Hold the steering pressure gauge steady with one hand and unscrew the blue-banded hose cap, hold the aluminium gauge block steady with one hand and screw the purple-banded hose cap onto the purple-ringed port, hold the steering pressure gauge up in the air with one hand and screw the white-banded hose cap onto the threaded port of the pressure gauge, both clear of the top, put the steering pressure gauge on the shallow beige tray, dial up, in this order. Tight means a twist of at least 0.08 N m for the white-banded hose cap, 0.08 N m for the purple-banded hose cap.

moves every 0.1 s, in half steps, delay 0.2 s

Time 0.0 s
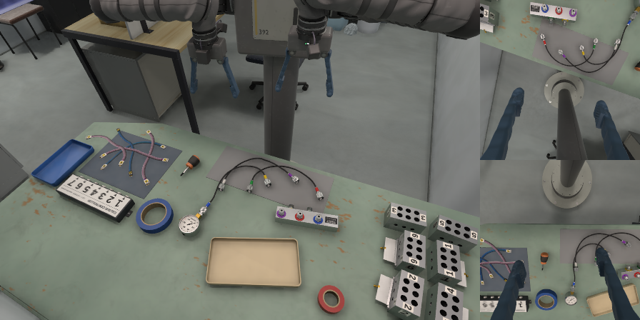C549 R469629434500600500596500473124e395572472 L533618414500600500404500527124e615569407

hold
R498502494 L488498509505496505500
R496506485498502501500 L471496522514490513500
R492510471498504501500 L443490544525480525500
R491514457496506501500 L415482563538472536500
R489518449495506503500 L398468578550466541500
R488518445495508503500 L394456583559462543460
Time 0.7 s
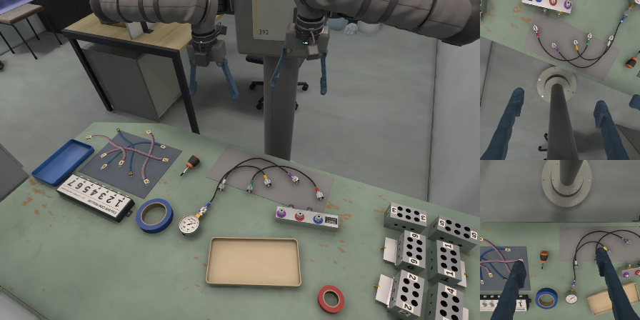C549 R468630431500600499596500472124e395572472 L528617418492599508402491520124e614572406

R486520448495508503500 L397440582564462541460
R486518448494508502500 L403426581568462538460e458610490
R486518448494506502500 L410412575571464535460
R487516450494506502460 L417402571573466533464
R487516452495506503500 L426392565575470528500
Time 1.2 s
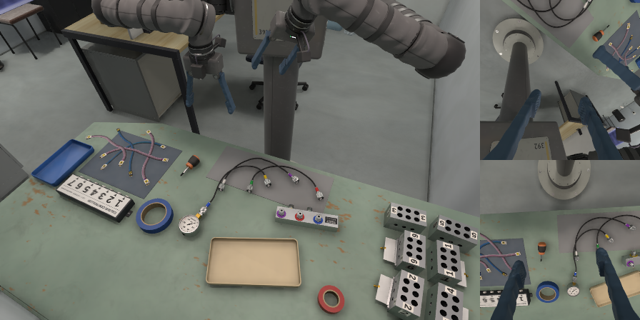C549 R465633420498600496594501467124e397573469 L508607435461583539408464485061e607591403

R490516453495506503500 L435382558579472525500
R490516455494506502500 L443374550582476520500
R491514457496506501500 L453368541583478518500
R489514459496506501500 L463362532585484515500
R489514459496504501500 L471358524584488513500e430572518
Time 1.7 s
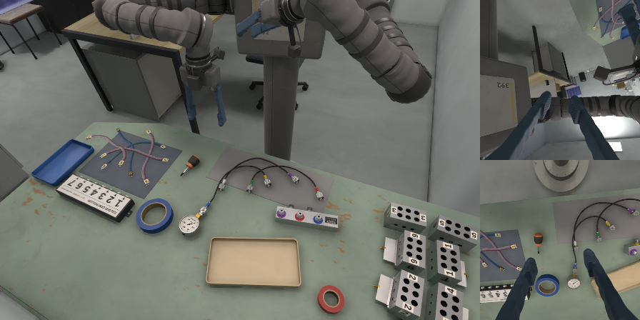C549 R463637411496600493593501463084e399574466 L494585447440548564420468449032e596608403

R489514459494504502500 L479356514585492511500
R489514459494504502500 L487356505587496508500
R490512461497506503500 L495358495586500507500
R492512461497506503500 L503358487586504505500
R492512463497506503500 L509362477586508505500
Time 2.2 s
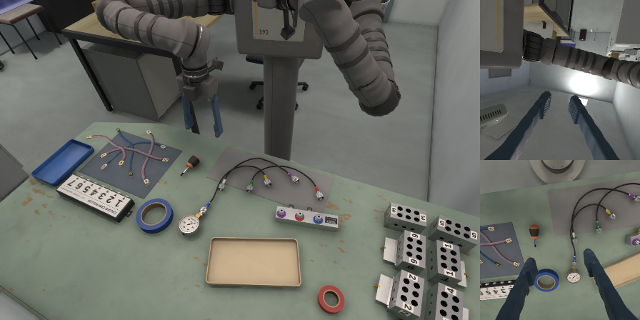C549 R461639403495599491592501460084e401576464 L489557451433504574426499433032e583621406

R490512463 L512364468585512503500
R491512465496504501500 L518370458585516503500e434536525
R491512465496504501500 L522376449585518503500e437532527
R491512467496504501500 L524382442583522503500
R491512467496504501500 L526388433583524503500
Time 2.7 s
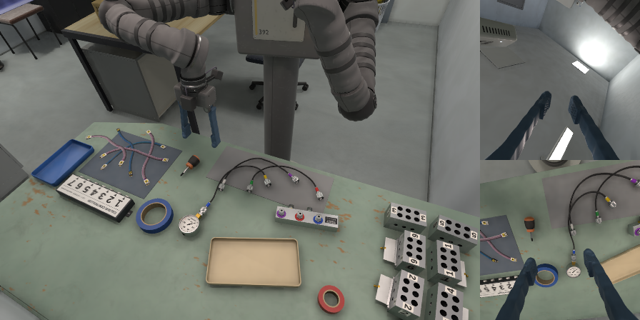C549 R459642396494599490590501457084e403577461 L491530445437462568422535448032e571628410

R493512467496504501500 L528396426582528504500
R493512467496504501500 L530404418582530504500
R494510469496504501500 L529416412580532504500
R492510469496504501500 L529424404580534504500
R492510469496504501500 L527434398578536505500
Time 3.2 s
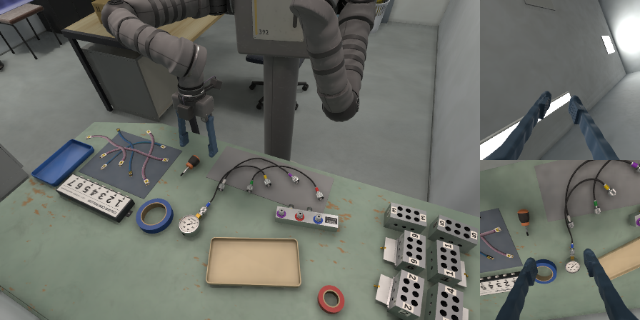C549 R457644388492599488589501454084e406578458 L497507429449427545416554492032e560631414

R492510469497504503500e512514489 L526444392578536507500
R492510469497504503500 L522456387578536507500
R492510469497504503500 L519470381579534509500
R492510469496504501500 L515484374579532509500
R494510469496504501500 L511498367579530509500
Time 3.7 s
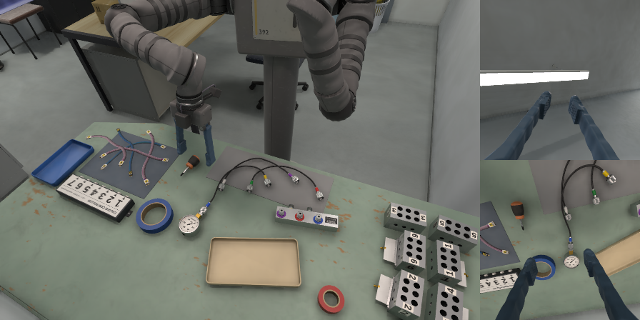C549 R455646383491599486588501452084e408580456 L501496410457411516419546536032e559631414

R492510471496504501500 L507514362581528508500
R492510471496504501500 L502532357582524506500
R492510471496504501500 L499554354583518501500e568472476
R492510471496504501500 L493574353584512497500e563474480
R495510472498504501500 L490594356583508493500e556478483
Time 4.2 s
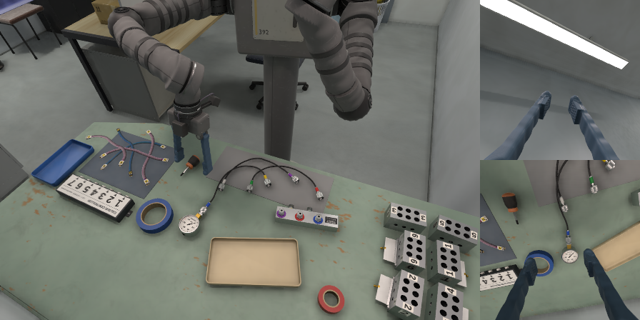C549 R454648377490598484586501449084e410582454 L503497383460412475428512569032e568628410

R495510472498504501500 L488612365582504489500e545482488
R493508475499504502500 L486626375578500484500e539486492
R493508475497504503500 L488640390577498478500e533486493
R494508477 L492650405575496472500e530488494
R494508477496502501500 L494658421572496469500e524490496
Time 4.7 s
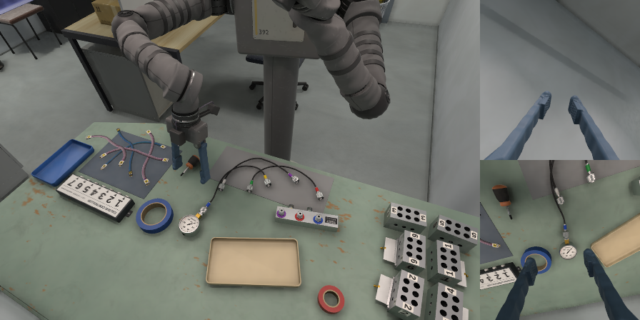C549 R452650371489598483585501447084e413583452 L500517356454440435432477569032e578624407

R494508477498504501500 L498666436571496465500e522492496
R494508477498504501500 L502670452569498462500
R495508481 L504640468555498467500
L504588483535500476500
R498502494498500501500 L502540493
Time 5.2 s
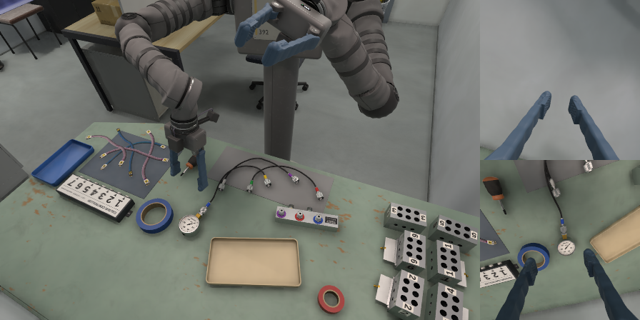C549 R451652367487598482583501445084e415584450 L499549342448488416423464553032e583623407

L501512498
hold
hold
R498502492 L508554500519500485500
R496504486498502501500 L518608499538500470500
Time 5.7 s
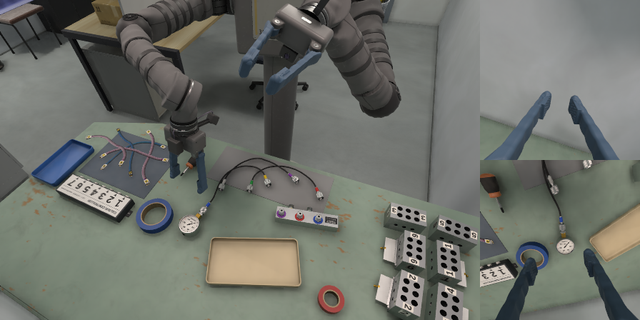C549 R451652366487597481583501445084e416585449 L500557340447501415420465549032e584622406

R494508479 L531652507553502457500e522494498
R494508477498504501500 L540666519557504450500
R494508477498504501500 L552664532558508444500
R496508476499504502500 L563660544557510442500
R495508474497504503500 L576650553556514438500
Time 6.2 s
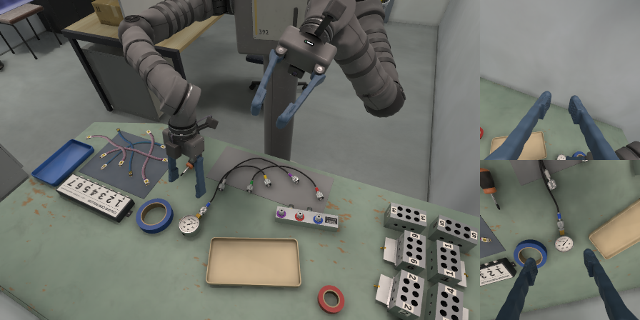C549 R450653362487597481582500443084e418585448 L504580341450534420414472542032e587622406

R493512475 L586640562556516436500
R493528473 L595628570553518435500
R491552471498502501500 L597616570550520437500
R489586474498502501500 L578586554537516453500
R490610478 L550552534525510471500
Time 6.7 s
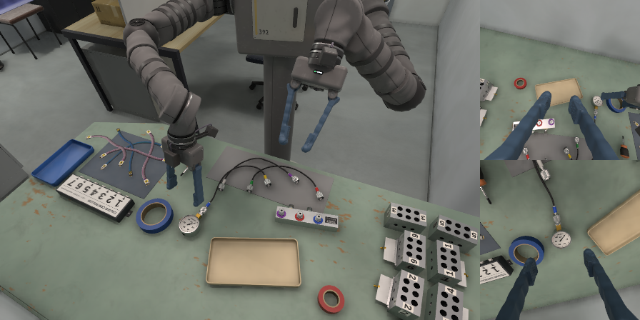C549 R449656357485597480581500442084e421587446 L520609353468577445411495545032e598617405

R492608486498502501500 L523524517
R493584489
R497548495 L502504501503500497500
R497522497
hold
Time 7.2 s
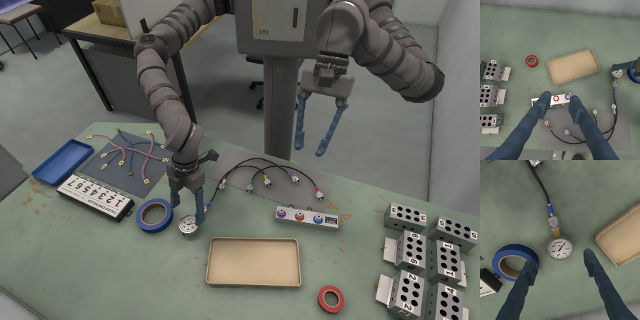C549 R447675354485597480580500441084e426597443 L528618358479588457413504550032e606610405

hold
R500500500
hold
R500508500
R499522498
R499542496
R498562492
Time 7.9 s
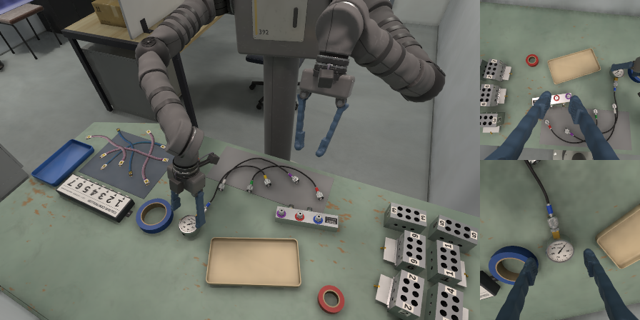C549 R447677353485597479580500441084e426599443 L528618358480588458413504550032e606610405

R496568493
R496560493
R497542495
R497524497
hold
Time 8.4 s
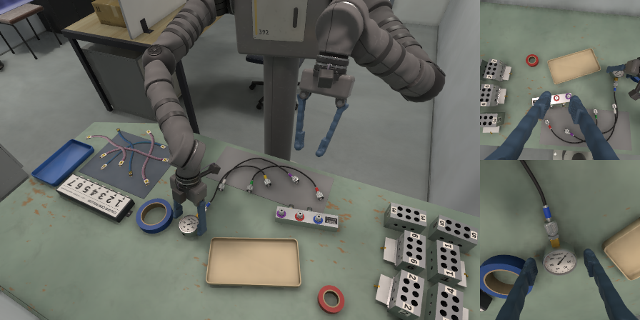C549 R446687352485597480580500441084e430605443 L528618358480588458413504550032e606610405

hold
R500500500500498500460
R500500500500498500460
R500500500500500500460
R500500500500500500460
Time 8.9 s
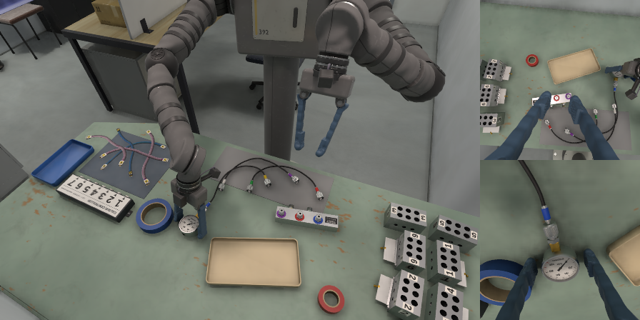C549 R446690352485597479581500441084e431607443 L528618358480588458413504550032e606610405

R500500500500500500460
R502500499500500500490
R502500499500500500490e499508502
R500500500500500500490
R500500500
hold
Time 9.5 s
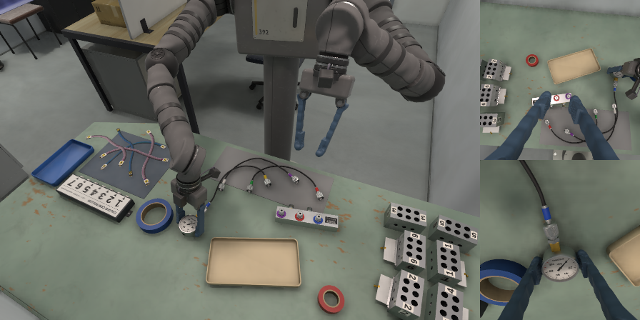C549 R446690352485597479581500441061e431607443 L528618358480588458413504550032e606610405

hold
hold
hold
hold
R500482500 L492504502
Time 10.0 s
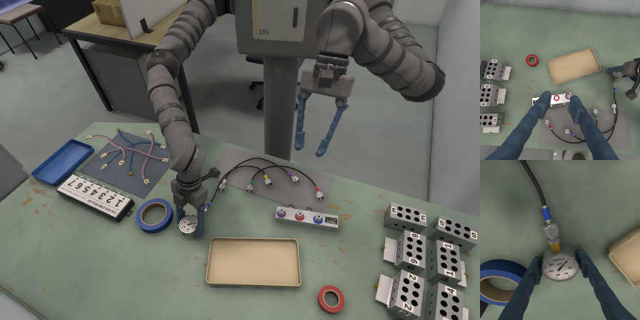C549 R446690352485597479581500441061e431608443 L528618358480588458413504550032e606610405

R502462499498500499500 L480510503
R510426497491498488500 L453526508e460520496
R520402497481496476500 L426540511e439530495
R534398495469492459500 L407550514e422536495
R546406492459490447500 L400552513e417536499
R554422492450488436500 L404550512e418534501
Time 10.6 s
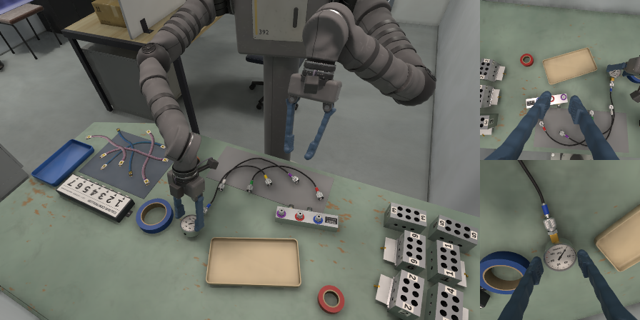C549 R448677351494595471581487443063e421603447 L519623360480589458413504550032e598613404

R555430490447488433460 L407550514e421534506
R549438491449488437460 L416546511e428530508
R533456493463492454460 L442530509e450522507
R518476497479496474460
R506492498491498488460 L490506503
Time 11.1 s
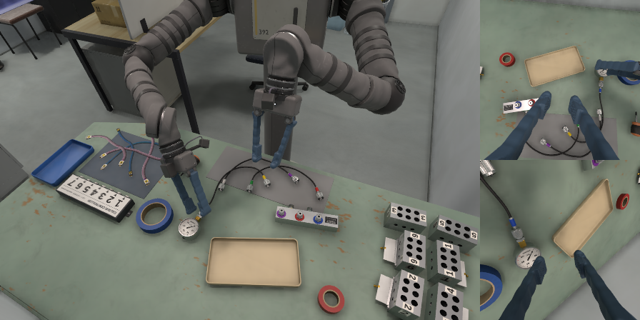C549 R458664350530578445572444459050e407612461 L502632362480589458413504550032e585619405

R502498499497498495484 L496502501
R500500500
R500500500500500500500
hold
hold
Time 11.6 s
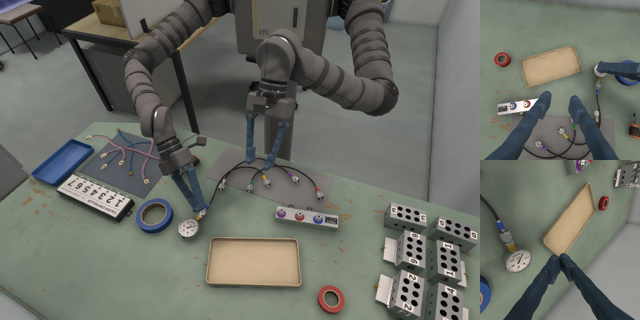C549 R459662349537572441568436464000e404617466 L500633363480588458413504550032e582620406

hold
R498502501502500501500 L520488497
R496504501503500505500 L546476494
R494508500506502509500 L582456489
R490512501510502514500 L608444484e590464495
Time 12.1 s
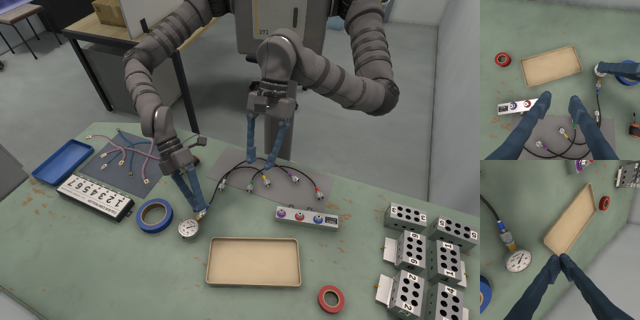C549 R459663349536572441568436464000e404617465 L501633363480588458413504550032e582620406

R484522502518504522500 L624434482e601458499
R476532502525504533540 L624434482e598458503
R468540502534506545540 L598448487e578464505
R458548505541506553540 L566464493e551474505
R454548506546508556540 L534482497502500499500
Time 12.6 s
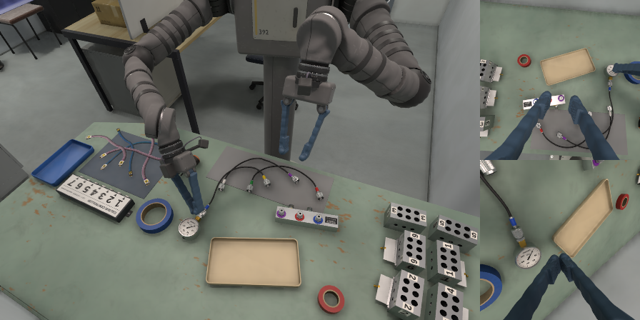C549 R456666350525582449575450457000e406612461 L522621359480588457413504550032e599614405

R454544506543508555540
R464534505535508547540
R472522503526506535540
R484512502516504521528
hold
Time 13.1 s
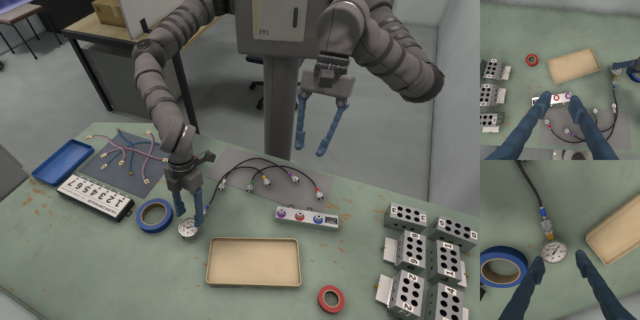C549 R448676351492596474583491445070e422602446 L529618358480588458413504550032e606610405

R499502502503500505500
hold
R500500500
hold
R498508499
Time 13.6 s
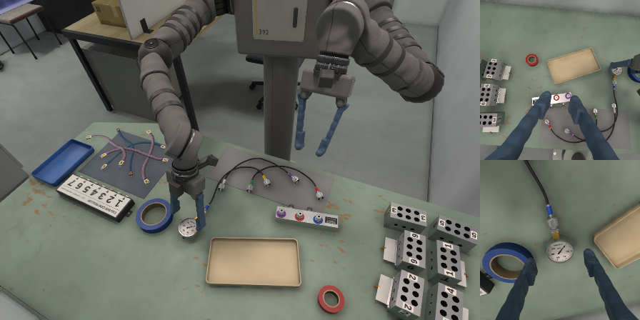C549 R447676351485597479583500444085e428600442 L529618358480589458413504550032e606610405

R498522499
R497542497
R494562493
R494568493500502500500
R494560493
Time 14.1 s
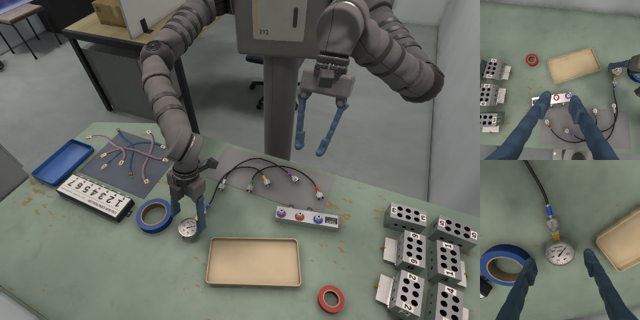C549 R446680351485597479583500444085e429601442 L529618358480589458413504550032e606610405

R497542497
R497522497
hold
hold
R502500499500500500460
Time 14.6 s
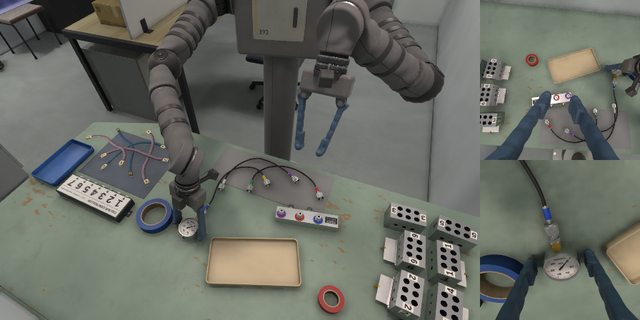C549 R445690350485597479582500443085e433607442 L528618358480589458413504550032e606610405

R500500500500500500460
R500500500500500500460
R500500500500500500460
R500500500500500500460
R500500500500500500490
R500500500500500500490
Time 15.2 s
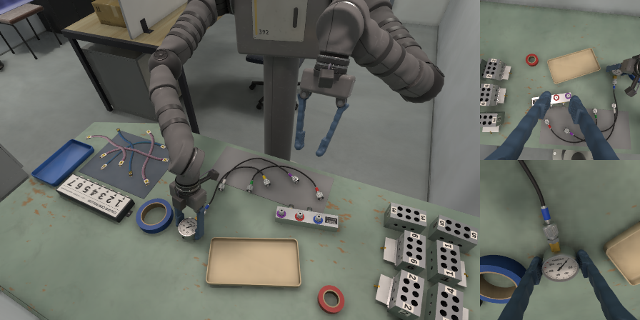C549 R446690350485597479582500443061e433608442 L529618358480589458413504550032e606610405

R500500500500500500490
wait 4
R500484500 L492504500
R502464499498500499500 L478510502
R510428497491498488500 L452526506
R520402499481496476500 L426538511
R532396498469492459500e389492560 L408550513e425534497
R545404497459490447500 L400552514e415540499
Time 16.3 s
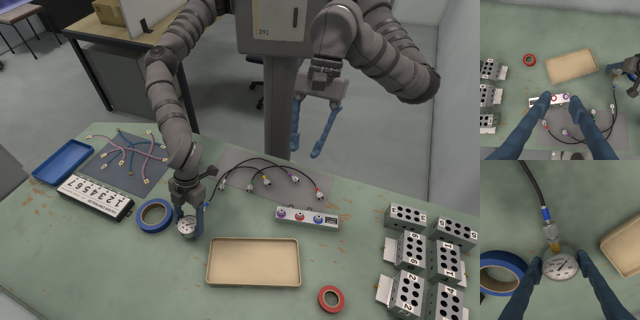C549 R446684349488596476582497443061e431605442 L524620359480589458413504550032e604611405

R553420497452488436500 L402552513e414540504
R555426496447488433500 L406550512e419536507
R555430496447490431500 L410548513e421534508
R553430497445490432500 L410546513
R553432497445490430500 L412548512
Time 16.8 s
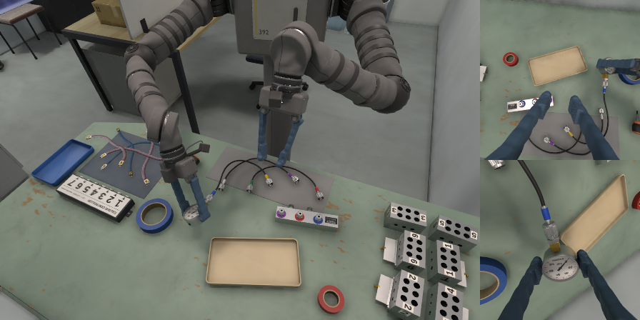C549 R456667348524583450576452457061e410609456 L505630362480589458413504550032e588618405

R551432499445488430500 L412548512
R548434500447490433500 L414546512
R541438500450492436500 L418544511
R531450498460494448500 L434534509
R520464499470498462500 L454524506
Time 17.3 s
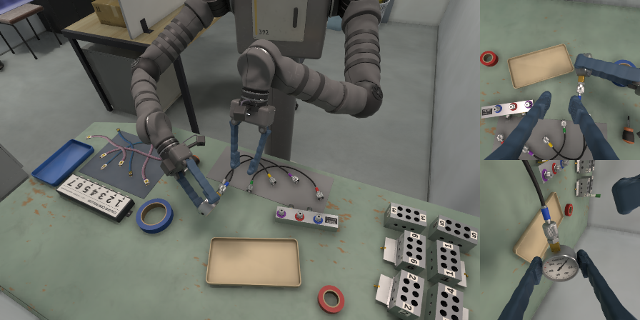C549 R467654348558541430547413487061e404628472 L488640364480589458413504550032e573623407

R508480498482500478500 L474514505
hold
R502496499 L496502501
hold
hold
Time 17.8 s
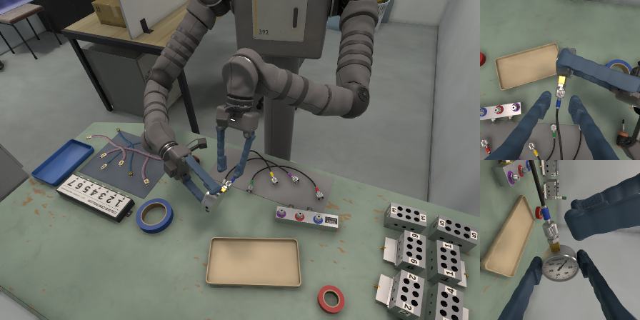C549 R470648348566516426528404504061e411643478 L480644366480589458413504550032e566624409

hold
hold
L498508494
L497518490498500501500
L494534483
L491544480498502501500
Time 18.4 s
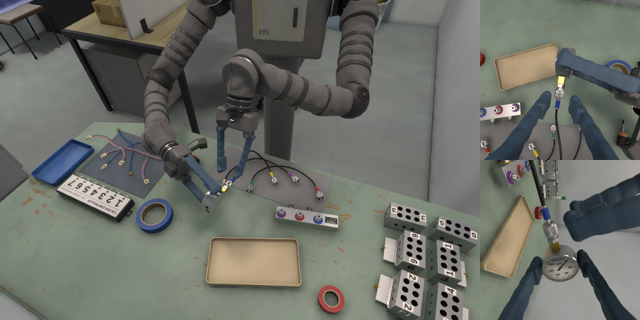C549 R471648348566516426528404504061e411643478 L480645365480589458413504550032e566625410

L491542480
L494534483498502501468
L496520491498500501500
hold
L499504498
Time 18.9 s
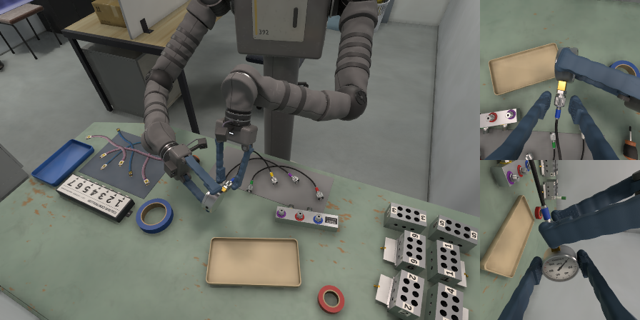C549 R471648348566516426528404504061e411643478 L478652362479588457414504550032e565628411

hold
hold
L500500500502500501500
L500500500508504514500
L501500502518508528500e535528507
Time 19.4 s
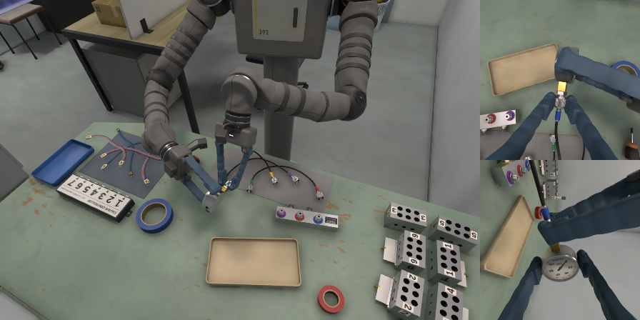C549 R471648348566516426528404504061e411643478 L478653361479588457414504550018e565628411

L499502502530514552500
L499500504541520570500
L497500505546522583500
L499498504550522588500
L499496502550522590500e537574548
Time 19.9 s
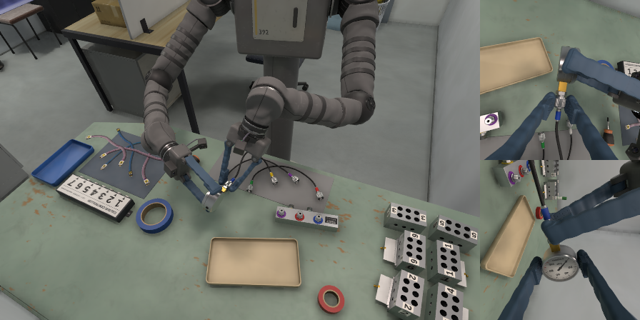C549 R471648348566517427528404503061e411643477 L478653362452584476421472555018e573634413

L501496502550522590500e511566549
L501496502550522590500e484554543
L501496502550522590500
L501496502550520588500
L501496502549520584500
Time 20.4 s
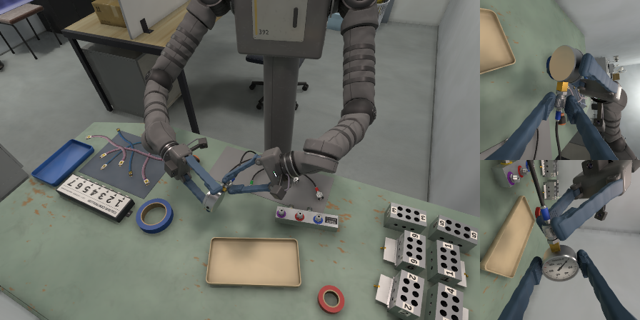C549 R471648348566517426528404503061e411643477 L478652362410543512466417543018e580647421

L501498502541516570500
L501498502532514554500
L501498502519508534500
hold
hold
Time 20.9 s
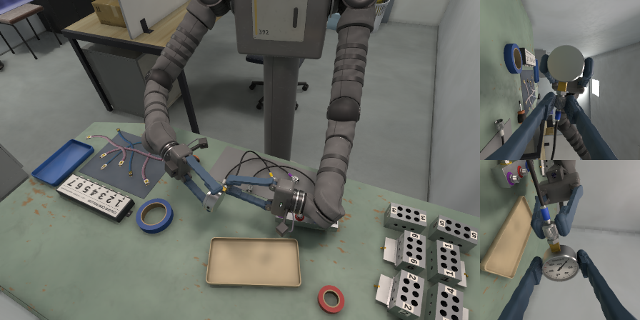C549 R471648348566516426528404503061e411643477 L478652363405488529517403516018e568646422

hold
hold
hold
L501500502499500498511
hold
hold
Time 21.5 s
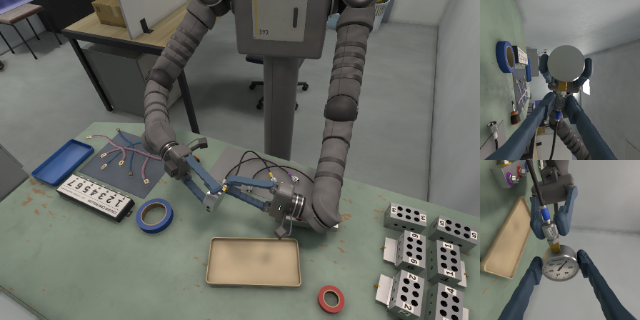C549 R471648348566516427527404503061e411643477 L478652363406483529522403513018e566642420

hold
hold
hold
L499502498498498492500
L499502498488496478500
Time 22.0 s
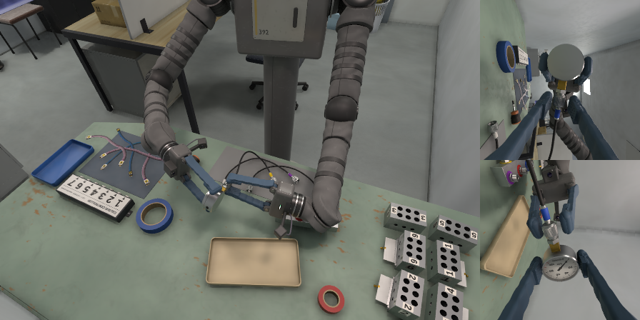C549 R471648348566516426528404504061e411643477 L478652363406483529522403514029e566643420

L499502498477490460500
L499500498465484439500
L500502500456478425500
L499500498449476414500e569502495
L499502498445474409500e552476476
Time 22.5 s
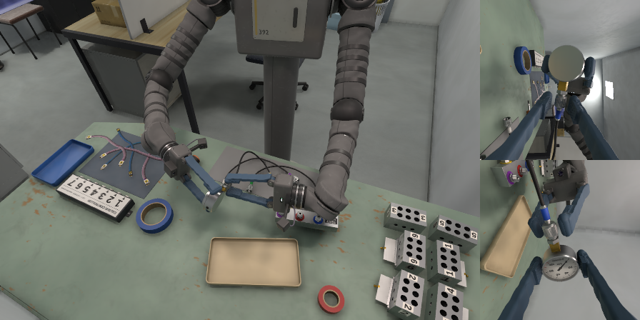C549 R471648348566516426528404504061e411643478 L478652362404509525498404527029e572648423

L499500498444474405500e529452459
L501500498444474403500e503434450
L503500497444474403500e474422447
L505498495445474409500
L504496493456478425500
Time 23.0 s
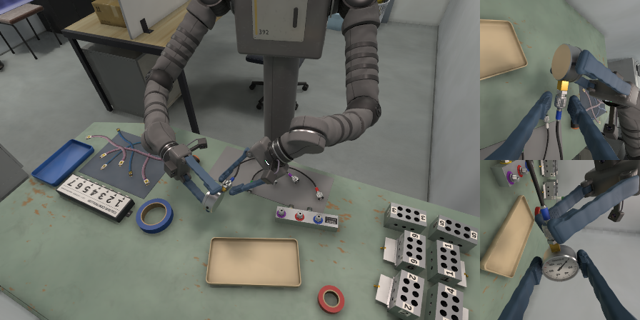C549 R471648348566516426528404504061e411643478 L478653363428569494439441553029e581644418

L504496493467484445471
L505496495481490468500
hold
L502498499497498495500
hold
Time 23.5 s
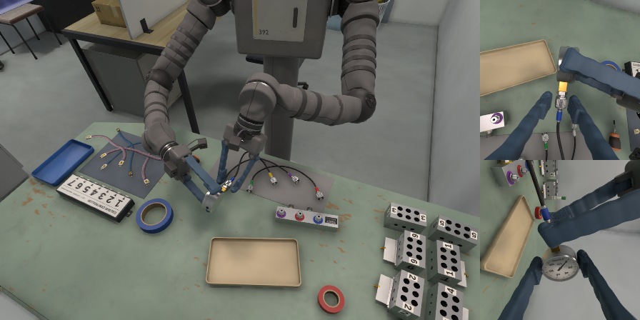C549 R471648348566516426528404504061e411643477 L478653361465587466416487553026e572631411

hold
L501500502503502503500
L499500502508504514500
L499500502518508530500
L499500502530514550500
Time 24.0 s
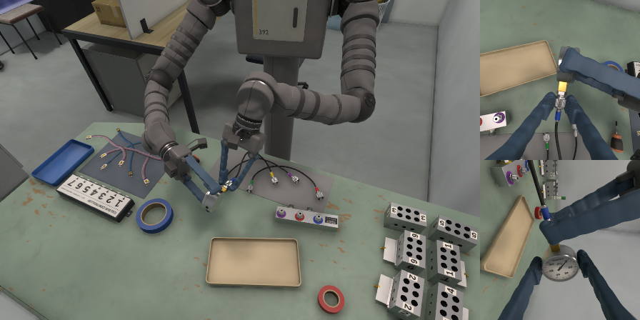C549 R471648348566516426527404503061e411643478 L478653361465587466416487553018e572630411

L499500504538518567500
L499500504542520576500
L499498504545520579500
L499496502546520581500e512564546
L501496502546520581500e491556544
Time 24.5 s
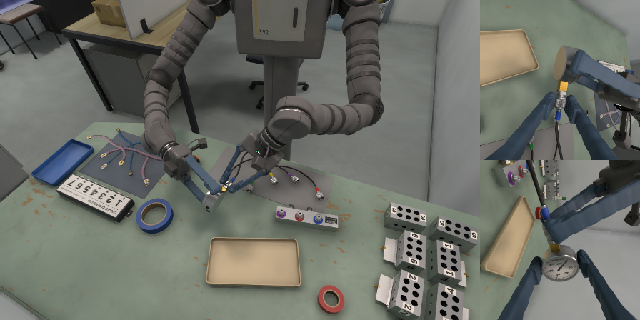C549 R471648348566517427528404503061e411643478 L478653362432573491435446554018e581639415

L501496502546520581500e471546539
L501496502546520581500
L501496502546520581500
L502496501542518576500
L502498501537514563500
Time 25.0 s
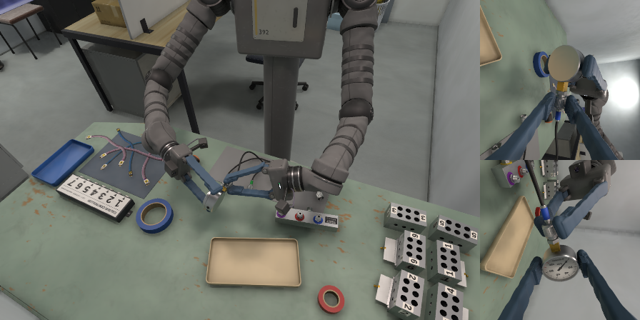C549 R471648348566517426528404503061e411643477 L478652362405524520484408535018e579648422

L501498502526510545500
L501498502515506527500
hold
hold
hold
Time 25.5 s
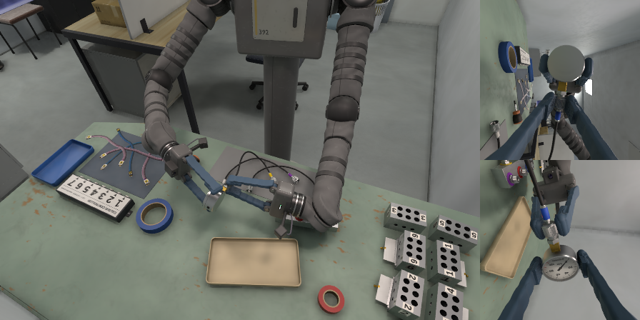C549 R471648348566516426527404503061e411643477 L478652363406484529521403514018e567643420

hold
L502500501500500500511
hold
hold
hold
hold
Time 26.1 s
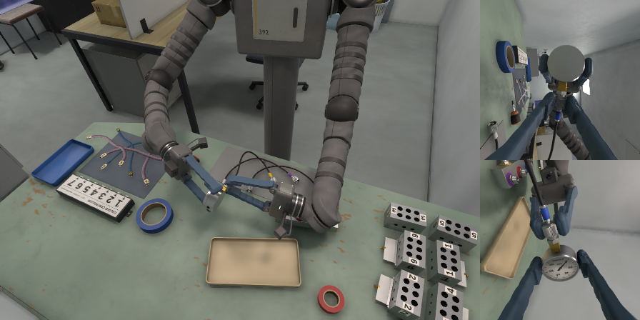C549 R471648348566516427527404503061e411643477 L478652363406482529522403513018e566643420

hold
L498500501499500498500
L498500499495498487500
L498502499487494472500
L499502498473488451500
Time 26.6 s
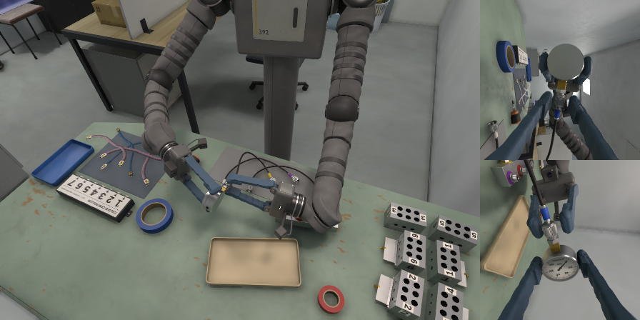C549 R471648348566516426528404504061e411643477 L478652363406483529522403513029e566643420

L499502498462482431500
L499502498452476417500
L499500498445474409500
L500500500442474405500e550462469
L502498499442474405500e521440455
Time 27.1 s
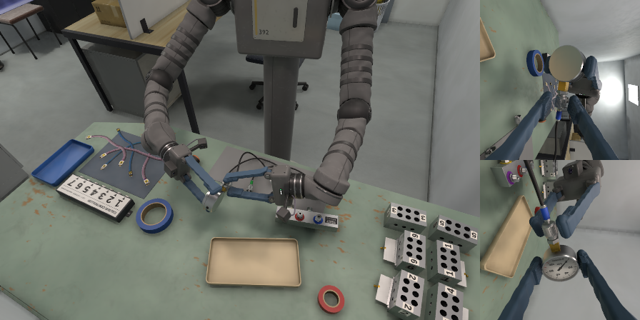C549 R471648348566516426528404504061e411643477 L478653362406527519481408535029e577648422

L501502498444474405500e489428449
L505500495444474405500e461414446
L504498493449476414500e442418453
L505496495459480430471
L505496495471486454500
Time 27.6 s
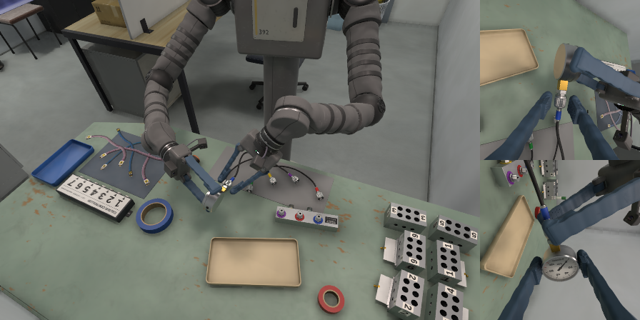C549 R471648348566516426528404504061e411643478 L478653363442580483427459555029e581638414

L503496497485492475500
hold
hold
L500500500504502507500
L500500500511506520500
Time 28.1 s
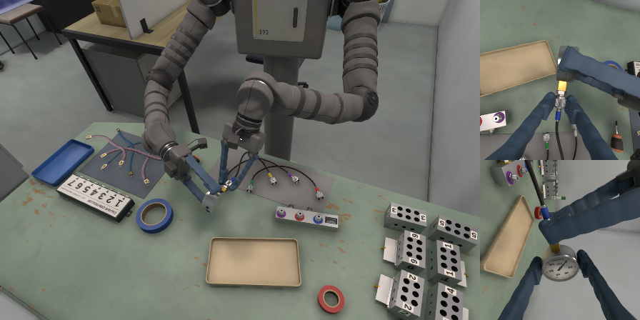C549 R471648348566516426527404504061e411643477 L478653362466587465416489553018e573628410

L501500502523510540500
L501500502533516557500
L499500504541518572500
L499498502545520577500
R500498500 L499496502546520581500e525572547
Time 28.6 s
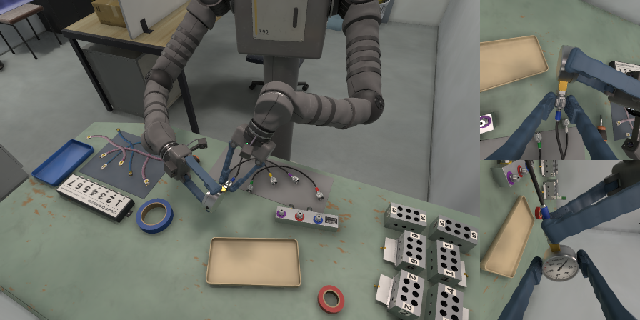C549 R471648348566516426528404503061e411643477 L478653362446582480425464555018e579633412

L499496502546520581500e502566547
L501496502546520581500e481558544
L501496502546518581500
L501496502546518581500
L501496502546518581500
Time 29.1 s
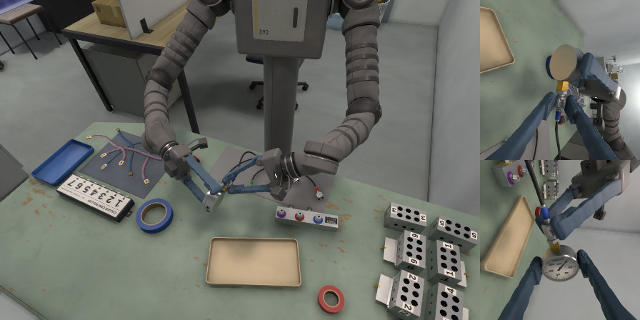C549 R471648348566517426528404503061e411643477 L478653362410542512466416543018e583646420

L501496502541516572500
L501496502533514555500
L501496502522508536500
hold
L501500502504502507500
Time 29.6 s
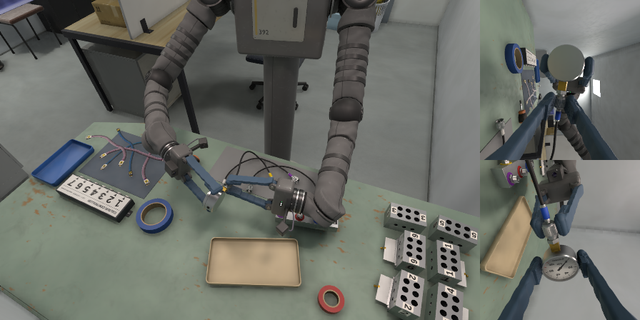C549 R471648348566517426528404503061e411643477 L478652363405489529516403517018e570646422

hold
hold
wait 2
L502500499500500500511
hold
hold
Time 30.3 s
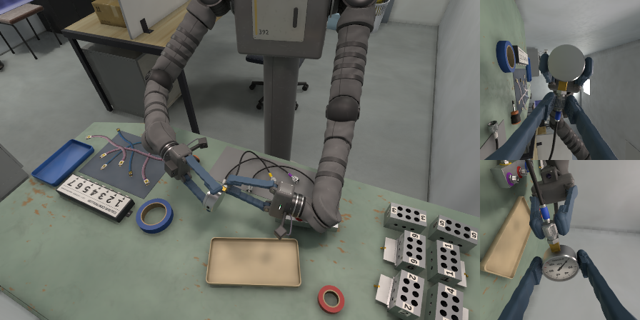C549 R471648348566516426527404503061e411643478 L478652363406483529522403513018e567643420

hold
hold
hold
L500500500499500496500
L498502501491496482500
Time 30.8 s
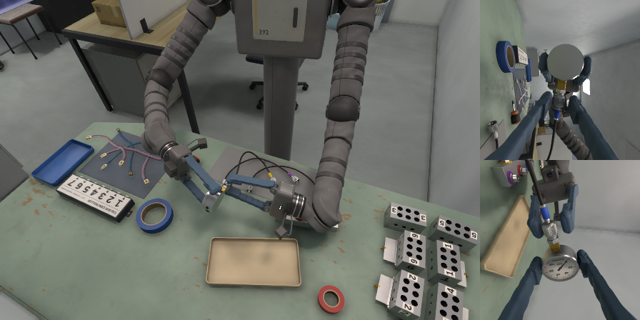C549 R471648348566516426528404504061e411643478 L478652363406483529522403513029e567643420

L498502501481492466500e541540522
L500502500468484442500
L499502498458480424500
L499500496448476412500
L499500498445474407500e562474476
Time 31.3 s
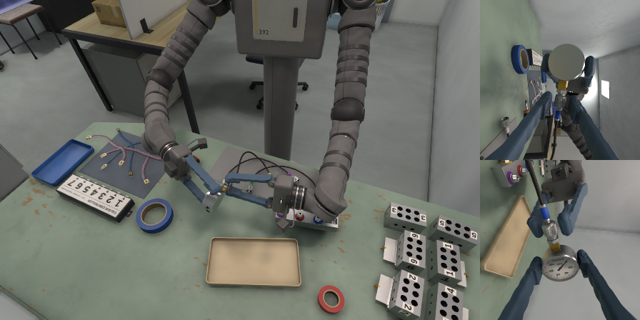C549 R471648348566516426528404504061e411643478 L478652363404506526501403525029e572647422

L499500498442474405500e537452461
L501500498442474405500e510434452
L503500495444474405500e480420445
L507500494445474407500e453414448
L507496494453476421500
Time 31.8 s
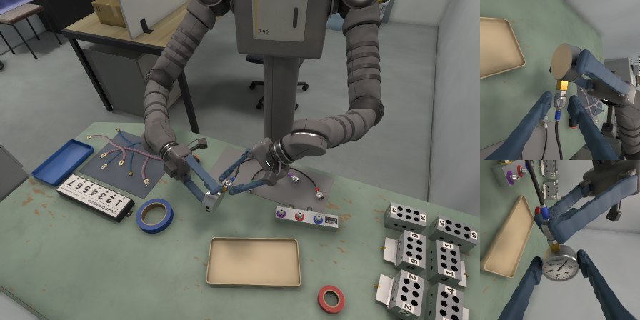C549 R471648348566516426528404504061e411643478 L477653363426567496441439552029e583643418

L507496494464482439471
L505496495478488462500
L501498498
hold
hold
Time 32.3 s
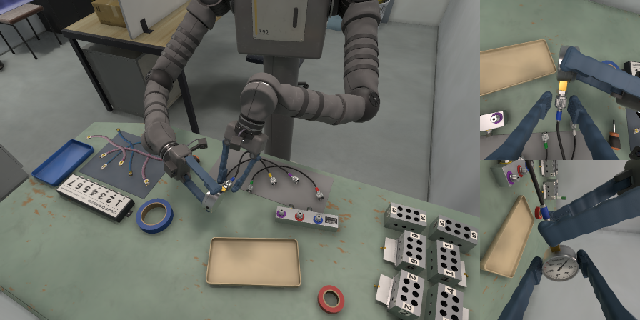C549 R471648348566516426528404504061e411643477 L478653362464587466416487553029e574630410

hold
L500500500501500502500
L500500500507504513500
L501500502515508527500
L499500502529514546500
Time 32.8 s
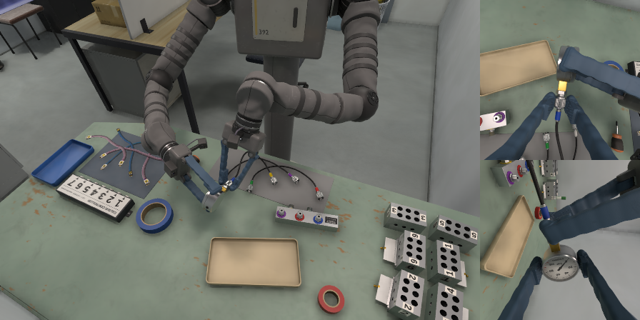C549 R471648348566516426528404504061e411643478 L478653362466587465416488553018e573629410

L499500504537518563500
L499498504542520574500
L499498504545520579500
L499496502546520581500e517570549
L499496502546520581500
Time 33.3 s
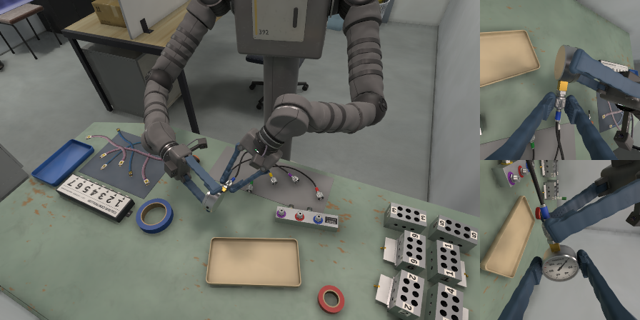C549 R471648348566517427528404503061e411643478 L478653362434574489434449554018e582636413

L501496502546518581500
L501496502546518581500
L501496502546518581500
L501498502545520579500
L501496502538516567500
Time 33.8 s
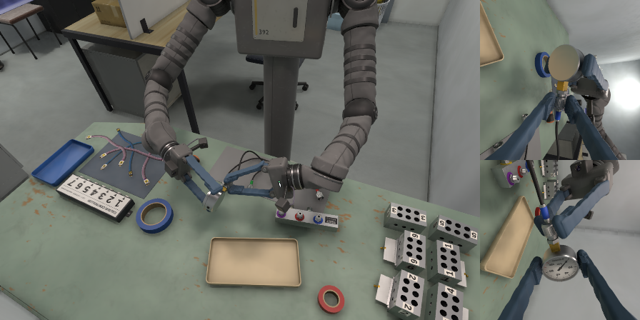C549 R471648348566517426528404503061e411643477 L478652363406527519481408536018e581648422

L501496502529512548500
L501498502518506528500
hold
hold
hold
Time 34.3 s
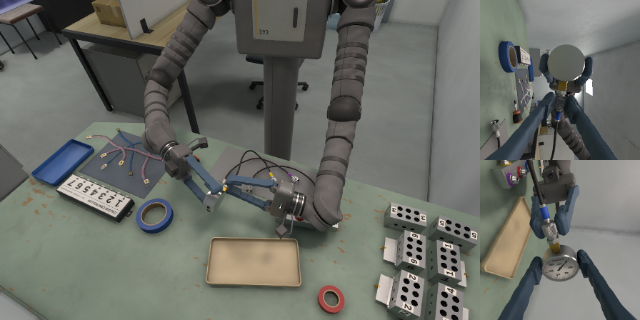C549 R471648348566516427527404503061e411643477 L478652363406484529521403514018e568644420

hold
hold
L501500502500500500511
hold
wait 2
L500502500496498491500
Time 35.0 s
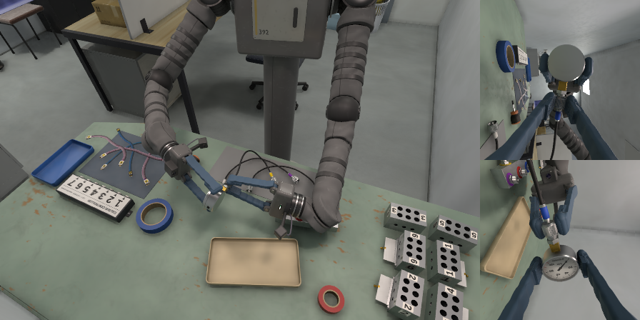C549 R471648348566516426527404503061e411643477 L478652363406482529522403513023e567643420

L499502498488494476500e525528516
L499502498476488455500
L499500498462482433500
L499502498454478419500
L499500498448476410500
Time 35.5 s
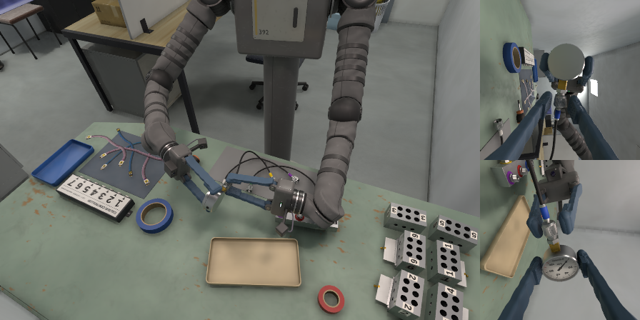C549 R471648348566516426528404504061e411643478 L478652363404499527507403521029e574648423

L499500498445474407500e554462468
L499500498442474405500e528442456
L501502498442474403500e497428449
L505500495444474403500e465416445
L507498494448474412500
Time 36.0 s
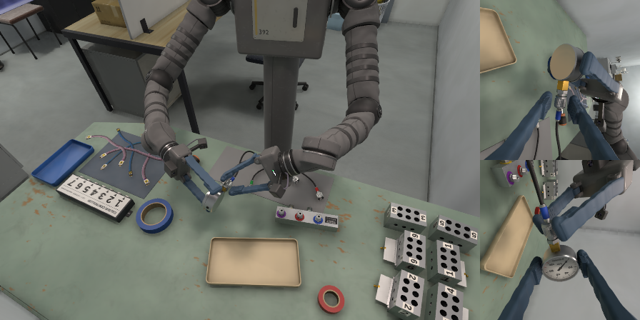C549 R471648348566516426528404504061e411643478 L478653363417556504452426548029e584645419

L505496495457478429500
L505496495469484450471
L503496495482492472500
hold
hold
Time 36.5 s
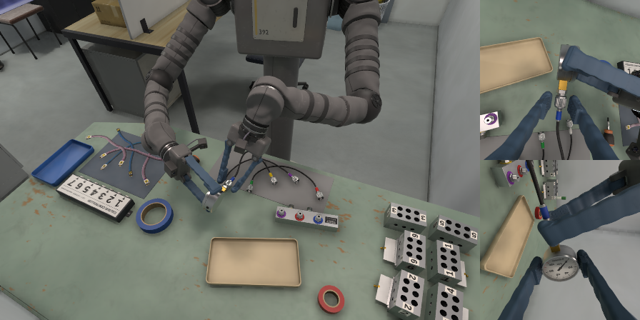C549 R471648348566516426528404504061e411643477 L478653362460586469418482554029e575631411

hold
hold
L501500502503502505500
L501500502510504516500
L499500502521510534500
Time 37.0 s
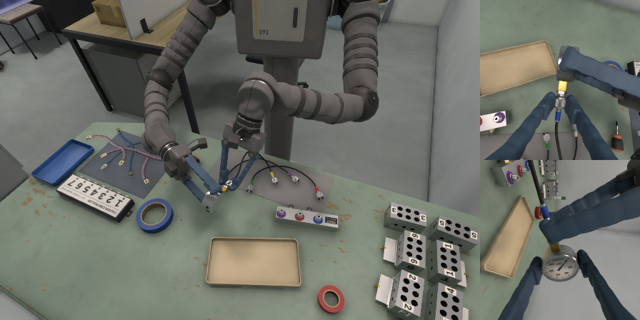C549 R471648348566516426528404504061e411643478 L478653362466587465416488553018e573629410

L499500502532514554500
L499500504540518568500
L499498504545520577500
L499498504545520579500
L499496502546520581500e508568547
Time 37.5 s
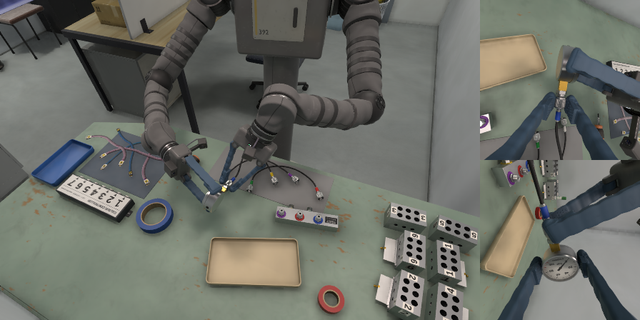C549 R471648348566516426528404503061e411643478 L478653362443580482426460555018e581635413

L501496502544520582500
L501496502544520582500
L501496502546520581500
L501496502546520581500
L501498502544518573500
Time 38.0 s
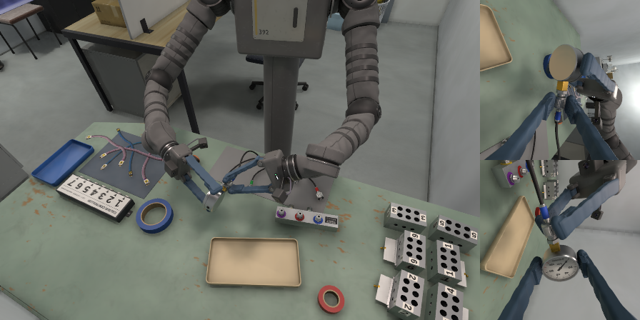C549 R471648348566517426528404503061e411643477 L478652363409539514470414542018e583647421

L501498502534514559500
L501498502525508541500
L501498502
L501498502506502509500
hold
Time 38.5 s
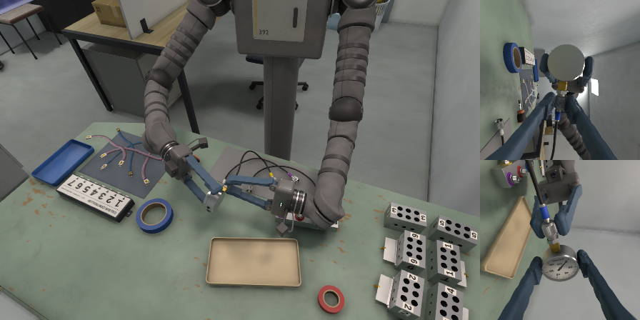C549 R471648348566517426528404503061e411643477 L478652363405488529518403516018e569645421

hold
hold
L502500501500500500511
hold
hold
hold
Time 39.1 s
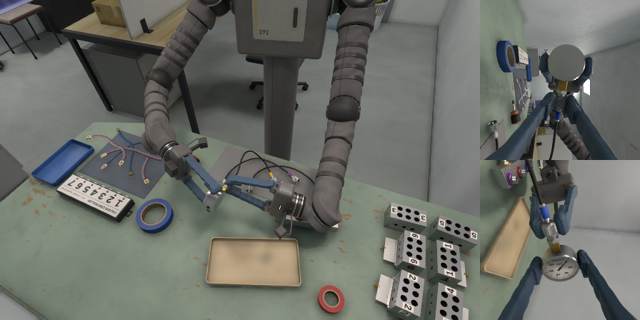C549 R471648348566516427527404503061e411643478 L478652363406483529522403513018e567643420

hold
hold
L498500501499500498500
L498502501492498486500e511516510
L499502498484492469500
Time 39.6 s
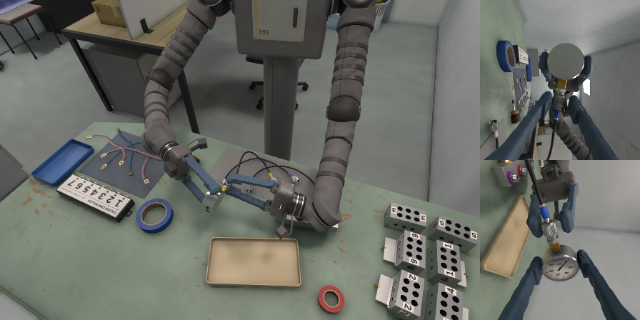C549 R471648348566516426528404504061e411643478 L478652363406483529522403513029e568644420

L499502498469486446500
L501502498459480428500
L498500499451478416500
L499500498447474408500
L499500498444474405500e544454462
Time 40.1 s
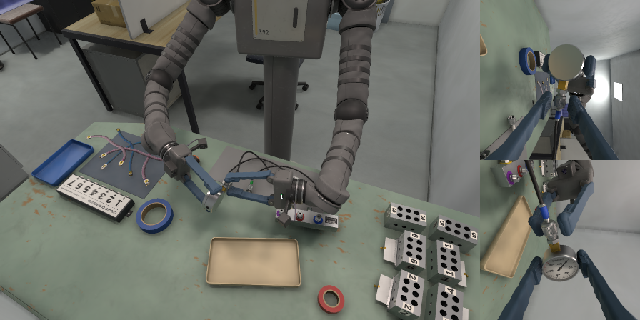C549 R471648348566516426528404504061e411643477 L478653363404516523491405530029e575649423

L501500498442474403500e517436452
L503502497442474403500e482424447
L505500495444474405500
L505498495452476419500
L505496495461480436471
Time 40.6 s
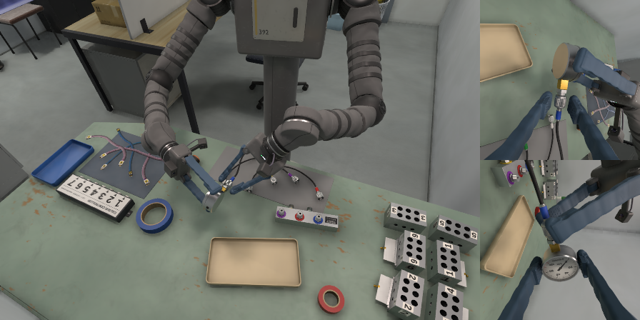C549 R471648348566516426528404504061e411643478 L478653363434574489433449554029e583640416

L505496495475488459500
hold
L501498498496498491500
hold
hold
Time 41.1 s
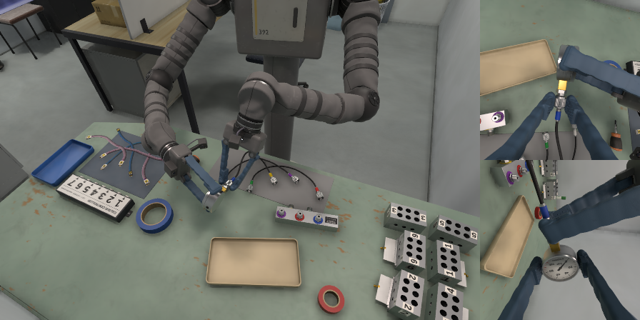C549 R471648348566516426527404504061e411643477 L478653362465587466416488553019e574629410

hold
L500500500507502511500
L501500502514506523500
L499500502526512543500
L499500502535516561500
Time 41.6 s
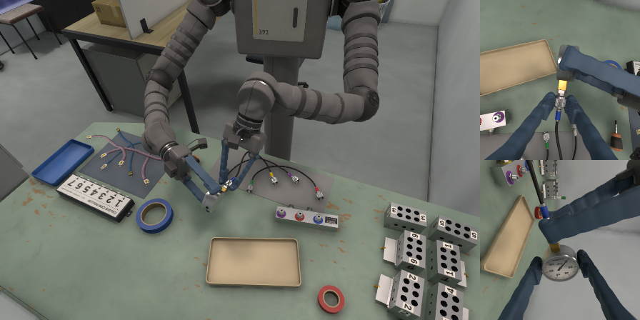C549 R471648348566516426527404503061e411643477 L478653362464587467417486554018e574629410

L499498504541520572500
L499498504543520580500
L499496502545520579500e521572548
L499496502546520581500
L501496502546520581500
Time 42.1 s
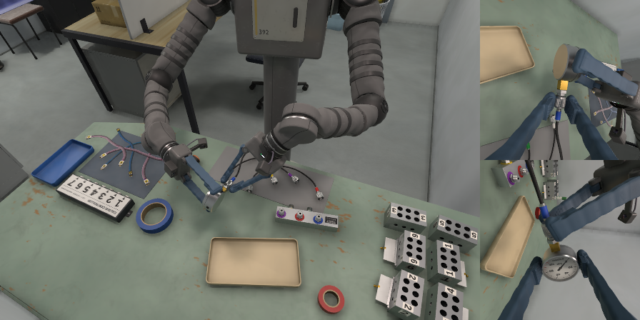C549 R471648348566517426528404503061e411643478 L478653363427568495440440553018e584639415

L501496502546518581500
L501496502546518581500
L501496502545518579500
L501496502538516569500
L501496502530512552500
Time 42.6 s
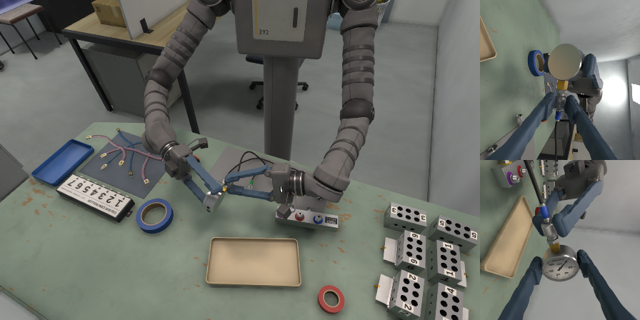C549 R471648348565517426528404503061e411643477 L478652363404516523491405531018e580649422

L501498502519508532500
hold
hold
hold
hold
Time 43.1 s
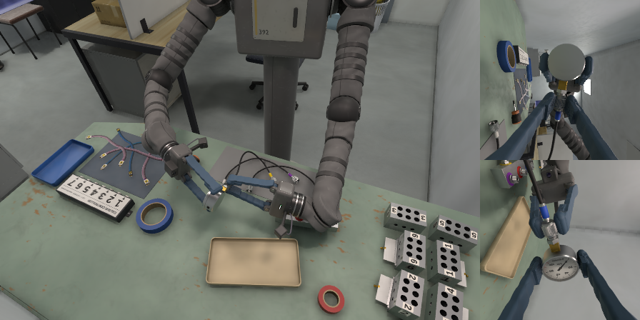C549 R471648348566516426527404503061e411643477 L478652363406483529522403514018e568644420

hold
L502500501502500499511
hold
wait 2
L500500500
hold
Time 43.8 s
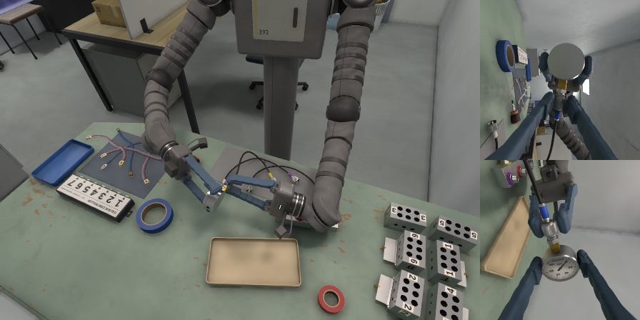C549 R471648348566516426528404503061e411643478 L478652363406482529522403513029e568644420

L499500498496500493500
L499502498489496480500e520522513
L499502498477490460500
L499502498465484439500
L499502498455478421500
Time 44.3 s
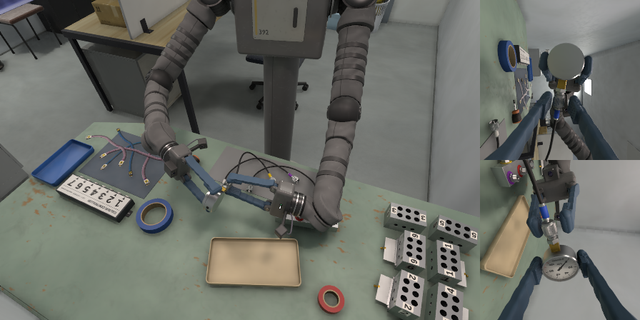C549 R471648348566516426528404504061e411643478 L478652363405486529519403515029e569645421

L499500498448476412500
L498500499445474407500e559470472
L499500498442474405500e533448458
L501500498442474403500e503430450
L505500497444474403500e473418445
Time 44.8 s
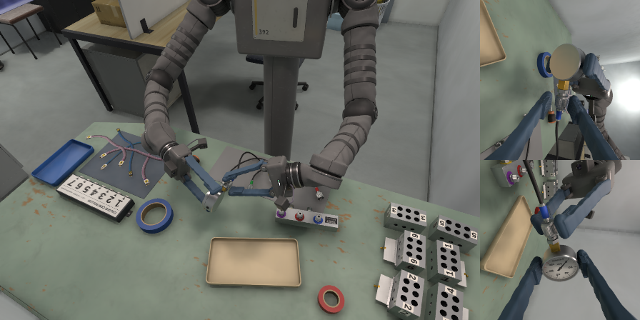C549 R471648348566516426528404504061e411643478 L478653363410542513467415542029e582647421

L505498495447474408500
L505496495456478425500
L505496495465484445471
L505496495479490468500
hold
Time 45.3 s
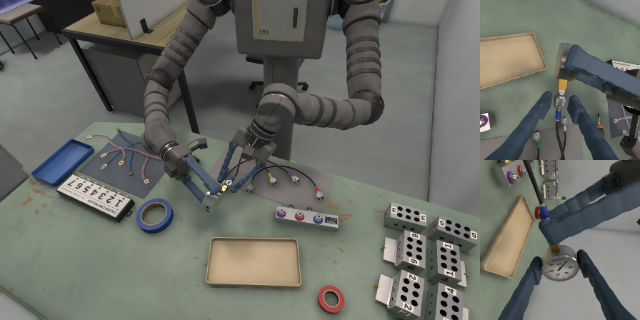C549 R471648348566516426528404504061e411643478 L478653363453584475421472555029e578633411

hold
hold
hold
L500500500503500503500
L501500502510504514500
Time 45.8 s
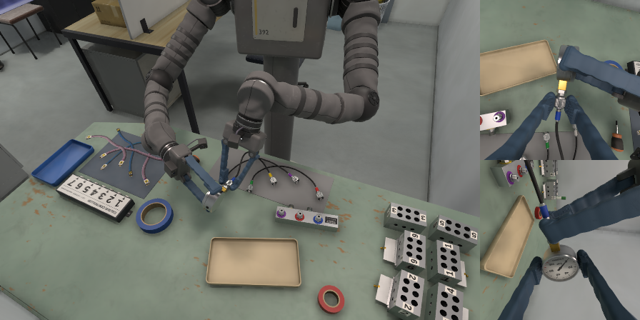C549 R471648348566516426528404504061e411643477 L479653362466587465416488553018e574629410

L499502502518508530500
L499502502530514550500
L499500504538518567500
L499498504542520576500
L499498504545520579500
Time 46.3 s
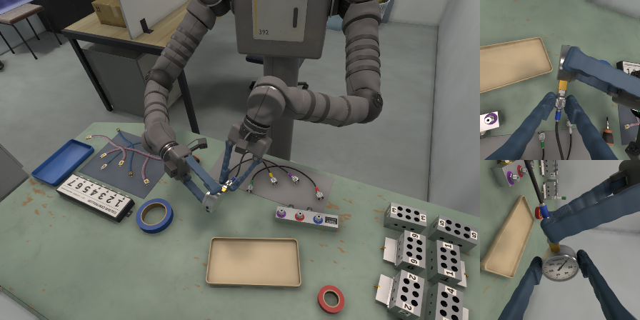C549 R471648348566516426528404503061e411643478 L478653362453585474421473555018e578632411

L499496502546520581500e511568549
L501496502546520581500e489562546
L501496502546520581500
L501496502546520581500
L501496502546518581500
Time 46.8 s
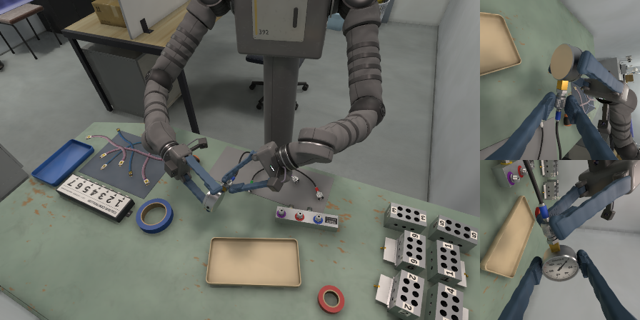C549 R471648348566517426528404503061e411643478 L478653363415551507457422547018e584645419

L501496502542518576500
L502498501535514563500
L501498502526510545500
L501498502517506525500
hold
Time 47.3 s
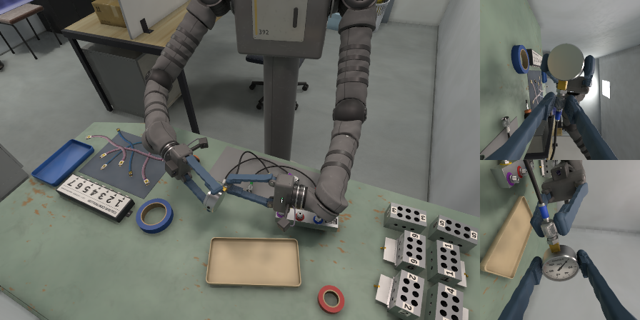C549 R471648348566517426528404503061e411643477 L478652363404496528510403521018e572647422

L501500502503502503500
hold
hold
hold
L502500501499500498511
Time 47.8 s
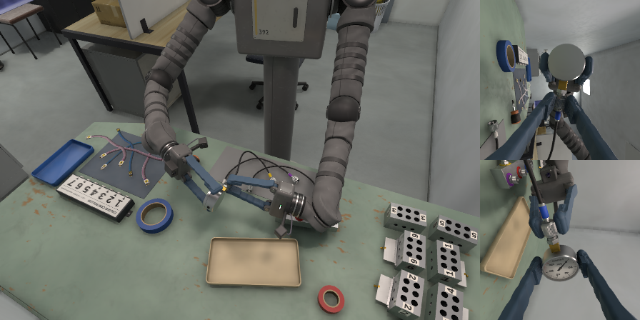C549 R471648348566516427527404503061e411643478 L478652363406483529522403513018e568644420

hold
hold
hold
L500500500
hold
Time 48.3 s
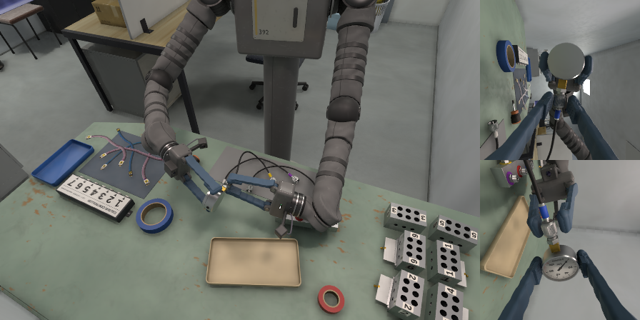C549 R471648348566516426528404504061e411643478 L478652363406483529522403514029e568644421

hold
L500500500495498489500
L500500500485494475500e529528517
L499502498473488451500e555538521
L498502499462482431500e570530515
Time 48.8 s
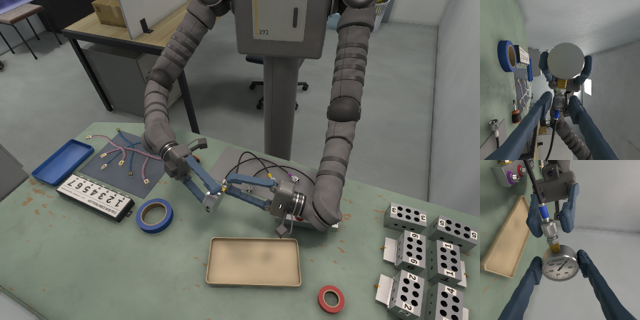C549 R471648348566516426528404504061e411643478 L478652363405486529519403515029e568645421

L499502496451476416500
L499502498447474408500
L499500498444474405500
L501500498444474405500e523438453
L503500497442474405500e490424447
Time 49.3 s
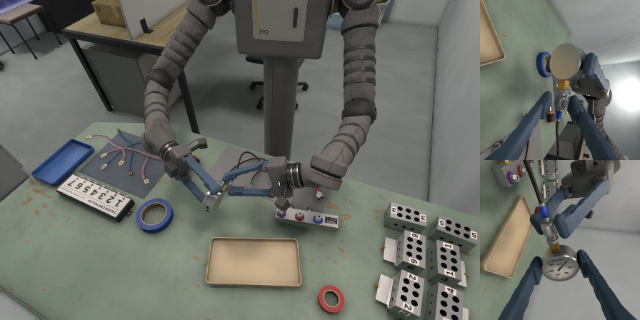C549 R471648348566516426528404504061e411643478 L478653363410541513468415541029e581648422

L505500495444474405500e459416447
L505498495449476414500
L505496495459480430471
L505496495471486454500
hold
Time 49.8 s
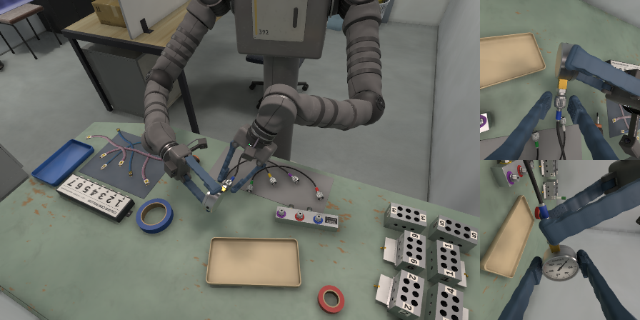C549 R471648348566516426528404504061e411643478 L478653363452584476422471555029e580634412

hold
hold
hold
hold
L500500500504502507500
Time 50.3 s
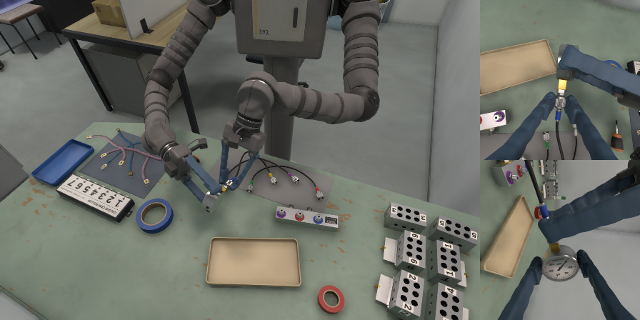C549 R471648348566516426527404504061e411643477 L479653362466587465416488553018e574629410

L500500500511506520500
L501500502522510538500
L501500502533516557500
L499500504541518570500
L499498504545520577500
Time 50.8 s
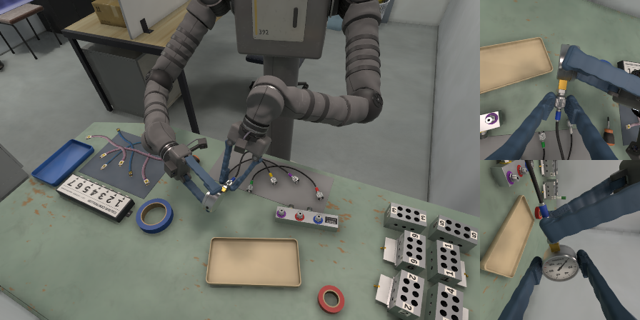C549 R471648348566516426528404503061e411643477 L478653362450584476422469555018e579633411

L499496502546520581500e525572549
L499496502546520581500e502568549
L501496502546518581500e481560546
L501496502546518581500
L501496502546520581500
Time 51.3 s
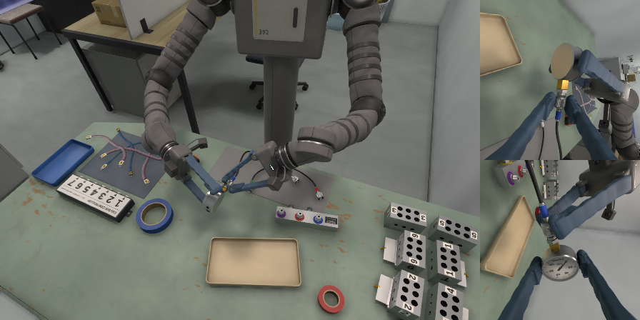C549 R471648348566517426528404503061e411643477 L478653363415553507456423547018e585644418

L501496502546520581500
L501496502541518570500
L501496502533512555500
L501496502522508536500
L501498502511504520500
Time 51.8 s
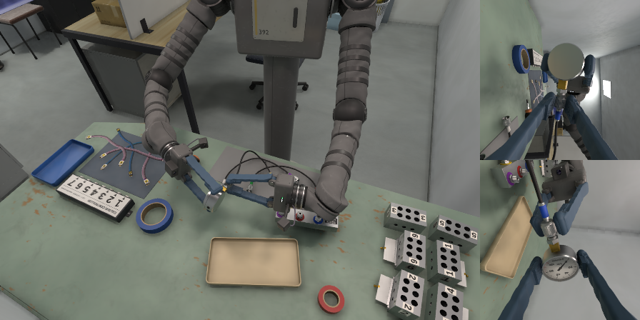C549 R471648348565517426528404503061e411643477 L478652363404497528510403521018e574648422

hold
hold
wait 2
L502500499499500498511
hold
hold
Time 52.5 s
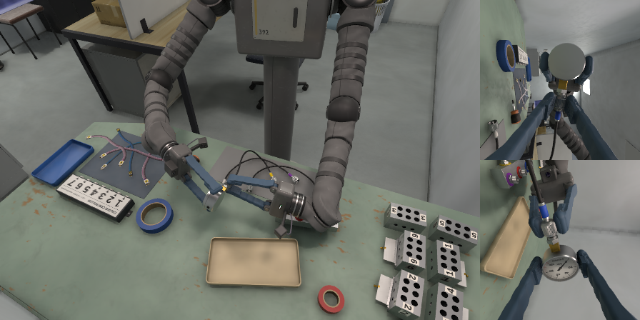C549 R471648348566516427527404503061e411643477 L478652363406483529522403513018e568644421

hold
L500500500499500496500
L500500500492496484500
L498502501481492466500e540534520
L500502500468486442500e564538523
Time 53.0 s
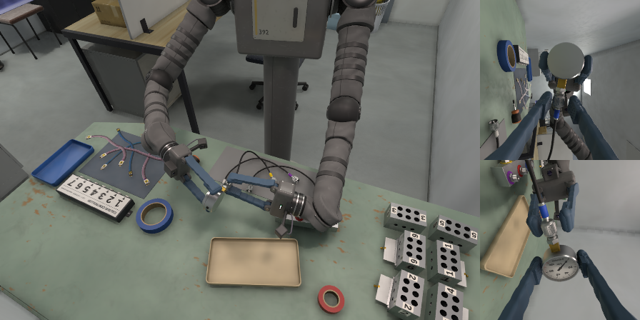C549 R471648348566516426528404504061e411643478 L478652363406484529521403514029e568644421

L498502499458480424500
L499502496448476412500
L499500498445474407500
L499500498442474405500
L501500498442474405500e512432449
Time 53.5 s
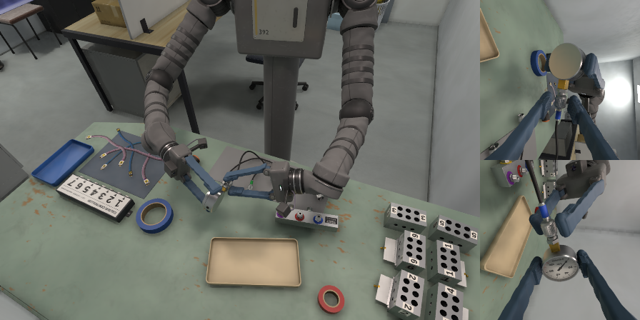C549 R471648348566516426528404504061e411643478 L478653363407533517475411538029e579649423

L503502497444474405500e478420446
L505500495445474409500e450416449
L507496494453476421500e439424458
L505496495464482439471
L505496495478488462500
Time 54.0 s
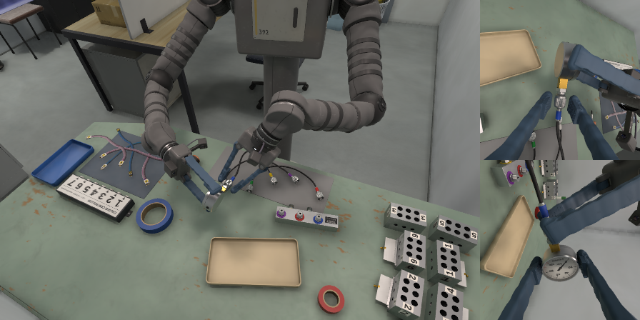C549 R471648348566516426528404504061e411643478 L478654363446582480425464555029e581636413

hold
hold
hold
hold
L500500500501500502500
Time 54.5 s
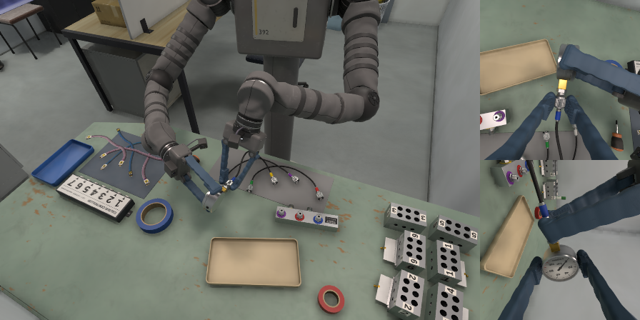C549 R471648348566516426527404504061e411643477 L479653362466587465416488553018e574629410

L500500500507504513500
L501500502515508527500
L499500502527512547500
L499500504537516563500
L499498504542520574500
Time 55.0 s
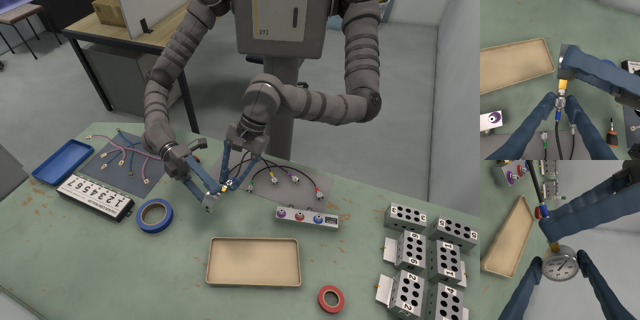C549 R471648348566516426527404503061e411643477 L479653362458586471419479554018e576630410

L499496502545520579500
L499496502546520581500e517570549
L501496502546520581500e494564547
L501496502546520581500
L501496502546518581500
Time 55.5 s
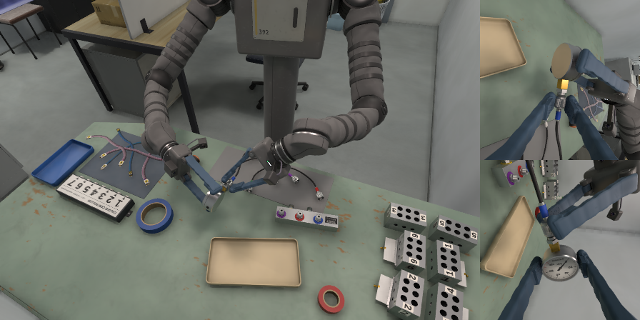C549 R471648348566517426528404503061e411643478 L478653363419558503450428549018e585642417

L501496502546518581500
L501496502545518577500
L501496502537516565500
L501496502529512548500
L501498502518506528500
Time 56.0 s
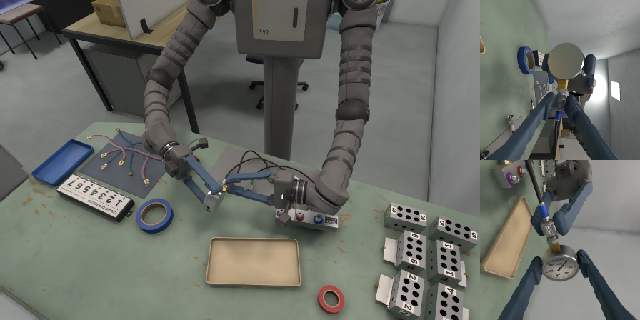C549 R471648348565517426528404503061e411643477 L478652363404502526504403524018e576649423

hold
L501500502503502505500
hold
hold
hold
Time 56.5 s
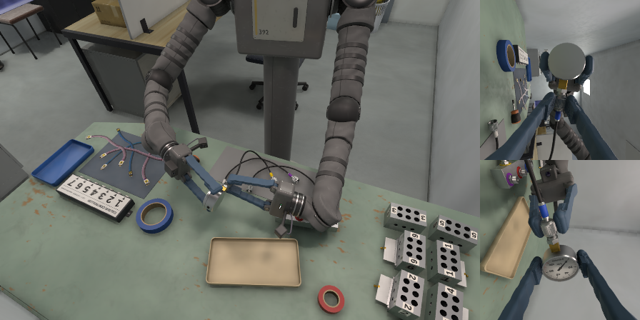C549 R471648348566516427527404503061e411643477 L478652364406483529522403513018e568644421

hold
L502500499499500498511
hold
hold
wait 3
L500500500496498491500
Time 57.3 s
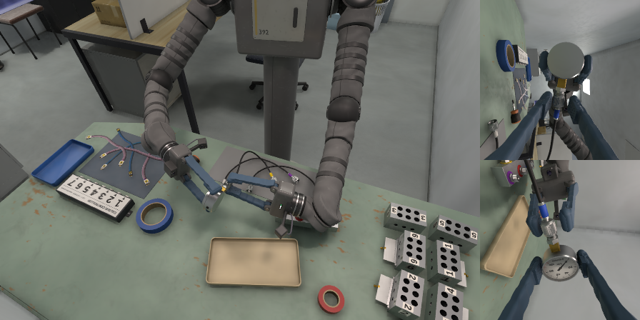C549 R471648348566516426528404504061e411643478 L479652363406483529522403513029e568644421

L500500500488494476500e525528516
L500502500476488457500e551538522
L498502499463482435500e570532517
L499502498454478419500e579512502
L499500498448476410500
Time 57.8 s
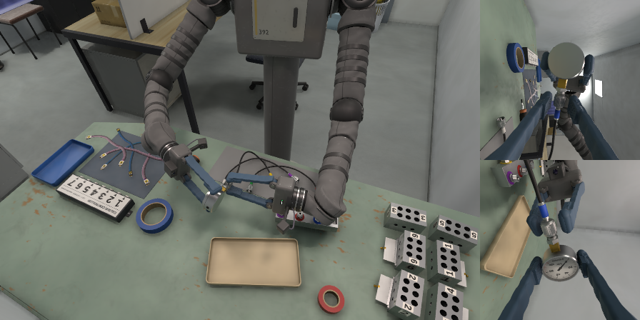C549 R471648348566516426528404504061e411643478 L478652363404499527507403521029e571647423

L499502498445474407500
L499500498442474405500
L501500498442474403500e498424445
L505500497444474403500e465414443
L507498494448474412500
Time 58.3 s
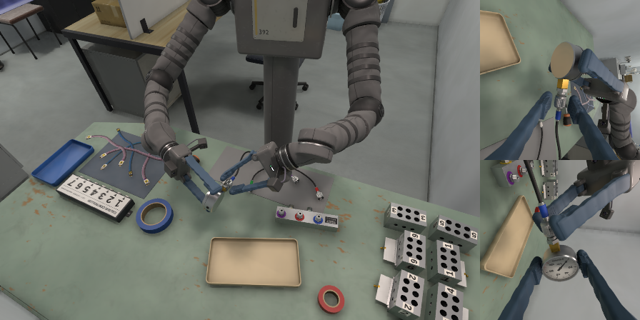C549 R471648348566516426528404504061e411643478 L478653363421561500447431550029e584645419

L506496492457478429500
L504496493469484450471
L503496495482492472500
L501498498492496486500
hold
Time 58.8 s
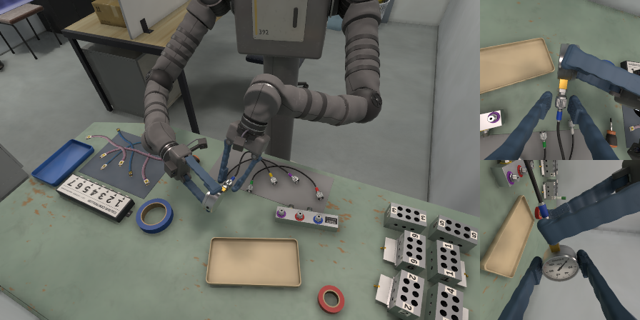C549 R471648348566516426528404504061e411643477 L479653363462587467417484554029e576630411

hold
hold
L501500502503502505500
L499500502511506518500
L499500502522510536500
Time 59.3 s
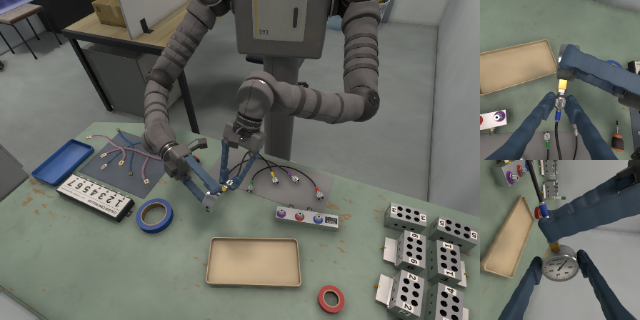C549 R471648348566516426527404503061e411643477 L479653362466587465416489553018e574629410

L499500504532514554500
L499500504540518568500
L499498504542520576500
L499498502543520580500
L501496502546520581500e509568549
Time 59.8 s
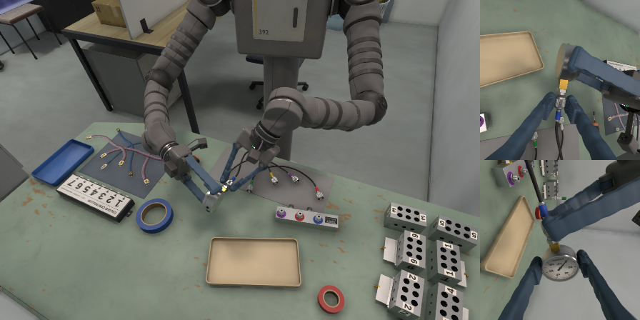C549 R471648348566516426528404503061e411643478 L478653363439578485429455554018e581635413

L501496502546520581500
L501496502546520581500
L501496502546520581500
L501496502546520581500
L501496502542518574500
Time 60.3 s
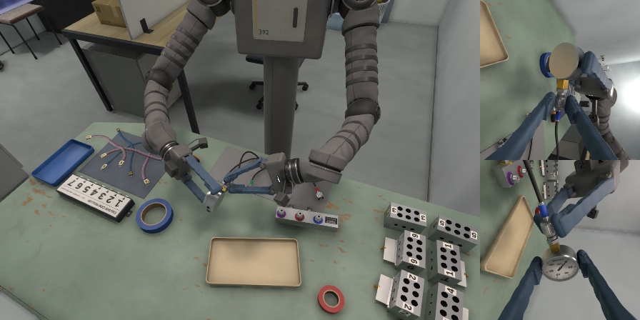C549 R471648348566517426528404503061e411643477 L478653363407533516475411539018e583647421

L501496502534514559500
L501496502525508541500
hold
L501500502506502509500
hold
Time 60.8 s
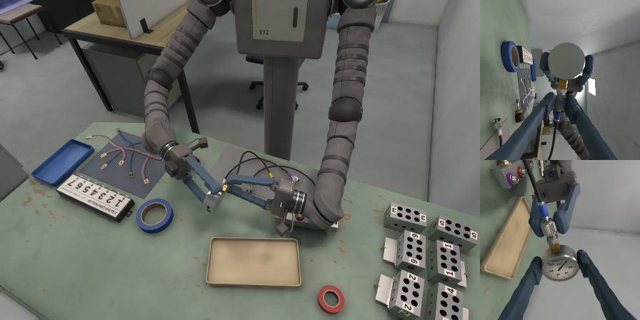C549 R471648348566517426527404503061e411643477 L478652364405486529519403515018e570646421

hold
hold
L502500501500502500511
hold
hold
hold
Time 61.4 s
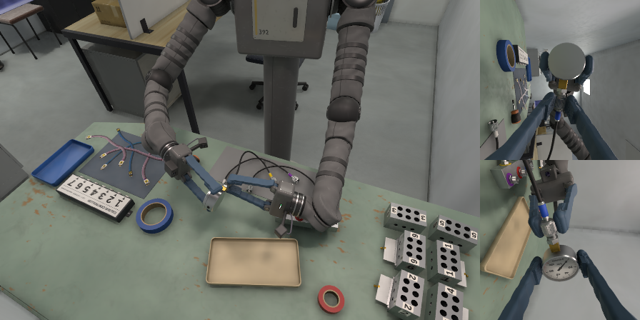C549 R471648348566516427527404503061e411643477 L478652364406483529522403513018e568644421

L500500500499500496500
L499502498494496485500e516522514
L499502498484492469500
L499502498470486448500
L499502498459480428500
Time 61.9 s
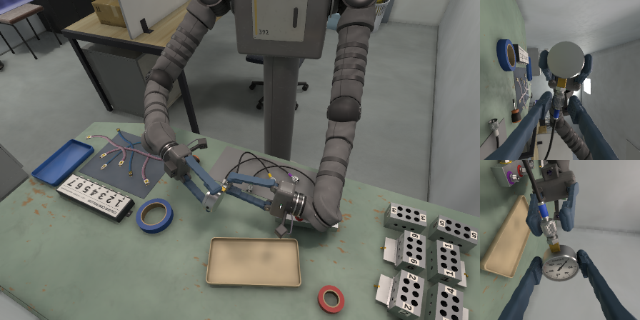C549 R471648348566516426528404504061e411643478 L478652364406485530520403514029e569645421

L499500498451476414500
L499500498445474409500e569478478
L499500498444474405500e544454462
L499500498442474405500e514436451
L503500497444474403500e485420444
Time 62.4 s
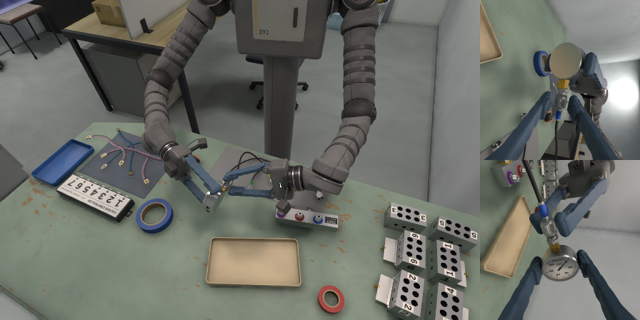C549 R471648348566516426528404504061e411643478 L478653363408537515472413540029e582648422

L505500495444474405500e457412445
L507498494452476417500
L505496495461480436471
L505496495475486459500
hold
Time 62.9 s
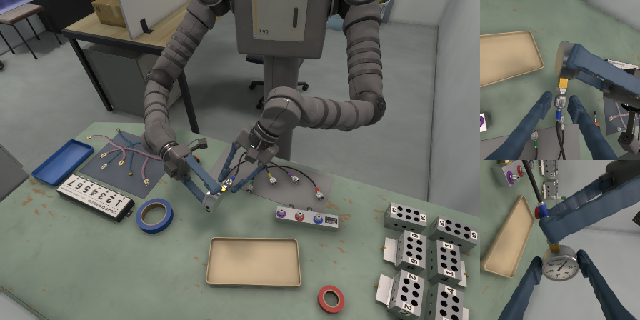C549 R471648348566516426528404504061e411643478 L478653363449583478423468555029e579634412

L501498498496498491500
hold
L500500500504504509500
L501500502512506524500
L499500502526512543500
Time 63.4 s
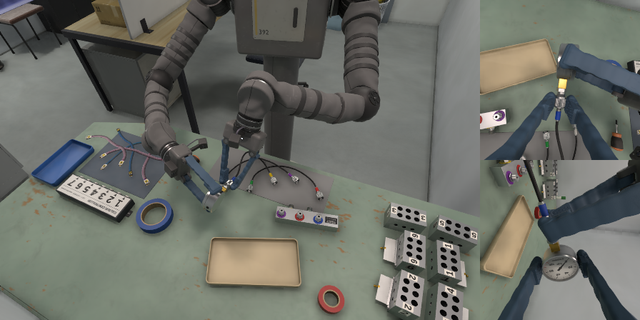C549 R471648348565516426527404504061e411643477 L479653363466587465416488553018e574628410

L499500502536516561500
L499500502541520572500
L499498504545520579500
L499496504546520581500e521574550
L501496502546520581500
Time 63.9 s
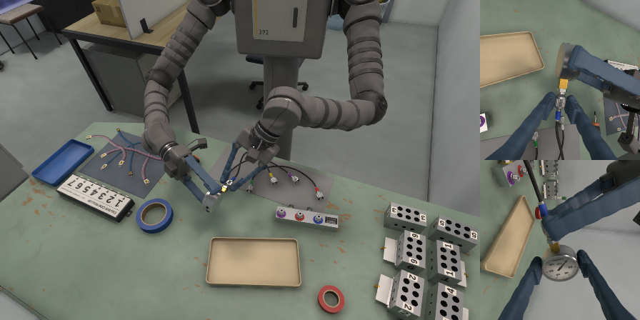C549 R471648348566516426528404503061e411643478 L478653363440578485429456555018e583636413

L501496502546518581500
L501496502546518581500
L501496502546518581500
L501496502545520579500
L501496502538516569500
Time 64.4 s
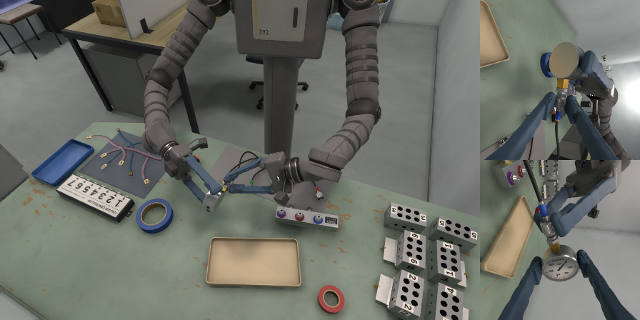C549 R471648348566517426528404503061e411643477 L478653363408535516474412539018e583648422

L501496502531512554500
L501496502519508532500
L501498502510504516500
hold
hold
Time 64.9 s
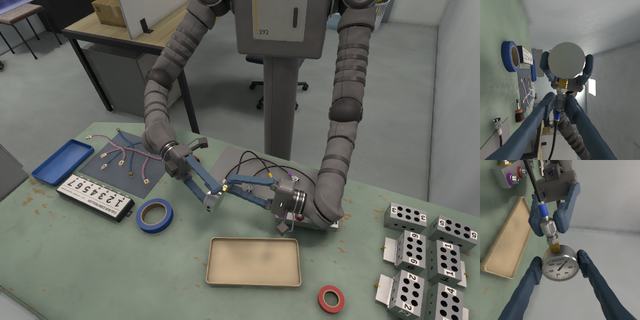C549 R471648348566517426527404503061e411643477 L479652364405486529519403515018e569646421

hold
L502500499500500500511
hold
hold
hold
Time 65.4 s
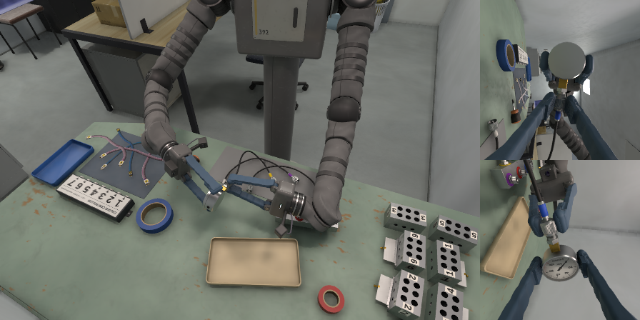C549 R471648348566516427527404503061e411643477 L478652364406483529522403513018e568645421

hold
L500502500494498485500e511516510
L498502501484494471500e532530519
L499502498472486447500
L499502498459480430500
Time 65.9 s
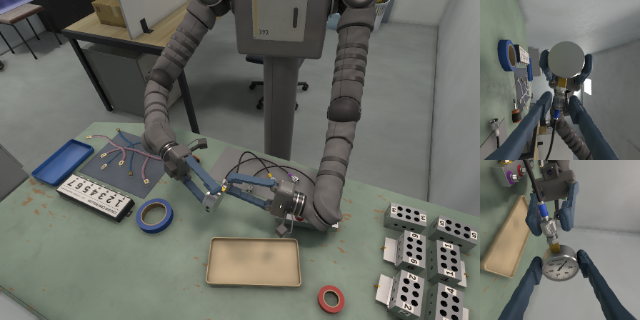C549 R471648348566516426528404504061e411643478 L479652364405486529519403515029e569645421

L499502498451476416500
L499500498445474409500
L499500498444474405500e546454461
L499500498444474405500e516434450
L501500498444474405500e485422444
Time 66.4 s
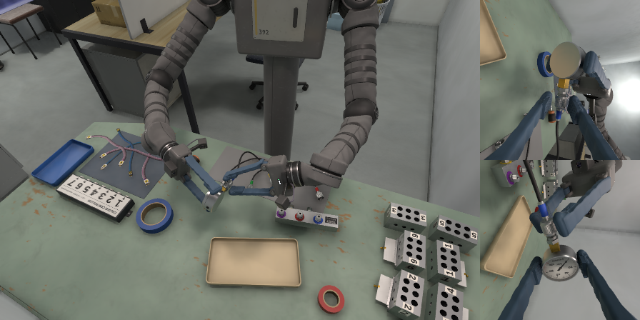C549 R471648348566516426528404504061e411643478 L478653363410542512467416542029e582648422

L505500495444474405500e456412443
L507498494449476416500
L506496492460480432471
L505496495474486455500
hold
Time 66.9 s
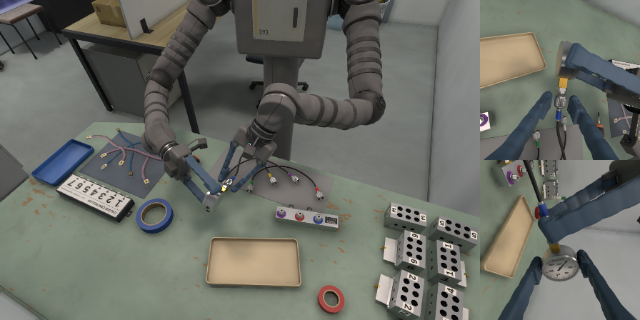C549 R471648348566516426528404504061e411643478 L478653363452584475421472555029e580634412

hold
hold
hold
hold
L500498500504502509500
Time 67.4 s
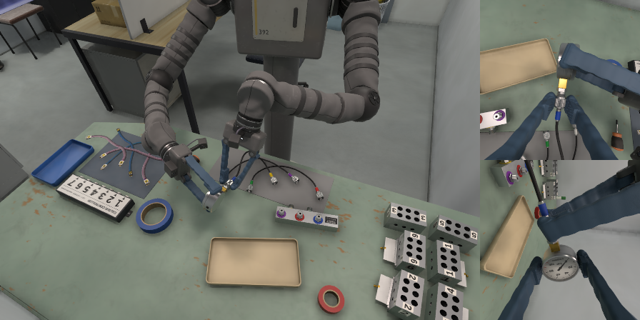C549 R471648348566516426527404504061e411643477 L479653363466588465416488553018e574628410

L500500500512506522500
L499500502523512542500
L499500502534516559500
L499498504541520572500
L499496504545520577500
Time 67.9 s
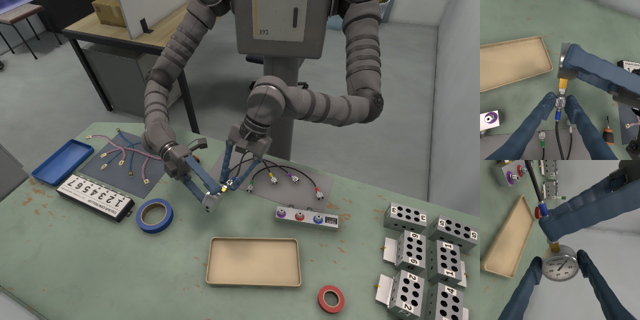C549 R471648348566516426528404503061e411643477 L479653363454585474421473555018e577631411

L499496502546520581500e525572549
L501496502546520581500e502568549
L501496502546518581500e479560547
L501496502546518581500
L501496502546518581500
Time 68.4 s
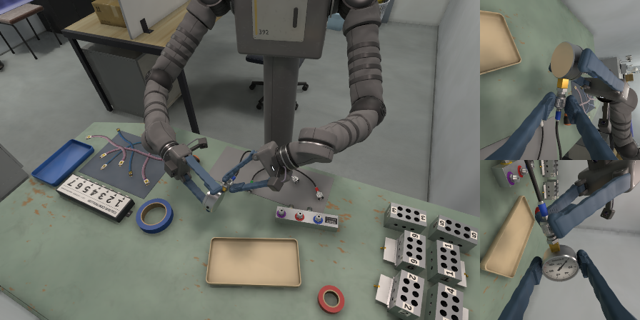C549 R471648348566517426528404503061e411643478 L478653363415552508457422547018e585644418

L501496502546520581500
L501496502539516570500
L501496502531512554500
L501496502519508534500
hold
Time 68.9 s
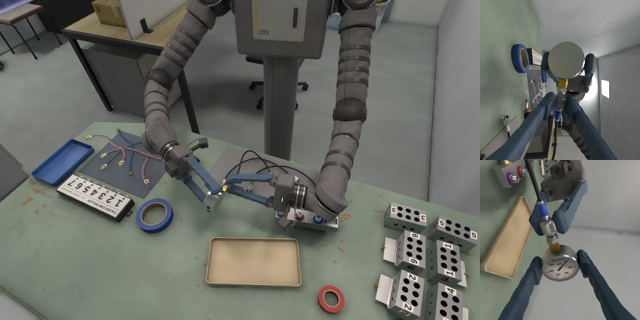C549 R471648348566517426528404503061e411643477 L479652364404495528511403520018e574648423

hold
hold
hold
hold
hold
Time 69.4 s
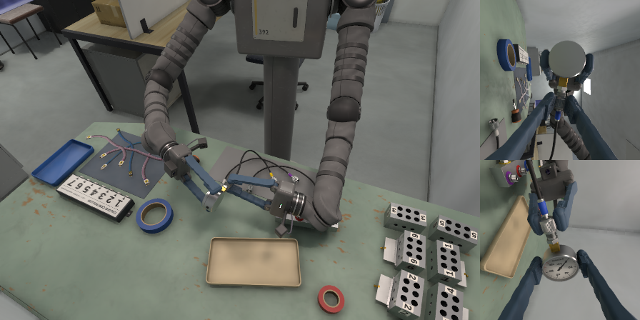C549 R471648348566516426527404503061e411643477 L479652364406483530521403514018e568645421

hold
hold
hold
L502496499500500500511
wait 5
L500502500499500496500
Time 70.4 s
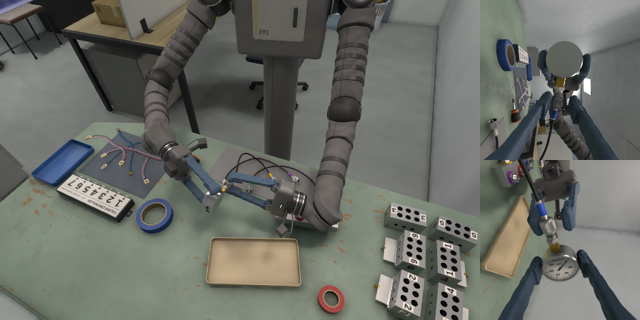C549 R471648348566516426528404503061e411643478 L479652364406484530521403514029e569645421

L498502499492496486500
L498502499484492469500e536528518
L497502497470486450500e557534520
L499500498463482437500
L501500498466482441500
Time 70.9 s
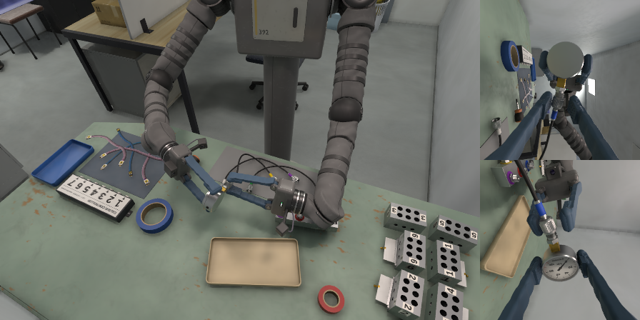C549 R471648348566516426528404504061e411643478 L479652364405491529515403517029e571647422

L501500498474486455471
L500502500485492473500
hold
L500500500
hold
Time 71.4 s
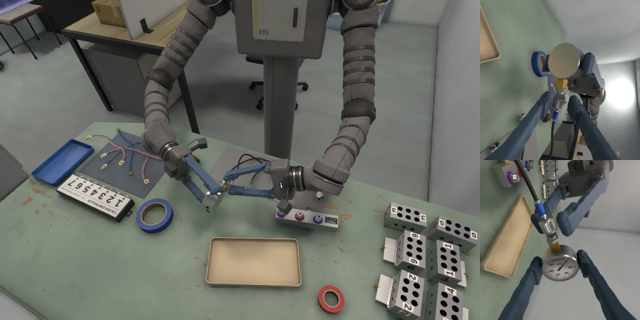C549 R471648348566516426528404504061e411643478 L478652363406529517479409537029e581649423

hold
hold
hold
L500498500501500504500
L501498502508504514500
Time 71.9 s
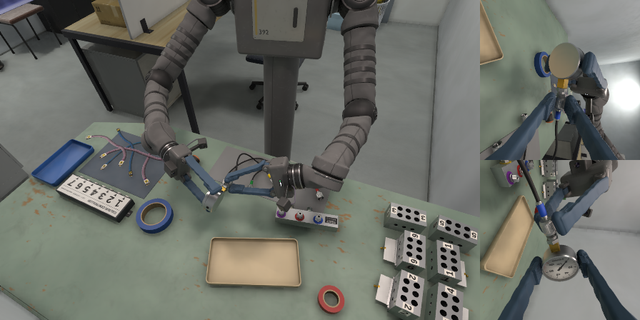C549 R471648348566516426527404503061e411643478 L478652363406531516477410538017e582649423

L501498502516508529500
L501498504527514547500
L501498504533516557500
L501498504531514554500
L501496502523510542500
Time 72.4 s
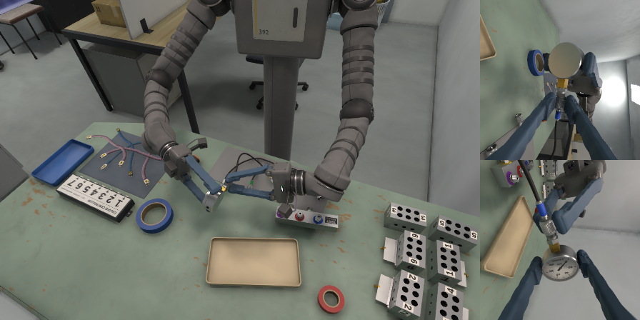C549 R471648348566516426528404503061e411643477 L479652363404518522489406532016e579650423

L501496502512504524500
L500496500507502511500
L500498500
hold
hold
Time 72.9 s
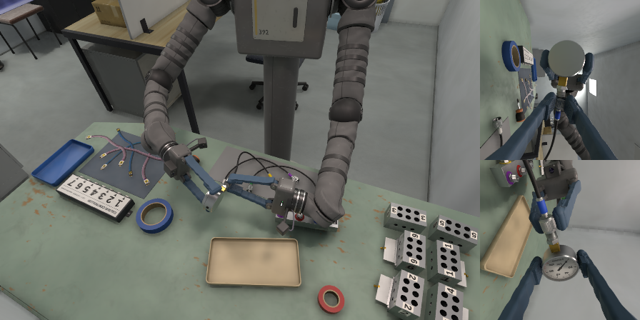C549 R471648348566516426527404503061e411643477 L479652364405488529517403516016e571647422

L504500509
R501502502 L509504518
R496506509502500508500 L513512526496500493500
R490512519508500514500 L509524529494500483500
R479526539520500530500 L496534517487500464500
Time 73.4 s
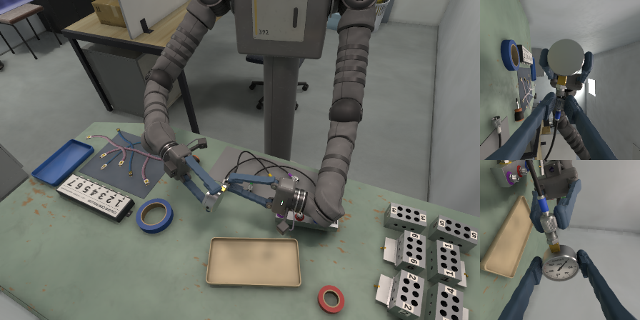C549 R471648348566516426527404503061e411643478 L479652365405488529517403516016e571648423

R469540558530502544500 L481544505480500447500
R458552571537502554500 L471550491477500436500
R452558579542504559500 L467552484473500428500
R453562582545502561500 L465552476473498427500
R450556577542504559500 L467550477473498428500
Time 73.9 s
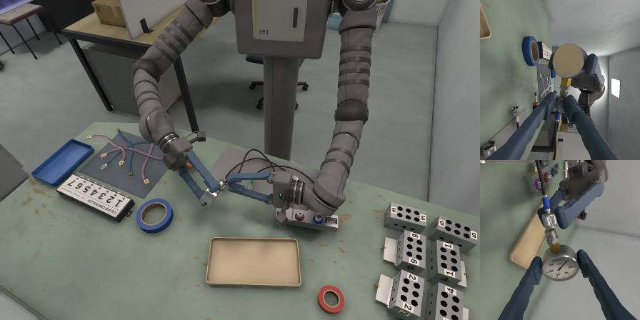C549 R467654355559539429547412491061e400631480 L478659368405514529494403525016e577650424

R461538556529502542500 L479536483481498449500
R477520531517502525500
hold
hold
hold
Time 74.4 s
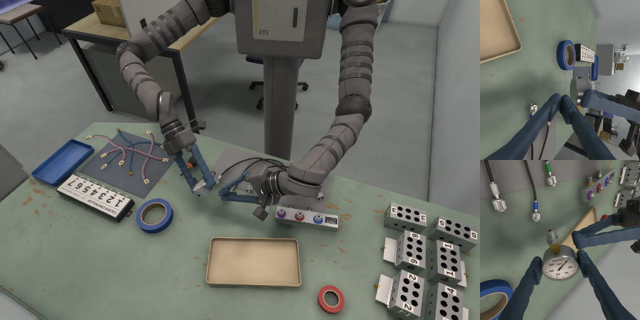C549 R459664369540571442572437471061e393617480 L472667365419554523457419539000e574641417

hold
L500500500
hold
hold
hold
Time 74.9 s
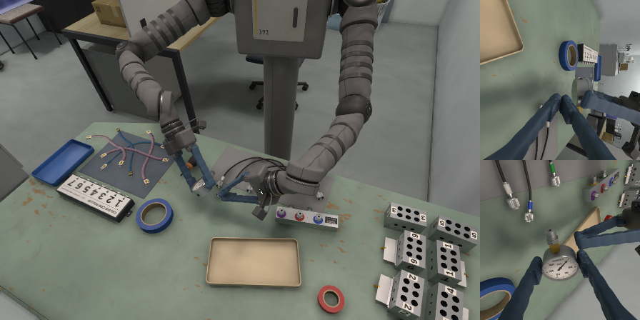C549 R459664369538573443573438470061e393616479 L472667364420555523456420540000e574640417

hold
hold
hold
hold
hold
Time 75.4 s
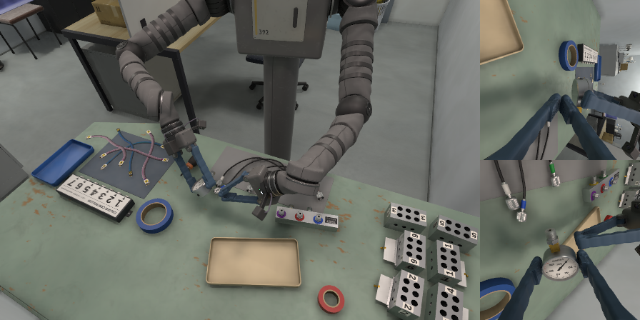C549 R459664369538573443573438470061e393616479 L472667364420555523456420540000e574641417

R487510512507502511500 L526494497497498497540
R471522524514502523500 L556486494492498492500
R450542540528504542500 L602476488485494483500
R434558554537506554500 L635468486482494478500
R423574561543508563500 L657464482479492474500
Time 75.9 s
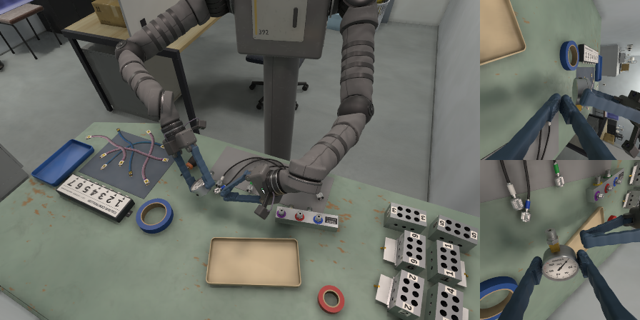C549 R457666371535576445575442468061e393615479 L475667364420557521454421541000e577641417

R420582564542508566500 L667462482478492473500
R431584553535506557500 L669460481478492473500
R447582541528506544500 L671460481478492473500e622464510
R467568525518504528500 L671458481478494473500e618460515
R483552513510502516517 L671458481478492473500e612456518
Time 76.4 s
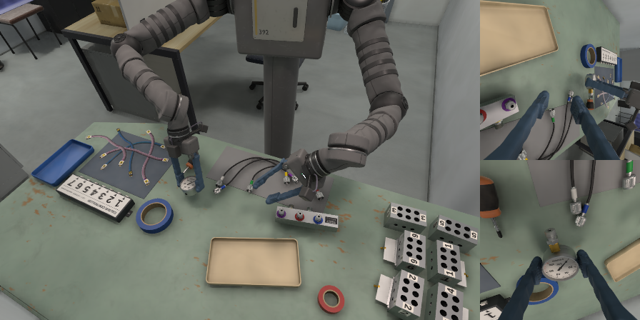C549 R443682383497595468588488455061e397606469 L508659359431573505438438549040e607637417

R493530506 L673458480478492473500e609452523
L666460480478492473500e602452527
L640466482482494478500
L606474487487496483500
L563484494493498489500
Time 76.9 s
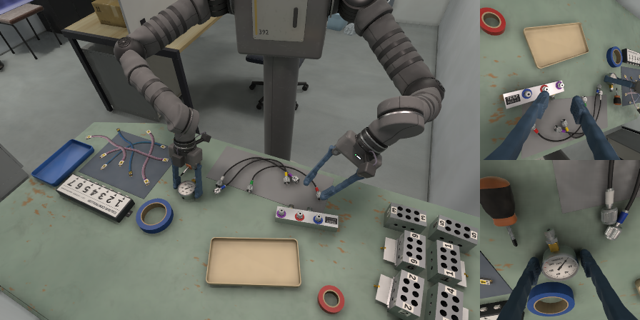C549 R440690385488596475588499453078e400608467 L539652355444582491427457553040e625630420

hold
hold
L502500499499500498500
hold
hold
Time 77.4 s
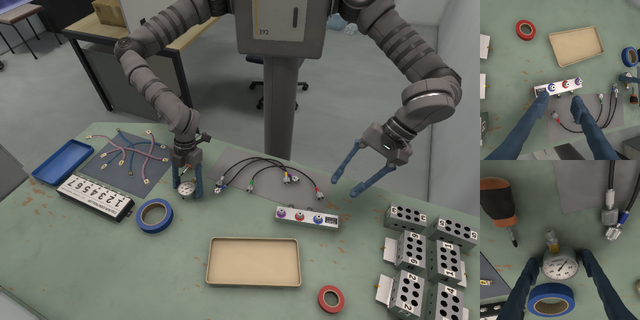C549 R440690385487596475588499453078e400608467 L552648353451586485423466554040e633626423

R501482502 L500500500
R505464505
R516438506503508497500
R534426504507516494460
R559434495515532488460
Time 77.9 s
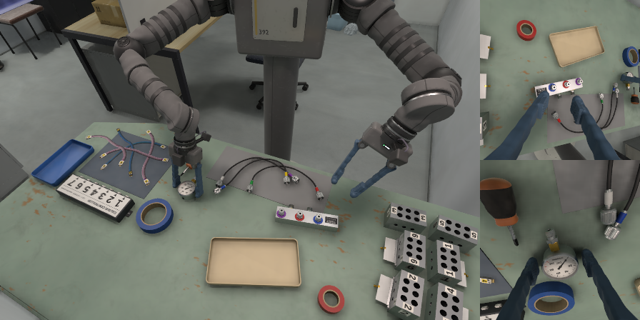C549 R440688385487596475588499453078e399607467 L552648353451586484423466554040e633626423

R583452487523546484460
R598472481528558480500
R602488480528558480500
R579506486521546484500
R549522491512528491460e544528472
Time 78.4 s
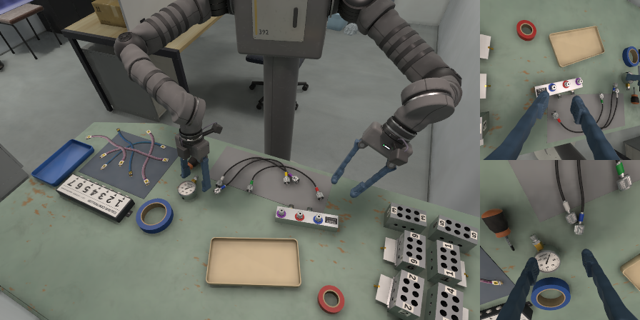C549 R452677384491599487575498434078e406601458 L552648353451586484423466554040e633626423

R522522496505512497474
hold
hold
hold
R500502500
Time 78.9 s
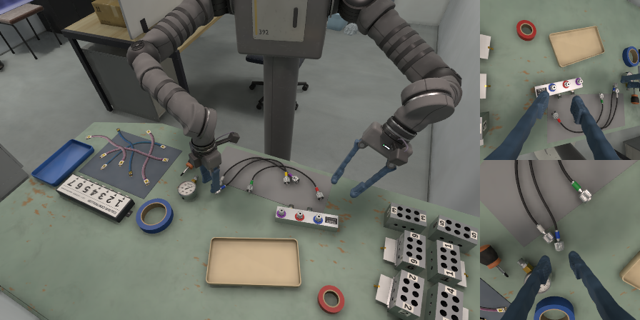C549 R462679382496600498560501420026e416604451 L552648353451586484423466554040e633626423

hold
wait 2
R500510500
R500522500
R500540500499502498500
R502550501
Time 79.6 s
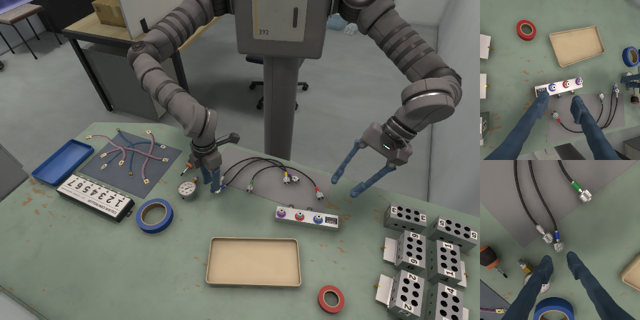C549 R462680382496600498561500420026e416605451 L552648353451586484423466554040e633626423

R505552503
R508548506
R510534508498500501500
R511520510
hold
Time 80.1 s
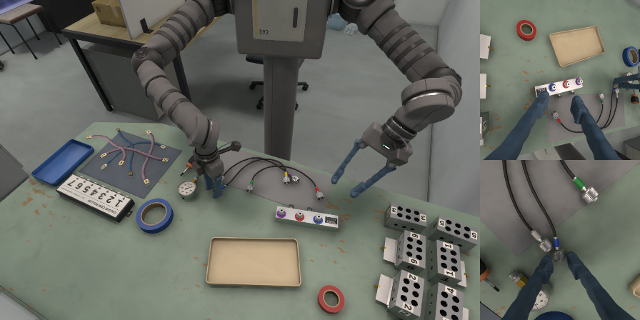C549 R463689382497600498560500420026e417610451 L552648353451586484423466554040e633626423

hold
hold
R502500501500500500474
hold
hold
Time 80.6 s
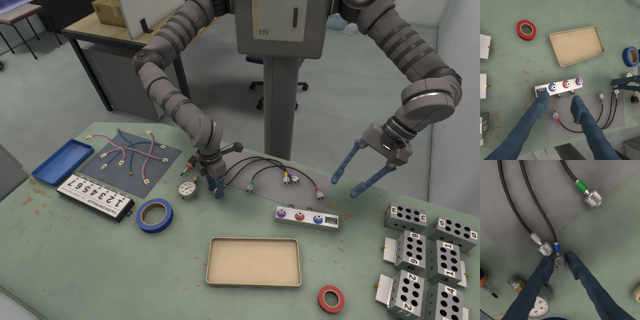C549 R464691383497600497560500420026e417611452 L552648353451586484423466554040e633626423

hold
hold
hold
hold
hold
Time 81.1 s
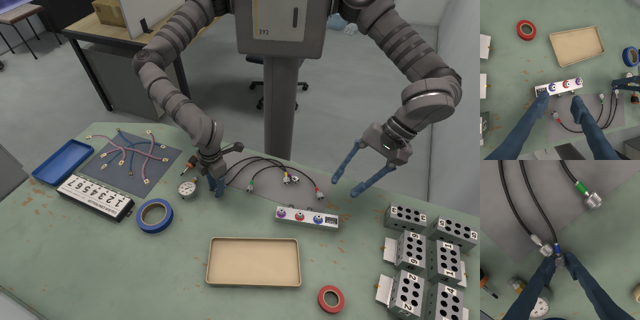C549 R464691383497600497560500420018e417611452 L552648353451586484423466554040e633626423

R497484495
R497464488
R495436474500496500500
R496422460500488500500
R495430433500476500500
R496450412500462500500
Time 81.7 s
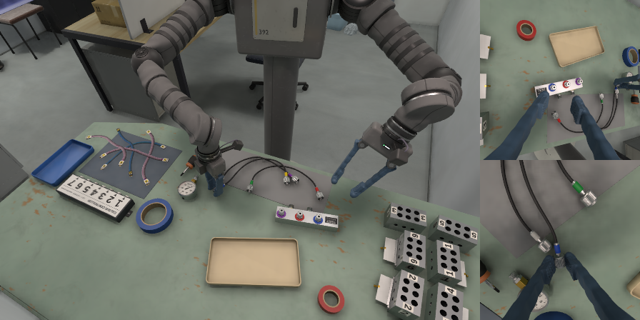C549 R464686382497600497560499420018e417609451 L552648353451586484423466554040e633626423

R496476396500454500500
R498498389498448501500
R499524399498452501500
R499548416497460503500
R499564447497474503500
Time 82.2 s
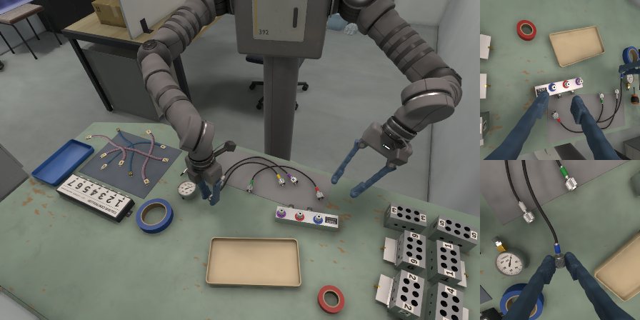C549 R462677365498600497578500437018e429601442 L552648353451586484423466554040e633626423

R499566471
R499556490
R499542496498498501510
R500524500498498501526
hold
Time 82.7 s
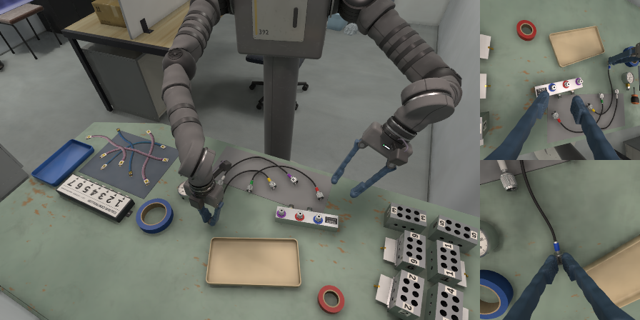C549 R462687354498600496588500452000e446606437 L552648353451586484423466554040e633626423

R498520501500500500500
hold
hold
hold
R500500500
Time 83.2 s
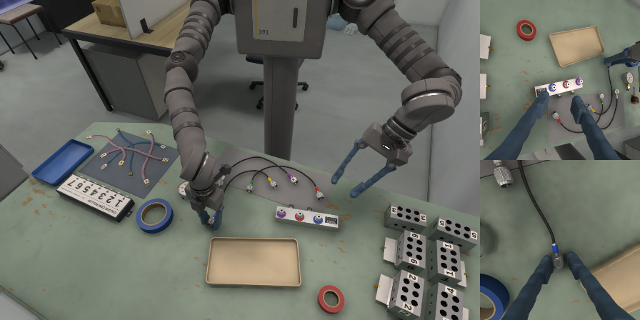C549 R462691354498600496588500453026e447608437 L552648353451586484423466554040e633626423

hold
hold
hold
R500474500
R504444501499500498500
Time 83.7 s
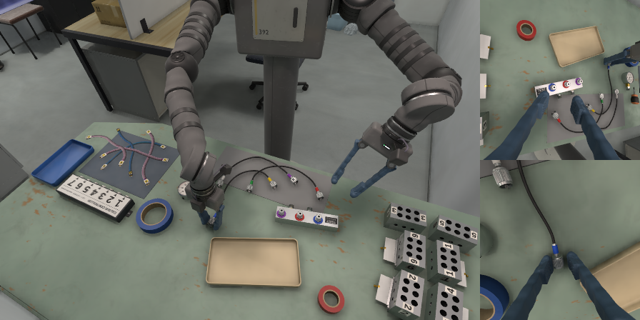C549 R462691354498600496588500452026e446608437 L552648353451586484423466554040e633626423

R520406499498504492500e465458501 L504500499502496499500
R547386498498508484506 L506500500504492499500
R589394491494518470500 L512498499508486500500
R625414488493526458500 L516498500510480499500
R649430486493530450500 L520498499512476499500
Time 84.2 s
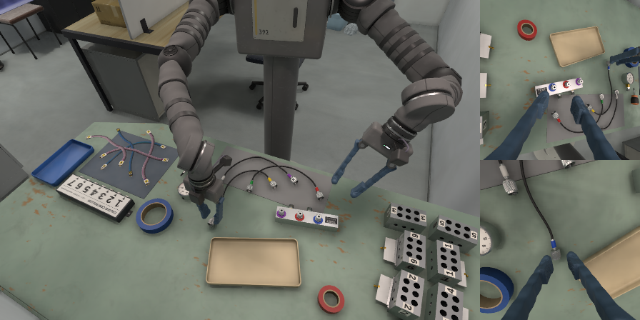C549 R465679354501600494587496451026e442602437 L553648353452586484422466552040e633626423

R659434485496532443500 L522500498512474499500
R660428487497534441500 L522498498514472498500
R657422490501534440500e511536503 L520498499514472498500
R652414496505534439500 L520498499514474498500
R646406499509532438500 L520498499512474499500
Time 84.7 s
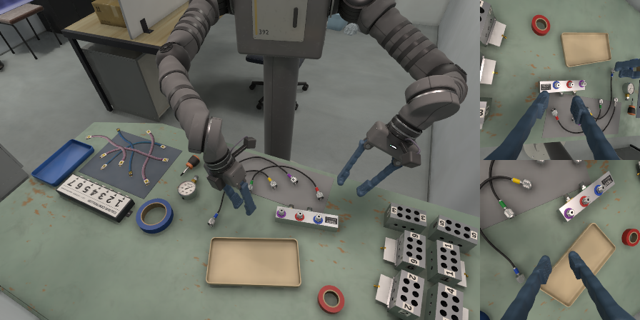C549 R492663351531594487570468436032e442602437 L556648353455588484415463537040e635623423

R641398503513530439500 L520498499512474499500
R636392508515528438500 L518498499512474499500
R629384512519526437500 L520498499512474499500
R624378515521526437500 L520498499512476499500
R617370519525524436500 L521498501512476499500
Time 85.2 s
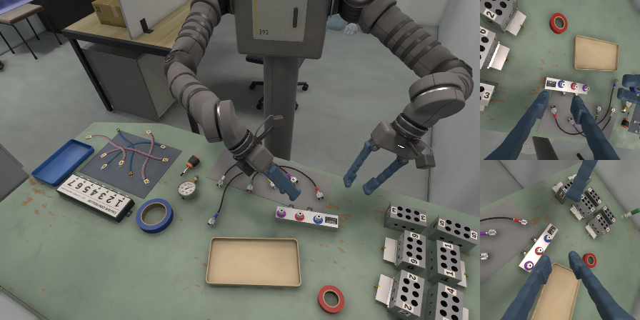C549 R522644350562576481537450421032e446608437 L560648353459590484409461517040e637620423

R609366521529522437500e538542505 L521500501512476499500
R600360526533518436500 L518498499512474499500
R594356529537516435500 L520498499513474501500
R585352534539512434500 L520498499515476500500
R577348536541510436500 L520498499514476498500e502492499
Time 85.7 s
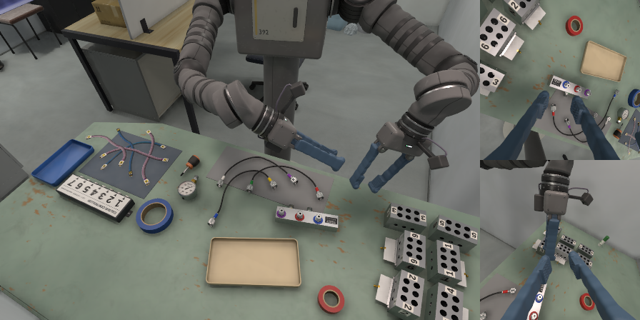C549 R545619353586547479502457410032e452615437 L564647353462591484408462498040e639617423

R568344538545506435500 L518498499512476499500
R560342540547502434500 L518498499512476499500
R551340545551498435500e570530509 L518498499512474499500
R543340545553494435500e573526510 L520498499512474499522
R532346543556490436500e558516508 L518498499512476499500
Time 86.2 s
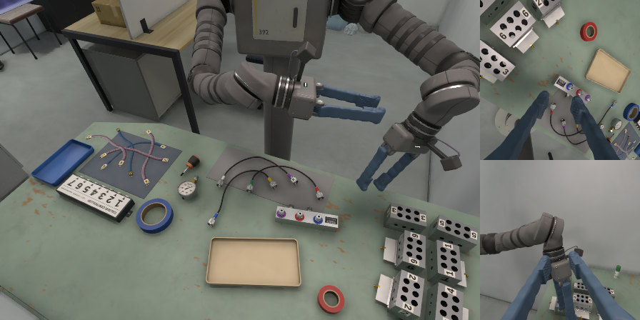C549 R561588360598511481482488402032e462620438 L568647352465593487410463479040e640615423

R525354541557488440500e534506504 L520498499512476499500
R516368537560486443500e515498500 L518498499512476499500
R510380530562484445500e504496499 L519500501512476499500
R506396523565482448500e508500500 L516498500510478499500
R504410515568482451500e506500500 L516498500510478499500
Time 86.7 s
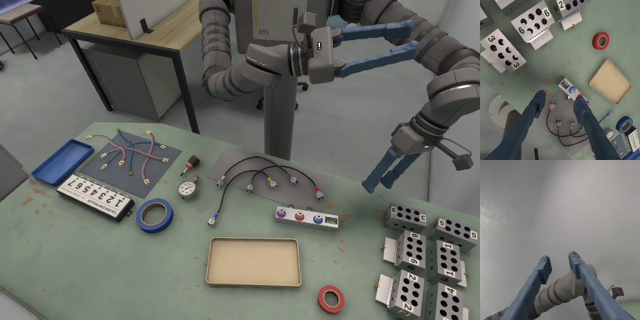C549 R567558368596475484492531405032e472622439 L572647352468594489415466460062e641612422

R502422508569480455500e511502501 L516498500510480499500
R499436502571480457500 L516498500510480499500
R497448495572480459500 L516498500510480499500
R497460488572480461500 L515498500510480499500
R495472483572480461500 L515498500510480499500
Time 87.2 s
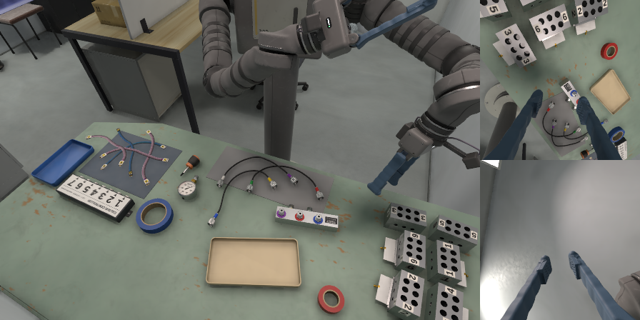C549 R568540371586453478520568430032e473622438 L576646352470595491422470446062e641610422

R496482478573482462500 L515500500510480499500
R498496478571482465500e409426476 L515498500510482497500
R497506474570484467500e372372469 L515498500510482497500
R492524463574486468500 L514498498508484498500
R485542450579490469500 L514500498508482500500
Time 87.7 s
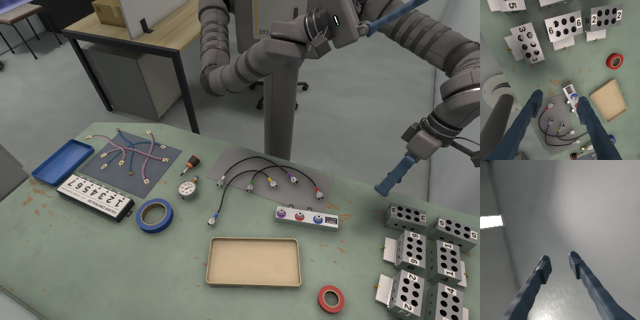C549 R568534369575445464548584473032e469619437 L579646352472596494430475433062e642608422

R481558443581494471500 L514500498508482500500
R481576441582498475500 L515498500510482499500
R481594443583502478500 L515498500510482499500
R483612449584506482500e474444503 L515498500510482499500
R480628454583510487500e476446502 L515500500508482500500
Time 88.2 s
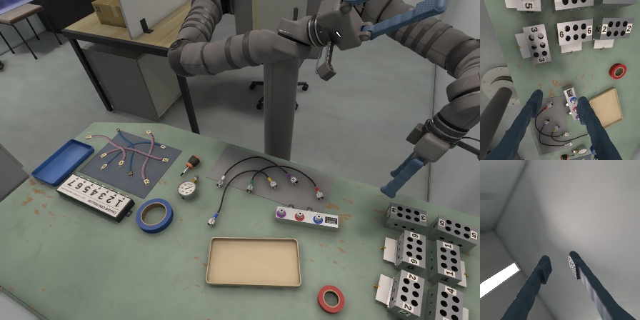C549 R566541360567453443566573519032e451597434 L581646352473596496438480424062e642606422

R478640462582512491500 L513498501508482500500
R481614474565510496500 L510498499506486498500
R488570487 L506498498504492499500
R495530495 L502500499
hold
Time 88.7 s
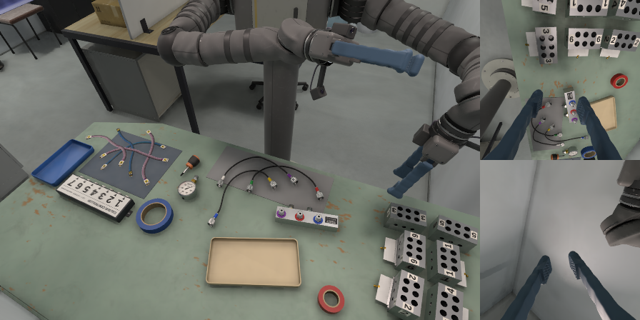C549 R561565352560484422575546548032e446589435 L584645352474596499448485416062e643604422

R500502500502500501500
hold
hold
hold
hold
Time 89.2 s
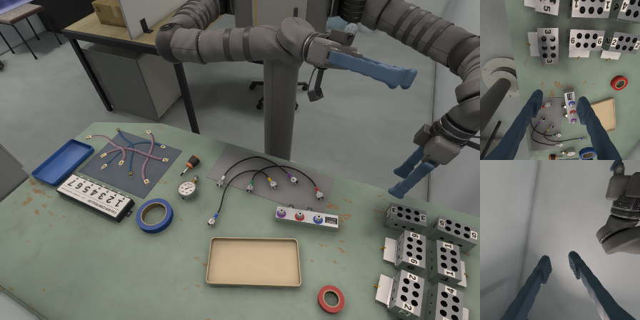C549 R561569351559490420575542550032e446587435 L584645352474597499449486415062e642604422

hold
L500502500
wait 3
R489554499525506502500 L502500499502494499500
R479608499549510504500e490476503 L506500500506490498500
R468652504568516507500e487466505 L510498499508486500500
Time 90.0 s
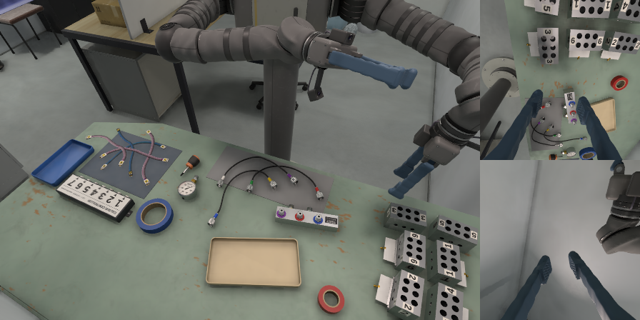C549 R561569351559490420575542551032e446587435 L584645352474597499449486415062e642604422

R460666514573516510500e487460505 L513498501508486500500
R456666530574518514500e487458505 L512498499508484500500
R451664544572516516500e489458507 L512498499506484500500
R449660557571516521500 L510500499506484498500
R443654568570514523500 L511500501506486498500
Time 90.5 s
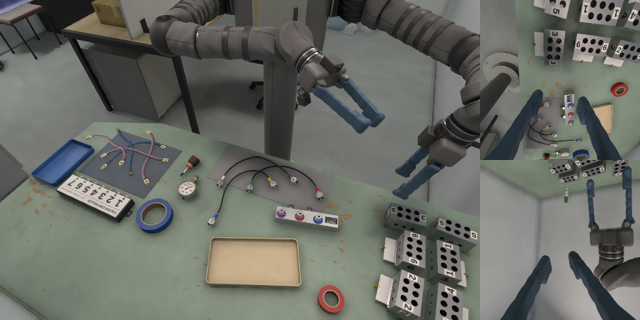C549 R554598353550529419580521557032e443582436 L586645352474597502457490410062e642603421

R438646580569512526500 L511500501508486498500
R435638591567512528500 L510498499508486500500
R432628602566510530500 L510498499508488500500
R429620609564508531500 L510498499506488500500
R428616614562508531500 L511500501506488498500
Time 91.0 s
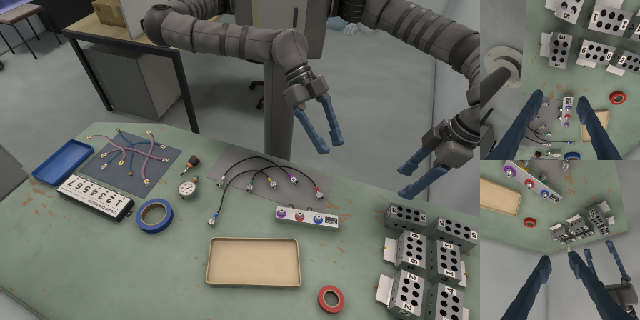C549 R543628368536569438583506555032e441576437 L588645352475597504467495406062e643602421

R430616611559506530500 L508500500506486498500
R441626598553506528500 L508500500506488498500
R452636577543504522500 L506498500504490501500
R473646546529502515500 L504498499
R490644519517500508500
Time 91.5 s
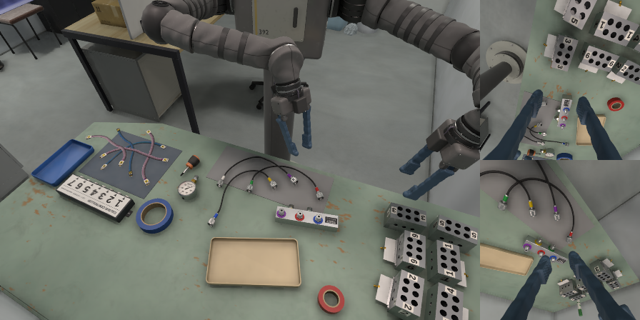C549 R530652390518593469585501553032e441574438 L590645352475597506475499403062e642601421

R501620502 L502500499
R503586495502500501500
R503548495
R501524498
R499508498
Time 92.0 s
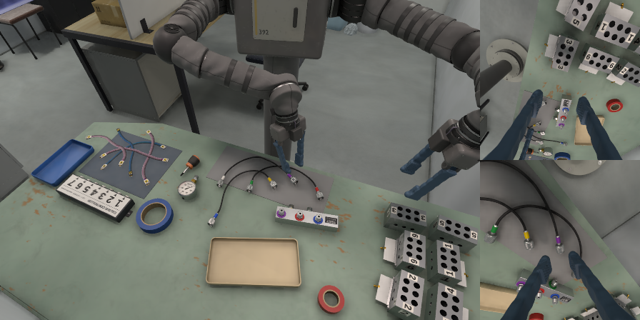C549 R528676393513597479585499552032e444588436 L591645352474596506477500403062e643600421

hold
hold
R502514499
R503530497
R507550494
R508562490
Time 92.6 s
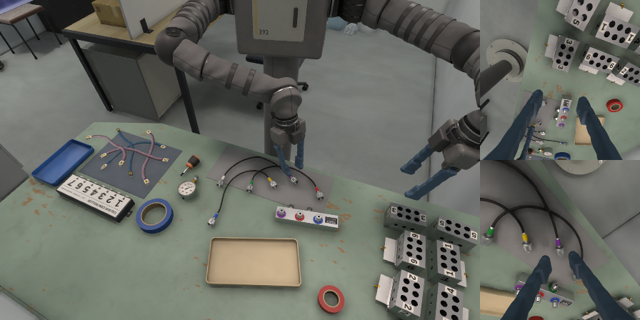C549 R528678393513597479585500552032e445590436 L591645352474596506476500403062e643600421

R506558490
R504546493
R503526495
hold
hold
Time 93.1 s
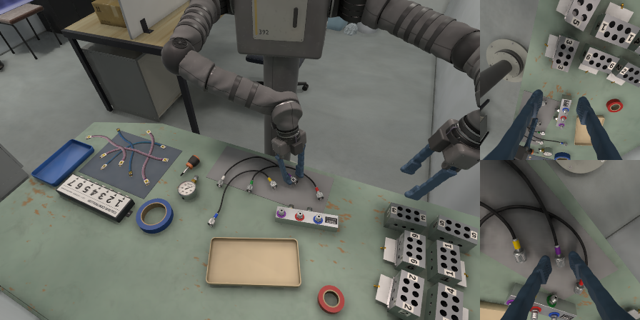C549 R529689391513597479585500552032e448598435 L591645352474597506477500403062e643600421

R500500500500500500468
hold
hold
hold
hold
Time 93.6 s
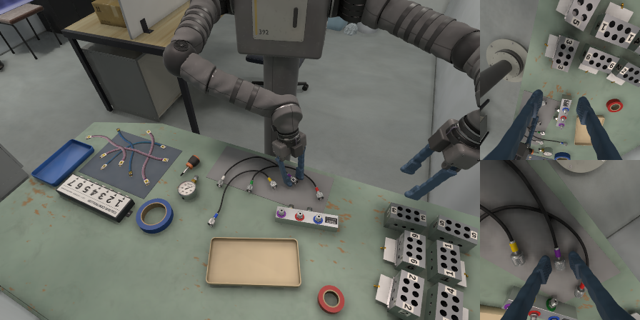C549 R529690391513597479585500552020e448599435 L591645352474596506476500403062e643600421

hold
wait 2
R500486500
R499466498
R493434489499492502500e493450498
R484410479500482506500
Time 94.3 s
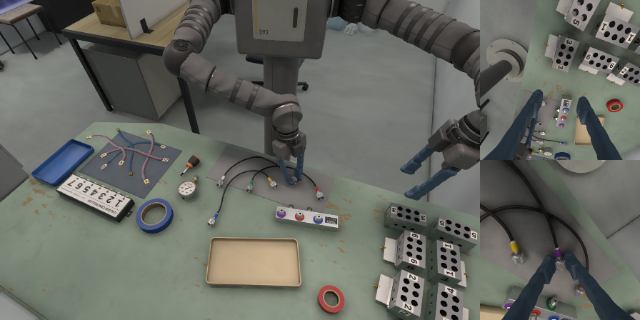C549 R529689391513597479585500552018e448599435 L591645352474596506476500403062e643600421

R467400461499466511500
R454402442498452515500
R444414428496440517500
R440424420495436520500
R438432421493434522500
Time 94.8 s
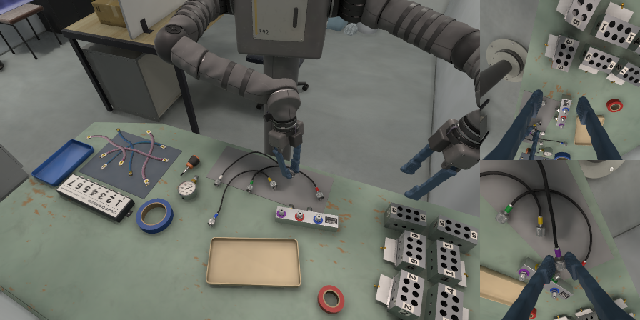C549 R524672384512597480574505567018e445588435 L591645352474596506476500403062e643600421

R441434422491434523500
R446440427486434524500
R454448435478438526500
R463456446470442526500
R472464456463446526500
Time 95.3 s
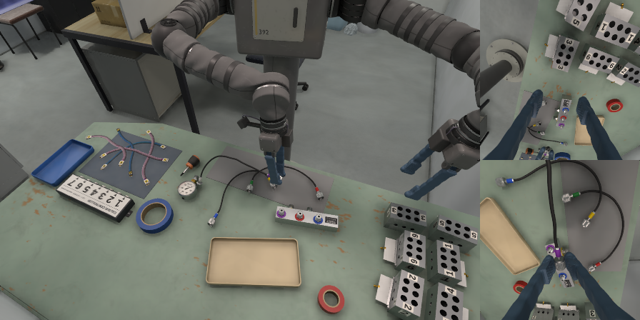C549 R512659369506598479535518592018e444585436 L591645352474596506477500403062e643600421

R481472466457450526500
R487478472453454525500
R495482481448456522500
R500484485448458522500
R504486491445458520500
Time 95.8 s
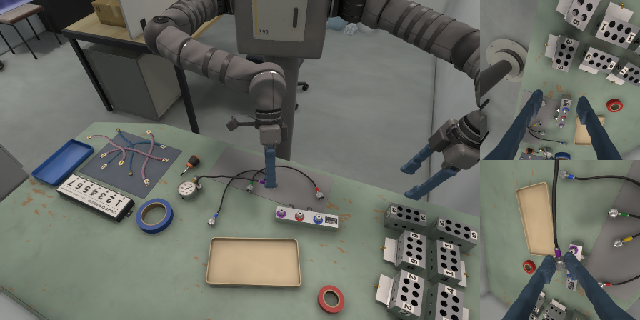C549 R507652361500589455496545589018e439583437 L591645352474596506476500403062e643600421

R506488490445460520500
R506488492445460520500
R506486492445460520500
R506484492443460521500e456538522
R507486494443460519500e457540524
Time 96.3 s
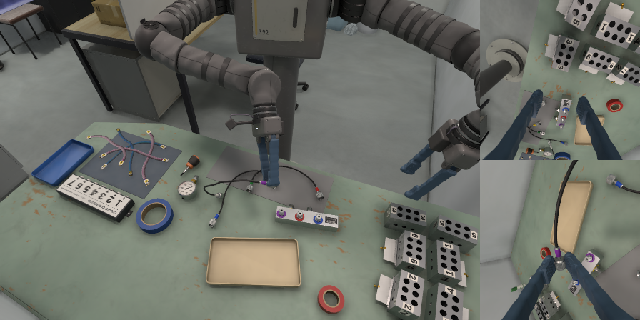C549 R507650359505567426465570562018e431587441 L591645352474596506476500403062e643600421

R507486494443460519500
R507486496443460519500
R507484496443458521500
R507484496443458521500
R508486498443458521500
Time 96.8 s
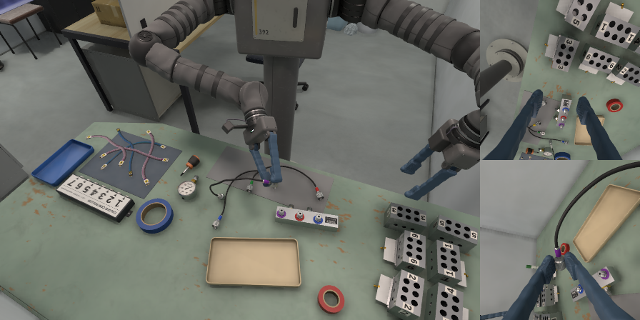C549 R508647358520537409442579520018e423595445 L591645352474596506477500403062e643600421

R508486500443460521500e470540526
R508488500445460520500
R509488502447460520500
R506490500451464519500
R507492502457468517500
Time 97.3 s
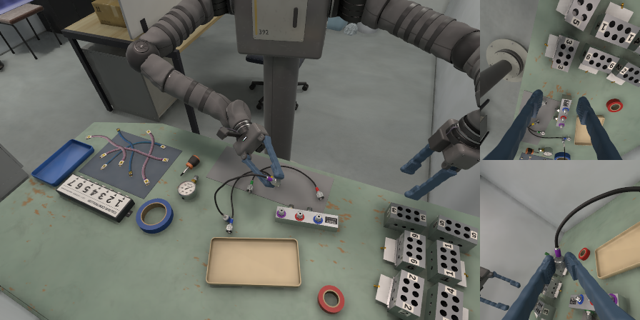C549 R510644357542507409432568474018e416603450 L591645352474596506477500403062e643600421

R507494502462474514500
R504494501470478512500
R502496501479484507500
R502498501485488506500
R502504501e505498495
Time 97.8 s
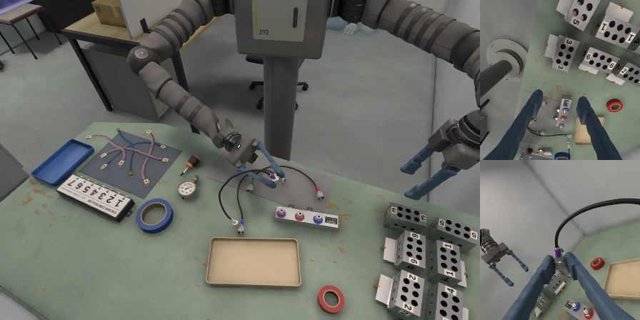C549 R511642357560489421434549443018e414609453 L591645352474596506477500403062e643600421

R502514499
R500530500
R500548500 L498502501
R502562501499500504500 L485508500
R504568501499500513500 L469520500
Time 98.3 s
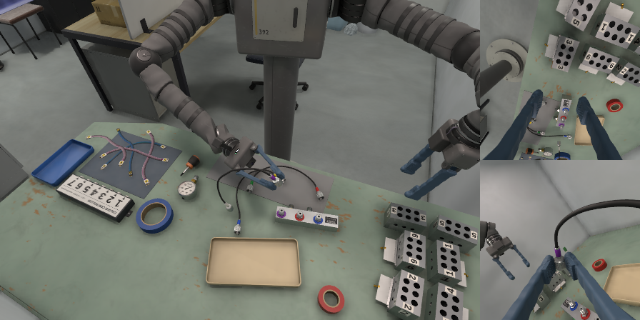C549 R511645357562487423435546440018e415610453 L591645352474596506477500403062e643600421

R506566500501502527500e516500490 L439540497
R508562500502502539500e514476484 L411560498
R510552499500500549500 L386576499
R512544499501500551500 L380580498
R508528500500500539500 L409560499
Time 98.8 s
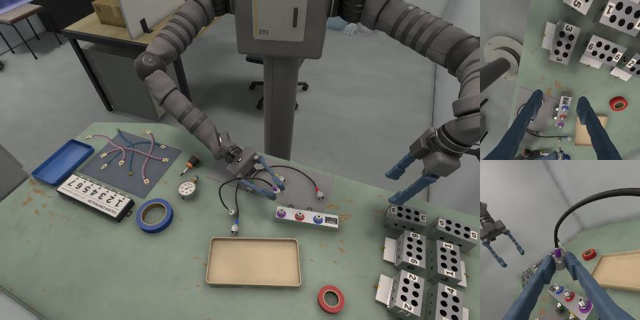C549 R512658357563496423429536440018e418613451 L581651352475597506476500403062e639603419

R504514501502500522500 L448534499500500500500
L481512499
hold
hold
hold
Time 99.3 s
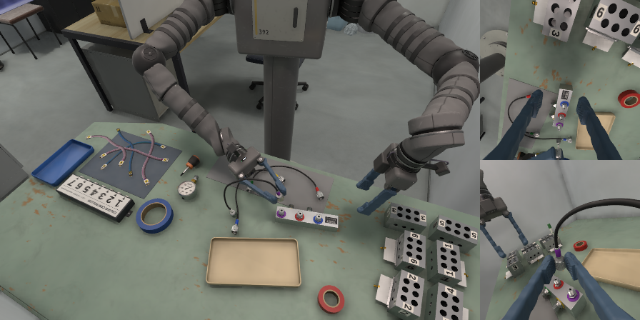C549 R514662357563510423423521440018e420606448 L567661352475597506476500403062e631609415

R504512499498500517500 L458528498e473524491
R508524500498500533500 L417554499e446540481
R510542499499500544500 L388574498
R508552500501500543500e529472478 L392570497
R506554500502500531500e520502489 L415556499
R502546499e508522500 L440538499
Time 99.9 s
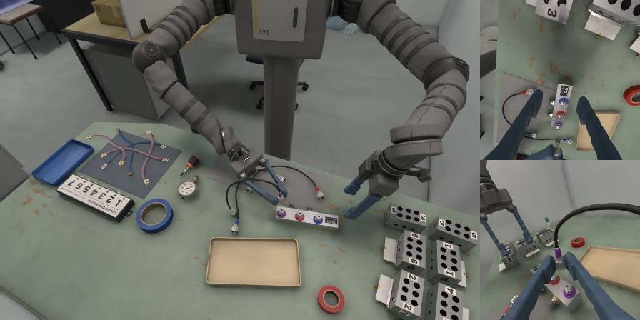C549 R515665357561517423421511440018e422602446 L557667351475597507476501403062e624614413

R501530502 L467522500
L484510500
hold
hold
hold
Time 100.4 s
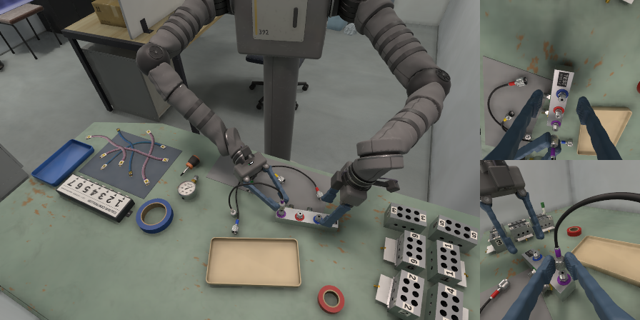C549 R515674357558526423420501440018e425604445 L545675352475597507476501403062e616618410

hold
L500512500
L498524501499498498500
L496542501
L494554502
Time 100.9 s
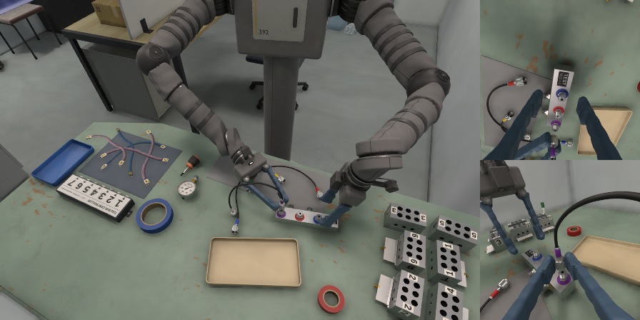C549 R515674357558526423420501440018e425604445 L545676352475597506476500403062e616618410

L494562502
L494562502
L494550502498500501500
L496538501
hold
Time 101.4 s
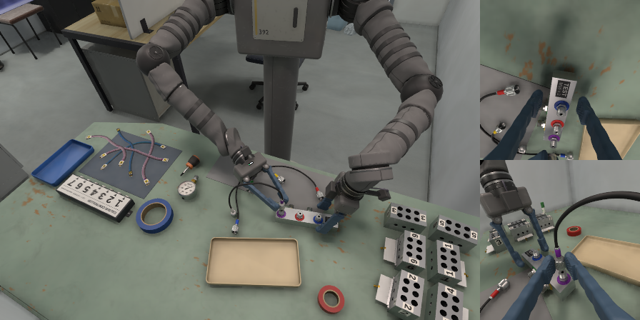C549 R515674357558526423420501440018e425604445 L544687352476597506477501403062e614623412

L498510501
hold
L500502500500500500460
L500500500500500500460
L500500500500500500460
hold
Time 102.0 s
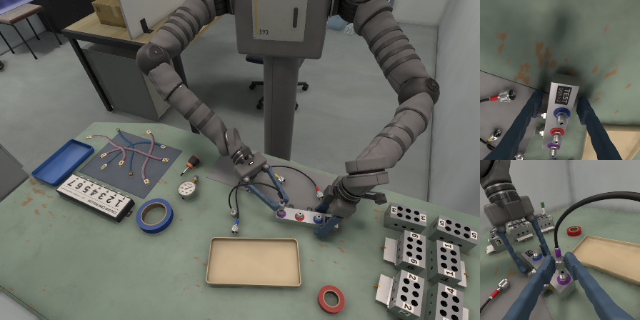C549 R515674357558526423420501440018e425604445 L543690352475597506477500403062e613625412

hold
L500500500500500500460
L500500500500500500490
L500500500500500500490
L500500500500500500490
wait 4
R499506498
R501512498498500501500
R501518498
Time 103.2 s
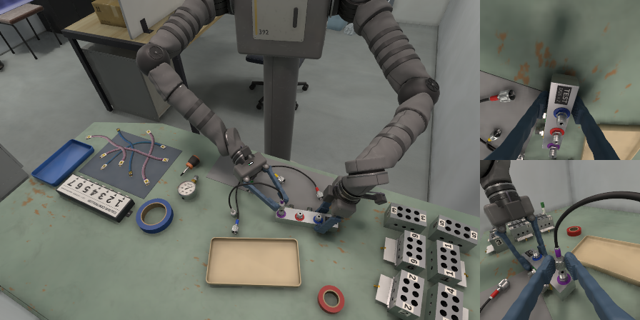C549 R515674357558526423420501440018e425604445 L543690352475597506477500403039e613625412

R502518499
R500516500
R500514500
R500512500
R500512500
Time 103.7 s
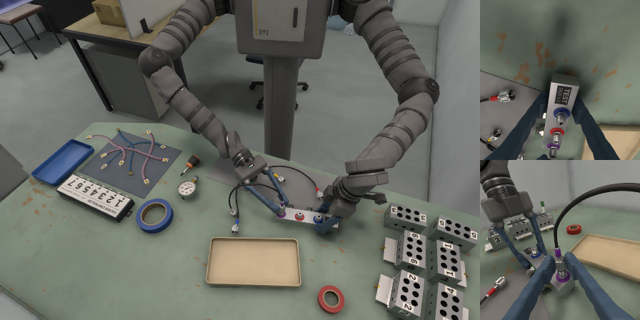C549 R516676357558525423420500440018e425607445 L543690352475597506477500403039e613625412

R500510500
R500512500
hold
hold
L500500500
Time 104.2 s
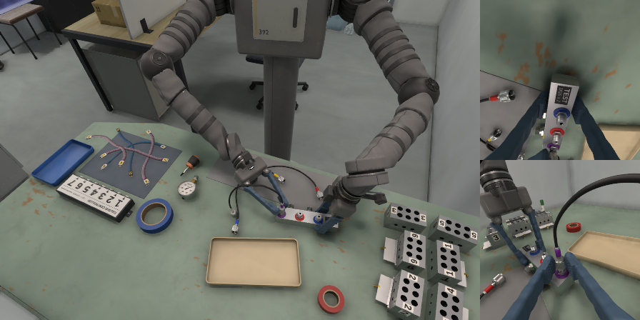C549 R516679357558525423420500440018e426609445 L543690352475597506477500403039e613625412

hold
hold
hold
R500504500500508500500
R500504500500518500500
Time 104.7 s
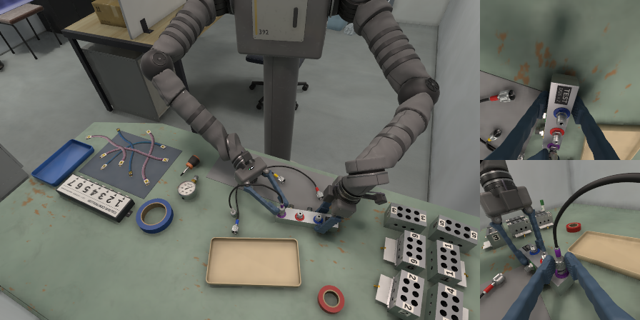C549 R516679357558525423420500440018e426609445 L543690352475597506477500403039e613625412

R501502498499536498500
R501502498499552498500
R499502498500564500500e555550490
R499502498500568500500e566566493
R498504501501562502500e567570497
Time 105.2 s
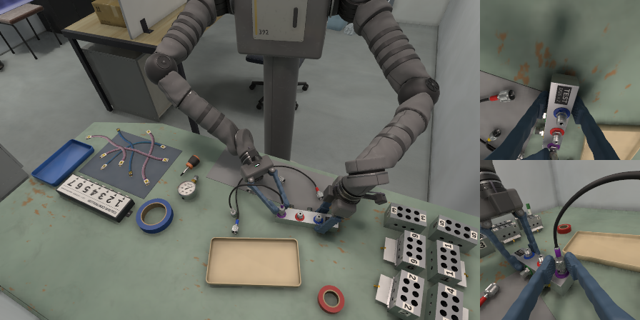C549 R516679357541524412409500458018e429611445 L543690352475597506477500403039e613625412

R498502501500556500500e567570503
R498502501502558499500
R498500501500566500500
R500500500500574500500
R498500501500576500500
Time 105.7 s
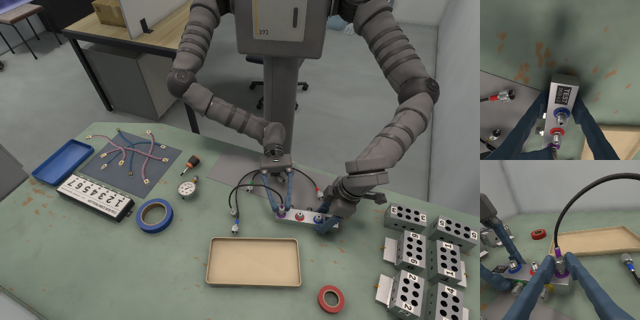C549 R515679357496525403400500504018e446628444 L543690352475597505478500403039e613625412

R499500502500566500500
R499500502500550500500
R499500502500530500500
hold
hold
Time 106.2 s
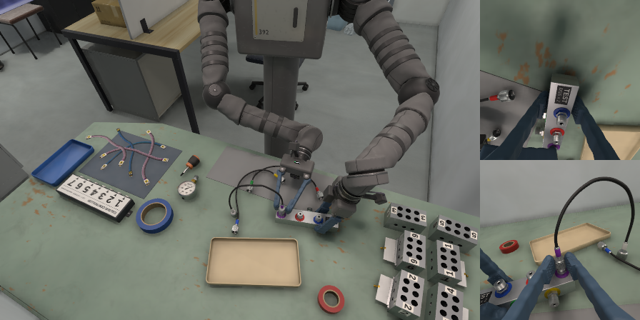C549 R515679357458524412410500543018e468640448 L543690352475597505478500403039e613625412

hold
hold
R498500501500502500511
hold
hold
hold
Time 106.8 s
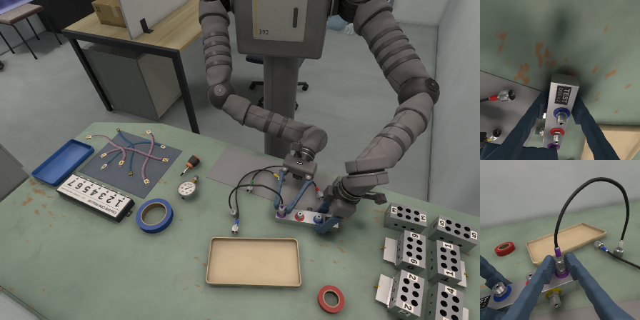C549 R515679357455524414411500547018e472641449 L543690352475597506477500403039e613625412

R500500500
hold
R502500499502496499500
R500500500502484499500
R499500498500468500500e423472481
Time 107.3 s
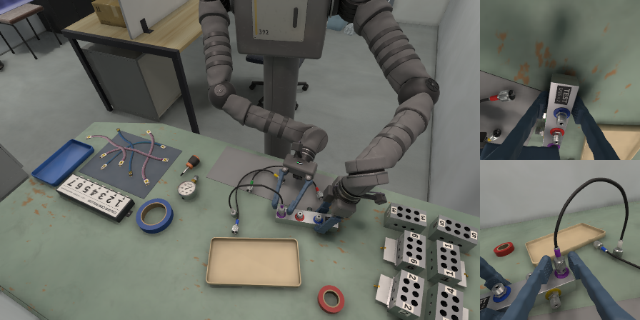C549 R515679357454524414412500547029e473642449 L543690352475597506477500403039e613625412

R501498496500444500500
R501498496500424500500
R501500496502412499500
R502502499504404499500
R503502503504402501500
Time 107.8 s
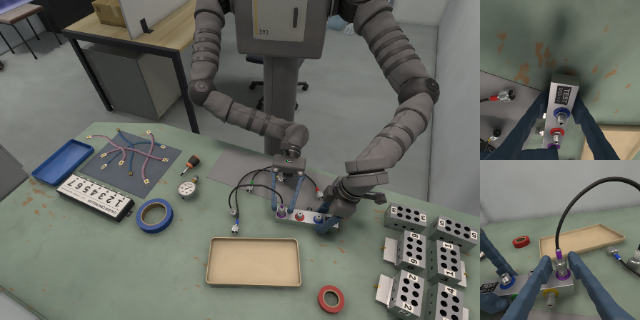C549 R515678356483524404402500518029e457635446 L543690352475597506477500403039e613625412

R502504506504404501500e392382497
R500506508504418501500
R500506508505436503471
R500506506503460503500
hold
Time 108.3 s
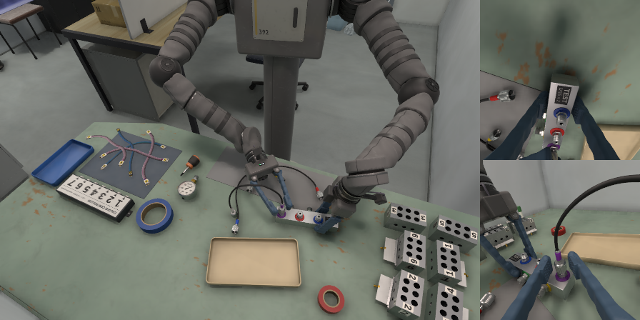C549 R516678356541524412409500458029e431613444 L543690352475597506477500403039e613625412

hold
hold
hold
R500500500500502500500
R500500500500514500500
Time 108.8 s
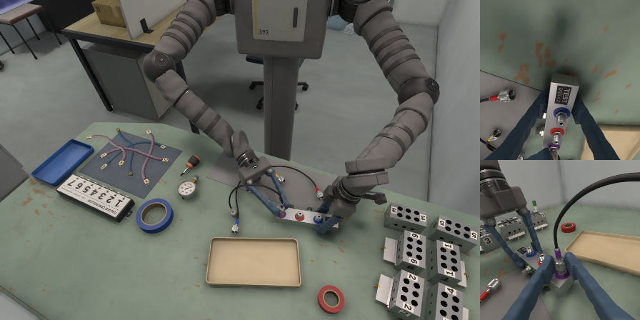C549 R516679356551526418415499447018e427610445 L543690352475597506477500403039e613625412

R499500498499532498500
R499500498499556498500
R499500496500574500500e572570492
R498500499500588500500e601598499
R496502499500594500500e626616507
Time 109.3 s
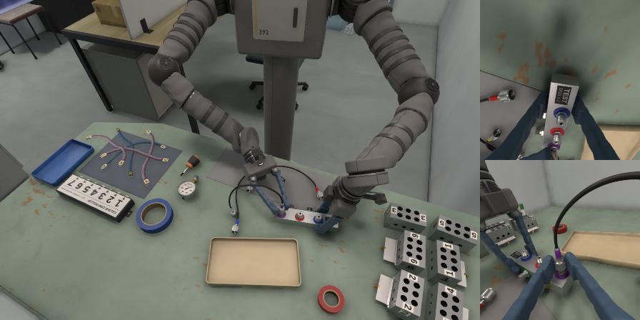C549 R516679356534525410407500464018e430612444 L543690352475597506477500403039e613625412

R496502501500596500500
R496502501500592500500
R497502503502578499500
R497504505502560499500
R497504505500536500500
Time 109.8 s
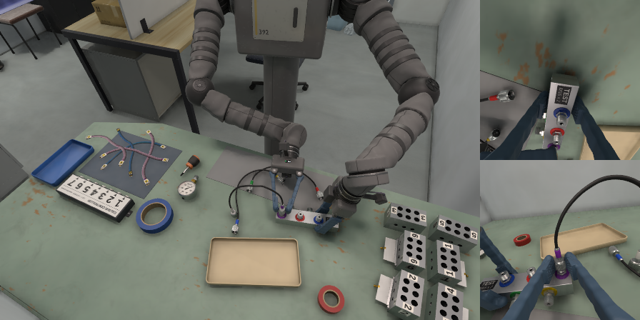C549 R515679356474526407404499527018e455634445 L544690352475597505478500402039e613625412

hold
hold
hold
hold
R498504501501502498511
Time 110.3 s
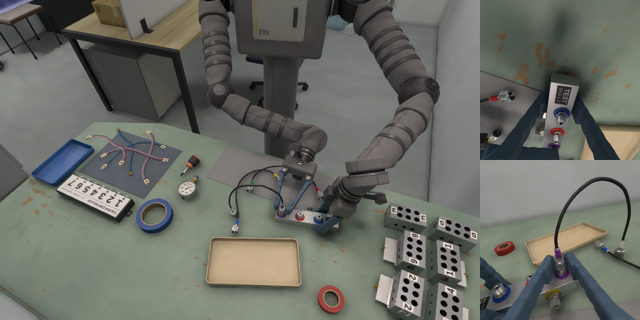C549 R515679356455525414411499546018e472640448 L544690352475597506477500403039e613625412

hold
hold
R498504501500500500500
hold
hold
R500498500500498500500
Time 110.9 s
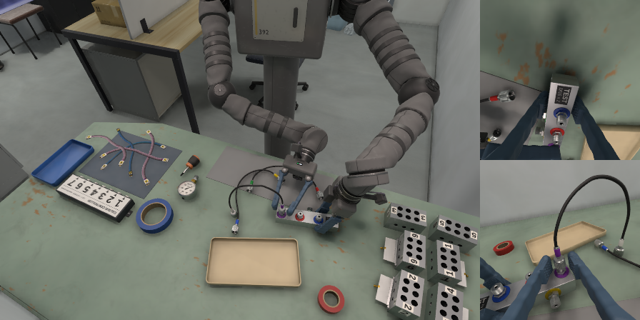C549 R515680356455526415412500547029e472641448 L544690352475597506477500403039e613625412

R500498500500486500500
R501498498500468500500
R501498498500444500500e376448474
R501498498500424500500e345416468
R502498499500410500500e337386470
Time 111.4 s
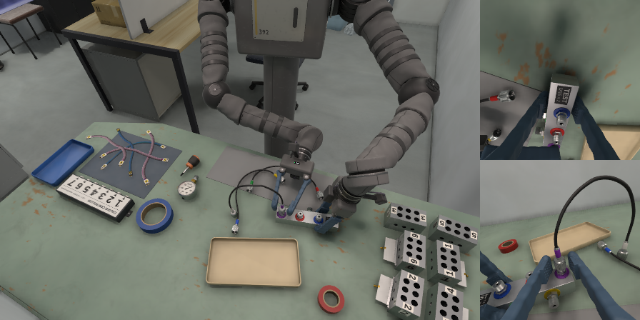C549 R515679356463526411408500538029e468640448 L544690352475597506477500403039e613625412

R503500503502404499500e347372478
R503502505502402499500e369372489
R502502506502404501500
R500504508504418501500
R498506509505436503471
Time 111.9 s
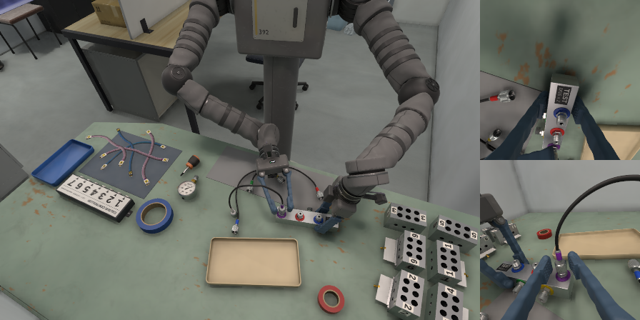C549 R516678355520524405402500479029e439620443 L544690352475597506477500403039e613625412

R500506506505460503500
hold
R500502500
R500502500500498500500
hold
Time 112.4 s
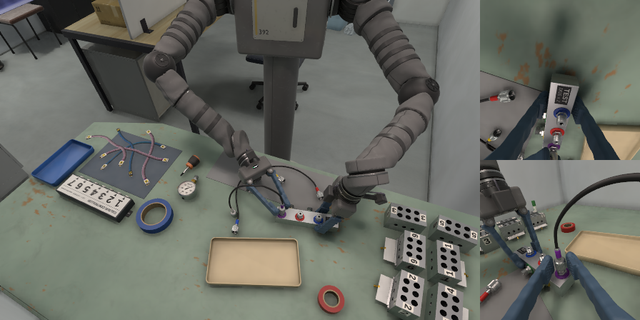C549 R516679356551526418415500447019e428610445 L544690352475597506477500403039e613625412

R500500500500502500500
R500500500500514500500
R500500500500532500500
R499500498499556498500
R499500498499576498500e573572494
R498502499500588500500e601600499
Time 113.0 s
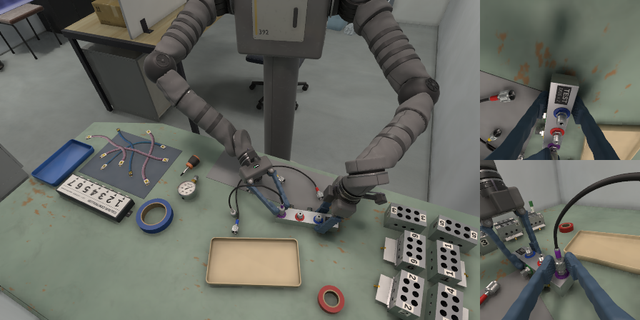C549 R516679356546526415412500453018e429610444 L543690352475597506477500403039e613625412

R498502499500594500500e626618509
R496502499500594500500e650622519
R496502501500592500500e669612529
R497504503500578500500e656582530
R497504505500560500500
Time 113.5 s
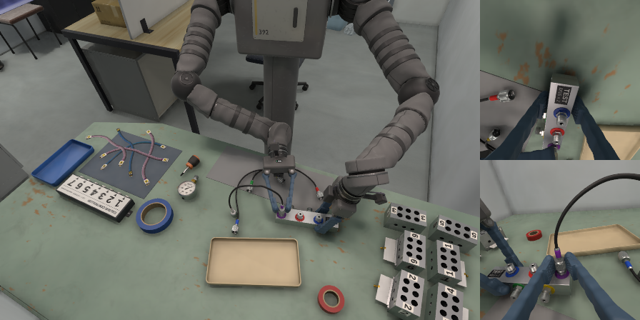C549 R515679356486526404401500515018e455633445 L543690352475597505478500402039e613625412

R497504505500536500500
hold
hold
hold
hold
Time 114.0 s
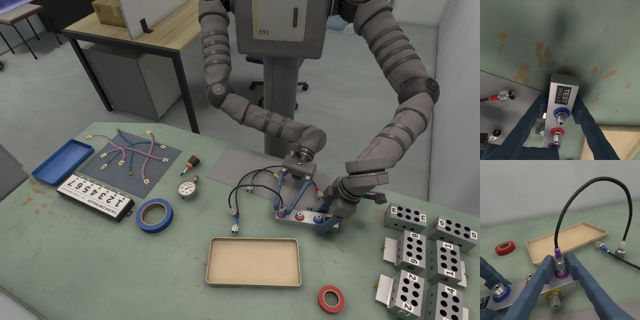C549 R515679356456525414411500546018e472640448 L543690352475597506478500403039e613625412

R501504502502502499511
hold
hold
hold
hold
hold
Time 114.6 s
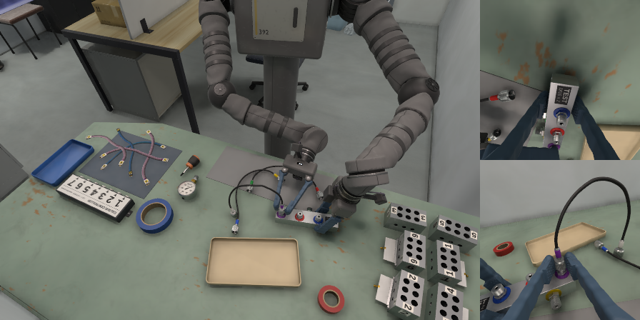C549 R515679356455526415412499547022e472640448 L543690352475597506477500403039e613625412

R499498498500496500500
R499498498500484500500
R499498498498468501500
R501498498498444499500
R501498498499424498500
R502498499500410500500e337388470
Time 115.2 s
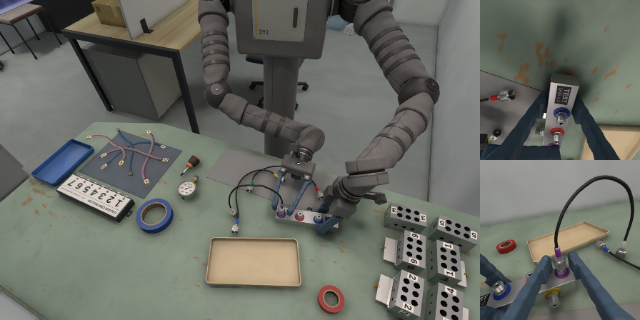C549 R515679356460526412409499541029e468639447 L543690352475597506477500403039e613625412

R502500501502404501500e349370475
R503502503502402501500e370368486
R502502506502406501500e392386497
R500504508504418501500
R500506508504436501471
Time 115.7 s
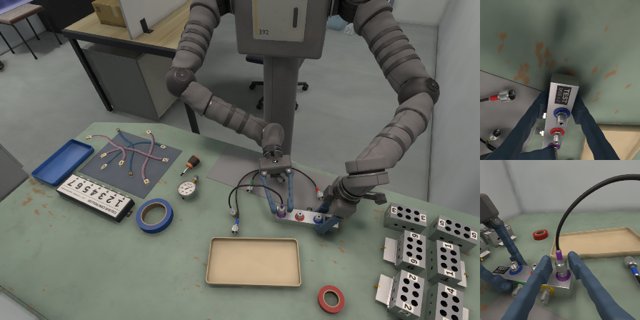C549 R516678355514524404401500486029e439620443 L543690352475597506477500403039e613625412

R500506506505460503500
hold
hold
R498500501500498500500
R500500500
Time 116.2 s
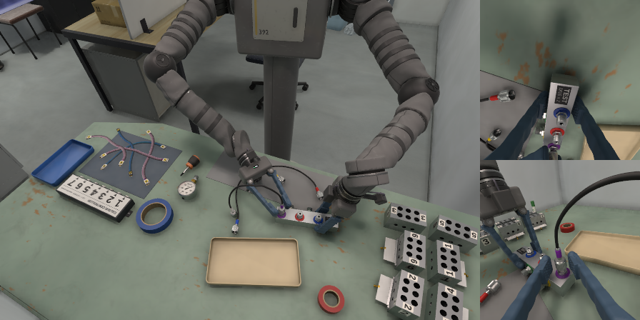C549 R516679356550526418415500448029e428609444 L543690352475597506477500403039e613625412

R500500500499502498500
R500498500499514498500
R499498498499532498500
R499498498499556498500
R499498496500574500500e572570492
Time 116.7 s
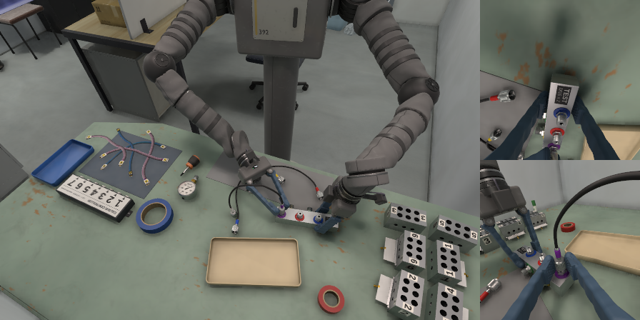C549 R516679356550526417414500448018e428610445 L543690352475597506477500403039e613625412

R498498499500588500500e600598497
R498498499500594500500e626616507
R496498501500596500500e650622519
R496498501500592500500e666612527
R497500503500578500500e656582530
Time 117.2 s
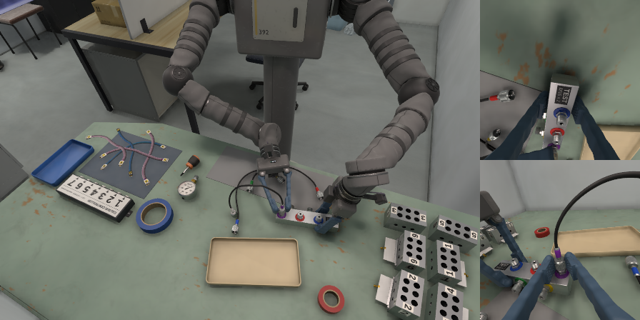C549 R515679356505526404400500495018e442623443 L544690352475597506478500403039e613625412

R497500505500560500500
R497500505498536501500
R497500503500518500500
hold
hold
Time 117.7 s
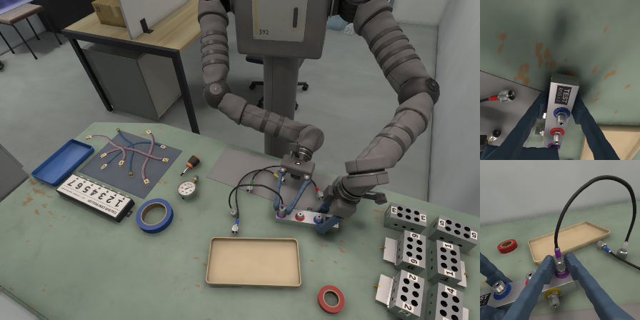C549 R515679356457526413410500544018e470639447 L544690352476597505477500403039e613625412

hold
R500500500500502500511
hold
hold
hold
hold
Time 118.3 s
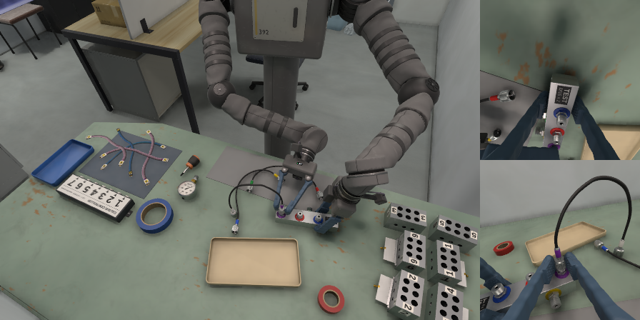C549 R515679356455526415412500547018e472640448 L543690352475597506477500403039e613625412

R500500500
R500500500500496500500
R500500500500484500500
R499498498500468500500
R501498498498444501500
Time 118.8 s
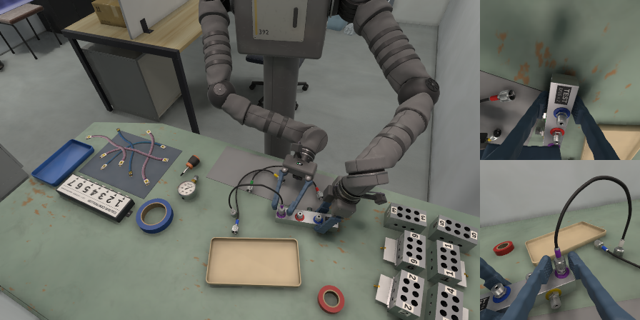C549 R515679356455526414411500546029e472640448 L543690352475597506477500403039e613625412

R503498497498424501500e348418471
R504502499500410500500e340388471
R502502501502404499500e349370477
R503502505502402499500e369372489
R502502506504406501500
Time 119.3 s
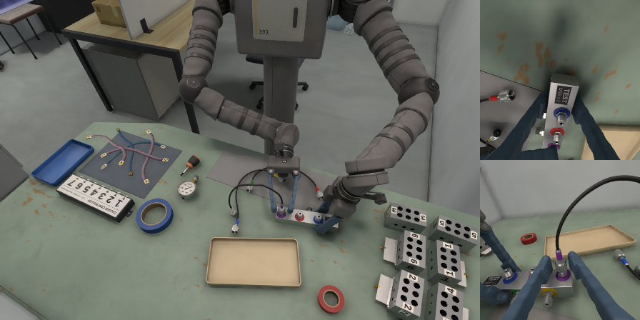C549 R516679355495524403400500505029e450630444 L543690352475597506477500403039e613625412

R500504508504418501500
R500506508505436503471
R498506507503460503500
hold
hold
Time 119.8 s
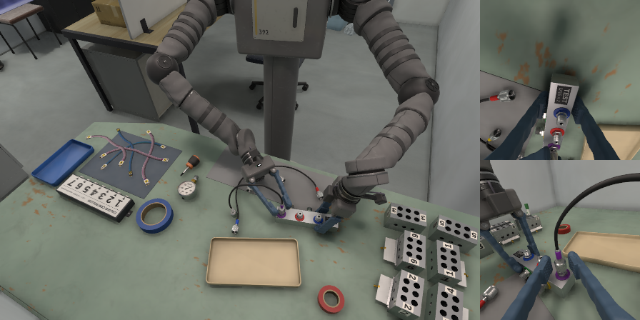C549 R516679356546525415412500452029e430611444 L543690352475597506477500403039e613625412

R500502500
hold
R502500499500502500500
R502500499500514500500
R501500498499532498500
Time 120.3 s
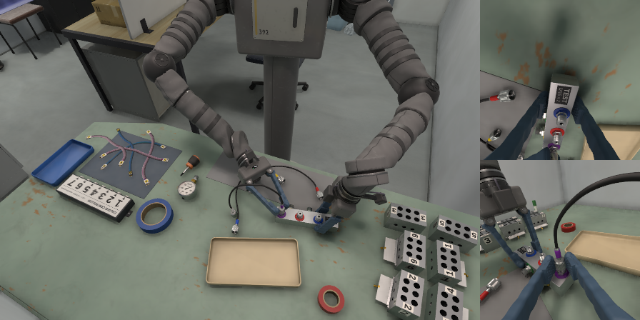C549 R516679356551526418415499447018e428609445 L543690352475597506477500403039e613625412

R499498498499556498500e549540489
R499500496499574498500e572570492
R498500499500588500500e598598497
R498500499500594500500e624618509
R496500499500596500500
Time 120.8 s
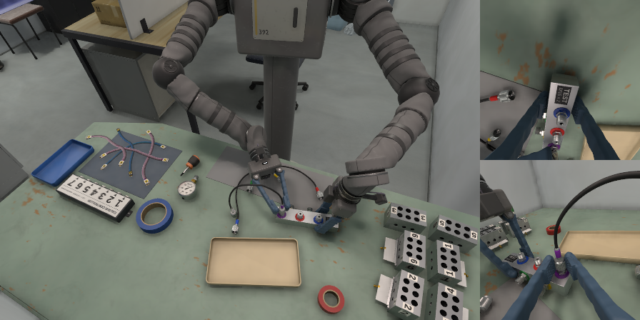C549 R516679356524525406403500475018e434614443 L544690352475597506477500403039e613625412

R496500501500592500500
R495500503500578500500
R495500505500560500500
R497500505500536500500
hold
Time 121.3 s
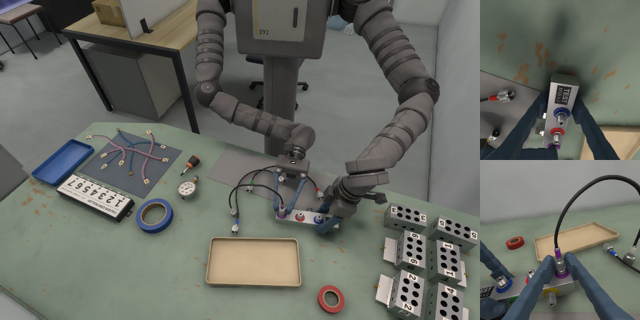C549 R515679356465526410407500536018e462637446 L544690352475597505478500402039e613625412

hold
hold
R498500501500502500500
hold
hold
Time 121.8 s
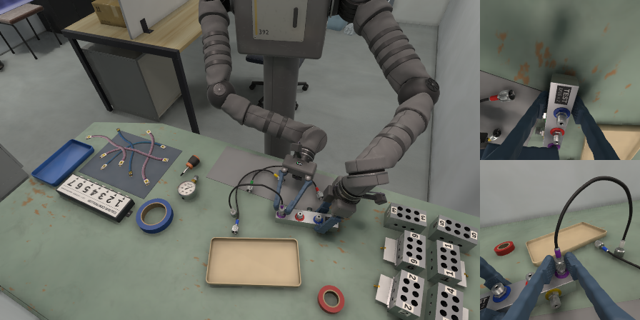C549 R515679356455526414411500546018e472640448 L543690352475597506477500403039e613625412

hold
R500500500502500499511
hold
hold
hold
R500500500
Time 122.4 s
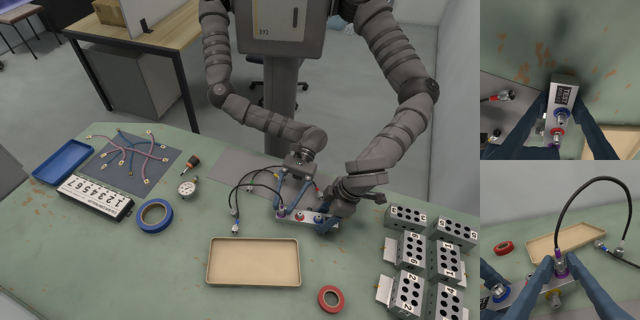C549 R515679356455526415411499547029e472640448 L543690352475597506477500403039e613625412

hold
R500500500498492501500
R502500499498478501500
R501500498498456501500e404462480
R503500497500434500500
R501500498500416500500
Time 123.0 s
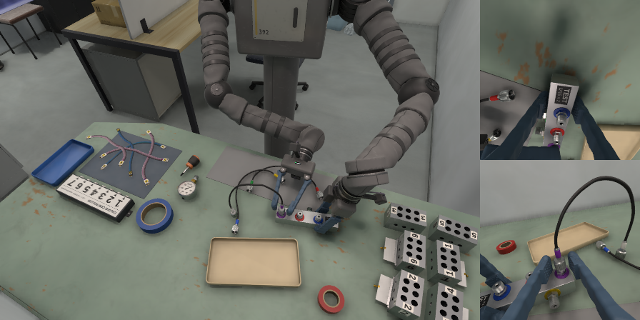C549 R515679356460526412409500541029e469640448 L543690352475597506477500403039e613625412

R502502501502408499500
R503502503502404499500
R503502505504402499500e380374492
R502504508504410501500e407396499
R500506508505426503500e433426505
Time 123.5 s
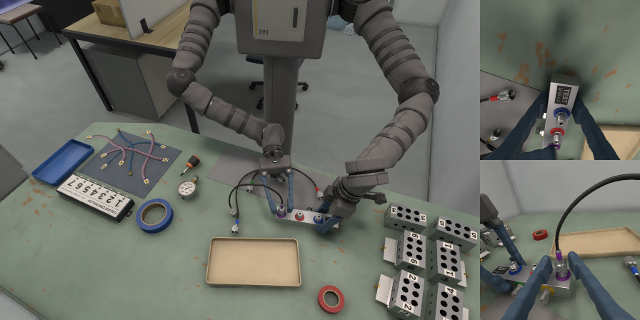C549 R516678355520524405402500480029e437618443 L543690352475597506477500403039e613625412

R498508509505448503471e456458507
hold
hold
R501502502501494502500
hold
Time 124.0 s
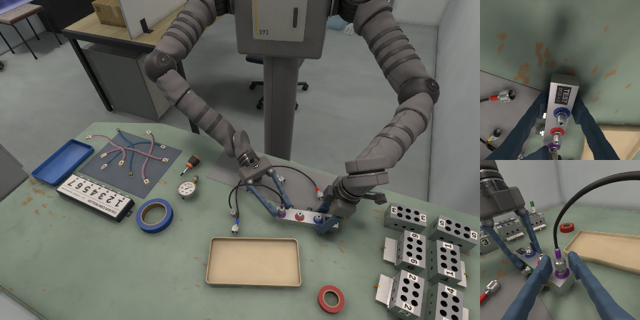C549 R516679356550526417415500448029e429609444 L543690352475597506477500403039e613625412

hold
R502498499500508500500
R499498498500522500500
R499498498499544498500
R499498496498566499500
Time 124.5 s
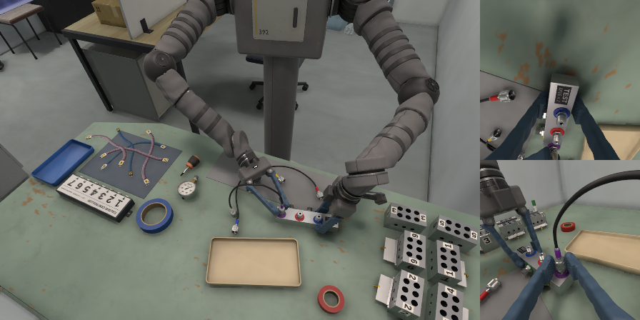C549 R516679356550526417414500449018e428609444 L543690352475597506477500403039e613625412

R499498496498582501500e584588497
R498498499500592500500e611610504
R496498499500596500500e635620512
R496498501500596500500
R495500503500586500500
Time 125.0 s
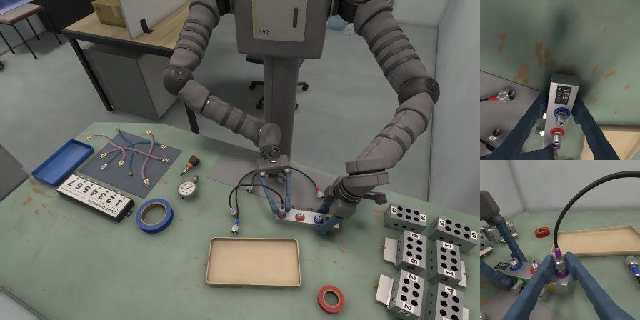C549 R515679356505526404400500495018e440621443 L544690352475597505478500402039e613625412

R497500505500570500500
R497500505500548500500
hold
R499498502500512500500
hold
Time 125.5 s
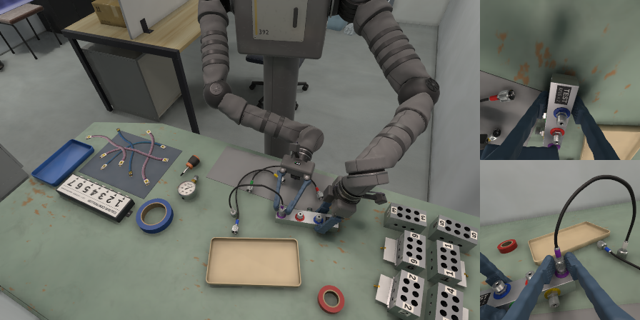C549 R515679356457526413410500544018e469639447 L543690352476597505478500403039e613625412

hold
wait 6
R498496501500500500511
hold
hold
hold
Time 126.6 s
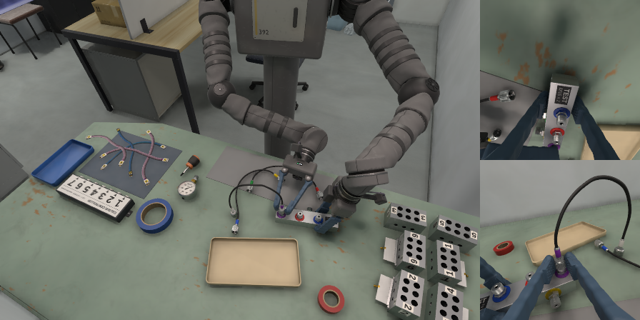C549 R515679356455526415412500547018e472640448 L543690352475597506477500403039e613625412

hold
hold
R502502499500492500500
R501502498500478500500
R501500498500456500500
R501500498500434500500e361432472
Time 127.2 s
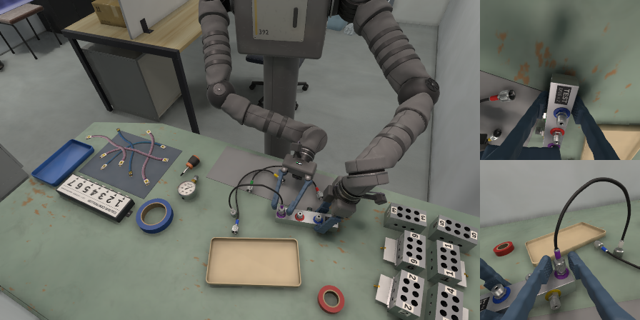C549 R515679356455526414411500546029e471640448 L543690352475597506477500403039e613625412

R502500499500416500500e341400469
R502500501500406500500e342376473
R503502503502404499500e359370483
R503502503502402499500e381376494
R502504506504410501500
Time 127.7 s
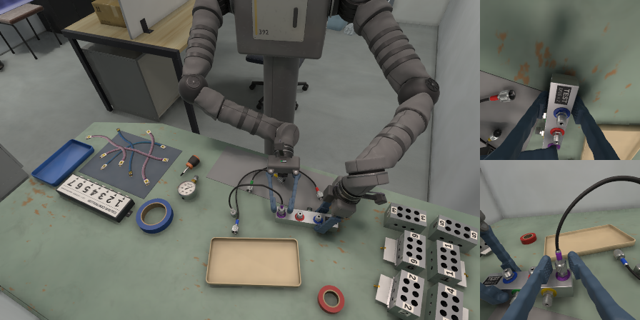C549 R515679355495524403400500505029e447627444 L543690352475597506477500403039e613625412

R500506508505426503500
R498506509505448503471
hold
hold
R500502500
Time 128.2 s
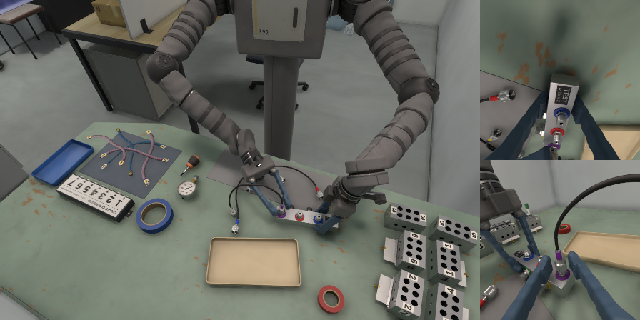C549 R516679356546525415412500452029e429610444 L543690352475597506477500403039e613625412

hold
hold
R500500500500508500500
R499500498500522500500
R499498498500544500500
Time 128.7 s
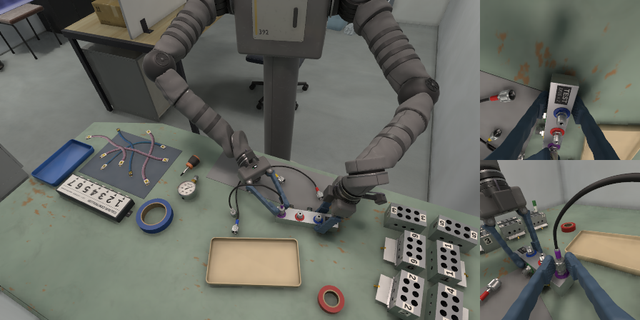C549 R516679356551526418415500447018e428609444 L543690352475597506477500403039e613625412

R499498496498566501500
R499500498498582501500e585586494
R498500499500592500500
R496500499500594500500
R496500501500596500500
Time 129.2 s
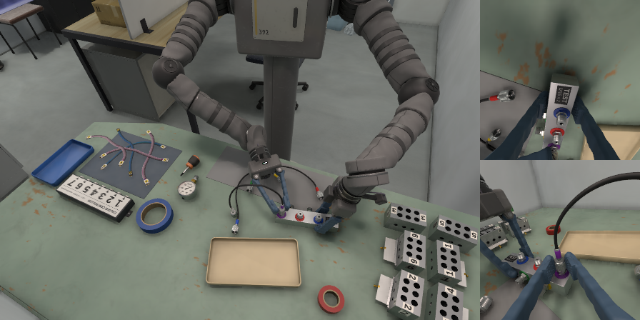C549 R516679356523526406403500476018e436616443 L544690352475597506478500403039e613625412

R497500503500586500500
R495500503500570500500
R497500505500548500500
hold
hold
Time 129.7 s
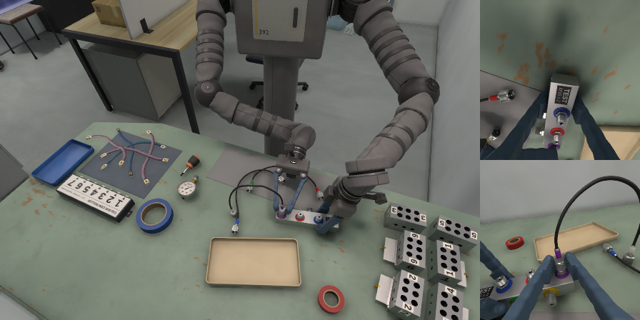C549 R515679356465526410407499536018e465638446 L544690352475597505478500402039e613625412

hold
R498500501
hold
R498500501500500500511
hold
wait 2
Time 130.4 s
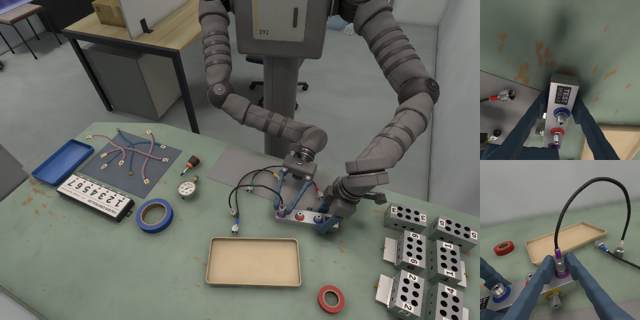C549 R515679356455526414411499546018e472640448 L543690352475597506477500403039e613625412

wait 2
R502500499500498500500
R502500499499486498500
R501500498500468500500e430472483
R501500498500444500500e379446473
R501500498500424500500e349414469
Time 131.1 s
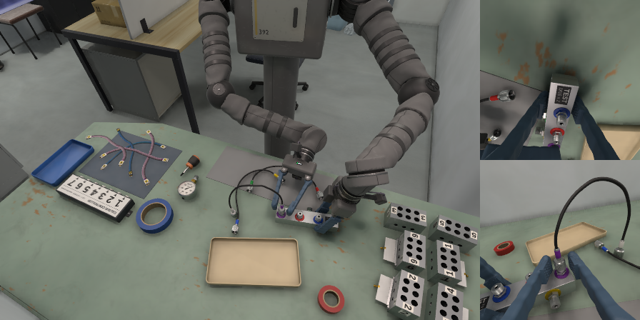C549 R515679356456526414411499545029e471640448 L543690352475597506477500403039e613625412

R502500499500412500500e340388471
R502502501502404499500
R503502503502402499500
R502502506502404501500
R500504508504418501500
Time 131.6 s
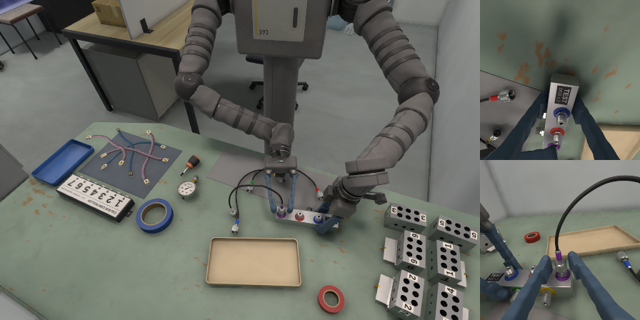C549 R515679355501524403400500499029e445624443 L543690352475597506477500403039e613625412

R500506508505436503471
R500506506505460503500
hold
hold
hold
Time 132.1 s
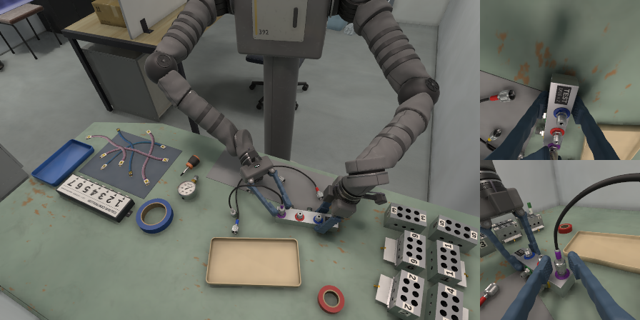C549 R516679356548525416413500450029e429610444 L543690352475597506477500403039e613625412

hold
R500500500500502500500
R500500500500514500500e513502495
R500498500498532499500e527512491
R499498498498556499500
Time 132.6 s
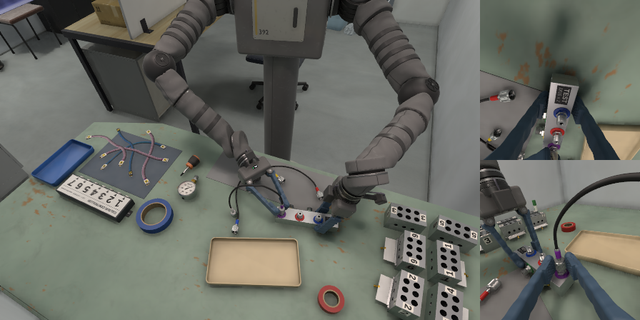C549 R516679356551526418415500447018e428609444 L543690352475597506477500403039e613625412

R499498498498576501500
R498500499500588500500
R496500499500594500500e620618510
R496500499500596500500e645622518
R494500502500592500500e666608525
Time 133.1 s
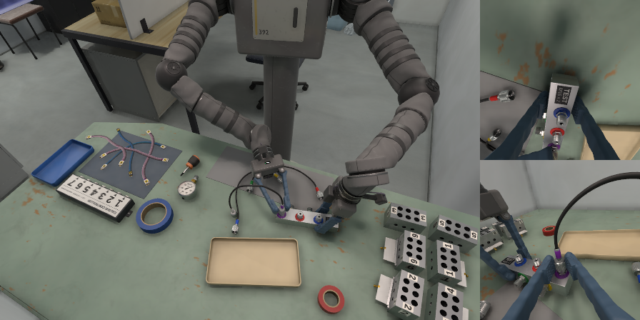C549 R516679356517526405402500482018e438618443 L544690352475597506477500403039e613625412

R497500503500578500500
R497500505500560500500
R497500505500536500500
hold
hold
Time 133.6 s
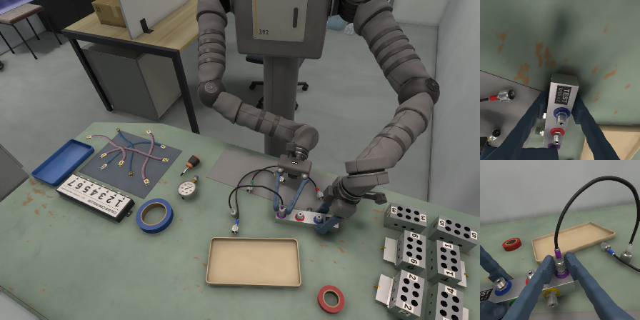C549 R515679356462526411408499539018e467638446 L543690352475597505478500402039e613625412

hold
hold
R498500501500502500511
hold
hold
hold
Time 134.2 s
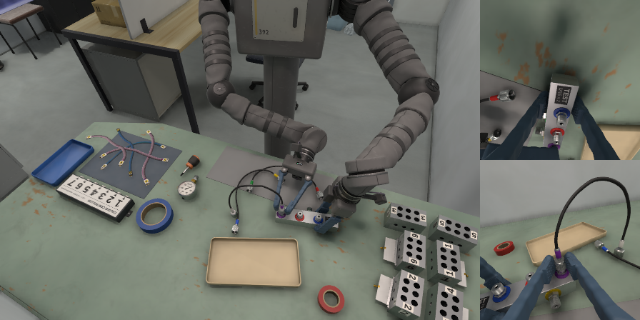C549 R515679356455526414411499546018e472639447 L543690352475597506477500403039e613625412

hold
hold
R502500499499498498500
R502500499499484498500
R501500498500468500500
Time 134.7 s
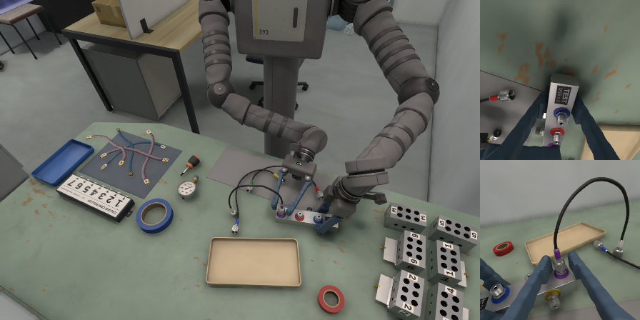C549 R515679356455526415412499547030e472639447 L543690352475597506477500403039e613625412

R501500498500444500500
R503500497500424500500
R504500499500410500500e340388471
R503500503502404499500e351370477
R503502505502402501500e372368486
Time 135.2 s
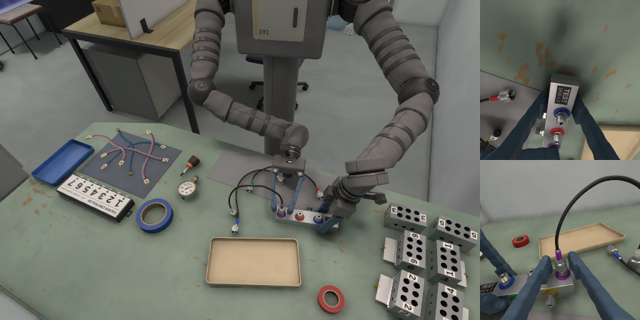C549 R515679355483525405402500518030e457634445 L543690352475597506477500403039e613625412

R502502506502404501500e394386499
R500504506505418503500e421418506
R498506509505436503471e439456514
R498506507505460503500
hold
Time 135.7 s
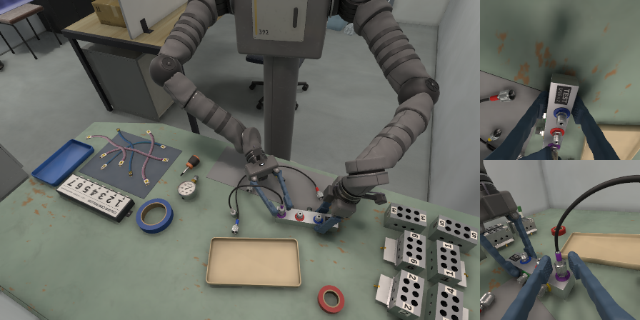C549 R516679356541524412409500458030e432612443 L543690352475597506477500403039e613625412

hold
R500502500500500500500
R500500500500514500500
R500500500500532500500
R499500498500556500500
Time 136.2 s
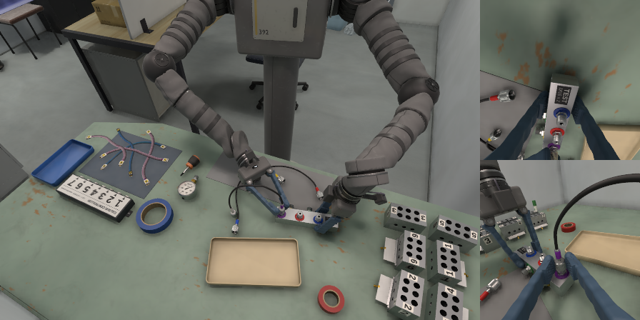C549 R516679356551526418415500447018e428609445 L543690352475597506477500403039e613625412

R499500498499576498500
R498500499500588500500
R496500499500594500500e624620509
R496500499500594500500e650620519
R496500501500592500500e668608527
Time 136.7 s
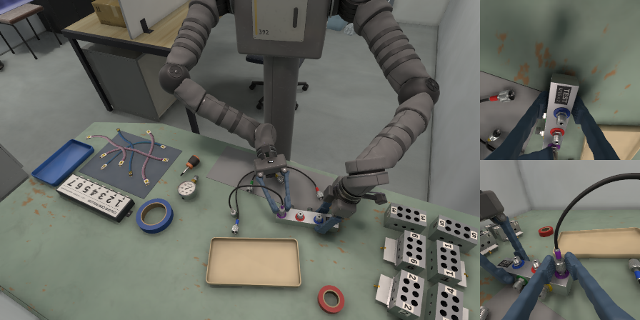C549 R515679356511526404401500488018e437619443 L544690352476597505477500403039e613625412

R497502503500578500500e656582528
R495502505500560500500
R497502505500536500500
hold
R499502502499508498500
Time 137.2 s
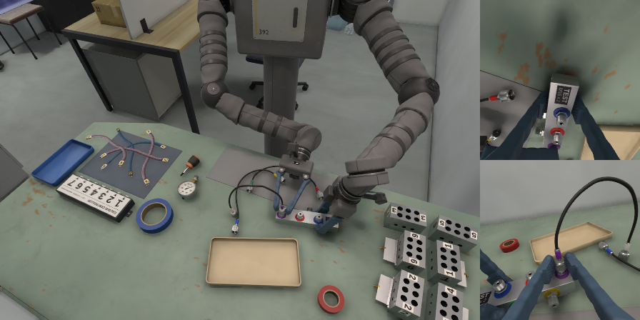C549 R515679356459526412409499542018e467639447 L543690352475597506478500403039e613625412

hold
hold
hold
R498502501500500500511
hold
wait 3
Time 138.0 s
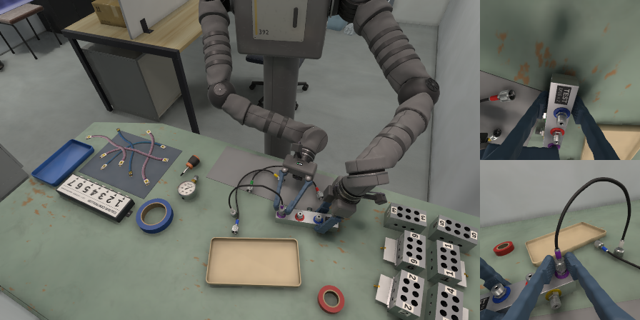C549 R515679356455526415412499547018e472640448 L543690352475597506477500403039e613625412

hold
R502498499499492498500
R502498499499478498500
R501498498500456500500
R503500497500434500500
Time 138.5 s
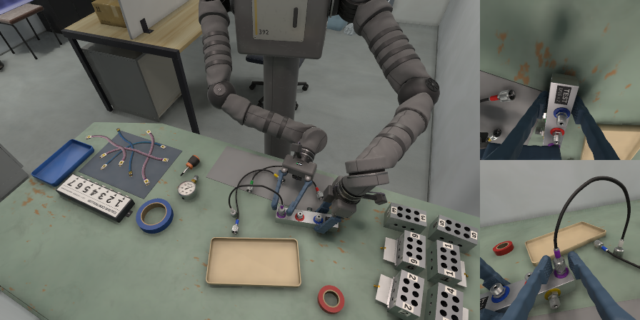C549 R515679356455526414411500546030e472640448 L543690352475597506477500403039e613625412

R502500499500416500500e339402469
R502502501500406500500e340378473
R503502503502402499500e357368481
R503502505502402501500e380376492
R502504506504412501500e405400502
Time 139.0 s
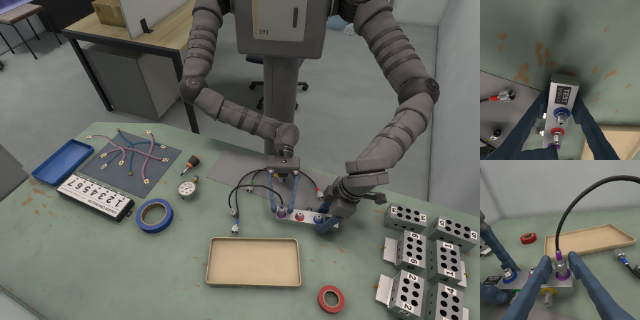C549 R515679355495524403400500505030e447628444 L543690352475597506477500403039e613625412

R500504508505426503500e432430507
R498506507505448503471e457460509
Re477480506
R499504502
hold
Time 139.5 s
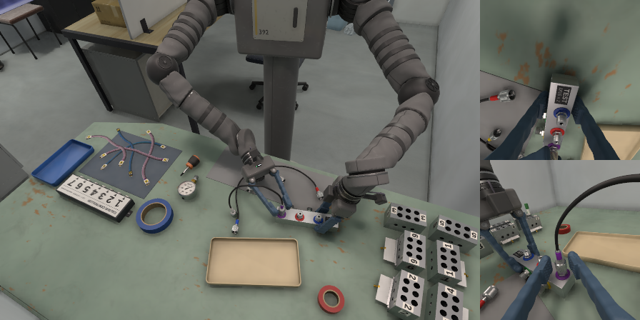C549 R516679356546525415412500452030e429610444 L543690352475597506477500403039e613625412

hold
hold
R500498500500508500500
R500498500498522501500
R499498498498544499500
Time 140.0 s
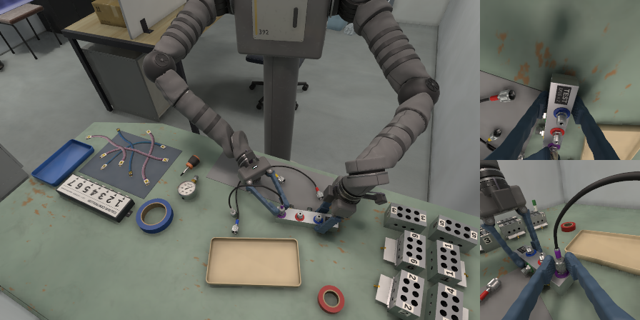C549 R516679356551526418415500447018e428609445 L543690352475597506477500403039e613625412

R499498496498566499500e560556491
R499498496499582498500
R498498499500592500500
R496498499500594500500
R496498501500596500500
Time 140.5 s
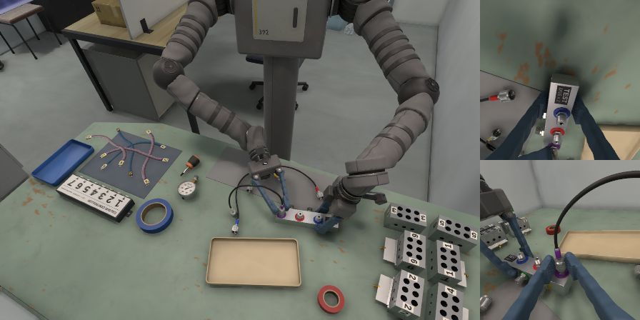C549 R515679356524525406403500476018e435617443 L543690352475597506478500403039e613625412

R497500503500586500500
R497500503500570500500e647564526
R497500505500548500500e606532518
hold
hold
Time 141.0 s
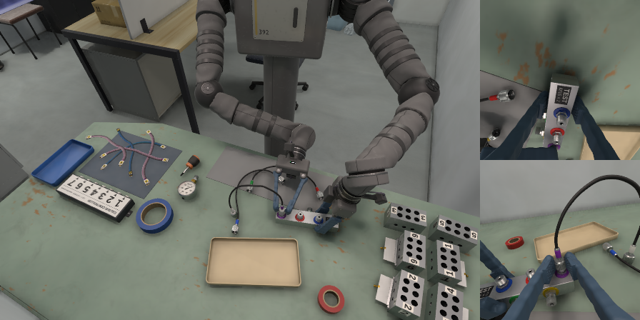C549 R515679356465526410407499536018e465639447 L544690352475597505478500402039e613625412

hold
R498500501500502500500
hold
hold
R498500501500500500511
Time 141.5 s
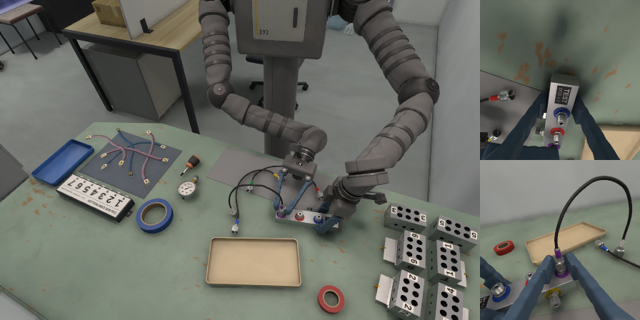C549 R515679356455526414411500546018e472640448 L543690352475597506477500403039e613625412

hold
hold
hold
hold
hold
R502500499500498500500
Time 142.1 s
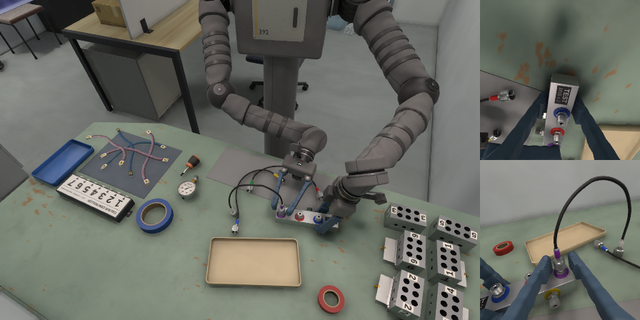C549 R514680356455526415411500547029e472640448 L543690352475597506477500403039e613625412

R502498499500486500500
R501498498500468500500
R501498498500444500500
R501500498500424500500
R504502499500410500500e340390471
R502502501502404499500e349372477
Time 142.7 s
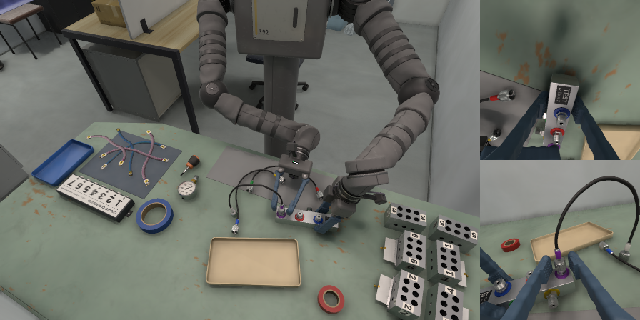C549 R515679356467526409406500534029e463638447 L543690352475597506477500403039e613625412

R503502505502402499500e370370486
R502502506502406499500e392386497
R500504508504418501500e420416504
R500506508505436503471
R500506506505460503500
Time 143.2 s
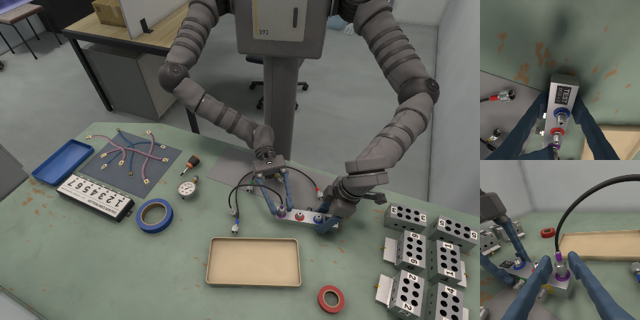C549 R516678355526524406404500473029e435616443 L543690352475597506477500403039e613625412

hold
hold
hold
R501502502
R501502502500502500500
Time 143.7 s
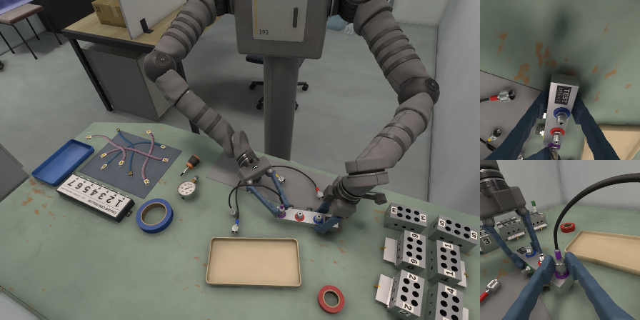C549 R516679356551526418415500447019e428609444 L543690352475597506477500403039e613625412

R500502500500514500500
R500500500500530500500
R499500498499556498500
R498500499499574498500e571572494
R498502499500588500500e599600499
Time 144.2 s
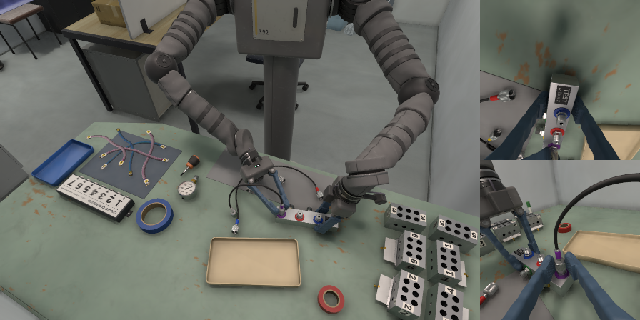C549 R516679356543526413410500456019e429610444 L543690352475597506477500403039e613625412

R496502499500594500500e624616507
R496502501502596499500
R494502502500594500500
R495502503502578499500
R495502505502560499500
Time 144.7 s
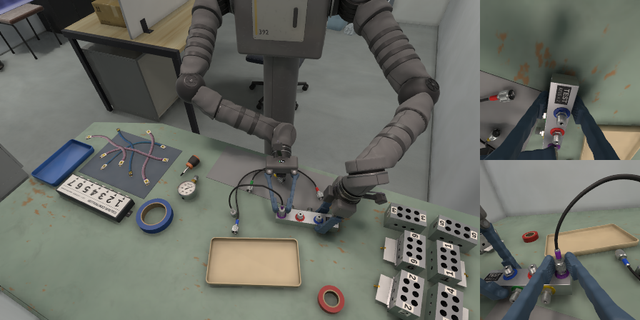C549 R515679356486525404401500515018e448629444 L544690352476597505478500402039e613625412

R497502505502536499500
hold
hold
R499502502500502500500
hold
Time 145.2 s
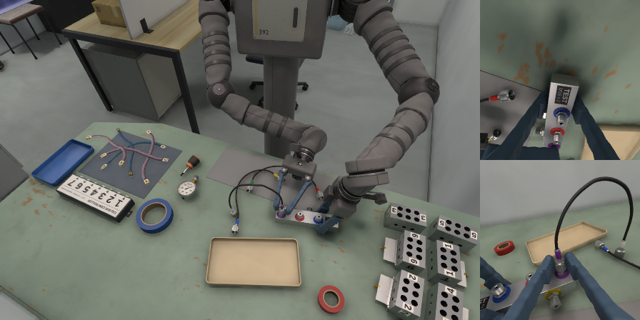C549 R515679356455526414411499546018e472640448 L543690352475597506477500403039e613625412

hold
R498502501500500500511
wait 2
R500500500
R502498499500492500500
R502498499500478500500
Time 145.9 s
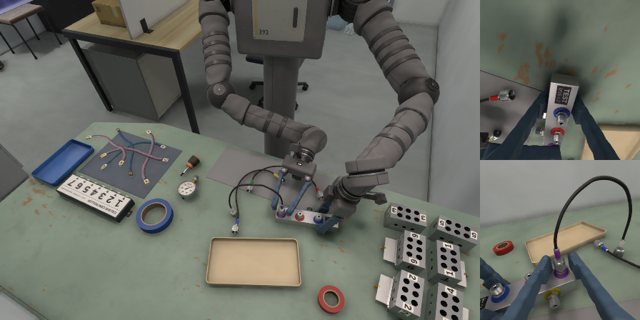C549 R514680356455526415411499546030e472640448 L543690352475597506477500403039e613625412

R501498498500458500500
R501500498500434500500e362432472
R502500499500416500500e341400469
R502502501500406500500e342376473
R503502503502404499500
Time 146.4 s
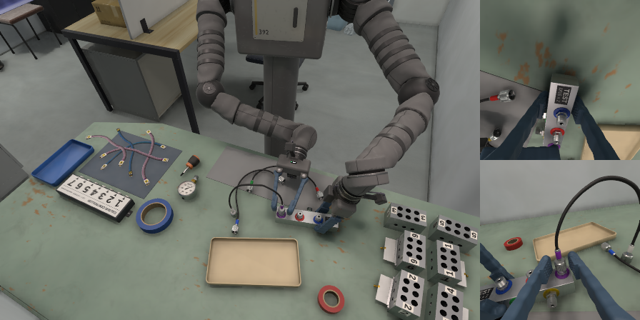C549 R515679356477525406403500524030e454632445 L543690352475597506477500403039e613625412

R503502503502402499500
R502504506504410501500
R500506508505426503500
R498506509505448503471
hold
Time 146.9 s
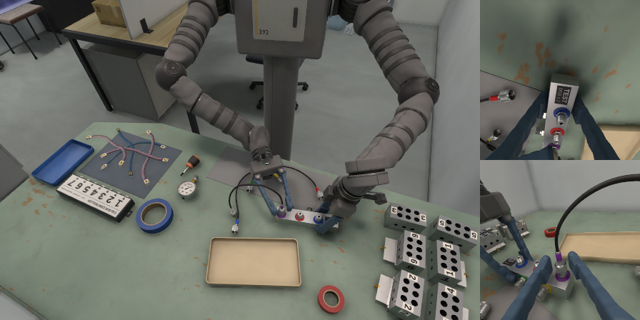C549 R516679355532524408405500467030e434614443 L543690352475597506477500403039e613625412

hold
hold
hold
hold
R500500500500508500500
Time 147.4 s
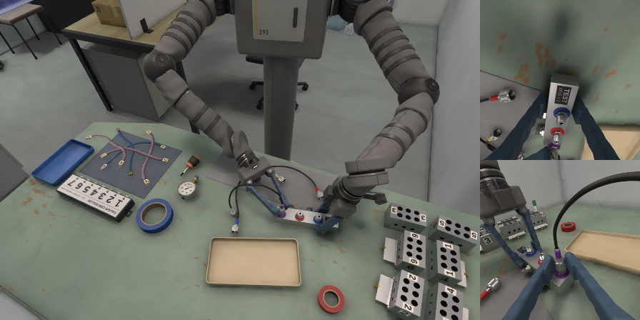C549 R516679356551526418415500447019e428610445 L543690352475597506477500403039e613625412

R500500500500522500500
R499498498500544500500e539524490
R499498496498566501500e562552490
R499500496498582501500e587584494
R498500499500592500500e611612504
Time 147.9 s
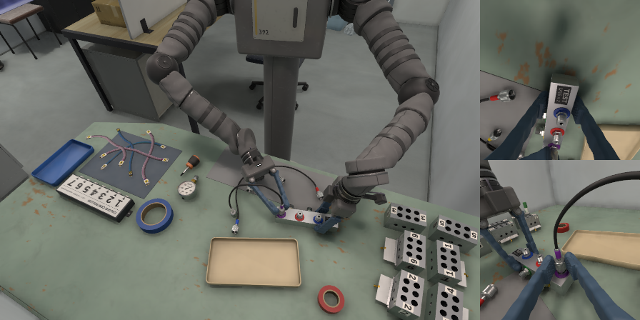C549 R515679356539526412408500460018e430611444 L543690352475597506477500403039e613625412

R496500499500594500500e634624515
R496500501500596500500e659620525
R497500503500586500500
R497500503500570500500
R497500505500548500500
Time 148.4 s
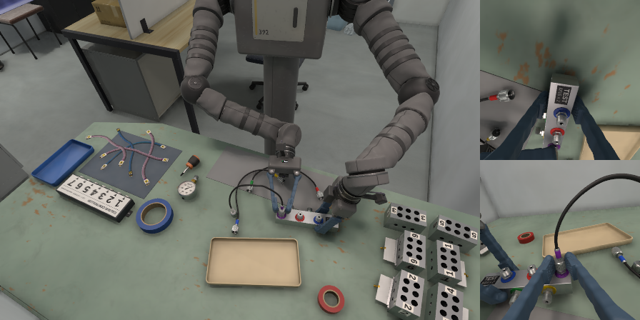C549 R515679356479526406402499521018e452631444 L543690352475597505478500402039e613625412

hold
hold
hold
R498500501
hold
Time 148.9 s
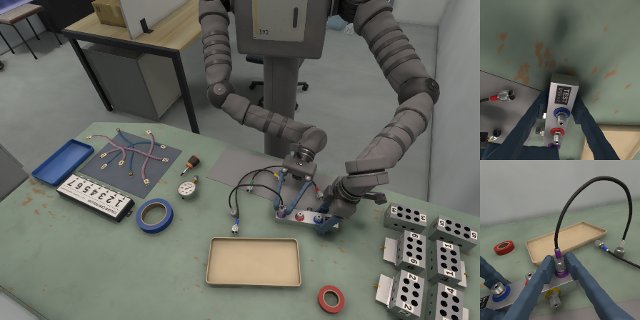C549 R515680356455526414411499546018e472640448 L543690352475597506477500403039e613625412

R498500501500502500511
hold
hold
hold
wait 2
R502500499499496498500
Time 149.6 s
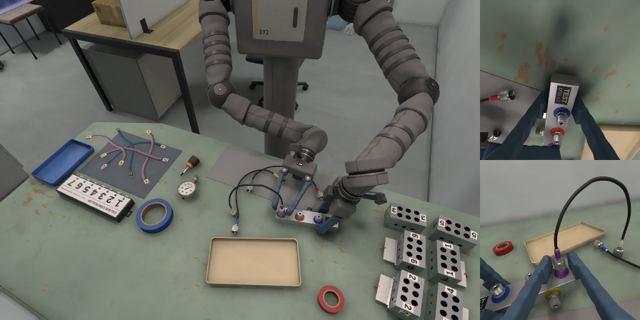C549 R514679356454526415412499547030e472640448 L543690352475597506477500403039e613625412

R502500499499484498500
R501500498500468500500
R501500498500444500500
R503500497500424500500e349416469
R502500499500410500500e339388469
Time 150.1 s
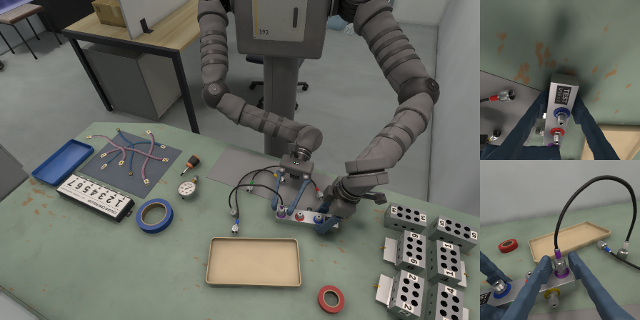C549 R515680356463526411407500538030e468639447 L543690352475597506477500403039e613625412

R502502501502404499500e351370477
R503502505502402501500e371372488
R502502506502406501500e394388499
R500504508502418501500e421416506
R500506508505436503471e444446508
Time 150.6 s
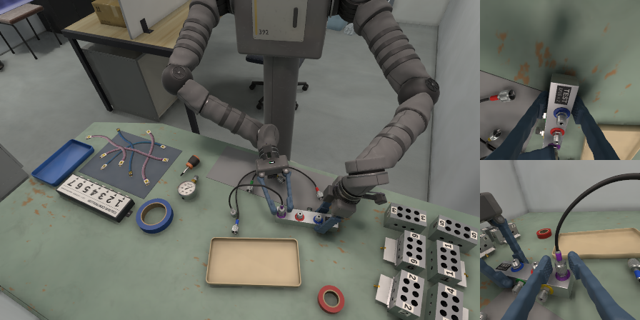C549 R516679355520524405402500479030e440620443 L543690352475597506477500403039e613625412

R500506506505460503500e467472507
Re485486504
hold
hold
hold
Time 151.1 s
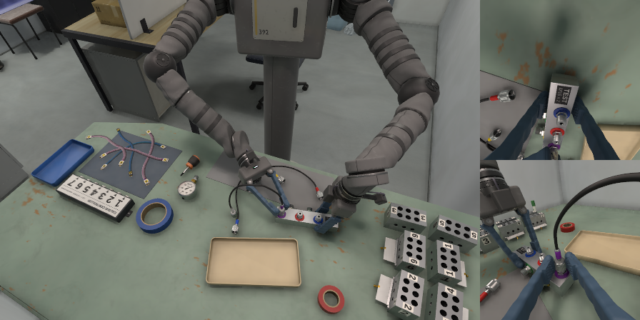C549 R516679356551526418415499448019e429609444 L543690352475597506477500403039e613625412

R501502502500502500500
R500500500499514498500
R500500500499532498500
R499500498499556498500
R499500498500574500500e571570494
R498500499500588500500e597598500
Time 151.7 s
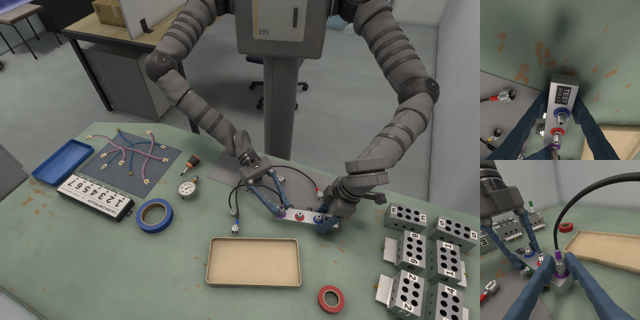C549 R516679356546526415412500453019e430610444 L543690352475597506477500403039e613625412

R496500499500594500500e624616507
R496500501500596500500e648622520
R496500501500592500500
R495502503500578500500
R495502505502560499500
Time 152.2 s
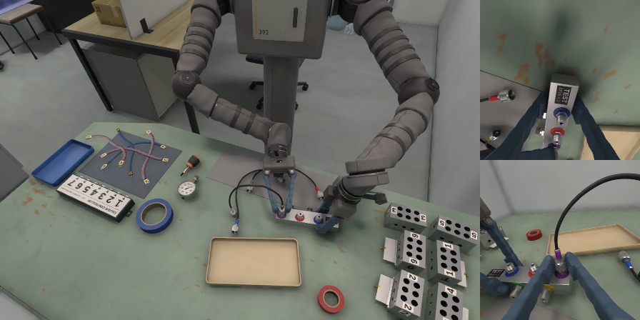C549 R515679356492525404400499508019e449628444 L544690352475597505478500402039e613625412

R497502505501536498500
hold
R499502502500508500500
hold
hold
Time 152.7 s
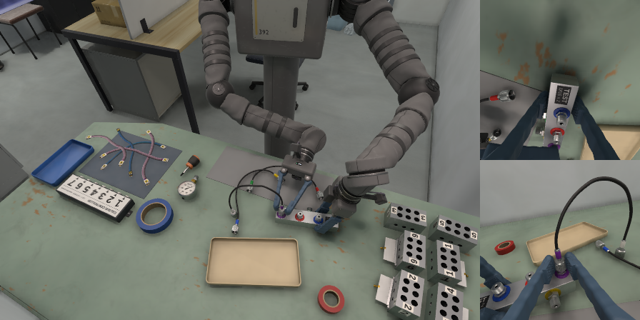C549 R515679356456526414411499546019e471640448 L543690352475597506477500403039e613625412

hold
hold
R499502502500500500511
hold
hold
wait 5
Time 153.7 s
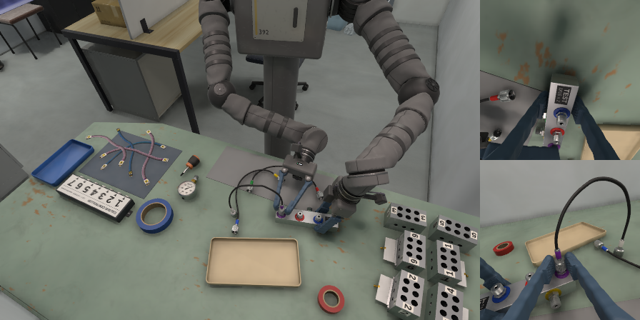C549 R515679356455526415412499547019e472640448 L543690352475597506477500403039e613625412

hold
hold
R501498498500492500500
R501498498500478500500
R501498496500456500500
R503500497499432498500e361432472
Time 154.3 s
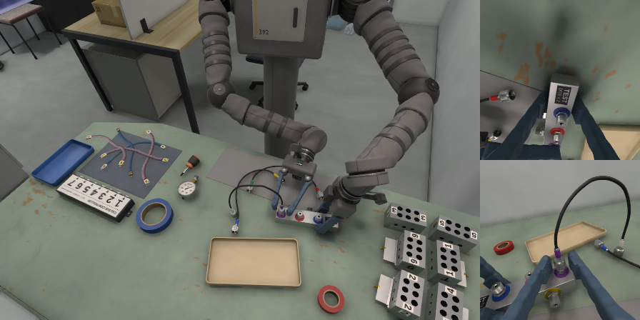C549 R515680356456526414411499545030e472640448 L543690352475597506477500403039e613625412

R502500499499416498500e339400469
R502502501500406500500
R503502503502404501500
R503502505502402501500
R502502506504410501500
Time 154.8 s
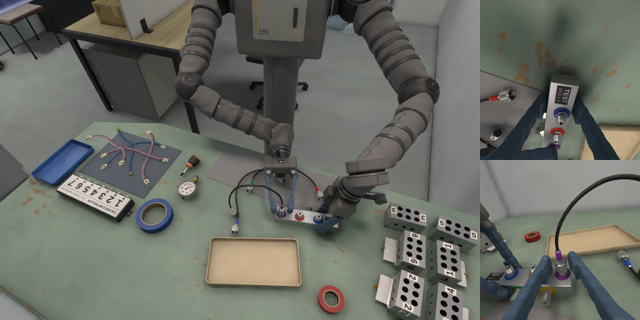C549 R515679355501524403400500499030e447627444 L543690352475597506477500403039e613625412

R500506508504426501500e434430507
R498506509505448503471
hold
hold
hold
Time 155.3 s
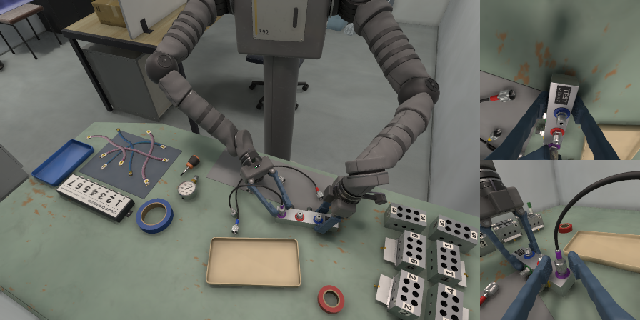C549 R516679356548525416413500450030e430610444 L543690352475597506477500403039e613625412

hold
hold
R502498499500506500500
R501498498499522498500
R501498498498544499500
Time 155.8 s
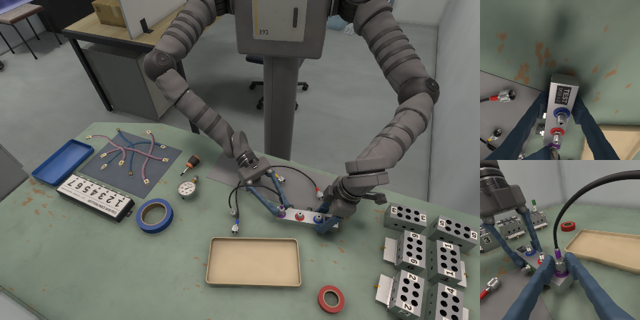C549 R516680356551526418415500447018e428609444 L543690352475597506477500403039e613625412

R499498496498566499500
R497498497498582501500e584588497
R498498499500592500500e610608502
R496498499500596500500
R496500501500596500500
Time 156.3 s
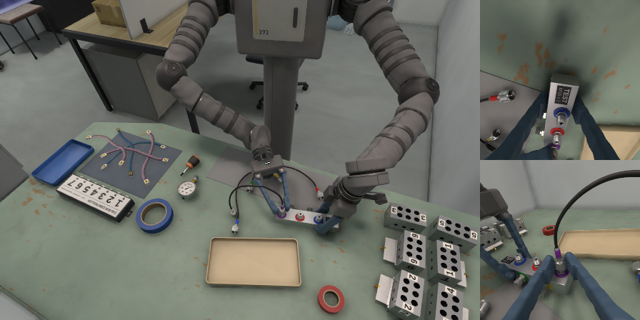C549 R515680356518526405402500482018e436616443 L544690352475597505478500402039e613625412

R495500503500586500500
R495500505500570500500
R495500505500548500500
hold
R498500501500512500500
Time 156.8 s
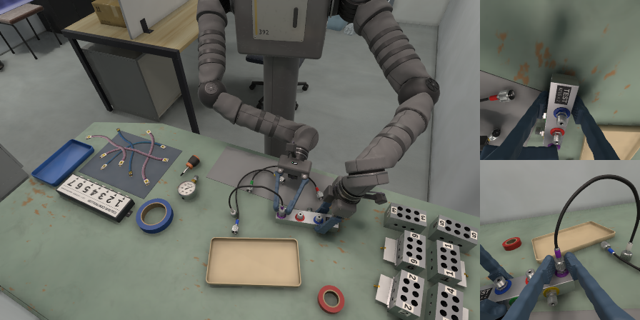C549 R515680356462526411408500539018e464638446 L543690352476597505478500402039e613625412

R498500501
hold
hold
R498500501500500500511
hold
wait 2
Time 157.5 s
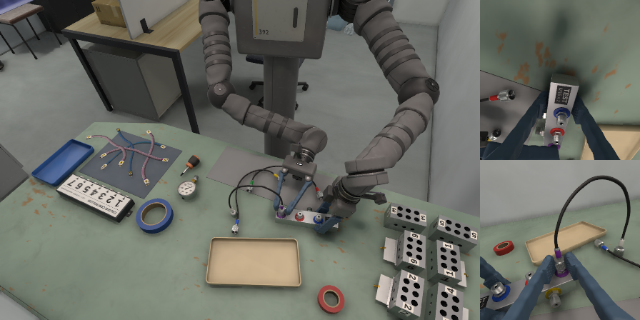C549 R515680356455526415411500547018e472640448 L543690352476597505477500403039e613625412

R500500500
hold
R502500499500498500500
R502500499500486500500
R501500498500468500500
R501500498500444500500e379446473
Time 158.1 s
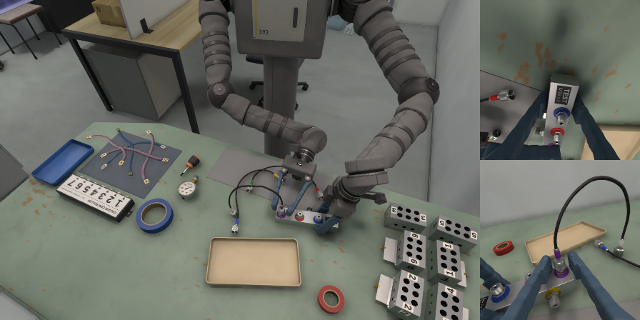C549 R515680356455526414411500546029e472640448 L543690352476597506477500403039e613625412

R501500498500424500500
R502500501500410500500
R503502503502404499500
R503502505502402499500
R503502505502404501500e396386496
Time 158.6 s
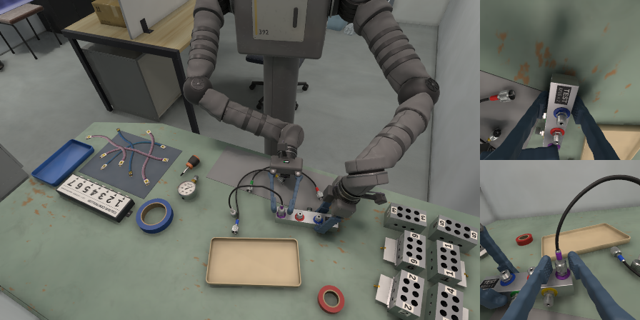C549 R515679355489525404401500512029e451630444 L543690352475597506477500403039e613625412

R500504508505418503500
R500506508505436503471e443450511
R498508507505460503500e464480511
hold
hold
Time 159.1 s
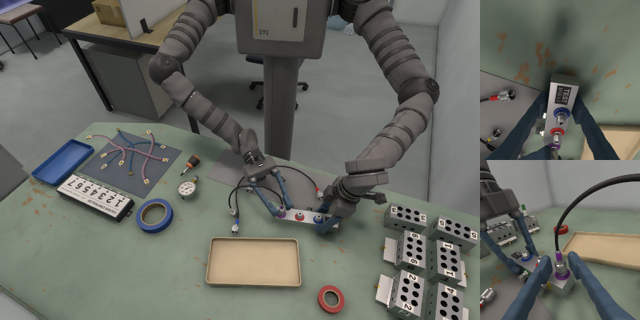C549 R516679356544525414411500455029e430610444 L543690352475597506477500403039e613625412

hold
hold
R500500500500502500500
R500498500500516500500
R500498500499532498500
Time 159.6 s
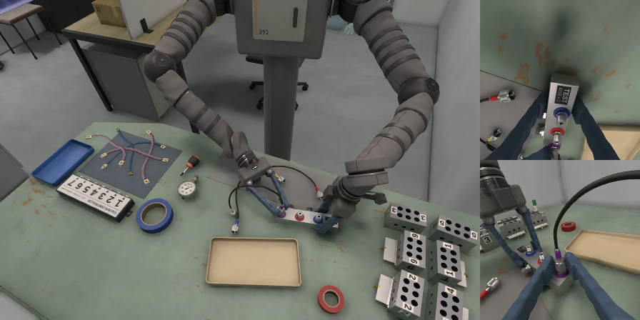C549 R516680356551526418415500447019e428610445 L543690352475597506477500403039e613625412

R499498498499556498500
R499498496499574498500
R497498497500588500500e599600499
R498498499500594500500e626616509
R496498501500596500500e652620519
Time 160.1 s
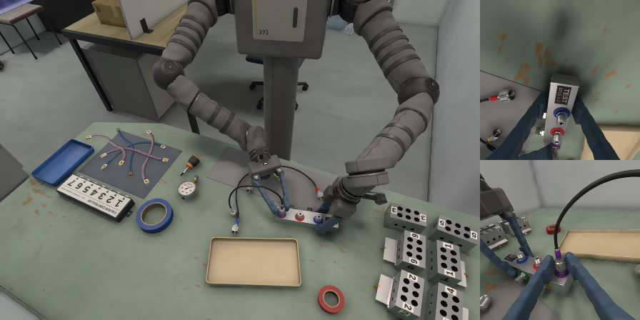C549 R515680356518526405402500482019e437620444 L544690352475597506478500403039e613625412

R496500501500592500500
R495500503500578500500
R495500505500560500500
R497500505500536500500
hold
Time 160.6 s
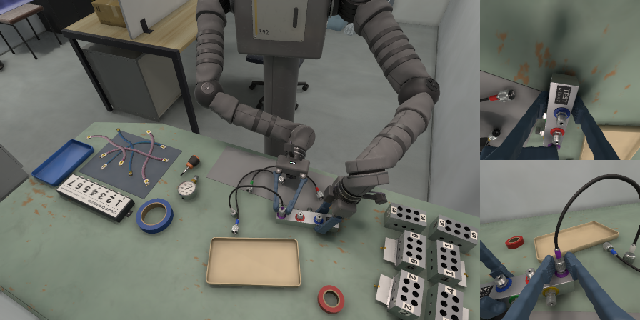C549 R515680356465526410407500536018e462637446 L544690352475597505478500402039e613625412

R499500502500508500500
hold
hold
hold
R498500501500500500511
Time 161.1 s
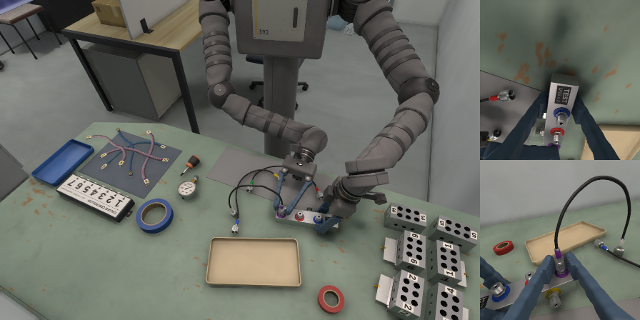C549 R515680356455526415412499547018e472641448 L543690352475597506477500403039e613625412

hold
hold
hold
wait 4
R502500499500492500500
R501500498500478500500
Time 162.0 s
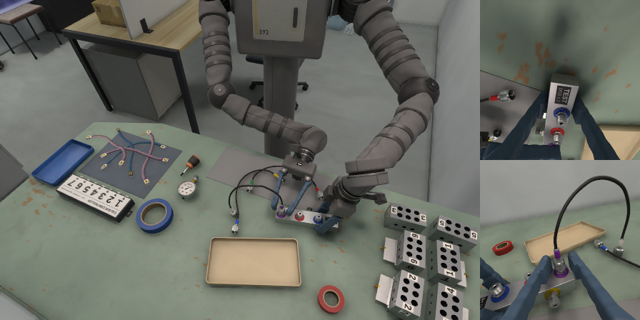C549 R514680356455526415412499547030e472641448 L543690352475597506477500403039e613625412

R501498498500456500500
R503498497500432500500e358434471
R504500499500416500500e339402469
R502502501500406500500e340378473
R503504503502404499500e359370481
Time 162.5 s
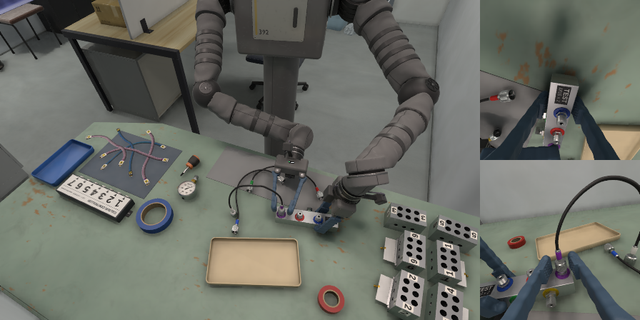C549 R515679356477525406403500524030e460637446 L543690352475597506477500403039e613625412

R503502505502402499500
R502504508504410501500
R500506508505426503500
R498506509505448503471
hold
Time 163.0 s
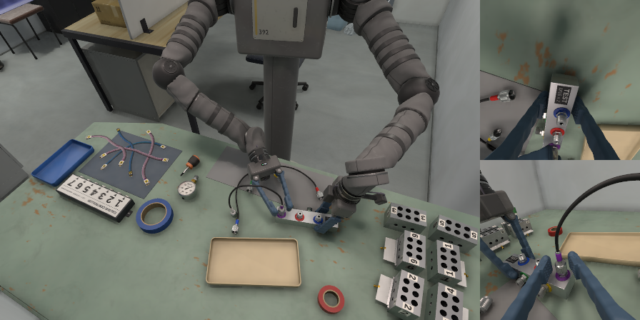C549 R516679355536524410407500462030e433615443 L543690352475597506477500403039e613625412

R499502502
hold
hold
hold
R500500500500508500500
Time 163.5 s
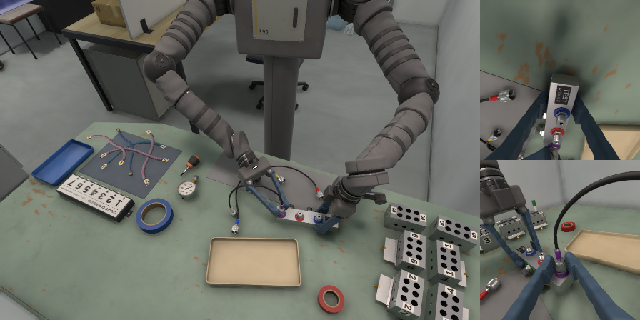C549 R516680356551526418415500447019e428610445 L543690352475597506477500403039e613625412

R500500500500522500500
R499500498500544500500
R499500496499564498500e560554491
R499500496500582500500e586586496
R498500499500592500500e613610504
R496500499500596500500e636624514
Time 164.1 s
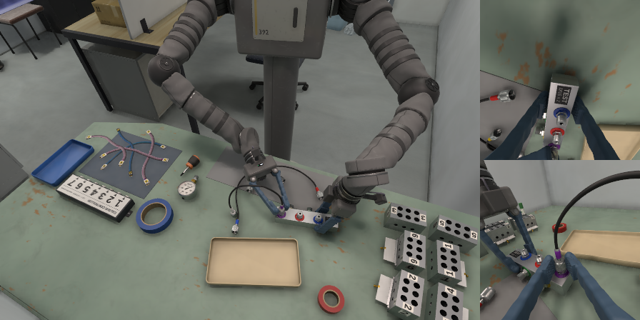C549 R516680356534526410407500464018e432614444 L543690352475597506477500403039e613625412

R496500501500596500500e661618524
R495500503500586500500
R495500505500570500500
R497502505500548500500
hold
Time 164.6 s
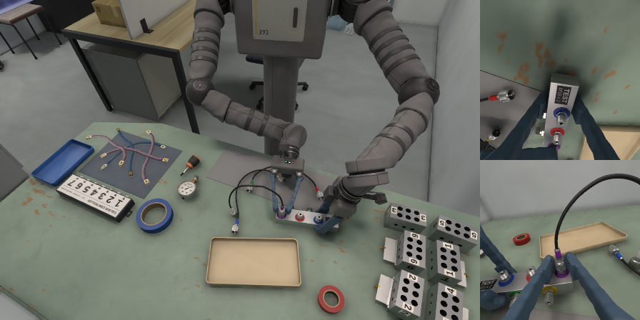C549 R515680356474526407404500527019e459636446 L544690352475597505478500402039e613625412

hold
hold
hold
hold
R499500502500500500510
hold
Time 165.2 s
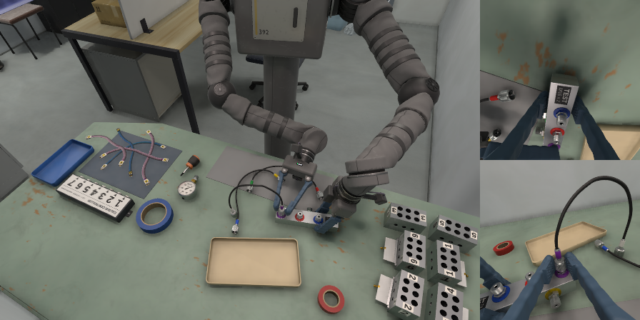C549 R515680356455526415411499546019e472640448 L543690352475597506477500403039e613625412

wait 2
R500500500
hold
R501500498500492500500
R501500498500478500500
R501498498500456500500
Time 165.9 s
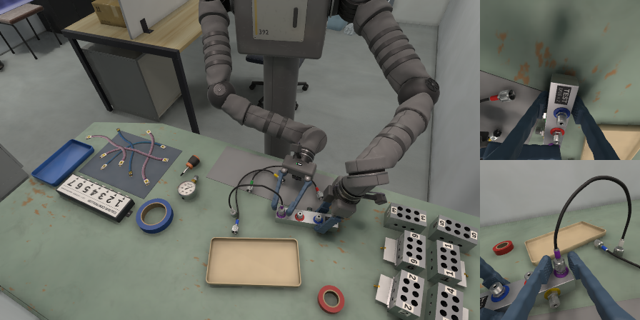C549 R515680356455526415411499546029e472641448 L543690352475597506477500403039e613625412

R501498498499434498500
R502500499500416500500e339404469
R502502501500408500500e342378473
R503502503502404499500
R503504505502402499500
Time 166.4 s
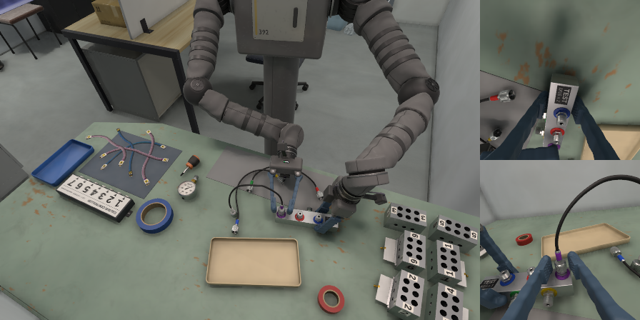C549 R515679355489525404401500512029e453633445 L543690352475597506477500403039e613625412

R502504506504410501500
R500506508505426503500
R500506508505448503471
hold
hold
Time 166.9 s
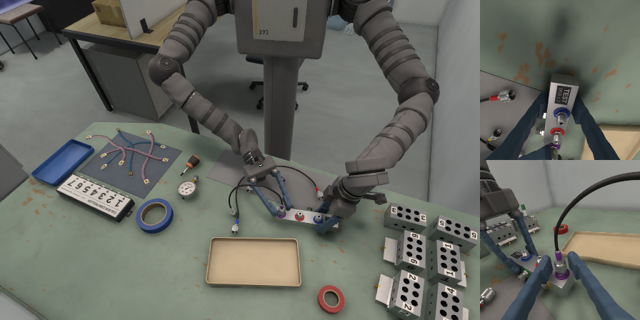C549 R516679356544525414411500455029e431612444 L543690352475597506477500403039e613625412

hold
hold
hold
hold
hold
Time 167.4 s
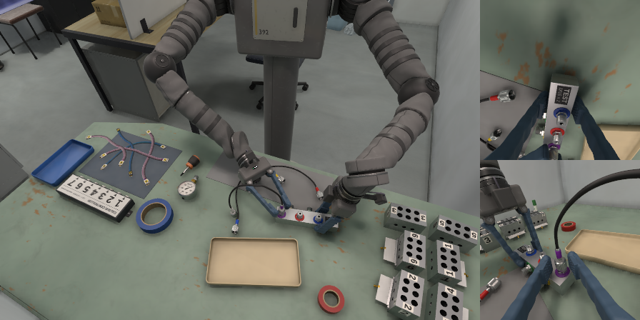C549 R516680356551526418415500447028e428610445 L543690352475597506477500403039e613625412

R500500500
hold
R500500500500508500500
R500498500500522500500
R499498498500542500500e537524490
R499498496498564501500e560552491
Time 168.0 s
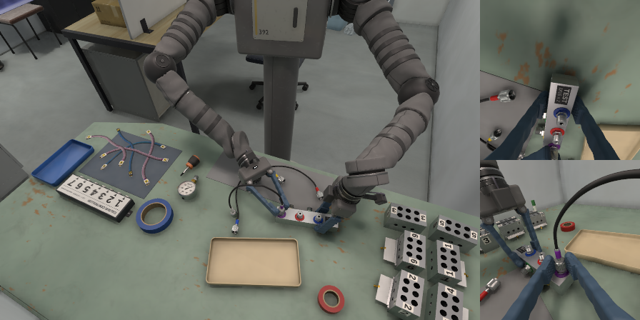C549 R516680356549526417414500449019e428610445 L543690352475597506477500403039e613625412

R499498496498582501500e585584494
R498498499500592500500e611612504
R496498501500596500500e636622514
R494498502500596500500
R495500503500586500500
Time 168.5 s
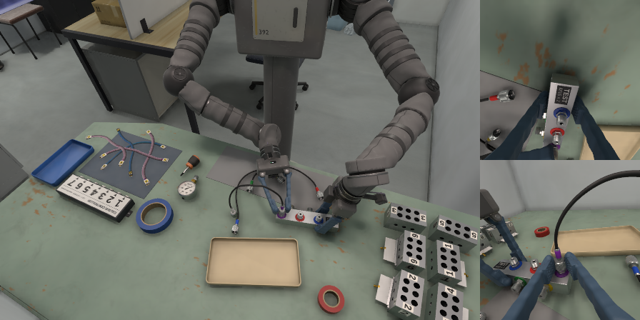C549 R515680356505526404400500495019e440621443 L544690352475597506478500402039e613625412

R497500505500570500500
R497500505500548500500
hold
hold
hold
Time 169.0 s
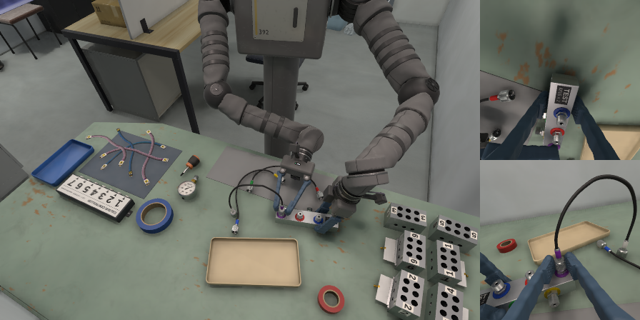C549 R515680356457526413410499544019e469640448 L543690352475597505477500403039e613625412

R498500501500502500500
hold
hold
R498500501500500500510
hold
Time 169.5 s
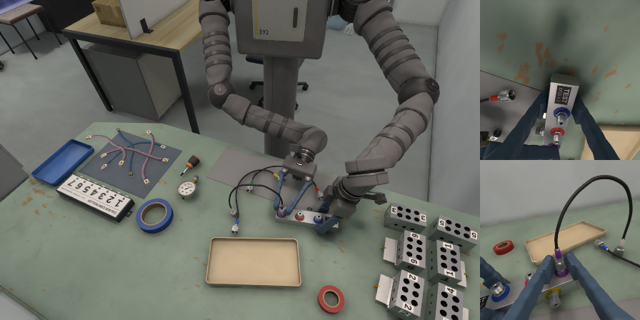C549 R515680356455526415412499547019e472640448 L543690352475597506477500403039e613625412

hold
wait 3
R502500499500498500500
R502500499500486500500
R501498498500468500500
R501498498500444500500
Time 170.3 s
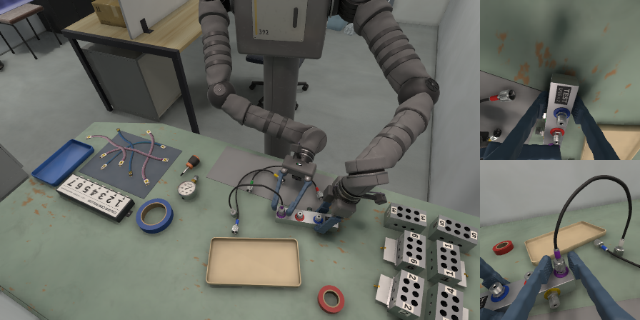C549 R515680356455526415411499546029e472640448 L543690352475597506477500403039e613625412

R501500498500424500500e347418469
R502500499500410500500e339388469
R502502501500404500500e349372475
R503504505502402499500e370372486
R504504507504404499500
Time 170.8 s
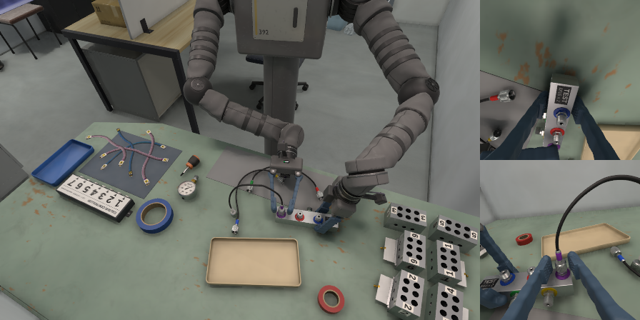C549 R515679355489525404401500512029e450631444 L543690352475597506477500403039e613625412

R500506508504418501500
R498506509505436503471
hold
R499504502503480503500
R501502502
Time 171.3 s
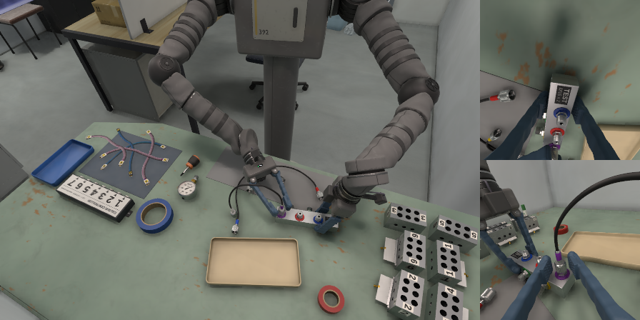C549 R516679356544524414411500455029e430611444 L543690352475597506477500403039e613625412

hold
hold
R500502500500502500500
R500500500499514498500
R499500498499532498500
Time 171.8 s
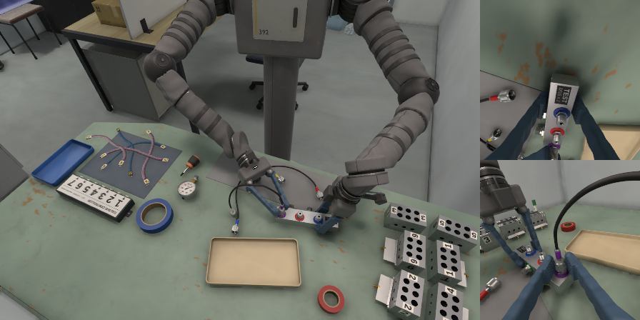C549 R516680356551526418415499447019e428609444 L543690352475597506477500403039e613625412

R499500498499556498500e547540492
R499500498500574500500
R498500499500588500500
R498500499500592500500
R496500499500594500500
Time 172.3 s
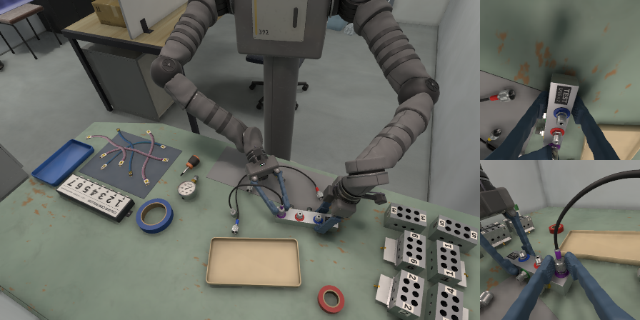C549 R515680356529525408405500470019e434615443 L543690352475597506477500403039e613625412

R496500501500592500500e666608527
R495502503500580500500
R497502505500560500500
R497502505500536500500
hold
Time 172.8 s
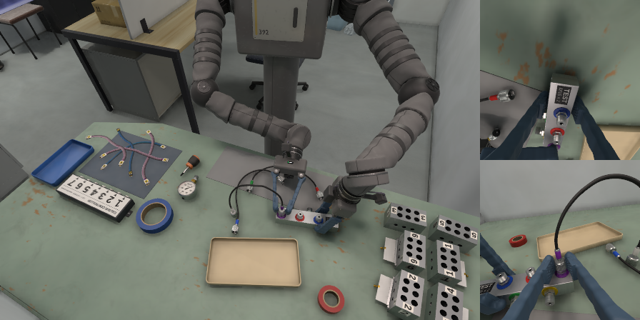C549 R515680356469526408405499532019e462637446 L544690352475597505478500402039e613625412

R499502502500508500500
hold
hold
hold
R498502501500500500510
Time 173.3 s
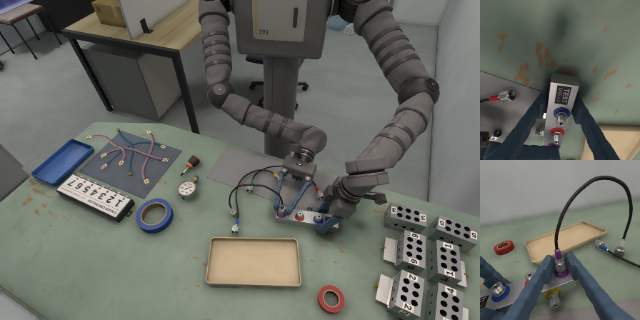C549 R515680356455526414411499546019e472640448 L543690352475597506477500403039e613625412

hold
hold
hold
R499498498500494500500
R501498498500480500500
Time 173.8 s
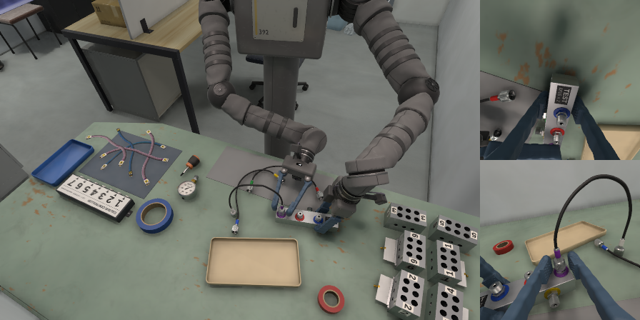C549 R515680356455526414411499546029e472640448 L543690352475597506477500403039e613625412

R501498498500456500500
R503498497499434498500
R501500498500416500500e339402469
R504500499500406500500e344378472
R503502503502402499500e361368480
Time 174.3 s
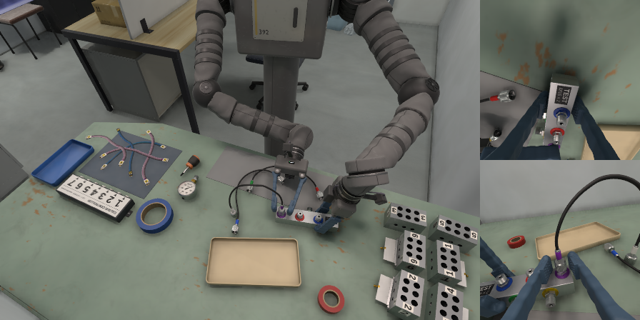C549 R515680356477525406403500524029e460637446 L543690352475597506477500403039e613625412

R503502505502402499500e380376492
R502504508504410501500
R500506508505426503500
R498508507505448503471
R497506505
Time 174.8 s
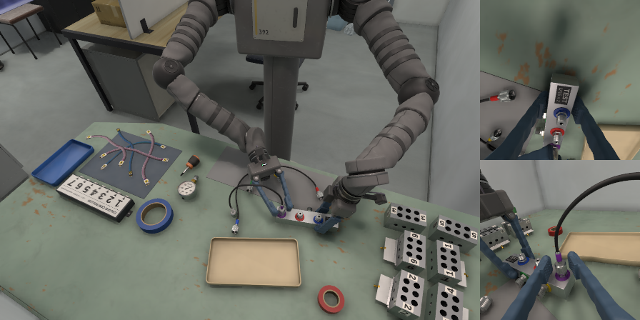C549 R516679355537524410407500462029e434614443 L543690352475597506477500403039e613625412

hold
hold
hold
hold
hold
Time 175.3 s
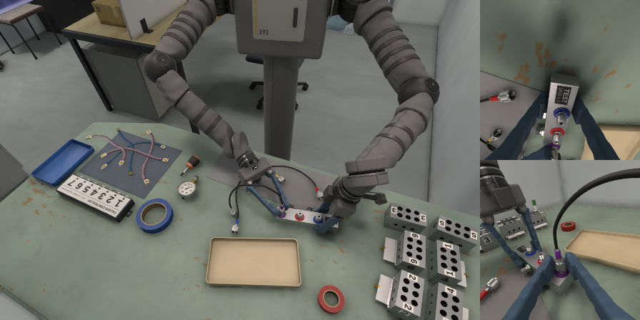C549 R516680356551526418415500447019e428610444 L543690352475597506477500403039e613625412

hold
R500500500500506500500
R499500498500520500500
R499498498500540500500
R499498496498560501500
R497498497498574501500e573572494
R497498497500582500500e593594501
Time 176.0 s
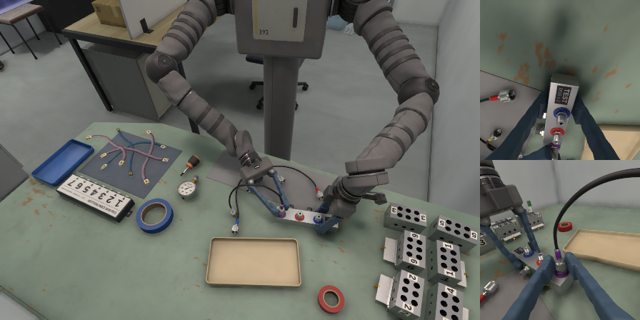C549 R516680356544526414411500454019e430611444 L543690352475597506477500403039e613625412

R496498499500586500500e614606508
R496498501500586500500e631610518
R494500502500578500500
R497500503500564500500
R497500503500544500500
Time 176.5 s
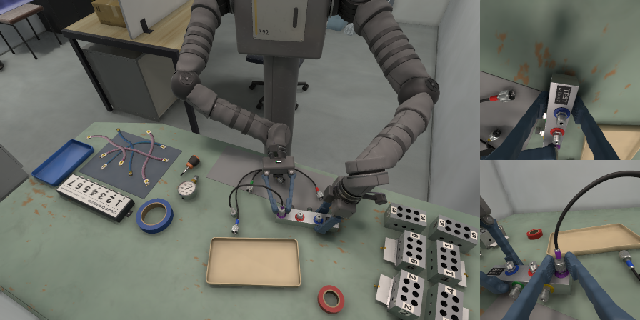C549 R515680356494526404400500506019e448628444 L543690352475597506477500403039e613625412

R499500502500526500500
R498500501
hold
hold
hold
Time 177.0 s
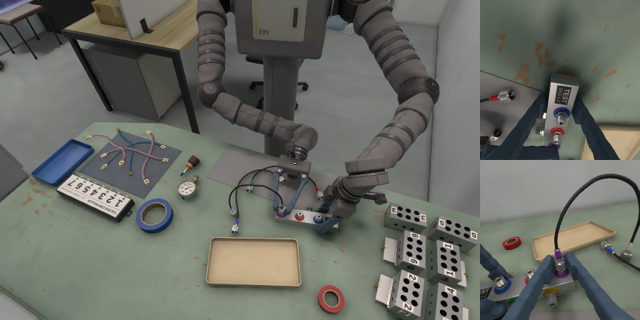C549 R515680356465526410407500536018e464638447 L543690352475597506477500403039e613625412

R498500501500512500500
R498500501500520500500
R498500501500520500500
hold
hold
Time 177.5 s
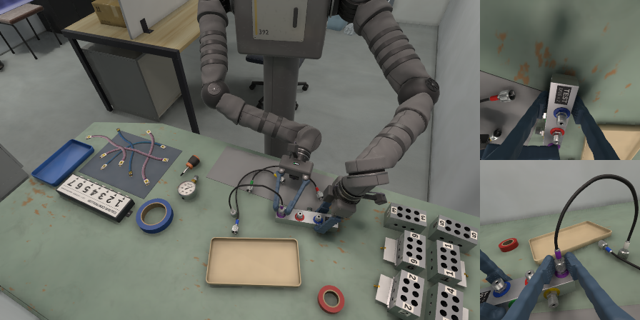C549 R515680356460526412409499541018e467639447 L543690352475597506477500403039e613625412

hold
hold
R500500500500504500514 L500500500500500500519
hold
hold
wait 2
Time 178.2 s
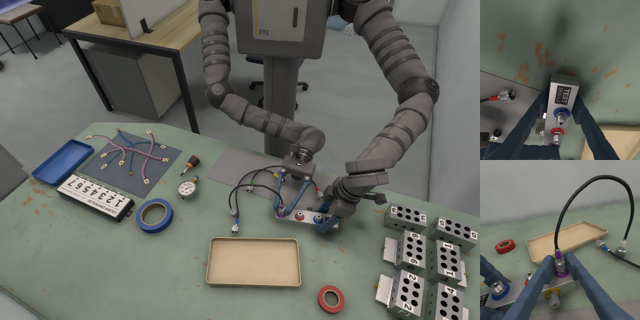C549 R515680356457526414410499544018e471640448 L543690352475597506477500403039e613625412

hold
R500500500
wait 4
R500502500
hold
hold
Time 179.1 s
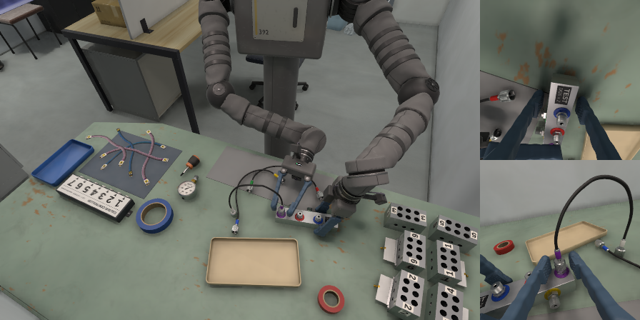C549 R515680356456526414411499545033e471640448 L543690352475597506477500403058e613625412

hold
R510488522 L504474499
R518474545 L505446495498500501500
R518460570499498498500 L497410472485502500500
R507454581499496498500e456528520 L483392442471506501526
R478462574501492498500 L461398405451512500500
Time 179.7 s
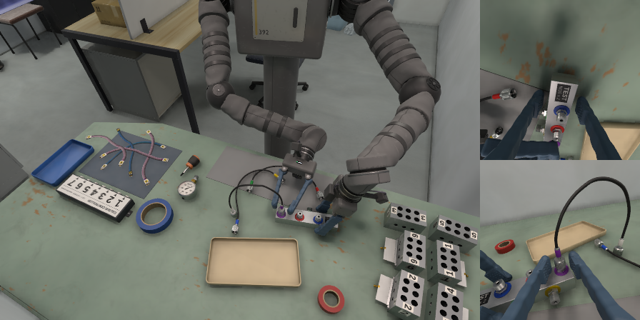C549 R516679359456526414411499545033e471641449 L544687352475597505477500403058e614624412

R451472558501490498500 L439412377434516501500
R432482542501490498500 L426424364423520499500
R427488536501490498500 L417424362419524498500
R428490531501490498500 L417416371417526497500
R429490531503492497500 L416406381416528495500
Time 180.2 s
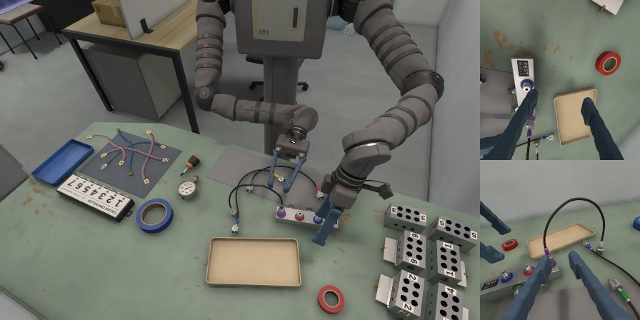C549 R512672372462528412408501540033e457645453 L536669334474594477470469410084e610619409

R431492530503492497500e409480517 L413394395416530495500
R433490530503492497500 L410384410416532493500
R435492527501490498500 L407376427415534491500
R437492527501490498500 L404370442416534487500
R439492526501492498500 L401366462418534486500
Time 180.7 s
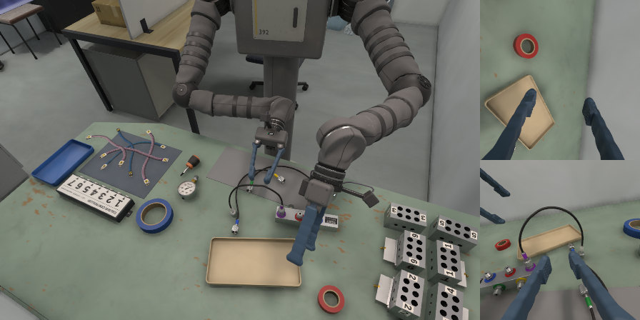C549 R498670379469530410406502534033e438643456 L519650311467570437454429446084e602619407

R441492526503492497500 L399364477419534484500e471492493
R441494526503492497500 L396366496419536482500e473492492
R442492525503492497500 L393368511421536481500e473490492
R442492525501492498500 L390374531422538479500e472494495
R442492525501492498500 L388378546422538479500e470496495
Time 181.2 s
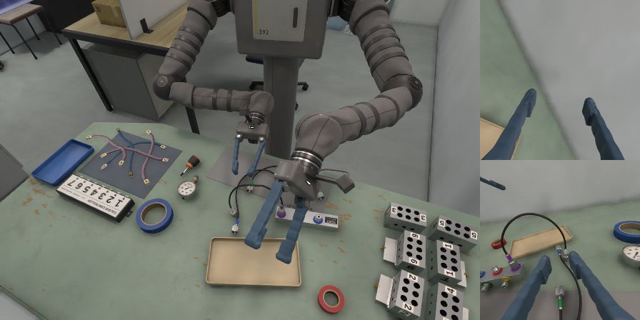C549 R486668384475532409404504527033e421637462 L499624303454532417441420502084e596618405

R442492525501492498500 L388388560424538476500e470498497
R444492525503492497500 L389398572424538476500e468500498
R444494525503492497500 L388408587425538474500e468502498
R446494524503492497500 L391418597425536474500e467502498
R446492524501492498500 L391430607425536472500
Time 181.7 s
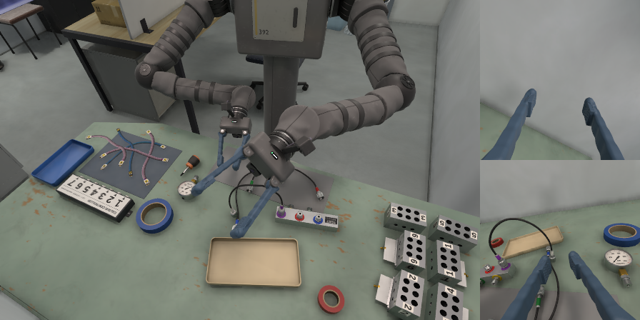C549 R475667390481534408403506522033e407628469 L477600312435497424438445556084e590616404

R446492524501492498500 L395442614425536472500
R446492524501492498500e443448550 L399456621426536470500
R446494524501490498500 L405468626426536470500
R446492524503492497500 L409482629428536469500
R446494524503492497500 L414496632428536469500
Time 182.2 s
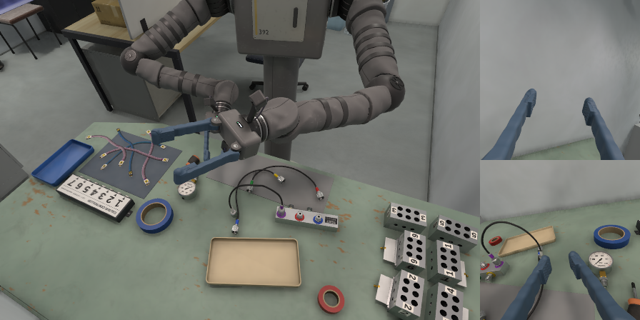C549 R464665395487535407402507516033e395619478 L456586333416478450450494587084e584616404

R446492524503492497500 L423510632428536469500
R444492525501490498500 L427522633427536467500
R445492527501490498500 L434534629427536467500
R444492525501492498500 L440542627427536467500
R444494525503492497500 L449554623427536467500
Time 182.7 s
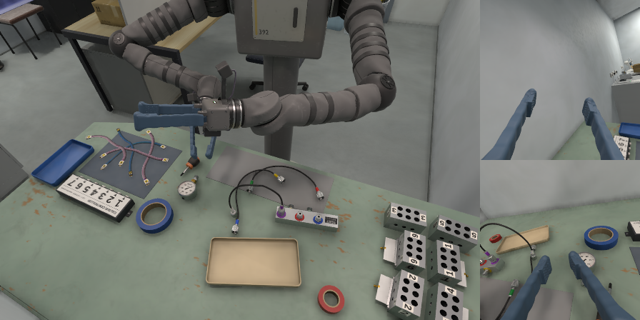C549 R453664400493537407401509511033e386610491 L440585360403480483476546585084e578615404

R446492524503492497500 L458560616427536467500
R445492527503490497500 L465570610427536467500
R445492527501490498500 L471578605427536467500
R443494527501490498500 L479586594429536467500
R442492525501492498500 L487590586429538465500
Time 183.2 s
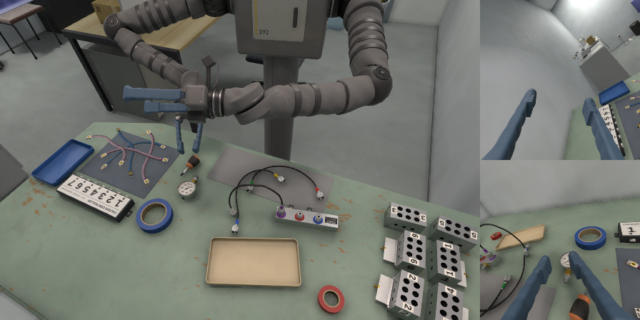C549 R442662405499539408401510505033e380602507 L430595384401501513507585553084e573608403

R441492528503492497500 L497596575430538462500
R439492528503490497500 L504600565432538460500
R437492529503490495500 L514602552432536460500
R441492528501490496500 L519596541436534461500
R456494520 L517570525453524471500
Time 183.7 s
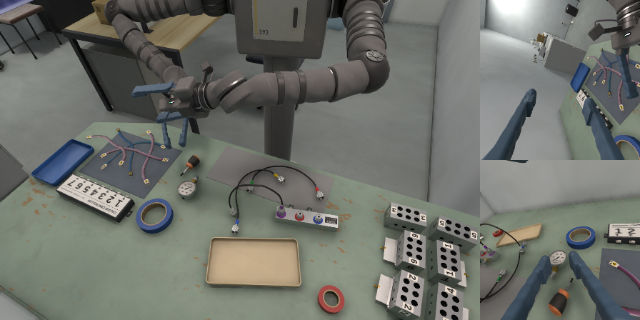C549 R431661411506540408401512499033e377597526 L428613401410533529535594501084e568597402

L511538510475514482500
hold
hold
hold
hold
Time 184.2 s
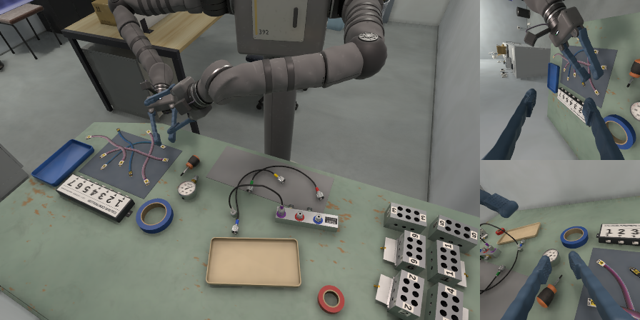C549 R423660414511540409401514495033e378594537 L430626406422556528548582468084e563587403

R480498509502496499500 L511530501479510485500
R459494519502494499500 L523558500458518472500
R439492528503490497500 L535576493442524459500
R434490532503490497500 L544576480434524453500
R430490533503488495500 L551566458433520449500
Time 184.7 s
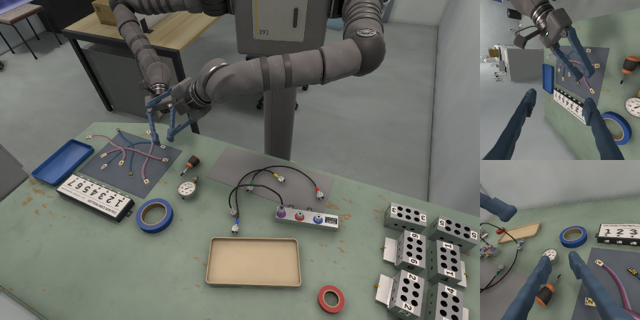C549 R421660415512541409401514494033e378594540 L432630406427563526551576459084e561584403

R428490533503488495500 L551554443431516450500
R426492534503488495500 L549548425429510450500
R430492533503490497500 L544552416430504454500
R447494526501492498500 L528582425445500465500
R465496517 L509616440463498477500
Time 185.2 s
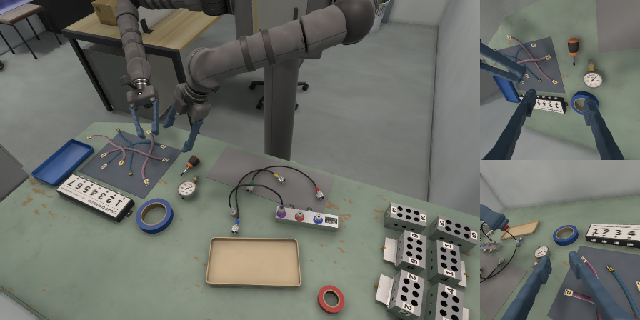C549 R407658422520542411402517486033e382593553 L441643399454589499560530426084e552566409

L494644460
L485648475
L486624487496500499500e470596497
L488592493e484582496
L493554498e497556495
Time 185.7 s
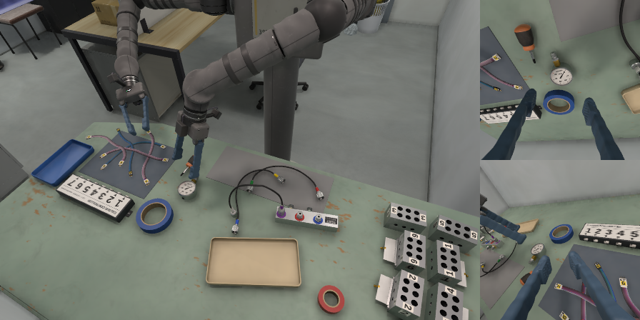C549 R400657426524542412403518483033e384595559 L443665387469592475563501422084e539571414

R500500500
hold
hold
hold
L498510499
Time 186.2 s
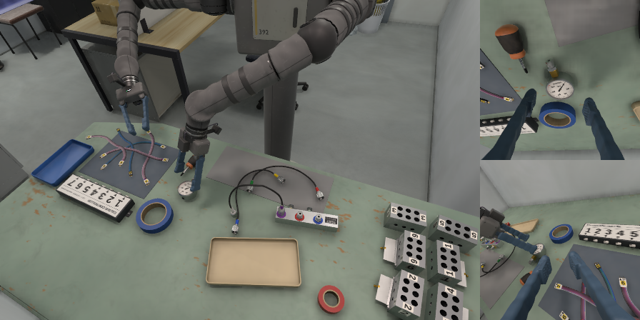C549 R400657426523542412403518483033e384595559 L442677386469591474563500422084e537582414

L495520497
L493536496
L490548494501498502500e491548504
L490556494e493560504
L490554492e491560506
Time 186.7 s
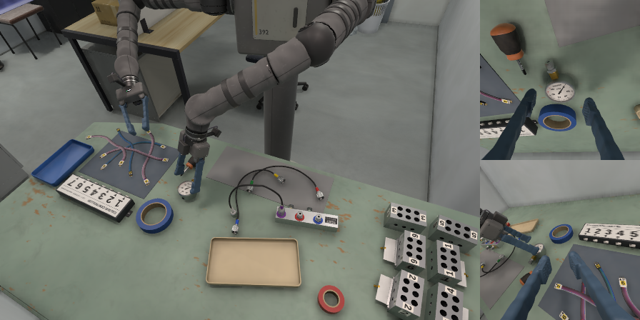C549 R400657426523542412403518483033e384595559 L441680386468591475563500422084e536584414

L492544494
L495532495
L497518497
L499510498
hold
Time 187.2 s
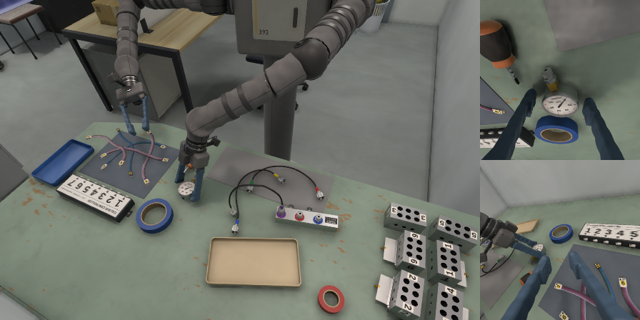C549 R400657426523542412403518483033e384595559 L439689385468591475563501423084e535594415

L500502500500500500460
L500500500500500500460
L500500500500500500460
L500500500500500500460
L500500500500500500460
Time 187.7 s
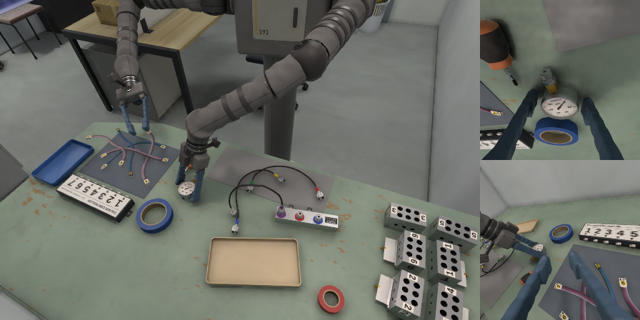C549 R400657426523542412403518483033e384595559 L439690384468591475563501423068e534595416

L500500500500500500490
L500500500500500500490
L500500500500500500490
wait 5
L500482500
L499462498
L501426489
L506400474
L509386446
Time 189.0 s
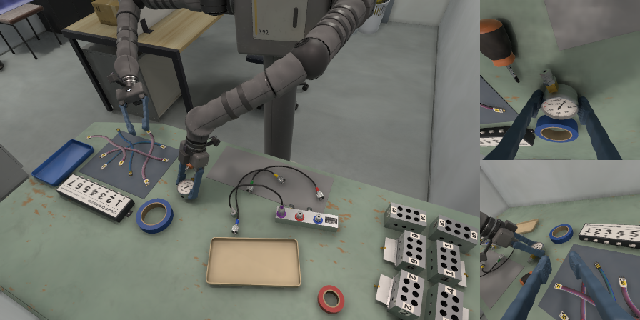C549 R400657426523542412403518483033e384595559 L439687384468591474563501423061e535594415

R502500499 L512388420
R509502494 L516396401
R523506484 L517406392
R549516465 L516422403
R573524448 L512442420
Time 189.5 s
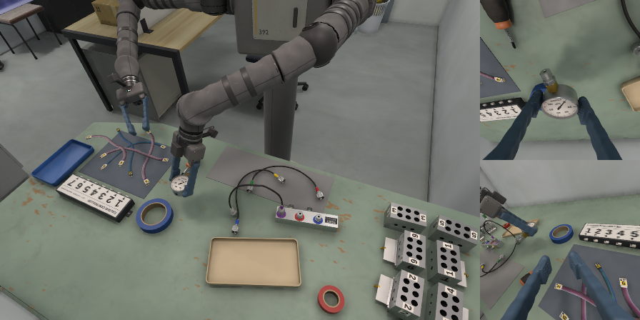C549 R400657425523542412403518483033e384595559 L441666371468591475563501423061e538584413

R593530435502500499500 L508460444
R603532426 L505474462
R612532421 L503482479
R617536418e488492334 L501490487
R621536417e500514339 L502492491
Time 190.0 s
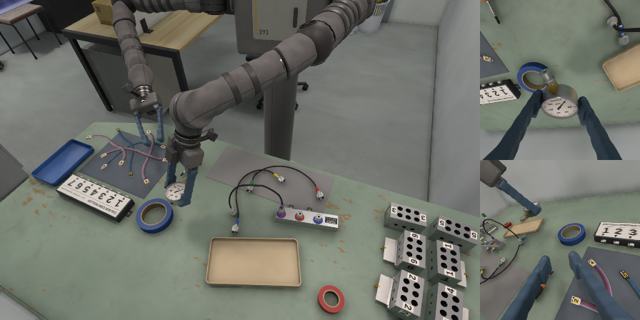C549 R415662413523543413403518483033e379593543 L443656358468591475563501422061e536584415

R621536417e513530342
R619536417500500500500e523534343
R619536417e536534344
R619536417e547534345
R619536417e558536351
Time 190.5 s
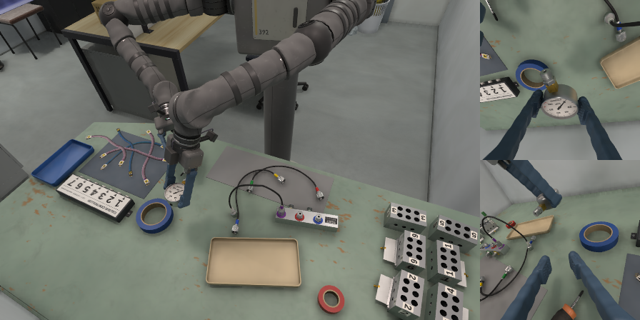C549 R439669396524543413403519483033e378595511 L443655356468591475563501423061e535584415

R619536417e569538358
R619536417e577538366
R614534421e580538380
R605530427e580534395
R586526442
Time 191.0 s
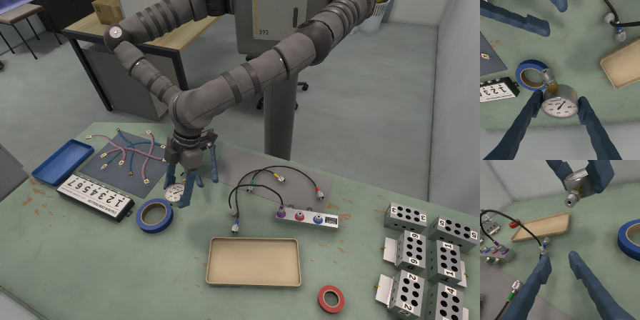C549 R462676379524543413403519483033e389602481 L443655356468591475563500423061e535584415

R561516457
R537510474
hold
R507502496
hold
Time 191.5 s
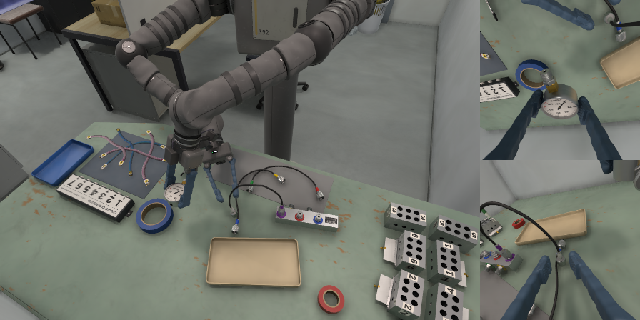C549 R476680369524543413403519483033e401608465 L443655356468591475563501423061e535584415

hold
R502502499500500500494
R502506493
R505514486
R507522478
R509528471498500499500
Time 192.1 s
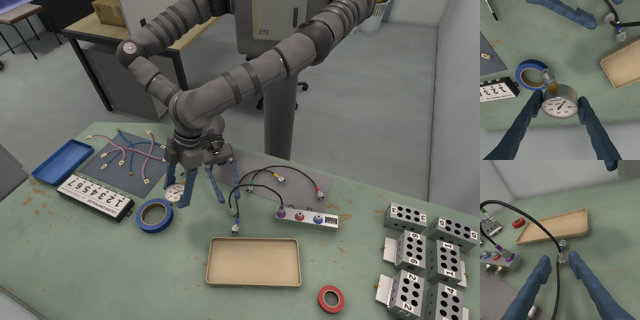C549 R477681368524543413403519483033e402608464 L443655356468591474563501423061e535584415

R509530465
R511528464
R509522471
R507516480
hold
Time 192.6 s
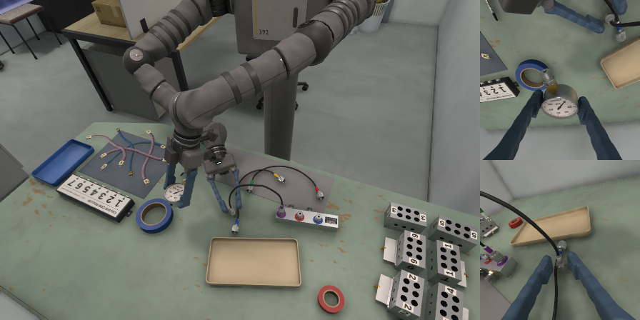C549 R479686361524542412403519483027e407613461 L443655356468591474563501423061e535584415

hold
hold
R500500500500500500474
hold
hold
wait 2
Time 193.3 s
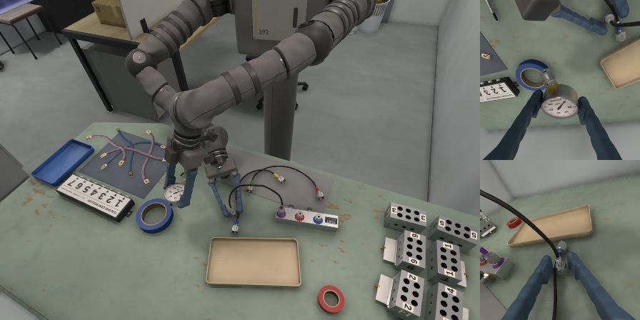C549 R479688360524542412403519483027e409614460 L443655356468591475563501423061e535584415

hold
hold
hold
R500486500
R500470500
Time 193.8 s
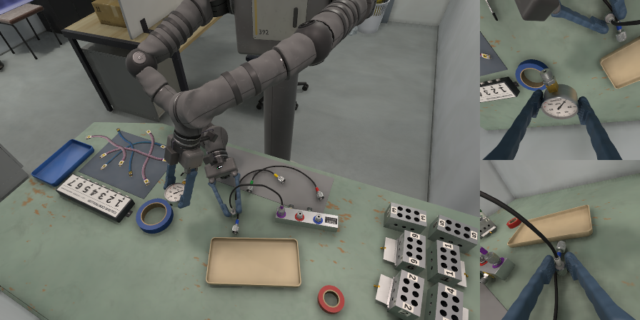C549 R479688360524542412403519483019e409614460 L443655356468591475563501423061e535584415

R500446500
R500432500
R500434500e488444495
R500446500e492452494
R500466500e497468495
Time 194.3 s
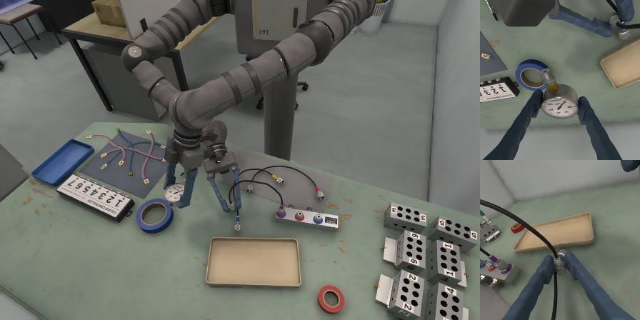C549 R479680360524542412403519483019e407610459 L443655356468591475563501423061e535584415

Re498484499
hold
hold
hold
hold
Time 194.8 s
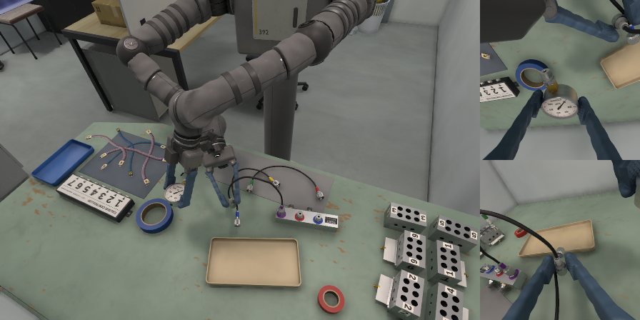C549 R479674360524542412403519483019e406603459 L443655356468591475563501423061e535584415

hold
hold
hold
hold
hold
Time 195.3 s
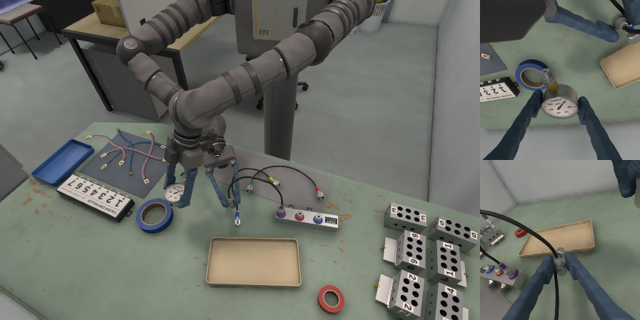C549 R479674360524542412403519483019e406603459 L443655356468591475563501423061e535584415

hold
hold
hold
hold
hold
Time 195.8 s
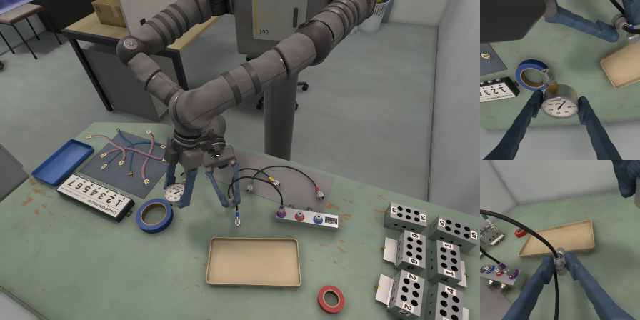C549 R479674360524542412403519483019e406603459 L443655356468591475563501423061e535584415

hold
hold
hold
hold
hold
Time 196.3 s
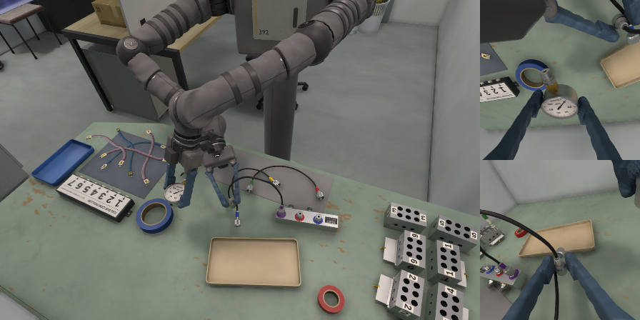C549 R479674360524542412403519483019e406603459 L443655356468591475563501423061e535584415

R504520499
R508540500
R512562499
R515568500
R510560499
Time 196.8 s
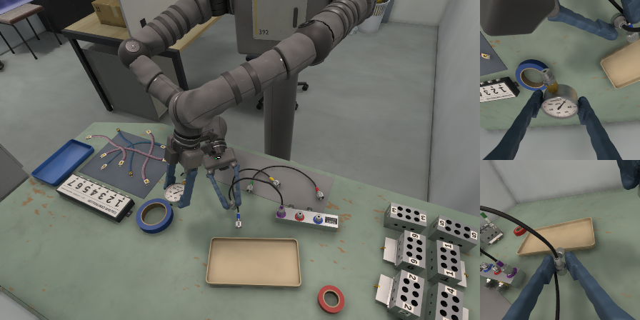C549 R480678359524542412403519483019e407605459 L443655356468591474563501423061e535584415

R509544502500500500510
R504526501500500500508
hold
hold
hold
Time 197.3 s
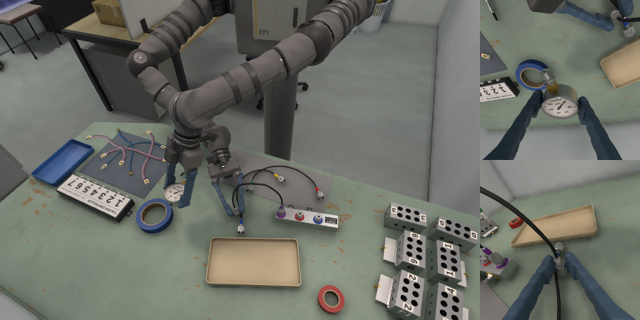C549 R482687359524542412403519483024e410614458 L443655356468591474563501423061e535584415

R498496501501500496500
R494492500503500489500
R487494497505500478500
R483500496505500472500
R487504497505500478500
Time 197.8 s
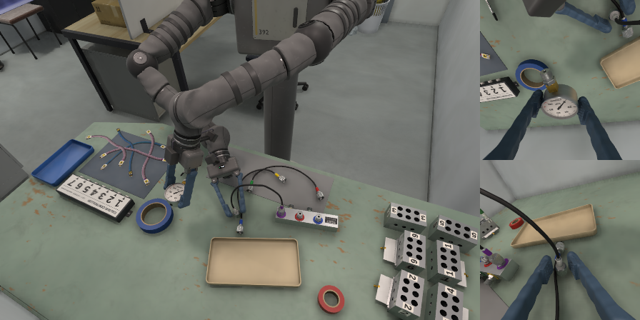C549 R481687359525542413404522483027e410614459 L443655356468591475563501423061e535584415

R492504500503500487500
hold
R500500500499500498473
hold
hold
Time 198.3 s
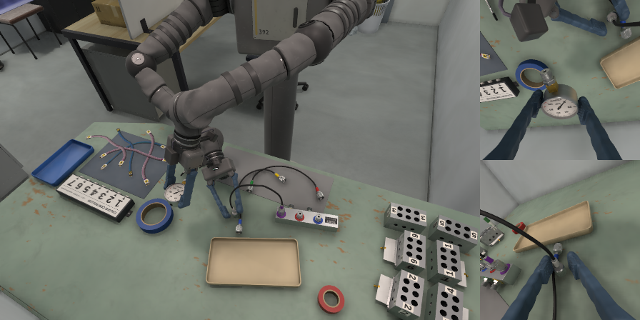C549 R479687359530540414407534484027e407617462 L443655356468591475563501423061e535584415

hold
hold
hold
hold
hold
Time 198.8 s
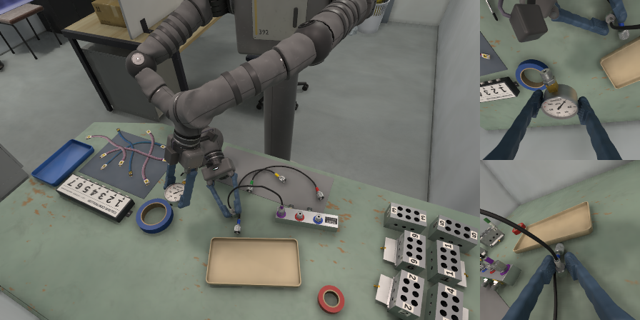C549 R479687359530540413407534484018e407617463 L443655356468591475563501423061e535584415

hold
hold
hold
R499480502
R497458503
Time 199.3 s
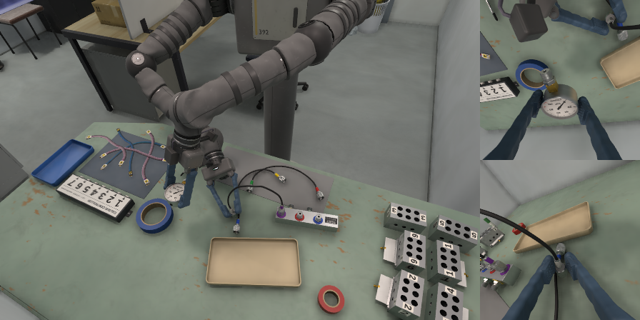C549 R479687359530540413407534484018e407617463 L443655356468591475563501423061e535584415

R494440502
R494438500
R498456501
hold
hold
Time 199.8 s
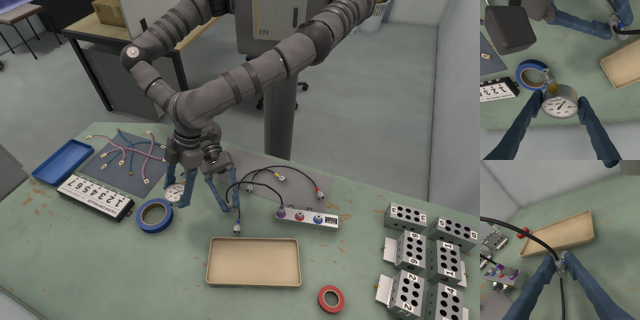C549 R478679359530540413407534484018e404611463 L443655356468591475563501423061e535584415

hold
hold
hold
hold
hold
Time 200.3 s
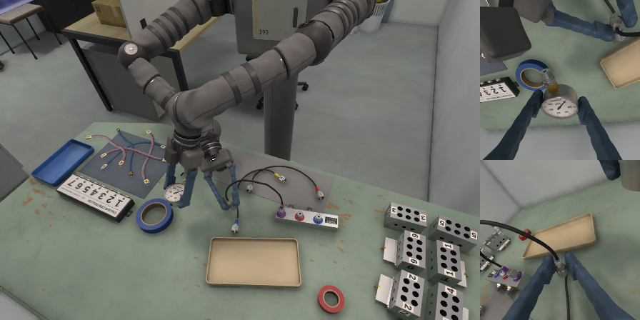C549 R478677359530540413407534484018e404609463 L443655356468591475563501423061e535584415

R509490504499494504500 L504500499505498505500
R521478509497486511500 L510500497511496512500
R542458518491472523500e503438481 L519500493523492523500
R558440526488460534500e508410473 L527498491534488535500
R571426533486450543500 L532498490540484543500
R577420536487446545500 L537498490545484546500
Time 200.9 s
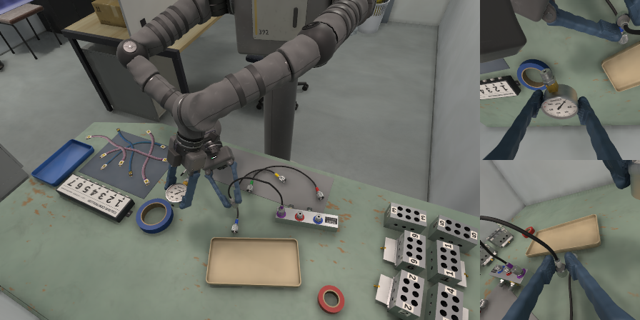C549 R481674360533540415407529477018e404606462 L444655356464591478565507424061e538584413

R578418538485444547500 L536496489546482548500
R576420538485444547500 L538496488548482550500
R567422534485444547500 L538496488548482550500
R555428527485442547500 L540496486548482550500
R538434519487442547500 L538496486546482548500
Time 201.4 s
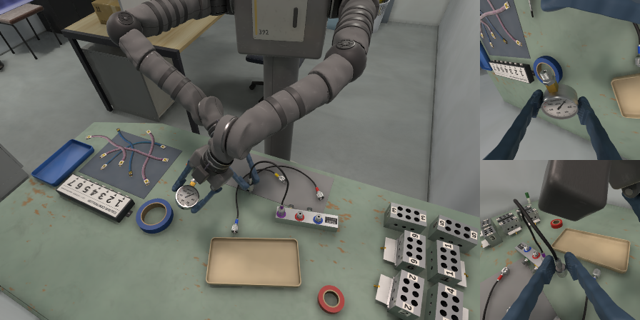C549 R496659367549545425417498444018e408582456 L451655354440580499564548440061e556594405

R522442513487440547500 L538496486546482548500
R505448505489440546500 L538496486543482547500
R489454499489440544500 L537496484543482545500
R473462492491440544500 L537496484543484545500
R462466487491440544500 L537496484543484545500
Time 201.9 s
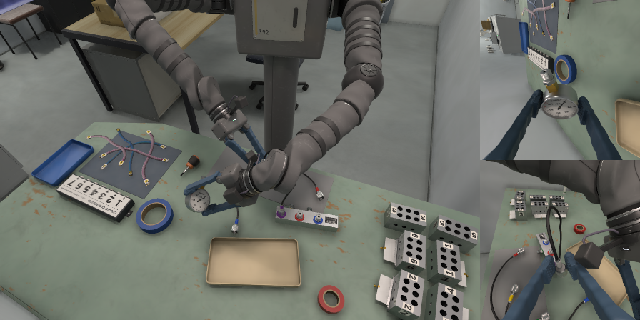C549 R504645371560558445455467417018e417557455 L459654351415551513546584472061e571611404

R454470483493440543500 L536496487543484545500
R447472481493440543500 L538496486543484545500
R445474479493440543500 L537494484542484543500
R446478477492442541500e538496478 L537494484540484543500
R450488474495450536500 L531494486535486538500
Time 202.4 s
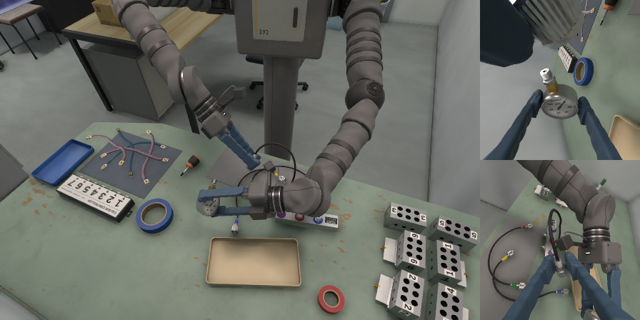C549 R497639368559572464499456410018e417556456 L465654348404523514523597501061e574622407

R455498470495460528500 L526498489528488530500
R464510474499474519500 L517498494520492520500
R476514477499486511500
R486512485499494504500
hold
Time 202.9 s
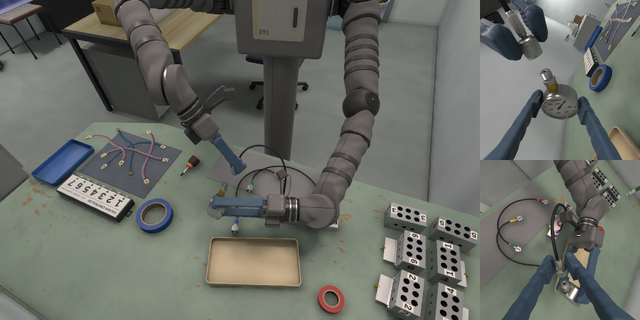C549 R487637363551584480538457418018e424557451 L471653345400497507499597525061e575631411

hold
hold
hold
R497504495
R494508491
R493510489498500501500
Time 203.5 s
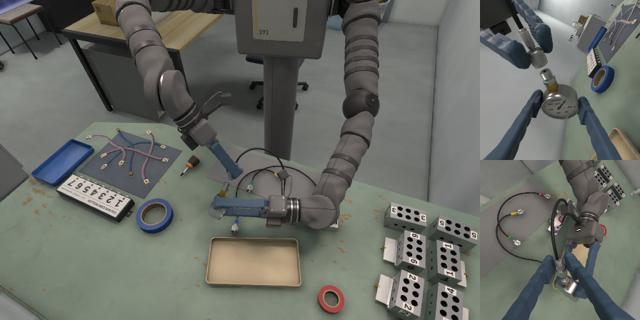C549 R485638361549585481541458419018e425559449 L472653345400495506497596527061e575632411

R494510491
R496508493
R496508493
R496506493
R496506493
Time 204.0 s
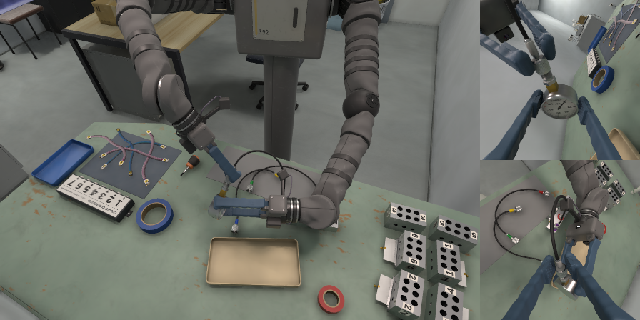C549 R484640359549585480541457420018e425561448 L472653345400495506497596527061e575632411

R497504495
hold
hold
hold
R499502498497506495500
R499500498493512489500
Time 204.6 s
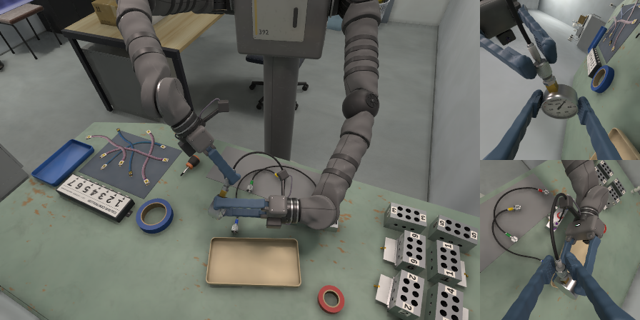C549 R483641359549585480541457420018e426562448 L472653345400495506497596527061e575632411

R499500496486522477500
R499498496479532468500
R498498494473540461500
R498496494470544456500
R498496494470546454500
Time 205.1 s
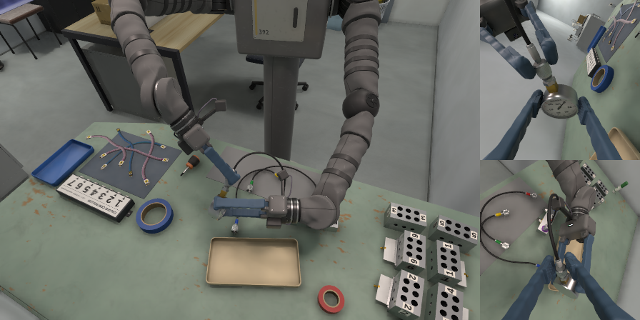C549 R484641358555576467526446420018e419563452 L472653345400496506498596526061e575632411

R497494495470546454500
R497494497471546454500
R495494497471546454500
R495496497471546454500e461588525
R495496497471546454500e468608521
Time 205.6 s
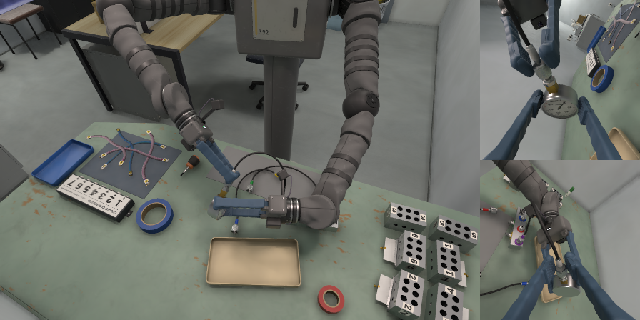C549 R484640357559548435483428432018e404571462 L472653345400496507498596527061e575631411

R493496496471546454500e477626516
R491496496471544454500e489632513
R491496498474542457500
R491496498475540459500
R494494500471546454500
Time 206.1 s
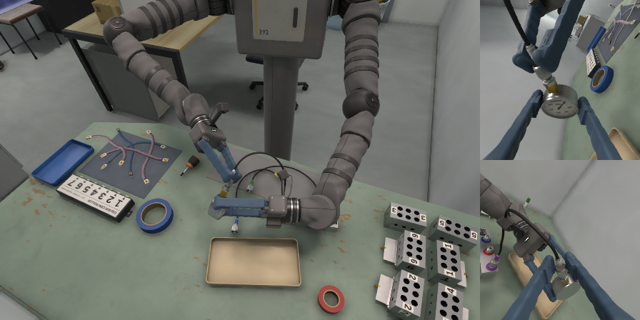C549 R483639357544515412444428460018e399591465 L472653345400496507498596527061e575631411

R494494500463554446500
R492494500459562436500
R490494503456564433500
R488494503455566431500
R489494505453566432500
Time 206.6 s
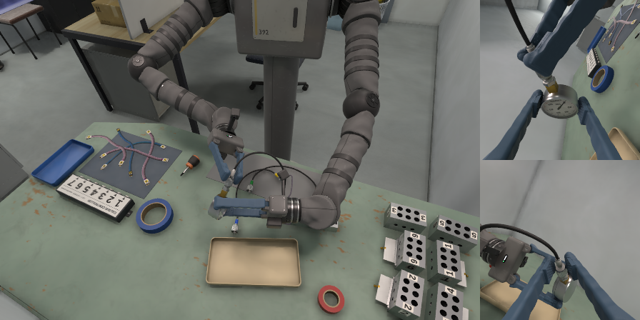C549 R482638356510483402415447500018e407620464 L472653345400496507498596527061e575631411

R489496507454566433500
R490496509456564435500
R492498510465554445500
R496500509472542458500
R498500507483526473500
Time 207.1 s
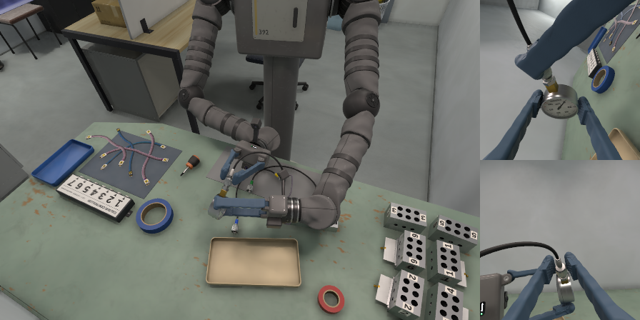C549 R480637357455461420414495550018e441652463 L472652345400495507497596527061e575631411

hold
hold
hold
R502498501
hold
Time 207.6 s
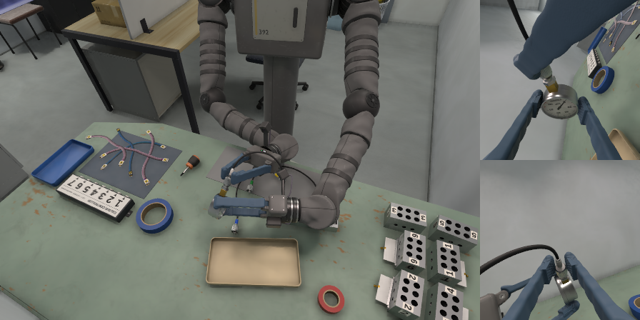C549 R480637358438461431423513562018e461656462 L472653346400495507497596527061e575632411

R502498501500500500511
hold
hold
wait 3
R500500500503494505500e475494498
R501502498510484514500
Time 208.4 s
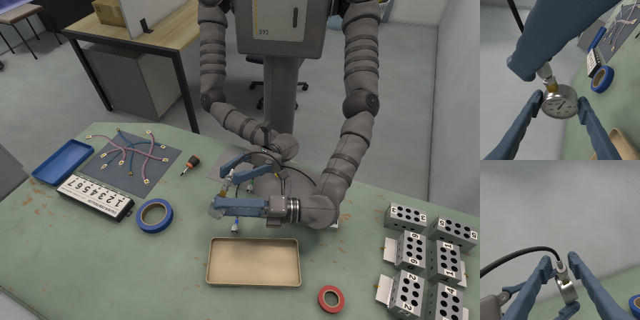C549 R480637358438461431423513562029e462656462 L472653345400495506497596527061e575632411

R501502496522470529500
R502506493533454547500
R502508493540442560500
R502514493546436567500
R503516495547434570500e301354506
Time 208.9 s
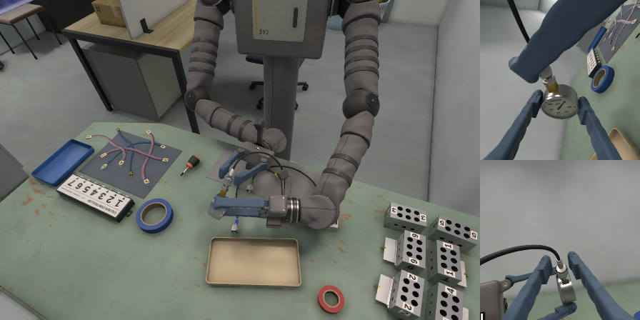C549 R480637357457462418413492549029e448653462 L472653345400495506497596527061e575632411

R501516498547434570500e322326505
R498516499547434570500
R496514499547434570500
R494512502549432570500
R497508503549430570500
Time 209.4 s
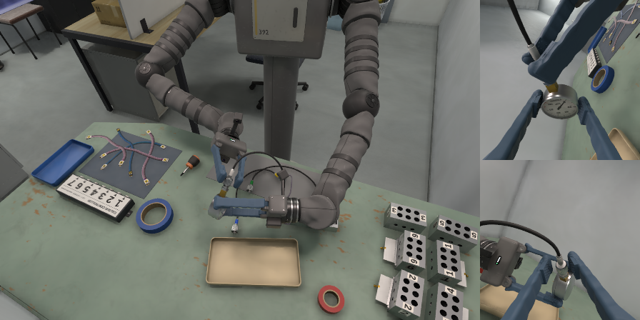C549 R481640356512485402418443499029e411627464 L472653345400495506497596527061e575632411

R497506505549430570500
R497502505549430568500
R495500503549430568500
R495500503549430570500
R495500503549430570500
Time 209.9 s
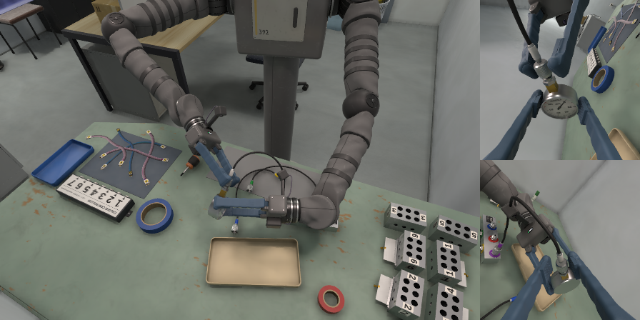C549 R482642356552530420464423448029e399588465 L472653345400495506497596527061e575632411

R493500504549432570500
R495498503543440563500
R497494503536452553500
R499494502526466537471
hold
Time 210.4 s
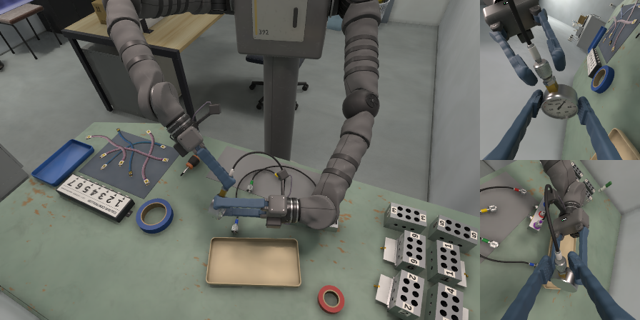C549 R480642356555574463526442423029e413566455 L472653345400495506497596527061e575632411

hold
hold
R502500499
hold
R502500499497506495500
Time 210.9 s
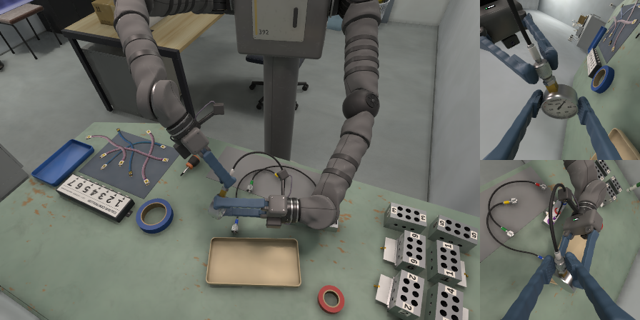C549 R480642357549584476541453422019e424563449 L472653345400495506497596527061e575632411

R502500499490516484500
R499500498478530471500
R499500498468546455500
R499498498460558442500
R499498498456564435500
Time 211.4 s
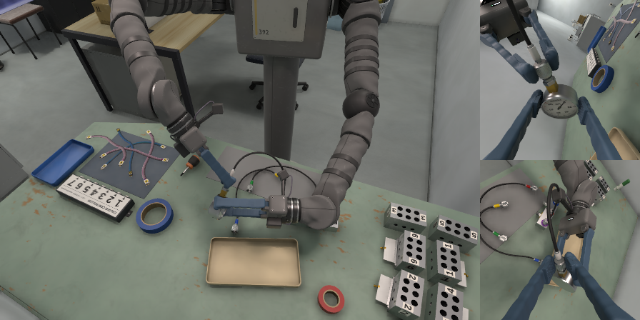C549 R481642356553577465529445422018e419564451 L472653345400496506498597526061e575632411

R499496498455566431500
R499496496455566431500e440626538
R497496497455568431500
R493496498455568431500
R491498498456568433500
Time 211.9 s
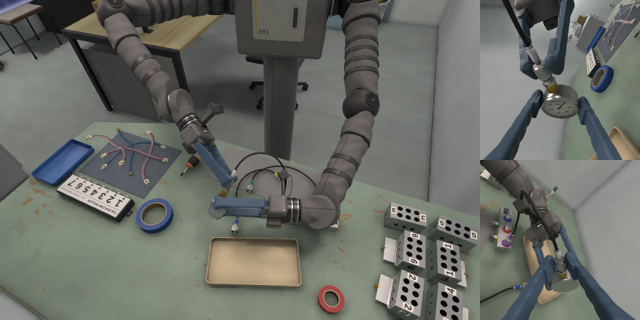C549 R481642356553534422468423444018e401577463 L472653345400496507498597526061e575631411

R489498499455568431500
R489498499455568431500
R490498501453570432500
R490498501453570432500
R492500500453570432500e676674494
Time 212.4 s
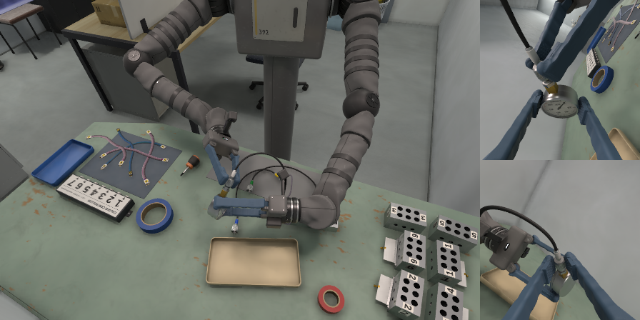C549 R481641355515489402420440495018e404616465 L472653345400496507498596527061e575631411

R492500500455570431500e700646491
R492502502455568431500e719614491
R492504502459562438500
R495504503469550450500
R497506503479534466500
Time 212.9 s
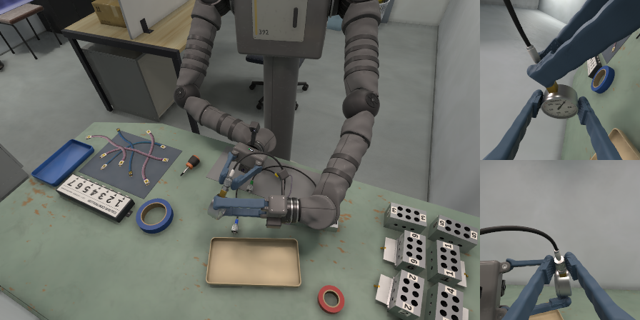C549 R479640355458463417414487549018e438650462 L472652345400496507498596527061e575631411

R498504501489518480500
R500504500496508491500
hold
R500502500
hold
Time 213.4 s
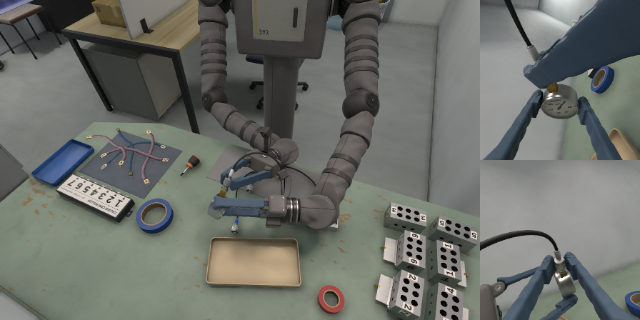C549 R479641356437463432424510565018e463655461 L471653345400496507497596527061e575632411

R499500498502500499511
hold
hold
hold
R500500500501498502500
R500500500506490509500
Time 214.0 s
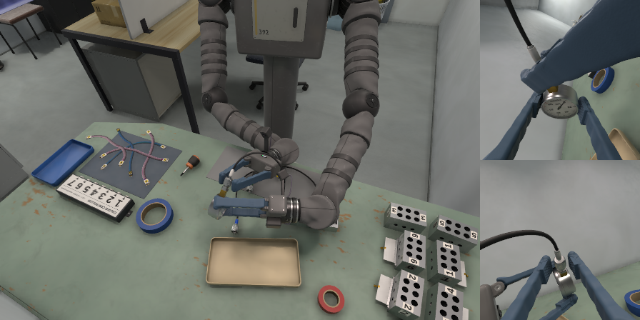C549 R479641356437464432424510565029e463655461 L472653345400495506497596527061e575632411

R500500500514478521500
R502498499527460539500
R502498499534446553500
R504500499541436564500e283406509
R504502501544432567500e287368506
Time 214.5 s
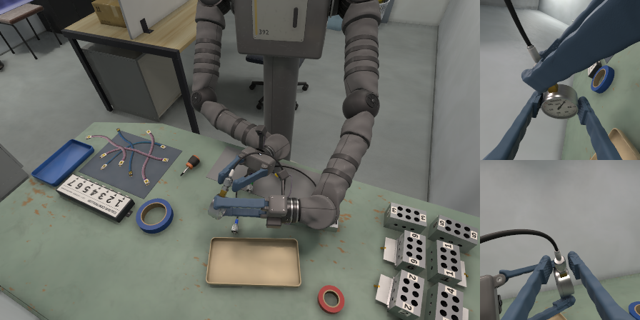C549 R479641355451463421416495554029e453654462 L472653345400495506497596527061e575632411

R504504501547430568500
R503504503549430568500
R501504504549430568500
R502504506549430568500
R501504504547430568500
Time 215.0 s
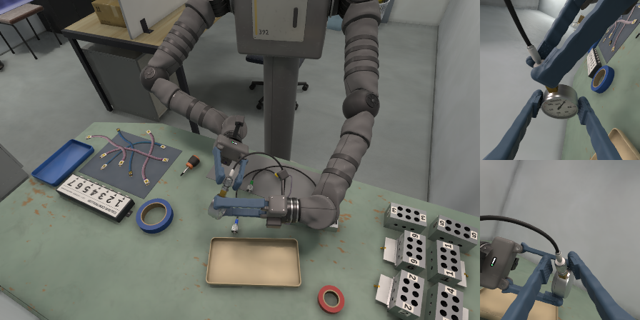C549 R480641355506482402416446505029e414631464 L472653345400495506497596527061e575632411

R499504504549430568500
R499502504549430568500
R497500505549430568500
R495500505549430570500
R493500504549430570500
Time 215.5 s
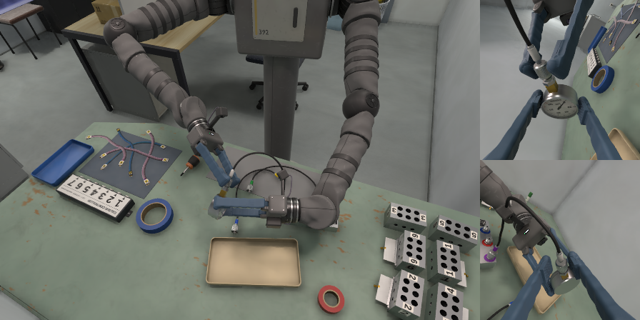C549 R481642356549525417458423452029e398592465 L472653345400495506497596527061e575632411

R493500504549432570500
R493498504547434568500
R497496503540444558500
R499494502530458544471
R501496502520474528500
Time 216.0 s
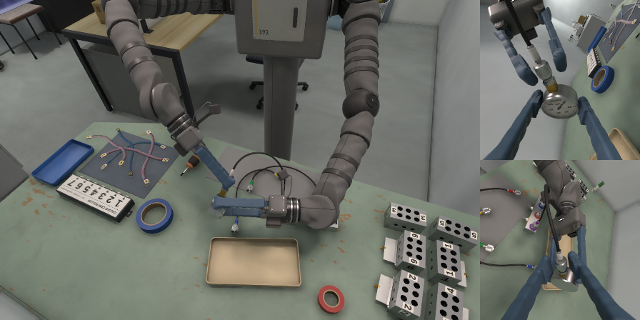C549 R480643356556572459521439423029e411567456 L472653345400495506497596527061e575632411

hold
hold
R499500498
hold
R500500500499502498500
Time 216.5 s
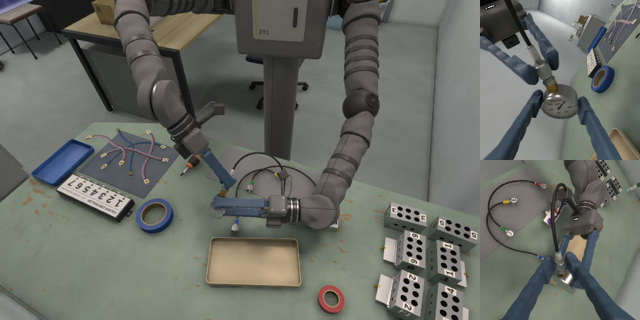C549 R480642357549584476541453422019e424563449 L472653345400495506497596526061e575632411

R500500500493510489500
R499500498484522477500
R499500498473540461500
R499500498464554447500
R501498498459562438500
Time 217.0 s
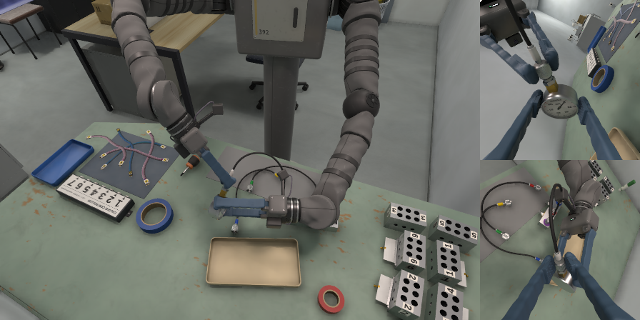C549 R481642356552579469533447422018e421563450 L472653345400496506498597526061e575632411

R499496498456566433500
R499494498455568431500
R498494499455568431500e449642534
R496496499455568431500e469676523
R494498500455568431500e496702516
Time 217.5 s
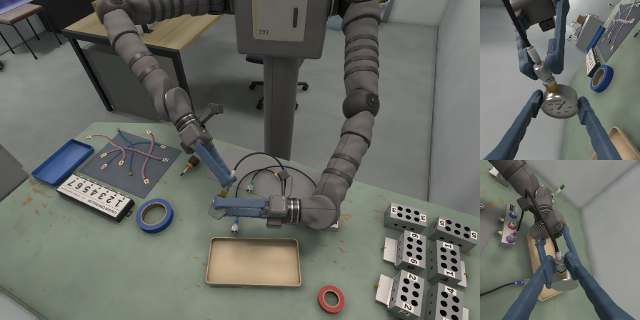C549 R481642356554540426474424440018e402574462 L472653345400496507498597526061e575631411

R492498500455568431500e528710505
R492496500453568432500e564712498
R492496500453568432500e598708495
R492498502453568430500e628702494
R490498503453568430500
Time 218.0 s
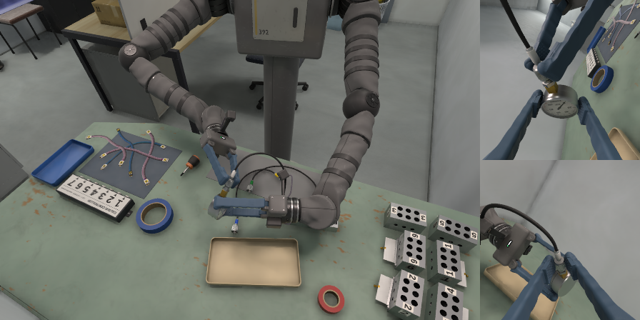C549 R481641355520493402424436489018e403611464 L472653345400496507498596526061e575631411

R490500503455570429500
R490500503455570429500
R493502504456566433500
R493504506463556444500
R495504505472542458500
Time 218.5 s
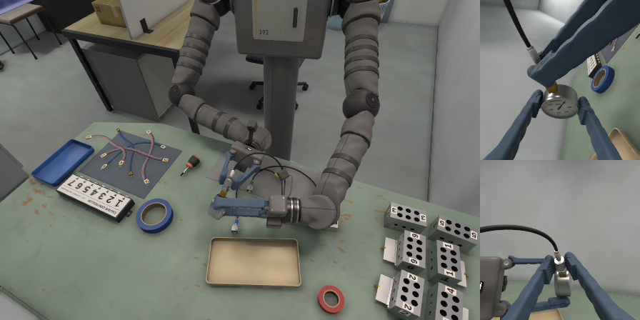C549 R480640355464464414412482544018e434647463 L472652345400496507498596527061e575631411

R497504505485526473500
hold
hold
hold
hold
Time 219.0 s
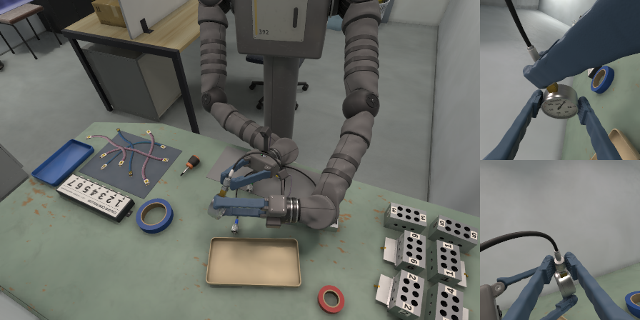C549 R479641356437463432424510564018e463655461 L471653346400495507497596527061e575632411

R500502500500500500511
hold
hold
hold
R500500500502498501500
R502498499509490510500
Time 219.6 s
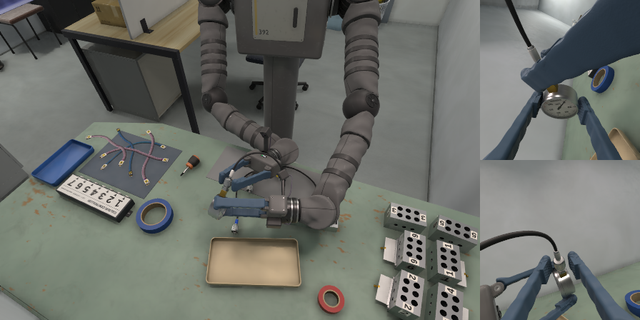C549 R479641356437463432424510564029e463655461 L472653345400495506497596527061e575632411

R501498498516478521500
R501498498527462539500e355472507
R501498498534446553500e307442507
R502500499541436562500e285404506
R502504501544432567500e287370508
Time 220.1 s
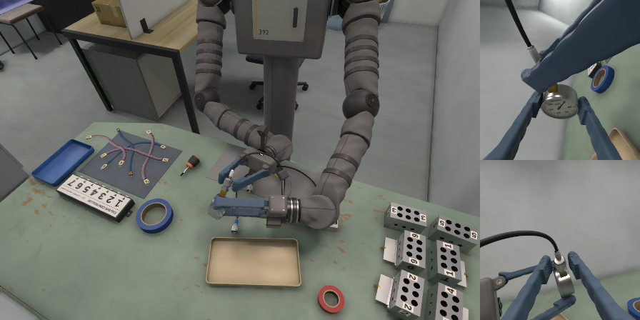C549 R479641356447463423418499557029e453654462 L472653345400495506497596527061e575632411

R504506501547430568500e306340507
R502506501547430568500e331316509
R501504504547430568500
R501504504549430568500
R499504504549430568500
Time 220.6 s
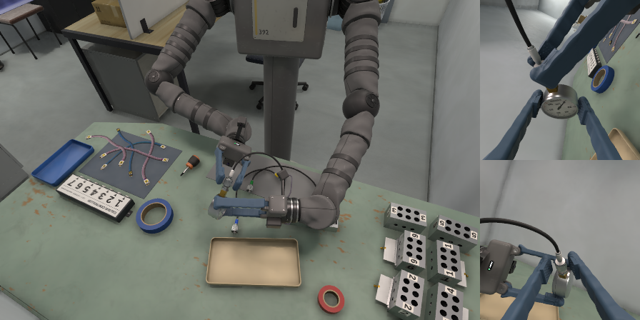C549 R480641355501479402414450510029e414630464 L472653345400495506497596527061e575632411

R499504504549430568500
R499502504549430568500
R497500505549430568500
R495500503549430570500
R493500504549430570500
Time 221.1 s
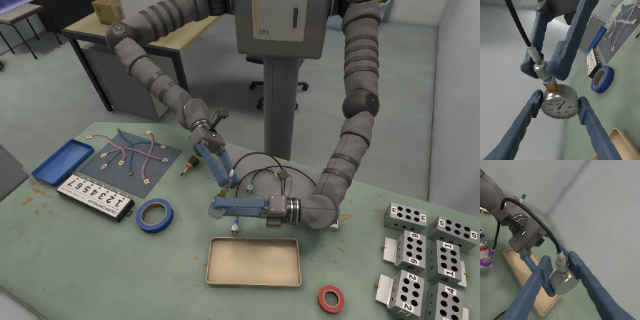C549 R481642355546521414452424456029e399592465 L472653345400495506497596527061e575632411

R493500504549432570500
R495498503547434568500
R497496503540444558500
R499494502530458544471
R501494502519474526500
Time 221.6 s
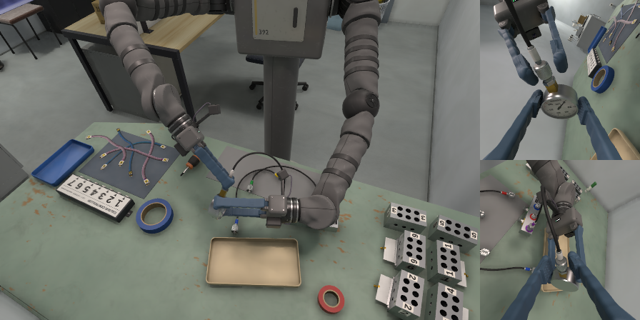C549 R480643356558568454515436424029e410568457 L472653345400495506497596527061e575632411

R500496500510488514500
hold
hold
hold
R502500499499502498500
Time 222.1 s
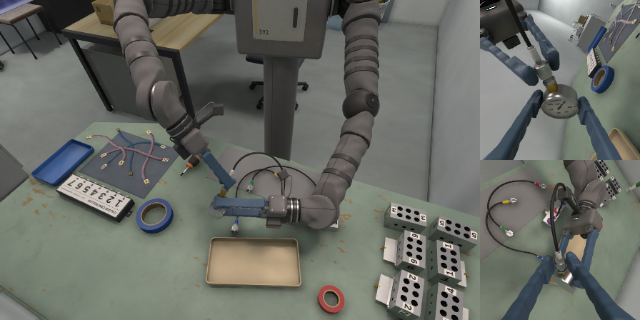C549 R480642356549584476541453422019e423564449 L472653345400495506497596526061e575632411

R502500499493510489500
R502502499484522479500
R499502498473540461500
R499500498464554447500
R499498498459562436500
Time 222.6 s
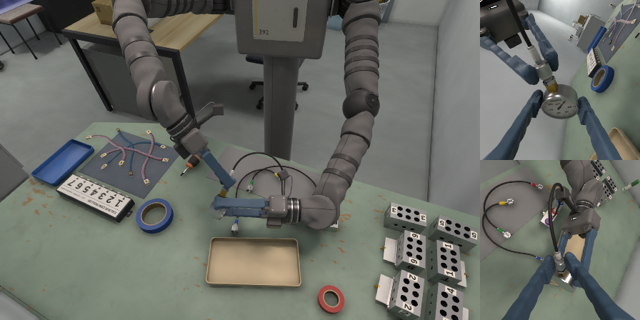C549 R480642356551581471536449422018e420564450 L472653345400495506497596526061e575632411

R499496498456566433500
R499494498455566431500e435600544
R498496499455566431500
R496496499455568431500
R494498500455568431500
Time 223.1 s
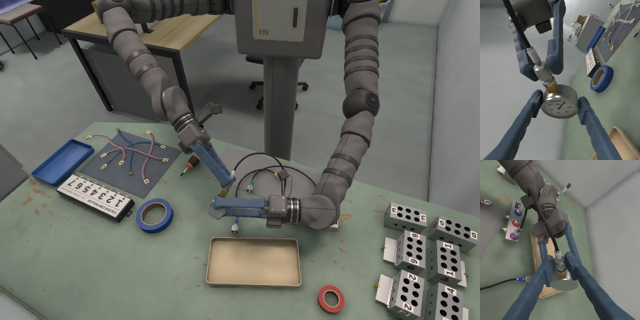C549 R481642356556544430480425437018e402575462 L472653345400496507498597526061e575631411

R494498500455568431500
R492498500455568431500
R492498500455568431500
R492498502455568431500e628696492
R492500502455568429500e659682492
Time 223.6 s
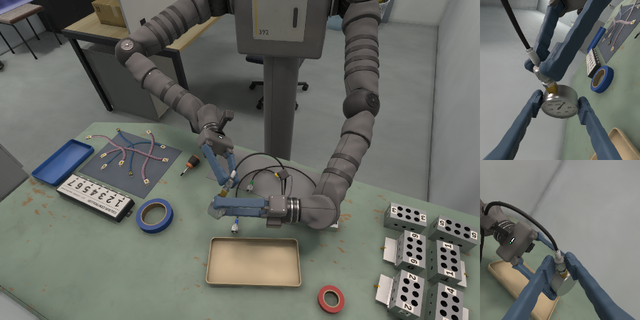C549 R481641355525496403427433484018e403611464 L472653345400496507498596527061e575631411

R492500502453568430500
R492500502453570432500
R493502504456566435500
R495504503465556443500
R497506505474542457500
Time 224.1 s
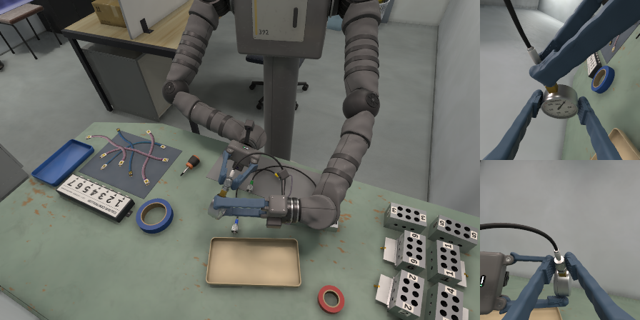C549 R480640355470465411411477539018e434647462 L472652345400496507498596527061e575631411

R499506502485526473500
hold
R500502500
hold
hold
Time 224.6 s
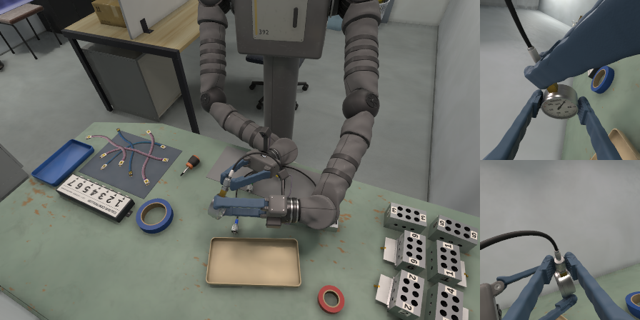C549 R479641356437463432424510564018e463655460 L472653345400495507497596527061e575632411

R500500500500500500511
hold
hold
hold
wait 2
R500500500502498501500
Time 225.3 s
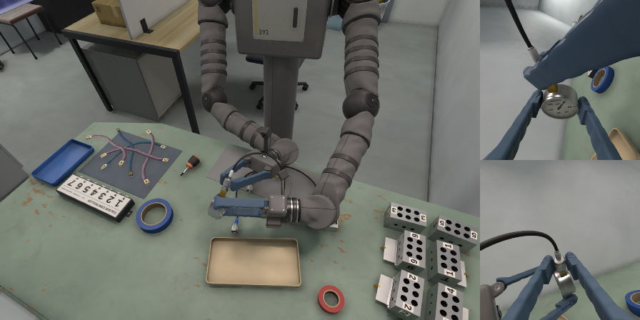C549 R479641356437463432424510564029e463655460 L472653345400495506497596527061e575632411

R500500500507490511500
R502500499516478521500
R501498498527460539500
R503498497536446553500e309442506
R502502499541436562500e285404506
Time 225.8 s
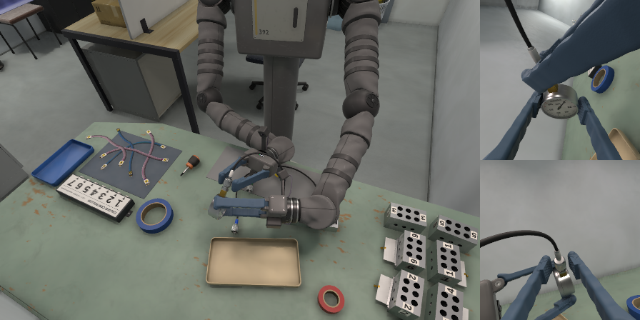C549 R479641356444463426420502560029e458655461 L472653345400495506497596527061e575632411

R502504501544432567500e289366505
R502506501547432568500
R502506501547430568500
R502506501547430568500
R501506504549430568500
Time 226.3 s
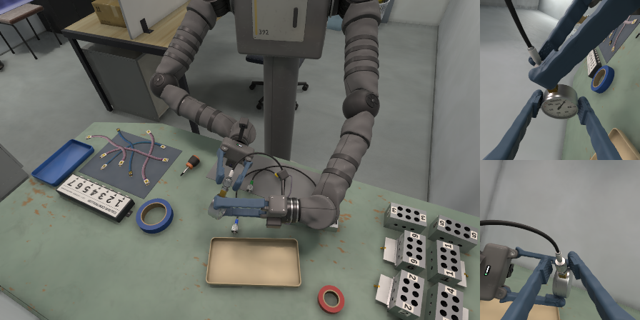C549 R480641355495476403412455516029e420637463 L472653345400495506497596527061e575632411

R499504504549430568500
R499502504549430568500
R497502505549430568500
R497500505549430568500
R495500503549430570500
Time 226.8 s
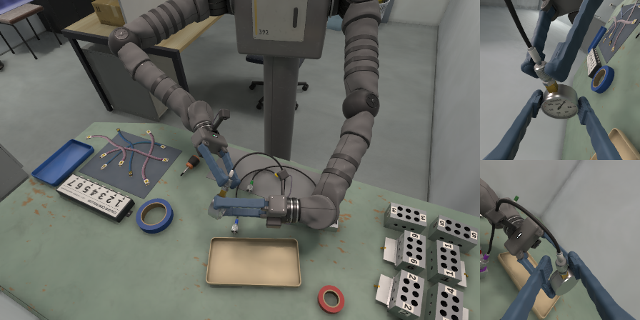C549 R481642355543516411447425461029e399599465 L472653345400495506497596527061e575632411

R493500504549430570500
R493500504549432570500
R495500503547434568500
R497498503540446558500
R499496502532458543471
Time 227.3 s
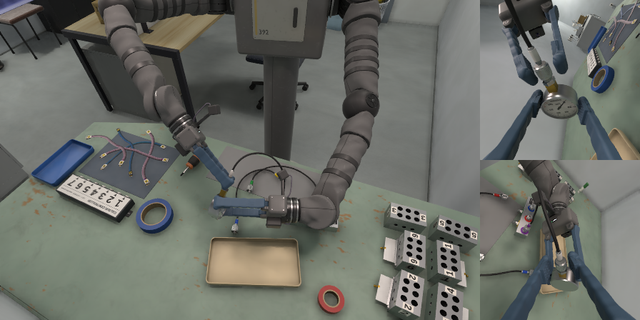C549 R480643356558564450509433426029e406571460 L472653345400495506497596527061e575632411

R501496502520474528500
hold
R502498501
hold
hold
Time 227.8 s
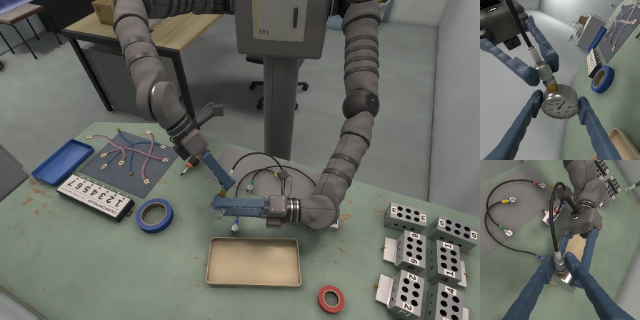C549 R480642356549584476541453422018e423565448 L472653346400495507497596527061e575632411

R500500500499502498500
R500500500493512489500
R502500499486524477500
R502500499473540461500
R501498498464554447500
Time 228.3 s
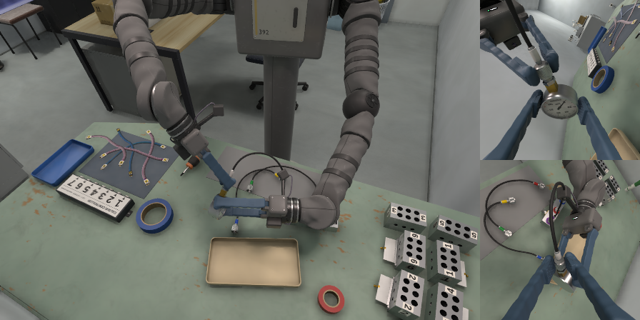C549 R480643356550582473538451422018e422565449 L472653345400495507497596526061e575632411

R501496498457562437500
R499496498455566431500
R498494501455566429500e433596546
R498496501455566431500e452628531
R496496501455568431500e472662520
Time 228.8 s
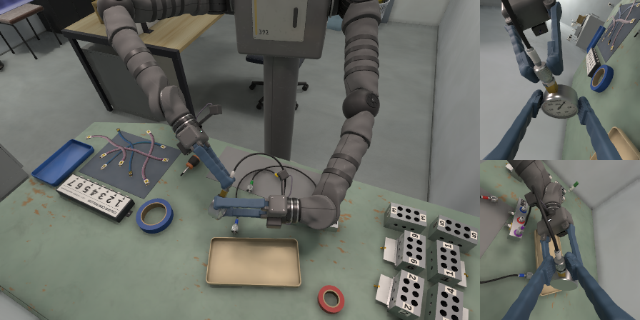C549 R481642355557549434487426434018e405572461 L472653345400496507498597526061e575631411

R494498500455568431500
R492496500455568431500
R492498500455568431500
R492498502455568429500
R492498502455570429500
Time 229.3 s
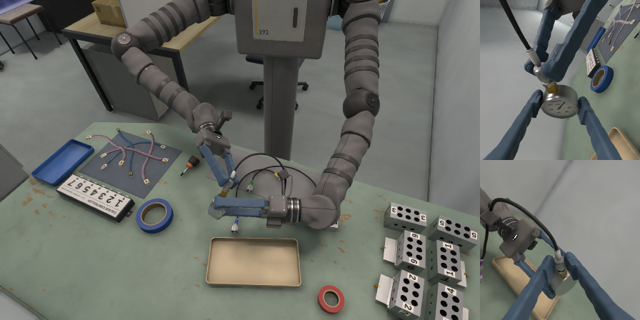C549 R481642355530501405432430478018e401602464 L472653345400496507498596526061e575631411

R490498503453570430500
R490500503453570430500e684662494
R491500504453568430500
R491502504456566433500
R493504506465556443500
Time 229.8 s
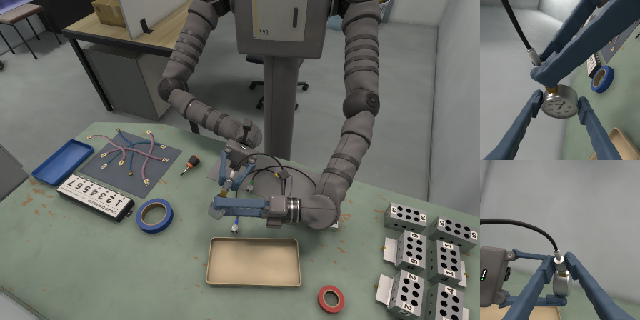C549 R479641355470465411411476539018e434646462 L472652345400496507498596527061e575631411

R495506505474542457500
R497506505485526473500
hold
hold
hold
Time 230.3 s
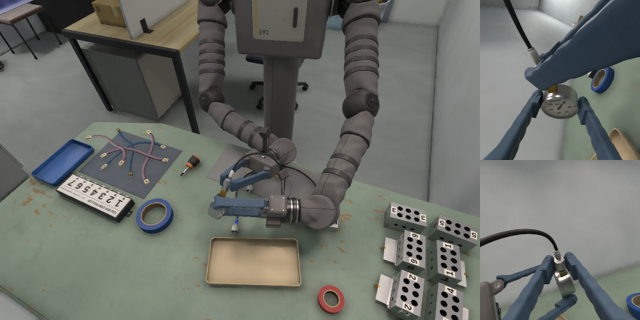C549 R479641355438463431424509564018e460654460 L472653345400495507497596527061e575632411

R500500500
hold
R500500500500500500511
hold
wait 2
R500500500503494505500
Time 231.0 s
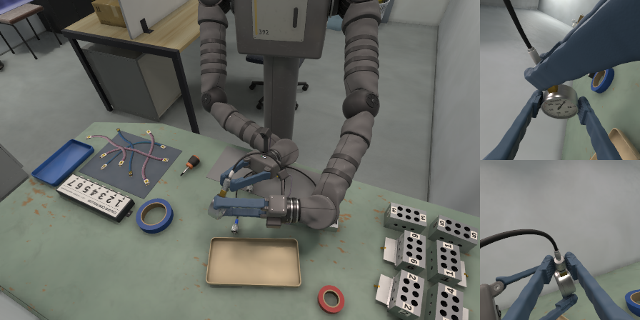C549 R479641355437464432424510565025e463654460 L472653345400495506497596527061e575632411

R500500500510484514500
R499498498520470530500
R501498498530454546500
R504498499540442558500e295424508
R504502501544434565500e285384506
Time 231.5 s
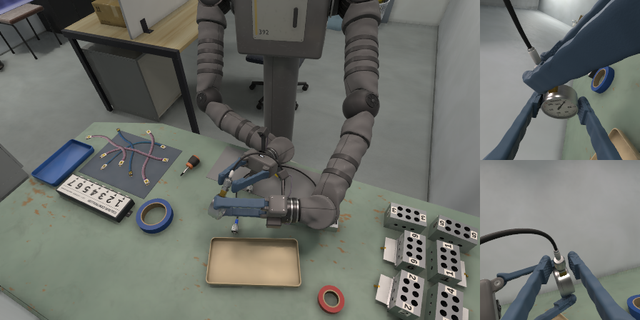C549 R479641355444463426420503560029e455654461 L472653345400495506497596527061e575632411

R504504501547430568500
R503506503547430568500
R501504504547430568500
R501504504549430568500
R501504504549430568500
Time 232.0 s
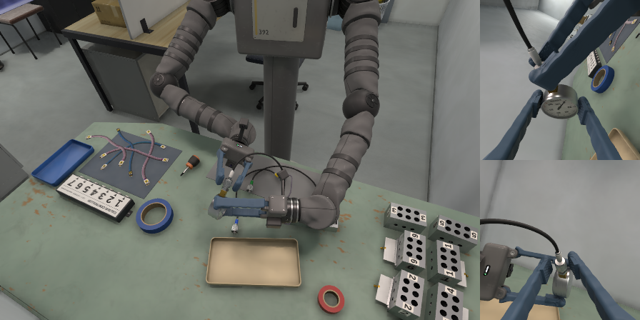C549 R480641355495476403412455516029e417633463 L472653345400495506497596527061e575632411

R501504504549430568500e442286507
R499504504549430568500e475294500
R497502505549430568500
R495502505549430570500
R493502504549430570500
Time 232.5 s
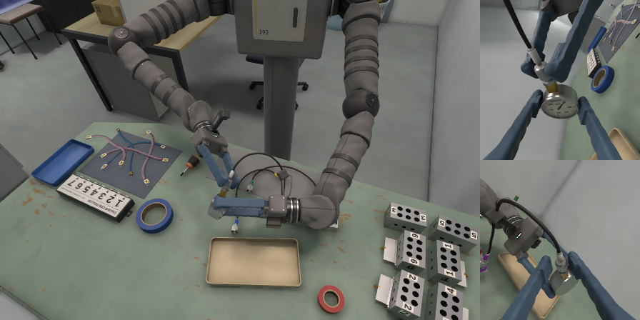C549 R481642355543516411447425461029e399594465 L472653345400495506497596527061e575632411

R493500504549432570500
R493500504549432570500
R497498505545438563500
R499496504536450551500
R501496504526466535471
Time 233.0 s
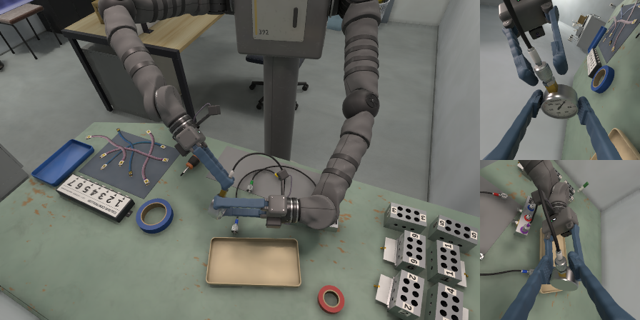C549 R480643356558564449509433426029e408570458 L472653345400495506497596527061e575632411

hold
hold
hold
hold
hold
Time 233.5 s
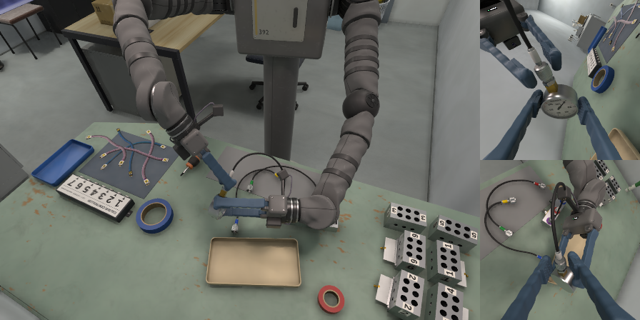C549 R480642356549583475541453422022e422565449 L472653345400495506497596527061e575632411

R500500500497506495500
R500500500490516484500
R499502498480530470500
R499500498470546454500
R499498498460558442500
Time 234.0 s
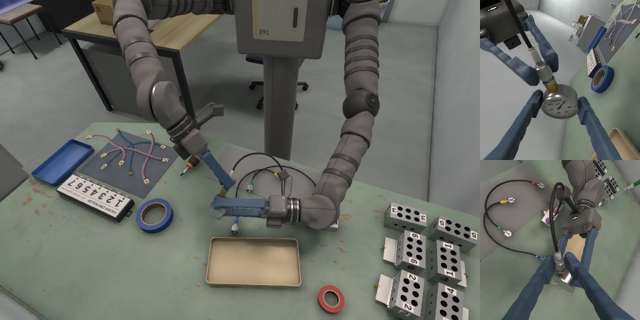C549 R480642356550582473538451422018e421566450 L472653345400495507497596526061e575632411

R499496498456566435500
R499496498455568431500e431572551
R499494498455566431500e451600533
R498496499455566431500e466638521
R494498500455568431500
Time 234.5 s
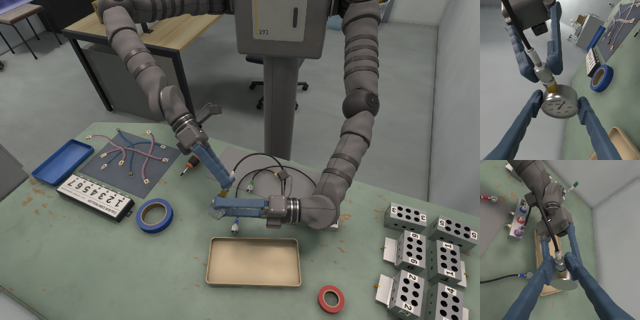C549 R481642355557549434487426434018e403574462 L472653345400496507498597526061e575631411

R494498500455568431500
R492498500455568431500
R492498502455568431500
R492498502455568429500
R492498502455570429500
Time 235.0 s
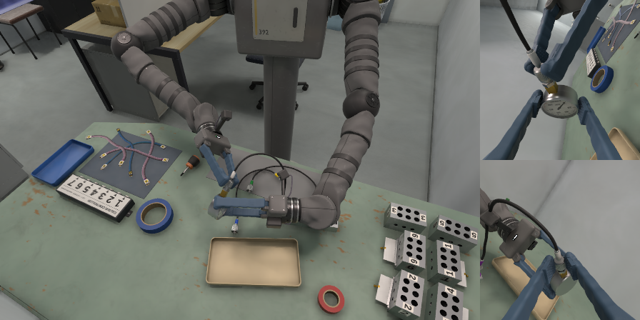C549 R481641355530501404431430478018e402605464 L472653345400496507498596526061e575631411

R492500502455570429500e670676493
R492500502453568432500
R493500504453568432500
R493502504459562438500
R495504505469550450500
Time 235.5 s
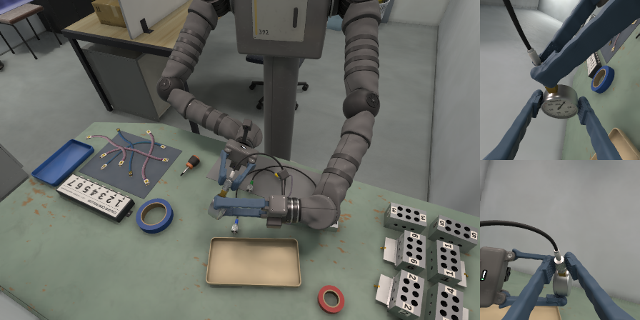C549 R480641355475468409411471534018e429643462 L472652345400496507498596527061e575631411

R497506505479534466500
R499504502489518480500
hold
hold
hold
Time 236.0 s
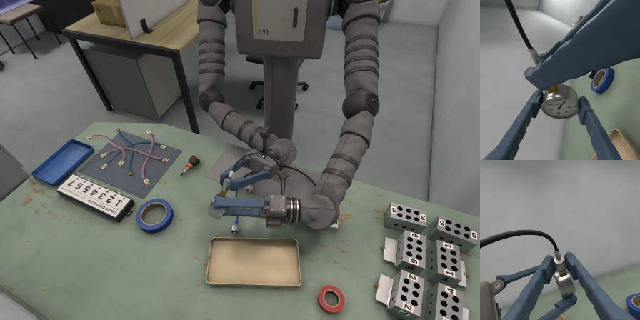C549 R479641355438463431424509564018e461654460 L472653345400495507497596527061e575632411

hold
hold
R501500502500500500511
hold
hold
R500500500
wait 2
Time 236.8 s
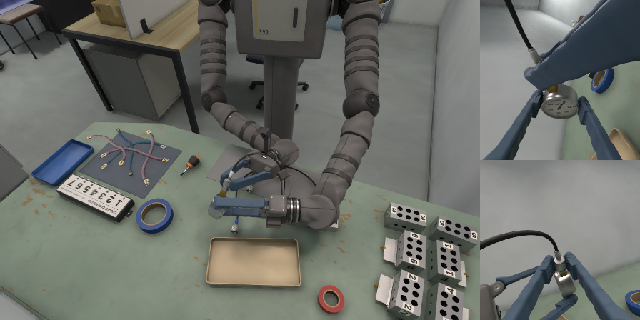C549 R479641356437463432424510565022e463654460 L472653345400495506497596527061e575632411

R500500500502498501500
R500500500507490511500
R500500500516478521500
R499498498527460539500
R501500498536446553500e309440506
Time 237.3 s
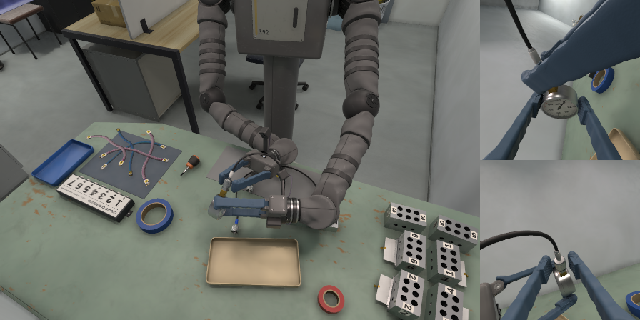C549 R479641355439463429423507563029e461654460 L472653345400495506497596527061e575632411

R504502499541436562500e289402505
R504504501544432567500e292366504
R502506501547432568500e309336506
R501506502547430568500
R501506502549430568500
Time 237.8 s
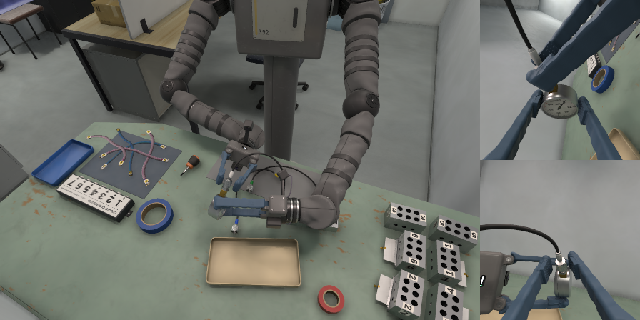C549 R480641355484470406410465527029e428642462 L472653345400495506497596527061e575632411

R501506504549430568500
R499504504549430568500
R499504504549430568500
R497502505549430568500
R497502505549430570500
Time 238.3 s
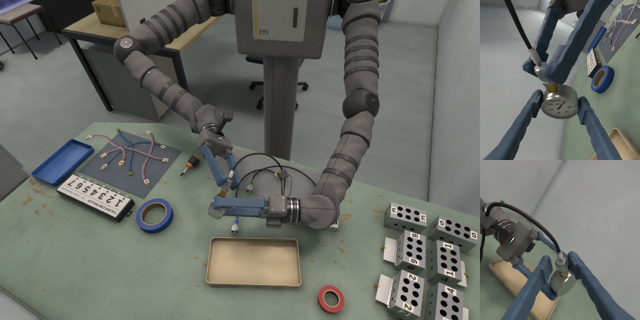C549 R481642355535506407437428471029e401605464 L472653345400495506497596527061e575632411

R495502503549430570500
R493502504549430570500
R493502504549432570500
R495498503546434567500
R497496505540444558500
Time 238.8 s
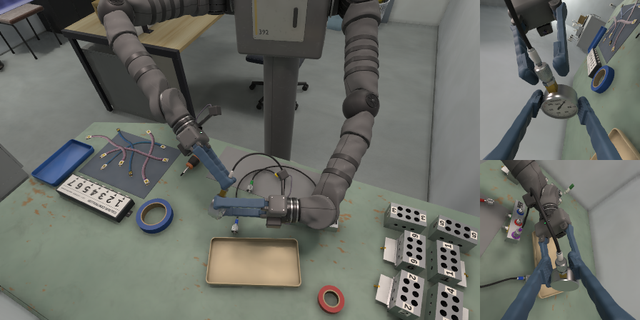C549 R481643355559555440496428430029e403575462 L472653345400495506497596527061e575632411

R499496504532458543471
R501496504519474526500
R501498502510488514500
hold
hold
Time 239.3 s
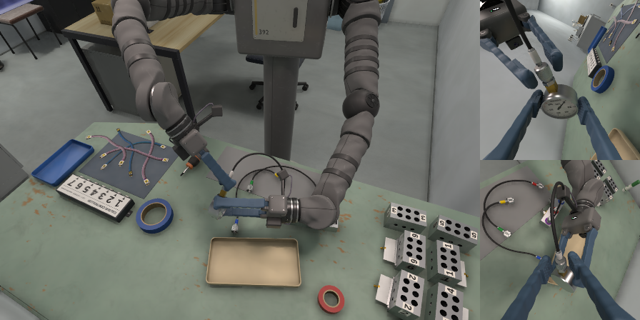C549 R480643356550583474540452422029e420567449 L472653345400495506497596527061e575632411

hold
R502500499499502498500
R502500499493510489500
R502500499486522479500
R499502498473540461500
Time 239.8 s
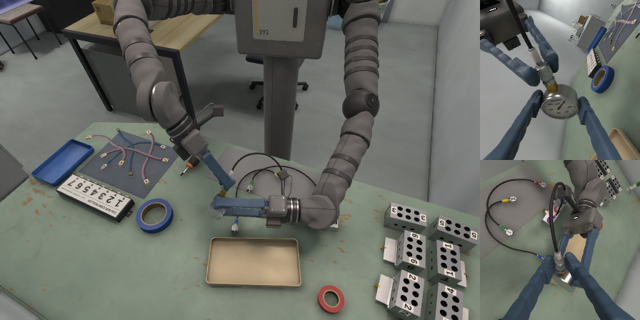C549 R480643356549583475541453422018e422566448 L472653345400495506497596527061e575632411

R499500498466554447500
R499498498459562436500
R499496498456566433500
R500494500455566431500e444574539
R498496501455566431500
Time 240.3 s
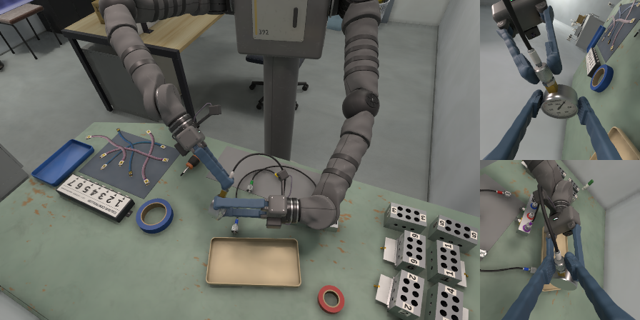C549 R480643355557559443500430428018e407571459 L472653345400496507498597526061e575631411

R496498499455568431500
R494498500455568431500
R494498500455568431500
R492498500455568431500
R492498502455568431500e593706490
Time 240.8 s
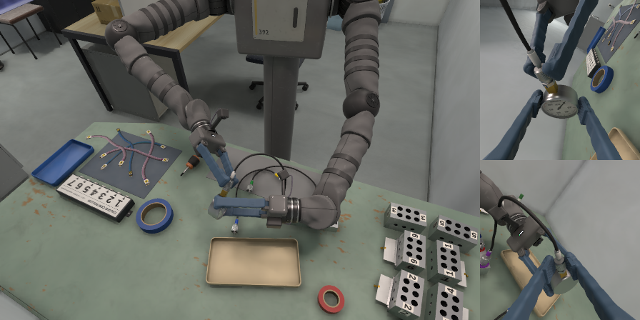C549 R481642355538510408440427468018e400592464 L472653345400496507498596526061e575631411

R492500502455570431500e624700491
R492500502453570432500e655686493
R493500504453568432500
R493502504453568432500
R493502504456566433500
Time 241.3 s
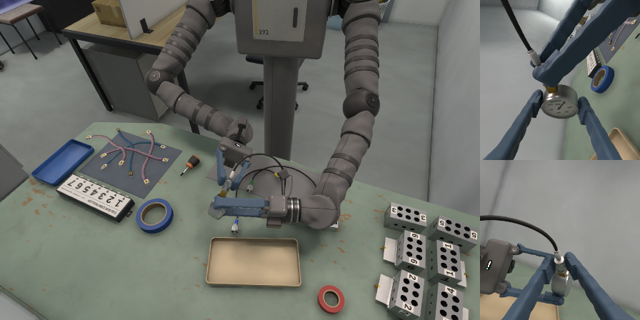C549 R480641355487472405411461524018e418632461 L472652345400496507498596527061e575631411

R495504505465556443500
R497506505474542457500
R499506504485526473500
hold
hold
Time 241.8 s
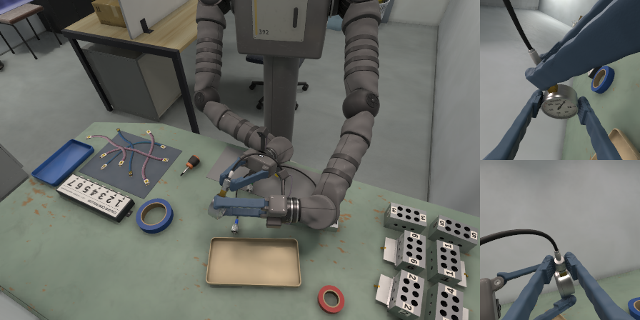C549 R479641355440463429422506562018e456653460 L472653345400495507497596527061e575631411

hold
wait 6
R502502501500500500511
hold
hold
hold
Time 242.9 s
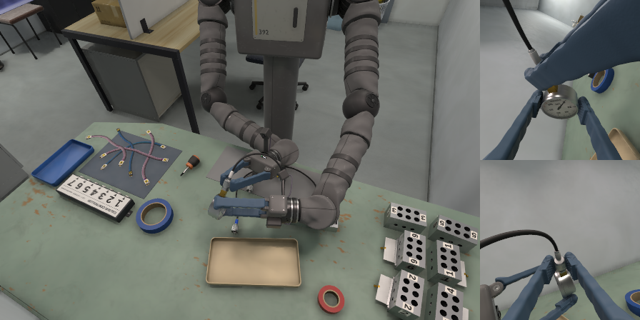C549 R479641355437464432424511565018e462654459 L472653345400495507497596526061e575632411

hold
hold
R498498501503494505500
R499498498510482516500
R499498498523466533500
R501498496534448551500e315446505
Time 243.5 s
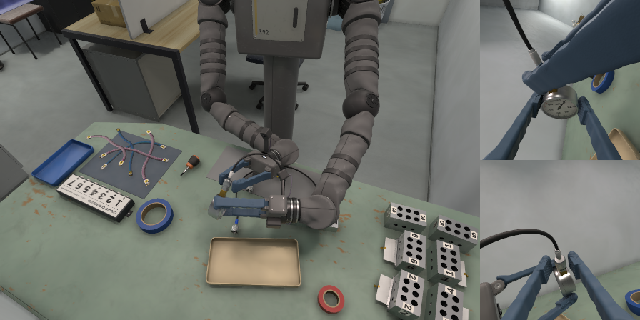C549 R479641356438463431423509564029e462654459 L472653345400495506497596527061e575632411

R501500498543436563500e280404503
R502502499547428570500
R502506501550426574500
R502506501551424576500
R503506503551424576500
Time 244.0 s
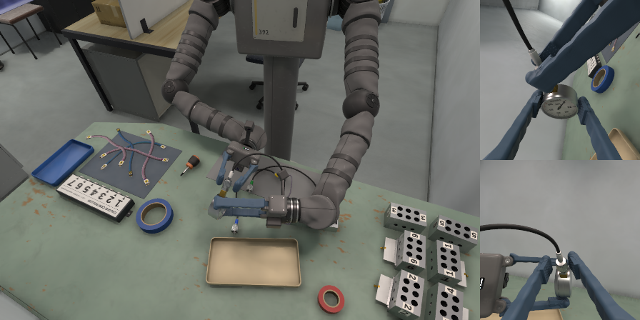C549 R480641354482470406410467528029e429642461 L472653345400495506497596527061e575632411

R501506504552424573500
R497506505548432566500
R495504505539444554500e463326508
R495502505528462538471e485378504
R497500503516478523500e496428501
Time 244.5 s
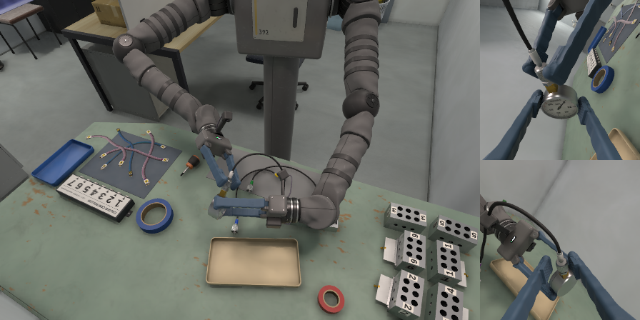C549 R481642355536507407437428471029e401603463 L472653345400495506497596527061e575632411

hold
hold
hold
hold
hold
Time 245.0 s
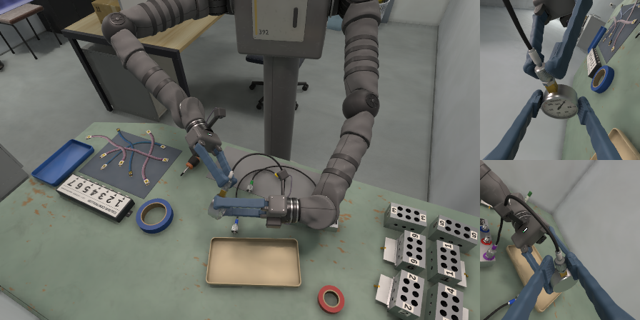C549 R480642355546521413452424456019e399588464 L472653345400495507497596526061e575632411

hold
R502500501498504494500
R502500499492514486500
R502500499482528472500
R500500500472542458500
R498498501464554447500
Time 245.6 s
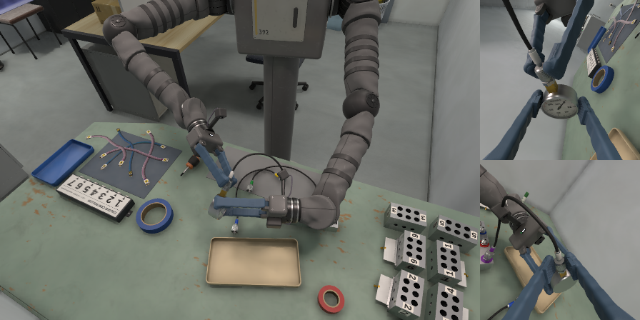C549 R480642355543517411447425460018e400589464 L472653345400495507497596526061e575632411

R496498501460560440500
R494498502457562439500
R494498502457562437500
R493498504462556442500
R493500504469546452500
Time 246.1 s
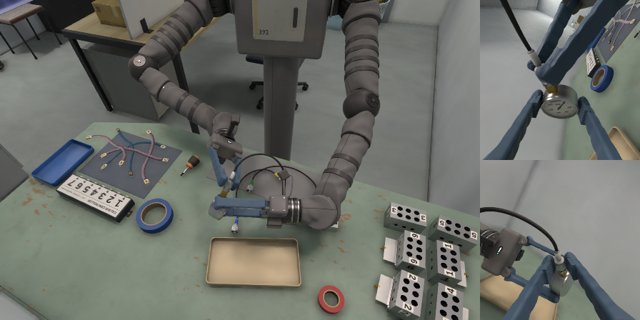C549 R480641354508483402417445503018e408619462 L472653345400496507498597526061e575631411

R493500506479532466500e582574499
hold
hold
R498500501
hold
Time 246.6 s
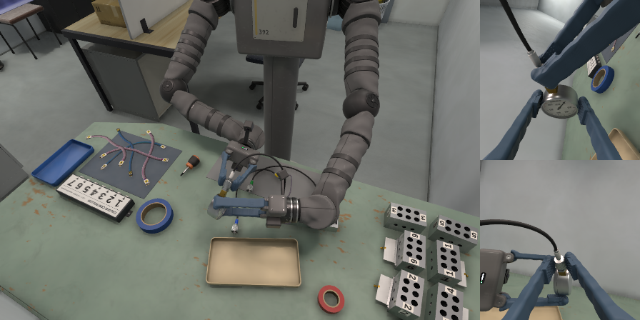C549 R479642355477468408410470533019e428642461 L471653345400496507497596527061e575632411

hold
R498498501494508493500
R498498501491514488500
R499500502491514488500
hold
hold
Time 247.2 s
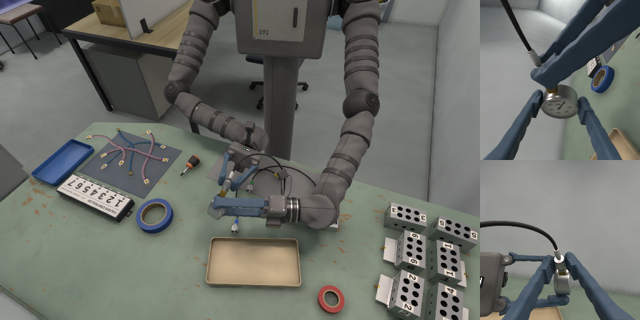C549 R479642355471467410411475538018e431644461 L472653345400496507498596527061e575632411

R500498500499502498500
R500498500
hold
R500500500499500498514
hold
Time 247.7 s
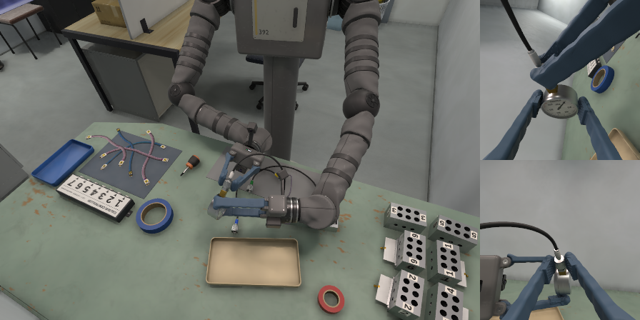C549 R479642355468466411411478540018e434646461 L472653345400496507498596527061e575632411

hold
R500500500
hold
hold
hold
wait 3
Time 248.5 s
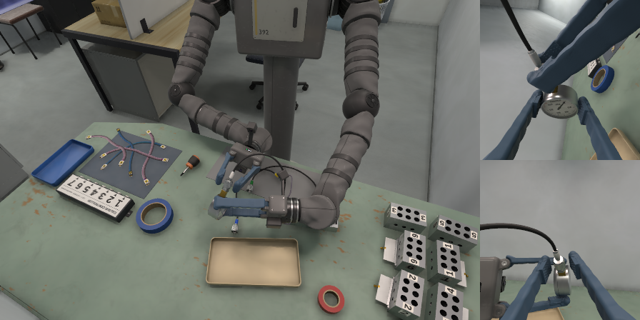C549 R479641355468466412411478540032e434646461 L472653345400495506497596527061e575632411

R500498500
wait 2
R506500521
R511502543 L501500498499498496500
R504498569 L509506494499494482500
R488488582 L522514488499488463500
R466480575 L533520483497482447500
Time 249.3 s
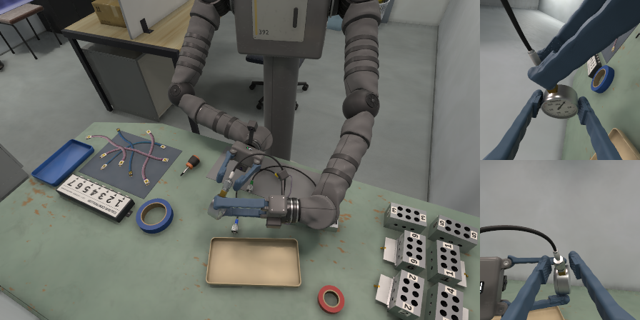C549 R480641358468466411411478540032e434647462 L472653345400496506497596526061e575632411

R448474561e433490538 L539522482496478437500
R436470548 L543524481495476431500
R433468538 L546524480496474431500
R436470531 L548526479496474429500
R443474527 L550528477496474429500
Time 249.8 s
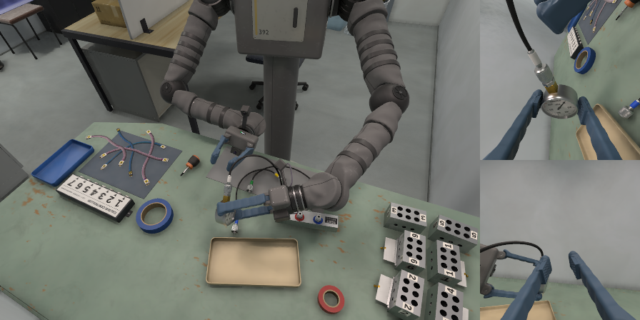C549 R474638371468467411411478540032e423648471 L477657342405529495527593525061e594624407

R450476521 L552530476496474429500
R456480520 L556534475496474429500
R465484515 L556536475497472426500
R471488514 L555536473497472426500
R480490509 L555538473495472425500
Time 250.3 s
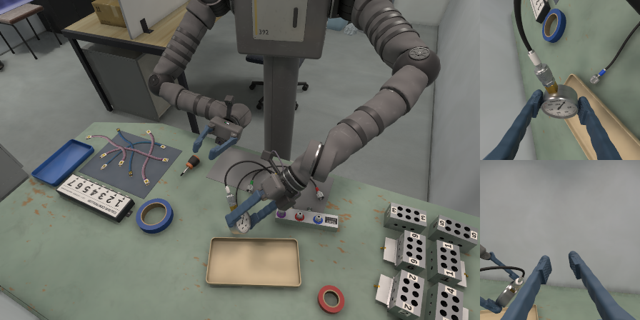C549 R463633377468466411411478540032e412644477 L486663338431569478563572529061e595595401

R487494505 L555538473495472425500e368448509
R493496504 L554540476495472425500e367492514
L550540477495472427500e366532518
L547540482494474429500e364562525
R500500500 L542538485496476435500e364580533
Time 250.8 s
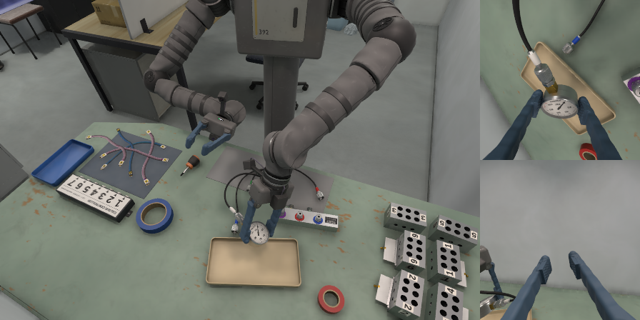C549 R459631379468466411411478540032e409642480 L497672333477591466584536540061e573579401

L533532491497480447500e380580537
L522524498498484461500e406570537
L511514503
hold
L500504506501498496500
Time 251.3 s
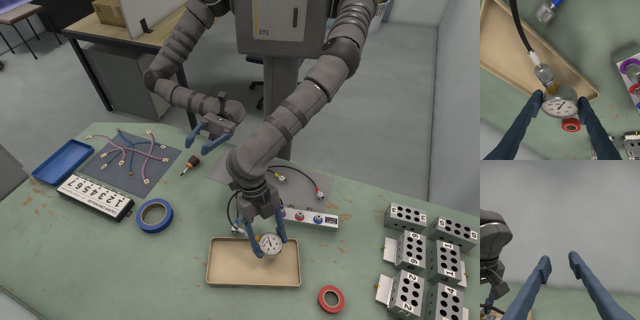C549 R458631379468466412411478541032e409642480 L505678328521590462585502552061e549592407

L499502504
hold
hold
hold
L511486487500502500500
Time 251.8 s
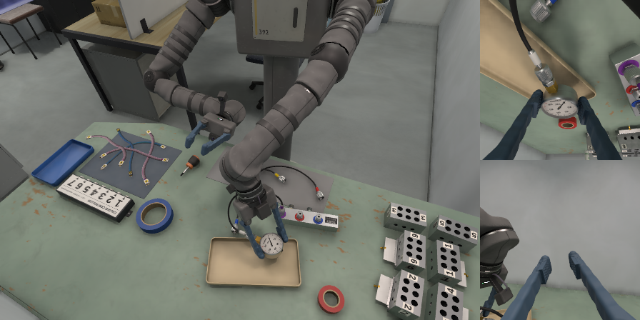C549 R458631379468466412411478540032e409642480 L506679329526589463584498554061e545595409

L524476473500506500500
L532486463500508500500e522506490
L531506467
L519518478500504500500
hold
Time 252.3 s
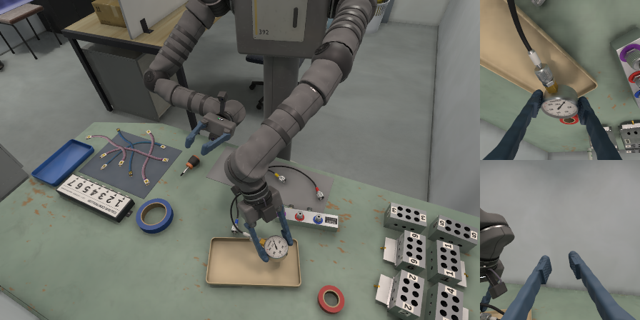C549 R458631379468466412411478540032e408642480 L509677325525589462586498551061e547594408

hold
hold
hold
L500514500
L500528500
L500540500
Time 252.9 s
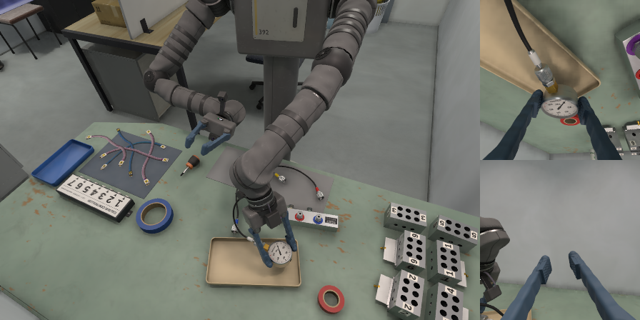C549 R458631379468466412411478540032e408642480 L511679323524589462586498550061e548598408

L498544501
L498536501
L500528500500500500511
L500516500
hold
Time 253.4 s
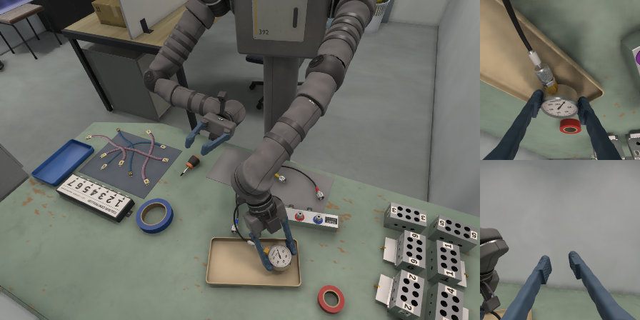C549 R458631379468466412411478540032e409642480 L511686323524589462586498551061e545604411

hold
hold
hold
L497480503
L494456508
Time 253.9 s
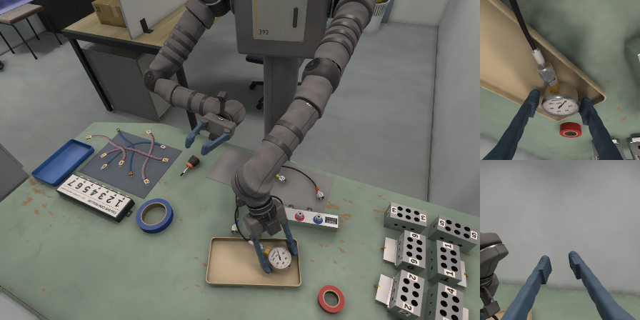C549 R458631379468466412411478540032e409642480 L511688323524589462586498550072e543606412

L491420513
L489396521
L488382524
L486382526
L487404522
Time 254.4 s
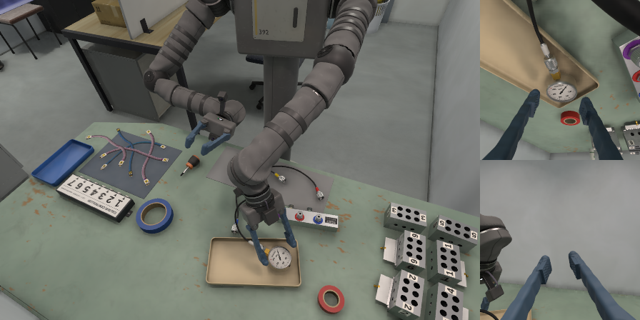C549 R458631379468466412411478540032e408642480 L509676325524589461586498550072e549596408

L490430517
L494462510
hold
L501494502
hold
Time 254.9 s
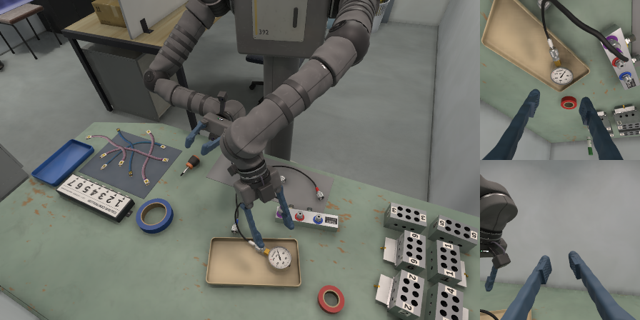C549 R458631379468466412411478540032e408642480 L507660329524589462586498550072e553581406

hold
hold
hold
hold
hold
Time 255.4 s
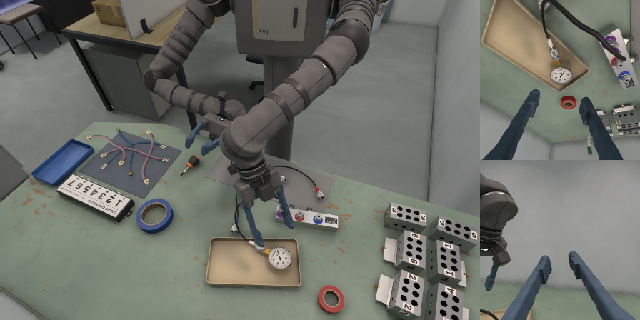C549 R458631379468466412411478540032e409642480 L507660329524589462586498551072e553581406

hold
hold
hold
hold
hold
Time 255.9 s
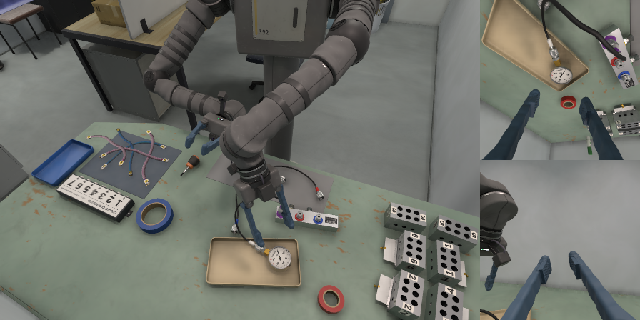C549 R458631379468466412411478540032e409642480 L508660329524589462586498551072e553581406

done
